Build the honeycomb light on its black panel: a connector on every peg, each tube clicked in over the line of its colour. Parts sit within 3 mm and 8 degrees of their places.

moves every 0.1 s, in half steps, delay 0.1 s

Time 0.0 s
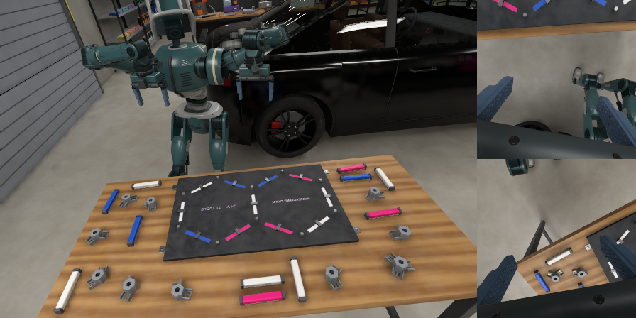C538 R401611489499600500597501477110e337568526 L507610482501600501403500523110e538568549

hold
B502500503
B507499511
B514498522
B521498533
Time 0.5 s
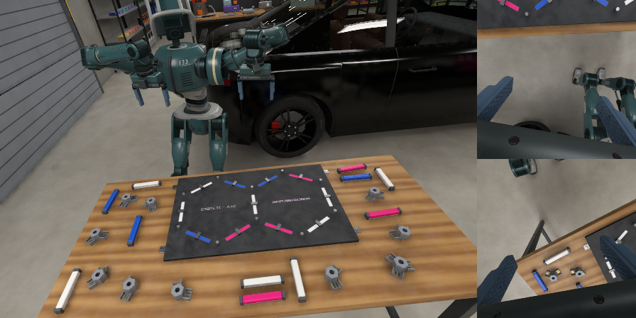C538 R403611488499600500598501479110e338568524 L509610483500600500402500521110e538568550

B527498543
B533497553
B539497561
B543497568
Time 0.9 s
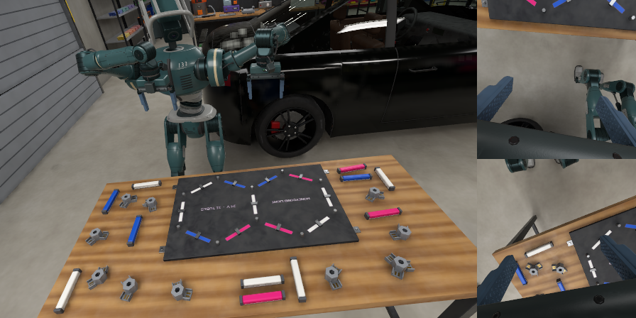C538 R414611475499600500600501493110e343568505 L519610484500600501400500507110e539568554

B546497574
B549497578
B551497580
B552497582
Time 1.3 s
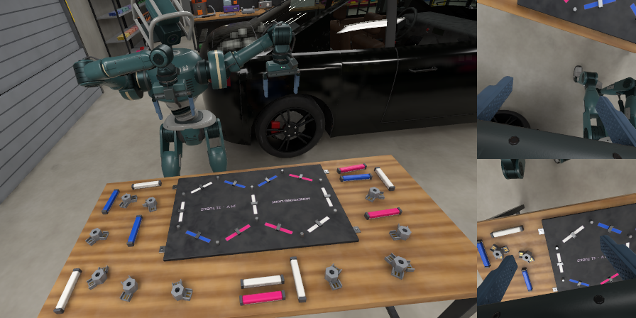C538 R434611458499600500599501514110e359568473 L535610490500600501401500485110e539568562

B551497581
B549498578
B547498575
B544497571
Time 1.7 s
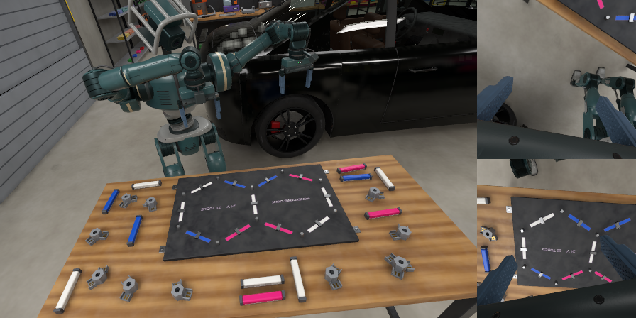C538 R460611445499600500593501537110e383568441 L551610500500600501407500462110e537568571

B540497564
B534497554
B528498545
B522498536
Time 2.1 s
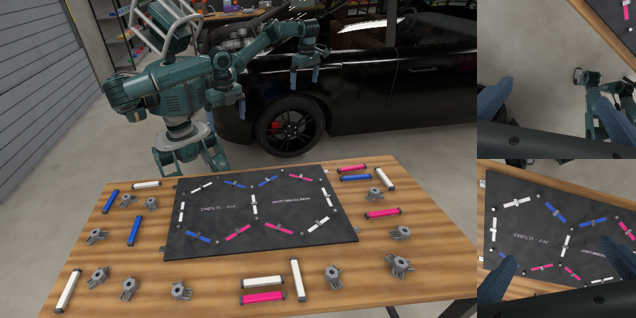C538 R482612439499600500585501553110e408568421 L561610509500600501415500447110e535568578

B516498526
B509499514
hold
hold
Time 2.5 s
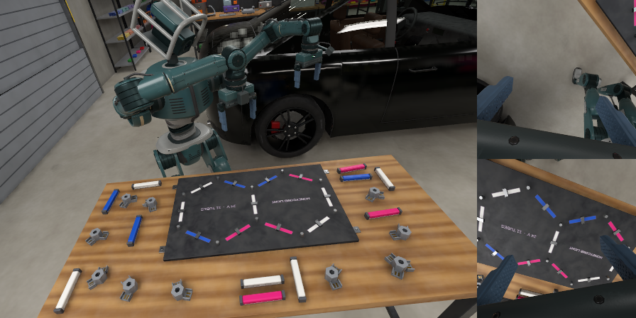C538 R490612438499600500581501559110e420568414 L564610513500600501419500441110e533568580

hold
hold
hold
hold
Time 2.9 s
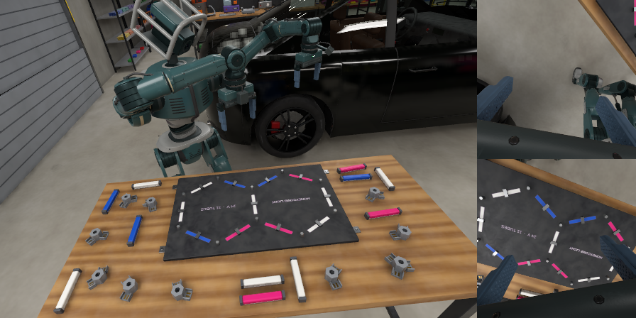C538 R489612438500600500581501558110e420568414 L564610513500600501419500441110e533568580

hold
E494500
E474502
E443504
E409507
E381508
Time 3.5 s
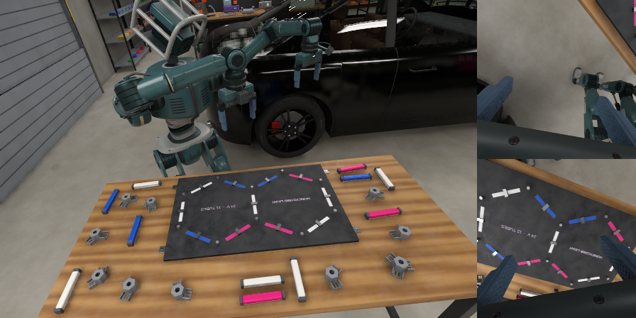C538 R489611438500600500581501559110e420568414 L564610513500600501419500441110e533568580

E363510
E358510
E368509
E391507
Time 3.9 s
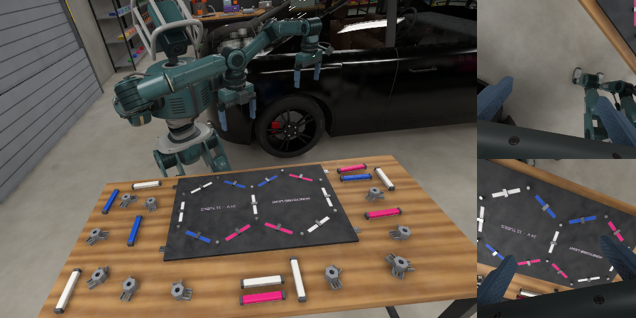C538 R489611438500600500581501559110e420568414 L564610513500600501419500441110e533568580

E425505
hold
hold
hold
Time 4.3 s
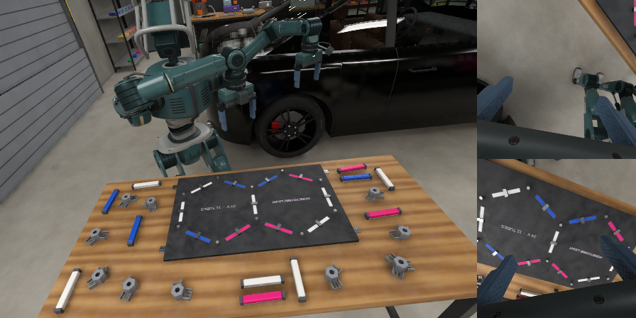C538 R489611438500600500581501559110e420568414 L564610513500600501419500441110e533568580

hold
hold
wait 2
R486502495500506500460
R469506487500512500460
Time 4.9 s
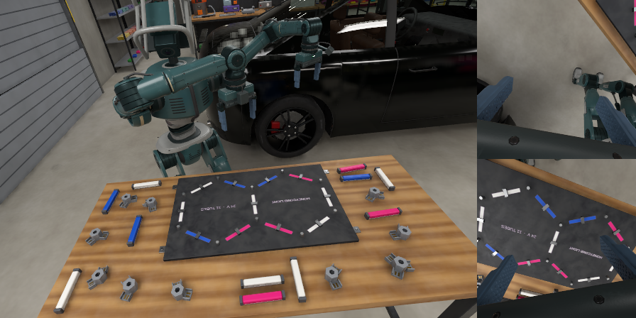C538 R489611438500600500581501559110e420568414 L564610513500600501419500441110e533568580

R446512477500520500460
R425520468500528500460
R411526463500534500460
R407530461500536500463
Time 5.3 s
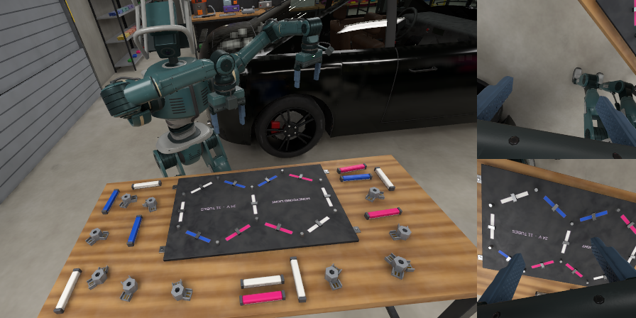C538 R479614434500600500588500547083e409569408 L564610514500600501419500441110e533568580

R409534461500536500500e402512472
R409536463500536500500e401514480
R407536463500536502500e399520484
R407538461500536502500e400528490
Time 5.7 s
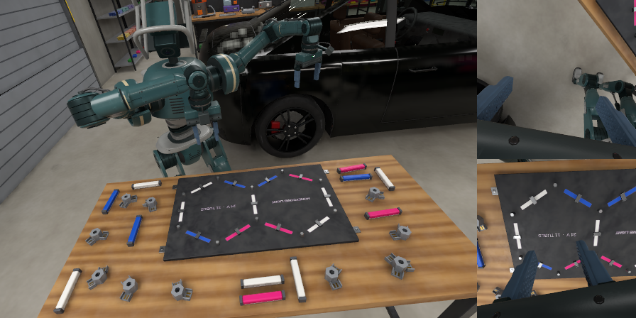C538 R460621426500600499598500522047e388572402 L564610513500600501419500441110e533568580

R409540461500536500500e400528498
R409544461500536500500
R407544463500534500500
R407546463500534502500
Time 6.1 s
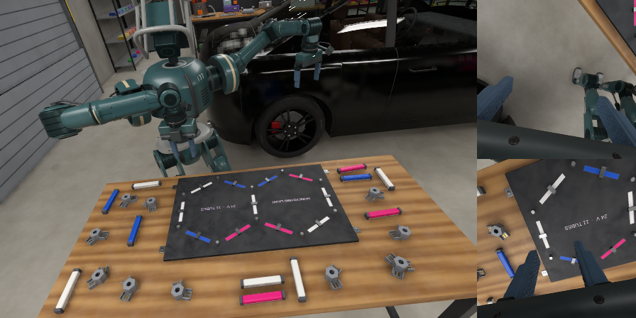C538 R440630418501600499600499495046e367579401 L564610513500600501419500441110e533568580

R407546461500536502500
R407546461500536500500
R407548461500536500500
R407548461500536502500
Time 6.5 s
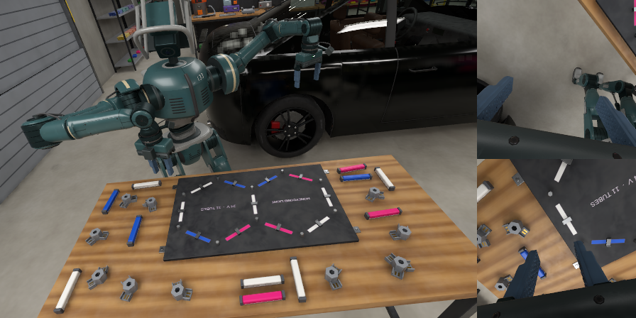C538 R420639410500600500595500470046e345589407 L564610513500600501419500441110e533568580

R407550463500536502500
R407552463500536500500
R405552461500536500500
R407552461500536502500
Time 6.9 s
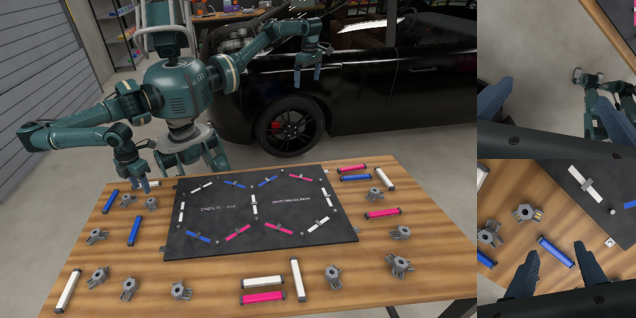C538 R401650402500600500584500446046e327599419 L564610513500600501419500441110e533568580

R405554463500536502500
R407554463500534500500e458524564
R409554463498534500500e466524557
R407554461498536500500e473518550
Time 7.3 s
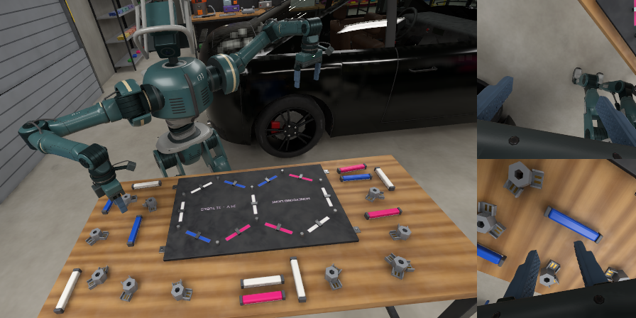C538 R381661394500600501567500426046e317604433 L564610514500600501419500441110e533568580

R409554463500536500500e482514538
R417552468500532500500
R438538474500524502500
R459524484500516502500
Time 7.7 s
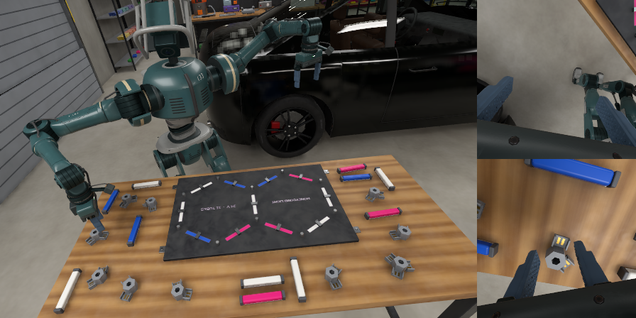C538 R362673386501600500546500411046e312607442 L564610513500600501419500441110e533568580

R483510492
R494504497
hold
hold
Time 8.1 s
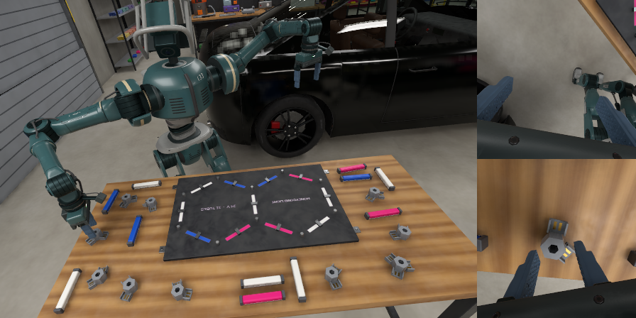C538 R357676384500600500540500408046e312607443 L564610514500600501419500441110e533568580

R500502502500496500500
R497508506500490500500
R497518506500490500500
R498526504500492500500
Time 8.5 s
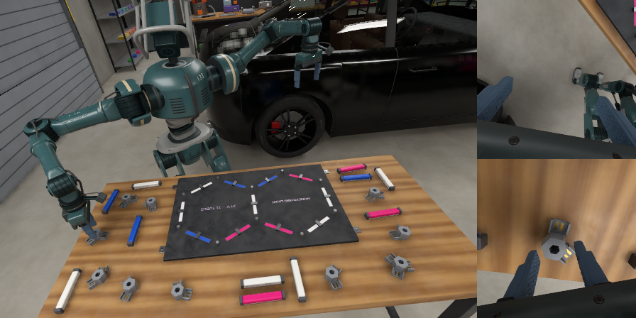C538 R357677385500600500544500410046e312607443 L564610513500600501419500441110e533568580

R498526502
R500522502498498500500
R500512500
hold
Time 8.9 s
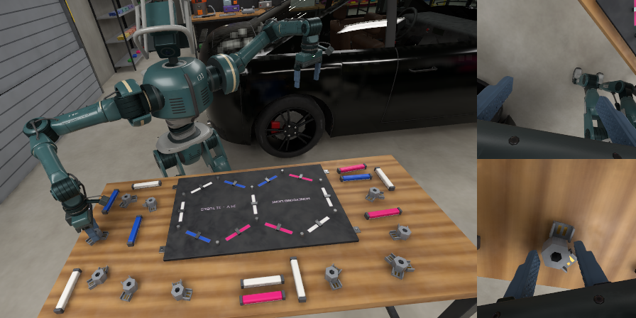C538 R356682385500600499546499411046e312607442 L564610513500600501419500441110e533568580

hold
R500500500502500500460
R500500500500500500460
R500500500500500500460
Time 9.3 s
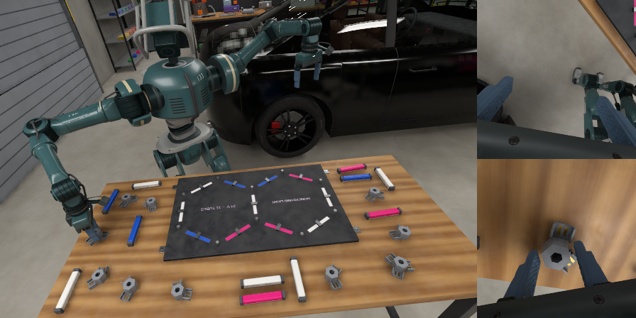C538 R356683385500600500546500411041e312607442 L564610514500600501419500441110e533568580

R500500502500500500463
hold
R500500500
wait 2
R500488500
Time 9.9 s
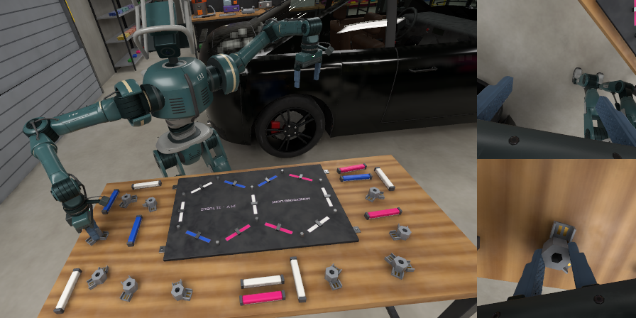C538 R356683385500600500546500411031e312607442 L564610513500600501419500441110e533568580

R500476500
R502454500e497510510
R506438501500496500500
R526440501500484500500
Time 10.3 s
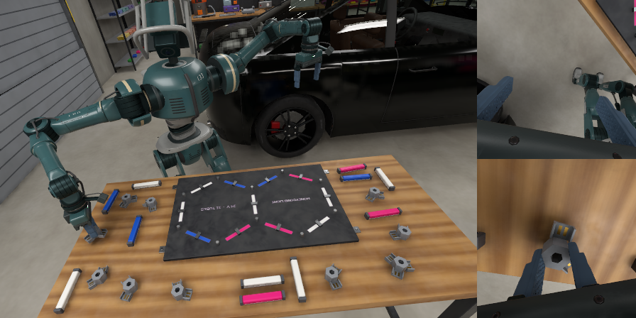C538 R356678385500600500546500411031e311607444 L564610513500600501419500441110e533568580

R548454501500470500500
R576472501500452500500
R594488501500440500500
R604498500500434500500
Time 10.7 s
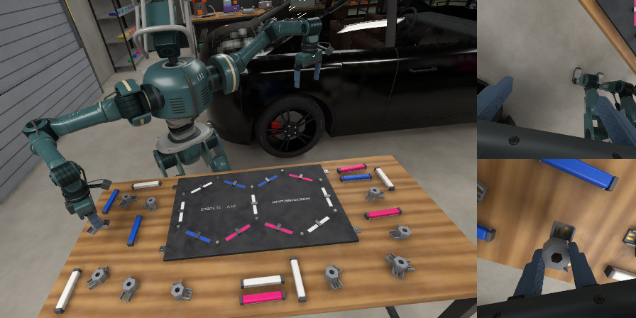C538 R366667386500600499564499423031e313606439 L564610514500600501419500441110e533568580

R608500501500432500500
R608500503500430500500
R608500503500432500500
R606500500500434500500
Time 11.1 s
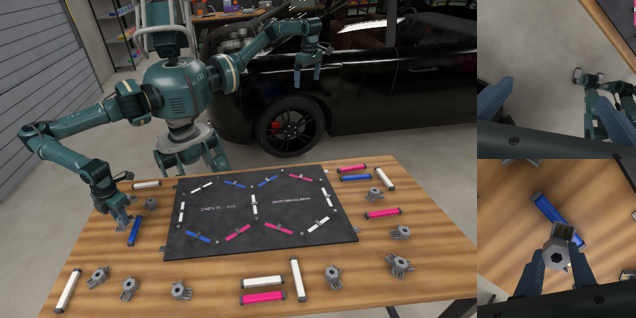C538 R388667386500600500593500463031e324602423 L564610513500600501419500441110e533568580

R606500500500432500500e579478433
R606504502500432500500e586474438
R604510502500434500500
R600520502500436500500
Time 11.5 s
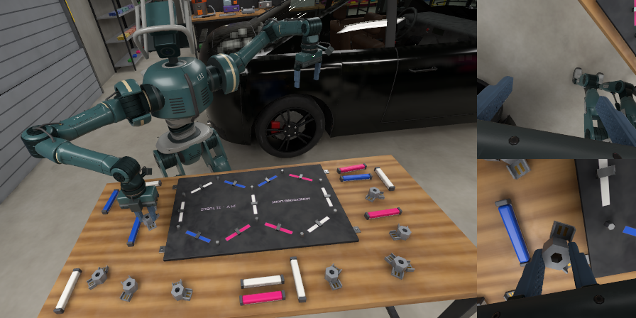C538 R411668386500600500599500512031e341597409 L564610513500600501419500441110e533568580

R592528501500442498500
R566524501500458498500
R538516500500474498500
R516508500
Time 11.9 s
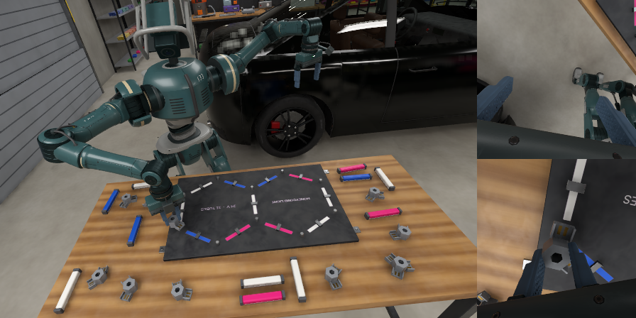C538 R430673387500600500585500553031e360597400 L564610513500600501419500441110e533568580

R504502500498498500500
hold
R500500500500500500500
hold
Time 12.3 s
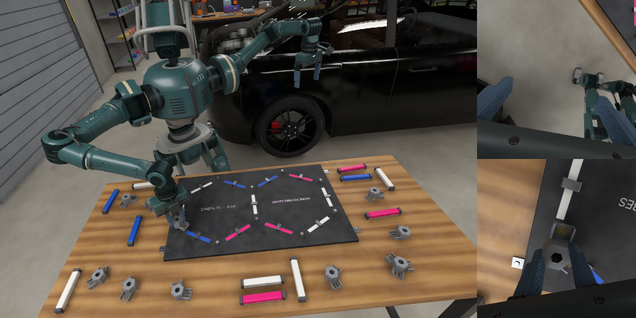C538 R431673387500600499584500555031e360597400 L564610513500600501419500441110e533568580

hold
R496506502
R492512503500498500500
R492514503
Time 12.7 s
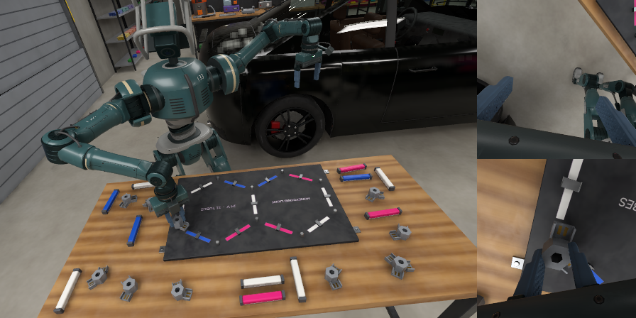C538 R431674387500600500584500555031e360597400 L564610513500600501419500441110e533568580

R498514502
R500520500
R500526500
R500532500
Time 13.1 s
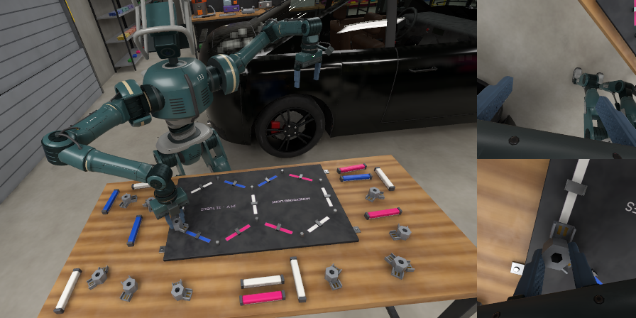C538 R430677387500600500583500556031e360598400 L564610514500600501419500441110e533568580

R500536500
R500526500
hold
R500512500
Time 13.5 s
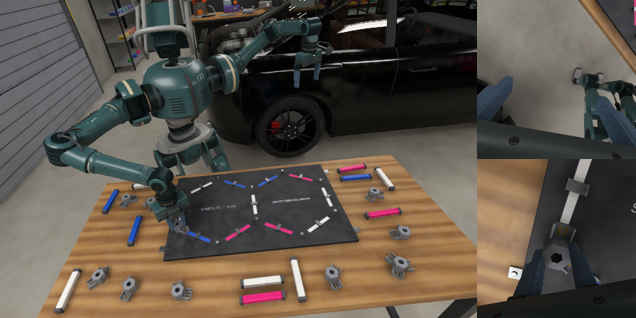C538 R430680387501600499583500556031e360600399 L564610514500600501419500441110e533568580

R500502500
R500500500
hold
hold
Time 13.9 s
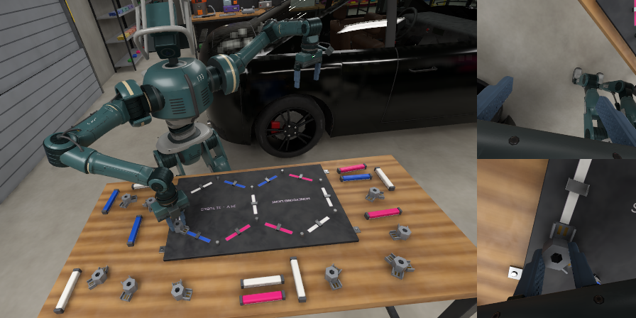C538 R430680387501600499583500556031e360600400 L564610514500600501419500441110e533568580

R500500500
R500500500500500500515
hold
hold
hold
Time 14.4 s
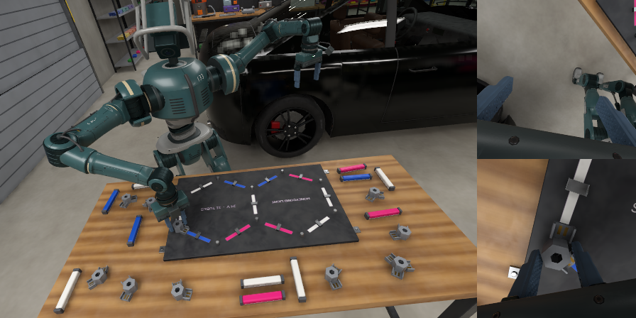C538 R430680387501600499583500556044e360600400 L564610514500600501419500441110e533568580

hold
hold
R500488500
R498476500
R494464495500502500500
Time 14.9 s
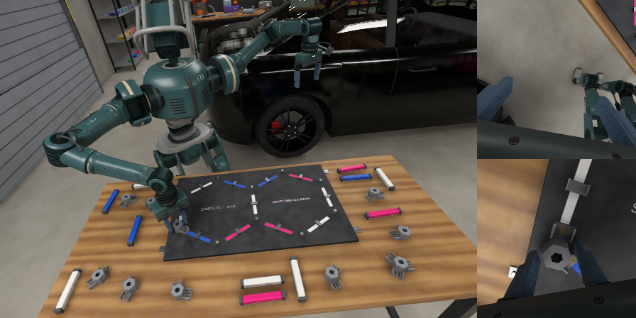C538 R430679387500600500583500556046e360599400 L564610513500600501419500441110e533568580

R485460490502508502500
R465468472502518500500e471484511
R442486456500528500500
R425496444500534500500
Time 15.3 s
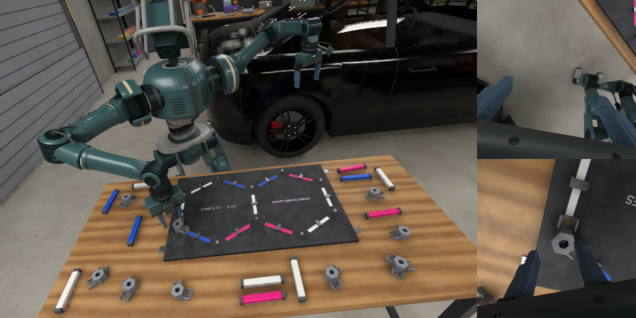C538 R427672384500600500586500550046e356597401 L564610514500600501419500441110e533568580

R422500440500538500500
R420500438500540500500
R418500438500540500500
R420500440500538500500
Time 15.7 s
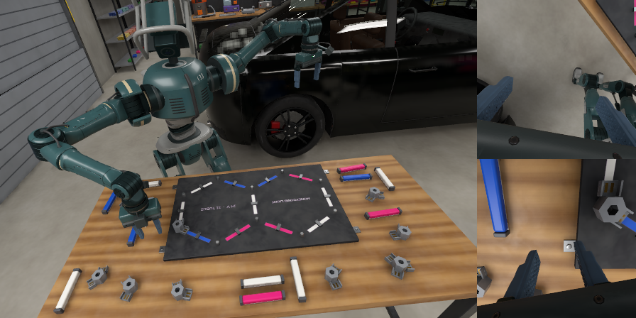C538 R410671372500600500597500525046e346598406 L564610513500600501419500441110e533568580

R420502438500538500500
R420504438500538500500
R420506440500538502500e489498509
R422516440500538502500
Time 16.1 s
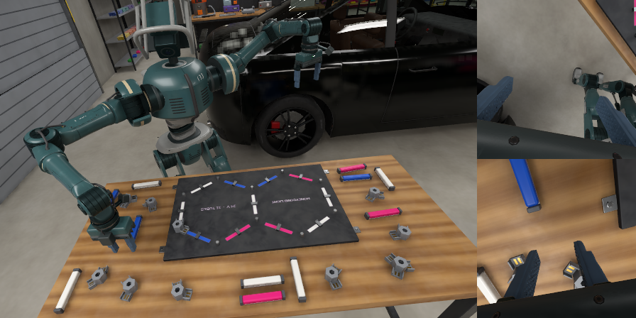C538 R393671359501600500600499497046e340599409 L564610513500600501419500441110e533568580

R427522443498536500500
R444522458500528500500
R465516472500518500500
R483508486
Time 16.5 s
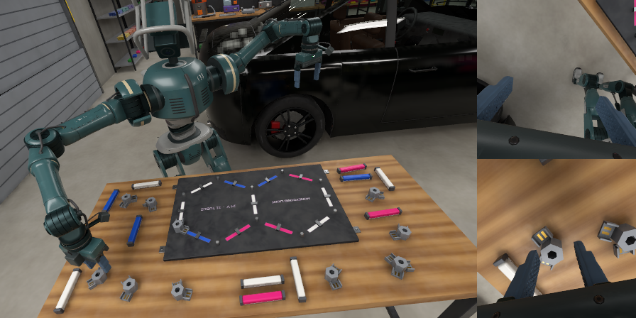C538 R378675348500600500596500472046e340600409 L564610513500600501419500441110e533568580

hold
hold
hold
R500516500500506500500
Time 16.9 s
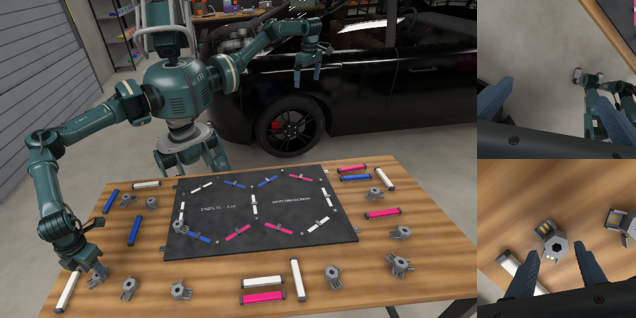C538 R376676346500600500595500469046e340601409 L564610514500600501419500441110e533568580

R500530500500512500500
R500532500
R502524500
R500514500
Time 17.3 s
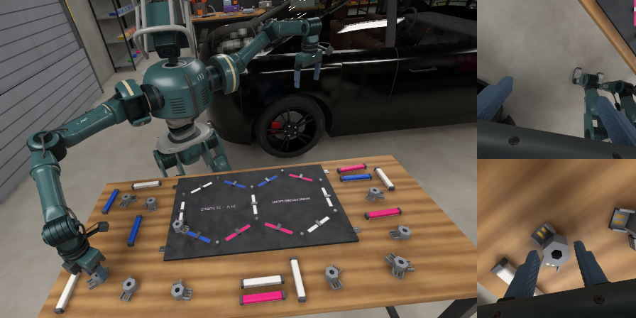C538 R376682346500600500593500464046e342602408 L564610513500600501419500441110e533568580

hold
hold
R500500502500500500460
R500500500500502500460
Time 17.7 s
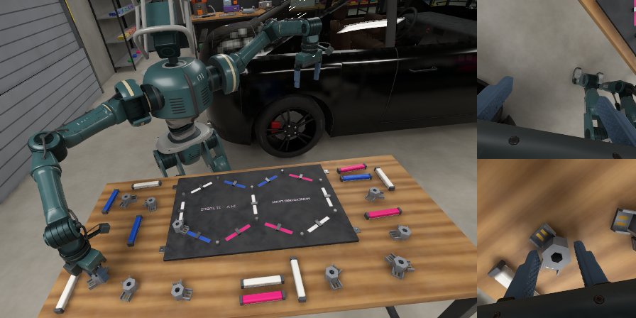C538 R376683346500600500593500464046e342602408 L564610513500600501419500441110e533568580

R500500500500502500460
R500500500500500500464
hold
hold
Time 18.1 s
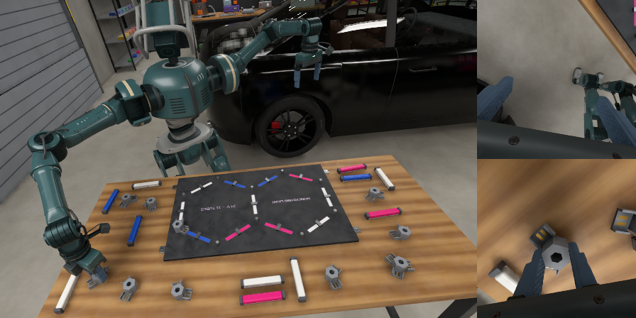C538 R376683346500600500593500464031e342602408 L564610514500600501419500441110e533568580

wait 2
R500488500
R500474500
R502452500
R508436503500502500500
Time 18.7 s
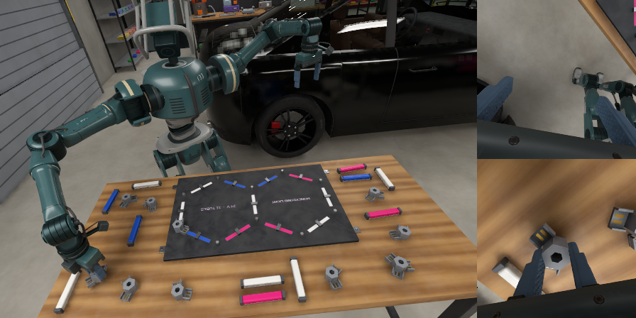C538 R376679346500600500593500463031e341602408 L564610513500600501419500441110e533568580

R529436509500510500500
R555450513500520500500
R582472520500530500500e528484483
R602488526502536500500e543480476
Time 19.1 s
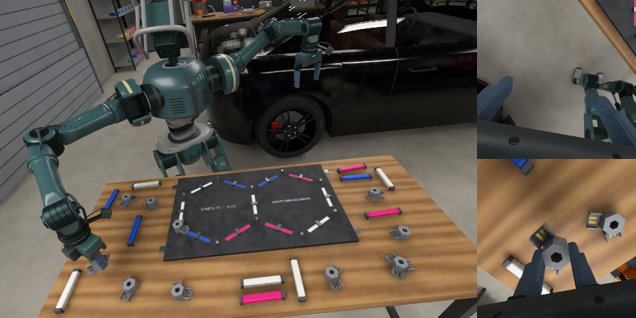C538 R384667348500600499589499454031e340599409 L564610514500600501419500441110e533568580

R610498529502540500500
R610500527500540500500
R610502527500540500500
R608500529500540498500
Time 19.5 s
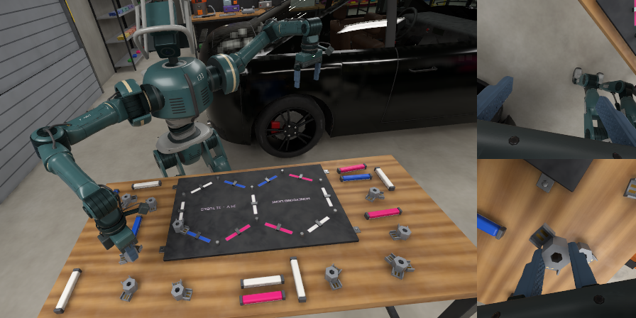C538 R407666354499600500572500431031e351596403 L564610513500600501419500441110e533568580

R612500529500540498500
R610500529500540498500
R610500529500540500500
R608500527500540500500e586490488
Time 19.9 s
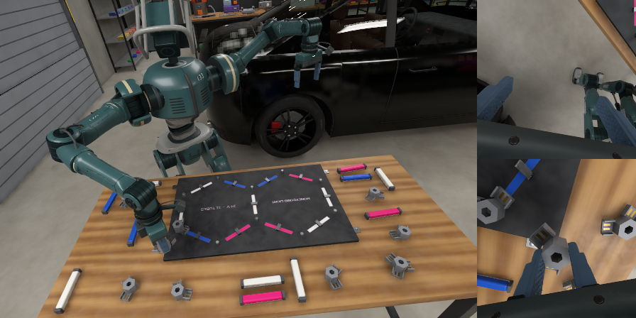C538 R430667360500600500549500413031e365595398 L564610513500600501419500441110e533568580

R610506527500540500500
R608514527500540500500
R604526528500538498500
R594532525500534498500
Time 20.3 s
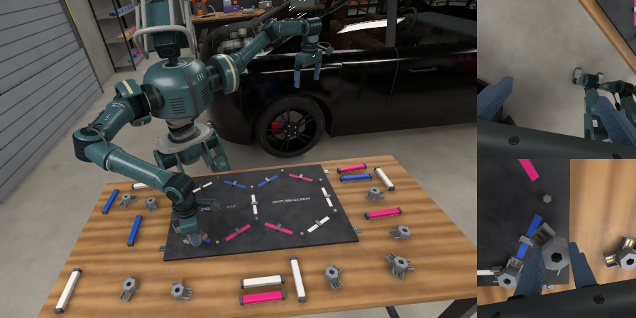C538 R453669366499600500522500402031e385595396 L564610514500600501419500441110e533568580

R567528517500526498500
R539518510500516500500
R516508504
hold
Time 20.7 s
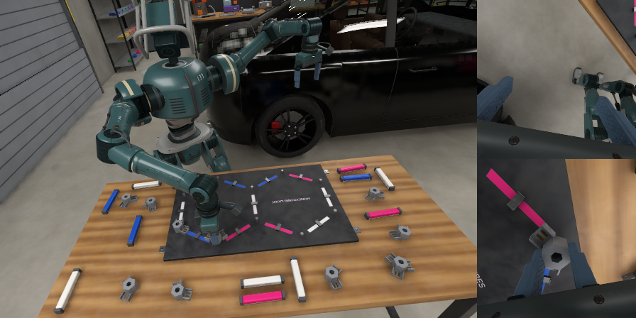C538 R466674369500600500506500400031e399599398 L564610513500600501419500441110e533568580

hold
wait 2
R498504498
R498508498
R498512498
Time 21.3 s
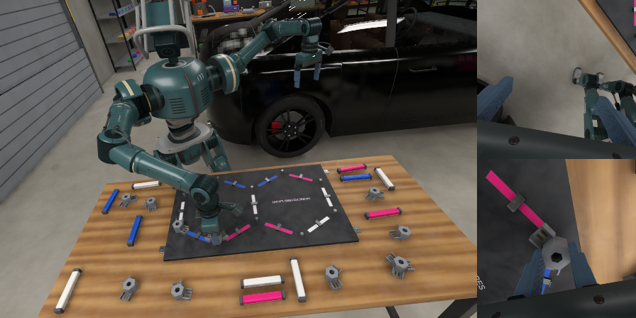C538 R466674369500600500506500400031e399599398 L564610514500600501419500441110e533568580

R500514500
R500520500
R500526500
R498534500
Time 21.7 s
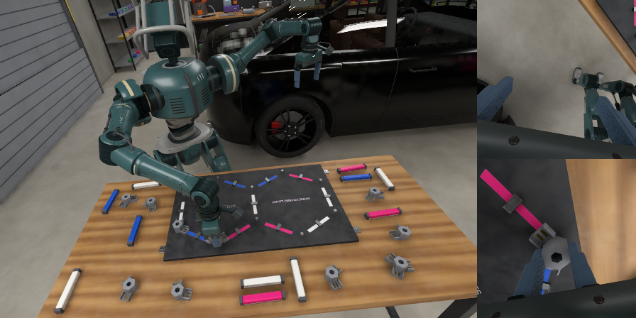C538 R466677369500600500506500400031e400601398 L564610514500600501419500441110e533568580

R498538500
R498530500
R498522500
R498512500
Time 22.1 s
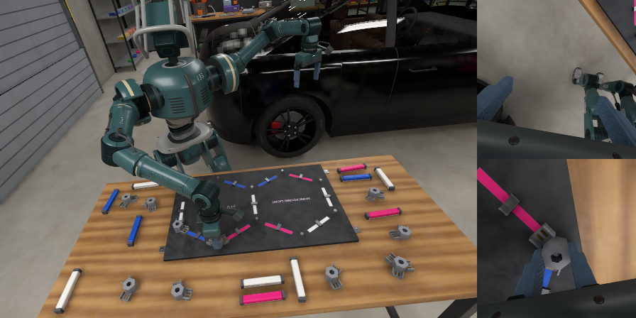C538 R466680369500600499506499400031e401603398 L564610514500600501419500441110e533568580

R498502500
R498500500
hold
hold
hold
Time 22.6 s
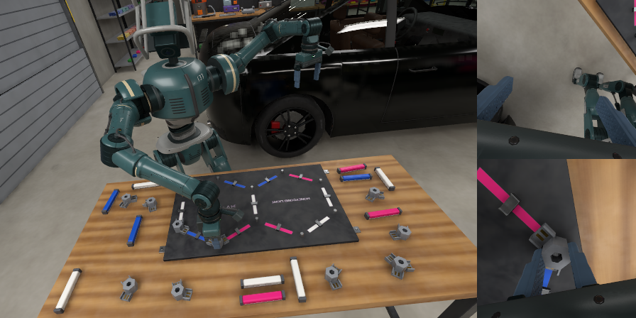C538 R466680369500600500506500400031e400602398 L564610514500600501419500441110e533568580

R498500500500500500515
hold
hold
hold
hold
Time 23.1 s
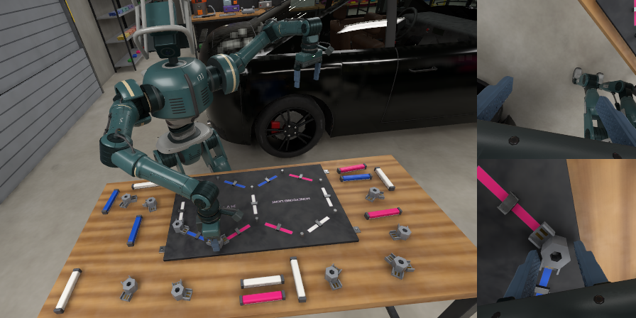C538 R465680369500600500506500400046e400602398 L564610513500600501419500441110e533568580

hold
R500490500
R500478500
R496464498500502500500
R485460492500508500500
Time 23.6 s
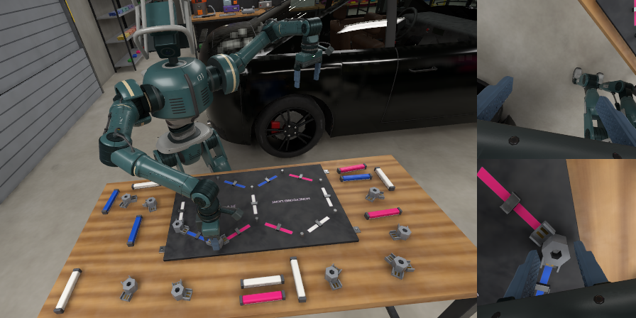C538 R465678369500600500506500400046e399601398 L564610513500600501419500441110e533568580

R462468480500520500500
R439484468500534500500
R418496460500544500500
R408498455500550500500e434488496
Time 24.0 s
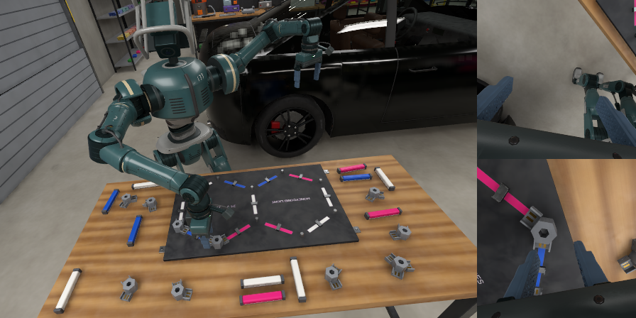C538 R458671365500600500492500400046e392598397 L564610514500600501419500441110e533568580

R404498452502552500500
R404500452502552500500
R404502452500552500500
R404502452500552500500
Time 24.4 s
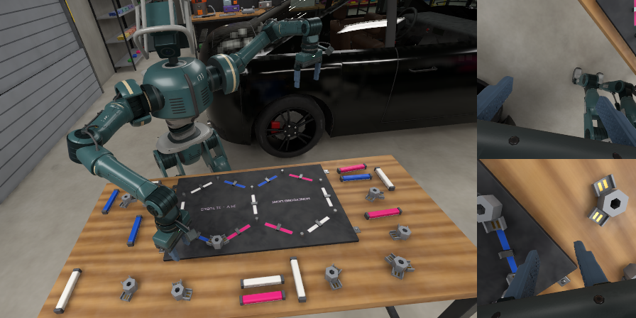C538 R438671355500600500456500410046e378596396 L564610514500600501419500441110e533568580

R406504453500552500500
R406508453500550502500
R408516453500550502500
R414524457500548500500
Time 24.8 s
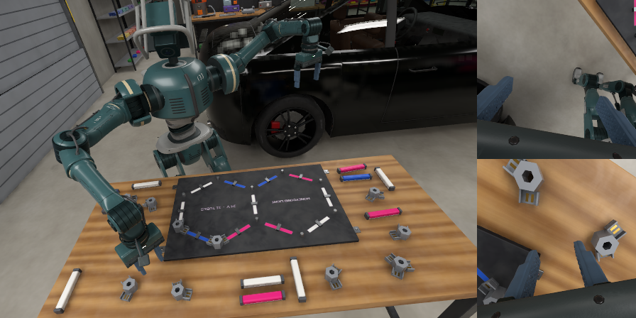C538 R418672345500600500426500433046e368598398 L564610514500600501419500441110e533568580

R435522469500536500500
R458516480500522500500
R481508490500510500500
hold
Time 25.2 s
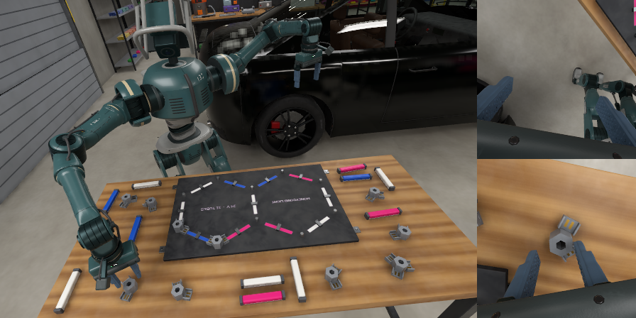C538 R404676338500600500410500455046e364600398 L564610513500600501419500441110e533568580

hold
hold
R500502500500510500500
R500508498500520500500
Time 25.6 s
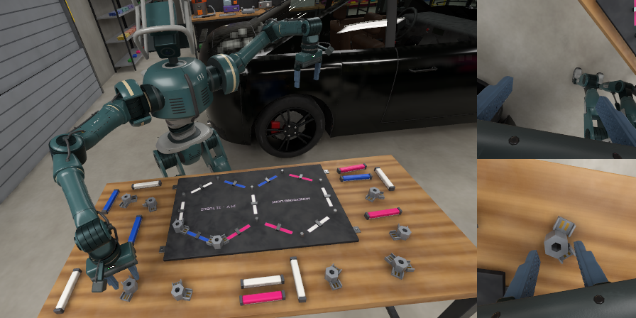C538 R403676338500600500410500457046e364601398 L564610513500600501419500441110e533568580

R500518498500520500500
R502526500500516500500
R502528500500510500500
R500522500
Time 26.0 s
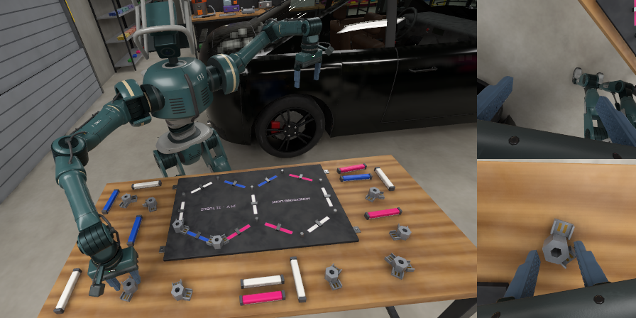C538 R403680337500600500405500470046e365602398 L564610513500600501419500441110e533568580

R500512500
hold
hold
R500500500500500500460
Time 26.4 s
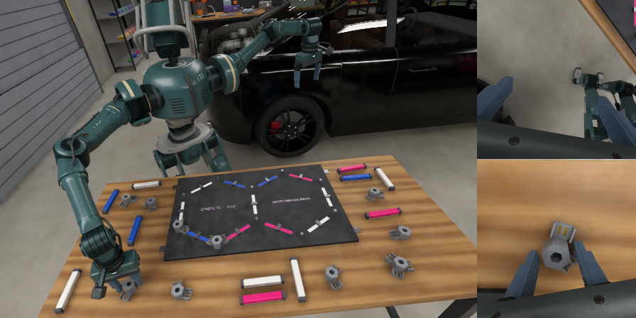C538 R403683337500600500404500471046e366604398 L564610513500600501419500441110e533568580

R500500500500500500460
R500500500500500500460
R500500500500500500466
hold
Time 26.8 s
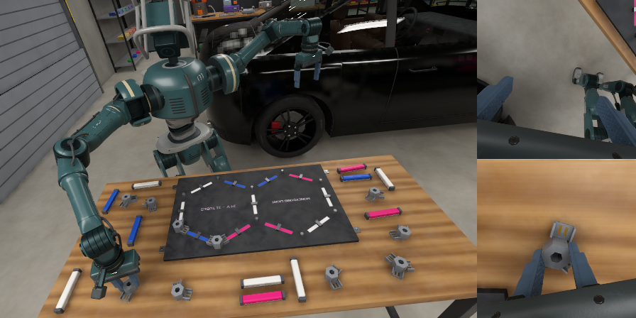C538 R403683337500600500404500471032e366604398 L564610513500600501419500441110e533568580

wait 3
R500488500e500488498
R500476500
R500454500
R500438504500496500500
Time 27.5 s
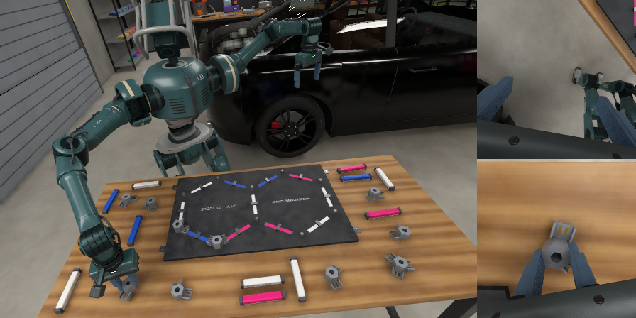C538 R403680337500600500404500471031e365602398 L564610513500600501419500441110e533568580

R506436519500486500500
R510448537500472502500
R516468558500456502500
R519486574500442500500
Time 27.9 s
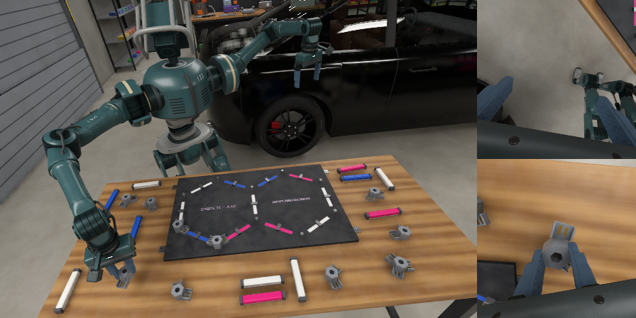C538 R404668341500600500408500461031e360596400 L564610513500600501419500441110e533568580

R522496585500436500500
R524498587502434500500
R524500587502432500500e475494512
R524502587500434500500
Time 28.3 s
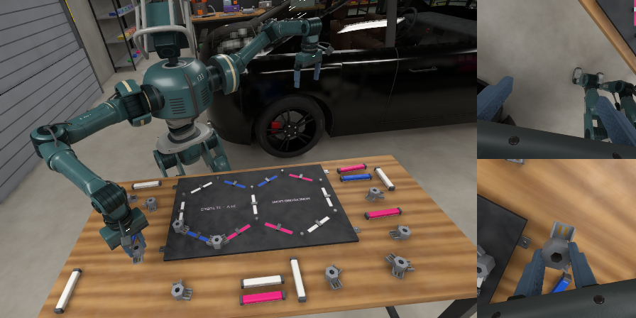C538 R409666358500600499434499424031e351595403 L564610514500600501419500441110e533568580

R524502587500434500500
R524500587502434500500
R524500587502434500500
R526500587500434500500
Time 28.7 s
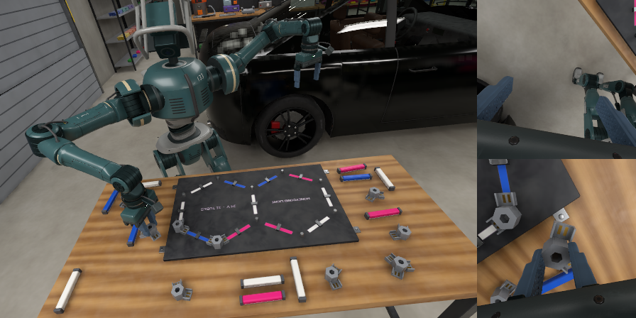C538 R414666377500600500478500402031e346594406 L564610514500600501419500441110e533568580

R524500587500434500500
R524500587500432502500e506490497
R524502587500432502500
R526504587502434500500
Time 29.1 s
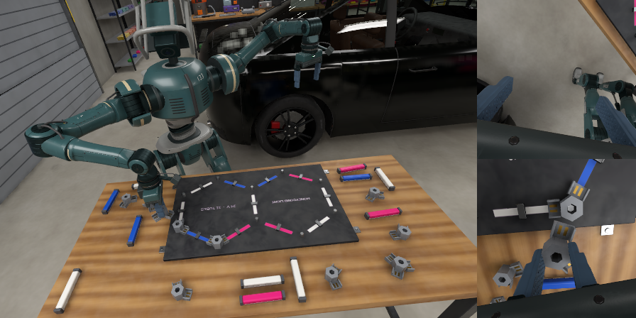C538 R419666395500600499527499404031e346594406 L564610513500600501419500441110e533568580

R526510587502436500500
R526518587500434500500
R524526583500436500500
R521530576500442500500e552500481
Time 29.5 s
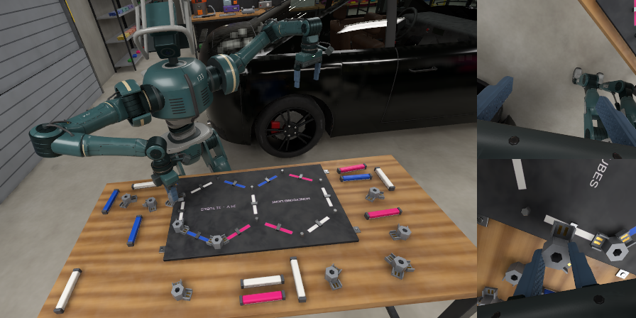C538 R424668414500600499569500428031e353593403 L564610513500600501419500441110e533568580

R516526558502456500500
R511516535502474500500
R505508515500488500500
hold
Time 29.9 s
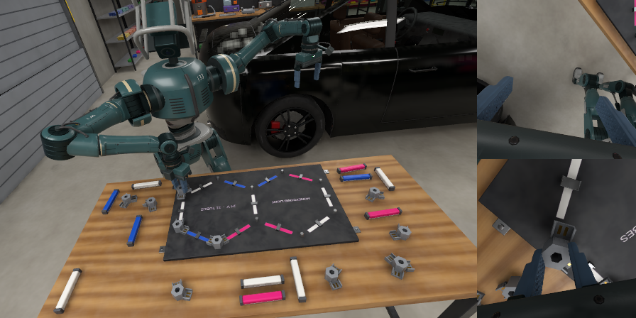C538 R427673426500600500589500455031e362594399 L564610514500600501419500441110e533568580

hold
hold
R500504502
R500508502
R500512502
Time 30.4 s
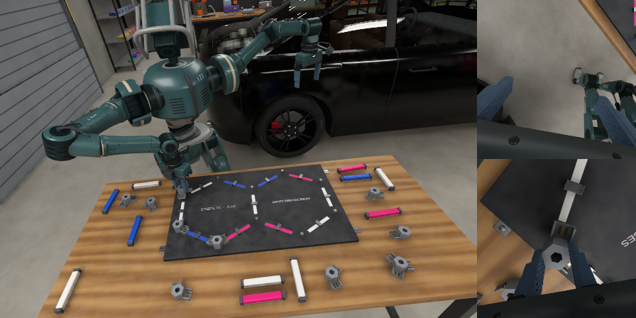C538 R427674427500600500590500456031e362594399 L564610513500600501419500441110e533568580

R500514500
R500520500
R500526500
R500532500
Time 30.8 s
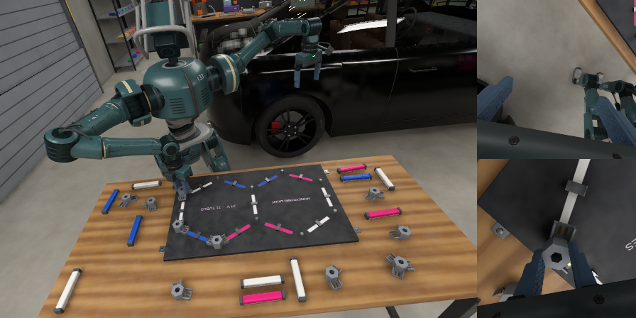C538 R427677427500600500590500456031e363595399 L564610514500600501419500441110e533568580

R500534500
R500524500
hold
R498512500
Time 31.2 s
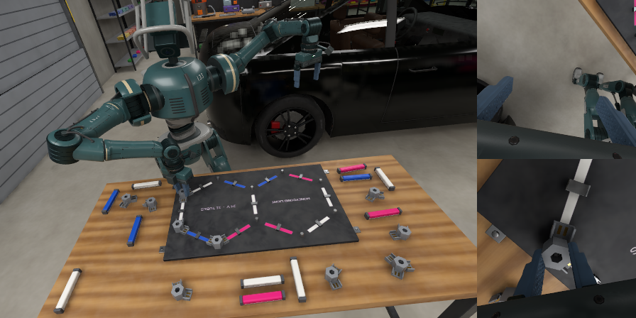C538 R427680427500600500590500456031e364597399 L564610514500600501419500441110e533568580

R498502500
R498500500
hold
hold
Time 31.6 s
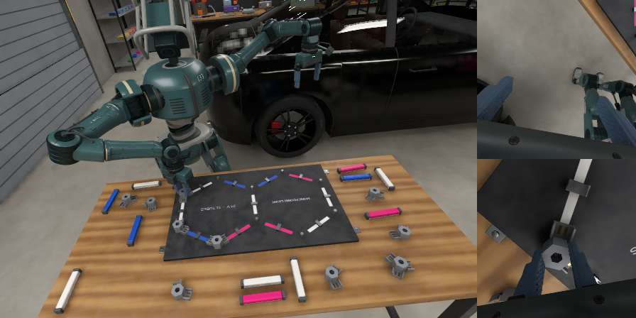C538 R427680427500600500590500456031e364597399 L564610513500600501419500441110e533568580

hold
R500500500500500500515
hold
hold
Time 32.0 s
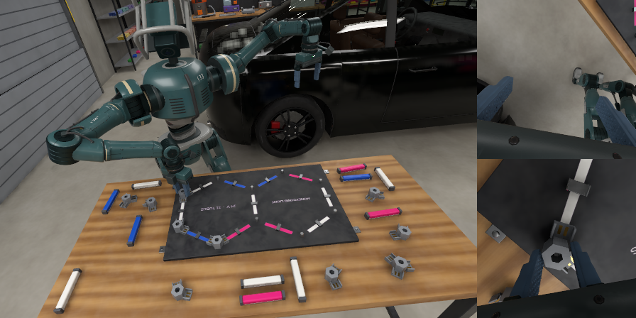C538 R427680427500600500590500456046e363597399 L564610513500600501419500441110e533568580

hold
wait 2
R500488500
R498474500
R491464493500496500500
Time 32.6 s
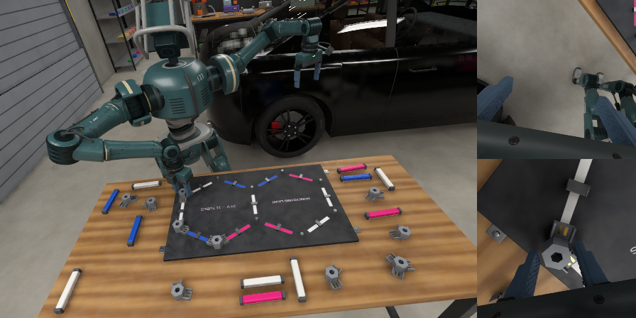C538 R427679427500600500590500456046e363597399 L564610513500600501419500441110e533568580

R480462482502492500488
R460474458500484500500e433486526
R440488438500476500500e412498538
R423498424500470502500
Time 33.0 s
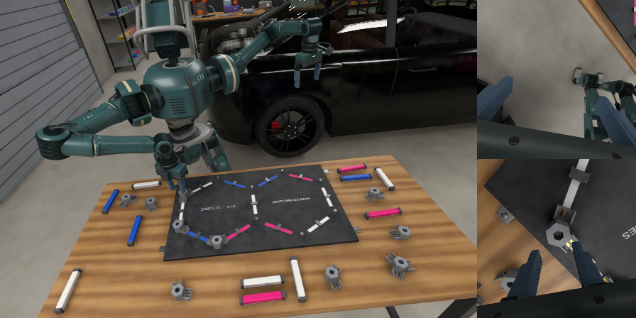C538 R423672423500600500592500462037e354594402 L564610514500600501419500441110e533568580

R416502419500468502500
R416504417500468502500
R418506418500468502500
R420516418500468502500
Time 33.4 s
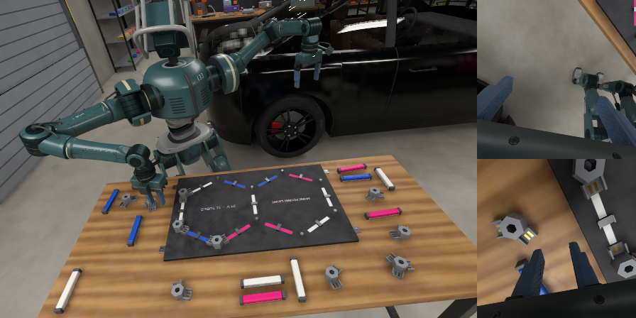C538 R407672406500600500598500483034e334598413 L564610513500600501419500441110e533568580

R425524424500470500500
R445524444498476500500
R465518466498484502500
R485508484
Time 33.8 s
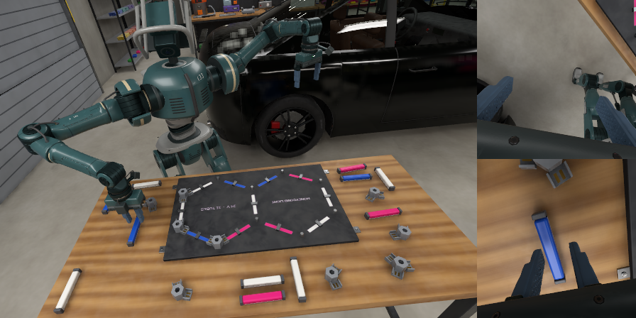C538 R392676391501600501600499503034e325601421 L564610513500600501419500441110e533568580

hold
hold
hold
hold
R500518496500502500500
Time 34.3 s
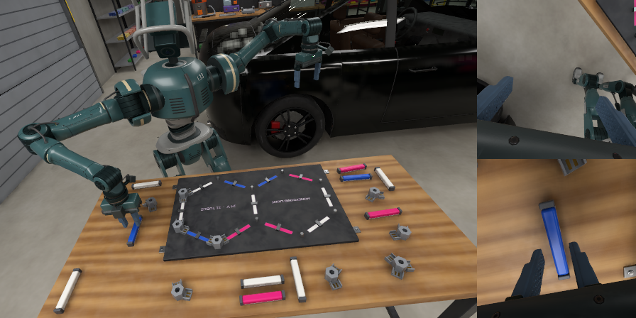C538 R390677389500600500600500506034e325602421 L564610513500600501419500441110e533568580

R499536492
R499540494500502500500
R500530496
R502516500
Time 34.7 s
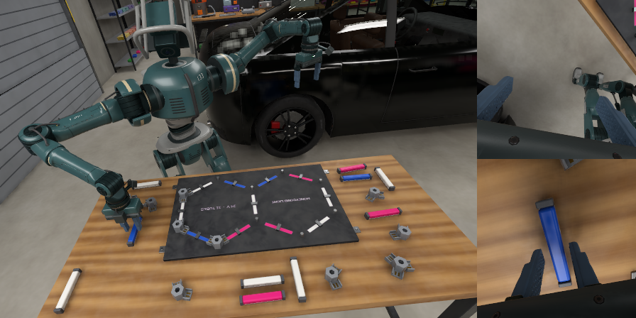C538 R390683388500600500600500505034e327602420 L564610513500600501419500441110e533568580

R500506500
hold
R500500500500500498466
hold
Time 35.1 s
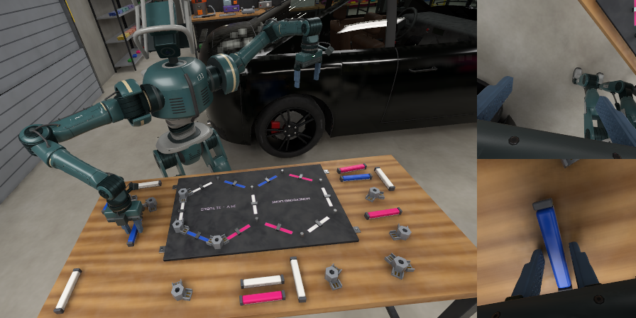C538 R390685388500600500600500505034e327602419 L564610513500600501419500441110e533568580

R500500500500500500500
hold
hold
hold
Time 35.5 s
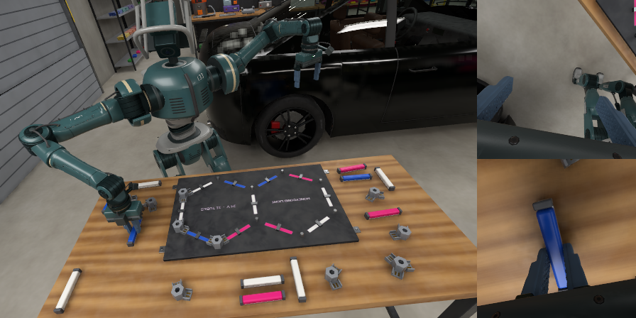C538 R390685388500600500600500505019e327602419 L564610513500600501419500441110e533568580

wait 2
R500490500
R500476500
R500456500
R502440500500502500500
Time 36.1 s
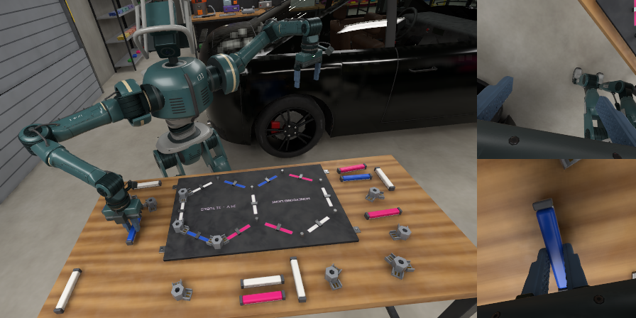C538 R390681388500600500600500505019e327602420 L564610513500600501419500441110e533568580

R510436499500512500500
R522444498500524500500
R541460494500540500500
R553480491500554500500
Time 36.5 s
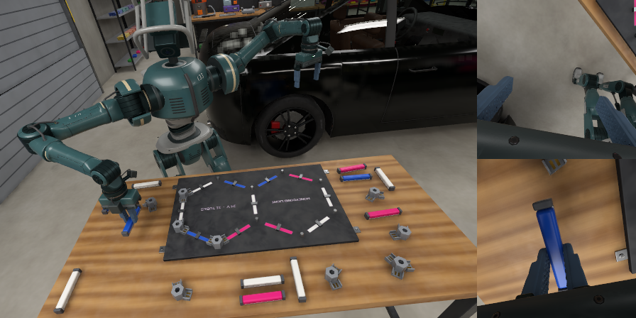C538 R393669388500600500600500493019e326601421 L564610514500600501419500441110e533568580

R561494490502562500500
R563498488500566498500e554482457
R563500488500566498500e554478461
R563500490500566498500
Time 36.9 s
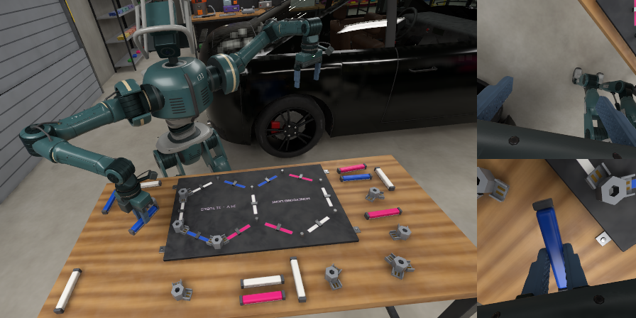C538 R406667385500600500586500449019e336597412 L564610513500600501419500441110e533568580

R563500490500566498500
R563500490500566500500
R561500490500564500500
R563498490500564498500
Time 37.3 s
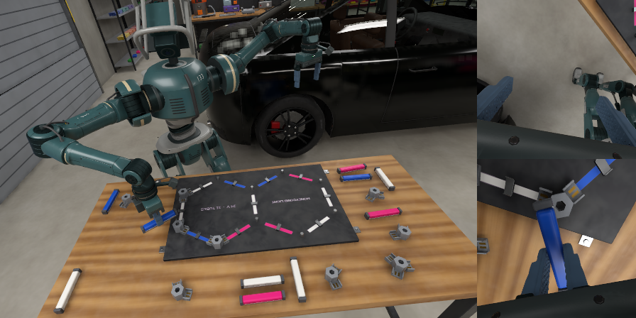C538 R419668383500600500553501415019e348594405 L564610513500600501419500441110e533568580

R563500490500566498500
R561500490500566500500
R561504490500566500500e564492482
R561510490500566500500
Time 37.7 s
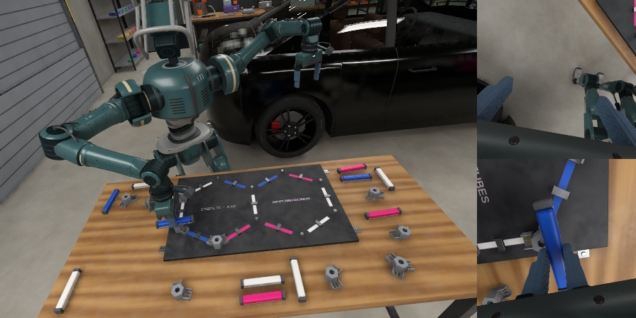C538 R432668381500600500508500400019e360593400 L564610513500600501419500441110e533568580

R561518490500564498500
R557524490498558498500
R543522492498544500500
R527514495500530500500
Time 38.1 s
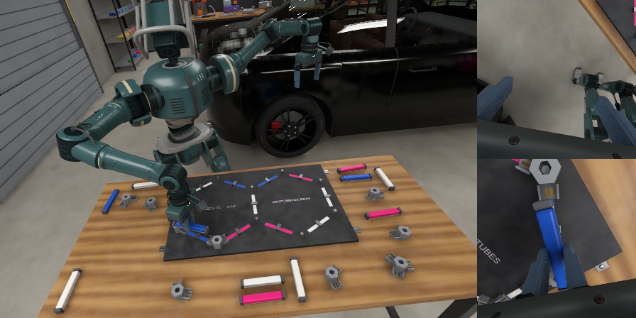C538 R444672379500600500465500407019e374594397 L564610513500600501419500441110e533568580

R512508497
R504502500500504500500
hold
hold
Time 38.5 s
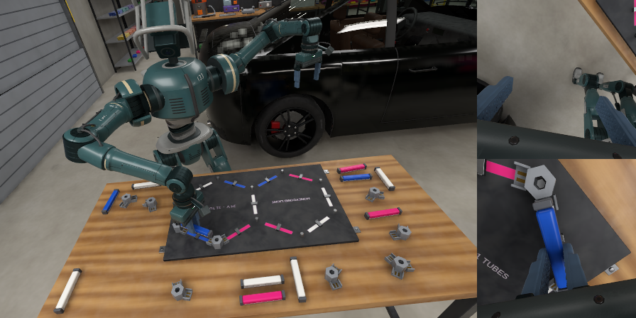C538 R447673378500600500456500410019e378595397 L564610513500600501419500441110e533568580

hold
hold
hold
R498500500
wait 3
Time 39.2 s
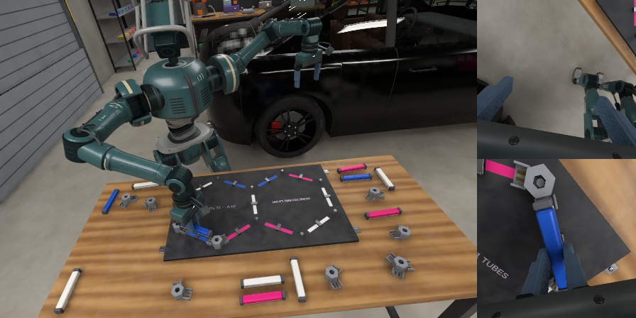C538 R447673378500600500456500410019e378595397 L564610513500600501419500441110e533568580

R500504500
R500510500
R500520500
R500524500
R500526500
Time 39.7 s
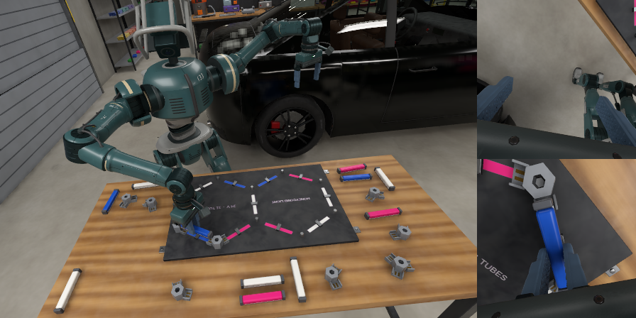C538 R447675378500600500456500410019e378596396 L564610514500600501419500441110e533568580

R500526498
R500530500
R500532500
R498528500
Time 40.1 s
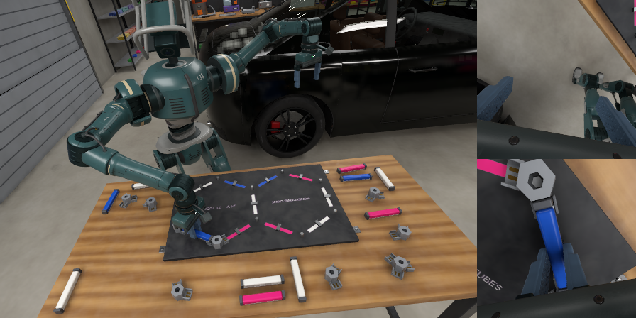C538 R447680378500600500456500410019e379599396 L564610514500600501419500441110e533568580

R498524500
R498510500
R498496500
R498494500
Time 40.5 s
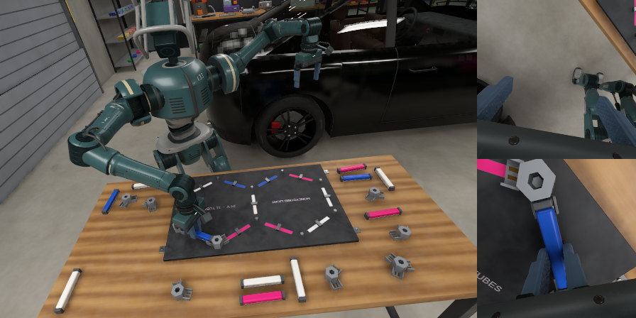C538 R447680378500600500456500410019e379599396 L564610514500600501419500441110e533568580

hold
hold
hold
R498494500500500498515
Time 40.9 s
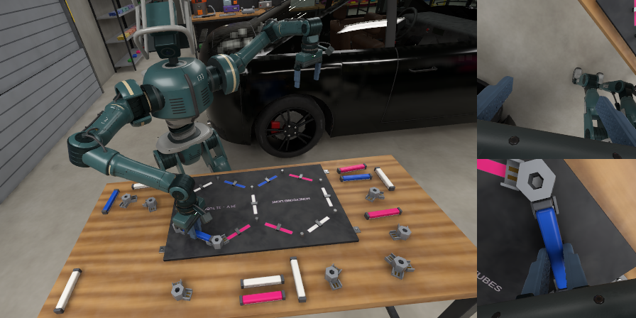C538 R447680378500600500456500410019e379599396 L564610513500600501419500441110e533568580

hold
hold
R500498500500500500500
hold
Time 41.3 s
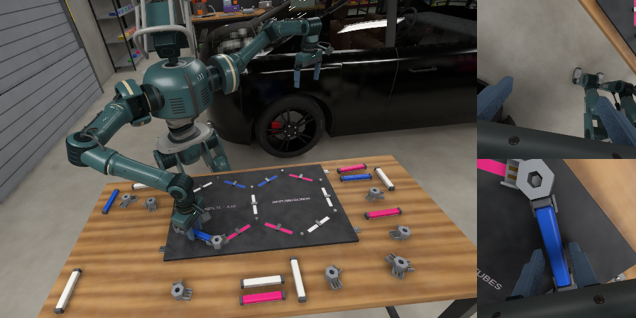C538 R447680378500600500456500410034e378598396 L564610514500600501419500441110e533568580

hold
hold
R500488500
R500474500e496480502
R492458497500502500500
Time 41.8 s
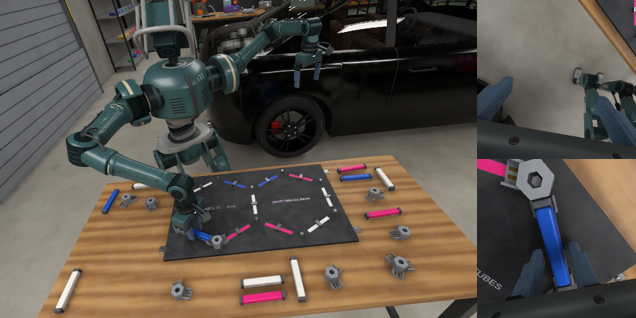C538 R447679378500600500456500410034e378598396 L564610513500600501419500441110e533568580

R477454492500508500500
R450464477500516500500
R423482464500524500500
R406494457500530500500
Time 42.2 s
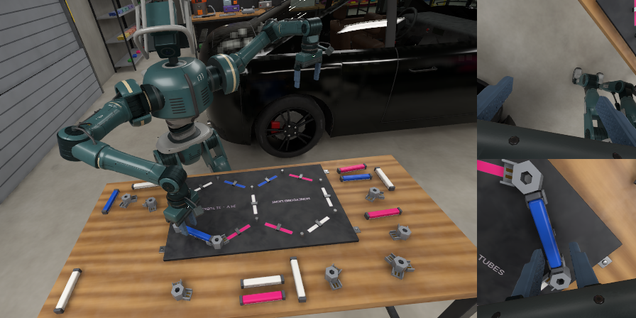C538 R442670376500600500450500413034e373594397 L564610514500600501419500441110e533568580

R396498454502534500500
R396500454502534500500
R396502454500534500500
R394502453500534502500e441502524
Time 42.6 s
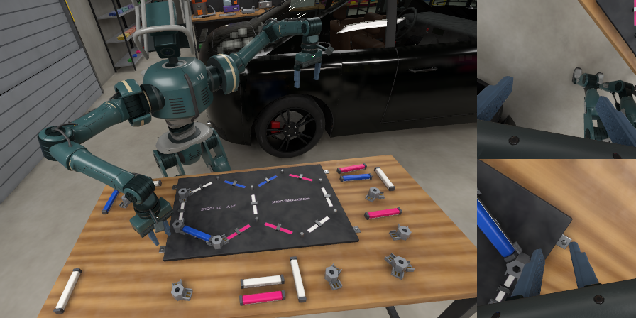C538 R421670367501600500431501427034e357595401 L564610514500600501419500441110e533568580

R394500453500536502500e447500525
R394500451500536500500
R396500454500534500500
R394500453500534500500
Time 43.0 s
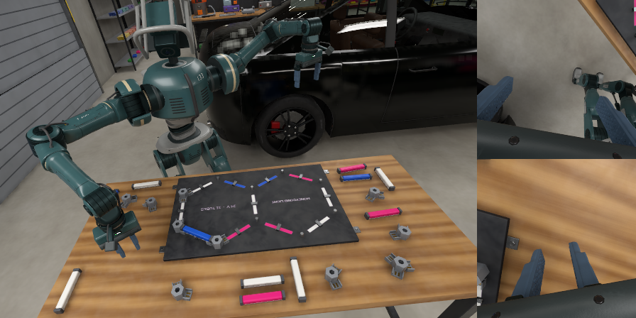C538 R398670356501600500415500447034e345596406 L564610514500600501419500441110e533568580

R396502454500534502500
R396508454500534502500
R396514454500534500500
R400524456500532500500
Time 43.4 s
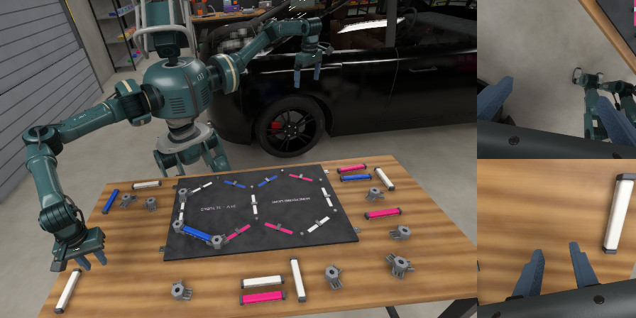C538 R374671345500600500404500473034e339599410 L564610514500600501419500441110e533568580

R408532459500530500500
R435528469498522500500
R460518482498514502500
R485508490
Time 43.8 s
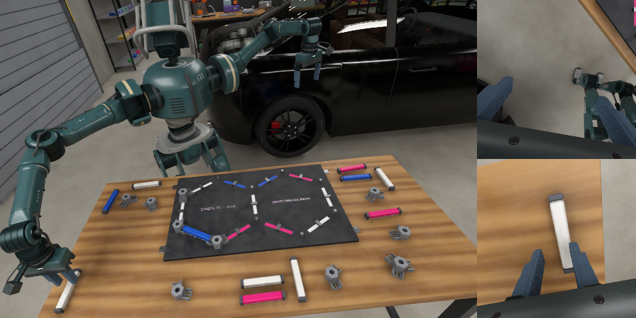C538 R357676338501600500400501491034e340601409 L564610513500600501419500441110e533568580

hold
R500500500500500500500
hold
hold
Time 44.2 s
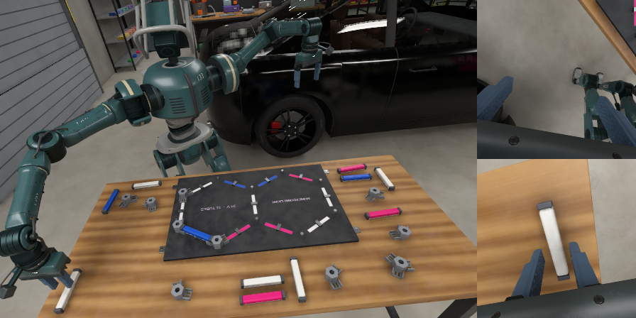C538 R355677337500600500400500493034e341602408 L564610513500600501419500441110e533568580

hold
hold
R502500500
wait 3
R502518504e504498498 Le500500500
R501536506
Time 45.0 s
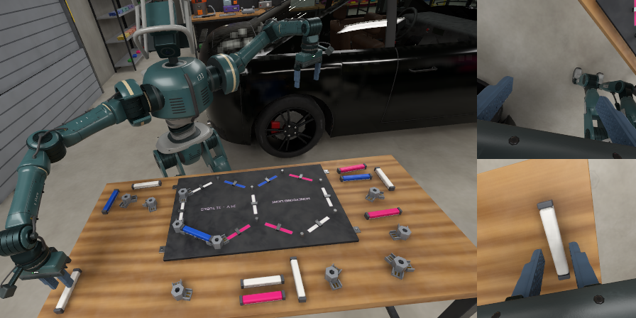C538 R356677337500600500400500494034e341602408 L564610513500600501419500441110e533568580

R502540504
R500532502
hold
R500504500
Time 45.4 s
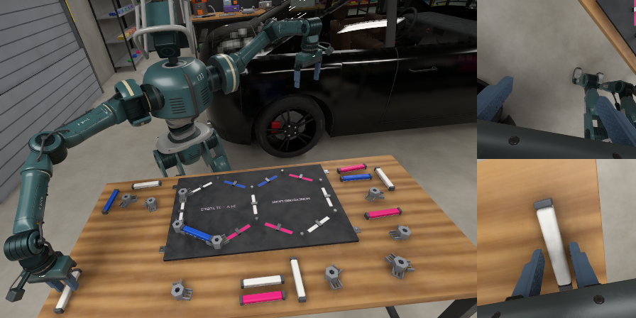C538 R356684338500600500400500494034e342603407 L564610513500600501419500441110e533568580

hold
R500500500500500500466
hold
hold
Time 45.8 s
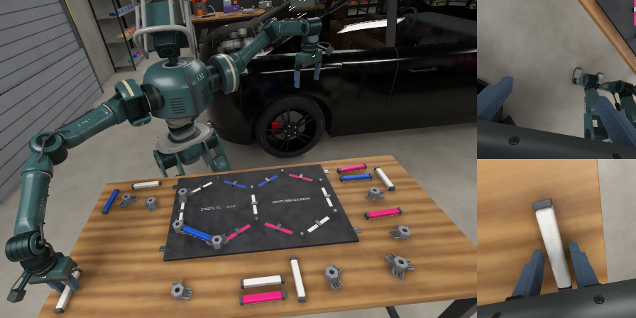C538 R356685338500600500400500494030e342603407 L564610513500600501419500441110e533568580

hold
hold
hold
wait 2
R500482500
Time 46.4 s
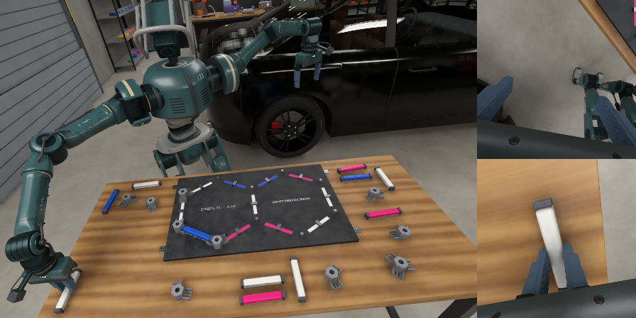C538 R356685338500600500400500494019e342603407 L564610513500600501419500441110e533568580

R500460500
R500436500
R500422502
R500430502
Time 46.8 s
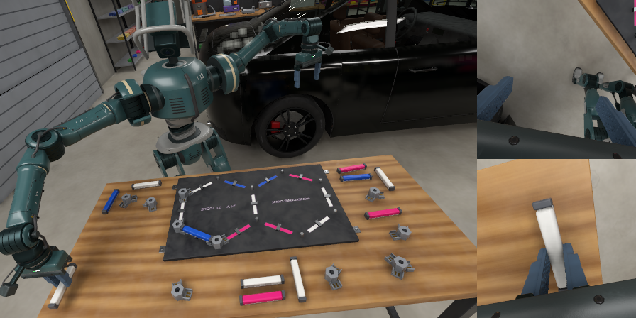C538 R356675338500600500400500494019e340601409 L564610513500600501419500441110e533568580

R500448500
R500474500
hold
hold
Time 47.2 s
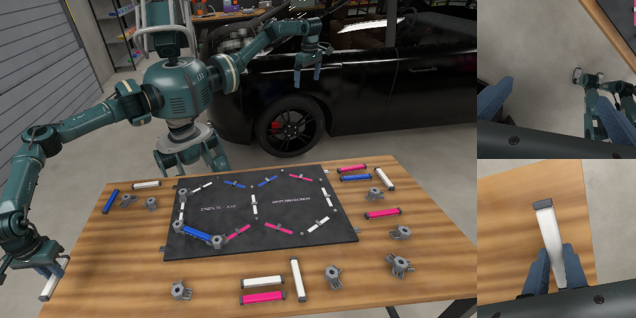C538 R356666338500600500400500494019e338598410 L564610513500600501419500441110e533568580

hold
B500501500
B499504500
B499509500
B498514500
B498519500
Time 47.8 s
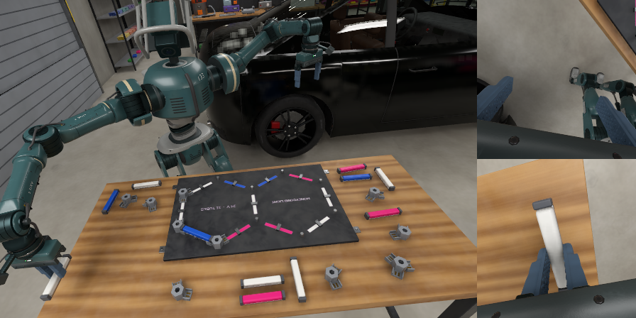C538 R357666339500600500400500494019e339598412 L565610515500600501419501441110e535568582

R500498500 B497523499
B497527499
B496530500
B496533500
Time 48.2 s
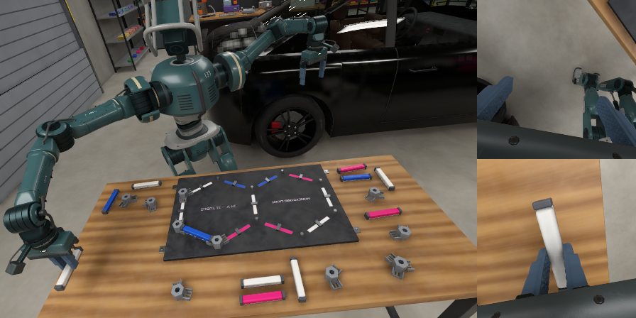C538 R363666346500600500400500494019e346598418 L572610521500600501419500441110e542568588

B496535499
B496537499
B495538500
B495539500
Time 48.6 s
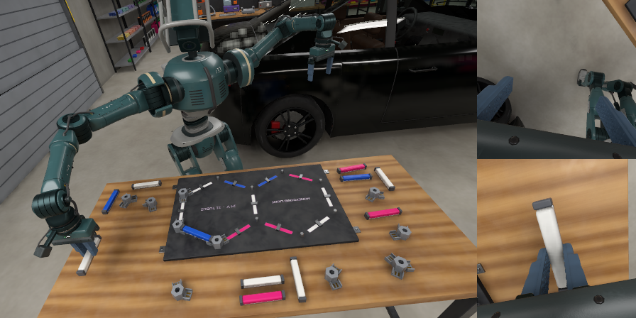C538 R374666356500600500400500494019e357598428 L583610530500600501419500441110e552568597

B495537499
B495537499
B496536500
B496534500
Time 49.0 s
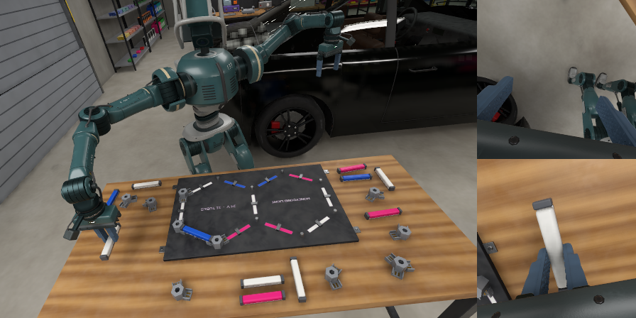C538 R386666367500600500400500494019e369598439 L595610541500600501419500442110e565568609

B496531500
B497528499
B497524500
B498520500
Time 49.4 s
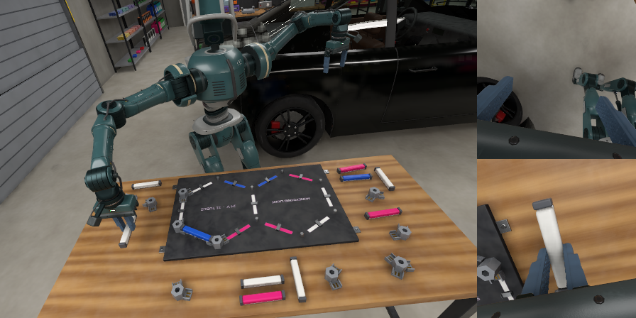C538 R396666377500600500400500494019e379598448 L605610551500600501419500442110e575568618

B498515500
B499511499
B499506500
hold
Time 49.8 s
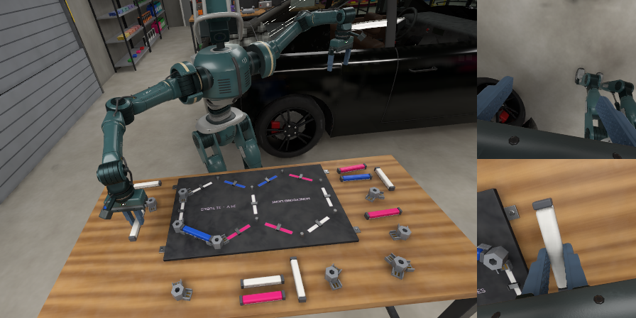C538 R401666381500600500400500494019e384598453 L610610555500600501419500442110e580568622

hold
hold
hold
hold
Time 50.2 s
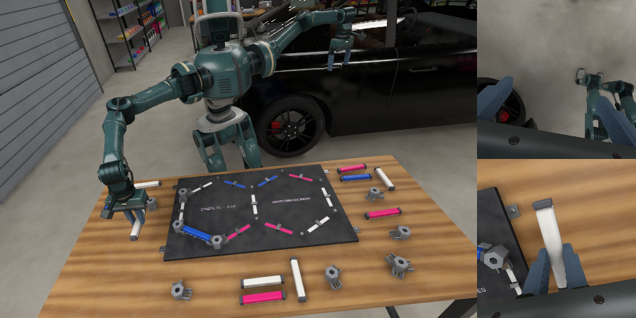C538 R401666381500600500400500494019e384598454 L610610555500600501419500442110e580568623

R511500511
R524504522
R542508540
R559512558
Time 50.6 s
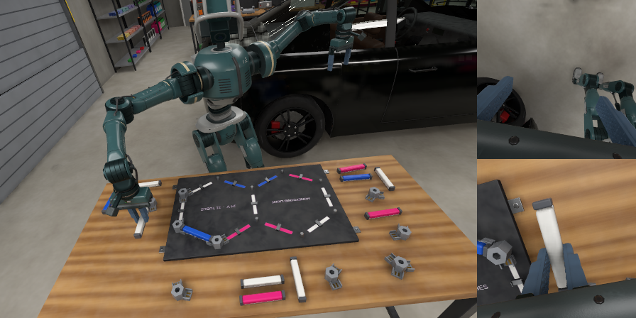C538 R405666385500600500400500494019e382598455 L611610556500600501419500442110e580568623

R572516569
R574518569
R574522567
R568522565
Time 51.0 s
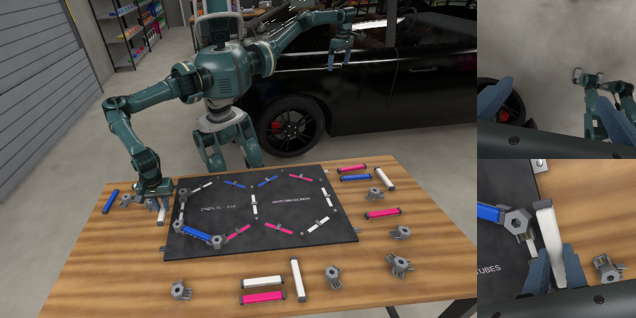C538 R420670399500600499400500494019e377599459 L611610556500600501419500442110e580568623

R552516549
R531508529
R515504513
hold
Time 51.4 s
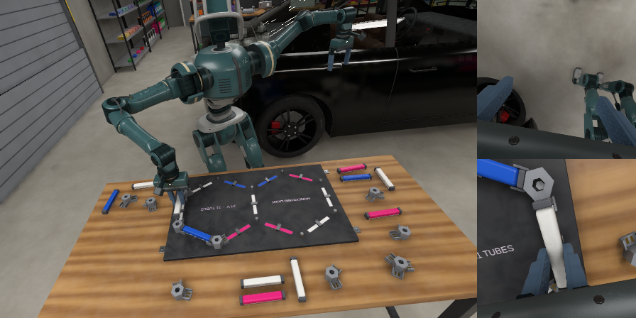C538 R429673408500600500400500494019e377600459 L611610556500600501419500442110e580568623

hold
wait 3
R498500498
hold
hold
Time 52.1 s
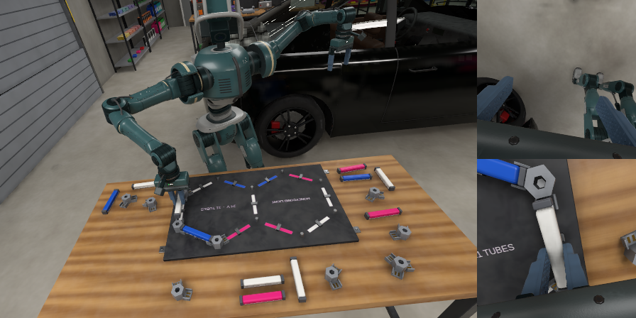C538 R429673408500600500400500494019e377600459 L611610556500600501419500442110e580568623

hold
R500506500
R500512500500498502500
R500520500
R500524500
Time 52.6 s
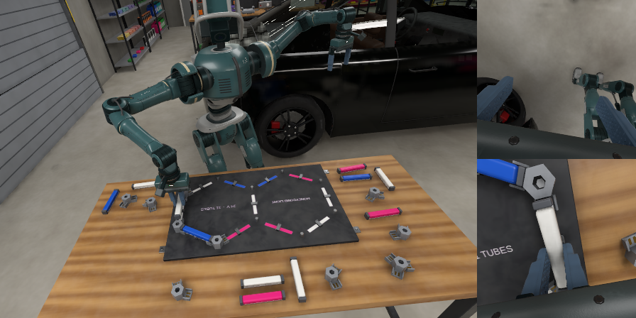C538 R429675408500600500400500493019e377600459 L611610556500600501419500442110e580568623

R498526500
R500526500
R500530500
R500532500e507500493
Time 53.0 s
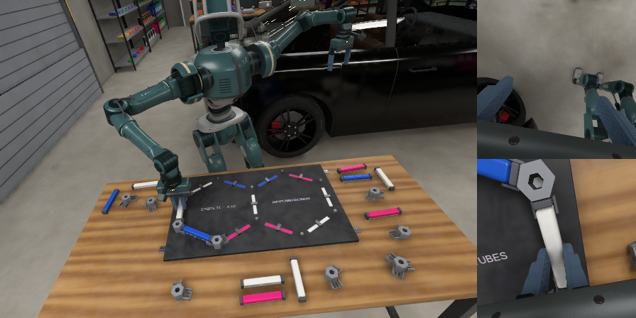C538 R429680408500600500400500493019e379601458 L611610556500600501419500442110e580568623

R500530500500500500500e507500493
R500526500e502500496
R500512500
R500498500
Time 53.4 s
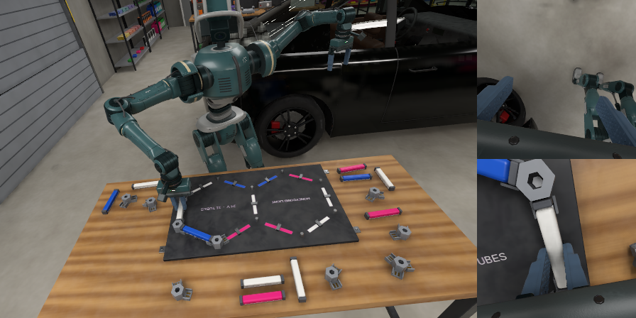C538 R429680408500600500400500493019e379600457 L611610556500600501419500442110e580568623

R500496500
hold
hold
hold
R500496498500500500515
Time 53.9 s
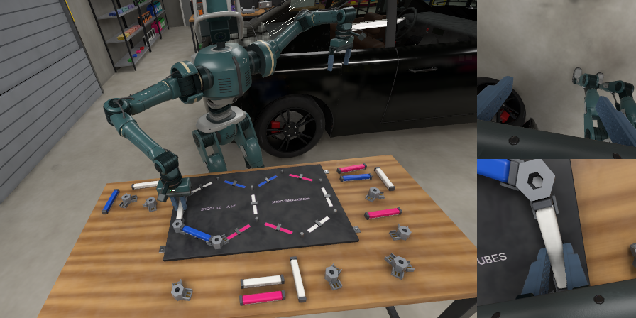C538 R429680408500600500400500493019e379601458 L611610556500600501419500442110e580568623

hold
hold
R500500502
hold
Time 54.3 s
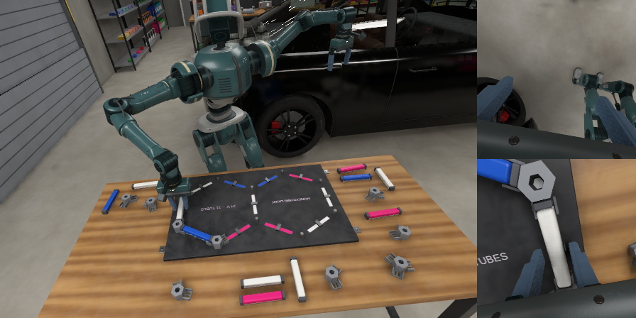C538 R429680408500600499400500493034e379600458 L611610556500600501419500442110e580568623

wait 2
R500492500
R500480500
R496468502500498500500
R486464505500492500512
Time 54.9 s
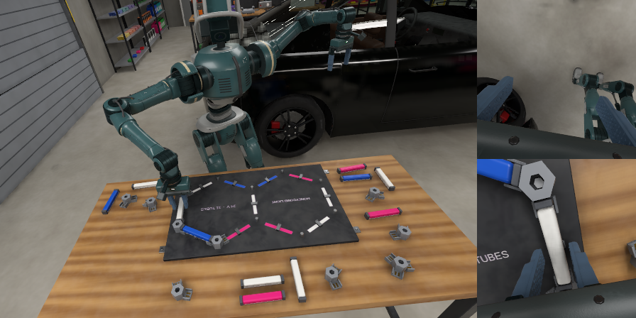C538 R429678408500600500400500493034e378600458 L611610556500600501419500442110e580568623

R462472515500476500500
R437486524500462500500
R417498530500450500500
R406506535500442500500e447524571
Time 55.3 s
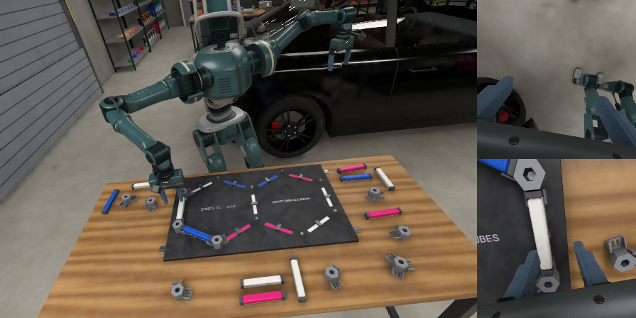C538 R422672411500600499403500478046e372601464 L611610556500600501419500442110e580568623

R406514537502442502500e451530574
R412520534500446502500
R433518526500458500500
R456514516502472500500
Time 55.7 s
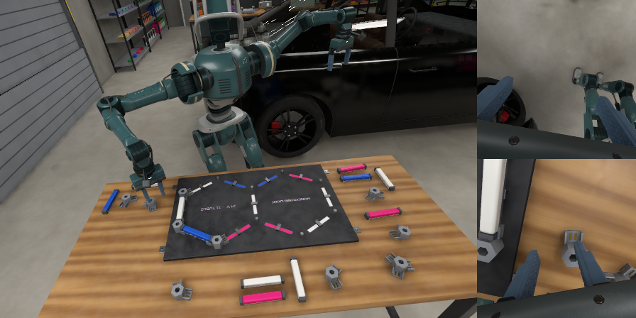C538 R403674418500600499420500441046e361606479 L611610556500600501419500442110e580568623

R479506506
R494502501500496502500
hold
R502500500500500500500
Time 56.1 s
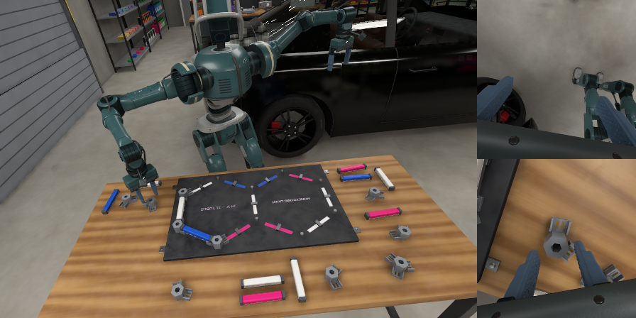C538 R397676420500600500428500431046e359607484 L611610556500600501419500442110e580568623

hold
R500504500500498500500
R500516500500490500500
R500528498500484500500
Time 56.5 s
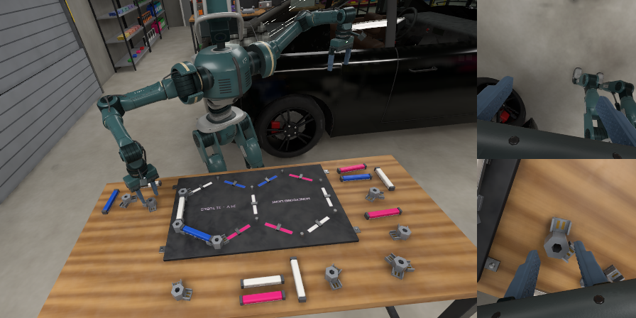C538 R397677420500600500429500430046e359607483 L611610556500600501419500442110e580568623

R500530498500488500500
R500524500
R500514502
hold
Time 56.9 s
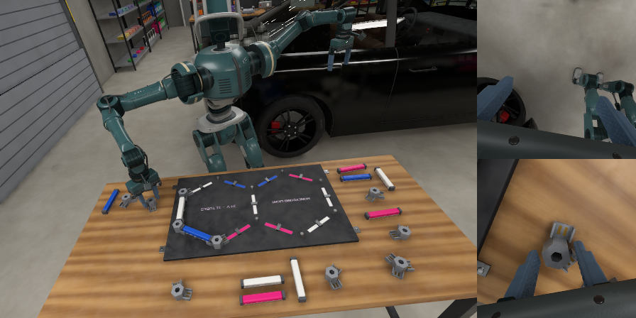C538 R397682420500600500434500425046e360606482 L611610556500600501419500442110e580568623

hold
R500500498500500500460
R500500498500500500460
R500500500500500500460
R500500500500500500467
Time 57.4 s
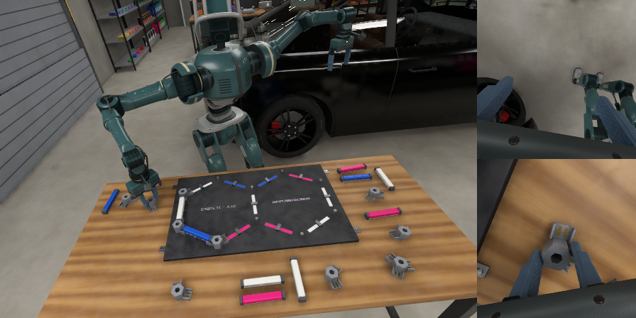C538 R397683420500600500434500425034e360606482 L611610556500600501419500442110e580568623

hold
hold
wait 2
R500488500
R502474502
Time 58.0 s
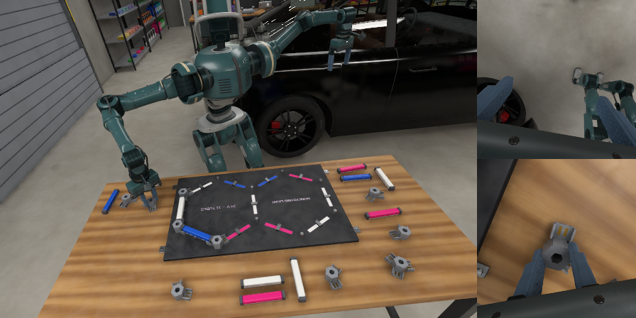C538 R397683420500600500434500425031e360606482 L611610556500600501419500442110e580568623

R502450502
R508434505500498500500
R527438513500490500500e497508508
R552456525500480500500
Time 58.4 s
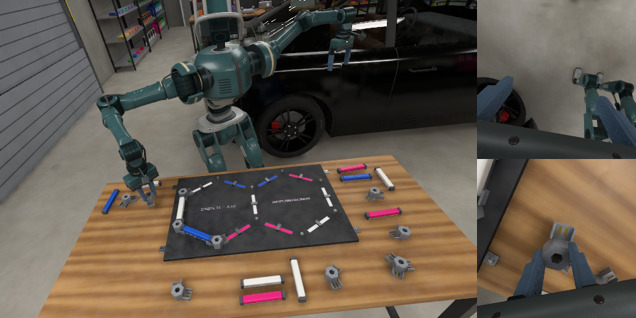C538 R398673420500600499434500425031e359606484 L611610556500600501419500442110e580568623

R579476534500472500500
R598492543502466500500
R608498546502464500500
R608500546500464500500
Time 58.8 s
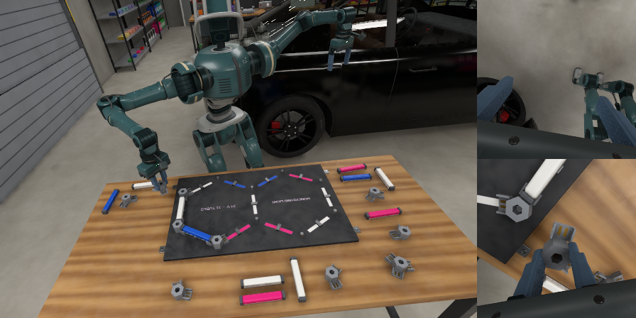C538 R413667427500600499450499414031e360606481 L611610556500600501419500442110e580568623

R606500546500462498500
R606502548500462498500
R606506548500464500500
R608512546500464500500e571478426
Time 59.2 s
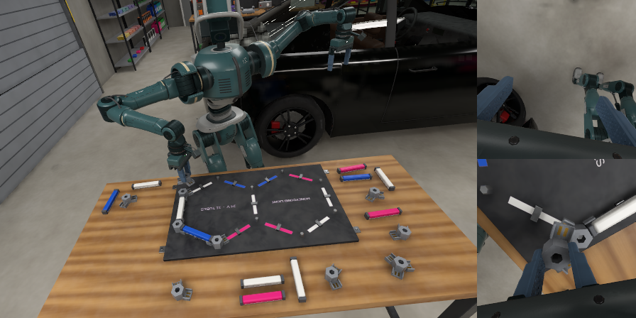C538 R435667437500600500475500403031e368602469 L611610556500600501419500442110e580568623

R602522544502464500500e577478427
R593528541500468498500e582482435
R566526528500478498500
R537516515500486498500
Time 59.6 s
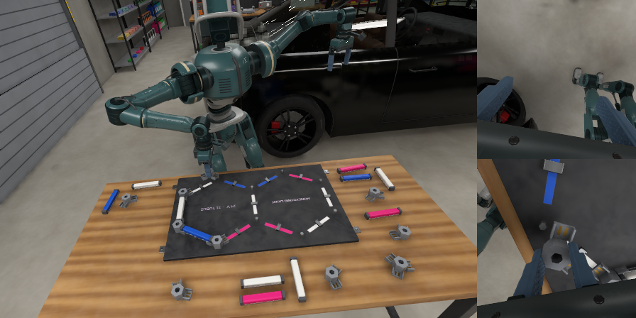C538 R457671447500600500500500400031e384598453 L611610556500600501419500442110e580568623

R516508505
hold
R500500500
hold
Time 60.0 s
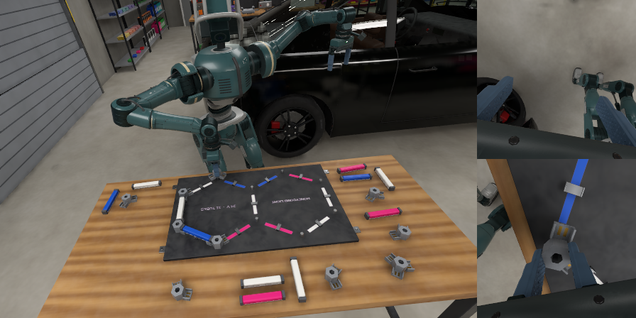C538 R462674449500600500506500400031e389598450 L611610556500600501419500442110e580568623

hold
R498504500
R498510500
R500514500
R500514500
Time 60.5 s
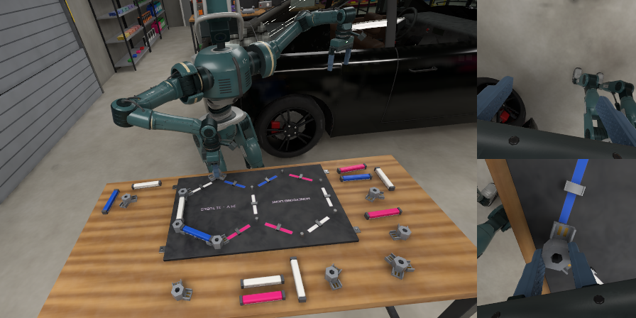C538 R461675449500600500506500400031e389598450 L611610556500600501419500442110e580568623

R500518500
R500526500
R500532500
R500534500
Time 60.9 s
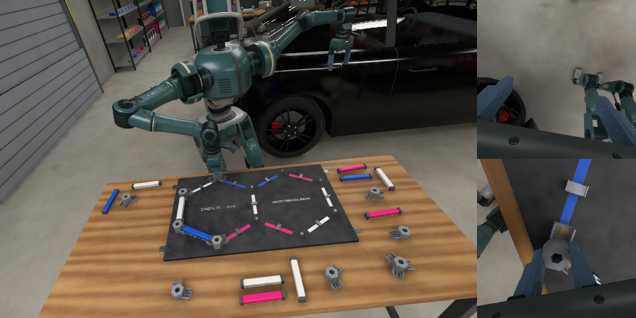C538 R461679449500600500506500400031e390599450 L611610556500600501419500442110e580568623

R500524500
hold
R498512500
R498502500
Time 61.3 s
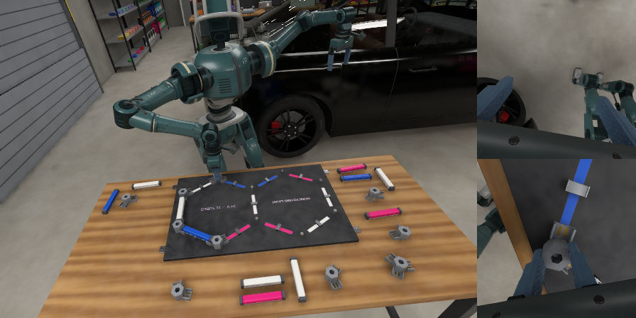C538 R461680449500600500506500400031e390600449 L611610556500600501419500442110e580568623

R498500500
hold
hold
hold
R500500500500498500515
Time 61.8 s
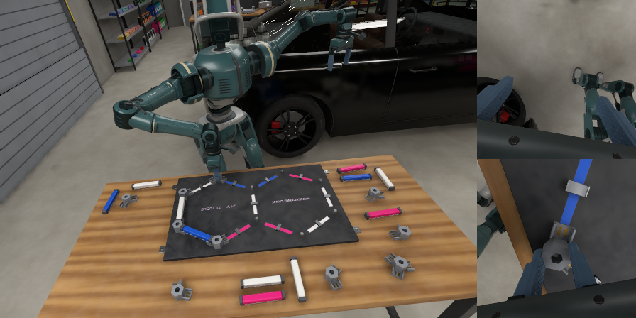C538 R461680449500600500506500400031e390600450 L611610556500600501419500442110e580568623

hold
hold
hold
hold
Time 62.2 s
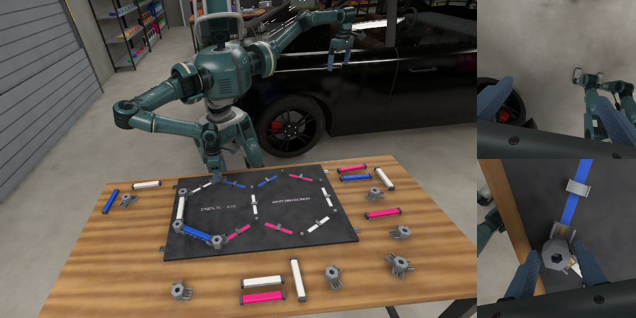C538 R461680449500600500507500400046e390600450 L611610556500600501419500442110e580568623

hold
R500488500
R498474500
R490462501
R476456500500500500488
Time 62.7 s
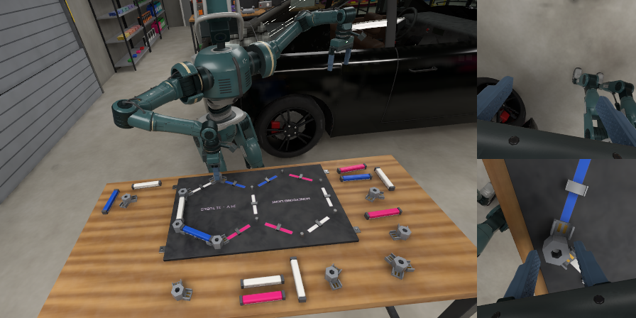C538 R461676449500600500507500400046e389599450 L611610556500600501419500442110e580568623

R444468499
R414486498
R392498498500498502500
R384500497
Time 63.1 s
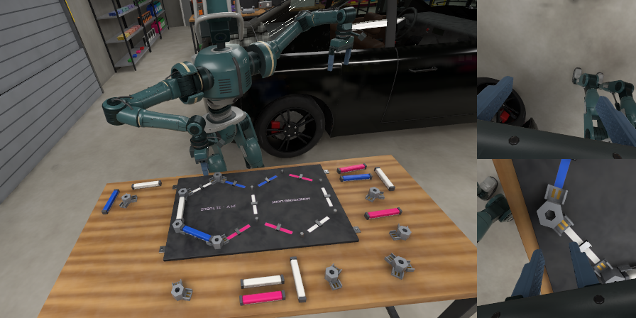C538 R448671449501600500507500400034e377600459 L611610556500600501419500442110e580568623

R382500497500498502500
R384502499e431534618
R382502499500498500500
R384502499500496500500
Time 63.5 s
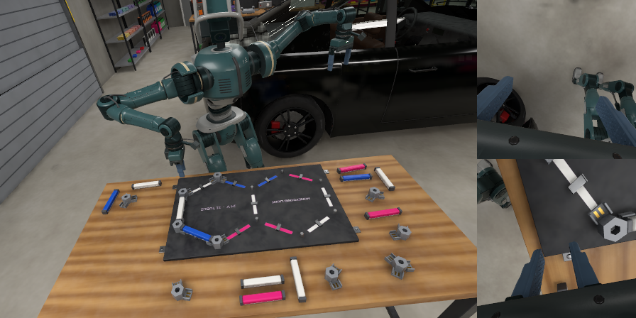C538 R423671448501600499509499400034e359606483 L611610556500600501419500442110e580568623

R382504499
R384510497502498502500e482512589
R388520498502498502500e489510575
R396528498e494508562
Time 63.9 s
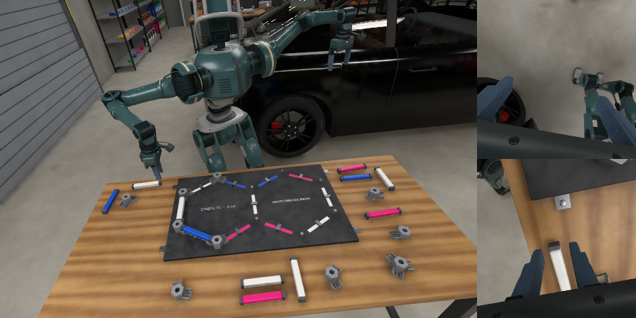C538 R399672448501600500511500401034e353610505 L611610556500600501419500442110e580568623

R420526499500498502500
R452518500
R478508498
hold
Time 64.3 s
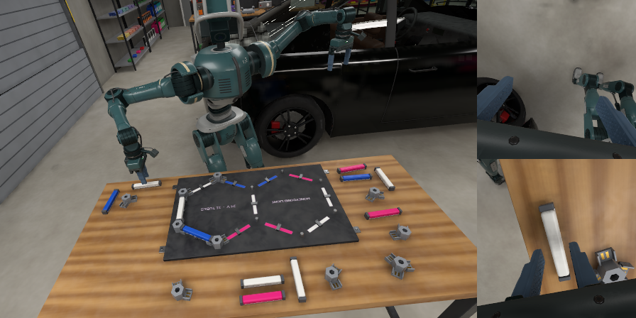C538 R384677448500600500512500401034e352611514 L611610556500600501419500442110e580568623

R500500500
hold
hold
hold
R496518500
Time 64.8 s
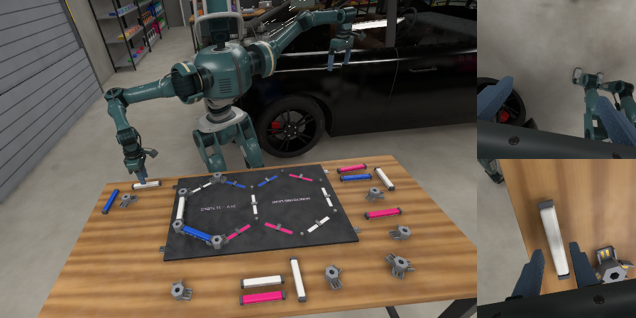C538 R384677448500600500512500401034e352611515 L611610556500600501419500442110e580568623

R494534501
R494538501e500506500
R498530500e502512496
R500516498e500506500
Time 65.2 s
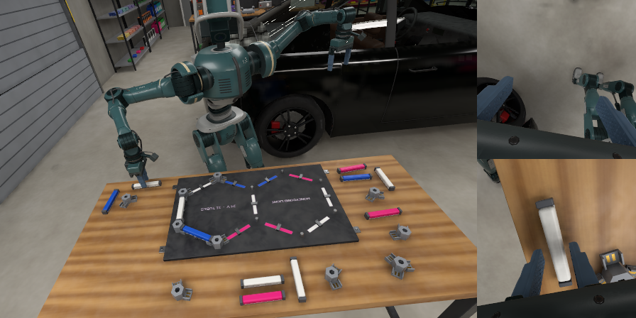C538 R383682448500600500512500401034e352611514 L611610556500600501419500442110e580568623

R500506500
hold
R500500500500500500466
hold
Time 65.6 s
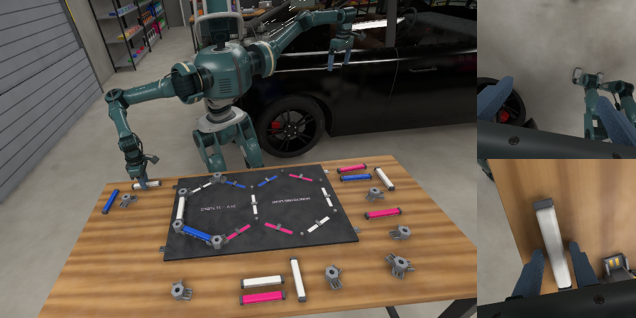C538 R383685448500600500512500401034e352612514 L611610556500600501419500442110e580568623

hold
hold
hold
hold
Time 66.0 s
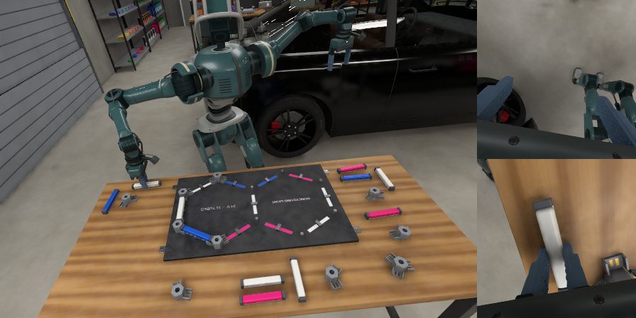C538 R383685448500600500512500401019e352612514 L611610556500600501419500442110e580568623

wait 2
R500490500
R500476500
R502456500
R504440500e499498508
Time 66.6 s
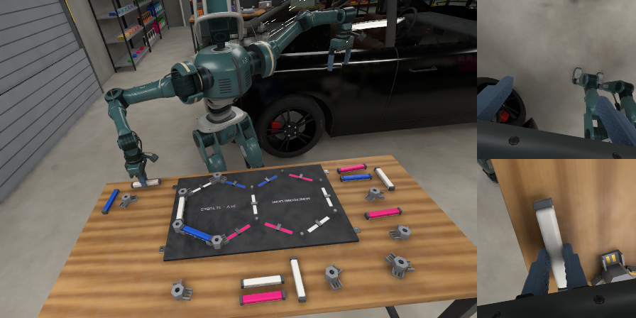C538 R383681448500600500512500401019e352612514 L611610556500600501419500442110e580568623

R518436498500496500500
R537444495500492500500
R565462490500486500500
R590480484500480500500
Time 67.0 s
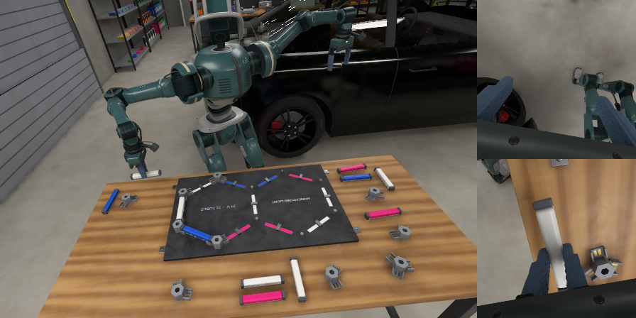C538 R388669447500600500516500401019e352610514 L611610556500600501419500442110e580568623

R602492481500478500500e512496417
R606498482500476498500
R606500480500476498500
R606502482500476498500
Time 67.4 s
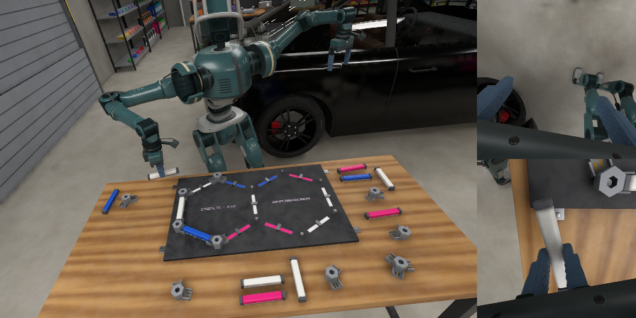C538 R409667443500600500532500405019e354609497 L611610556500600501419500442110e580568623

R608504482500478500500
R606510484500478500500
R602520483500478498500
R592524484500480498500
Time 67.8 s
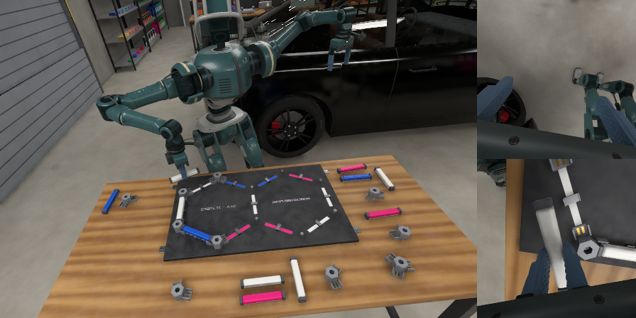C538 R432669440499600500547501412019e364604475 L611610556500600501419500442110e580568623

R565522488498484498500
R539514494498490500500
R516506498
hold
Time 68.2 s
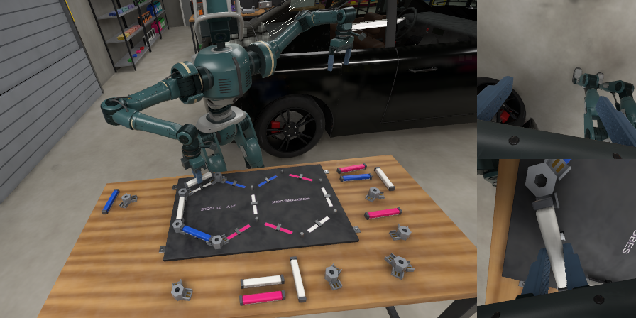C538 R444673438500600500556500417019e374601462 L611610556500600501419500442110e580568623

hold
R498500500
hold
R500506500
R500510500
R500518500
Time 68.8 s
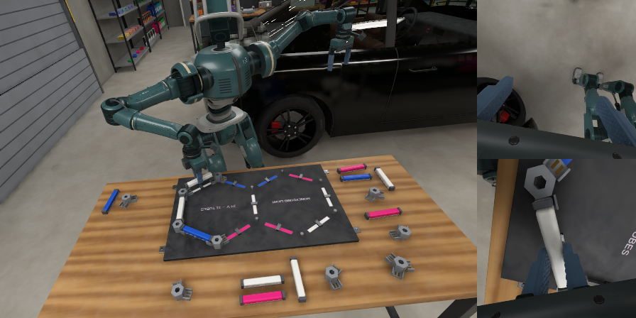C538 R444673438500600500556500417019e375601461 L611610556500600501419500442110e580568623

R498524500
R498526498
R500526500
R502530500
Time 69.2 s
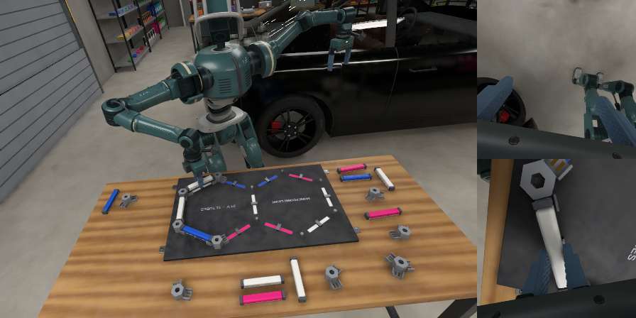C538 R444678438500600500556500417019e375602461 L611610556500600501419500442110e580568623

R500532500
R500528500
R500526500
R500512500
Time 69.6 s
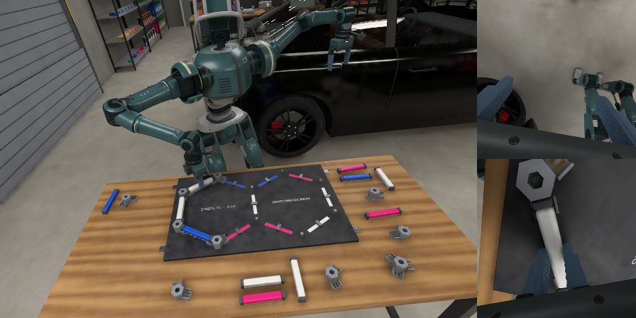C538 R444680438500600499556499417019e376602460 L611610556500600500419500442110e580568623

R500498500
R500494500
hold
hold
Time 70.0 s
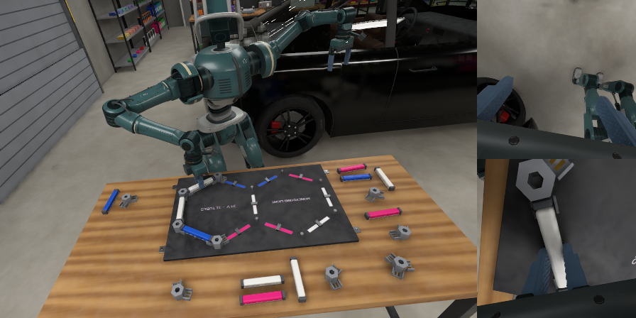C538 R444680438500600499556500417019e376603460 L611610555500600501419500442110e580568623

hold
R500494500502500500515
hold
hold
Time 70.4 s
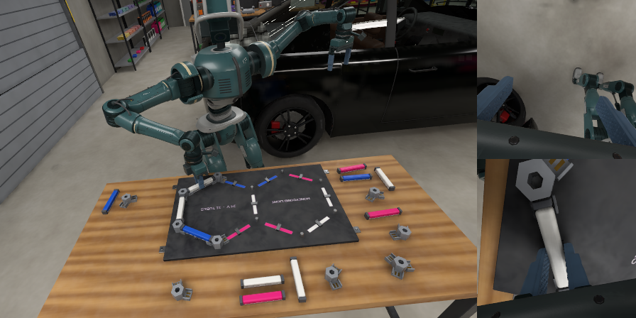C538 R444680438500600500556500417026e376602460 L611610556500600501419500442110e580568623

R500500500500500500500
hold
hold
R500490502
R498478502
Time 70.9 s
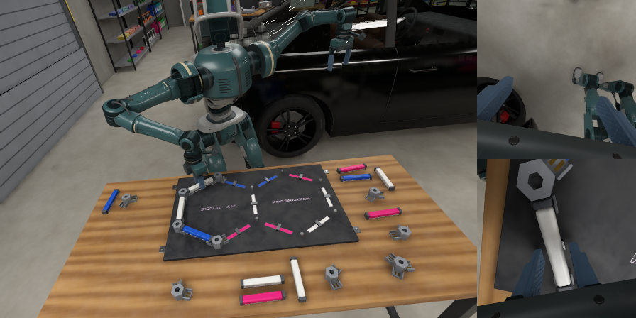C538 R444679438500600500556500417034e376602460 L611610556500600501419500442110e580568623

R490464499500502500500
R478458498500508500512
R450468493500518500500
R423484489500526500500
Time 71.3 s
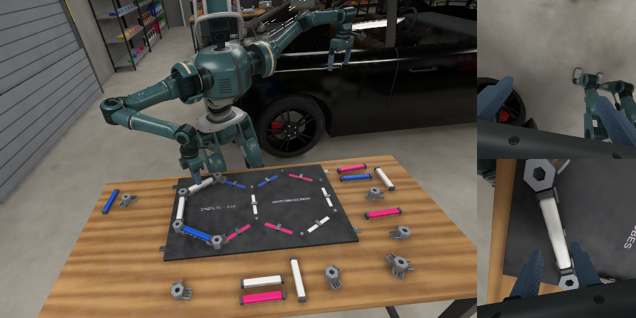C538 R439671437500600500550500413046e371602466 L611610556500600501419500442110e580568623

R399496487500532500500e447514575
R389500486500536500500e448522584
R387500485500538500500
R391500484500538500500
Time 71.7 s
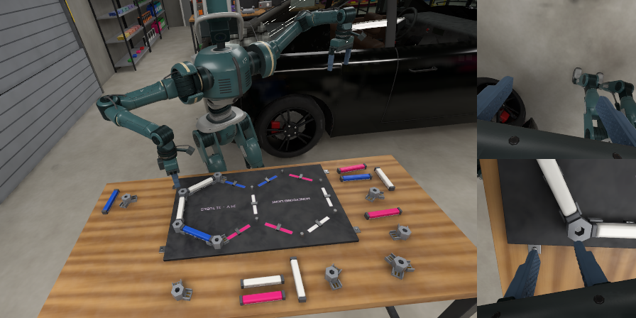C538 R420671434500600499530499405046e362605478 L611610556500600501419500442110e580568623

R387502485502538500500
R389500486500536500500e478514560
R387504485500536500500e485514549
R391508484500538502500e490512537
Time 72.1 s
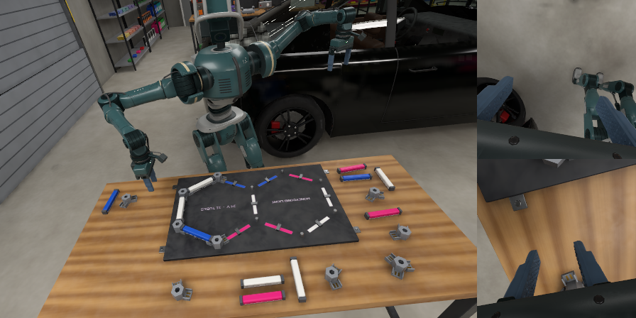C538 R396671431501600500503500400046e356608493 L611610556500600501419500442110e580568623

R391518484500538502500
R399524487500534500500
R423522489500526500500
R450516493500516502500
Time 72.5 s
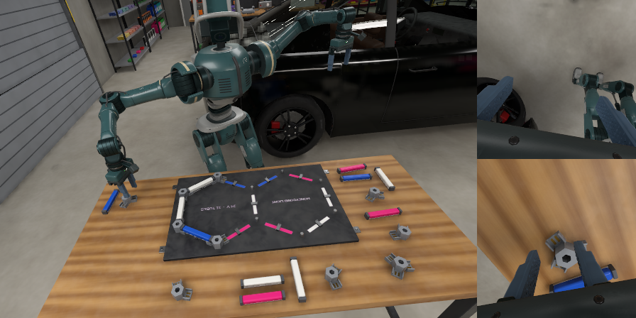C538 R374675428501600500477500403046e354609499 L611610556500600501419500442110e580568623

R476508496500508502500
hold
hold
hold
hold
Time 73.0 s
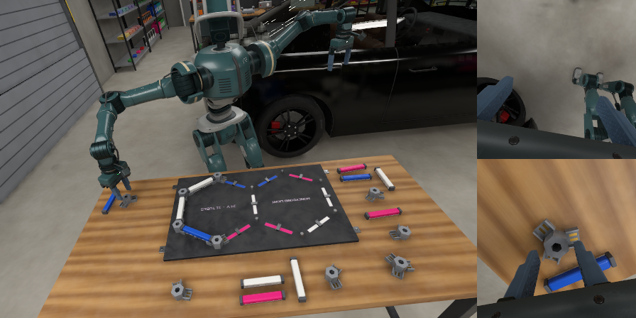C538 R369676427500600500472500404046e354609499 L611610556500600501419500442110e580568623

R500516500500498500500e500506502
R500530500e502510496
R500532500500498500500
R500524498
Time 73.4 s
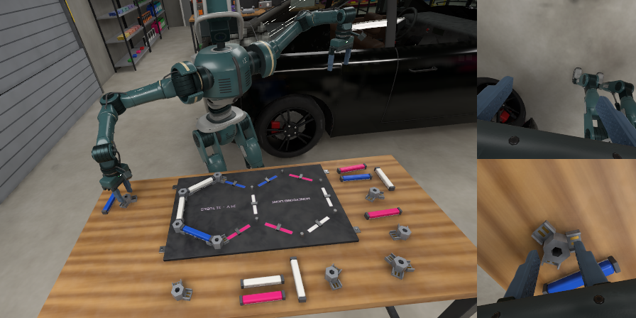C538 R369680427500600500473500404046e354610499 L611610556500600501419500442110e580568623

R500514502
hold
hold
R500500500500500500460
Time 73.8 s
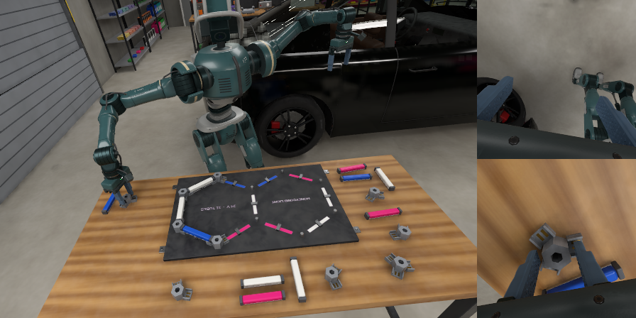C538 R370683427500600500473500404046e354610499 L611610556500600501419500442110e580568623

R500502500500500500460
R500500500500500500460
R500500500500500500467
hold
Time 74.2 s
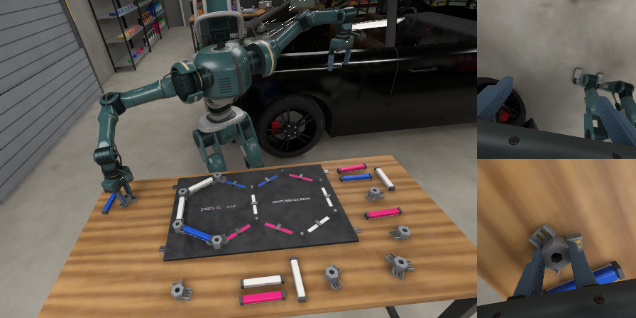C538 R369683427500600500473500404031e354610499 L611610556500600501419500442110e580568623

hold
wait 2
R500488500
R500474500
R502452500
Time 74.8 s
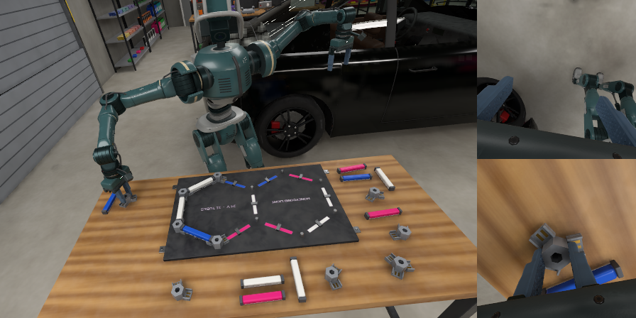C538 R369681427500600500473500404031e354610499 L611610556500600501419500442110e580568623

R508434501e497500508
R528434501500498500500
R552448503500496500500
R582468502500492500500
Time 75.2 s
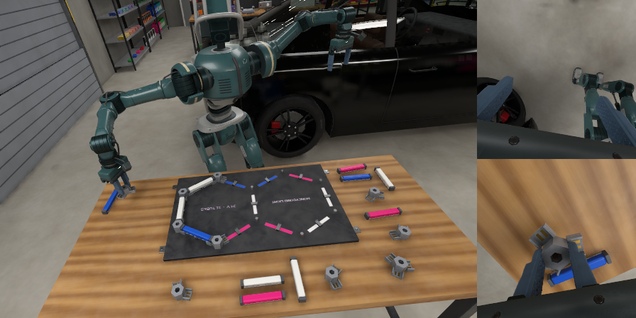C538 R373669427500600499474500403031e354610500 L611610556500600501419500442110e580568623

R604486502500492500500
R614496503502492500500e515498451
R614500503502492500500
R612500500500492498500
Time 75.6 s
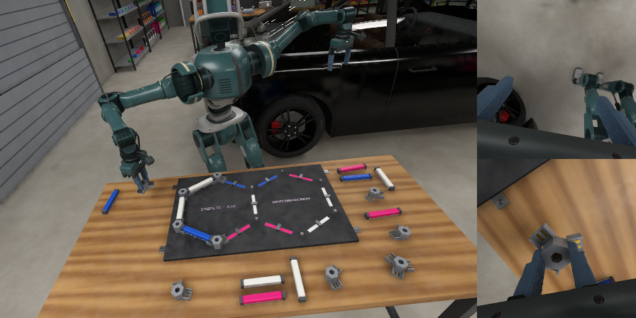C538 R395666428499600500480500402031e355608493 L611610556500600501419500442110e580568623

R614502503500490498500
R614500505500490498500
R616500503498492500500
R614500503498492500500
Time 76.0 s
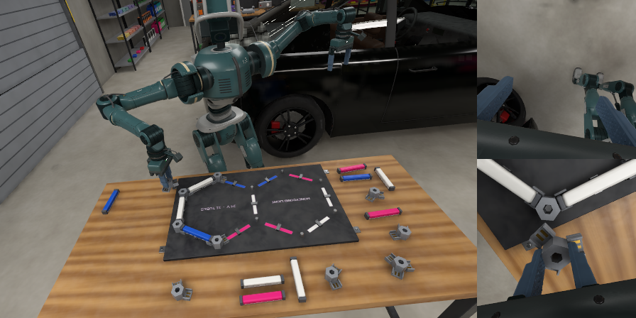C538 R419666429500600500486500401031e361605479 L611610556500600501419500442110e580568623

R612500502500492498500
R612498502500492498500
R616498503500490498500e579478425
R616500503500490500500e585476428
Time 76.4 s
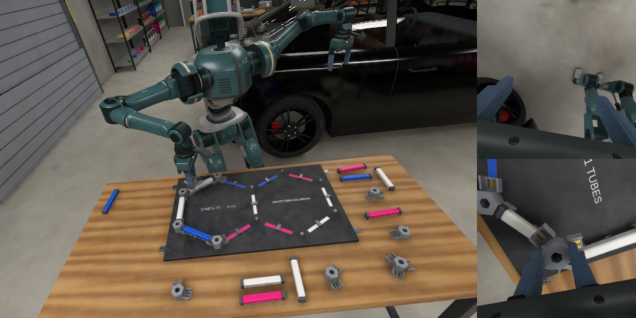C538 R443666429500600500492500400031e373601463 L611610556500600501419500442110e580568623

R614498503500492500500e592478434
R614500505500492500500
R614500505500492498500
R614510505500492498500
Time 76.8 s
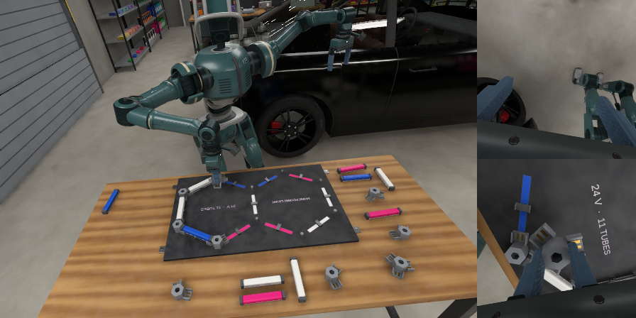C538 R470666430500600500499500400031e398596446 L611610556500600501419500442110e580568623

R614518503500492498500
R606528504500490500500
R594532503498492498500
R562528502498496498500
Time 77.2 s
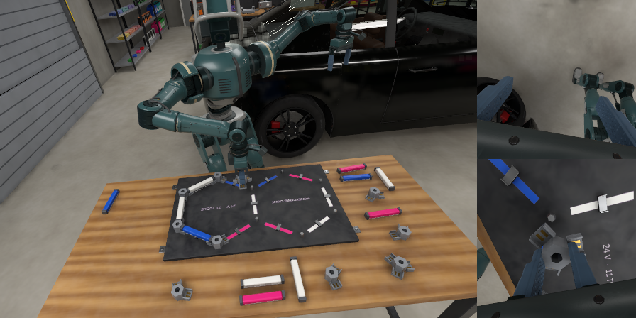C538 R490670431499600500505500400031e416597440 L611610556500600501419500442110e580568623

R530518501
R510508499500498500500
R502502500
R498500500500500500500
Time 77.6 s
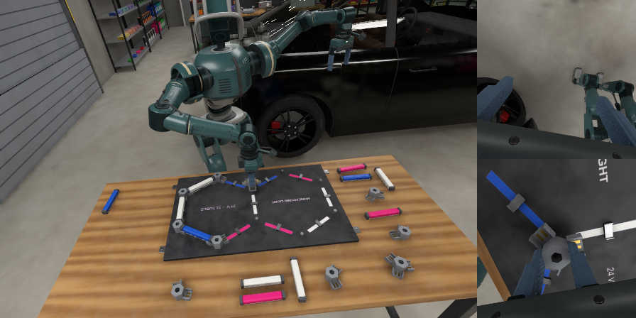C538 R497674431500600500507500400031e425599439 L611610556500600501419500442110e580568623

R498498500
Re502492500
R500504500
R500510500
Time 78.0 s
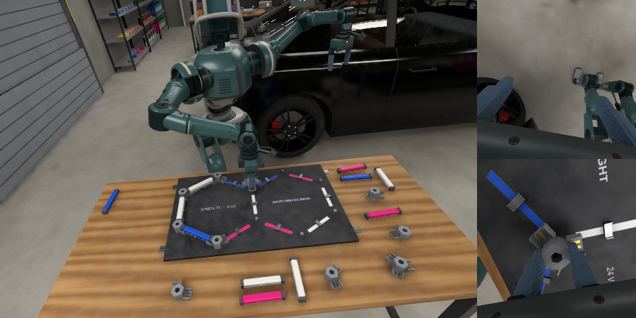C538 R497674431500600500507500400031e425599439 L611610556500600501419500442110e580568623

R500514500
R500516500
R500520500
R500526500
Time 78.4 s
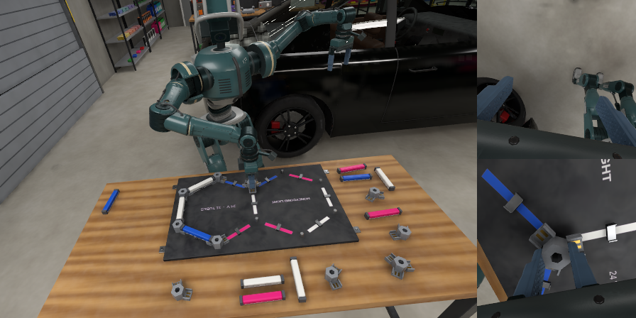C538 R497677431500600500506500400031e425600439 L611610556500600501419500442110e580568623

R500532500
R500536500
R498528500
R498520500
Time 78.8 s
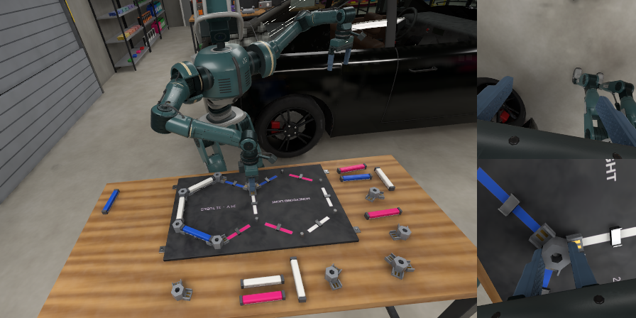C538 R497680431500600500506499400031e426602439 L610610556500600501419500442110e580568623

R498510500
R498502500
R498500500
R498498500
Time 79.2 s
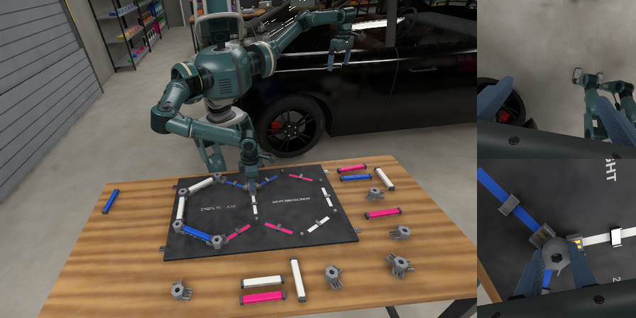C538 R497680431500600500506500400031e426602439 L611610556500600501419500442110e580568623

hold
hold
R500498500500500500515
hold
hold
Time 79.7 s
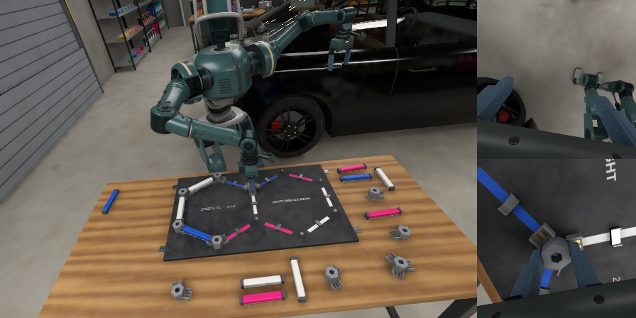C538 R497680431500600500507499400040e426602439 L611610556500600501419500442110e580568623

R500500500
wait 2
R500490500
R498476502
R492460501500504500500
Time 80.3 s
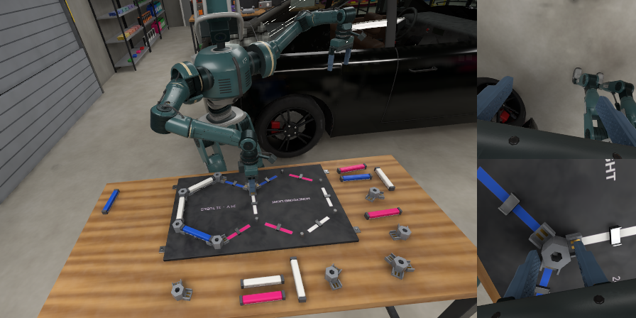C538 R497679431500600500507500400046e425601439 L611610556500600501419500442110e580568623

R480452500500508500488
R450462497500516500500
R420480497500526500500
R400494495500532500500e404492521
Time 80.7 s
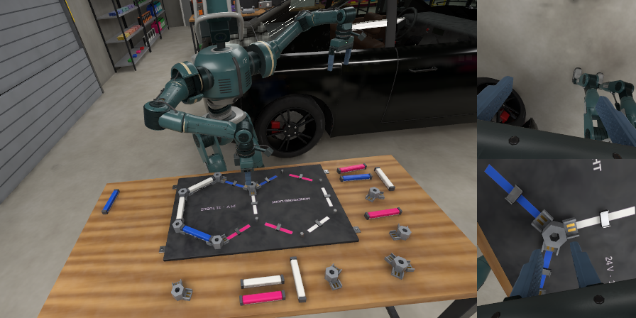C538 R492670431500600499500499400034e419597440 L611610556500600501419500442110e580568623

R392498496502536500500e401494529
R388500496502538500500
R386500495500538502500
R386502497500536502500
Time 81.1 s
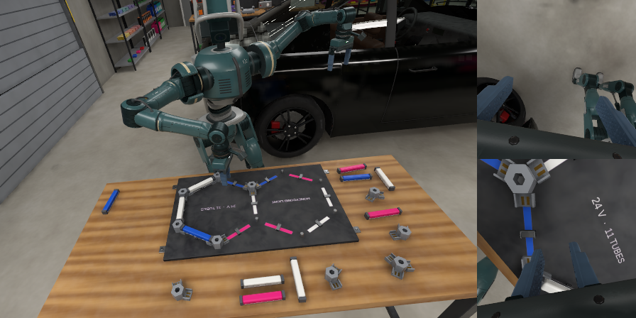C538 R469669430501600500475500403034e398597446 L611610556500600501419500442110e580568623

R386502497500536500500
R388500496500536500500
R388500496500538502500
R388500496502538502500
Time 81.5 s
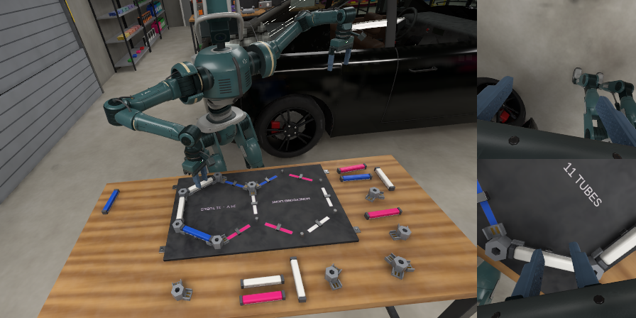C538 R445670429501600499450500413034e377600459 L611610556500600501419500442110e580568623

R388502498502536500500
R386500497500536500500
R386500497500538500500
R386500495500538502500e461520575
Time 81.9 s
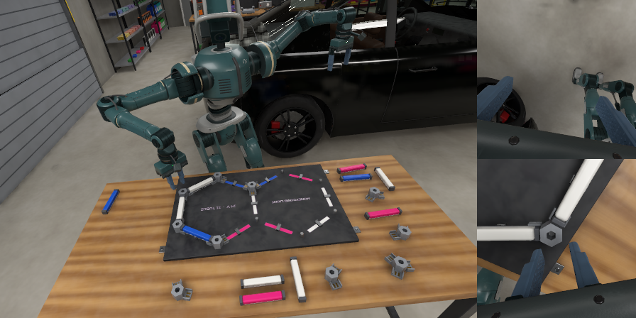C538 R422669429501600500428500430034e363604475 L611610556500600501419500442110e580568623

R388502496500536502500
R390502496500536500500
R388500498502538500500
R386500497500538500500
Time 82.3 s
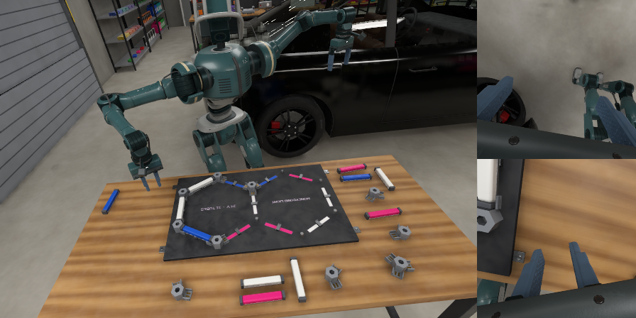C538 R398670428501600500412500452034e356607490 L611610556500600501419500442110e580568623

R390502498500536500500e488508543
R388508498500536502500e493514533
R390516496500536502500
R392526496500536500500
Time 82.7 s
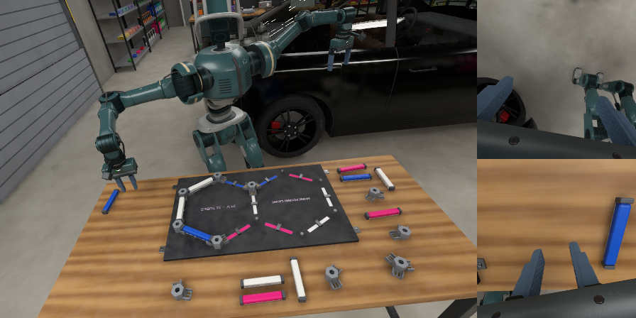C538 R374670427501600500403501478034e354609499 L611610556500600501419500442110e580568623

R402532497500532500500
R428526499500524502500
R456516498500516502500e502510498
R482508498e502510500
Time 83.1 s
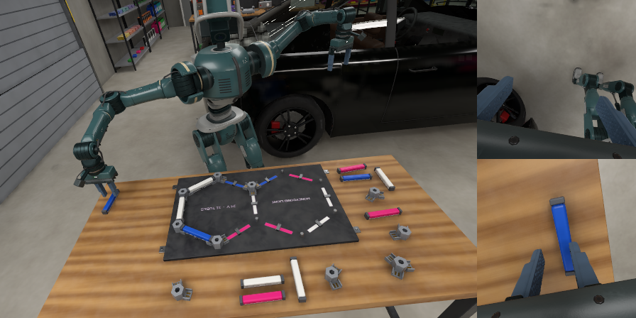C538 R354676426501600500400501501034e353609501 L611610556500600501419500442110e580568623

Re500502500
hold
hold
hold
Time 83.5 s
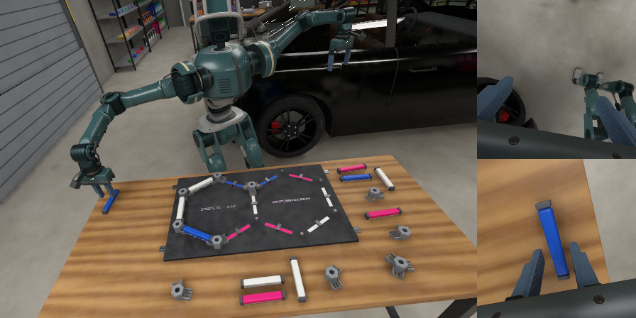C538 R352677426500600500400500504034e354610501 L611610556500600501419500442110e580568623

hold
R502518502500498500500
R503534506500496500500
R501538506
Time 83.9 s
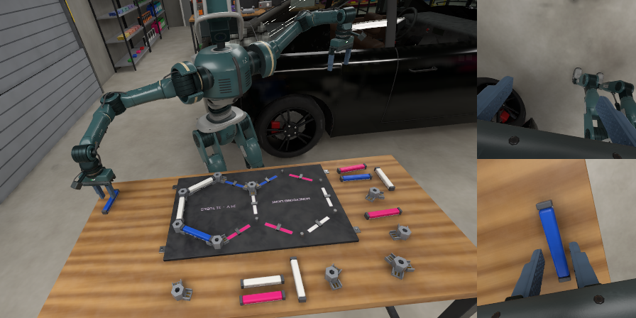C538 R352679427500600500400500503034e354610500 L611610556500600501419500442110e580568623

R500530502
R500518500
hold
hold
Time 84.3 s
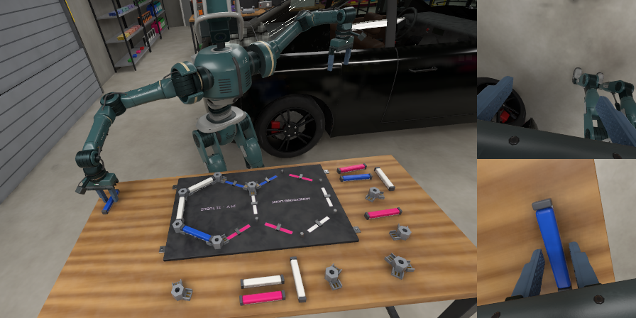C538 R352685427500600500400500502034e354611500 L611610556500600501419500442110e580568623

R500498500500500500466
hold
R500500500
hold
hold
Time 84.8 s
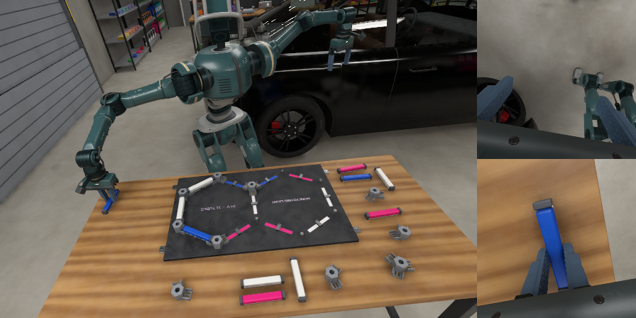C538 R352684427500600500400500502020e354611500 L611610556500600501419500442110e580568623

hold
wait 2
R500490500
R500476500
R500452500e497498508
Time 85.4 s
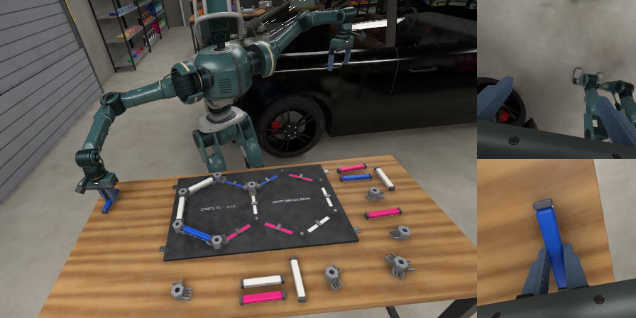C538 R352683427500600500400500502019e354610500 L611610556500600501419500442110e580568623

R506434503500498500500e497496512
R524430504500494500500e497494510
R546438504500488500500e499496508
R576458507500480500500e500500500
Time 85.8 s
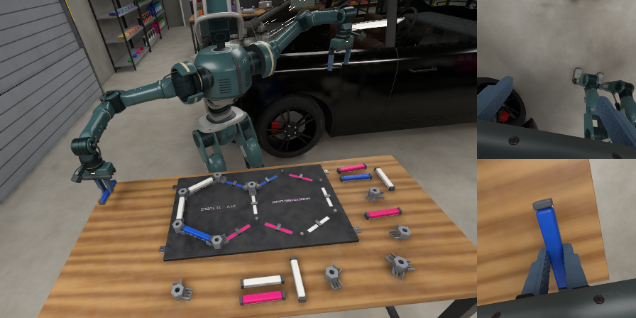C538 R356670428500600500400500499019e353609502 L611610556500600501419500442110e580568623

R598480509500476500500
R607494512502472500500
R610496510500472498500
R612500510500472498500e507498471
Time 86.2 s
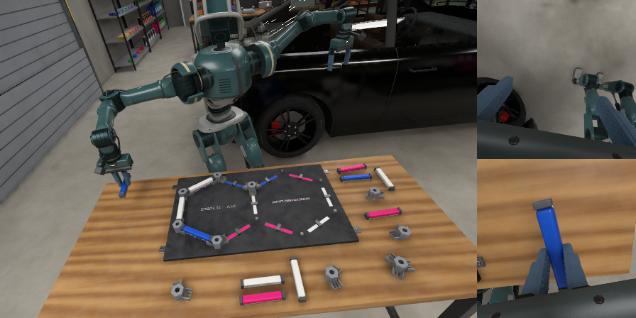C538 R376666430499600500402499480019e353608502 L611610556500600501419500442110e580568623

R612502510500472500500e510500463
R614500511500470500500e512494453
R612500510500470500500e517494445
R612500510500472498500
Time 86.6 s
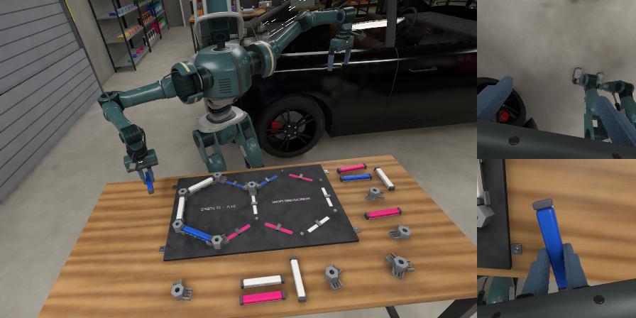C538 R400666432500600500408499460019e355607494 L611610556500600501419500442110e580568623

R610500510500472498500
R611500512500472500500
R613500513500472500500
R612500510500472498500
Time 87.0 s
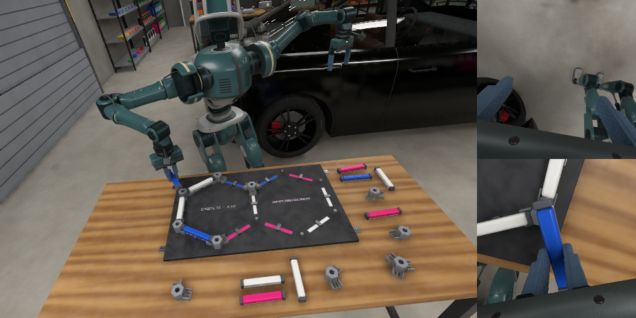C538 R423666435499600499418499442019e361605480 L611610556500600501419500442110e580568623

R612498510500472498500
R612498510500470500500
R613500513500470500500
R612508510500472498500e589478428
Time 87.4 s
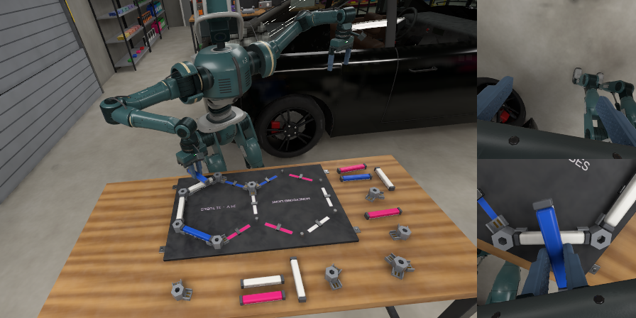C538 R446666437499600500433499426019e374601462 L611610556500600501419500442110e580568623

R611516512500472498500e595484432
R610524510500472498500e598492441
R601530511500474500500e597502451
R574524507500482500500e577502467
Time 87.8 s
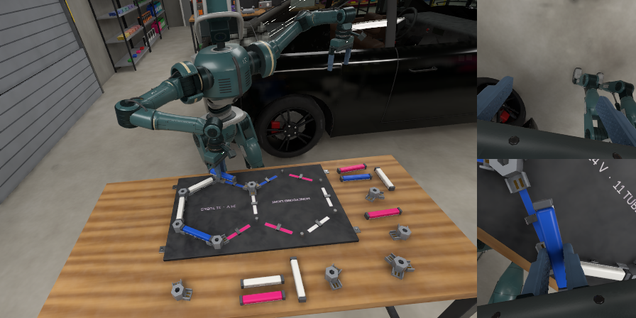C538 R470670440500600500449500414019e394598448 L611610556500600501419500442110e580568623

R544516504500488498500
R520508502
R506504501
hold
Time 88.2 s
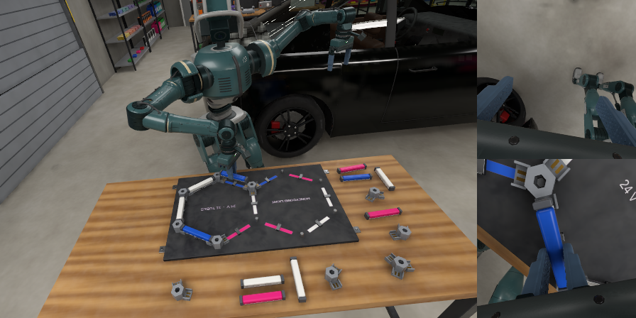C538 R478673441500600500456500410019e405599443 L611610556500600501419500442110e581567623

hold
R500504500
R500510500
R500518500
R500524498
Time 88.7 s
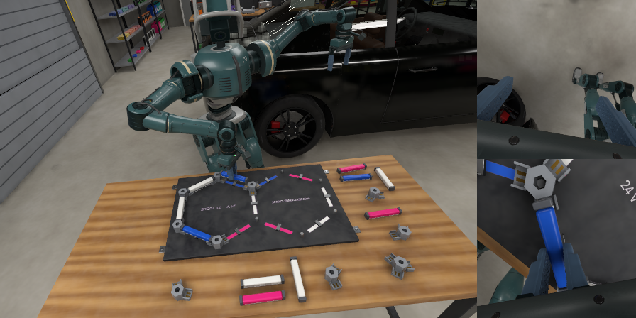C538 R478674441501600500456500410019e405599443 L611610556500600501419500442110e580568623

R500526498
R500528500
R500530500
R500532500
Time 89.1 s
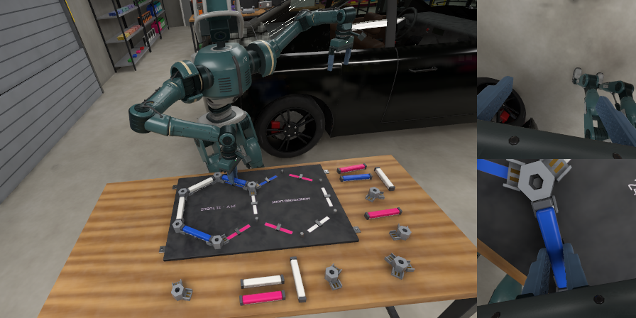C538 R478679440500600500456500410019e406601443 L611610556500600501419500442110e580567623

R500530500
R500526500500500500500
R500512500
R500498500
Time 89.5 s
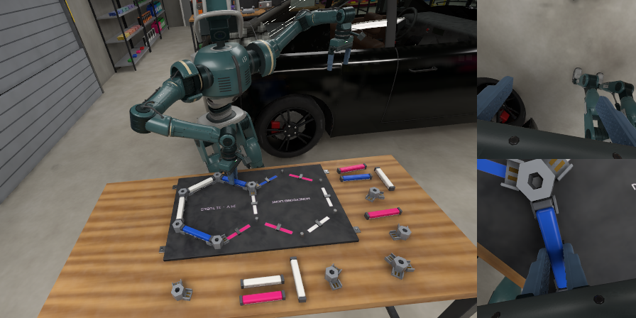C538 R478680440500600500456500410019e407602442 L610610556500600501419500442110e581567623

R500494500
hold
hold
hold
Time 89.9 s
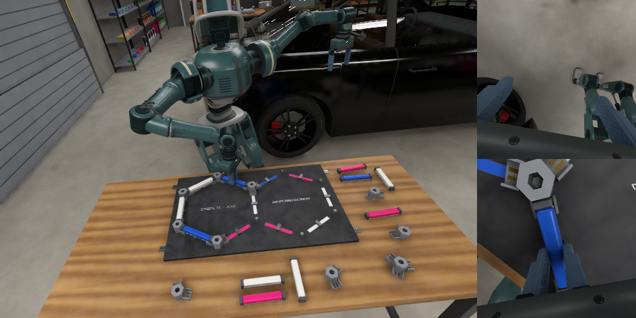C538 R478680440500600500456500410019e406602443 L611610556500600501419500442110e580568623

R500494500500500500515
hold
hold
hold
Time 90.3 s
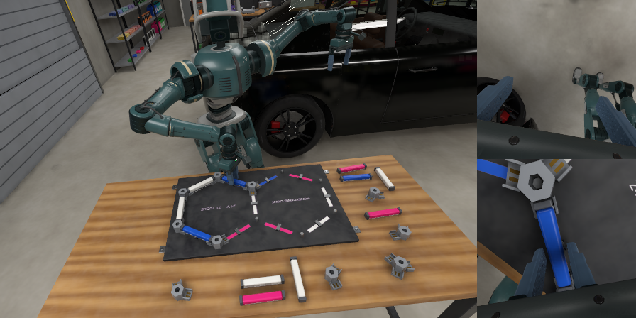C538 R478679440501600500456500410033e406602443 L611610556500600501419500442110e580567623

hold
hold
R500480500
R500458500
R500448500
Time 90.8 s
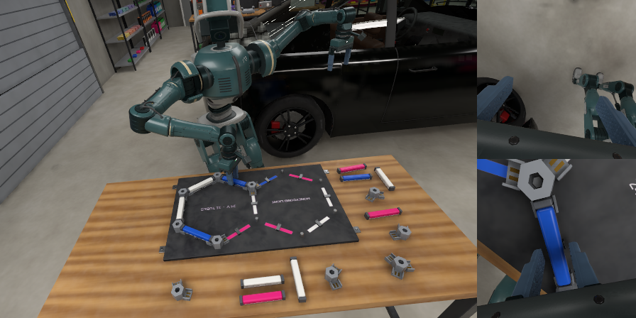C538 R478678440500600500456500410034e406601443 L611610556500600501419500442110e580567623

R500452502
R500470500
hold
hold
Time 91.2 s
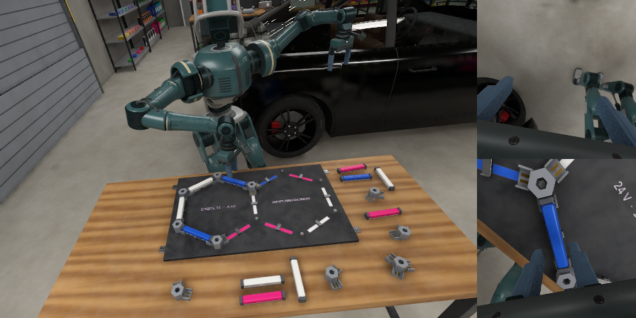C538 R478669441500600500456500410034e404598443 L611610556500600501419500442110e580567623

R500500500
hold
B504502502
B512506505
B522511510
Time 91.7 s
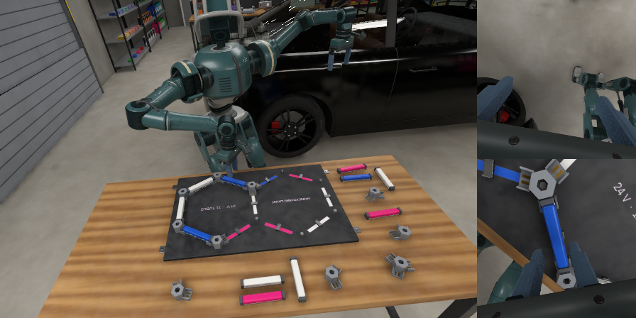C538 R479668440501600500456500410034e405598443 L611610556500600501419500441110e581567623

B531516514
B539520517
B545523519
B551526522
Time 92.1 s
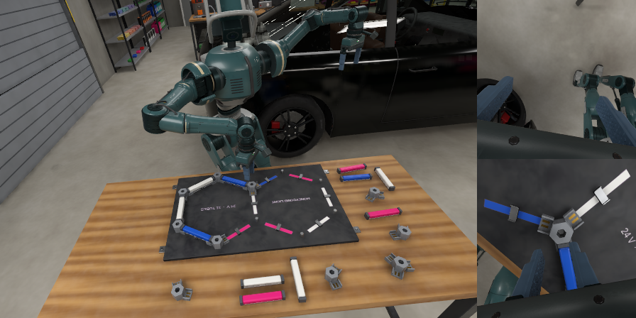C538 R498668434501600500460500408034e422598434 L625610555500600501422500438110e590568621

B555529525
B559531527
B561532527
B562533527
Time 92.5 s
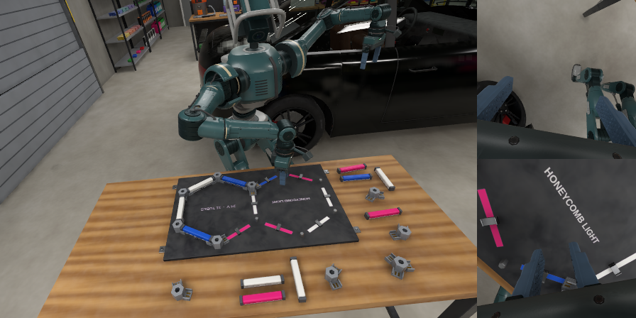C538 R532668424500600500467500406034e454598420 L650610554500600501426500432110e609568618

B562533527
B560531527
B557529526
B552527523
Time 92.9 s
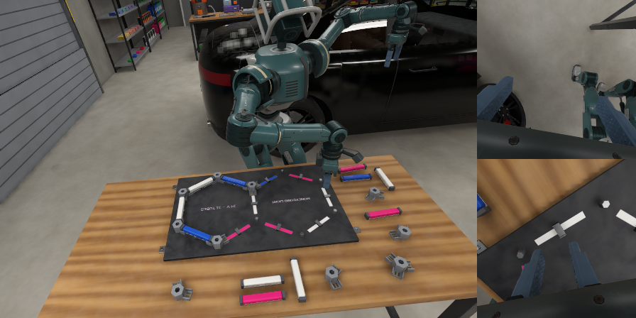C538 R569669417500600500474500403034e492598406 L676610556500600501432500427110e631568616

B546525520
B540521518
B532517515
B524512511
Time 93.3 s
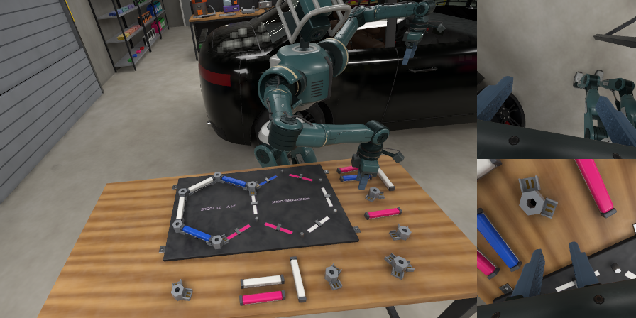C538 R597669413500600500480500402034e522598398 L696610559499600501437500423110e647568616

B516508507
hold
hold
hold
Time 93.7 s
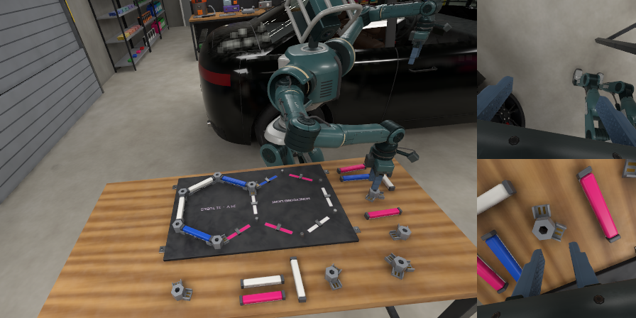C538 R605669413500600500482500402034e533598395 L701610560499600501438500422110e653568616

hold
hold
hold
hold
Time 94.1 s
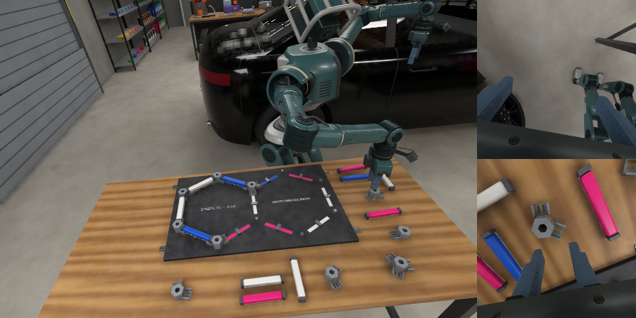C538 R604669413500600500482500402034e533598395 L701610560500600501438500422110e653567616

R504502484500492500500
R510504463500480500500
R518508432500464500500
R523514408500452500512
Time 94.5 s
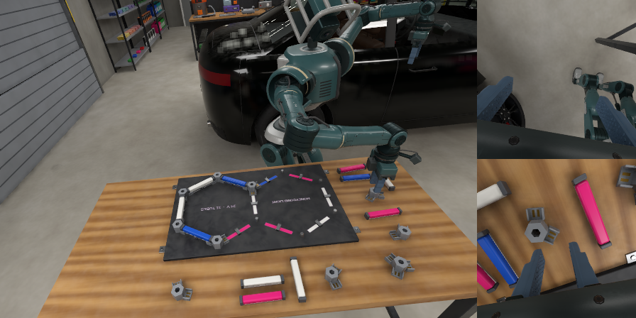C538 R606669408500600500492500400034e533598395 L701610560500600501438500422110e653567616

R526518394500446500500
R527520391500442500500
R526520394498442499500
R524522400498446499500
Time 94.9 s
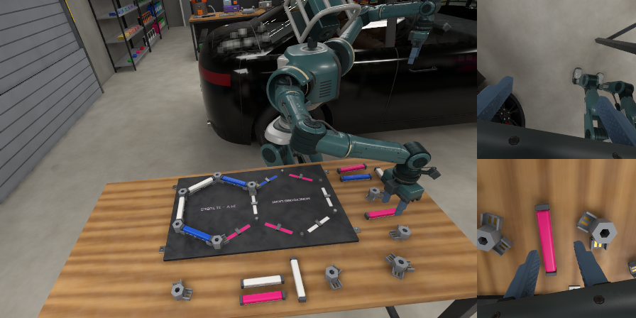C538 R612673385500600501531501405046e538600395 L701610560500600501438500422110e653568616

R519518424498458499500
R512512451498472499500
R507504477
R503500493500496500500
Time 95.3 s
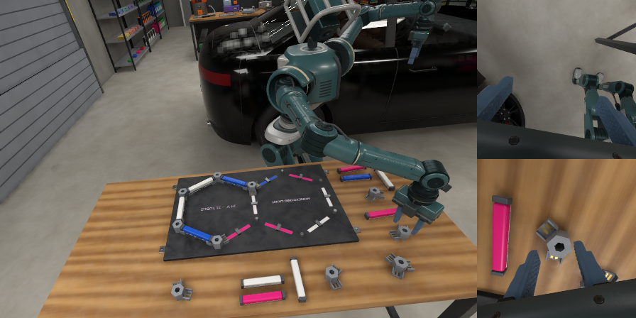C538 R615676371500600500555500417046e546603396 L701610560500600501438500422110e653568616

hold
hold
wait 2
R500516500
R502530501
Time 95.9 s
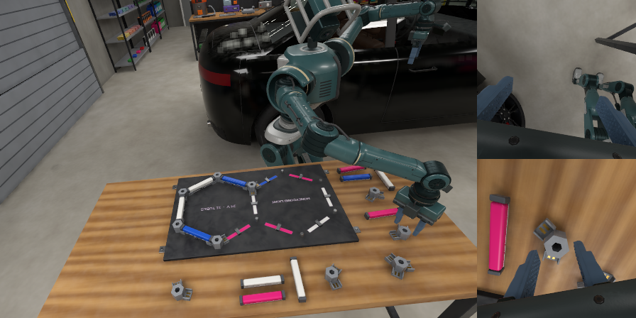C538 R615676371500600500556500417046e547603396 L700610560500600501438500422110e653568616

R502534501
R500526500
R500514500
hold
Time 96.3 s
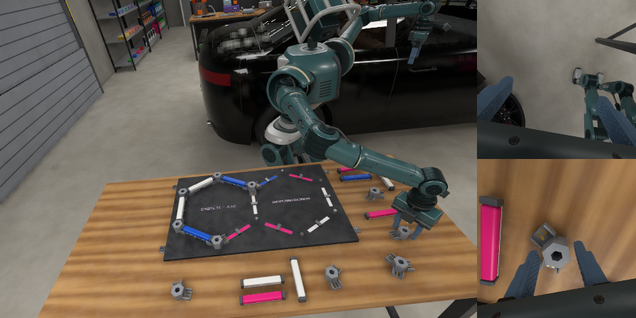C538 R615682371500600500556500417046e548606396 L701610560500600501438500422110e653567616

hold
R498500499500500500460
R498500499500500500460
R500500500500500500460
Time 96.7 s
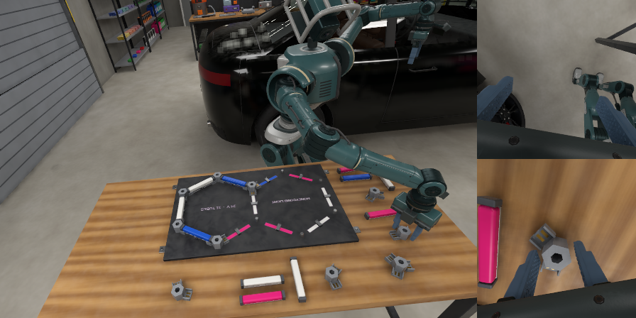C538 R615683371500600500556500417044e548606396 L701610560500600501438500422110e653567616

R500500500500500500466
hold
R500500500
hold
hold
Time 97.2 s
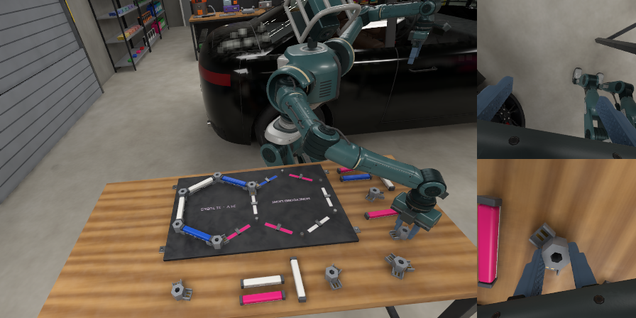C538 R615683371500600500556500417031e548606396 L700610560500600501438500422110e653567616

hold
R500488500
R500474500
R500454500e490472498
R497440503500498500500
R478440513499492502500
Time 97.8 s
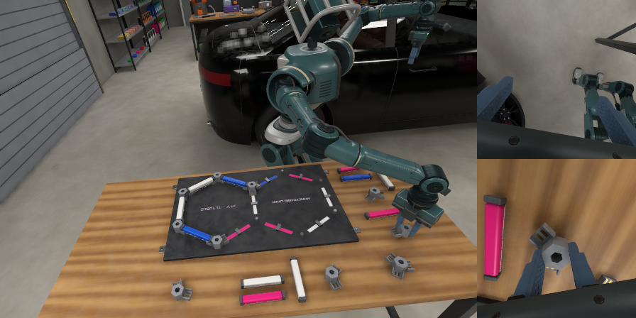C538 R615678371501600500556500417031e547604396 L700610560500600501438500422110e653568616

R456452524500486500500
R431472535500478500500
R412490545500472500500
R404500549499470502500
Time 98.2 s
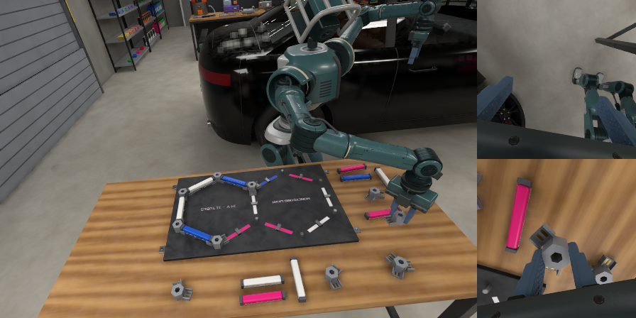C538 R607668375500600500564499423031e535599395 L701610560500600501438500422110e653568616

R401502550501470503500
R401506552501470503500
R403512550502470501500
R408524548500470500500
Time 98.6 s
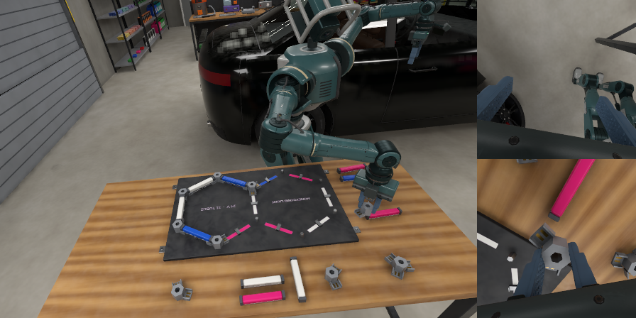C538 R586668386500600499579500439031e513599399 L701610560500600501438500422110e653568616

R419530542500474500500
R444526528501482503500
R471516514501492503500
R489508506
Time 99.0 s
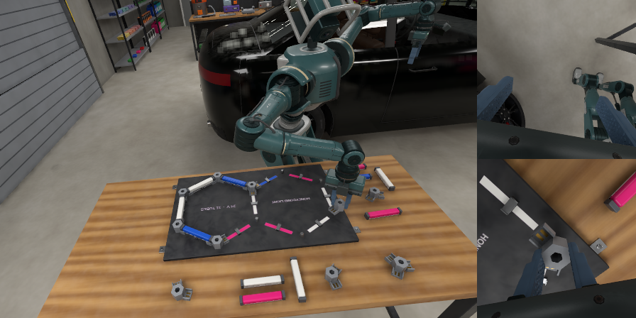C538 R570673395500600500589500454031e497601406 L700610560500600501438500422110e653568616

hold
hold
hold
R501506498500498500500
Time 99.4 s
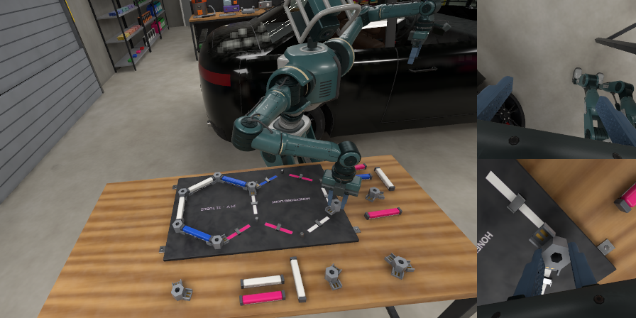C538 R568674396500600500589500455031e496601406 L700610560500600501438500422110e653568616

R501510498
R501514498
R501514498
R501520498
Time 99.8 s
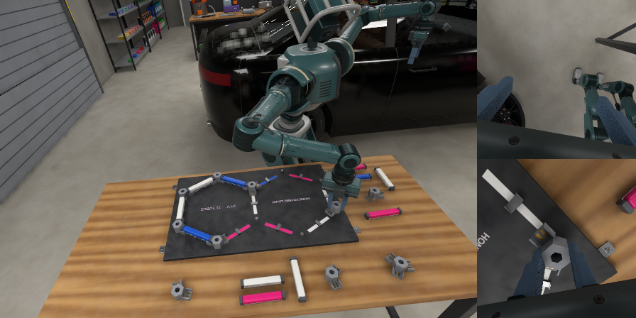C538 R568676395500600500590500456031e497602406 L700610560500600501438500422110e653568616

R500526500
R498532499
R498534499
R500526500
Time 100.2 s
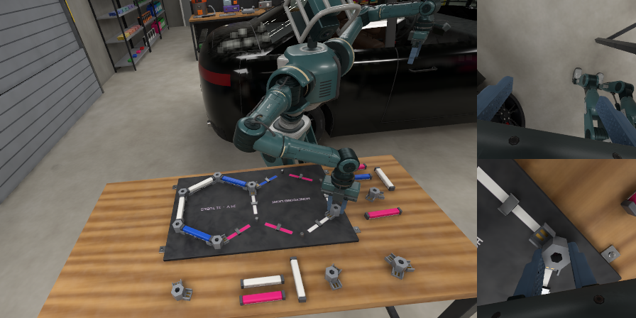C538 R568680395500600500590500456031e498602405 L700610560500600501438500422110e653567616

hold
R500514500
R497504501
R497502501
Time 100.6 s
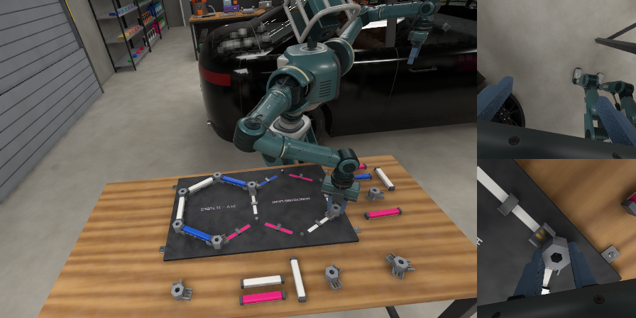C538 R568680395500600500590500456031e498602405 L700610560500600501438500422110e653568616

hold
hold
hold
R500502500500500500515
hold
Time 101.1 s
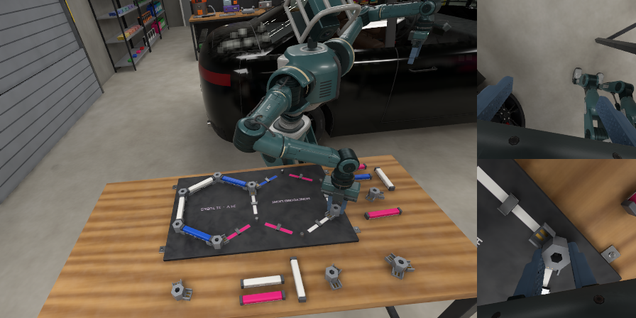C538 R568680395500600500590500456031e497602406 L701610560500600501438500422110e653568616

hold
hold
hold
hold
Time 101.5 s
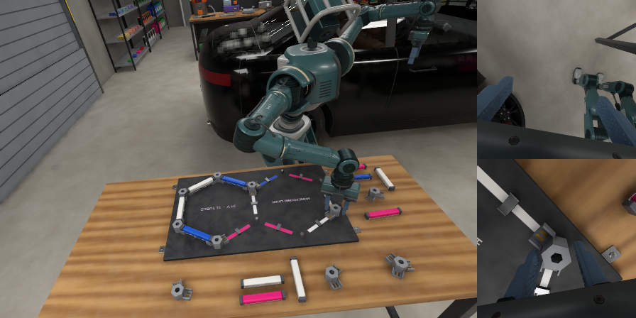C538 R568680395500600500590500456046e497602406 L700610560500600501438500422110e653568616

R500488500
R500478500
R504464495500502500500
R510458487500506500500
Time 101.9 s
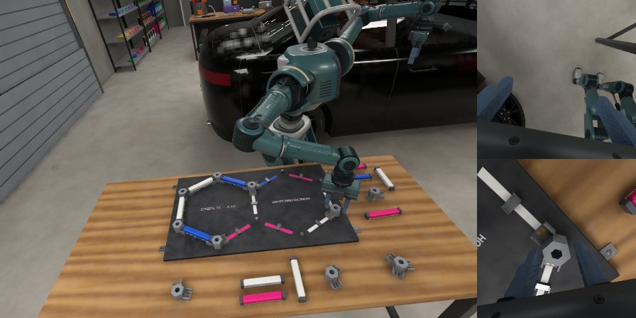C538 R568677395500600500590500456046e497602406 L700610560500600501438500422110e653568616

R523468462501516498500
R536484439501524498500e544490476
R549496423500530500500e561488470 Le499496502
R556500412500534500500e571492467
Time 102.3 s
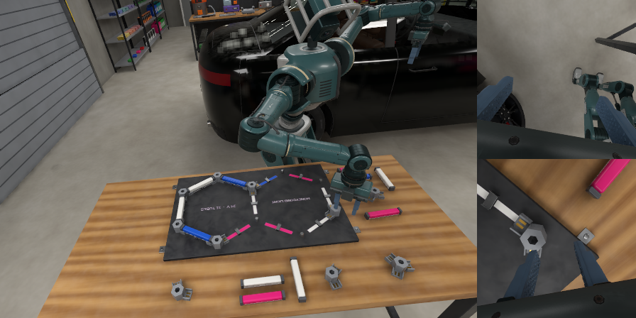C538 R574671386500600500583500444046e501601404 L700610560500600501438500422110e653567616

R556500410500536500500e577498474
R557498408500538500500e582498476
R557502408500536500500e588500478
R555508408500536500500
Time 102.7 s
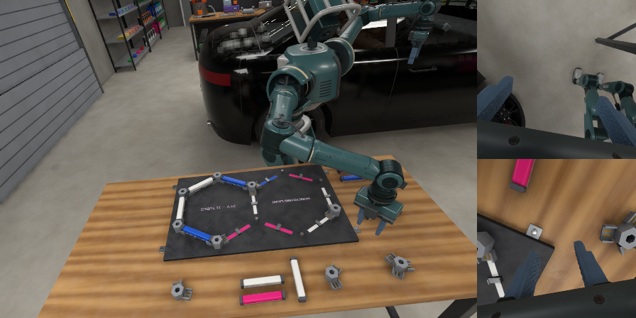C538 R586671366500600500565500424046e517600398 L700610560500600501438500422110e653567616

R554516411498536499500
R549524418498534499500
R539522438498524499500
R526518461500516500500
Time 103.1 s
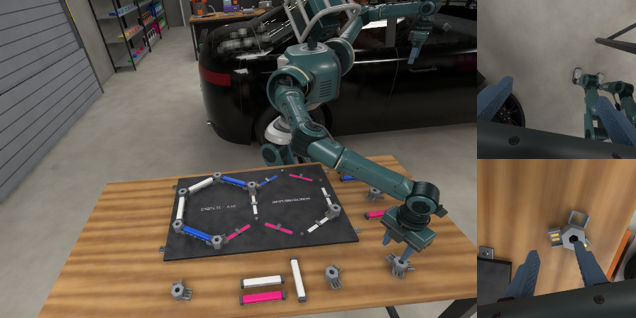C538 R597675348500600500545500410046e538602395 L701610560500600501438500422110e653567616

R512510481
R502504494
R498500499498500499500
hold
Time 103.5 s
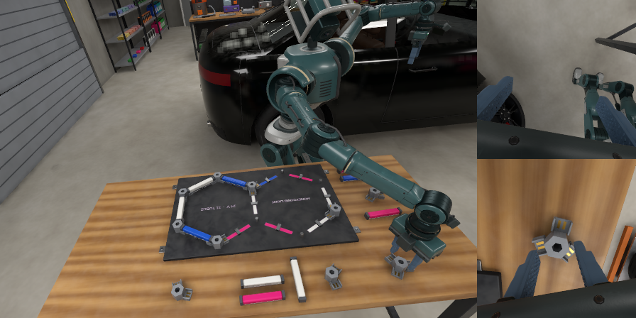C538 R599676345500600500540500408046e547605396 L700610560500600501438500422110e653567616

R500500500
R500504500500498500500
R503516499500494500500
R503528499500490500500
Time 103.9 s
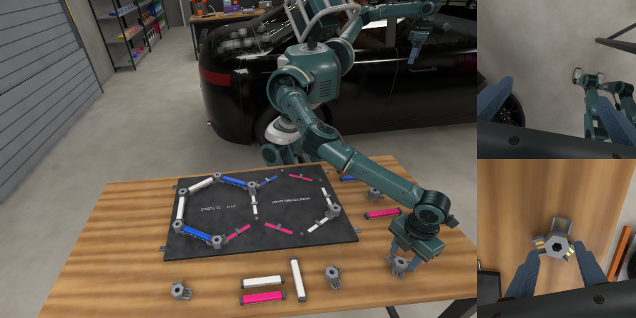C538 R599677345500600500541500409046e547605396 L701610560500600501438500422110e653567616

R502530501
R500526500
R500514500
R500506500
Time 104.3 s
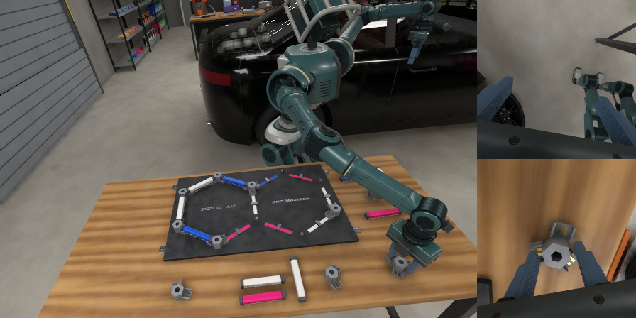C538 R600682345500600500545500410046e549608397 L700610560500600501438500422110e653567616

hold
R498500499500500500460
R498500499500500500460
R500500500500500500460
R500500500500500500464
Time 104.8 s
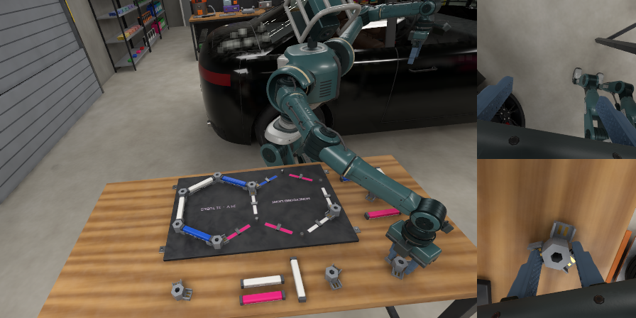C538 R599683344500600500545500410037e549608397 L700610560500600501438500422110e653567616

hold
hold
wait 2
R500488500
R500476500
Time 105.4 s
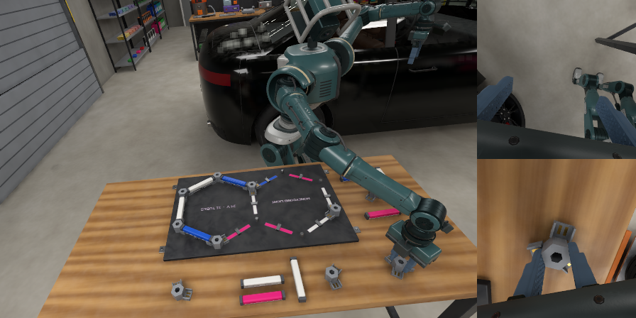C538 R599683345500600500545500411031e549608397 L701610560500600501438500422110e653567616

R500454500
R497436503
R479434509500502500500
R458446520500504500500
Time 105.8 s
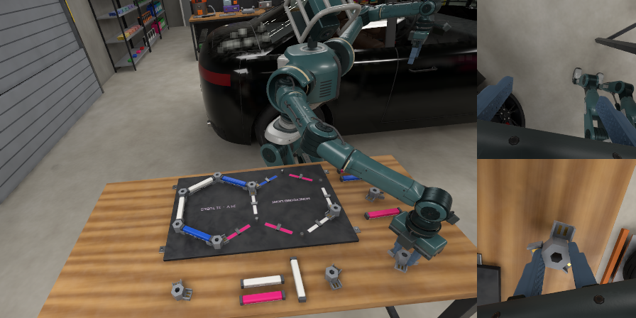C538 R599672345500600500544500410031e546604396 L701610560500600501438500422110e653567616

R430466531500508500500
R411484541502510501500
R401494545502512501500
R400498547502512501500
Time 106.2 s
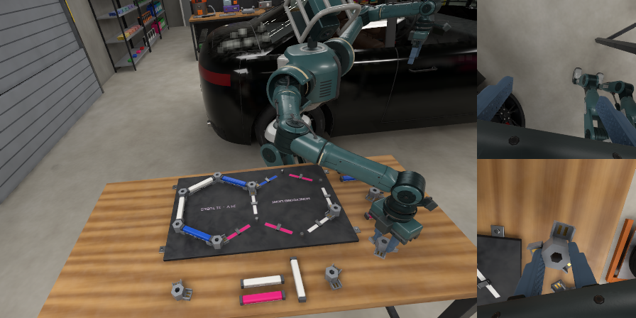C538 R583666352500600500539500408031e527599396 L700610560500600501438500422110e653567616

R398500546500512500500
R401502545500510500500
R401502545502510501500
R398502546502512501500
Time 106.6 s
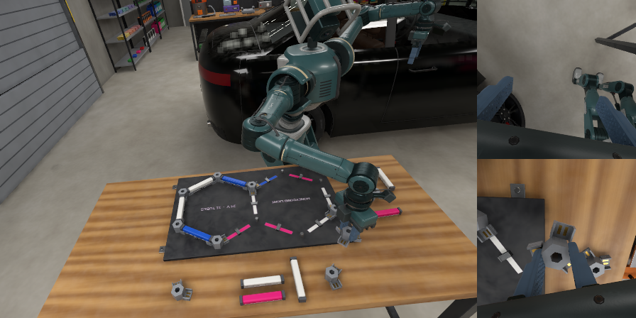C538 R562666362501600499531499405031e503600403 L700610560500600501438500422110e653567616

R398500546502512501500
R398500546500512500500e418514569
R400500547500510500500e422518575
R401502545502510501500e432520577
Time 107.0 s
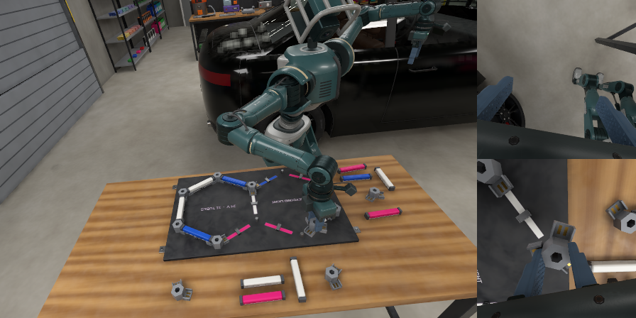C538 R541666372501600499523499403031e484602416 L700610560500600501438500422110e653567616

R401502545501512503500e436516582
R400504547502512501500e443512585
R398512546500512500500e447508593
R401520545500510500500e456504592
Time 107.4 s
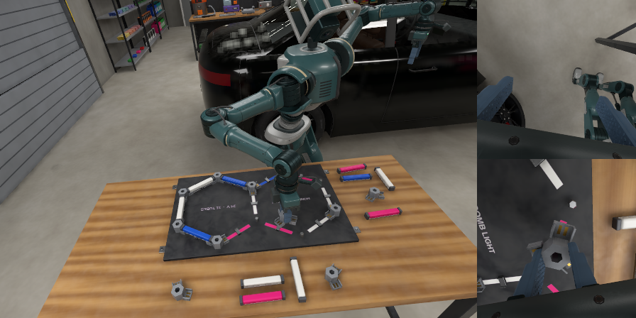C538 R520666382501600500515500401031e470605433 L700610560500600501438500422110e653567616

R409528542499510502500e465504585
R422532536501510503500e474504572
R445526526502506501500
R472516513
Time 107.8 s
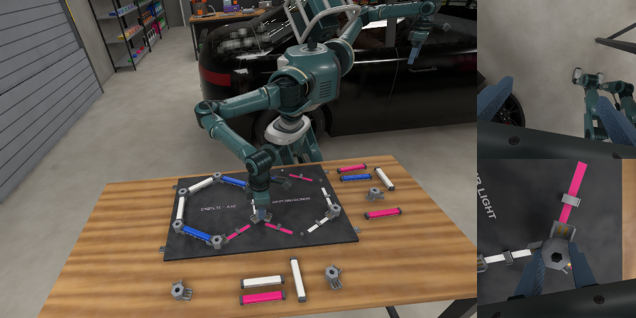C538 R502672390500600500508500400031e462607451 L700610560500600501438500422110e653568616

R490508505
R497504501
hold
hold
R500502500
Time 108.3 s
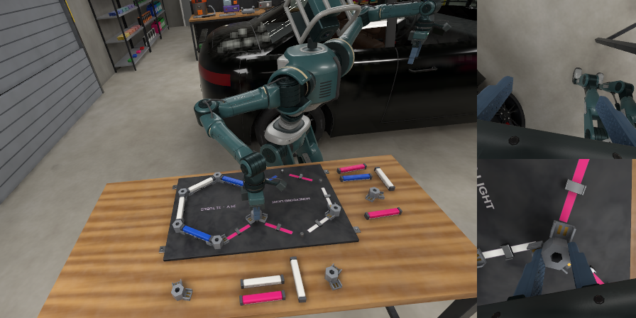C538 R500674391500600500508500400031e461606454 L700610560500600501438500422110e653567616

R500508500
R500512500
R501514498
R501518498
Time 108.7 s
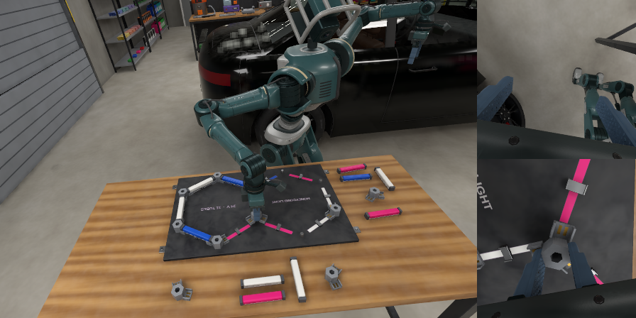C538 R500676391500600500508500400031e461607454 L700610560500600501438500422110e653568616

R500526500
R500532500e501508498
R500534500e501510498
R500524500e501506498
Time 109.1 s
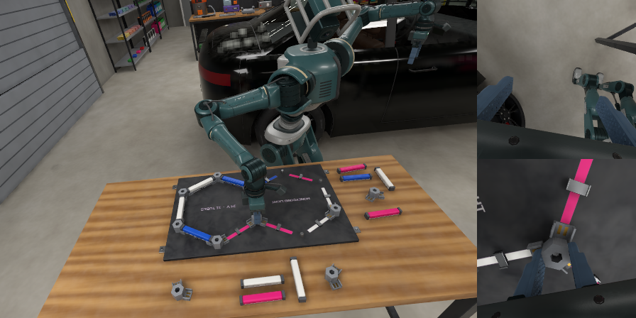C538 R500680391500600500508500400031e462607453 L701610560500600501438500422110e653567616

R498522499e500504500
R500512500e499502504
R500502500e498500506
R500500500e499498502
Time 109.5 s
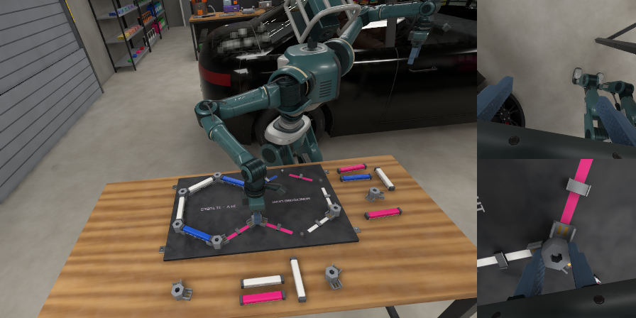C538 R500680391500600500508500400031e462607453 L701610560500600501438500422110e653568616

hold
hold
hold
R500500500500500500515
hold
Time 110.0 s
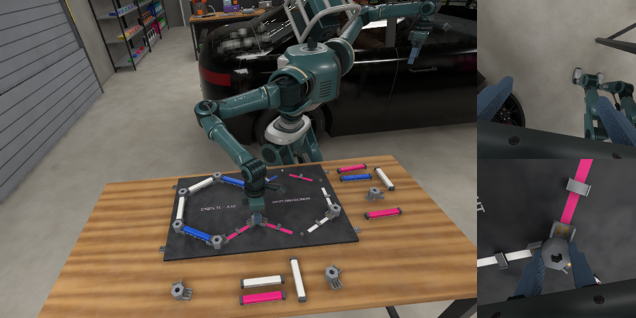C538 R500680391500600500508500400031e462607453 L700610560500600501438500422110e653567616

hold
hold
hold
hold
R500490500
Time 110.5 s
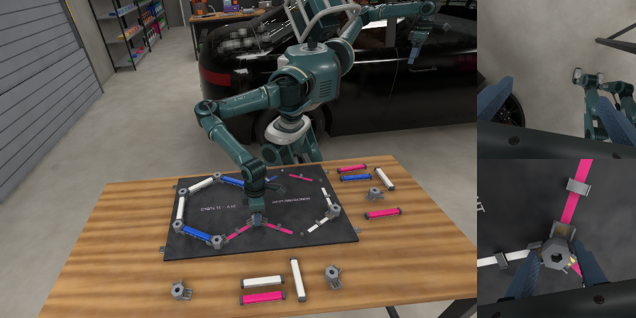C538 R500680391500600500508500400046e462607453 L700610560500600501438500422110e653567616

R500478500
R504464495
R513458488e502498490
R532468467500498500500e510500463
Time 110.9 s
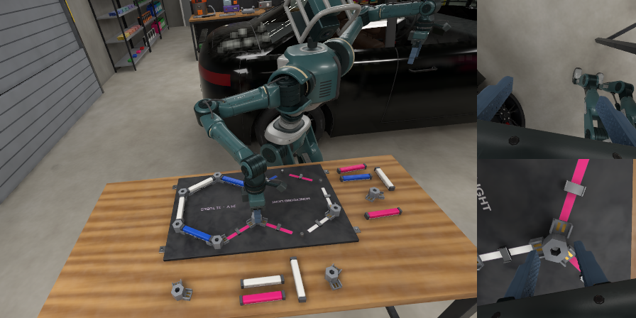C538 R500674390500600500507500400046e461606454 L700610560500600501438500422110e653567616

R550484449500496500500e525502430
R565494433500494500500e537498409
R574500426500492500500e546498402
R577500423500492500500e551494406
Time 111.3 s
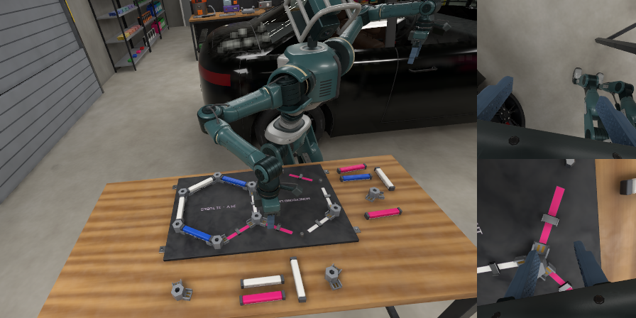C538 R511671379500600500511500401046e466606441 L700610560500600501438500422110e653567616

R576498420500492500500e559488409
R575500422500492500500e565482416
R577502423498492499500e572484419
R577504423498492499500
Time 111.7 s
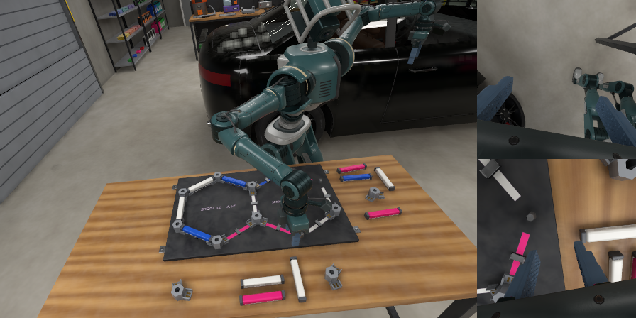C538 R527671362500600501517501401046e478604421 L700610560500600501438500422110e653567616

R575508424500494500500
R572516425500494500500
R567524432498494499500
R553522447498494499500e575496461
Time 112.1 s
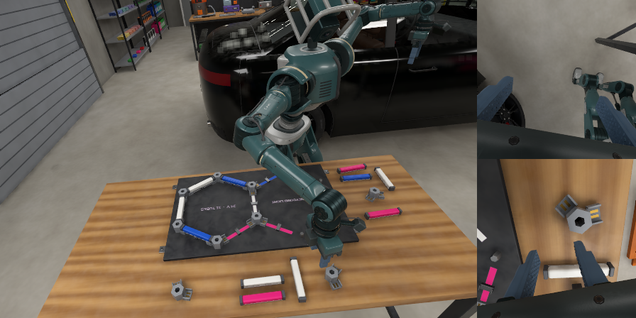C538 R543673346500600501521501402046e497601406 L701610560500600501438500422110e653567616

R533516465e552496475
R515506482498498499500
hold
hold
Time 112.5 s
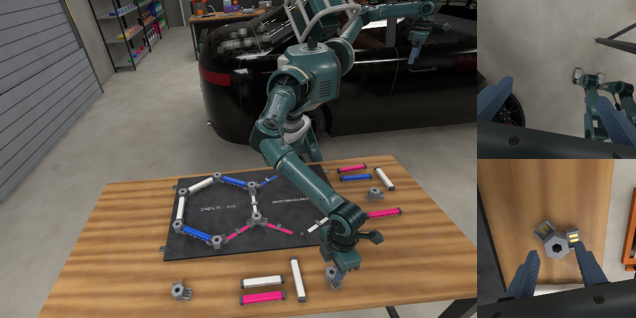C538 R550676340500600500524500403046e510600400 L701610560500600501438500422110e653567616

hold
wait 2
R497500501
hold
hold
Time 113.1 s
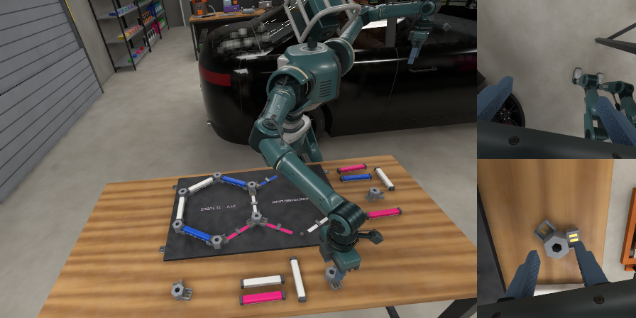C538 R549676340500600500524500403046e509601400 L701610560500600501438500422110e653567616

hold
R500516500
R500530500
R501532498
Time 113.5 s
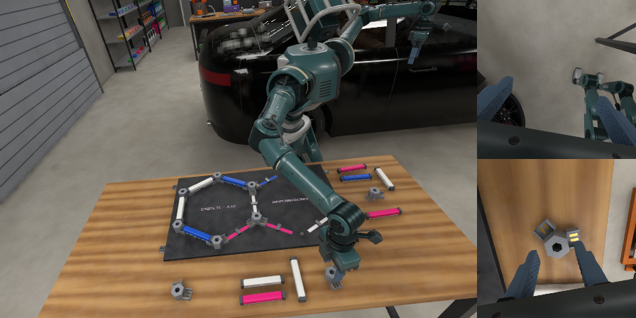C538 R549677340500600500524500403046e509601400 L700610560500600501438500422110e653567616

R502524501
R502514501
R500506500500502500500
hold
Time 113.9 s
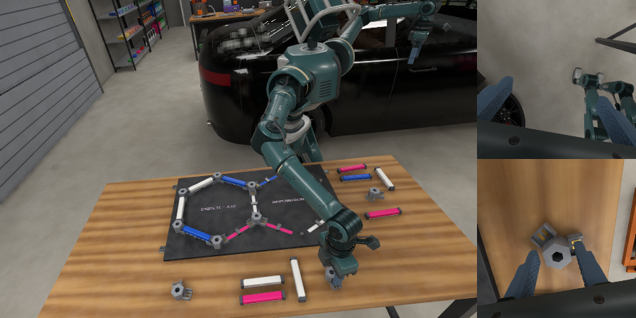C538 R549683340500600500524500403046e511602399 L701610560500600501438500422110e653567616

R500498500500500500460
R500498500500500500460
R500500500500500500460
R500500500
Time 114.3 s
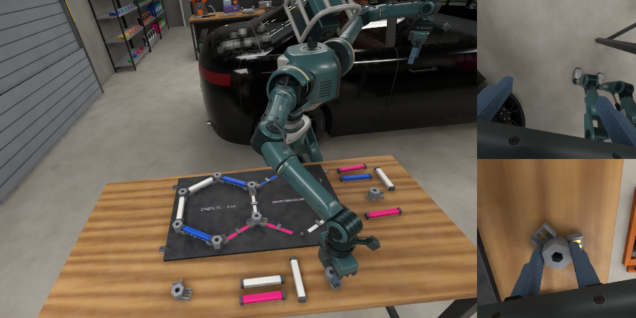C538 R549683340500600500523500403032e511602399 L700610560500600501438500422110e653567616

hold
hold
R500484500
R500464500
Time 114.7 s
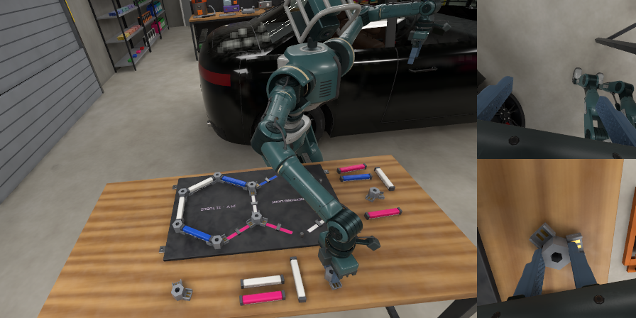C538 R549682340500600500523500403031e511602399 L700610560500600501438500422110e653567616

R500444500
R499432502
R500438500
R500454500
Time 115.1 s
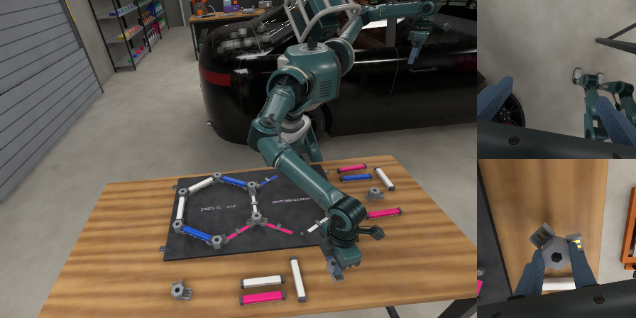C538 R549669340500600500523500403031e508599401 L700610560500600501438500422110e653567616

R500476500
hold
hold
hold
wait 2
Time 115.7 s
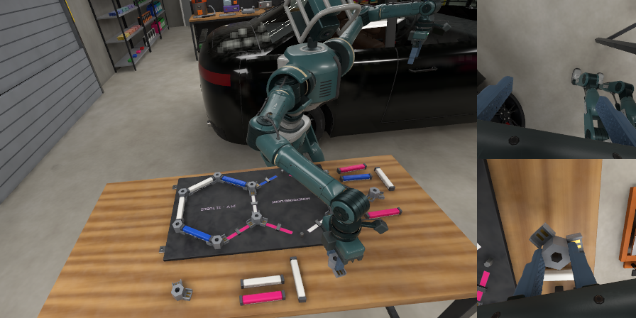C538 R549666340500600500523500403031e507599401 L701610560500600501438500422110e653567616

B498503500
B496509500
R499498502 B494516500
B491522500
B489527500
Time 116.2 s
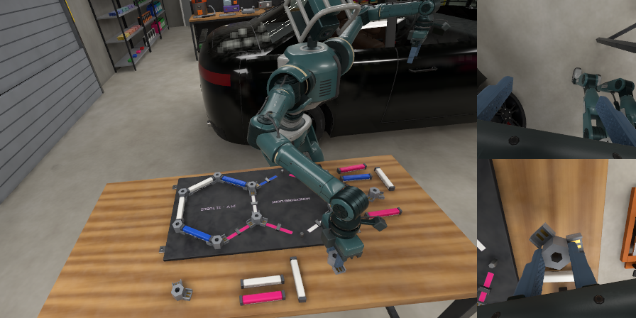C538 R550666343500600500523500403031e508599404 L701610563500600501438501422110e654567620

B487531500
B487533500
B486535500
B486536501
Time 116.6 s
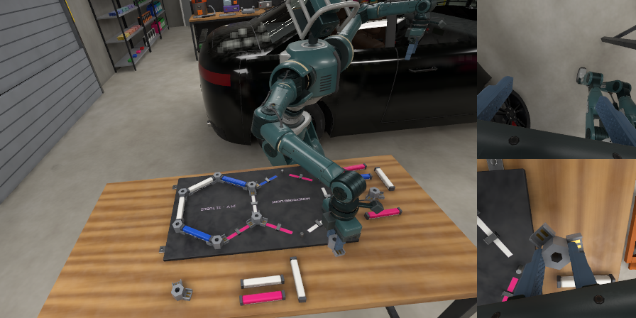C538 R554666356500600500523500403031e512599417 L705610576500600501438500422110e658567633

B486535501
B487532500
B488528500
B490524500
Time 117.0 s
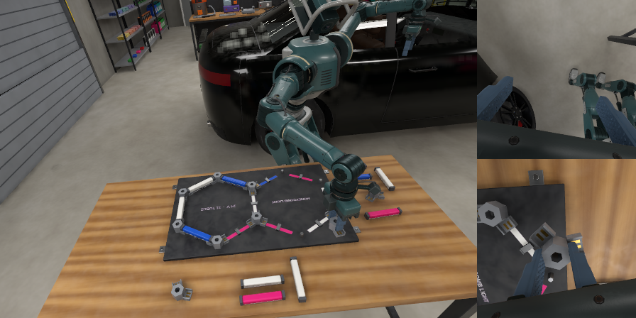C538 R559666372500600500523500403031e517599433 L710610592500600501438500422110e662567648

B492519500
B495513500
B498506500
hold
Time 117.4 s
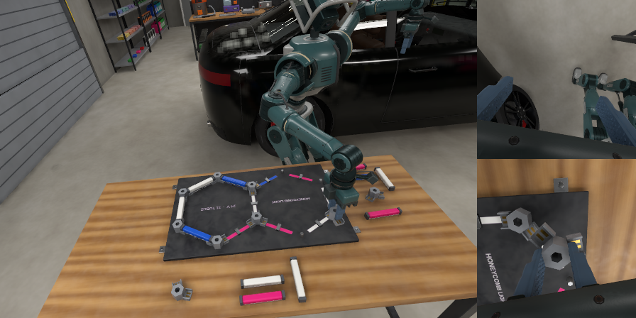C538 R562665380500600500523500403031e519599441 L713610601500600501438500422110e665567657

hold
hold
hold
hold
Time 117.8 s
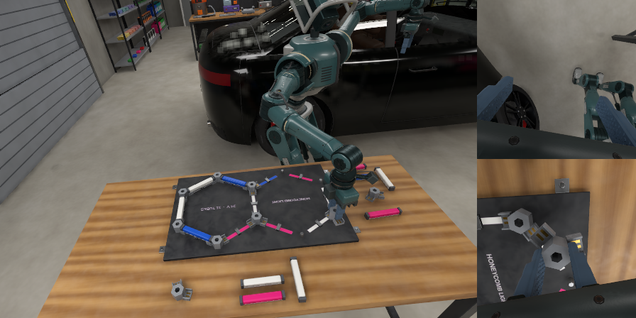C538 R562666380500600500523500403031e520599442 L713610601500600501438500422110e665567657

hold
R494500515500508500500
R484502535500516500500
R472504562500530500500
R463506584500542500500
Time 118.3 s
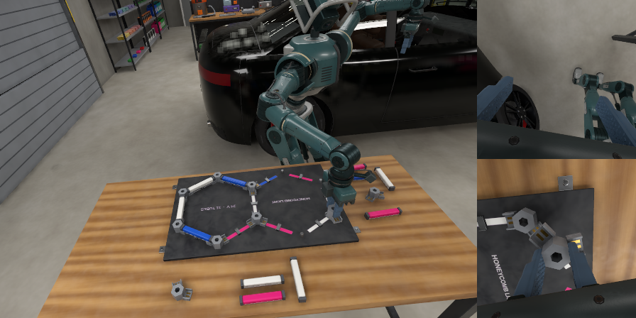C538 R560666384500600500518500402031e516599443 L713610601500600501438500422110e665567657

R458506597500548500500
R456508603501548498500
R456510603503550499500
R455512605503550499500e431522574
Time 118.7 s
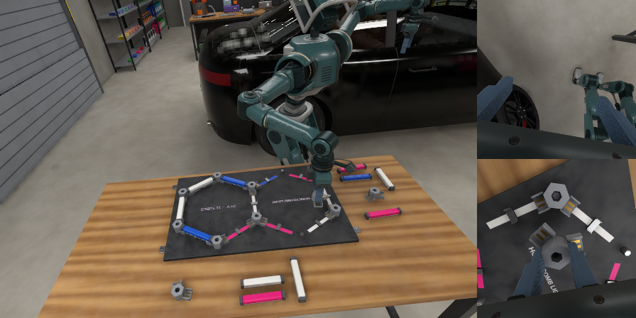C538 R552667403500600499485499401031e498602455 L713610601500600501438500422110e665567657

R458512604502550501500
R458514604502550501500
R455514605502552501500
R455514605500552500500e450508594
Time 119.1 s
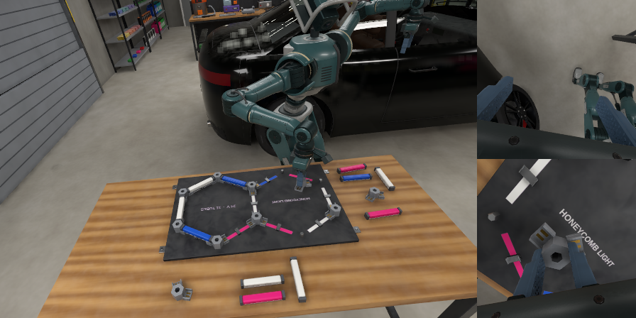C538 R543670426500600500451500413031e484606471 L713610601500600501438500422110e665567657

R456512601500548500500e457510599
R459514595502546501500e464506598
R470510572503536499500e477498577
R480506546502522501500e487500551
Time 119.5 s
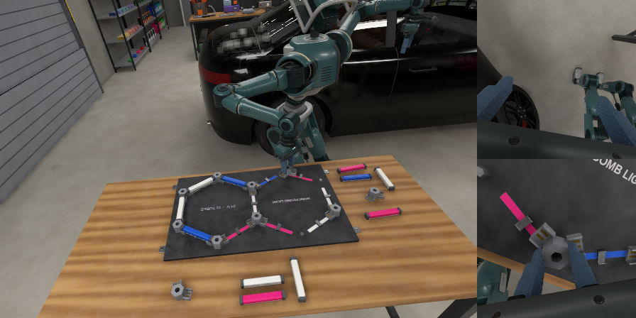C538 R534672447500600499423500436031e474607492 L713610601500600501438500422110e665567657

R489504522502510501500
hold
R500500500500500500500
hold
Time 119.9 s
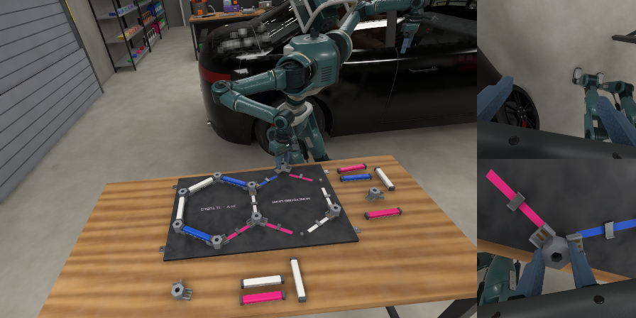C538 R531673453500600500417500445031e473607499 L713610601500600501438500422110e665567657

R500500500
R500504500
R498508499
R499512497
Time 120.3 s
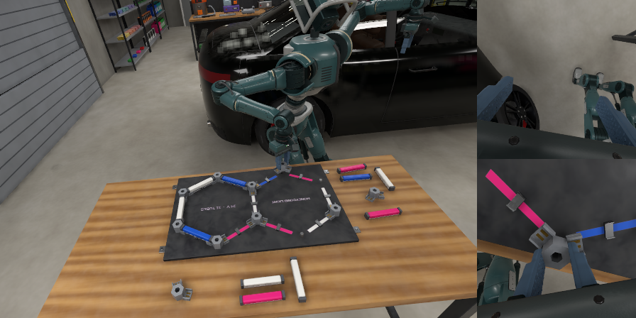C538 R531674453500600500417500444031e473607499 L713610601500600501438500422110e665567657

R500516500
R500520500
R500524500
R500530500
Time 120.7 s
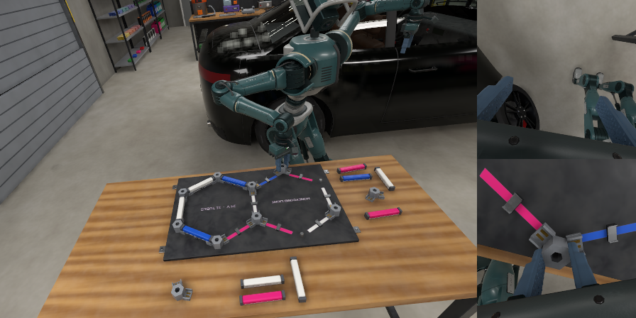C538 R531677453500600500417500444031e473607498 L713610601500600501438500422110e665567657

R500534500
R500526500
R500522500
R500512500e499506504
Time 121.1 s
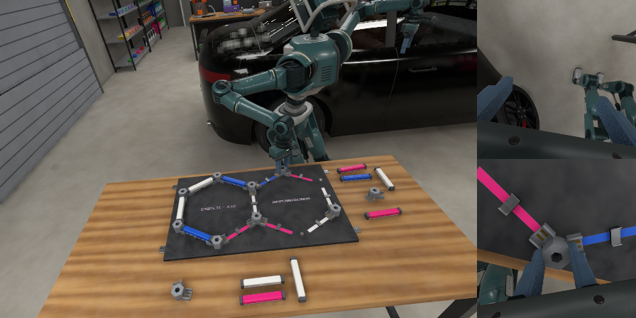C538 R531679453500600500417500444031e473607497 L713610601500600500438500422110e665567657

R499502502e500508506
R499500502
hold
hold
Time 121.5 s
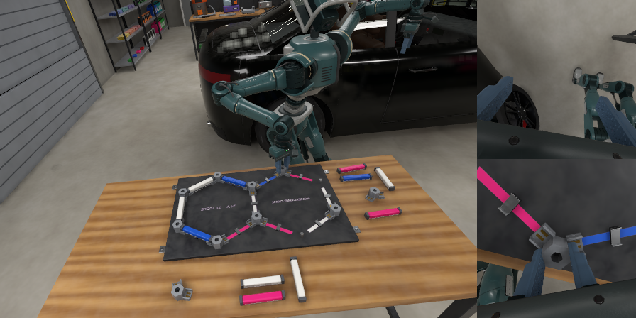C538 R531679453500600500417500444031e473608498 L713610601500600501438500422110e665567657

hold
R500500500500500500515
hold
hold
hold
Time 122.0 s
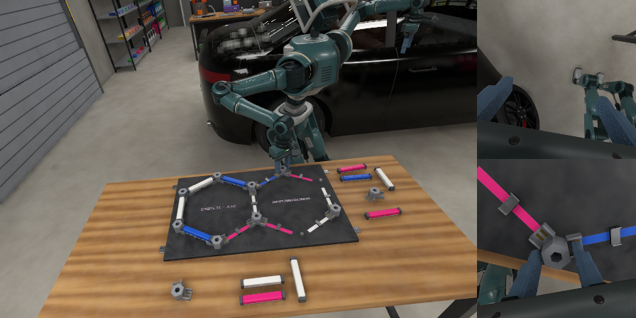C538 R531679453500600499417500444045e473607498 L713610601500600501438500422110e665567657

R500500500
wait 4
R503500499
hold
hold
hold
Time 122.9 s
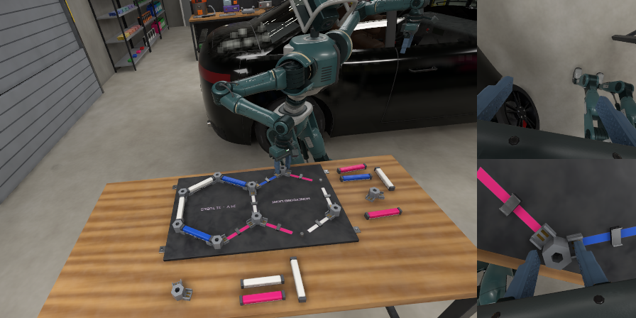C538 R531679453500600500417500444046e473607498 L713610601500600501438500422110e665567657

R500490500
R500478500
R507464498502498501500
R519460496502492501488
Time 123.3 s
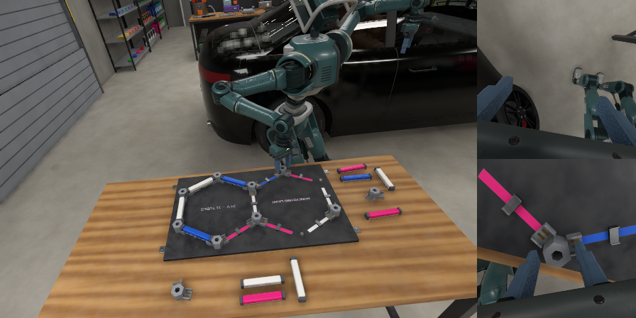C538 R531677453500600499417500444046e473607498 L713610601500600501438500422110e665567657

R544470491500482500500e510506457
R567486487500474500500
R584496483500466500500
R591498482500462500500
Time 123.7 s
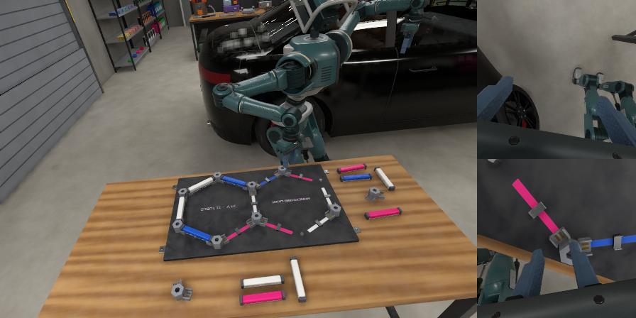C538 R540671451500600500424500435034e475607489 L713610601500600501438500422110e665567657

R593500482500462500500
R593500482501462498500
R595500481501462498500
R595500481500462500500
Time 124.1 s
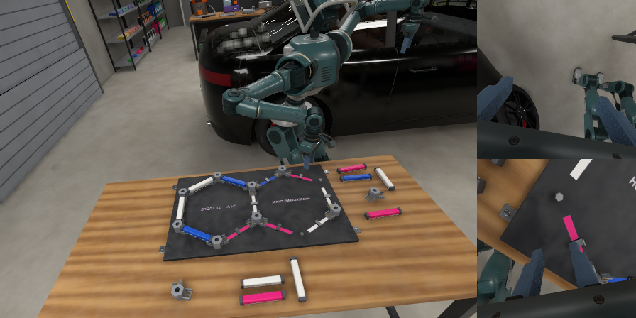C538 R559671448500600500445500416034e487604466 L713610601500600501438500422110e665567657

R595500481500462500500
R595500483501462498500
R595504483499462497500
R593510482498462499500e595482449 Le499500502
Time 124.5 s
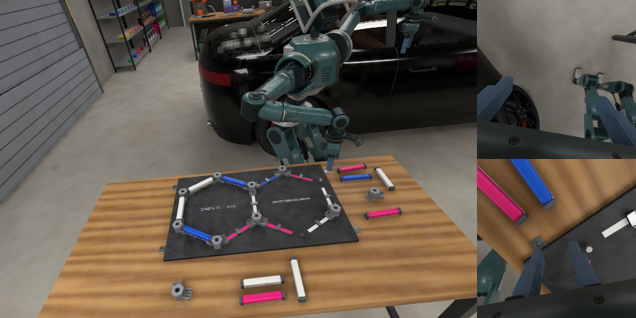C538 R579671444499600501470500405034e506601449 L713610601500600501438500422110e665567657

R588520483500464500500
R584524483501466498500
R562524490501474498500
R540516492498484499500
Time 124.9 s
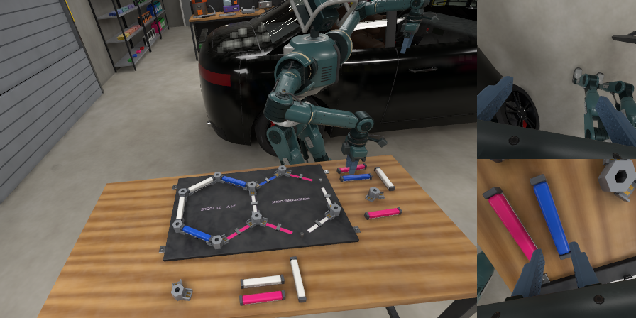C538 R598675440500600500497500400034e526599439 L713610601500600501438500422110e665567657

R519508496498492499500
hold
hold
hold
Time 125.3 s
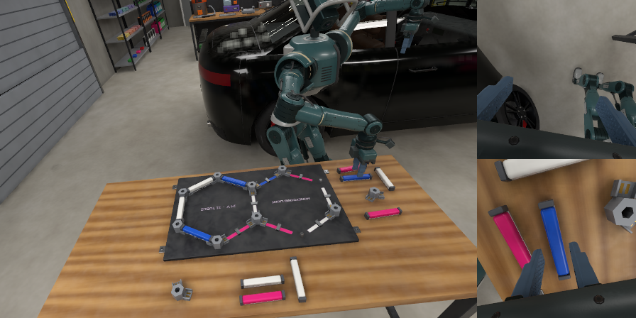C538 R603677439500600500505500400034e532599438 L713610601500600501438500422110e665567657

hold
R496516499
R494534500
R496538500
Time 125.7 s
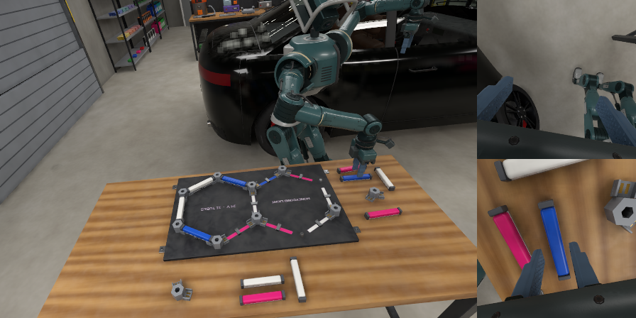C538 R603678439500600500505500400034e531599438 L713610601500600501438500422110e665567657

R500530500
R500516500
hold
R500500500
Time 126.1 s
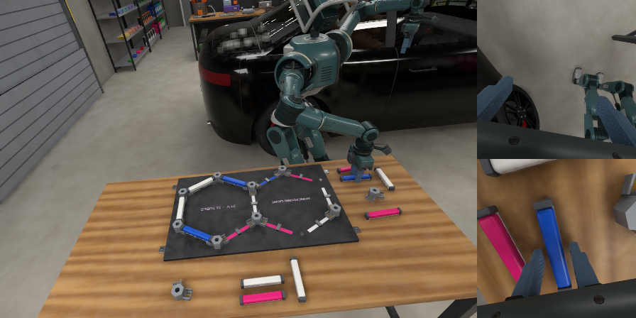C538 R602684439500600500505500400034e533601438 L713610601500600501438500422110e665567657

R500500500500500500466
hold
hold
hold
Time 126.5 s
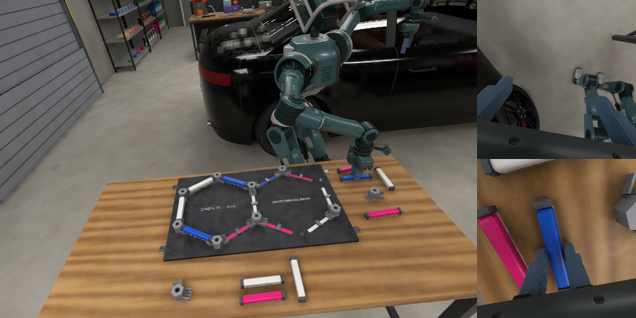C538 R602684439500600500505500400020e532601438 L713610601500600501438500422110e665567657

hold
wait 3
R500490500
R500476500
R500454500
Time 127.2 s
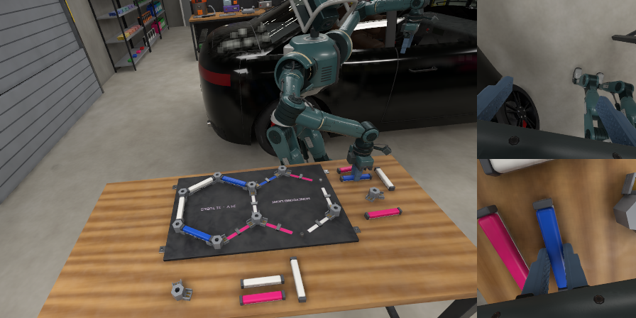C538 R602684439500600500505500400019e532601438 L713610601500600501438500422110e665567657

R496436500
R478432500500496500500e466480510
R457440500500492500500e449486516
R428460502500488500500e420498529
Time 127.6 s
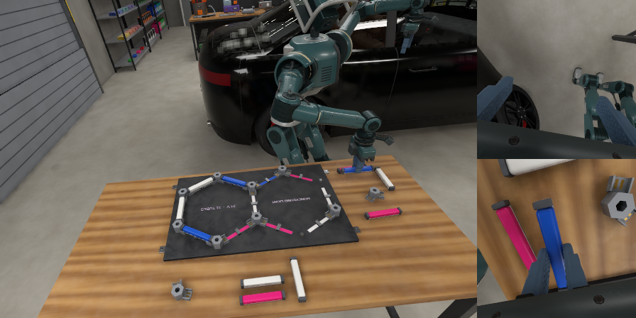C538 R601672439500600500506500400019e528598439 L713610601500600501438500422110e665567657

R405478502502484501500
R392494501501482503500
R390500502499482502500
R392502503499482502500
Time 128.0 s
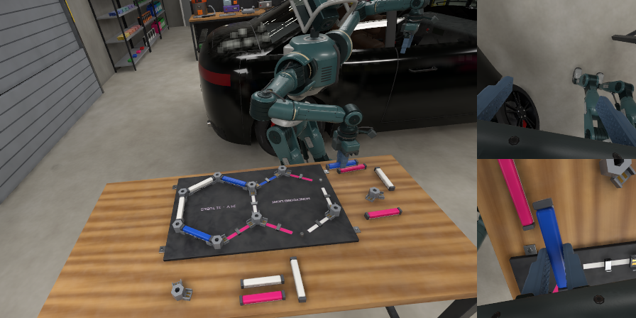C538 R582666439500600500517500401019e508600447 L713610601500600501438500422110e665567657

R389500504499480502500
R390500502499480502500
R390500502502480501500e426528598
R392500503502480501500e438524598
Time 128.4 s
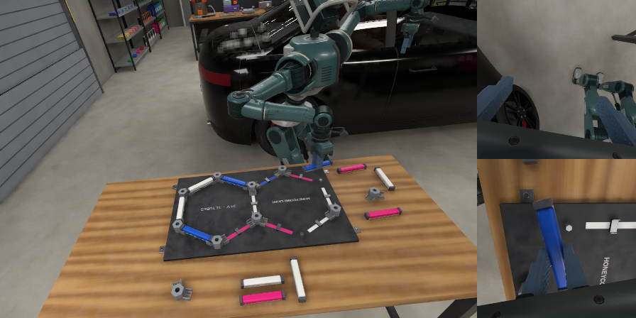C538 R559666440500600499530499405019e488605465 L713610601500600501438500422110e665567657

R392502503500482500500e445518603
R389508504499482502500e458508597
R389514504499480502500e465502596
R394522502499480502500e476502583
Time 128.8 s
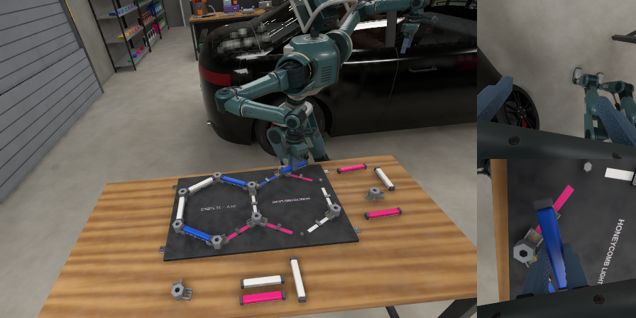C538 R536667441501600500543500410019e476609487 L713610601500600501438500422110e665567657

R402526503501482503500e484502569
R426524503501486503500
R452516501500492500500
R478508500500496500500
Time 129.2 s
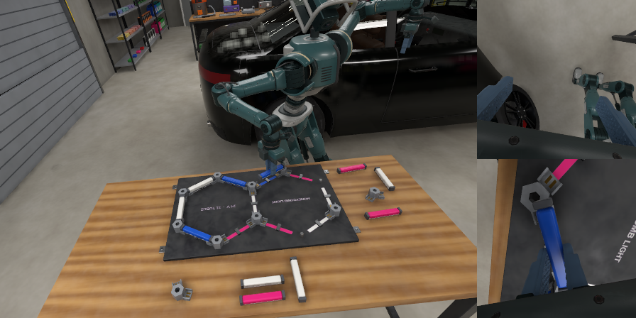C538 R517672441500600500554500416019e472609502 L713610601500600501438500422110e665567657

R494502500
hold
hold
R500506500
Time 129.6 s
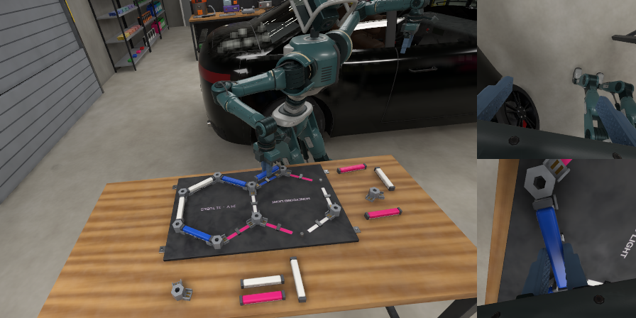C538 R514673441500600500556500417019e472609503 L713610601500600501438500422110e665567657

R500512500
R500518500
R500524500
R501526498
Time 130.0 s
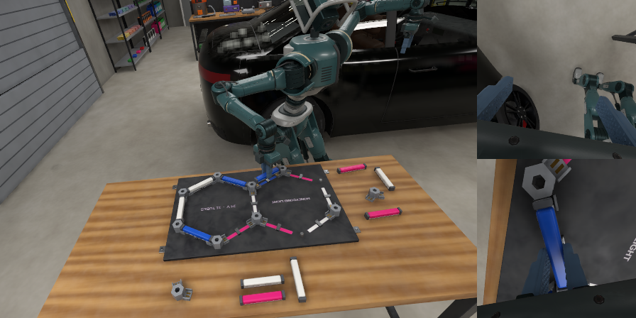C538 R514676441500600500556500417019e472609503 L713610601500600501438500422110e665567657

R501526498
R502530501e501510498
R500532500e503516499
R500528500e503512497
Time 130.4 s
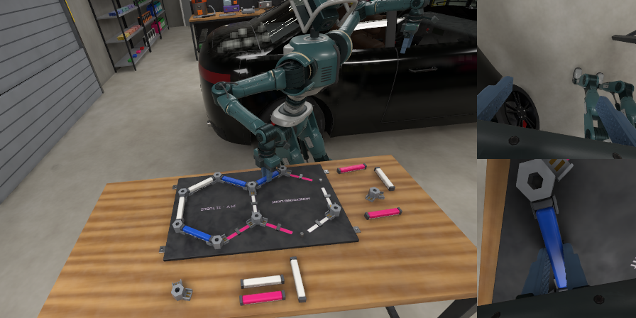C538 R514680441500600500556500417019e472610502 L713610601500600501438500422110e665567657

R500526500
R500512500
R500498500
R500496500
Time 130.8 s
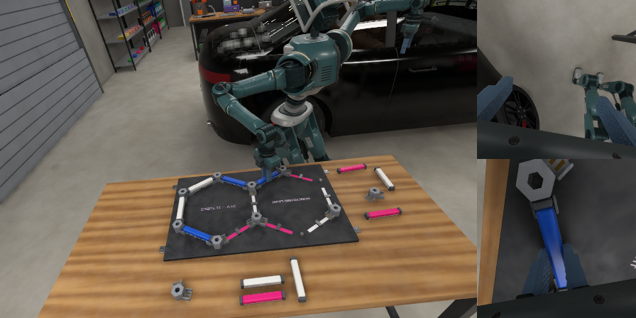C538 R514680441500600500556500417019e473610502 L713610601500600501438500422110e665567657

hold
R501494498
hold
R501494498500500500515
hold
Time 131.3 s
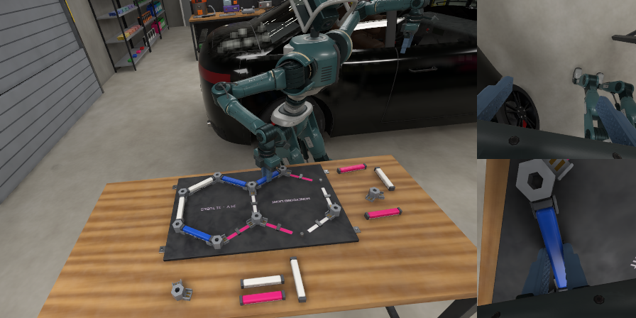C538 R514680441500600500556500417019e472610502 L713610601500600501438500422110e665567657

R502496501
hold
hold
hold
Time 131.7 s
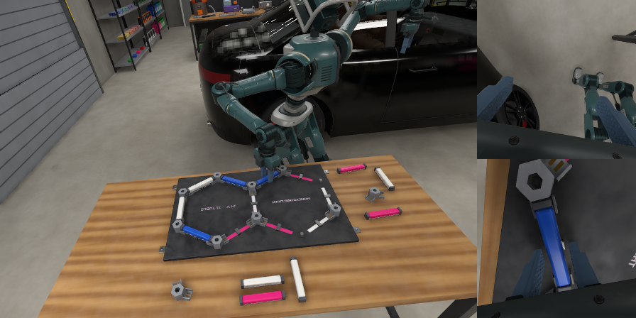C538 R514679441500600500556500417034e472610502 L713610601500600501438500422110e665567657

R500490500e499508504
R500476500e499504504
R509460499e497498501
R524452494500502500512e501494486
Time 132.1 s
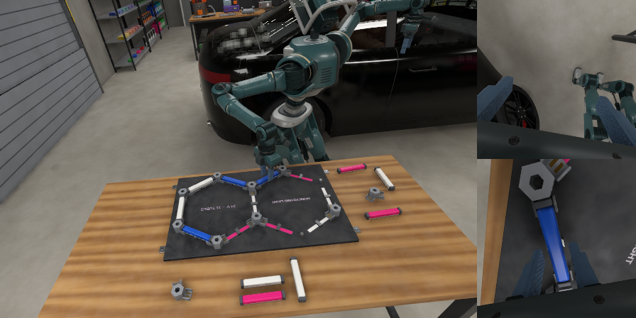C538 R514676441500600500556500417034e472611503 L713610601500600501438500422110e665568657

R553466484500506500500e509500454
R582484476501508498500e515500429
R601496473501510498500e525498407
R608500471500512500500e535500398
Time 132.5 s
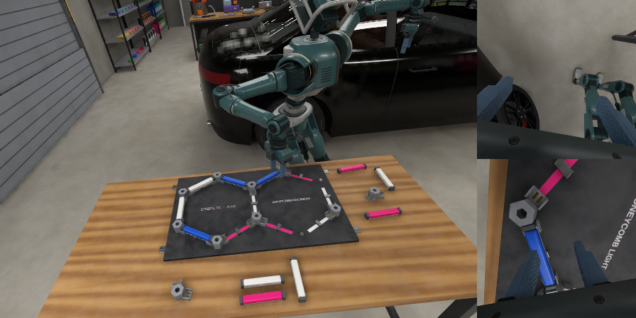C538 R527670438500600500552500415046e474610494 L713610601500600501438500422110e665568657

R610498470500512500500
R610498470500512500500
R612500471500512500500
R612500471498510499500
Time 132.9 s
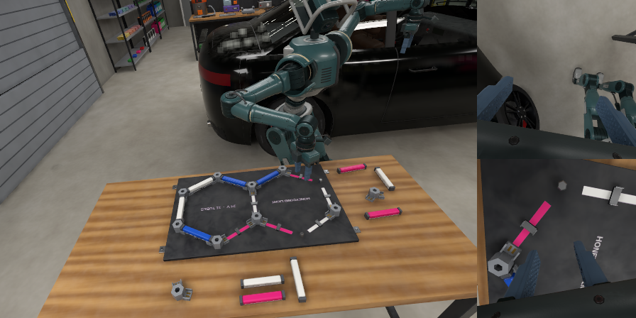C538 R550670432499600500544500410046e484608472 L713610601500600501438500422110e665568657

R612500473499510497500
R610500472501512498500
R610500472501512498500
R610500470499510497500
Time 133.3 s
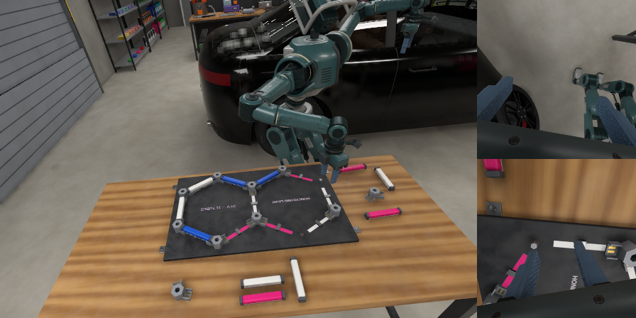C538 R573670426499600500536501407046e501603452 L713610601500600501438500422110e665568657

R610504472498510499500e604476448
R610510472500512500500e605478455
R608520471500512500500e611488464
R600530475501510498500e604500474
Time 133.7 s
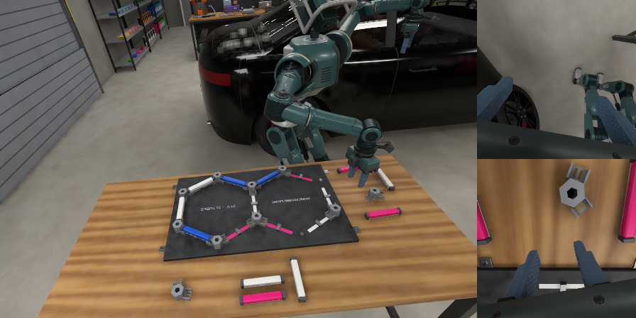C538 R596671419500600500528500404046e523598440 L713610601500600501438500422110e665568657

R576526482499506497500e579502486
R550516487498504499500
R524508494
hold
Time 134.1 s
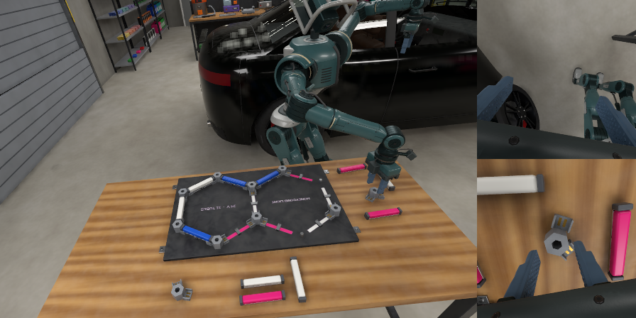C538 R611676416499600500524500403046e542599436 L713610601500600501438500422110e665568657

hold
hold
hold
R500514500
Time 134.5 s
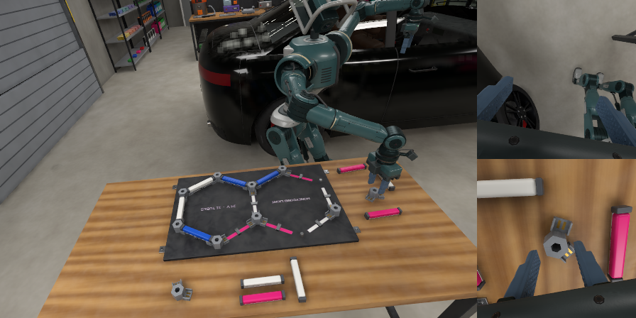C538 R611676416500600500524500403046e543599436 L713610601500600501438500422110e665568657

R500528500
R500532500
R500526500
R500514500
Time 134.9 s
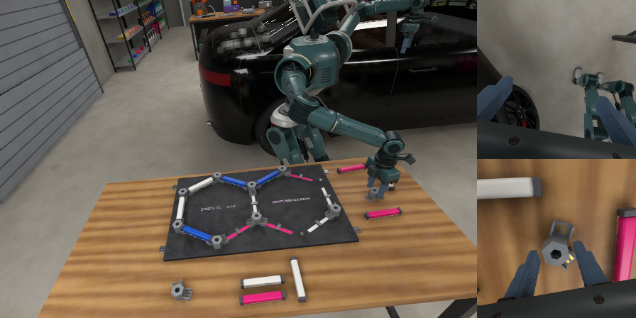C538 R611681416500600500524500403046e544600436 L713610601500600501438500422110e665568657

hold
R500500500
R500500500500500500460
R500500500500500500460
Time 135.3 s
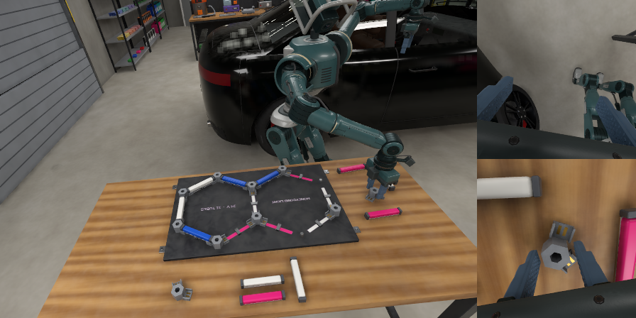C538 R611683416500600500524500403045e544601436 L713610601500600501438500422110e665568657

R500500500500500500460
hold
hold
hold
R500488500
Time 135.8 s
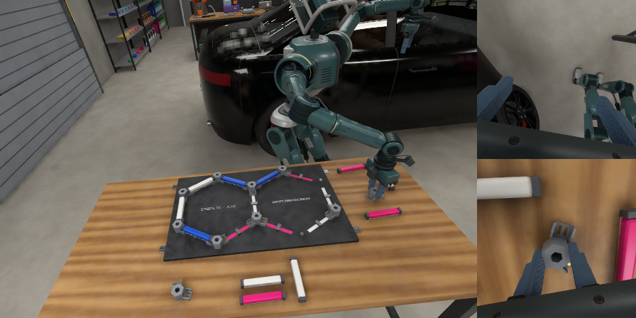C538 R611683416500600500524500403031e544601436 L713610601500600501438500422110e665568657

R500474500
R499452502
R494438504500504500500
R477440508500518500500
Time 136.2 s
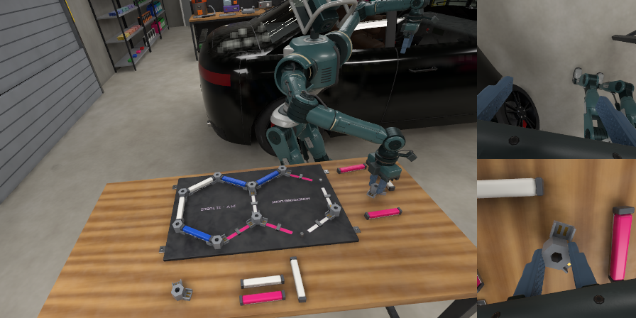C538 R611676416500600500524500403031e542599436 L713610601500600501438500422110e665568657

R457456517502534501500
R433476528502550501500
R418490535500564500500
R413500537500568500500
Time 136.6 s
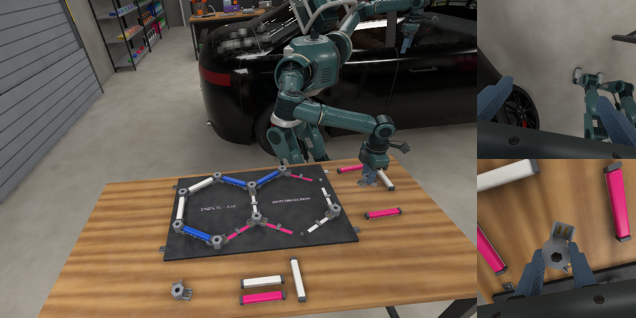C538 R598667421500600500489500401031e526598439 L713610601500600501438500422110e665568657

R410502538502570501500
R410504538502570501500
R410510538500570500500
R413520537500568500500
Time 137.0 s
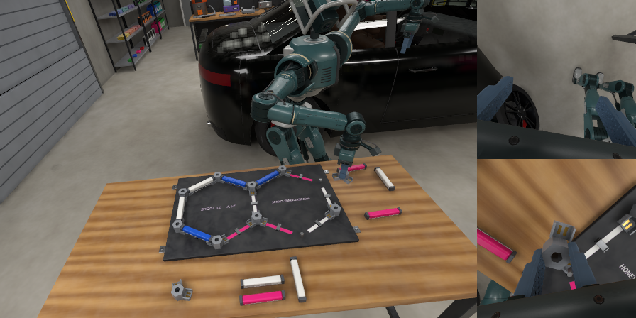C538 R582668428500600500447500415031e512600445 L713610601500600501438500422110e665568657

R422528534502562501500
R445524526502544501500
R466518515499526502500
R485508505499512502500
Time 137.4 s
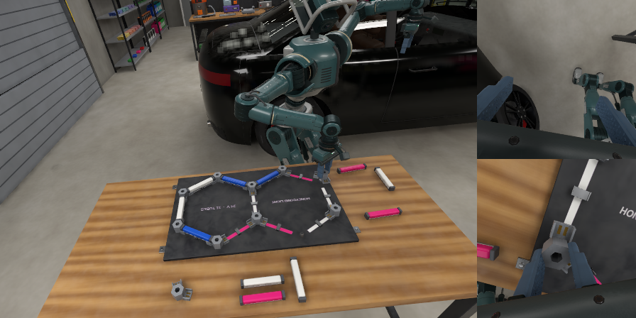C538 R567673435500600500419500442031e497604456 L713610601500600501438500422110e665568657

R496502500
R500500500
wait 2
R500504500
R501510498
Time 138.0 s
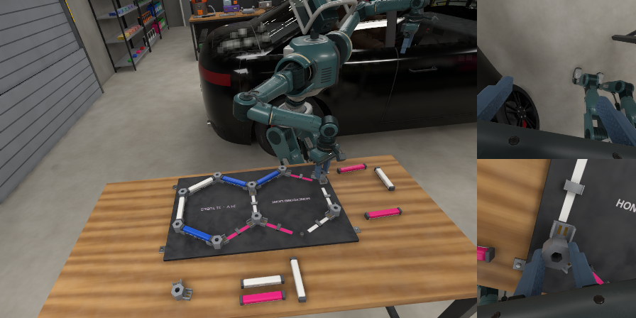C538 R566673435500600500417500444031e496604457 L713610601500600501438500422110e665568657

R501514498
R500514500
R500520500
R500526500
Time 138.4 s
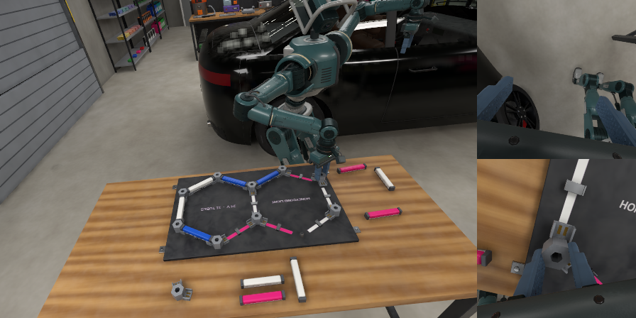C538 R566676435500600500417500444031e496604456 L713610601500600501438500422110e665568657

R500532500
R500534500
R500524500
hold
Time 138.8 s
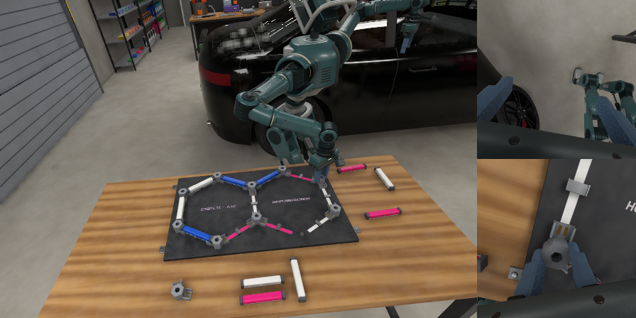C538 R566680435500600500417500444031e497604455 L713610601500600500438500422110e665568657

R500512500
R498502499e496508505
R498500499
hold
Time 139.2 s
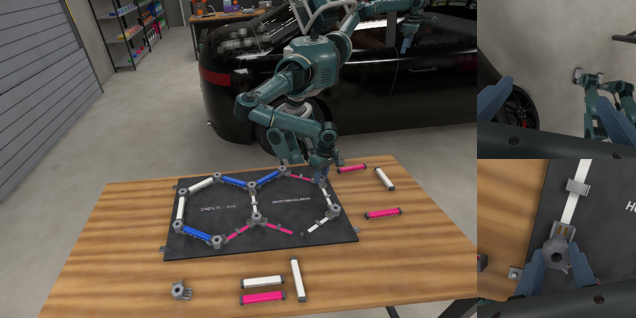C538 R566680435500600500417500444031e497604456 L713610601500600501438500422110e665568657

R500500500
hold
R500500500500500500515
hold
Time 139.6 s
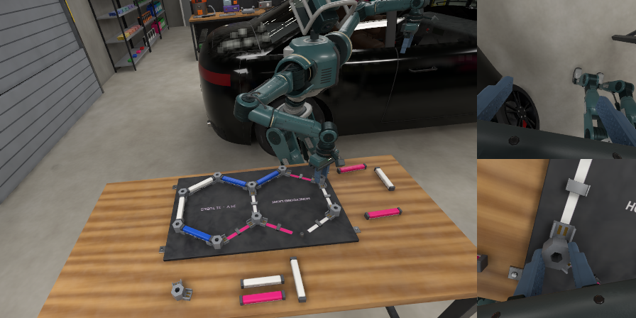C538 R566680435500600500417500444031e497605456 L713610601500600501438500422110e665568657

hold
hold
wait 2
R500490500
R500480500
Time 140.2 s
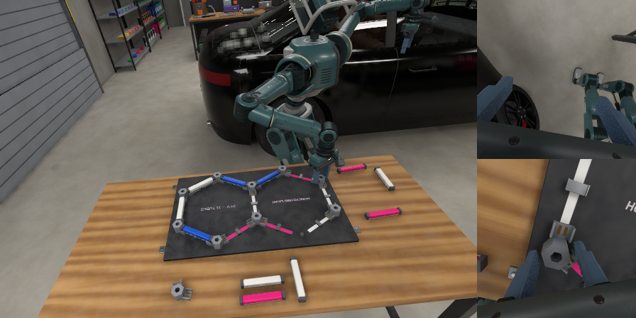C538 R566680435500600500417500444046e497605456 L713610601500600501438500422110e665568657

R504468501501498498500
R509464504500492500488
R525472512500478500500
R543486521500462500500
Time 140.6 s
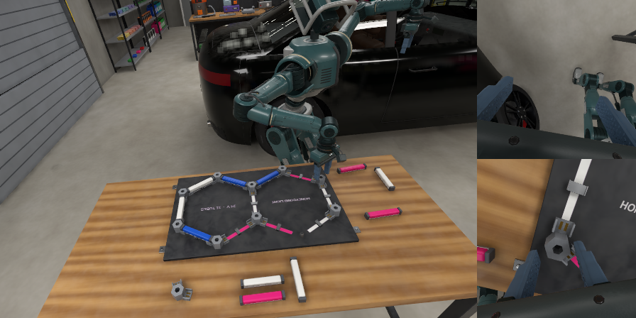C538 R567674436500600500418500442042e496605456 L713610601500600501438500422110e665568657

R557496529500448500500
R567500532500442500500
R571500534500438500500e566482457
R571500534500436500500e572476457 Le499496502
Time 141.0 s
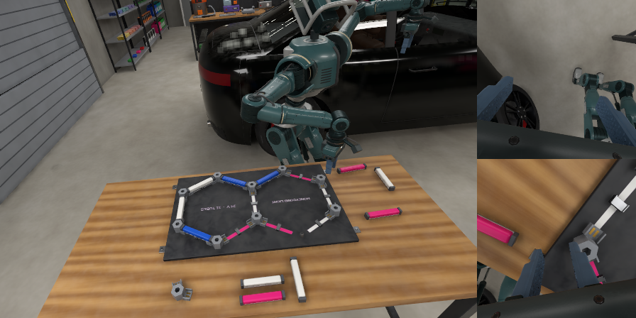C538 R578672441500600500442500418034e505603450 L713610601500600501438500422110e665568657

R571504534500436500500
R569508533500438500500
R567516532500442500500
R564522529500446500500
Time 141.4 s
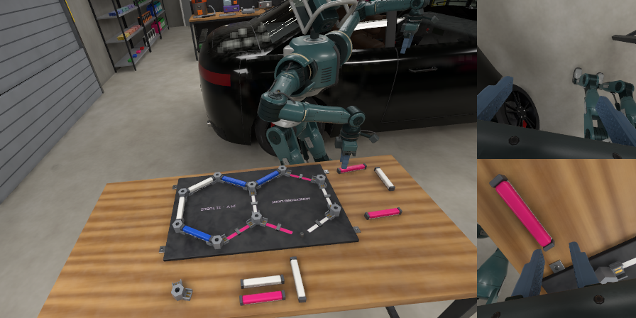C538 R593673448500600500486500401034e520599441 L713610601500600501438500422110e665568657

R549520523500458500500
R530514516501472498500
R512508507
R504502501
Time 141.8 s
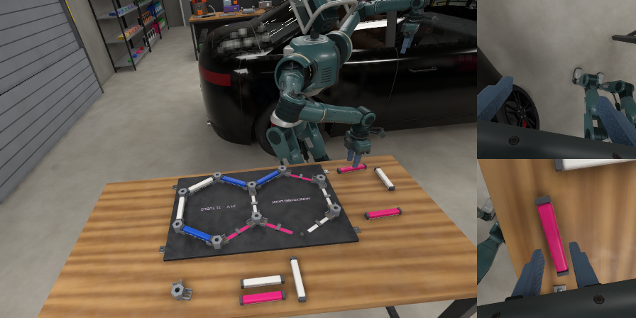C538 R603677453500600500517500402034e533598438 L713610601500600501438500422110e665568657

R500500500500500500500
hold
R500502500
R498518499500502500500
R497534501500504500500
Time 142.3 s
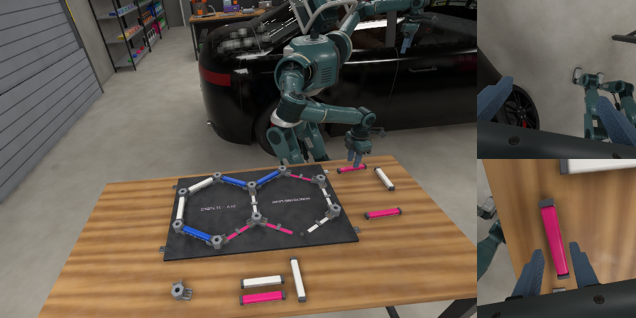C538 R604677453500600500519500402034e534599437 L713610601500600501438500422110e665568657

R497536501
R500530500
R500518500
R500506500
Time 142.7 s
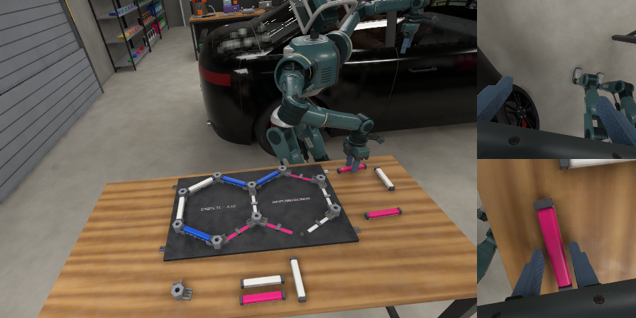C538 R603684454500600500517500401034e535601437 L713610601500600501438500422110e665568657

hold
R500500500500500500466
hold
R500500500
hold
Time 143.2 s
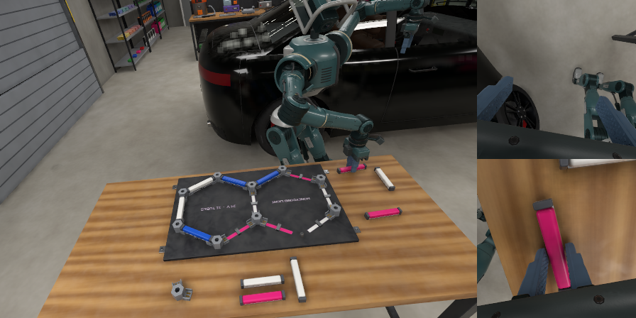C538 R603685454500600500517500401020e535601437 L713610601500600501438500422110e665568657

hold
hold
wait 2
R500488500
R500474500
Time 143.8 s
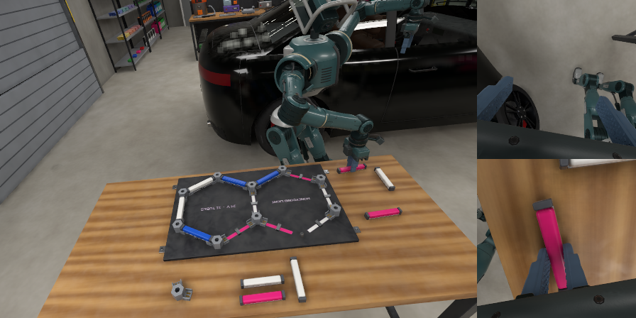C538 R603684454500600500517500401019e535601437 L713610601500600501438500422110e665568657

R500452500e490476503
R494436498500502500500e479472505
R476434495500508500500e461482511
R453446495500514500500
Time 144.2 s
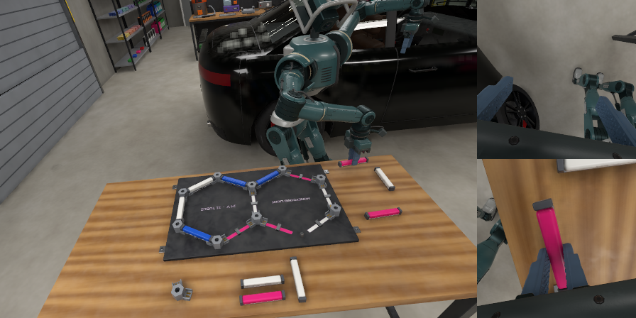C538 R602674453501600500516500401019e533597438 L713610601500600501438500422110e665567657

R423466487500524500500
R401486483502532501500
R389498482501536503500
R387500482499536502500
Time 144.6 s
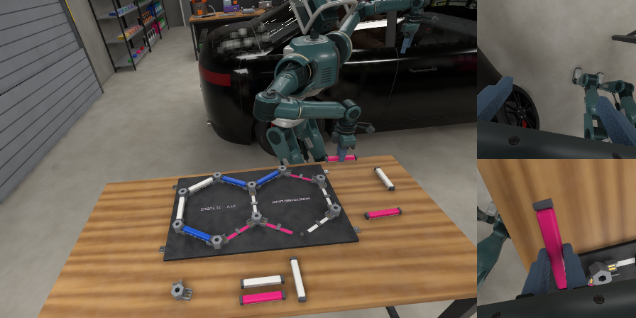C538 R585667451501600500497500400019e514599444 L713610601500600501438500422110e665568657

R389504482499536502500
R391508483500536500500
R391518481499536502500e417536597
R399524484499532502500
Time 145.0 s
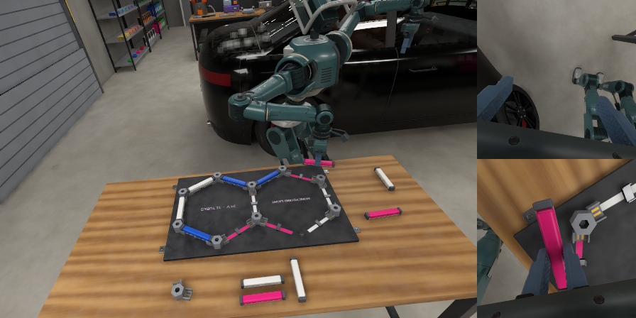C538 R562669447501600500471500404019e491607462 L713610601500600501438500422110e665568657

R425524488502524501500
R454516493500514500500
R478508496499506502500
R494502500499502502500
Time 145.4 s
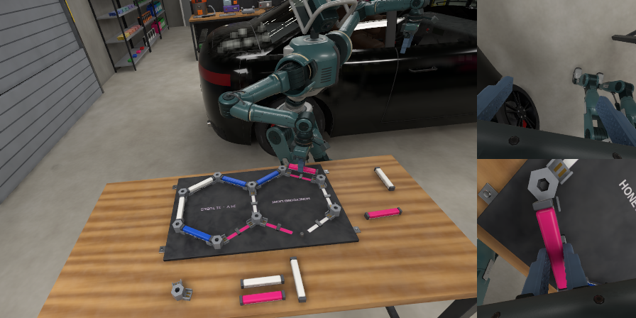C538 R548673445500600500456500410019e481611477 L713610601500600501438500422110e665568657

hold
hold
R501506498
R501512498
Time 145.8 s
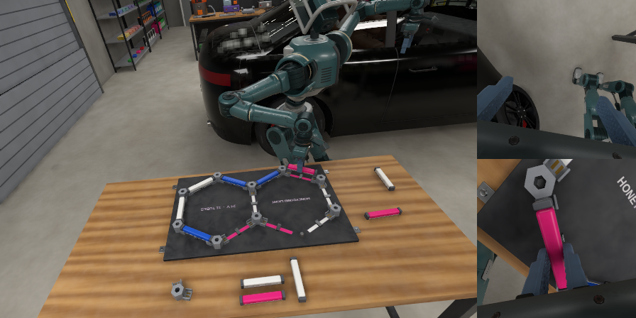C538 R548673445500600500456500410019e481611477 L713610601500600501438500422110e665568657

R500518500
R500522500
R500526500
R500528500
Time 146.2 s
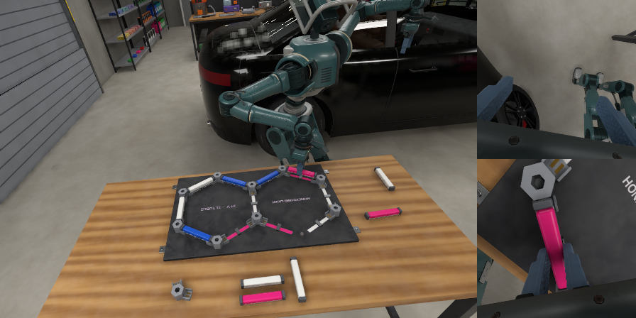C538 R548677445500600500456500410019e481610477 L713610601500600501438500422110e665568657

R501530498
R500530500e504506495
R501528498e504508495
R500526500e504504495
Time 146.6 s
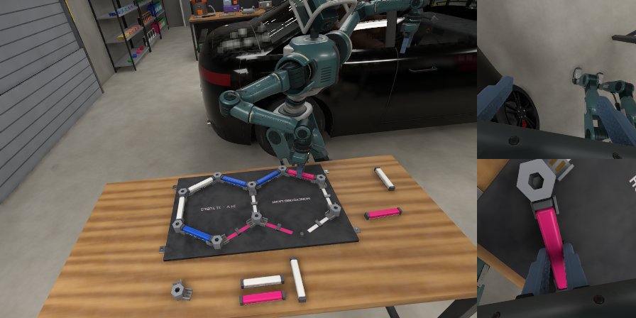C538 R548680445500600499456499410019e481610476 L713610601500600500438500422110e665567657

R500512500
R500498500
R500494500
hold
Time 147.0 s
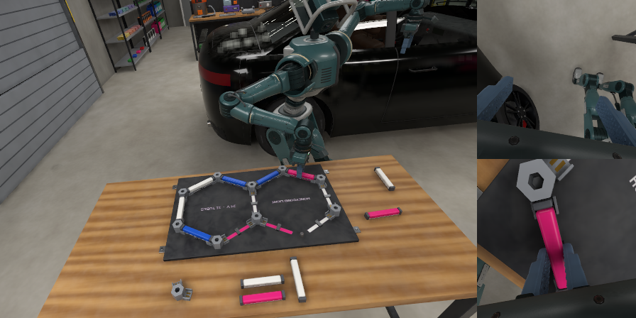C538 R548680445500600500456500410019e481610476 L713610601500600501438500422110e665568657

hold
hold
R500494500500500500515
hold
hold
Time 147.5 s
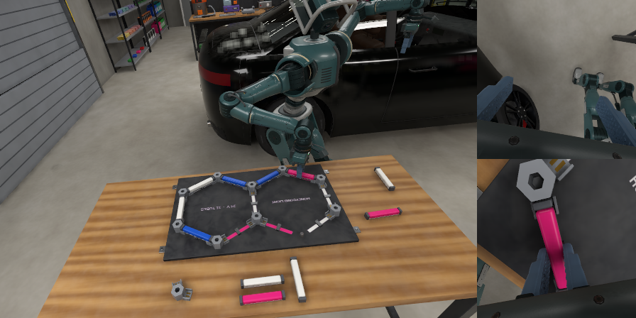C538 R548680444500600499456499410023e481610476 L713610601500600501438500422110e665568657

R500500500
hold
hold
hold
R499488502
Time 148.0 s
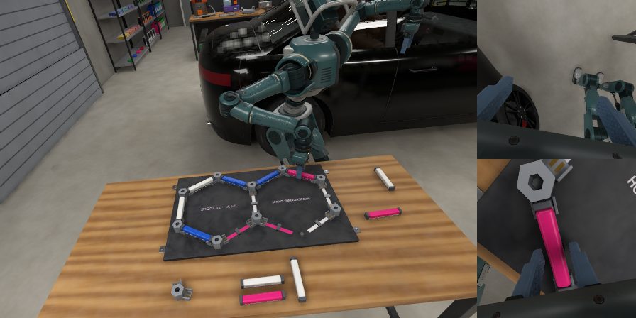C538 R548679444500600499456499410034e481610476 L713610601500600501438500422110e665568657

R502476501
R509462499501504498500
R523458496501510498500
R553468495500520500500
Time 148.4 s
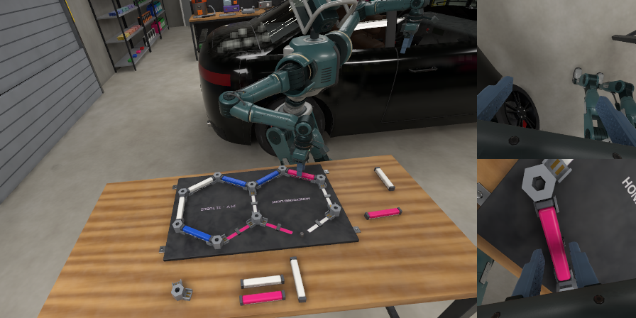C538 R549675444500600500455500411034e481610476 L713610601500600501438500422110e665568657

R580486493502528501500
R599496489500536500500
R606498487500540500500
R608498488500540500500
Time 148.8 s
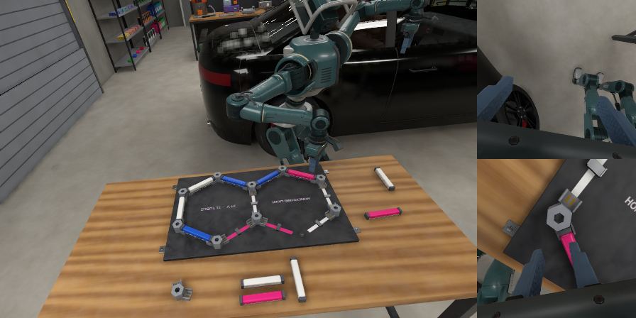C538 R564671443500600500439500421034e491607462 L713610601500600501438500422110e665568657

R608500488501540498500
R605500489501540498500e604468437
R608500488501540498500e611464447
R608498488499540497500
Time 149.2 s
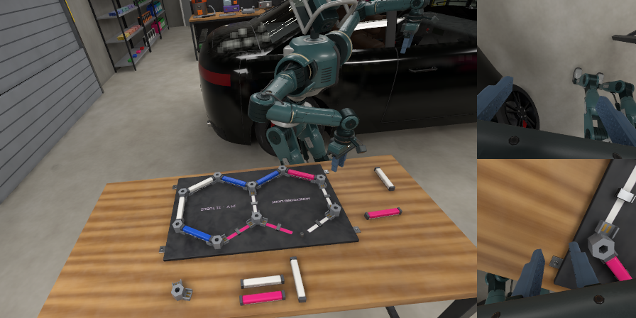C538 R586670440500600500419500442034e512600445 L713610601500600501438500422110e665567657

R608498488498540499500
R607504490500540500500
R605512489501540498500
R602522490501538498500
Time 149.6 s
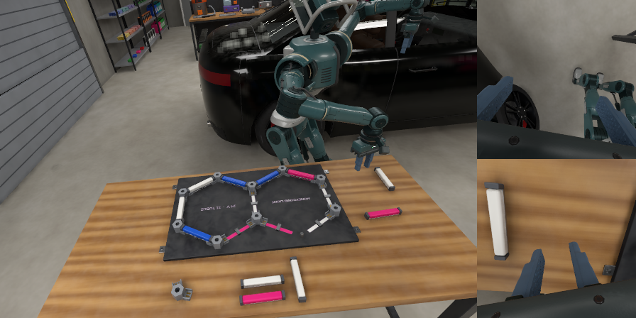C538 R608671438499600500405499468034e537595437 L713610601500600501438500422110e665568657

R592528491501534498500
R569526493500526500500
R541518494498516499500
R519508496
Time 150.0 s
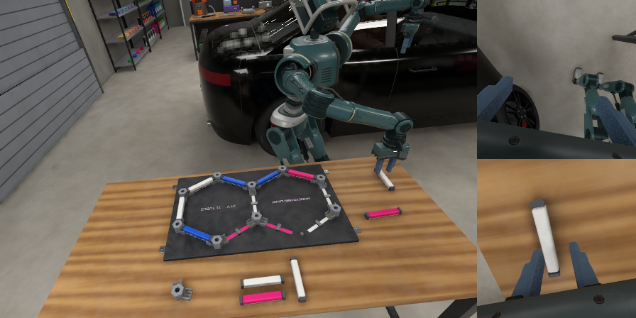C538 R627676436499600501400499492034e556596437 L713610601500600501438500422110e665568657

R505502498501502498500
hold
hold
R499518504
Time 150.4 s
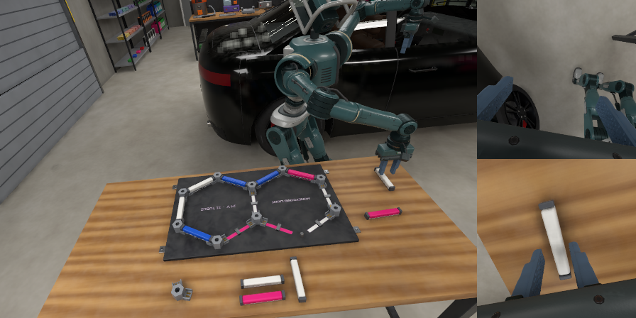C538 R630677435500600500400500495034e559597437 L713610601500600501438500422110e665568657

R499536508
R498540506
R499530502
R500516500
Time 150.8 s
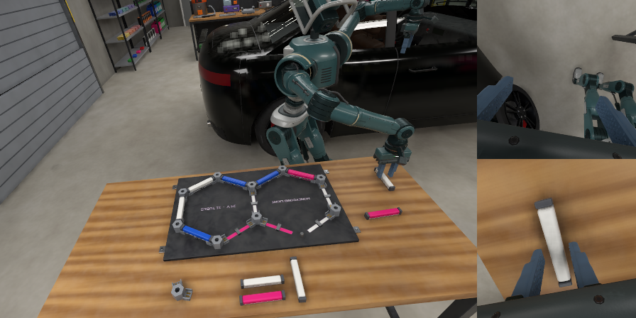C538 R630683436500600501400500495034e560600437 L713610601500600501438500422110e665568657

R500506500
hold
R500500500498500499466
hold
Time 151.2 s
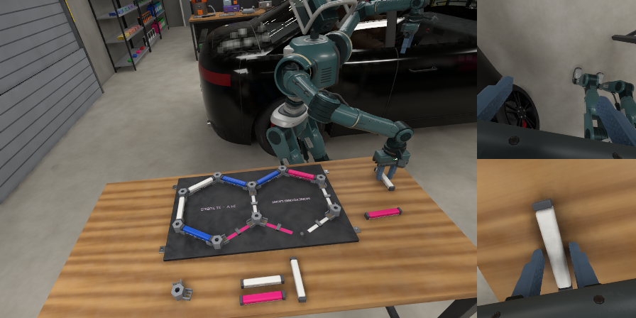C538 R629685436500600501400500495034e560601437 L713610601500600501438500422110e665568657

hold
hold
hold
hold
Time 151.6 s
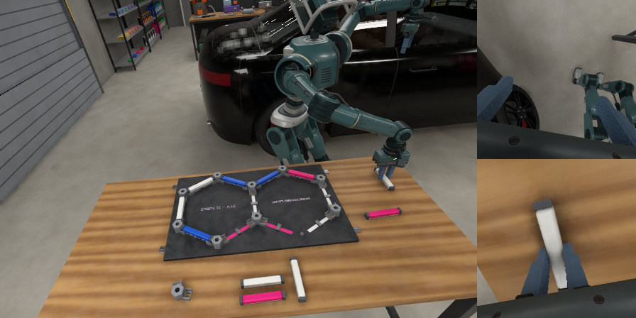C538 R629685436500600500400500495019e560601437 L713610601500600501438500422110e665568657

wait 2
R500488500
R500476500e500484500
R500454500e496470500
R496436500e483470500
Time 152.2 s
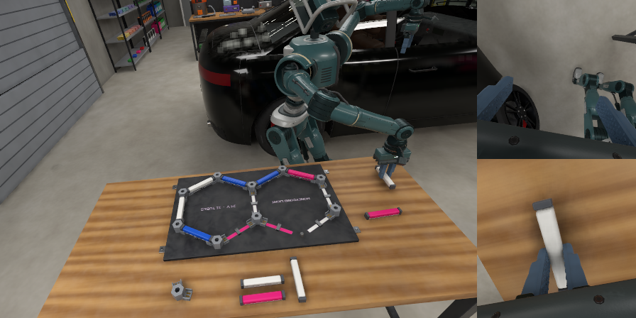C538 R629681436500600500400500495019e560599437 L713610601500600501438500422110e665567657

R479432494e468474498
R458442486
R430464477502498501500
R408482471
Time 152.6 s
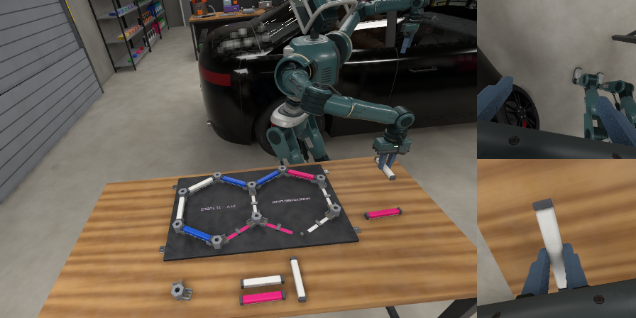C538 R624668434501600500400501495019e553593436 L713610601500600501438500422110e665568657

R397494466
R393500465499500502500
R395502466
R395502466499498502500
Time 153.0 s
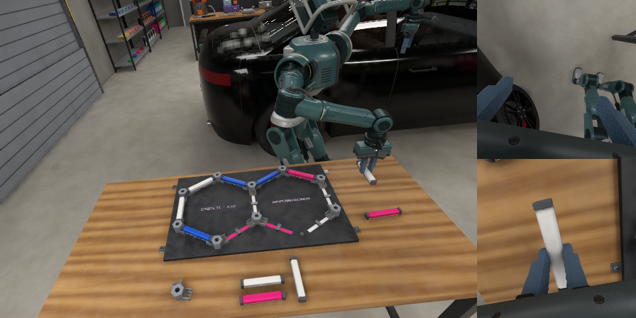C538 R599667426500600500400500494019e527596439 L713610601500600501438500422110e665568657

R393504465
R398510465
R400520465
R407526468
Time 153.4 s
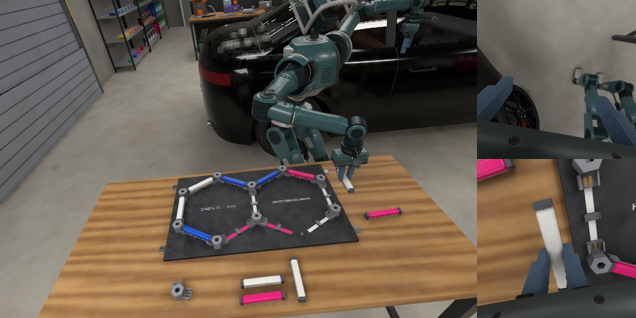C538 R580669420500600500400500493019e513599445 L713610601500600501438500422110e665568657

R431524478
R460516487
R483508493
R494502498
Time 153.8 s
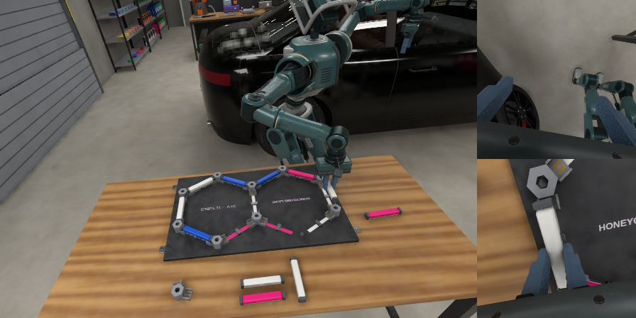C538 R567673416500600500400500493019e503603451 L713610601500600501438500422110e665568657

hold
hold
R502504501
R502510501
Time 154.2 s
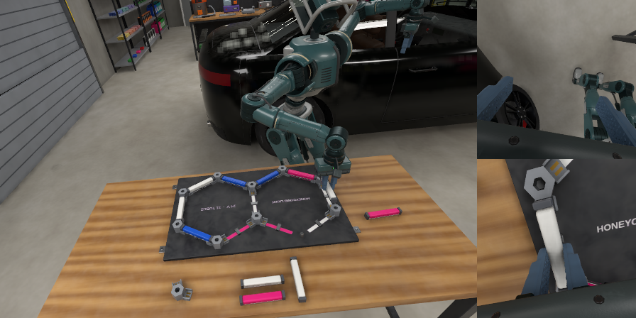C538 R567673416500600500400500493019e503603451 L713610601500600501438500422110e665568657

R500520500
R500524500
R500526500
R500526500
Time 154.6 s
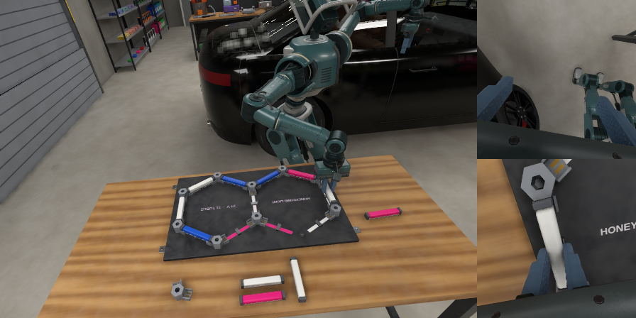C538 R567677416500600500400500493019e503603450 L713610601500600501438500422110e665568657

R500530500
R500530500
R500528500
R498526499
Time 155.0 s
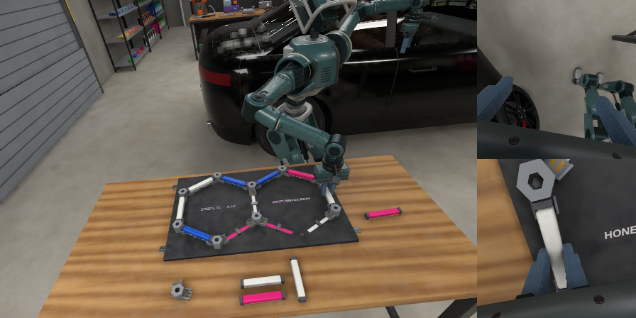C538 R567680416500600500400500493019e505603450 L713610601500600500438500422110e665567657

R498512499
R498498499
R500494500
hold
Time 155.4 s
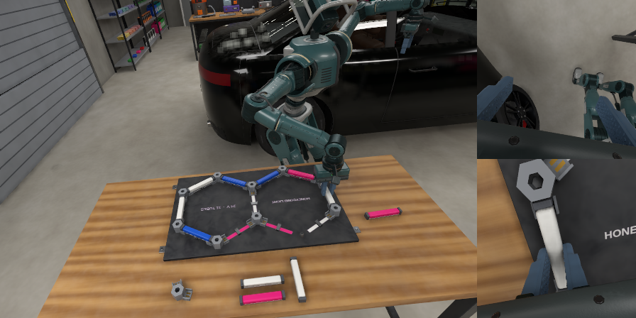C538 R567680416500600500400500493019e504603450 L713610601500600501438500422110e665568657

hold
hold
R500494500500500500515
hold
hold
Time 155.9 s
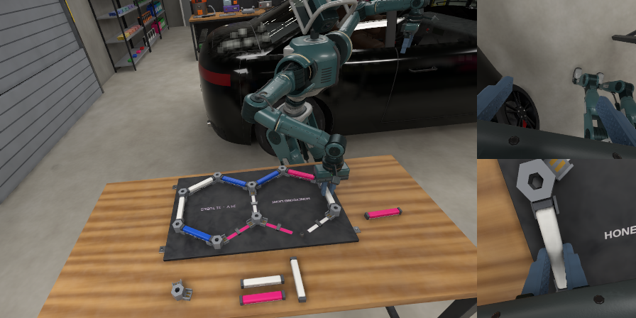C538 R567680416500600500400500493022e504603450 L713610601500600501438500422110e665568657

hold
hold
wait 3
R500490500
R500476500
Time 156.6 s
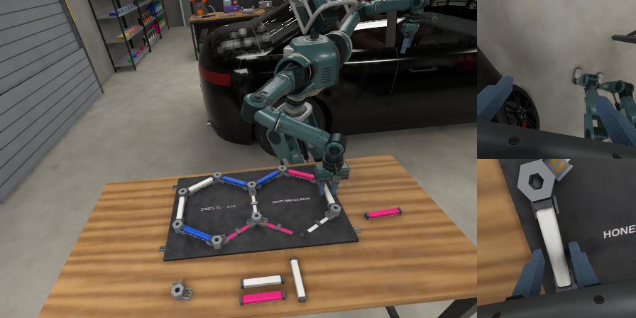C538 R567680416500600500400500493034e504603450 L713610601500600501438500422110e665568657

R505464498500494500500
R512460492500486500500
R530472484500468500500
R546488475500450500500
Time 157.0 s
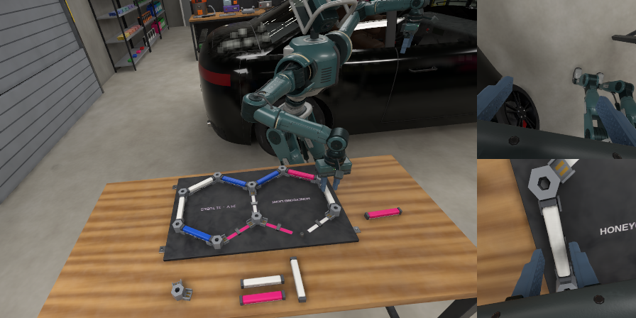C538 R568673415500600500401500489034e504602450 L713610601500600501438500422110e665568657

R555498468500436500500e559480465 Le500500500
R561500466500432500500
R562498462500430500500
R561502464500430500500
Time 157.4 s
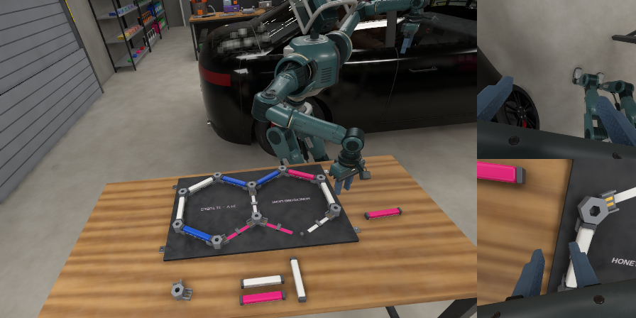C538 R579671409500600500414500449034e515599444 L713610601500600501438500422110e665568657

R563500464498430499500
R562500466498430499500
R561502466500430500500
R561506464500428500500e581498484
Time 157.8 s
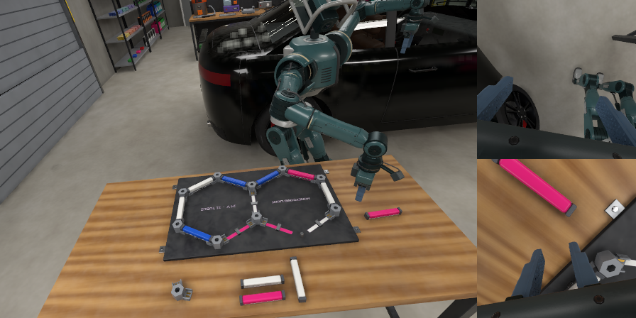C538 R592672401500600500450500413034e530597438 L713610601500600501438500422110e665568657

R561518466498430499500
R557526469498436499500
R542524475500450500500
R528516483500466500500
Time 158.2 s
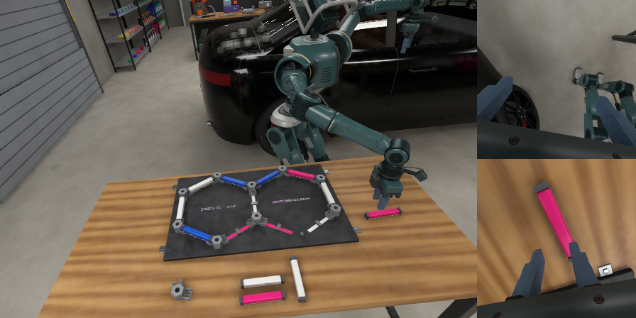C538 R605675394500600500498500400034e547599436 L713610601500600501438500422110e665568657

R514508491
R503502497498496499500
hold
hold
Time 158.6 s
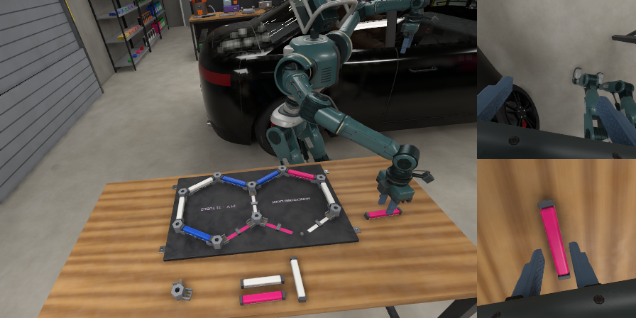C538 R609677392500600500513500401034e552601436 L713610601500600501438500422110e665568657

R498518499
R496534500
R496540500
R498530499
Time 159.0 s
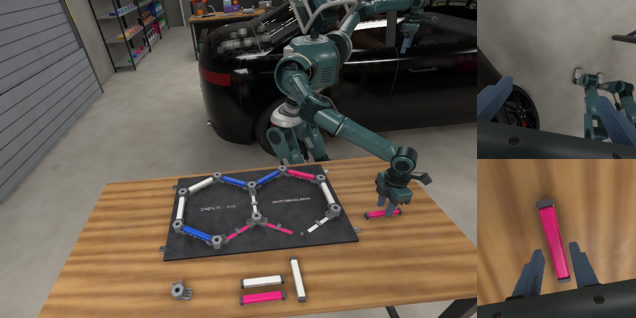C538 R608680392500600500513500401034e552602436 L713610601500600501438500422110e665568657

R500518500
hold
hold
R500498500500500500466
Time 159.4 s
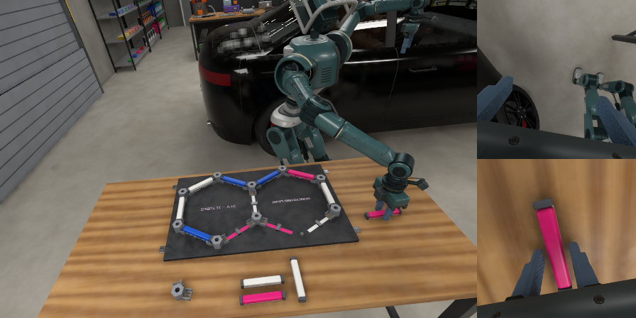C538 R608685392500600500513500401034e553604436 L713610601500600501438500422110e665568657

hold
hold
hold
hold
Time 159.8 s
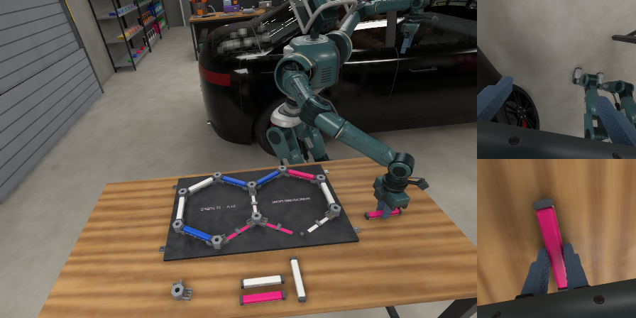C538 R608685392500600500513500401019e553604436 L713610601500600501438500422110e665568657

hold
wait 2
R500482500
R500460500
R500436500
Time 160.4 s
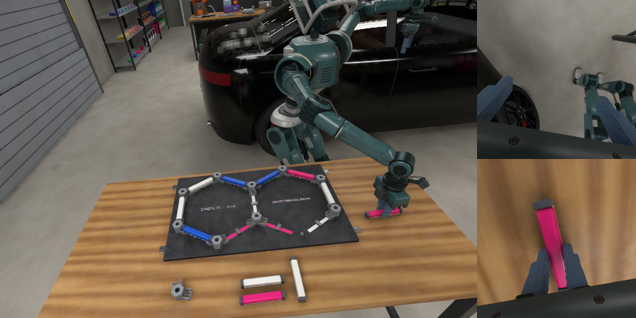C538 R608682391500600500513500401019e553603436 L713610601500600501438500422110e665568657

R499422502
R500428500
R500448500
R500474500
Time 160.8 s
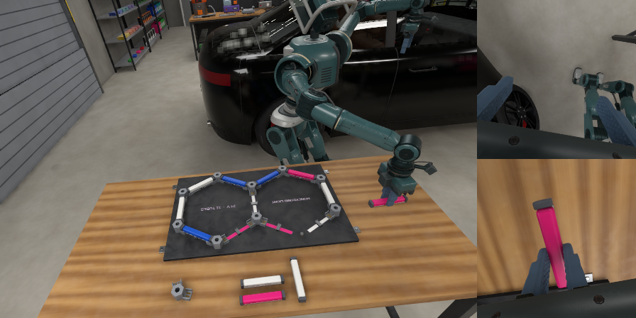C538 R608668392500600500513500401019e550598436 L713610601500600501438500422110e665567657

hold
R500500500
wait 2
B499498500
B497495501
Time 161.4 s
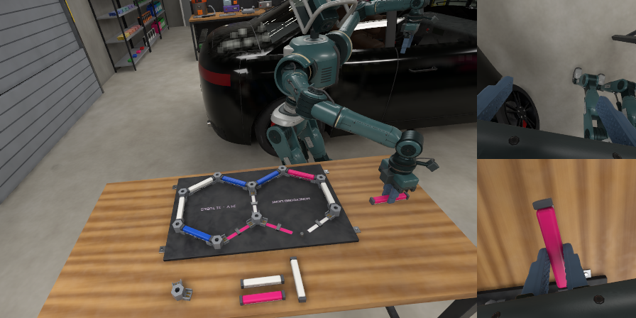C538 R608666392500600500513500401019e549596436 L713610601500600501438500422110e665567657

B495491502
B493487503
B491483504
B489480505
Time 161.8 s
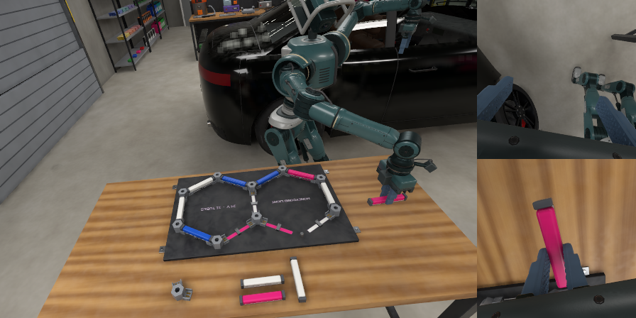C538 R605666390500600500514500401019e546596434 L709610600500600501438500421110e661568656

B488477505
B486474506
B485471506
B483469507
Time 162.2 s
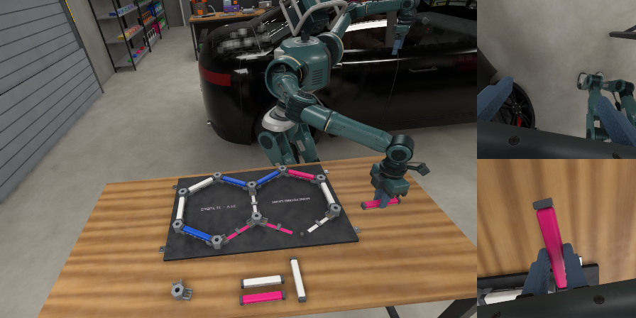C538 R598666386500600500515500401019e538596430 L699610598500600501440500420110e650568653

B482467508
B481464508
B480462508
B479461509
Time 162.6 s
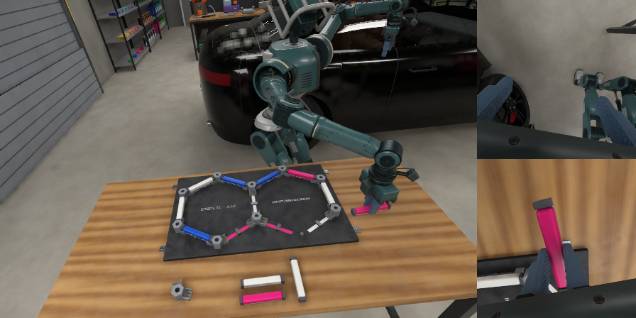C538 R588666381500600500517500402019e527596423 L683610594500600501441500419110e633568648

B479461509
B479460509
B479460509
B479461509
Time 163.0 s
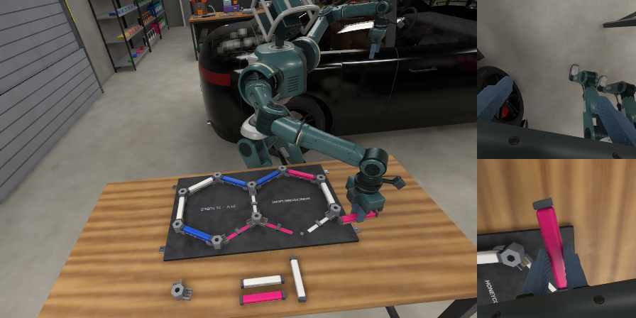C538 R573666373500600500520500402019e510596412 L663610589500600501444500417110e609568640

B479461509
B479461509
B480463508
B481465508
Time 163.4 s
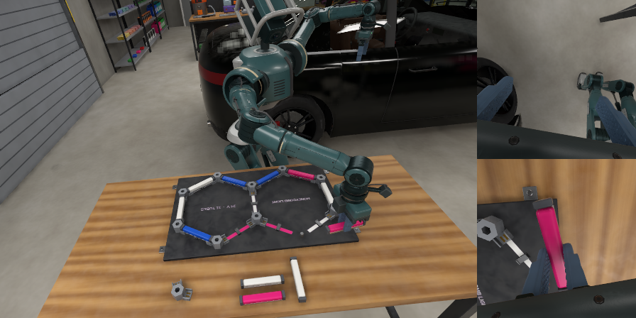C538 R563666366500600500522500403019e500596405 L647610584500600501446500416110e594568636

B482467507
B483468507
B484471507
B486474506
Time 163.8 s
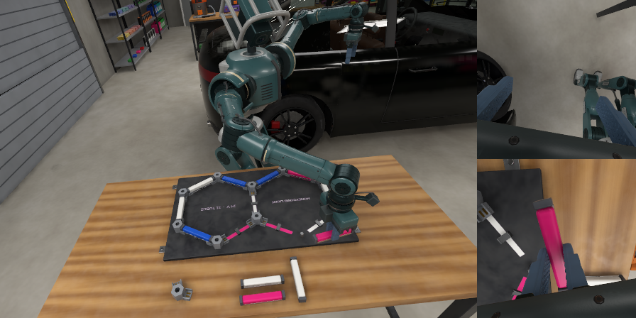C538 R552666359500600500525500403019e488596397 L632610579500600501448500415110e577568629

B488477505
B489480504
B491484504
B493487503
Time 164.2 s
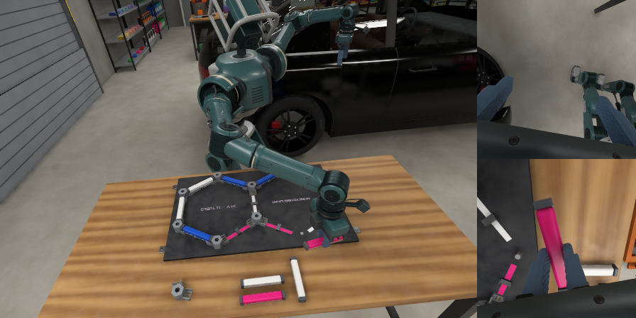C538 R545666354500600500526500403019e481596391 L621610576500600501449500414110e566568625

B495491502
B497495501
hold
hold
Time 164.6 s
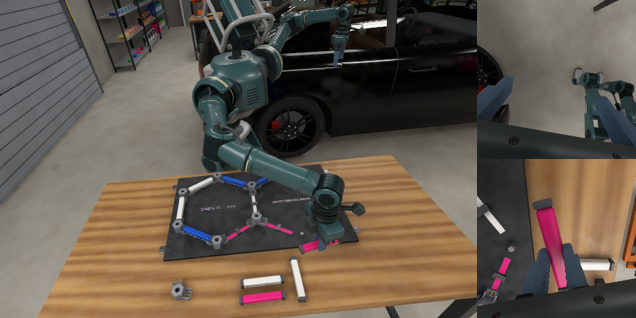C538 R542666352500600500527500404019e477596388 L616610574500600501450500414110e561568623

hold
hold
hold
R484500507500498500500
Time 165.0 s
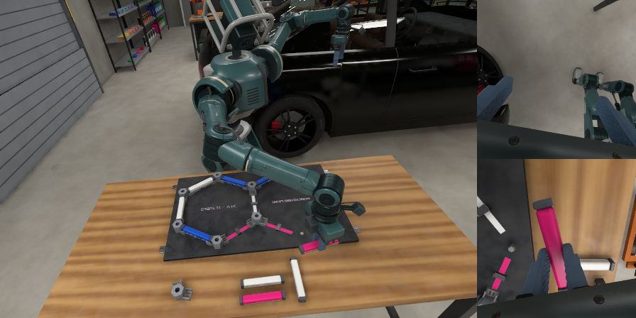C538 R542666352500600500527500404019e477596388 L616610574500600501450500414110e561568623

R466502515500494500500
R437504527500490500500
R416506535500488500500
R403510542500486500500
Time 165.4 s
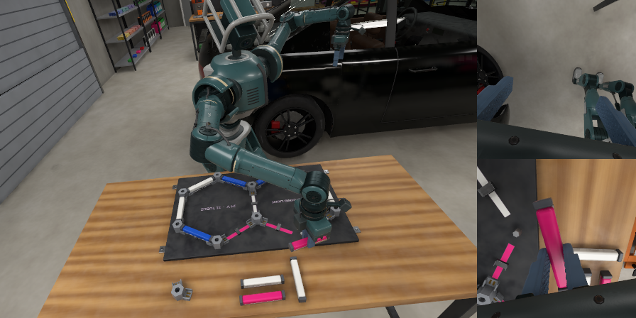C538 R532666357500600499532499405019e468596388 L616610574499600501450500414110e561568623

R399510544500484500500
R397512545502484501500
R398512546502484501500
R398514546502486501500
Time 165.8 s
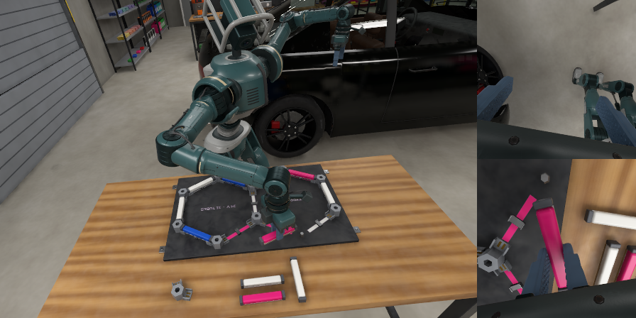C538 R511669366501600499542499409019e444599391 L616610574499600501450500414110e561568623

R398516546502484501500
R399516544502484501500
R406514541499486502500e416530560
R431510530499490502500
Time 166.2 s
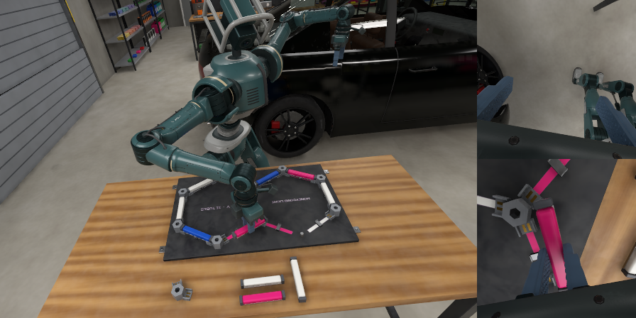C538 R490672376501600500552500415019e423604401 L616610574499600501450500414110e561568623

R457508519502494501500
R479504509
hold
hold
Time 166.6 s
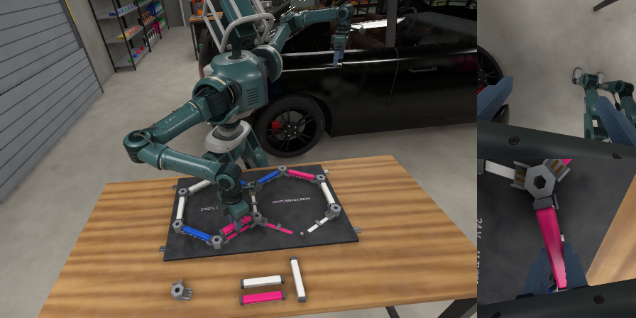C538 R482673380500600500556500417019e413607408 L616610574500600501450500414110e561568623

R500504500
R500510500
R500518500
R500524500
R500526500
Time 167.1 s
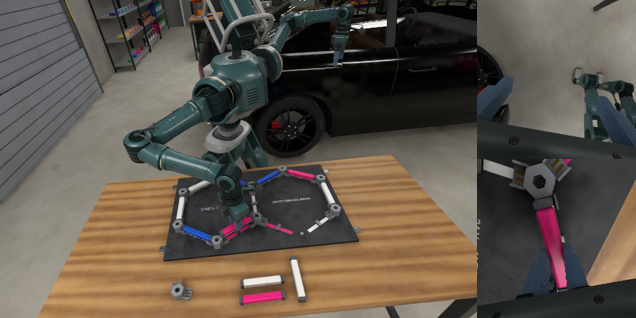C538 R482675380500600500556500417019e414607408 L616610574500600501450500414110e561568623

R500528500498500499500
R500530500
R500532500
R500528500
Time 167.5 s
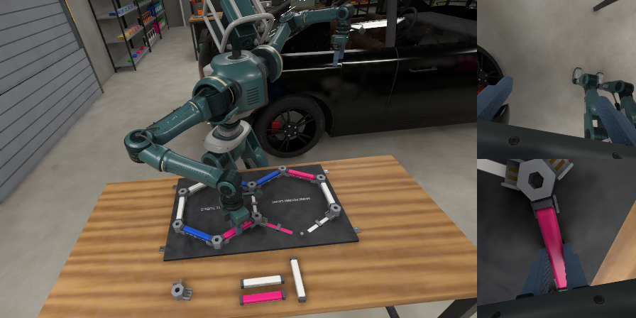C538 R482680380500600500555500417019e414606407 L616610574500600501450500414110e561567623

R500526500
R500512500
R499498502
R500496500
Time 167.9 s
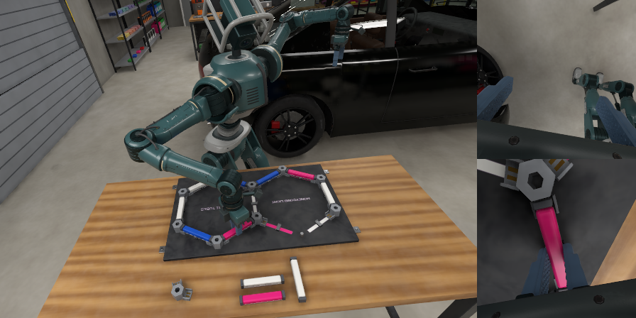C538 R482680380501600499555499417019e414606407 L616610575500600500450500414110e561568623

R500494500
hold
hold
R500494500502498501515
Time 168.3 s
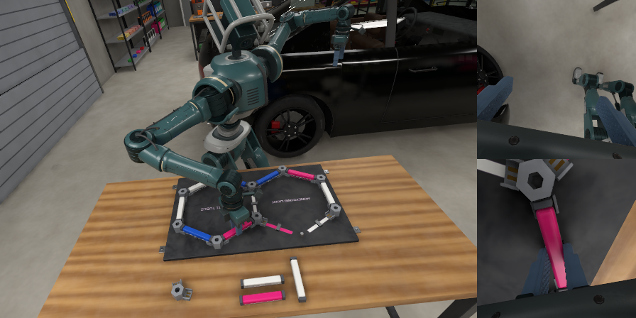C538 R482680380500600499555499417019e414606407 L616610574500600501450500414110e561568623

hold
hold
hold
hold
hold
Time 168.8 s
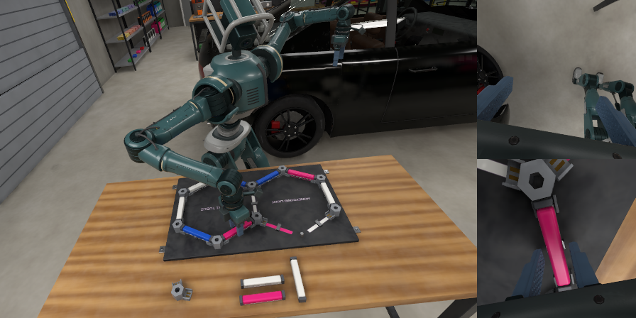C538 R482679380500600500556500417034e414606407 L616610574500600501450500414110e561567623

hold
hold
R501502503
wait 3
R500488500
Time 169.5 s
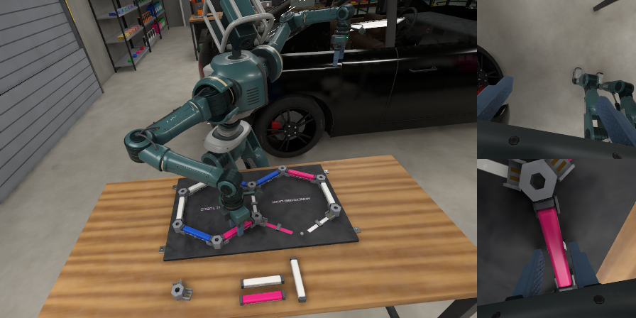C538 R482680380500600500556500417034e414606407 L616610574500600501450500414110e561568623

R498476499500502500500e494506506
R492464493500506500500e490510510
R484460484500514500512e489510512
R465470460500528500500e485508515
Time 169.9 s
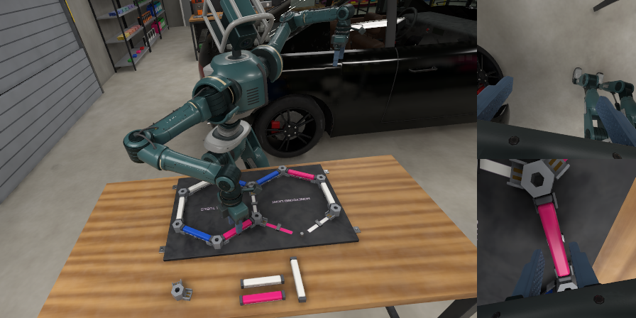C538 R481674379500600500554500416035e413607408 L616610574500600501450500414110e561567623

R447486438500544500500e485504515
R432498425500556500500e488508514
R429500419500560500500
R425500417500562500500
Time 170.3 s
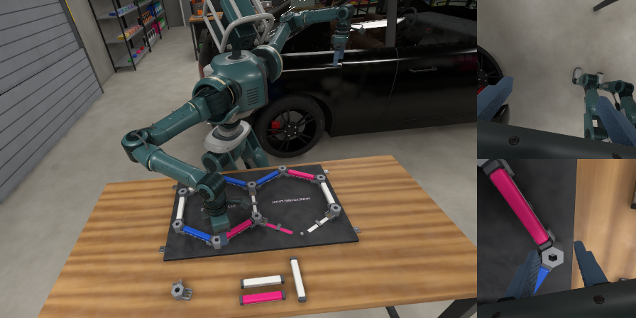C538 R468671363500600500517500401046e410609411 L616610574500600501450500414110e561567623

R426500415500562500500
R428502416500562500500e510498490
R428506416500562500500e520500481
R430516420499560502500e527498476
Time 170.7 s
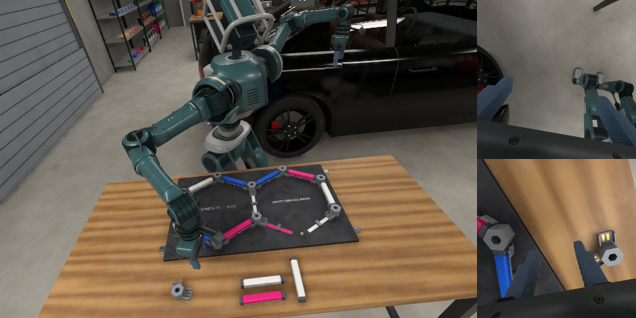C538 R454671348501600501477501403046e412608410 L616610574500600501450500414110e561568623

R435524424497556501500
R449522439497542501500
R467516461499528502500
R486508481499514502500
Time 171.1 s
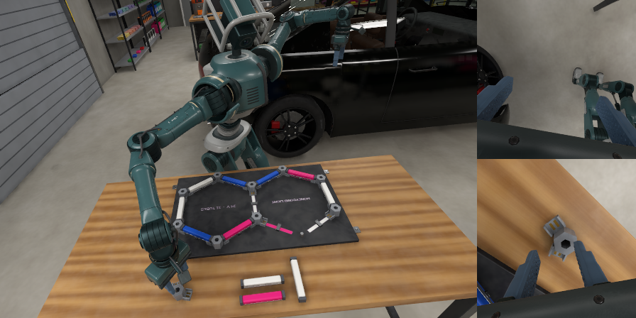C538 R441675333500600500444500417046e418607404 L616610574500600501450500414110e561567623

hold
hold
R500500500
R500502500
R501516498500504500500
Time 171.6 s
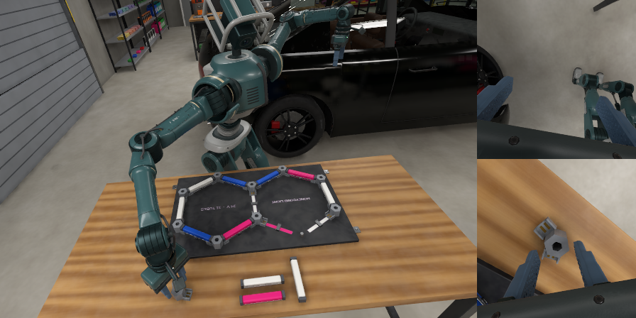C538 R440676332500600500441500420046e420606403 L616610574500600501450500414110e561567623

R502530497500506500500
R502532497500506500500
R501526498
R502514501
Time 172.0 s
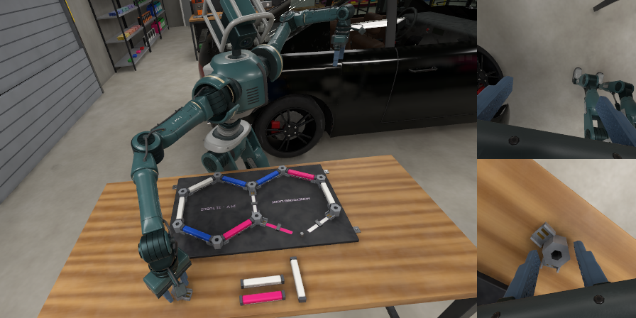C538 R440682331500600500438500422046e422605401 L616610574500600501450500414110e561567623

R500504500
hold
R500500500500500500460
R500500500500500500460
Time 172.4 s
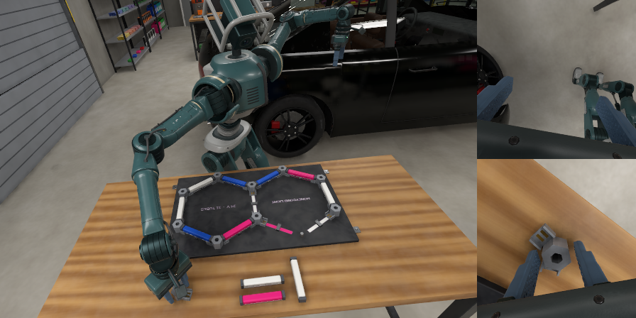C538 R440683332500600500438500422046e422605401 L616610574500600501450500414110e561567623

R500500500500500500460
R500500500500500500466
hold
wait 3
R500488500
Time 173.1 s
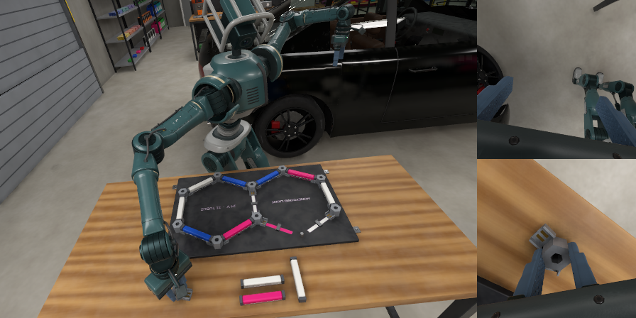C538 R440683332500600500438500422031e422605401 L616610574500600501450500414110e561567623

R499474502
R501452503
R504436505501498498500e482512515
R525434512501494498500e485506510
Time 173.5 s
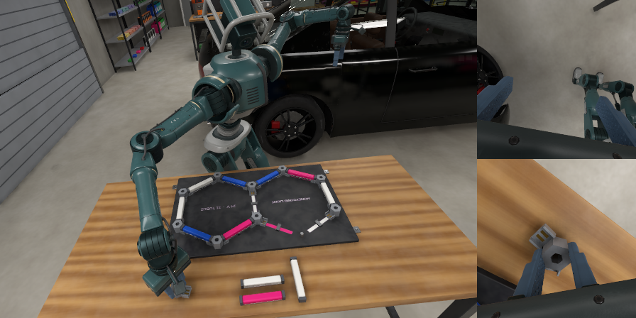C538 R440677332500600500438500422031e420605402 L616610574500600501450500414110e561567623

R550446521500488500500e492506507
R577468534501482503500
R597486540500480500500
R604498544500478500500
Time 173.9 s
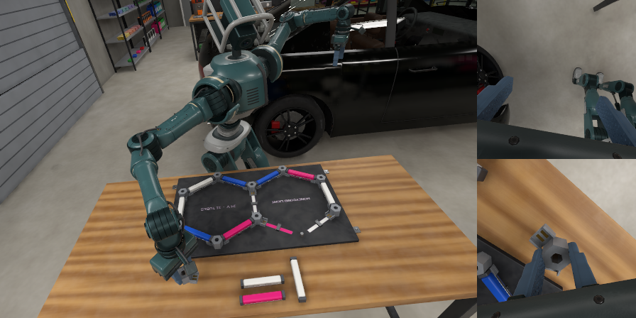C538 R450666336500600499444500417031e418607404 L616610574500600501450500414110e561567623

R605500545501476498500
R605500545501476498500
R605500545500476500500
R605500545500476500500
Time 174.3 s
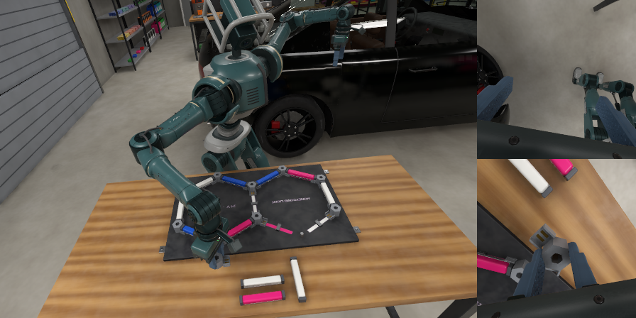C538 R472666346500600500459500409031e422605401 L616610574500600501450500414110e561567623

R605500545501476498500
R604500544501478498500
R605498545500478500500
R605500545500476500500
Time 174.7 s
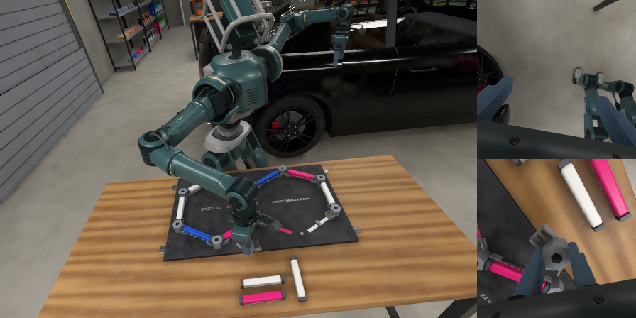C538 R494666355500600500475500403031e431602395 L616610574500600501450500414110e561567623

R607502546500476500500e574480475
R604510544500476500500e582476477
R604516544501478498500
R596528542501480498500
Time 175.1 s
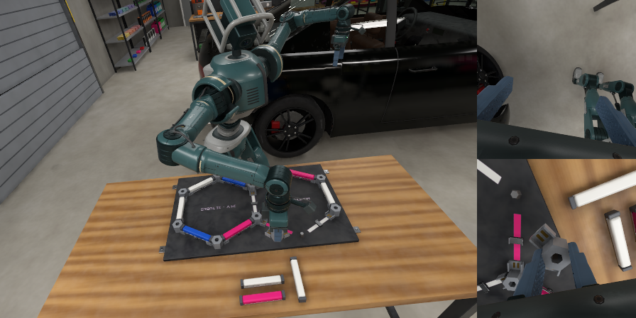C538 R517667365500600500493500400031e447597390 L616610574500600501450500414110e561567623

R584534538500482500500
R555528524498486499500
R530518512
R510508503501498498500
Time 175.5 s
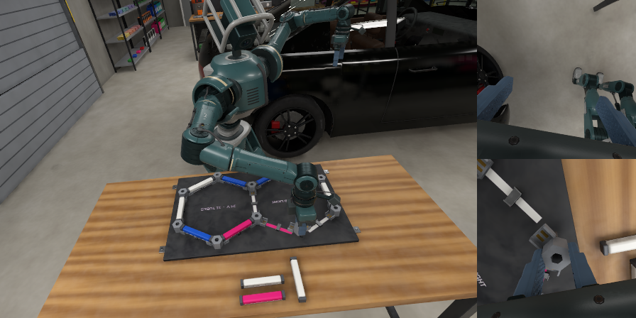C538 R534673373500600500506500400031e463597388 L616610574500600501450500414110e561567623

R502502501
hold
hold
R498504499
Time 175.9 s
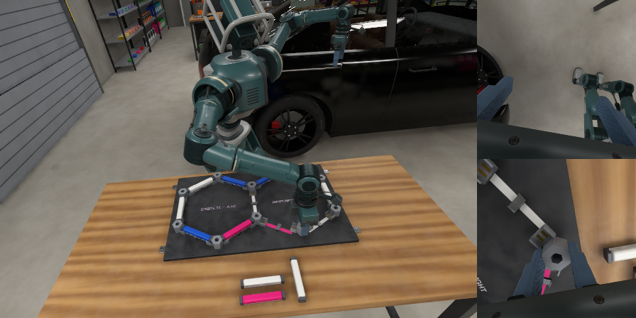C538 R535674373500600500507500400031e464597388 L616610574500600501450500414110e561567623

R498510499
R501512498
R501514498
R500520500
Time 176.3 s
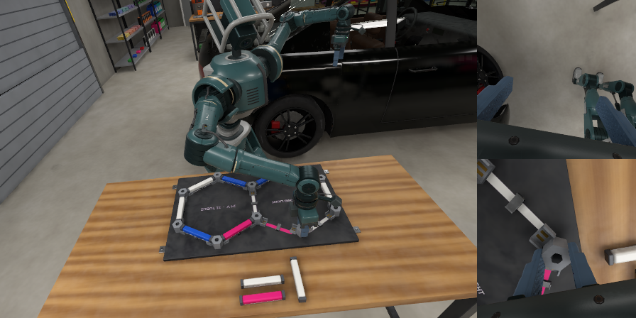C538 R535676373500600500506500400031e465598387 L616610574500600501450500414110e561567623

R500526500
R500532500
R499536502
R499528502
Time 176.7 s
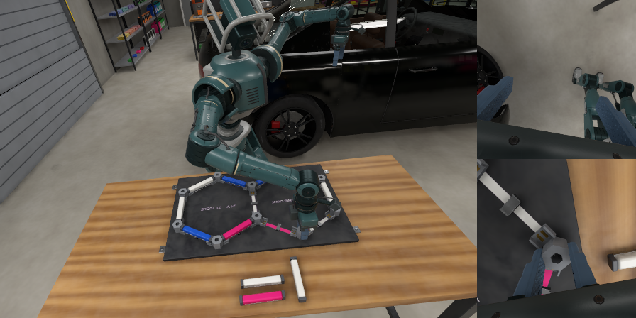C538 R535680373501600500506500400031e466599387 L616610574500600501450500414110e561567623

R497522501
R497512501
R497502501
R497500501
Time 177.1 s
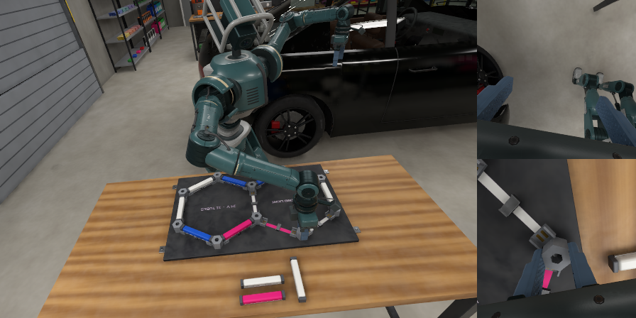C538 R535680373501600500506500400031e466599387 L616610574500600501450500414110e561568623

hold
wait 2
R499500502499500502515
hold
hold
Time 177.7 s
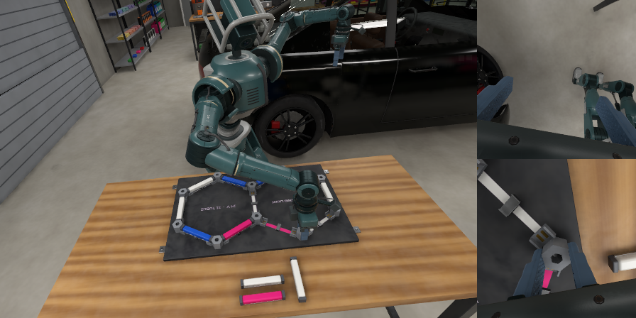C538 R535680373500600500506500400032e466599387 L616610574500600501450500414110e561567623

hold
hold
hold
R500490500
R501478498
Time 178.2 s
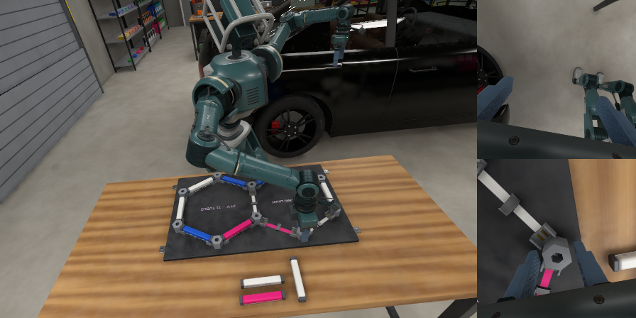C538 R535680373500600499507500400046e466599387 L616610574500600501450500414110e561567623

R499464497501496498500
R498460492501490498488
R494472478500474500500
R490488465499456502500
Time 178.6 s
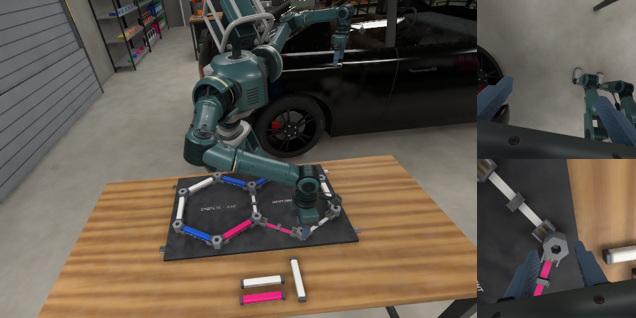C538 R535674372501600500510500400045e464598388 L616610574500600501450500414110e561567623

R487498454499442502500
R484500450500436500500e503500499
R485500448500434500500e504498500
R485500448500432500500e507502499
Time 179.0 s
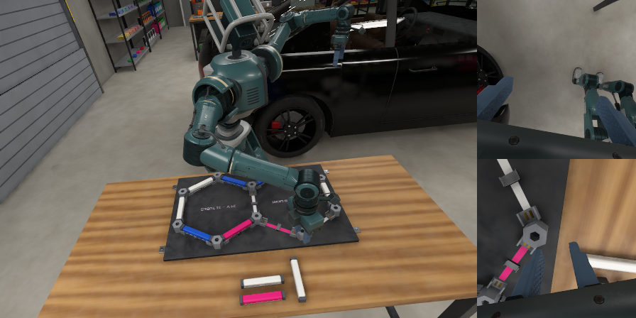C538 R532672364500600500546500411034e463598387 L616610574500600501450500414110e561567623

R486500447500430500500e506504501
R485500446498430499500e507506499
R484504447498432499500e509506500
R485508448499432502500
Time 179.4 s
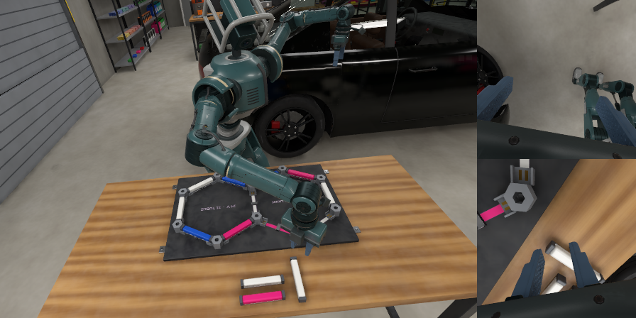C538 R529672352501600500583500444034e465598387 L616610574500600501450500414110e561567623

R486516451499434502500
R487522454500438500500
R488522464498452499500
R493514475498470499500
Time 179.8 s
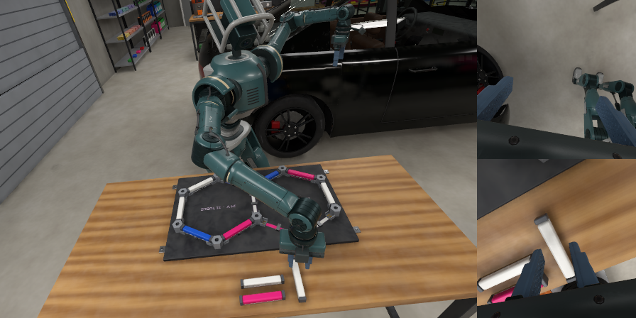C538 R526675342500600500599500489034e470601388 L616610574500600501450500414110e561567623

R497508489500484500500
hold
hold
hold
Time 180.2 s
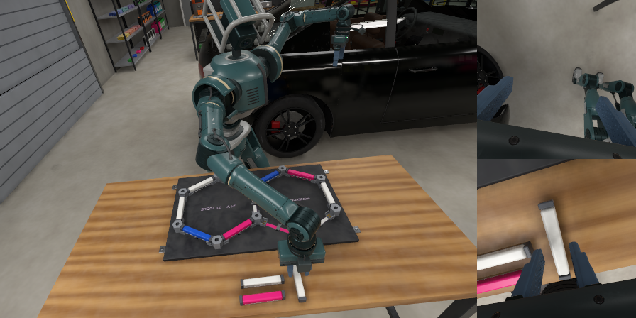C538 R525677338500600500600500504034e472603388 L616610574500600501450500414110e561567623

R500518496
R500534491
R501538494
R501530498
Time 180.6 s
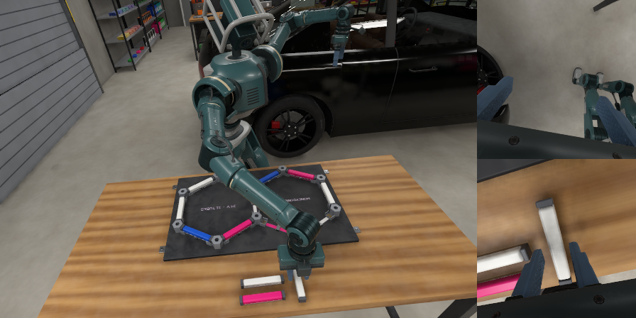C538 R525682337500600500600500503034e473605388 L616610574500600501450500414110e561567623

R500516500498498499500
hold
hold
R500500500500502500466
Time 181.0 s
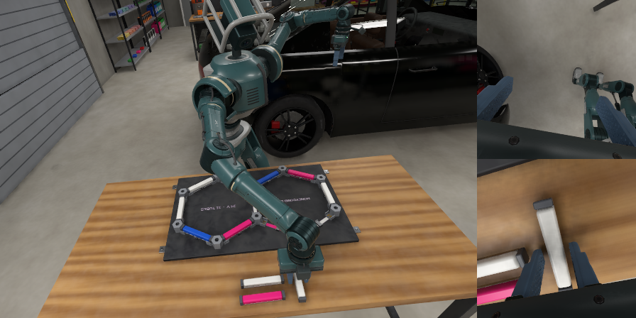C538 R525685337500600500600500504034e474606388 L616610574500600501450500414110e561567623

hold
hold
hold
hold
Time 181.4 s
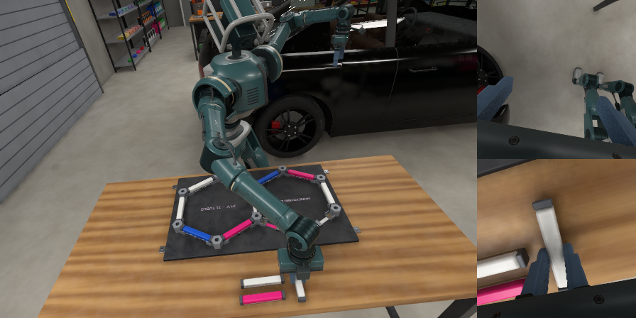C538 R525685337500600500600500503019e474606388 L616610574500600501450500414110e561567623

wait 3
R500490500
R500476500
R500454500
R502438505
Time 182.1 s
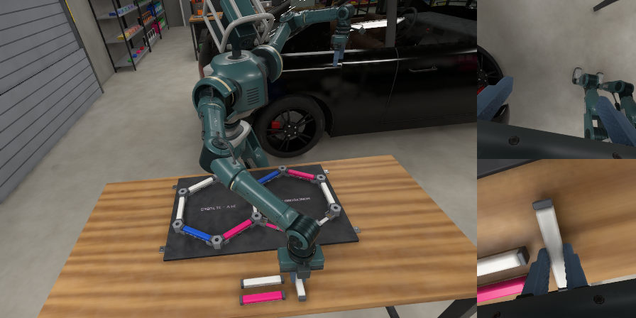C538 R525682337500600500600500504019e474605388 L616610574500600501450500414110e561567623

R510434519500510500500
R521442537500524500500
R535464561502540501500e487470502
R545484580502552501500e495476502
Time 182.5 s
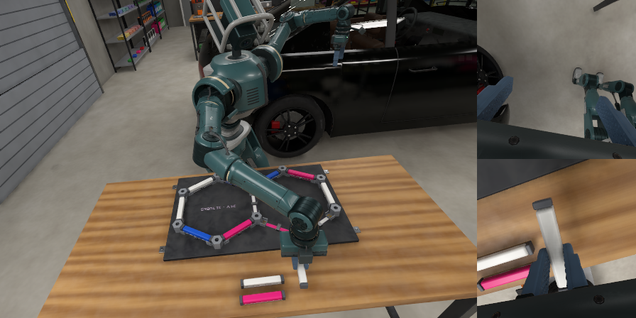C538 R527670341501600499600499495019e469600387 L616610574500600501450500414110e561567623

R552494591502558501500
R554498597500562500500
R553504594500562500500
R553510594501562498500
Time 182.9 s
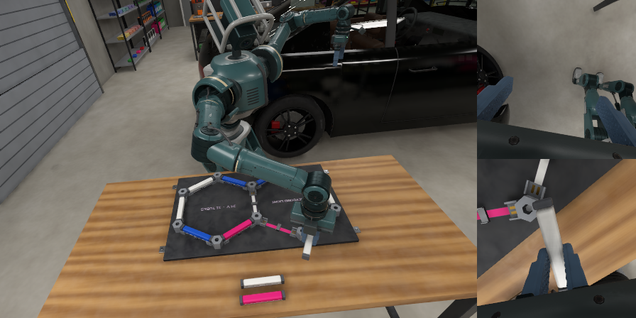C538 R537667359500600499590500457019e470596388 L616610574500600501450500414110e561568623

R550518590503560499500
R546524581503554499500
R535524561501540498500
R521516537500524500500
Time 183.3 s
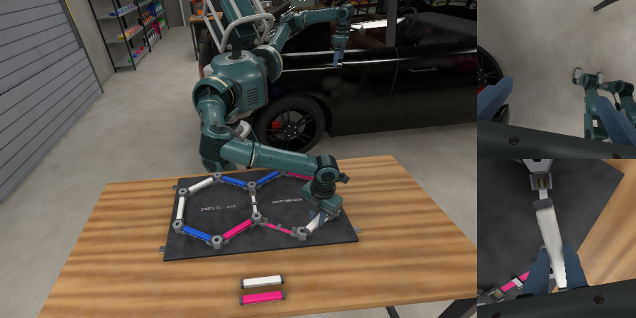C538 R548671378500600500564500423019e476596388 L616610574500600501450500414110e561568623

R507508516500510500500
hold
hold
hold
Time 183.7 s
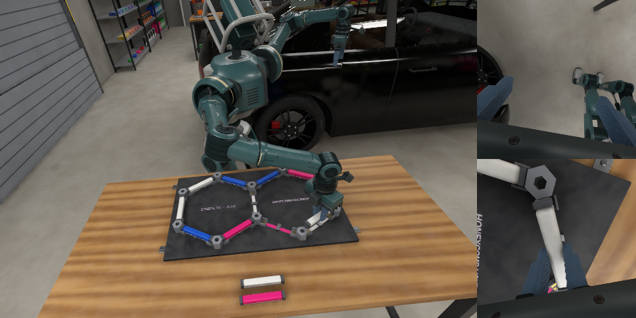C538 R551673383500600500556500417019e479597389 L616610574500600501450500414110e561568623

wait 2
R501504498
R501510498
R500520500
R500524500
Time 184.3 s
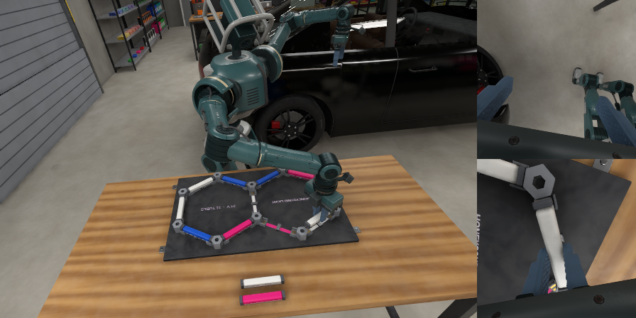C538 R551675383500600500556500417019e479598389 L616610574500600501450500414110e561568623

R500526500
R500526500
R500530500e511508501
R500532500e511508501
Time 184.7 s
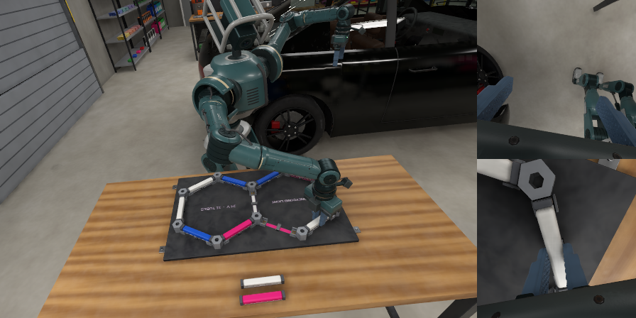C538 R551680383500600500556500417019e480599389 L616610574500600501450500414110e561568623

R500530500e506508501
R501526498
R500512500
R500498500
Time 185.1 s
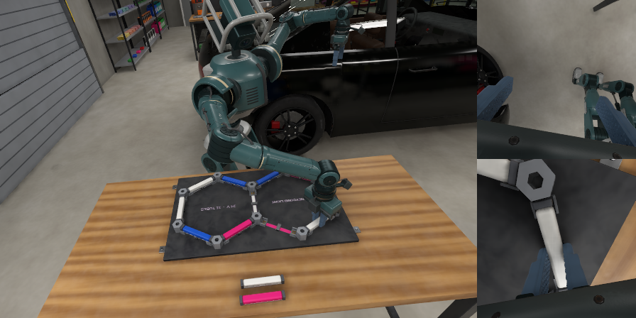C538 R551680383500600499556499417019e481599389 L616610575500600500449500414110e561568623

R500496500
R500494500
hold
hold
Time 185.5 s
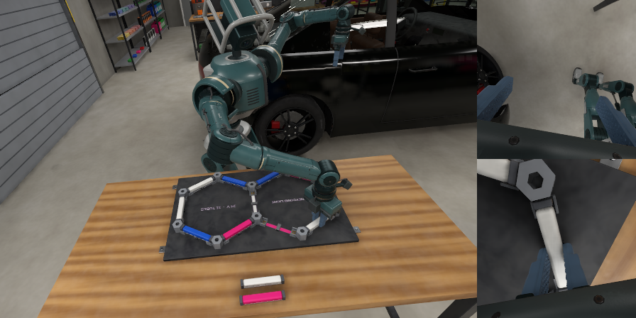C538 R551680383500600499556499417019e480599389 L616610574500600501450500414110e561568623

R500494500501500498515
hold
R500498500
R500502500
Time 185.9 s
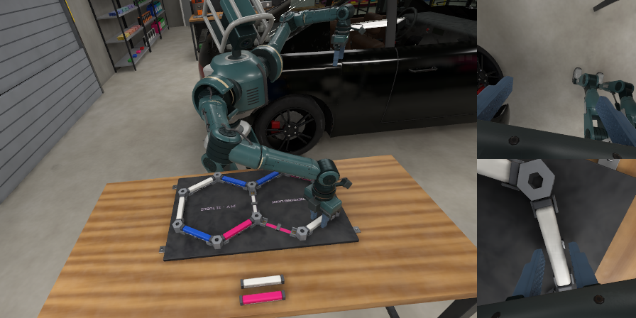C538 R551679383501600500556499417034e480599389 L616610574500600501450500414110e561568623

hold
hold
R500490500
R498476499
R492460493500502500500
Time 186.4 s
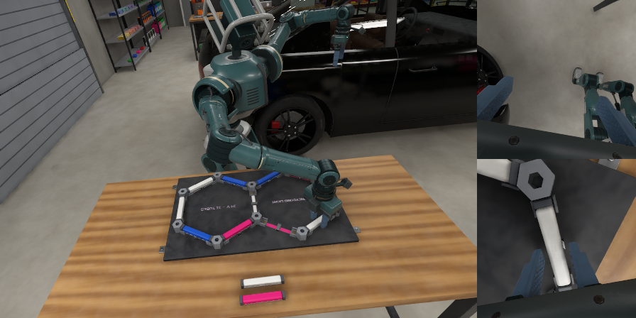C538 R551679383501600500556499417034e480598389 L616610574500600501450500414110e561568623

R482456483500506500500
R463468459500510500500
R444486436500516500500
R429496419501520503500
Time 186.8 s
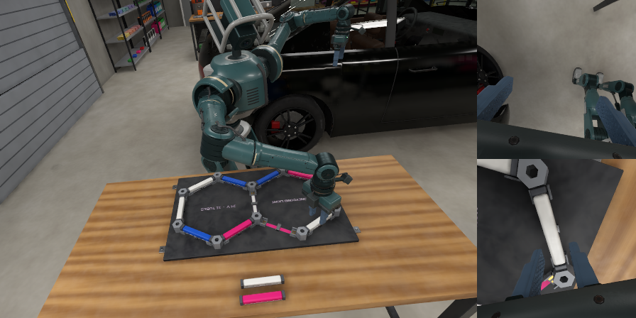C538 R547671379501600500552499415034e474596388 L616610574500600501450500414110e561568623

R423498416502520501500e448500498
R420500414500520500500
R423500416500520500500
R423502416499522502500
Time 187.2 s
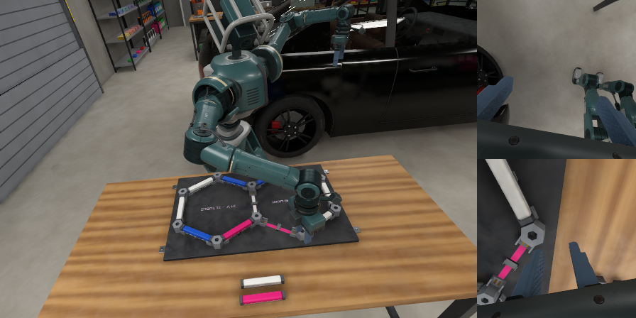C538 R531670362501600500539500408034e463597388 L616610574500600501450500414110e561568623

R423502413499522502500
R423504413500520500500
R423510416500520500500
R424522418500520500500
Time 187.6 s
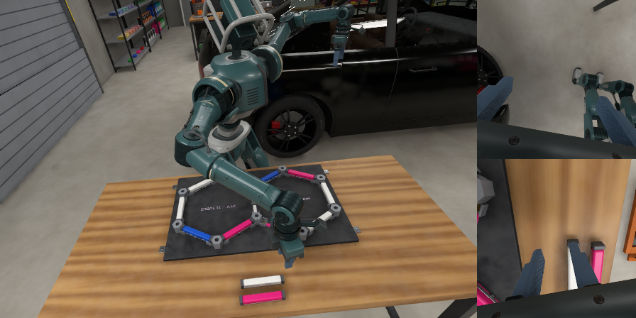C538 R515671343500600500525500403034e457599388 L616610574500600501450500414110e561568623

R431530422498520499500
R450526442498514499500
R469518465499508502500
R488508484499504502500
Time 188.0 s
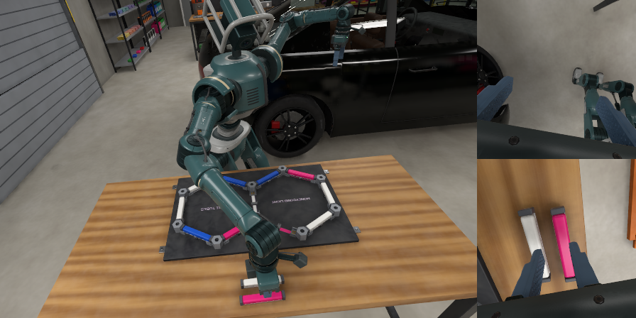C538 R501676328501600500512500401034e459602388 L616610574500600501450500414110e561568623

R496502495
hold
R500500500
R500504500
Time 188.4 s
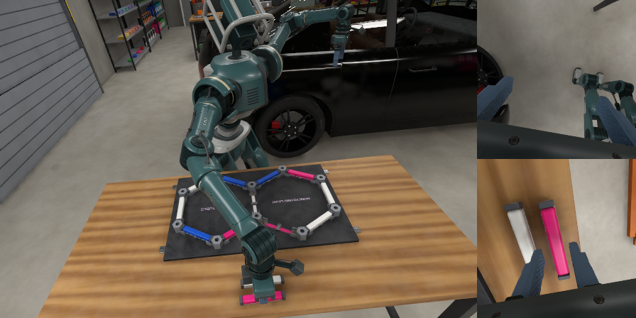C538 R499677326500600500510500400034e461603388 L616610574500600501450500414110e561568623

R497518501
R493534501500502500500
R496536500
R497530501
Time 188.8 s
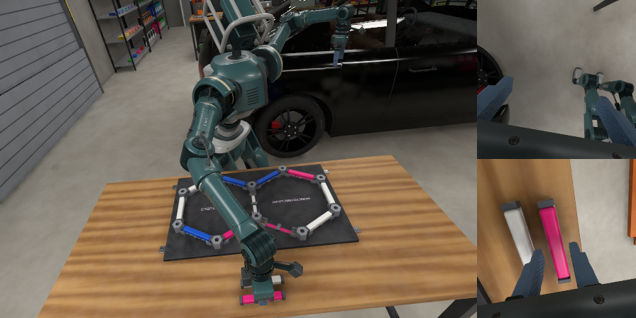C538 R498680326500600500509500400034e461604388 L616610574500600501450500414110e561568623

R500516500
R500506500
hold
R500500500500500500466
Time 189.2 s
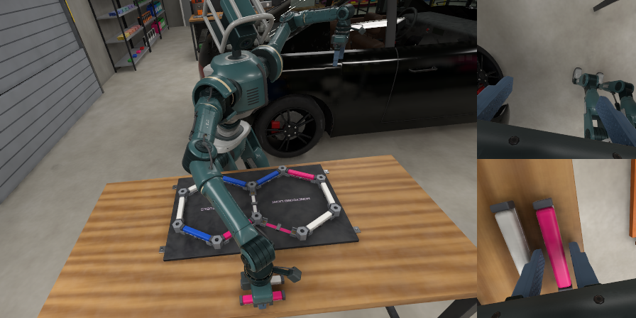C538 R498684326500600500509500400034e462606388 L616610574500600501450500414110e561568623

hold
hold
hold
hold
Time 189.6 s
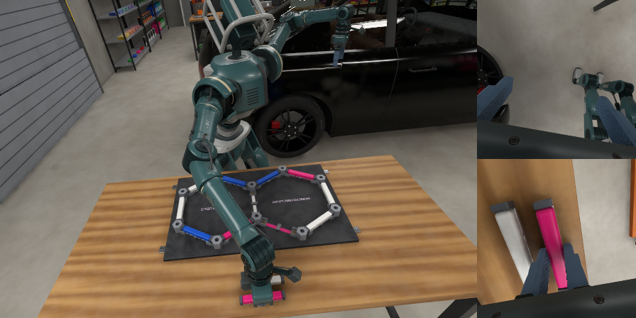C538 R498685326500600500509500400019e462606388 L616610574500600501450500414110e561568623

hold
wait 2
R500488500e497488501
R500472500e493478501
R499448502
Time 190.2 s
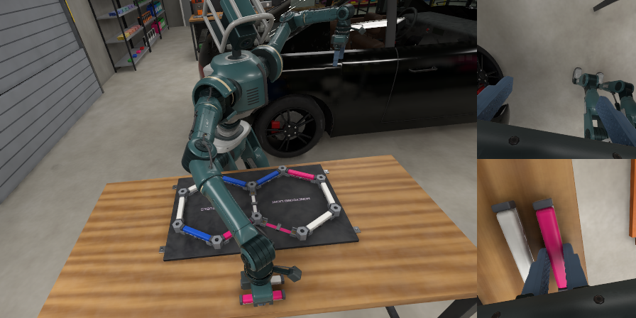C538 R498683326500600500509500400019e462606388 L616610574500600501450500414110e561567623

R501432507500502500500
R508432527500508500500
R516446553500514500500
R526468581500522500500
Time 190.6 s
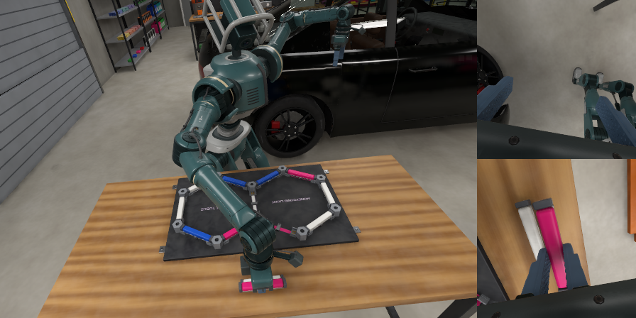C538 R499670330500600499505499400019e456600388 L616610574500600501450500414110e561568623

R533488601502528501500
R537498610503532499500
R537500610503532499500
R536504612500532500500
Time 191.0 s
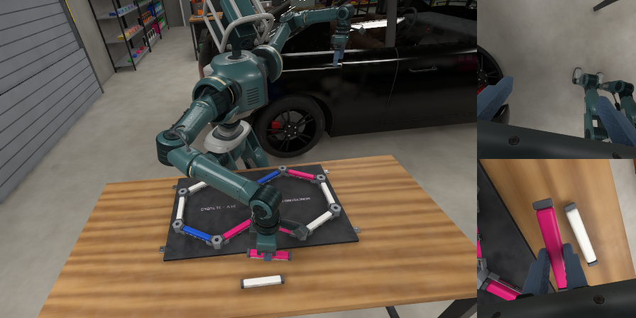C538 R506667351500600499485499401019e444598390 L616610574500600501450500414110e561568623

R538508613500530500500
R537520610503530499500
R534526599503528499500
R524526575502522501500
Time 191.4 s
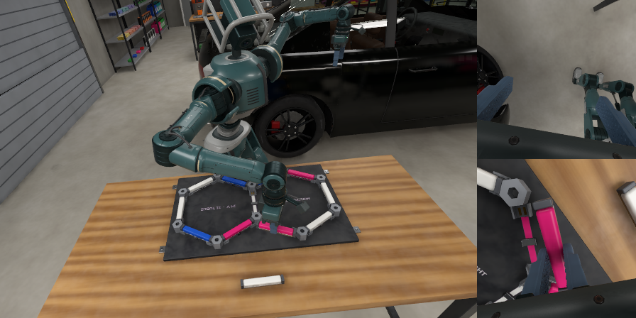C538 R513670374500600499464500407019e441599391 L616610574500600501450500414110e561567623

R516518546500514500500e513496498
R506510522e505494498
hold
hold
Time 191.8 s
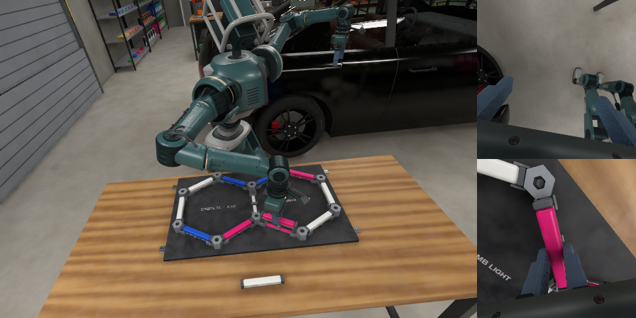C538 R516673383500600499456499410019e444599391 L616610574500600501450500414110e561567623

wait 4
R501498498
hold
hold
R500500500
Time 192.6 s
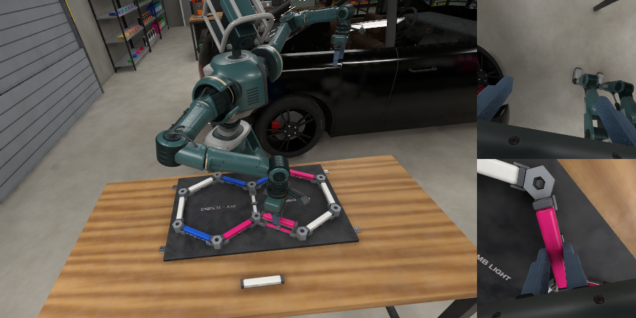C538 R516673382500600499456499410019e444599391 L616610574500600501450500414110e561567623

R500502500
R500506500
R500512500
R500518500
R500524500
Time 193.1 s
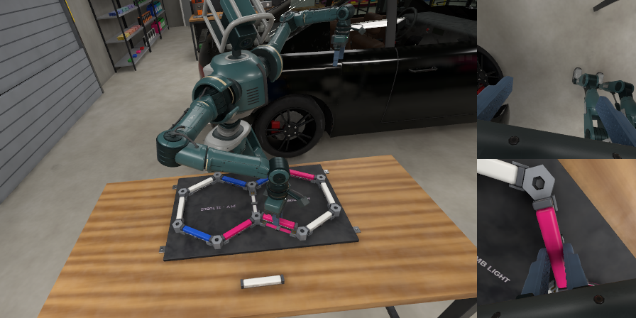C538 R516675382500600499456500410019e444599391 L616610574500600501450500414110e561567623

R500526500
R499528502
R500530500
R500532500
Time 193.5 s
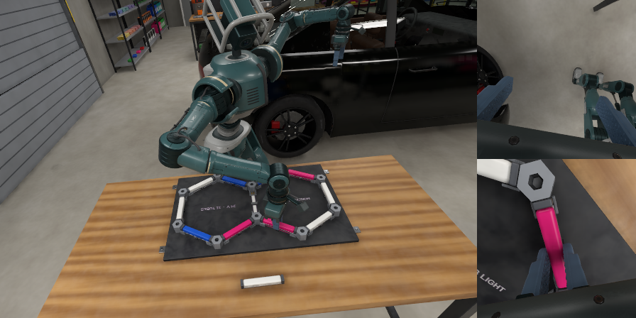C538 R516680382500600500456500410019e445600390 L616610574500600501450500414110e561567623

R501528498
R499526497
R498512499
R498498499
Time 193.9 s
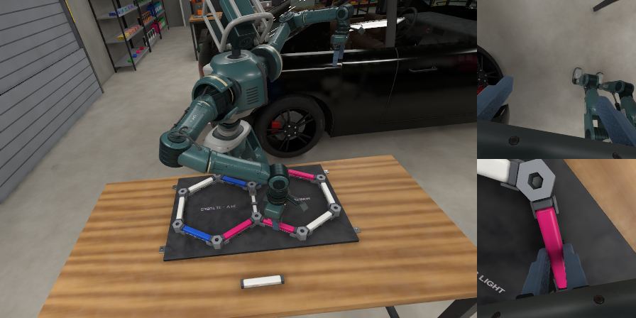C538 R516680383500600499456499410019e446600390 L616610575500600500450500414110e561567623

R500496500
R500494500
hold
hold
R500494500500500500515
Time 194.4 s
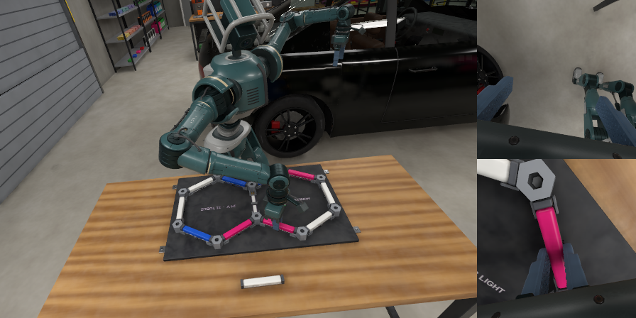C538 R516680383500600499456499410019e445600390 L616610574500600501450500414110e561567623

hold
hold
hold
hold
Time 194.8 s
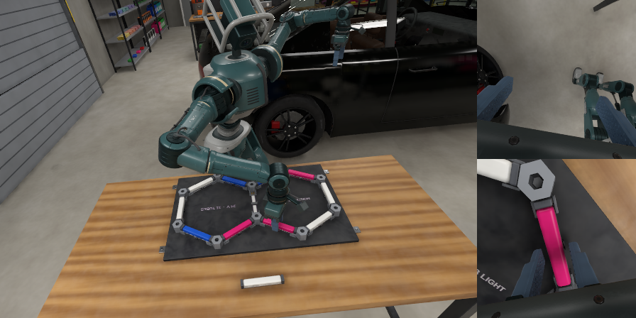C538 R516679382500600499456499410034e445600390 L616610574500600501450500414110e561567623

R500502500
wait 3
R500490500
R498478499
R497464494501498498500
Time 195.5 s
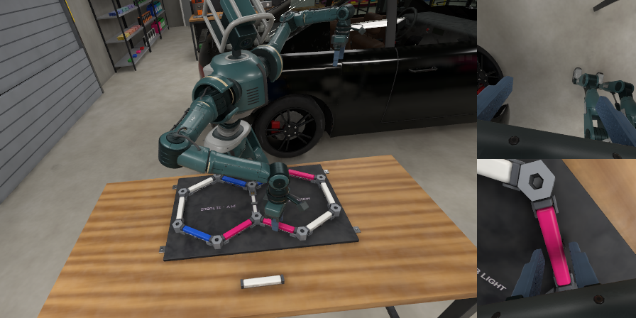C538 R516678382500600499456499410034e445600390 L616610574500600501450500414110e561567623

R492460482500494500500
R484472454500484500500
R474488428502474501500
R467498408502468501500
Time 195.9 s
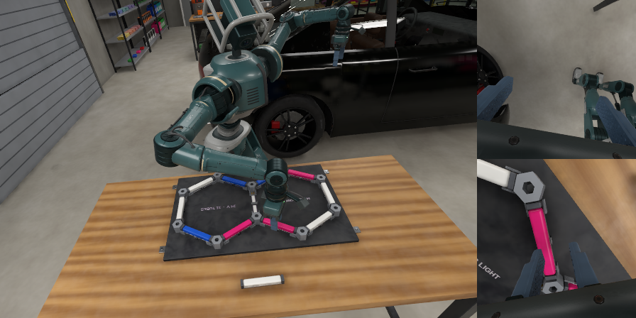C538 R514672376501600500463500407034e442600391 L616610574500600501450500414110e561567623

R464500400500466500500
R464504397498466499500
R463508399497464501500e519494495 Le501500498
R465518403499466502500
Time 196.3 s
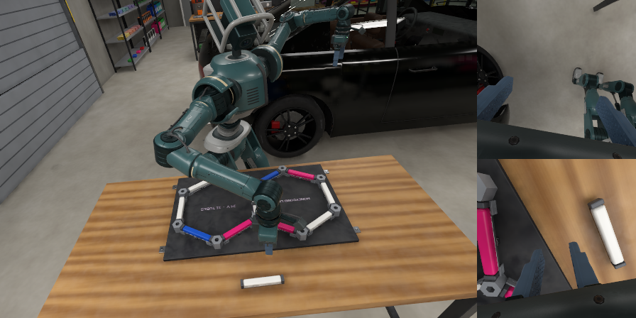C538 R506672355501600500487500401034e442600391 L616610574500600501450500414110e561567623

R469522409498468499500
R476524436500476500500
R488516461498486499500
R495508484497494501500
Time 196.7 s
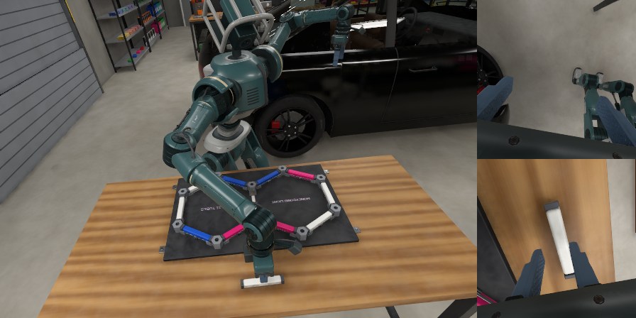C538 R500676338500600501507501400034e449600389 L616610574500600501450500414110e561568623

hold
hold
R500500500500500500500
hold
R498510499
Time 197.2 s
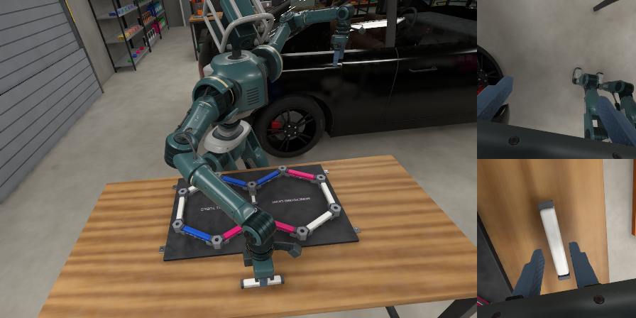C538 R500677337500600500508500400034e450600389 L616610574500600501450500414110e561568623

R493528501
R493538501
R496536500
R500524500
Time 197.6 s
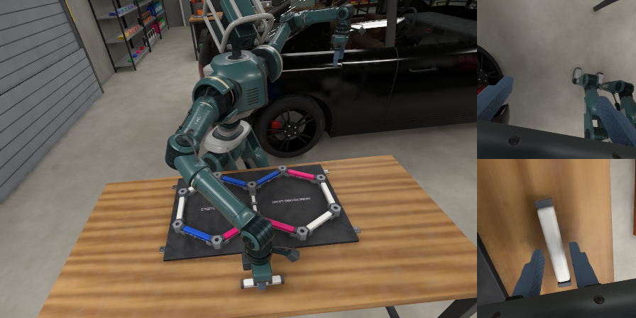C538 R499683337500600500508500400034e450602389 L616610574500600501450500414110e561568623

hold
hold
R500500500500500500466
hold
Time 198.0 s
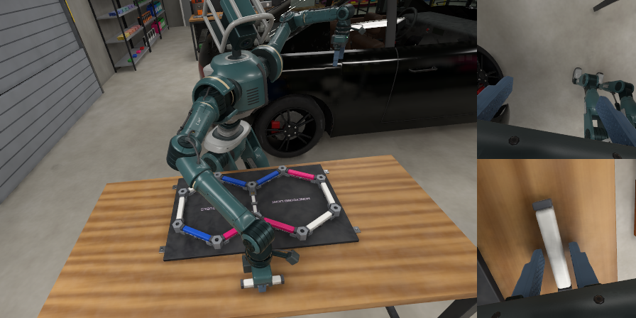C538 R499685337500600500508500400034e451602389 L616610574500600501450500414110e561568623

hold
hold
hold
hold
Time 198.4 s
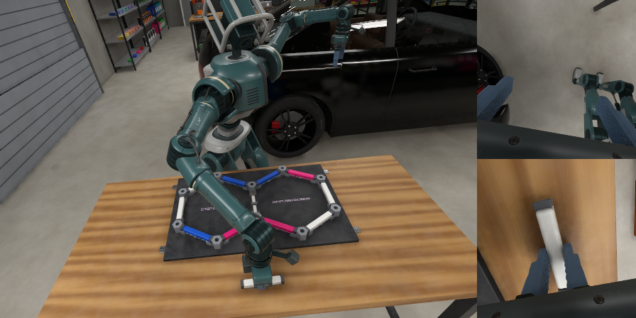C538 R499685337500600500508500400019e451602389 L616610574500600501450500414110e561568623

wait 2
R500490500
R500476500
R500456500
R500438504500498500500
R499434518500490500500
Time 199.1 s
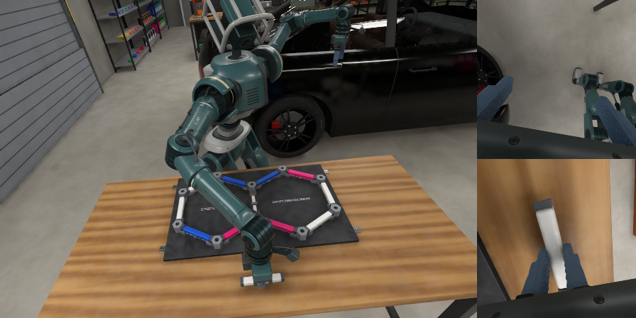C538 R499680337500600500508500400019e450601389 L616610574500600501450500414110e561568623

R498440536500478500500
R499458564500460500500
R497478588502446501500
R499492600502440501500
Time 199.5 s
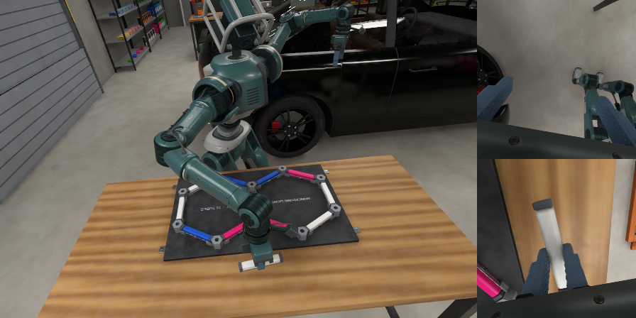C538 R499668345501600499525499403019e441600392 L616610574500600501450500414110e561567623

R499500605500438500500
R499502605500436500500
R498502606501434503500
R499502607501434503500
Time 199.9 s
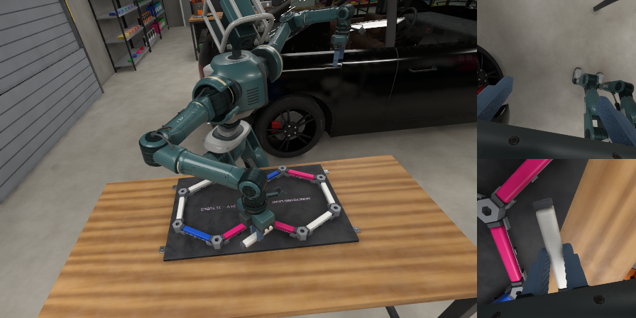C538 R499667366501600499565499424019e430602396 L616610574500600501450500414110e561567623

R500502606502436501500
R499506605502436501500e479510513
R499514605502436501500e485510510
R501522601502438501500
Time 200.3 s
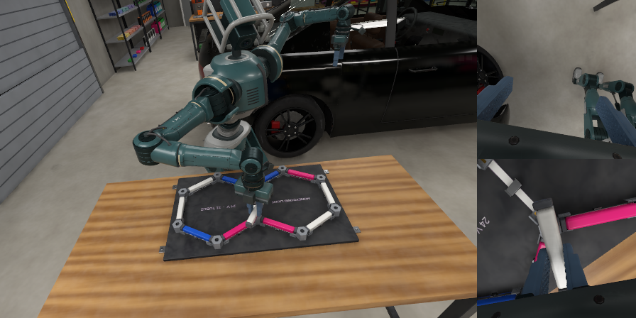C538 R498667389500600499593500462019e424604400 L616610574500600501450500414110e561568623

R501526592500444500500
R500524569500458500500
R500516541502474501500
R501508519
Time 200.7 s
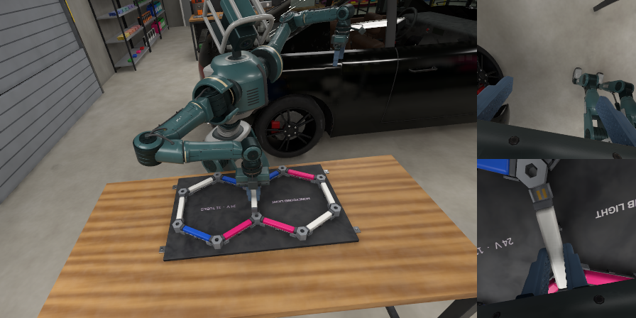C538 R498672408500600499600500501019e424604399 L616610574500600501450500414110e561568623

hold
R500500500500500500500
hold
hold
R500506500
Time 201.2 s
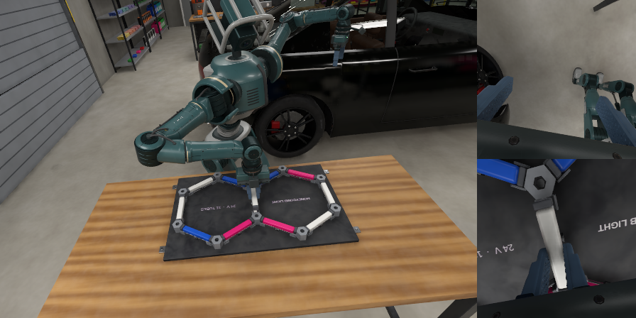C538 R498673410500600500600500507019e425604399 L616610574500600501450500414110e561568623

R500512500
R500518500
R500524500
R500526500
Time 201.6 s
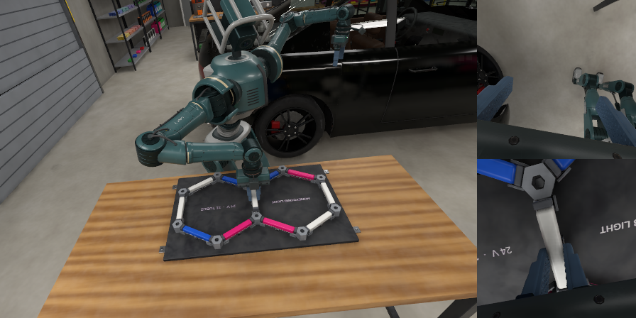C538 R498676410500600500600500506019e426604399 L616610574500600501450500414110e561568623

R500526500
R500530500
R500532500
R500530500
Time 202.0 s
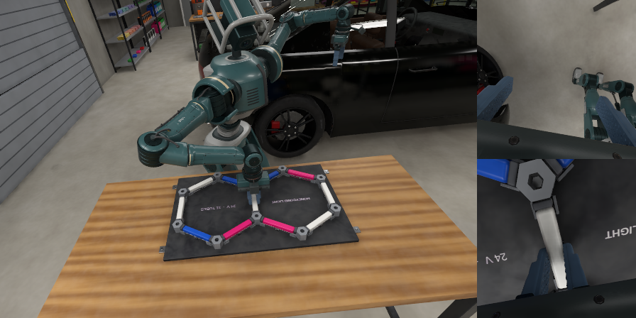C538 R498680410500600500600500507019e427604398 L616610574500600501449500414110e561568623

R500526500
R500512500
R500498500
R500496500
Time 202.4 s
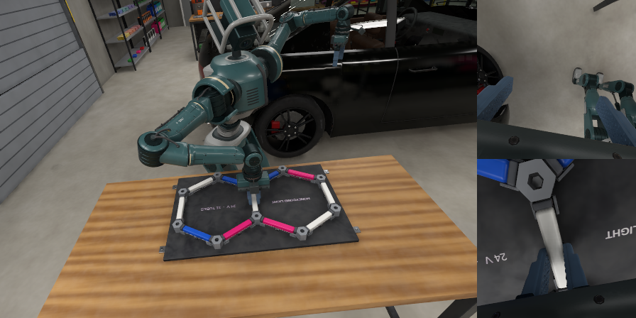C538 R498680410500600499600500507019e427604398 L616610574500600501450500414110e561568623

hold
hold
hold
R500502500
R500508500
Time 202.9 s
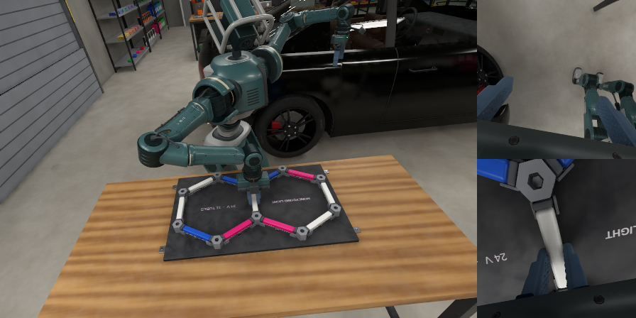C538 R498680410500600499600500507019e427604398 L616610574500600501450500414110e561568623

R500518500
R500528500
R500530500
R500528500
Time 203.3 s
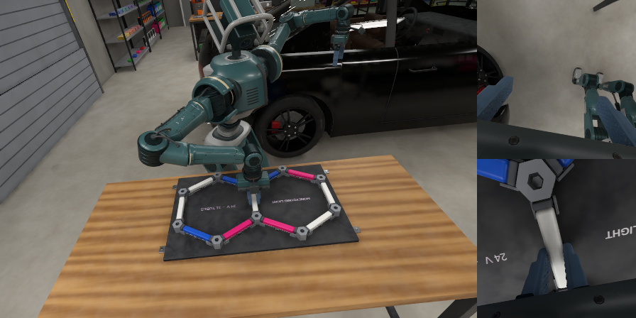C538 R498680410500600499600500507019e428604398 L616610575500600500449500414110e561568623

R500516500
R500504500
R500502500
hold
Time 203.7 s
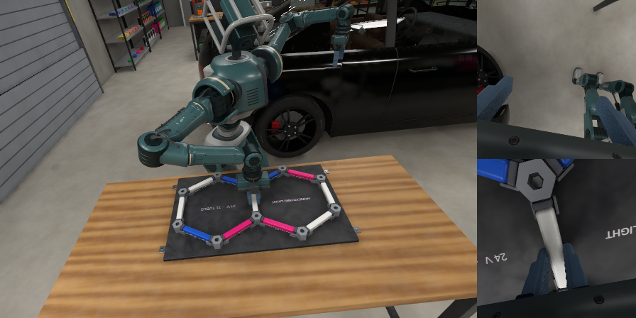C538 R498680410500600499600500507019e427604398 L616610574500600501450500414110e561568623

hold
hold
R500500500
R500498500
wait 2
R500498500503500499515
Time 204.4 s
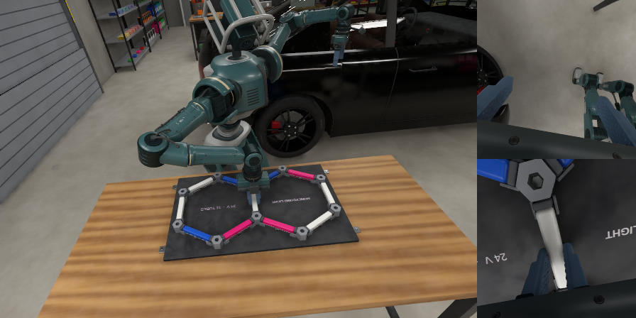C538 R498680410500600499600500507019e427604398 L616610574500600501450500414110e561568623

hold
R500498500
R500500500500500500500
hold
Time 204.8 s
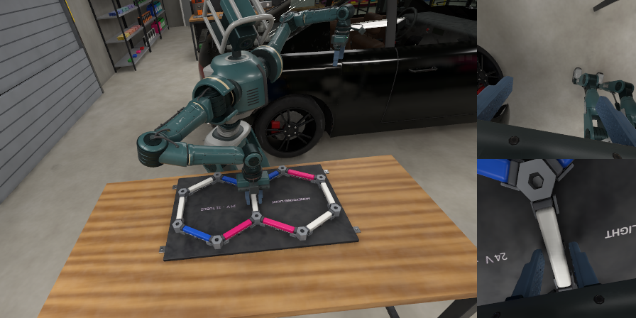C538 R498680410500600500600500507034e427604398 L616610574500600501450500414110e561568623

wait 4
R501500503
hold
hold
hold
R500490500
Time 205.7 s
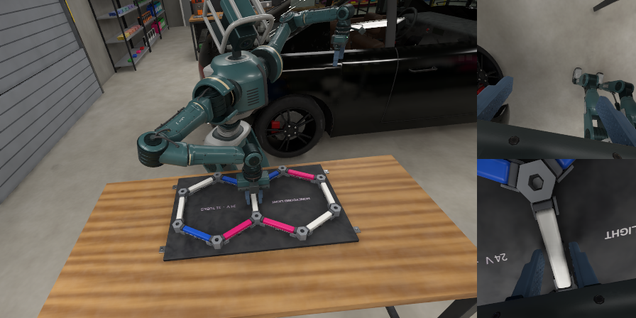C538 R498680411500600500600500507034e427604398 L616610574500600501450500414110e561568623

R500478500
R503456499
R509436496500500500536
R528422486
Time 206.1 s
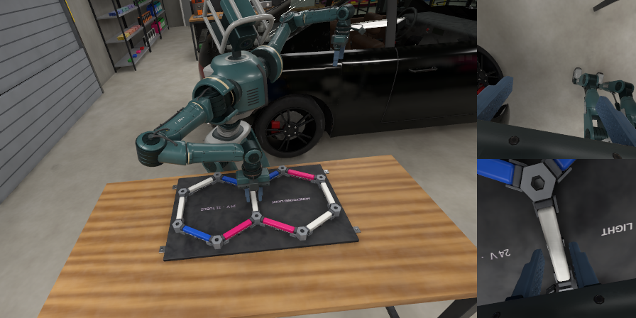C538 R498675411500600500600500507034e426604399 L616610574500600501450500414110e561568623

R550416476
R562418471
R559428473e555474476
R537446484e536478486
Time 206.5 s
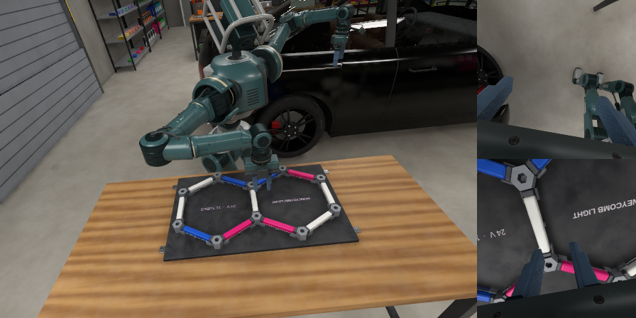C538 R507658406500600500600500507038e433601395 L616610574500600501450500414110e561568623

R516468493e516486495
R504488497e503494499
R501496498
R500500500
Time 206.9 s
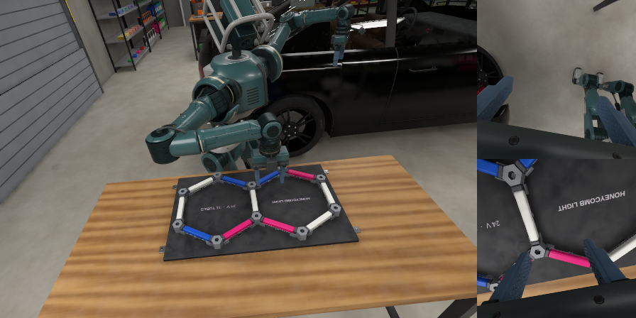C538 R512650404500600500600500507070e438598393 L616610574500600501450500414110e561568623

hold
hold
hold
hold
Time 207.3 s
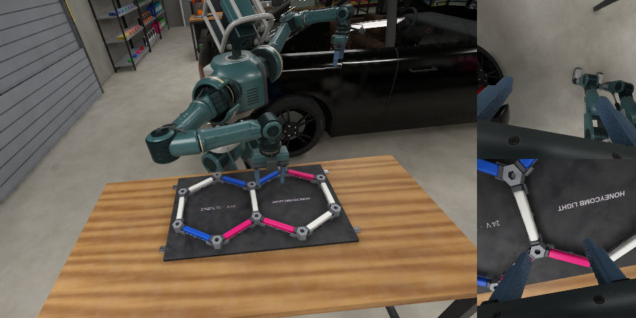C538 R512650404500600500600500507070e438598393 L616610574500600501450500414110e561567623

hold
hold
hold
hold
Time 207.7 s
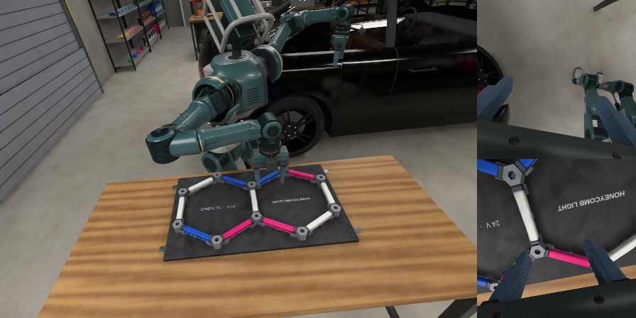C538 R512650404500600499600500507070e438598393 L616610574500600501450500414110e561567623

done
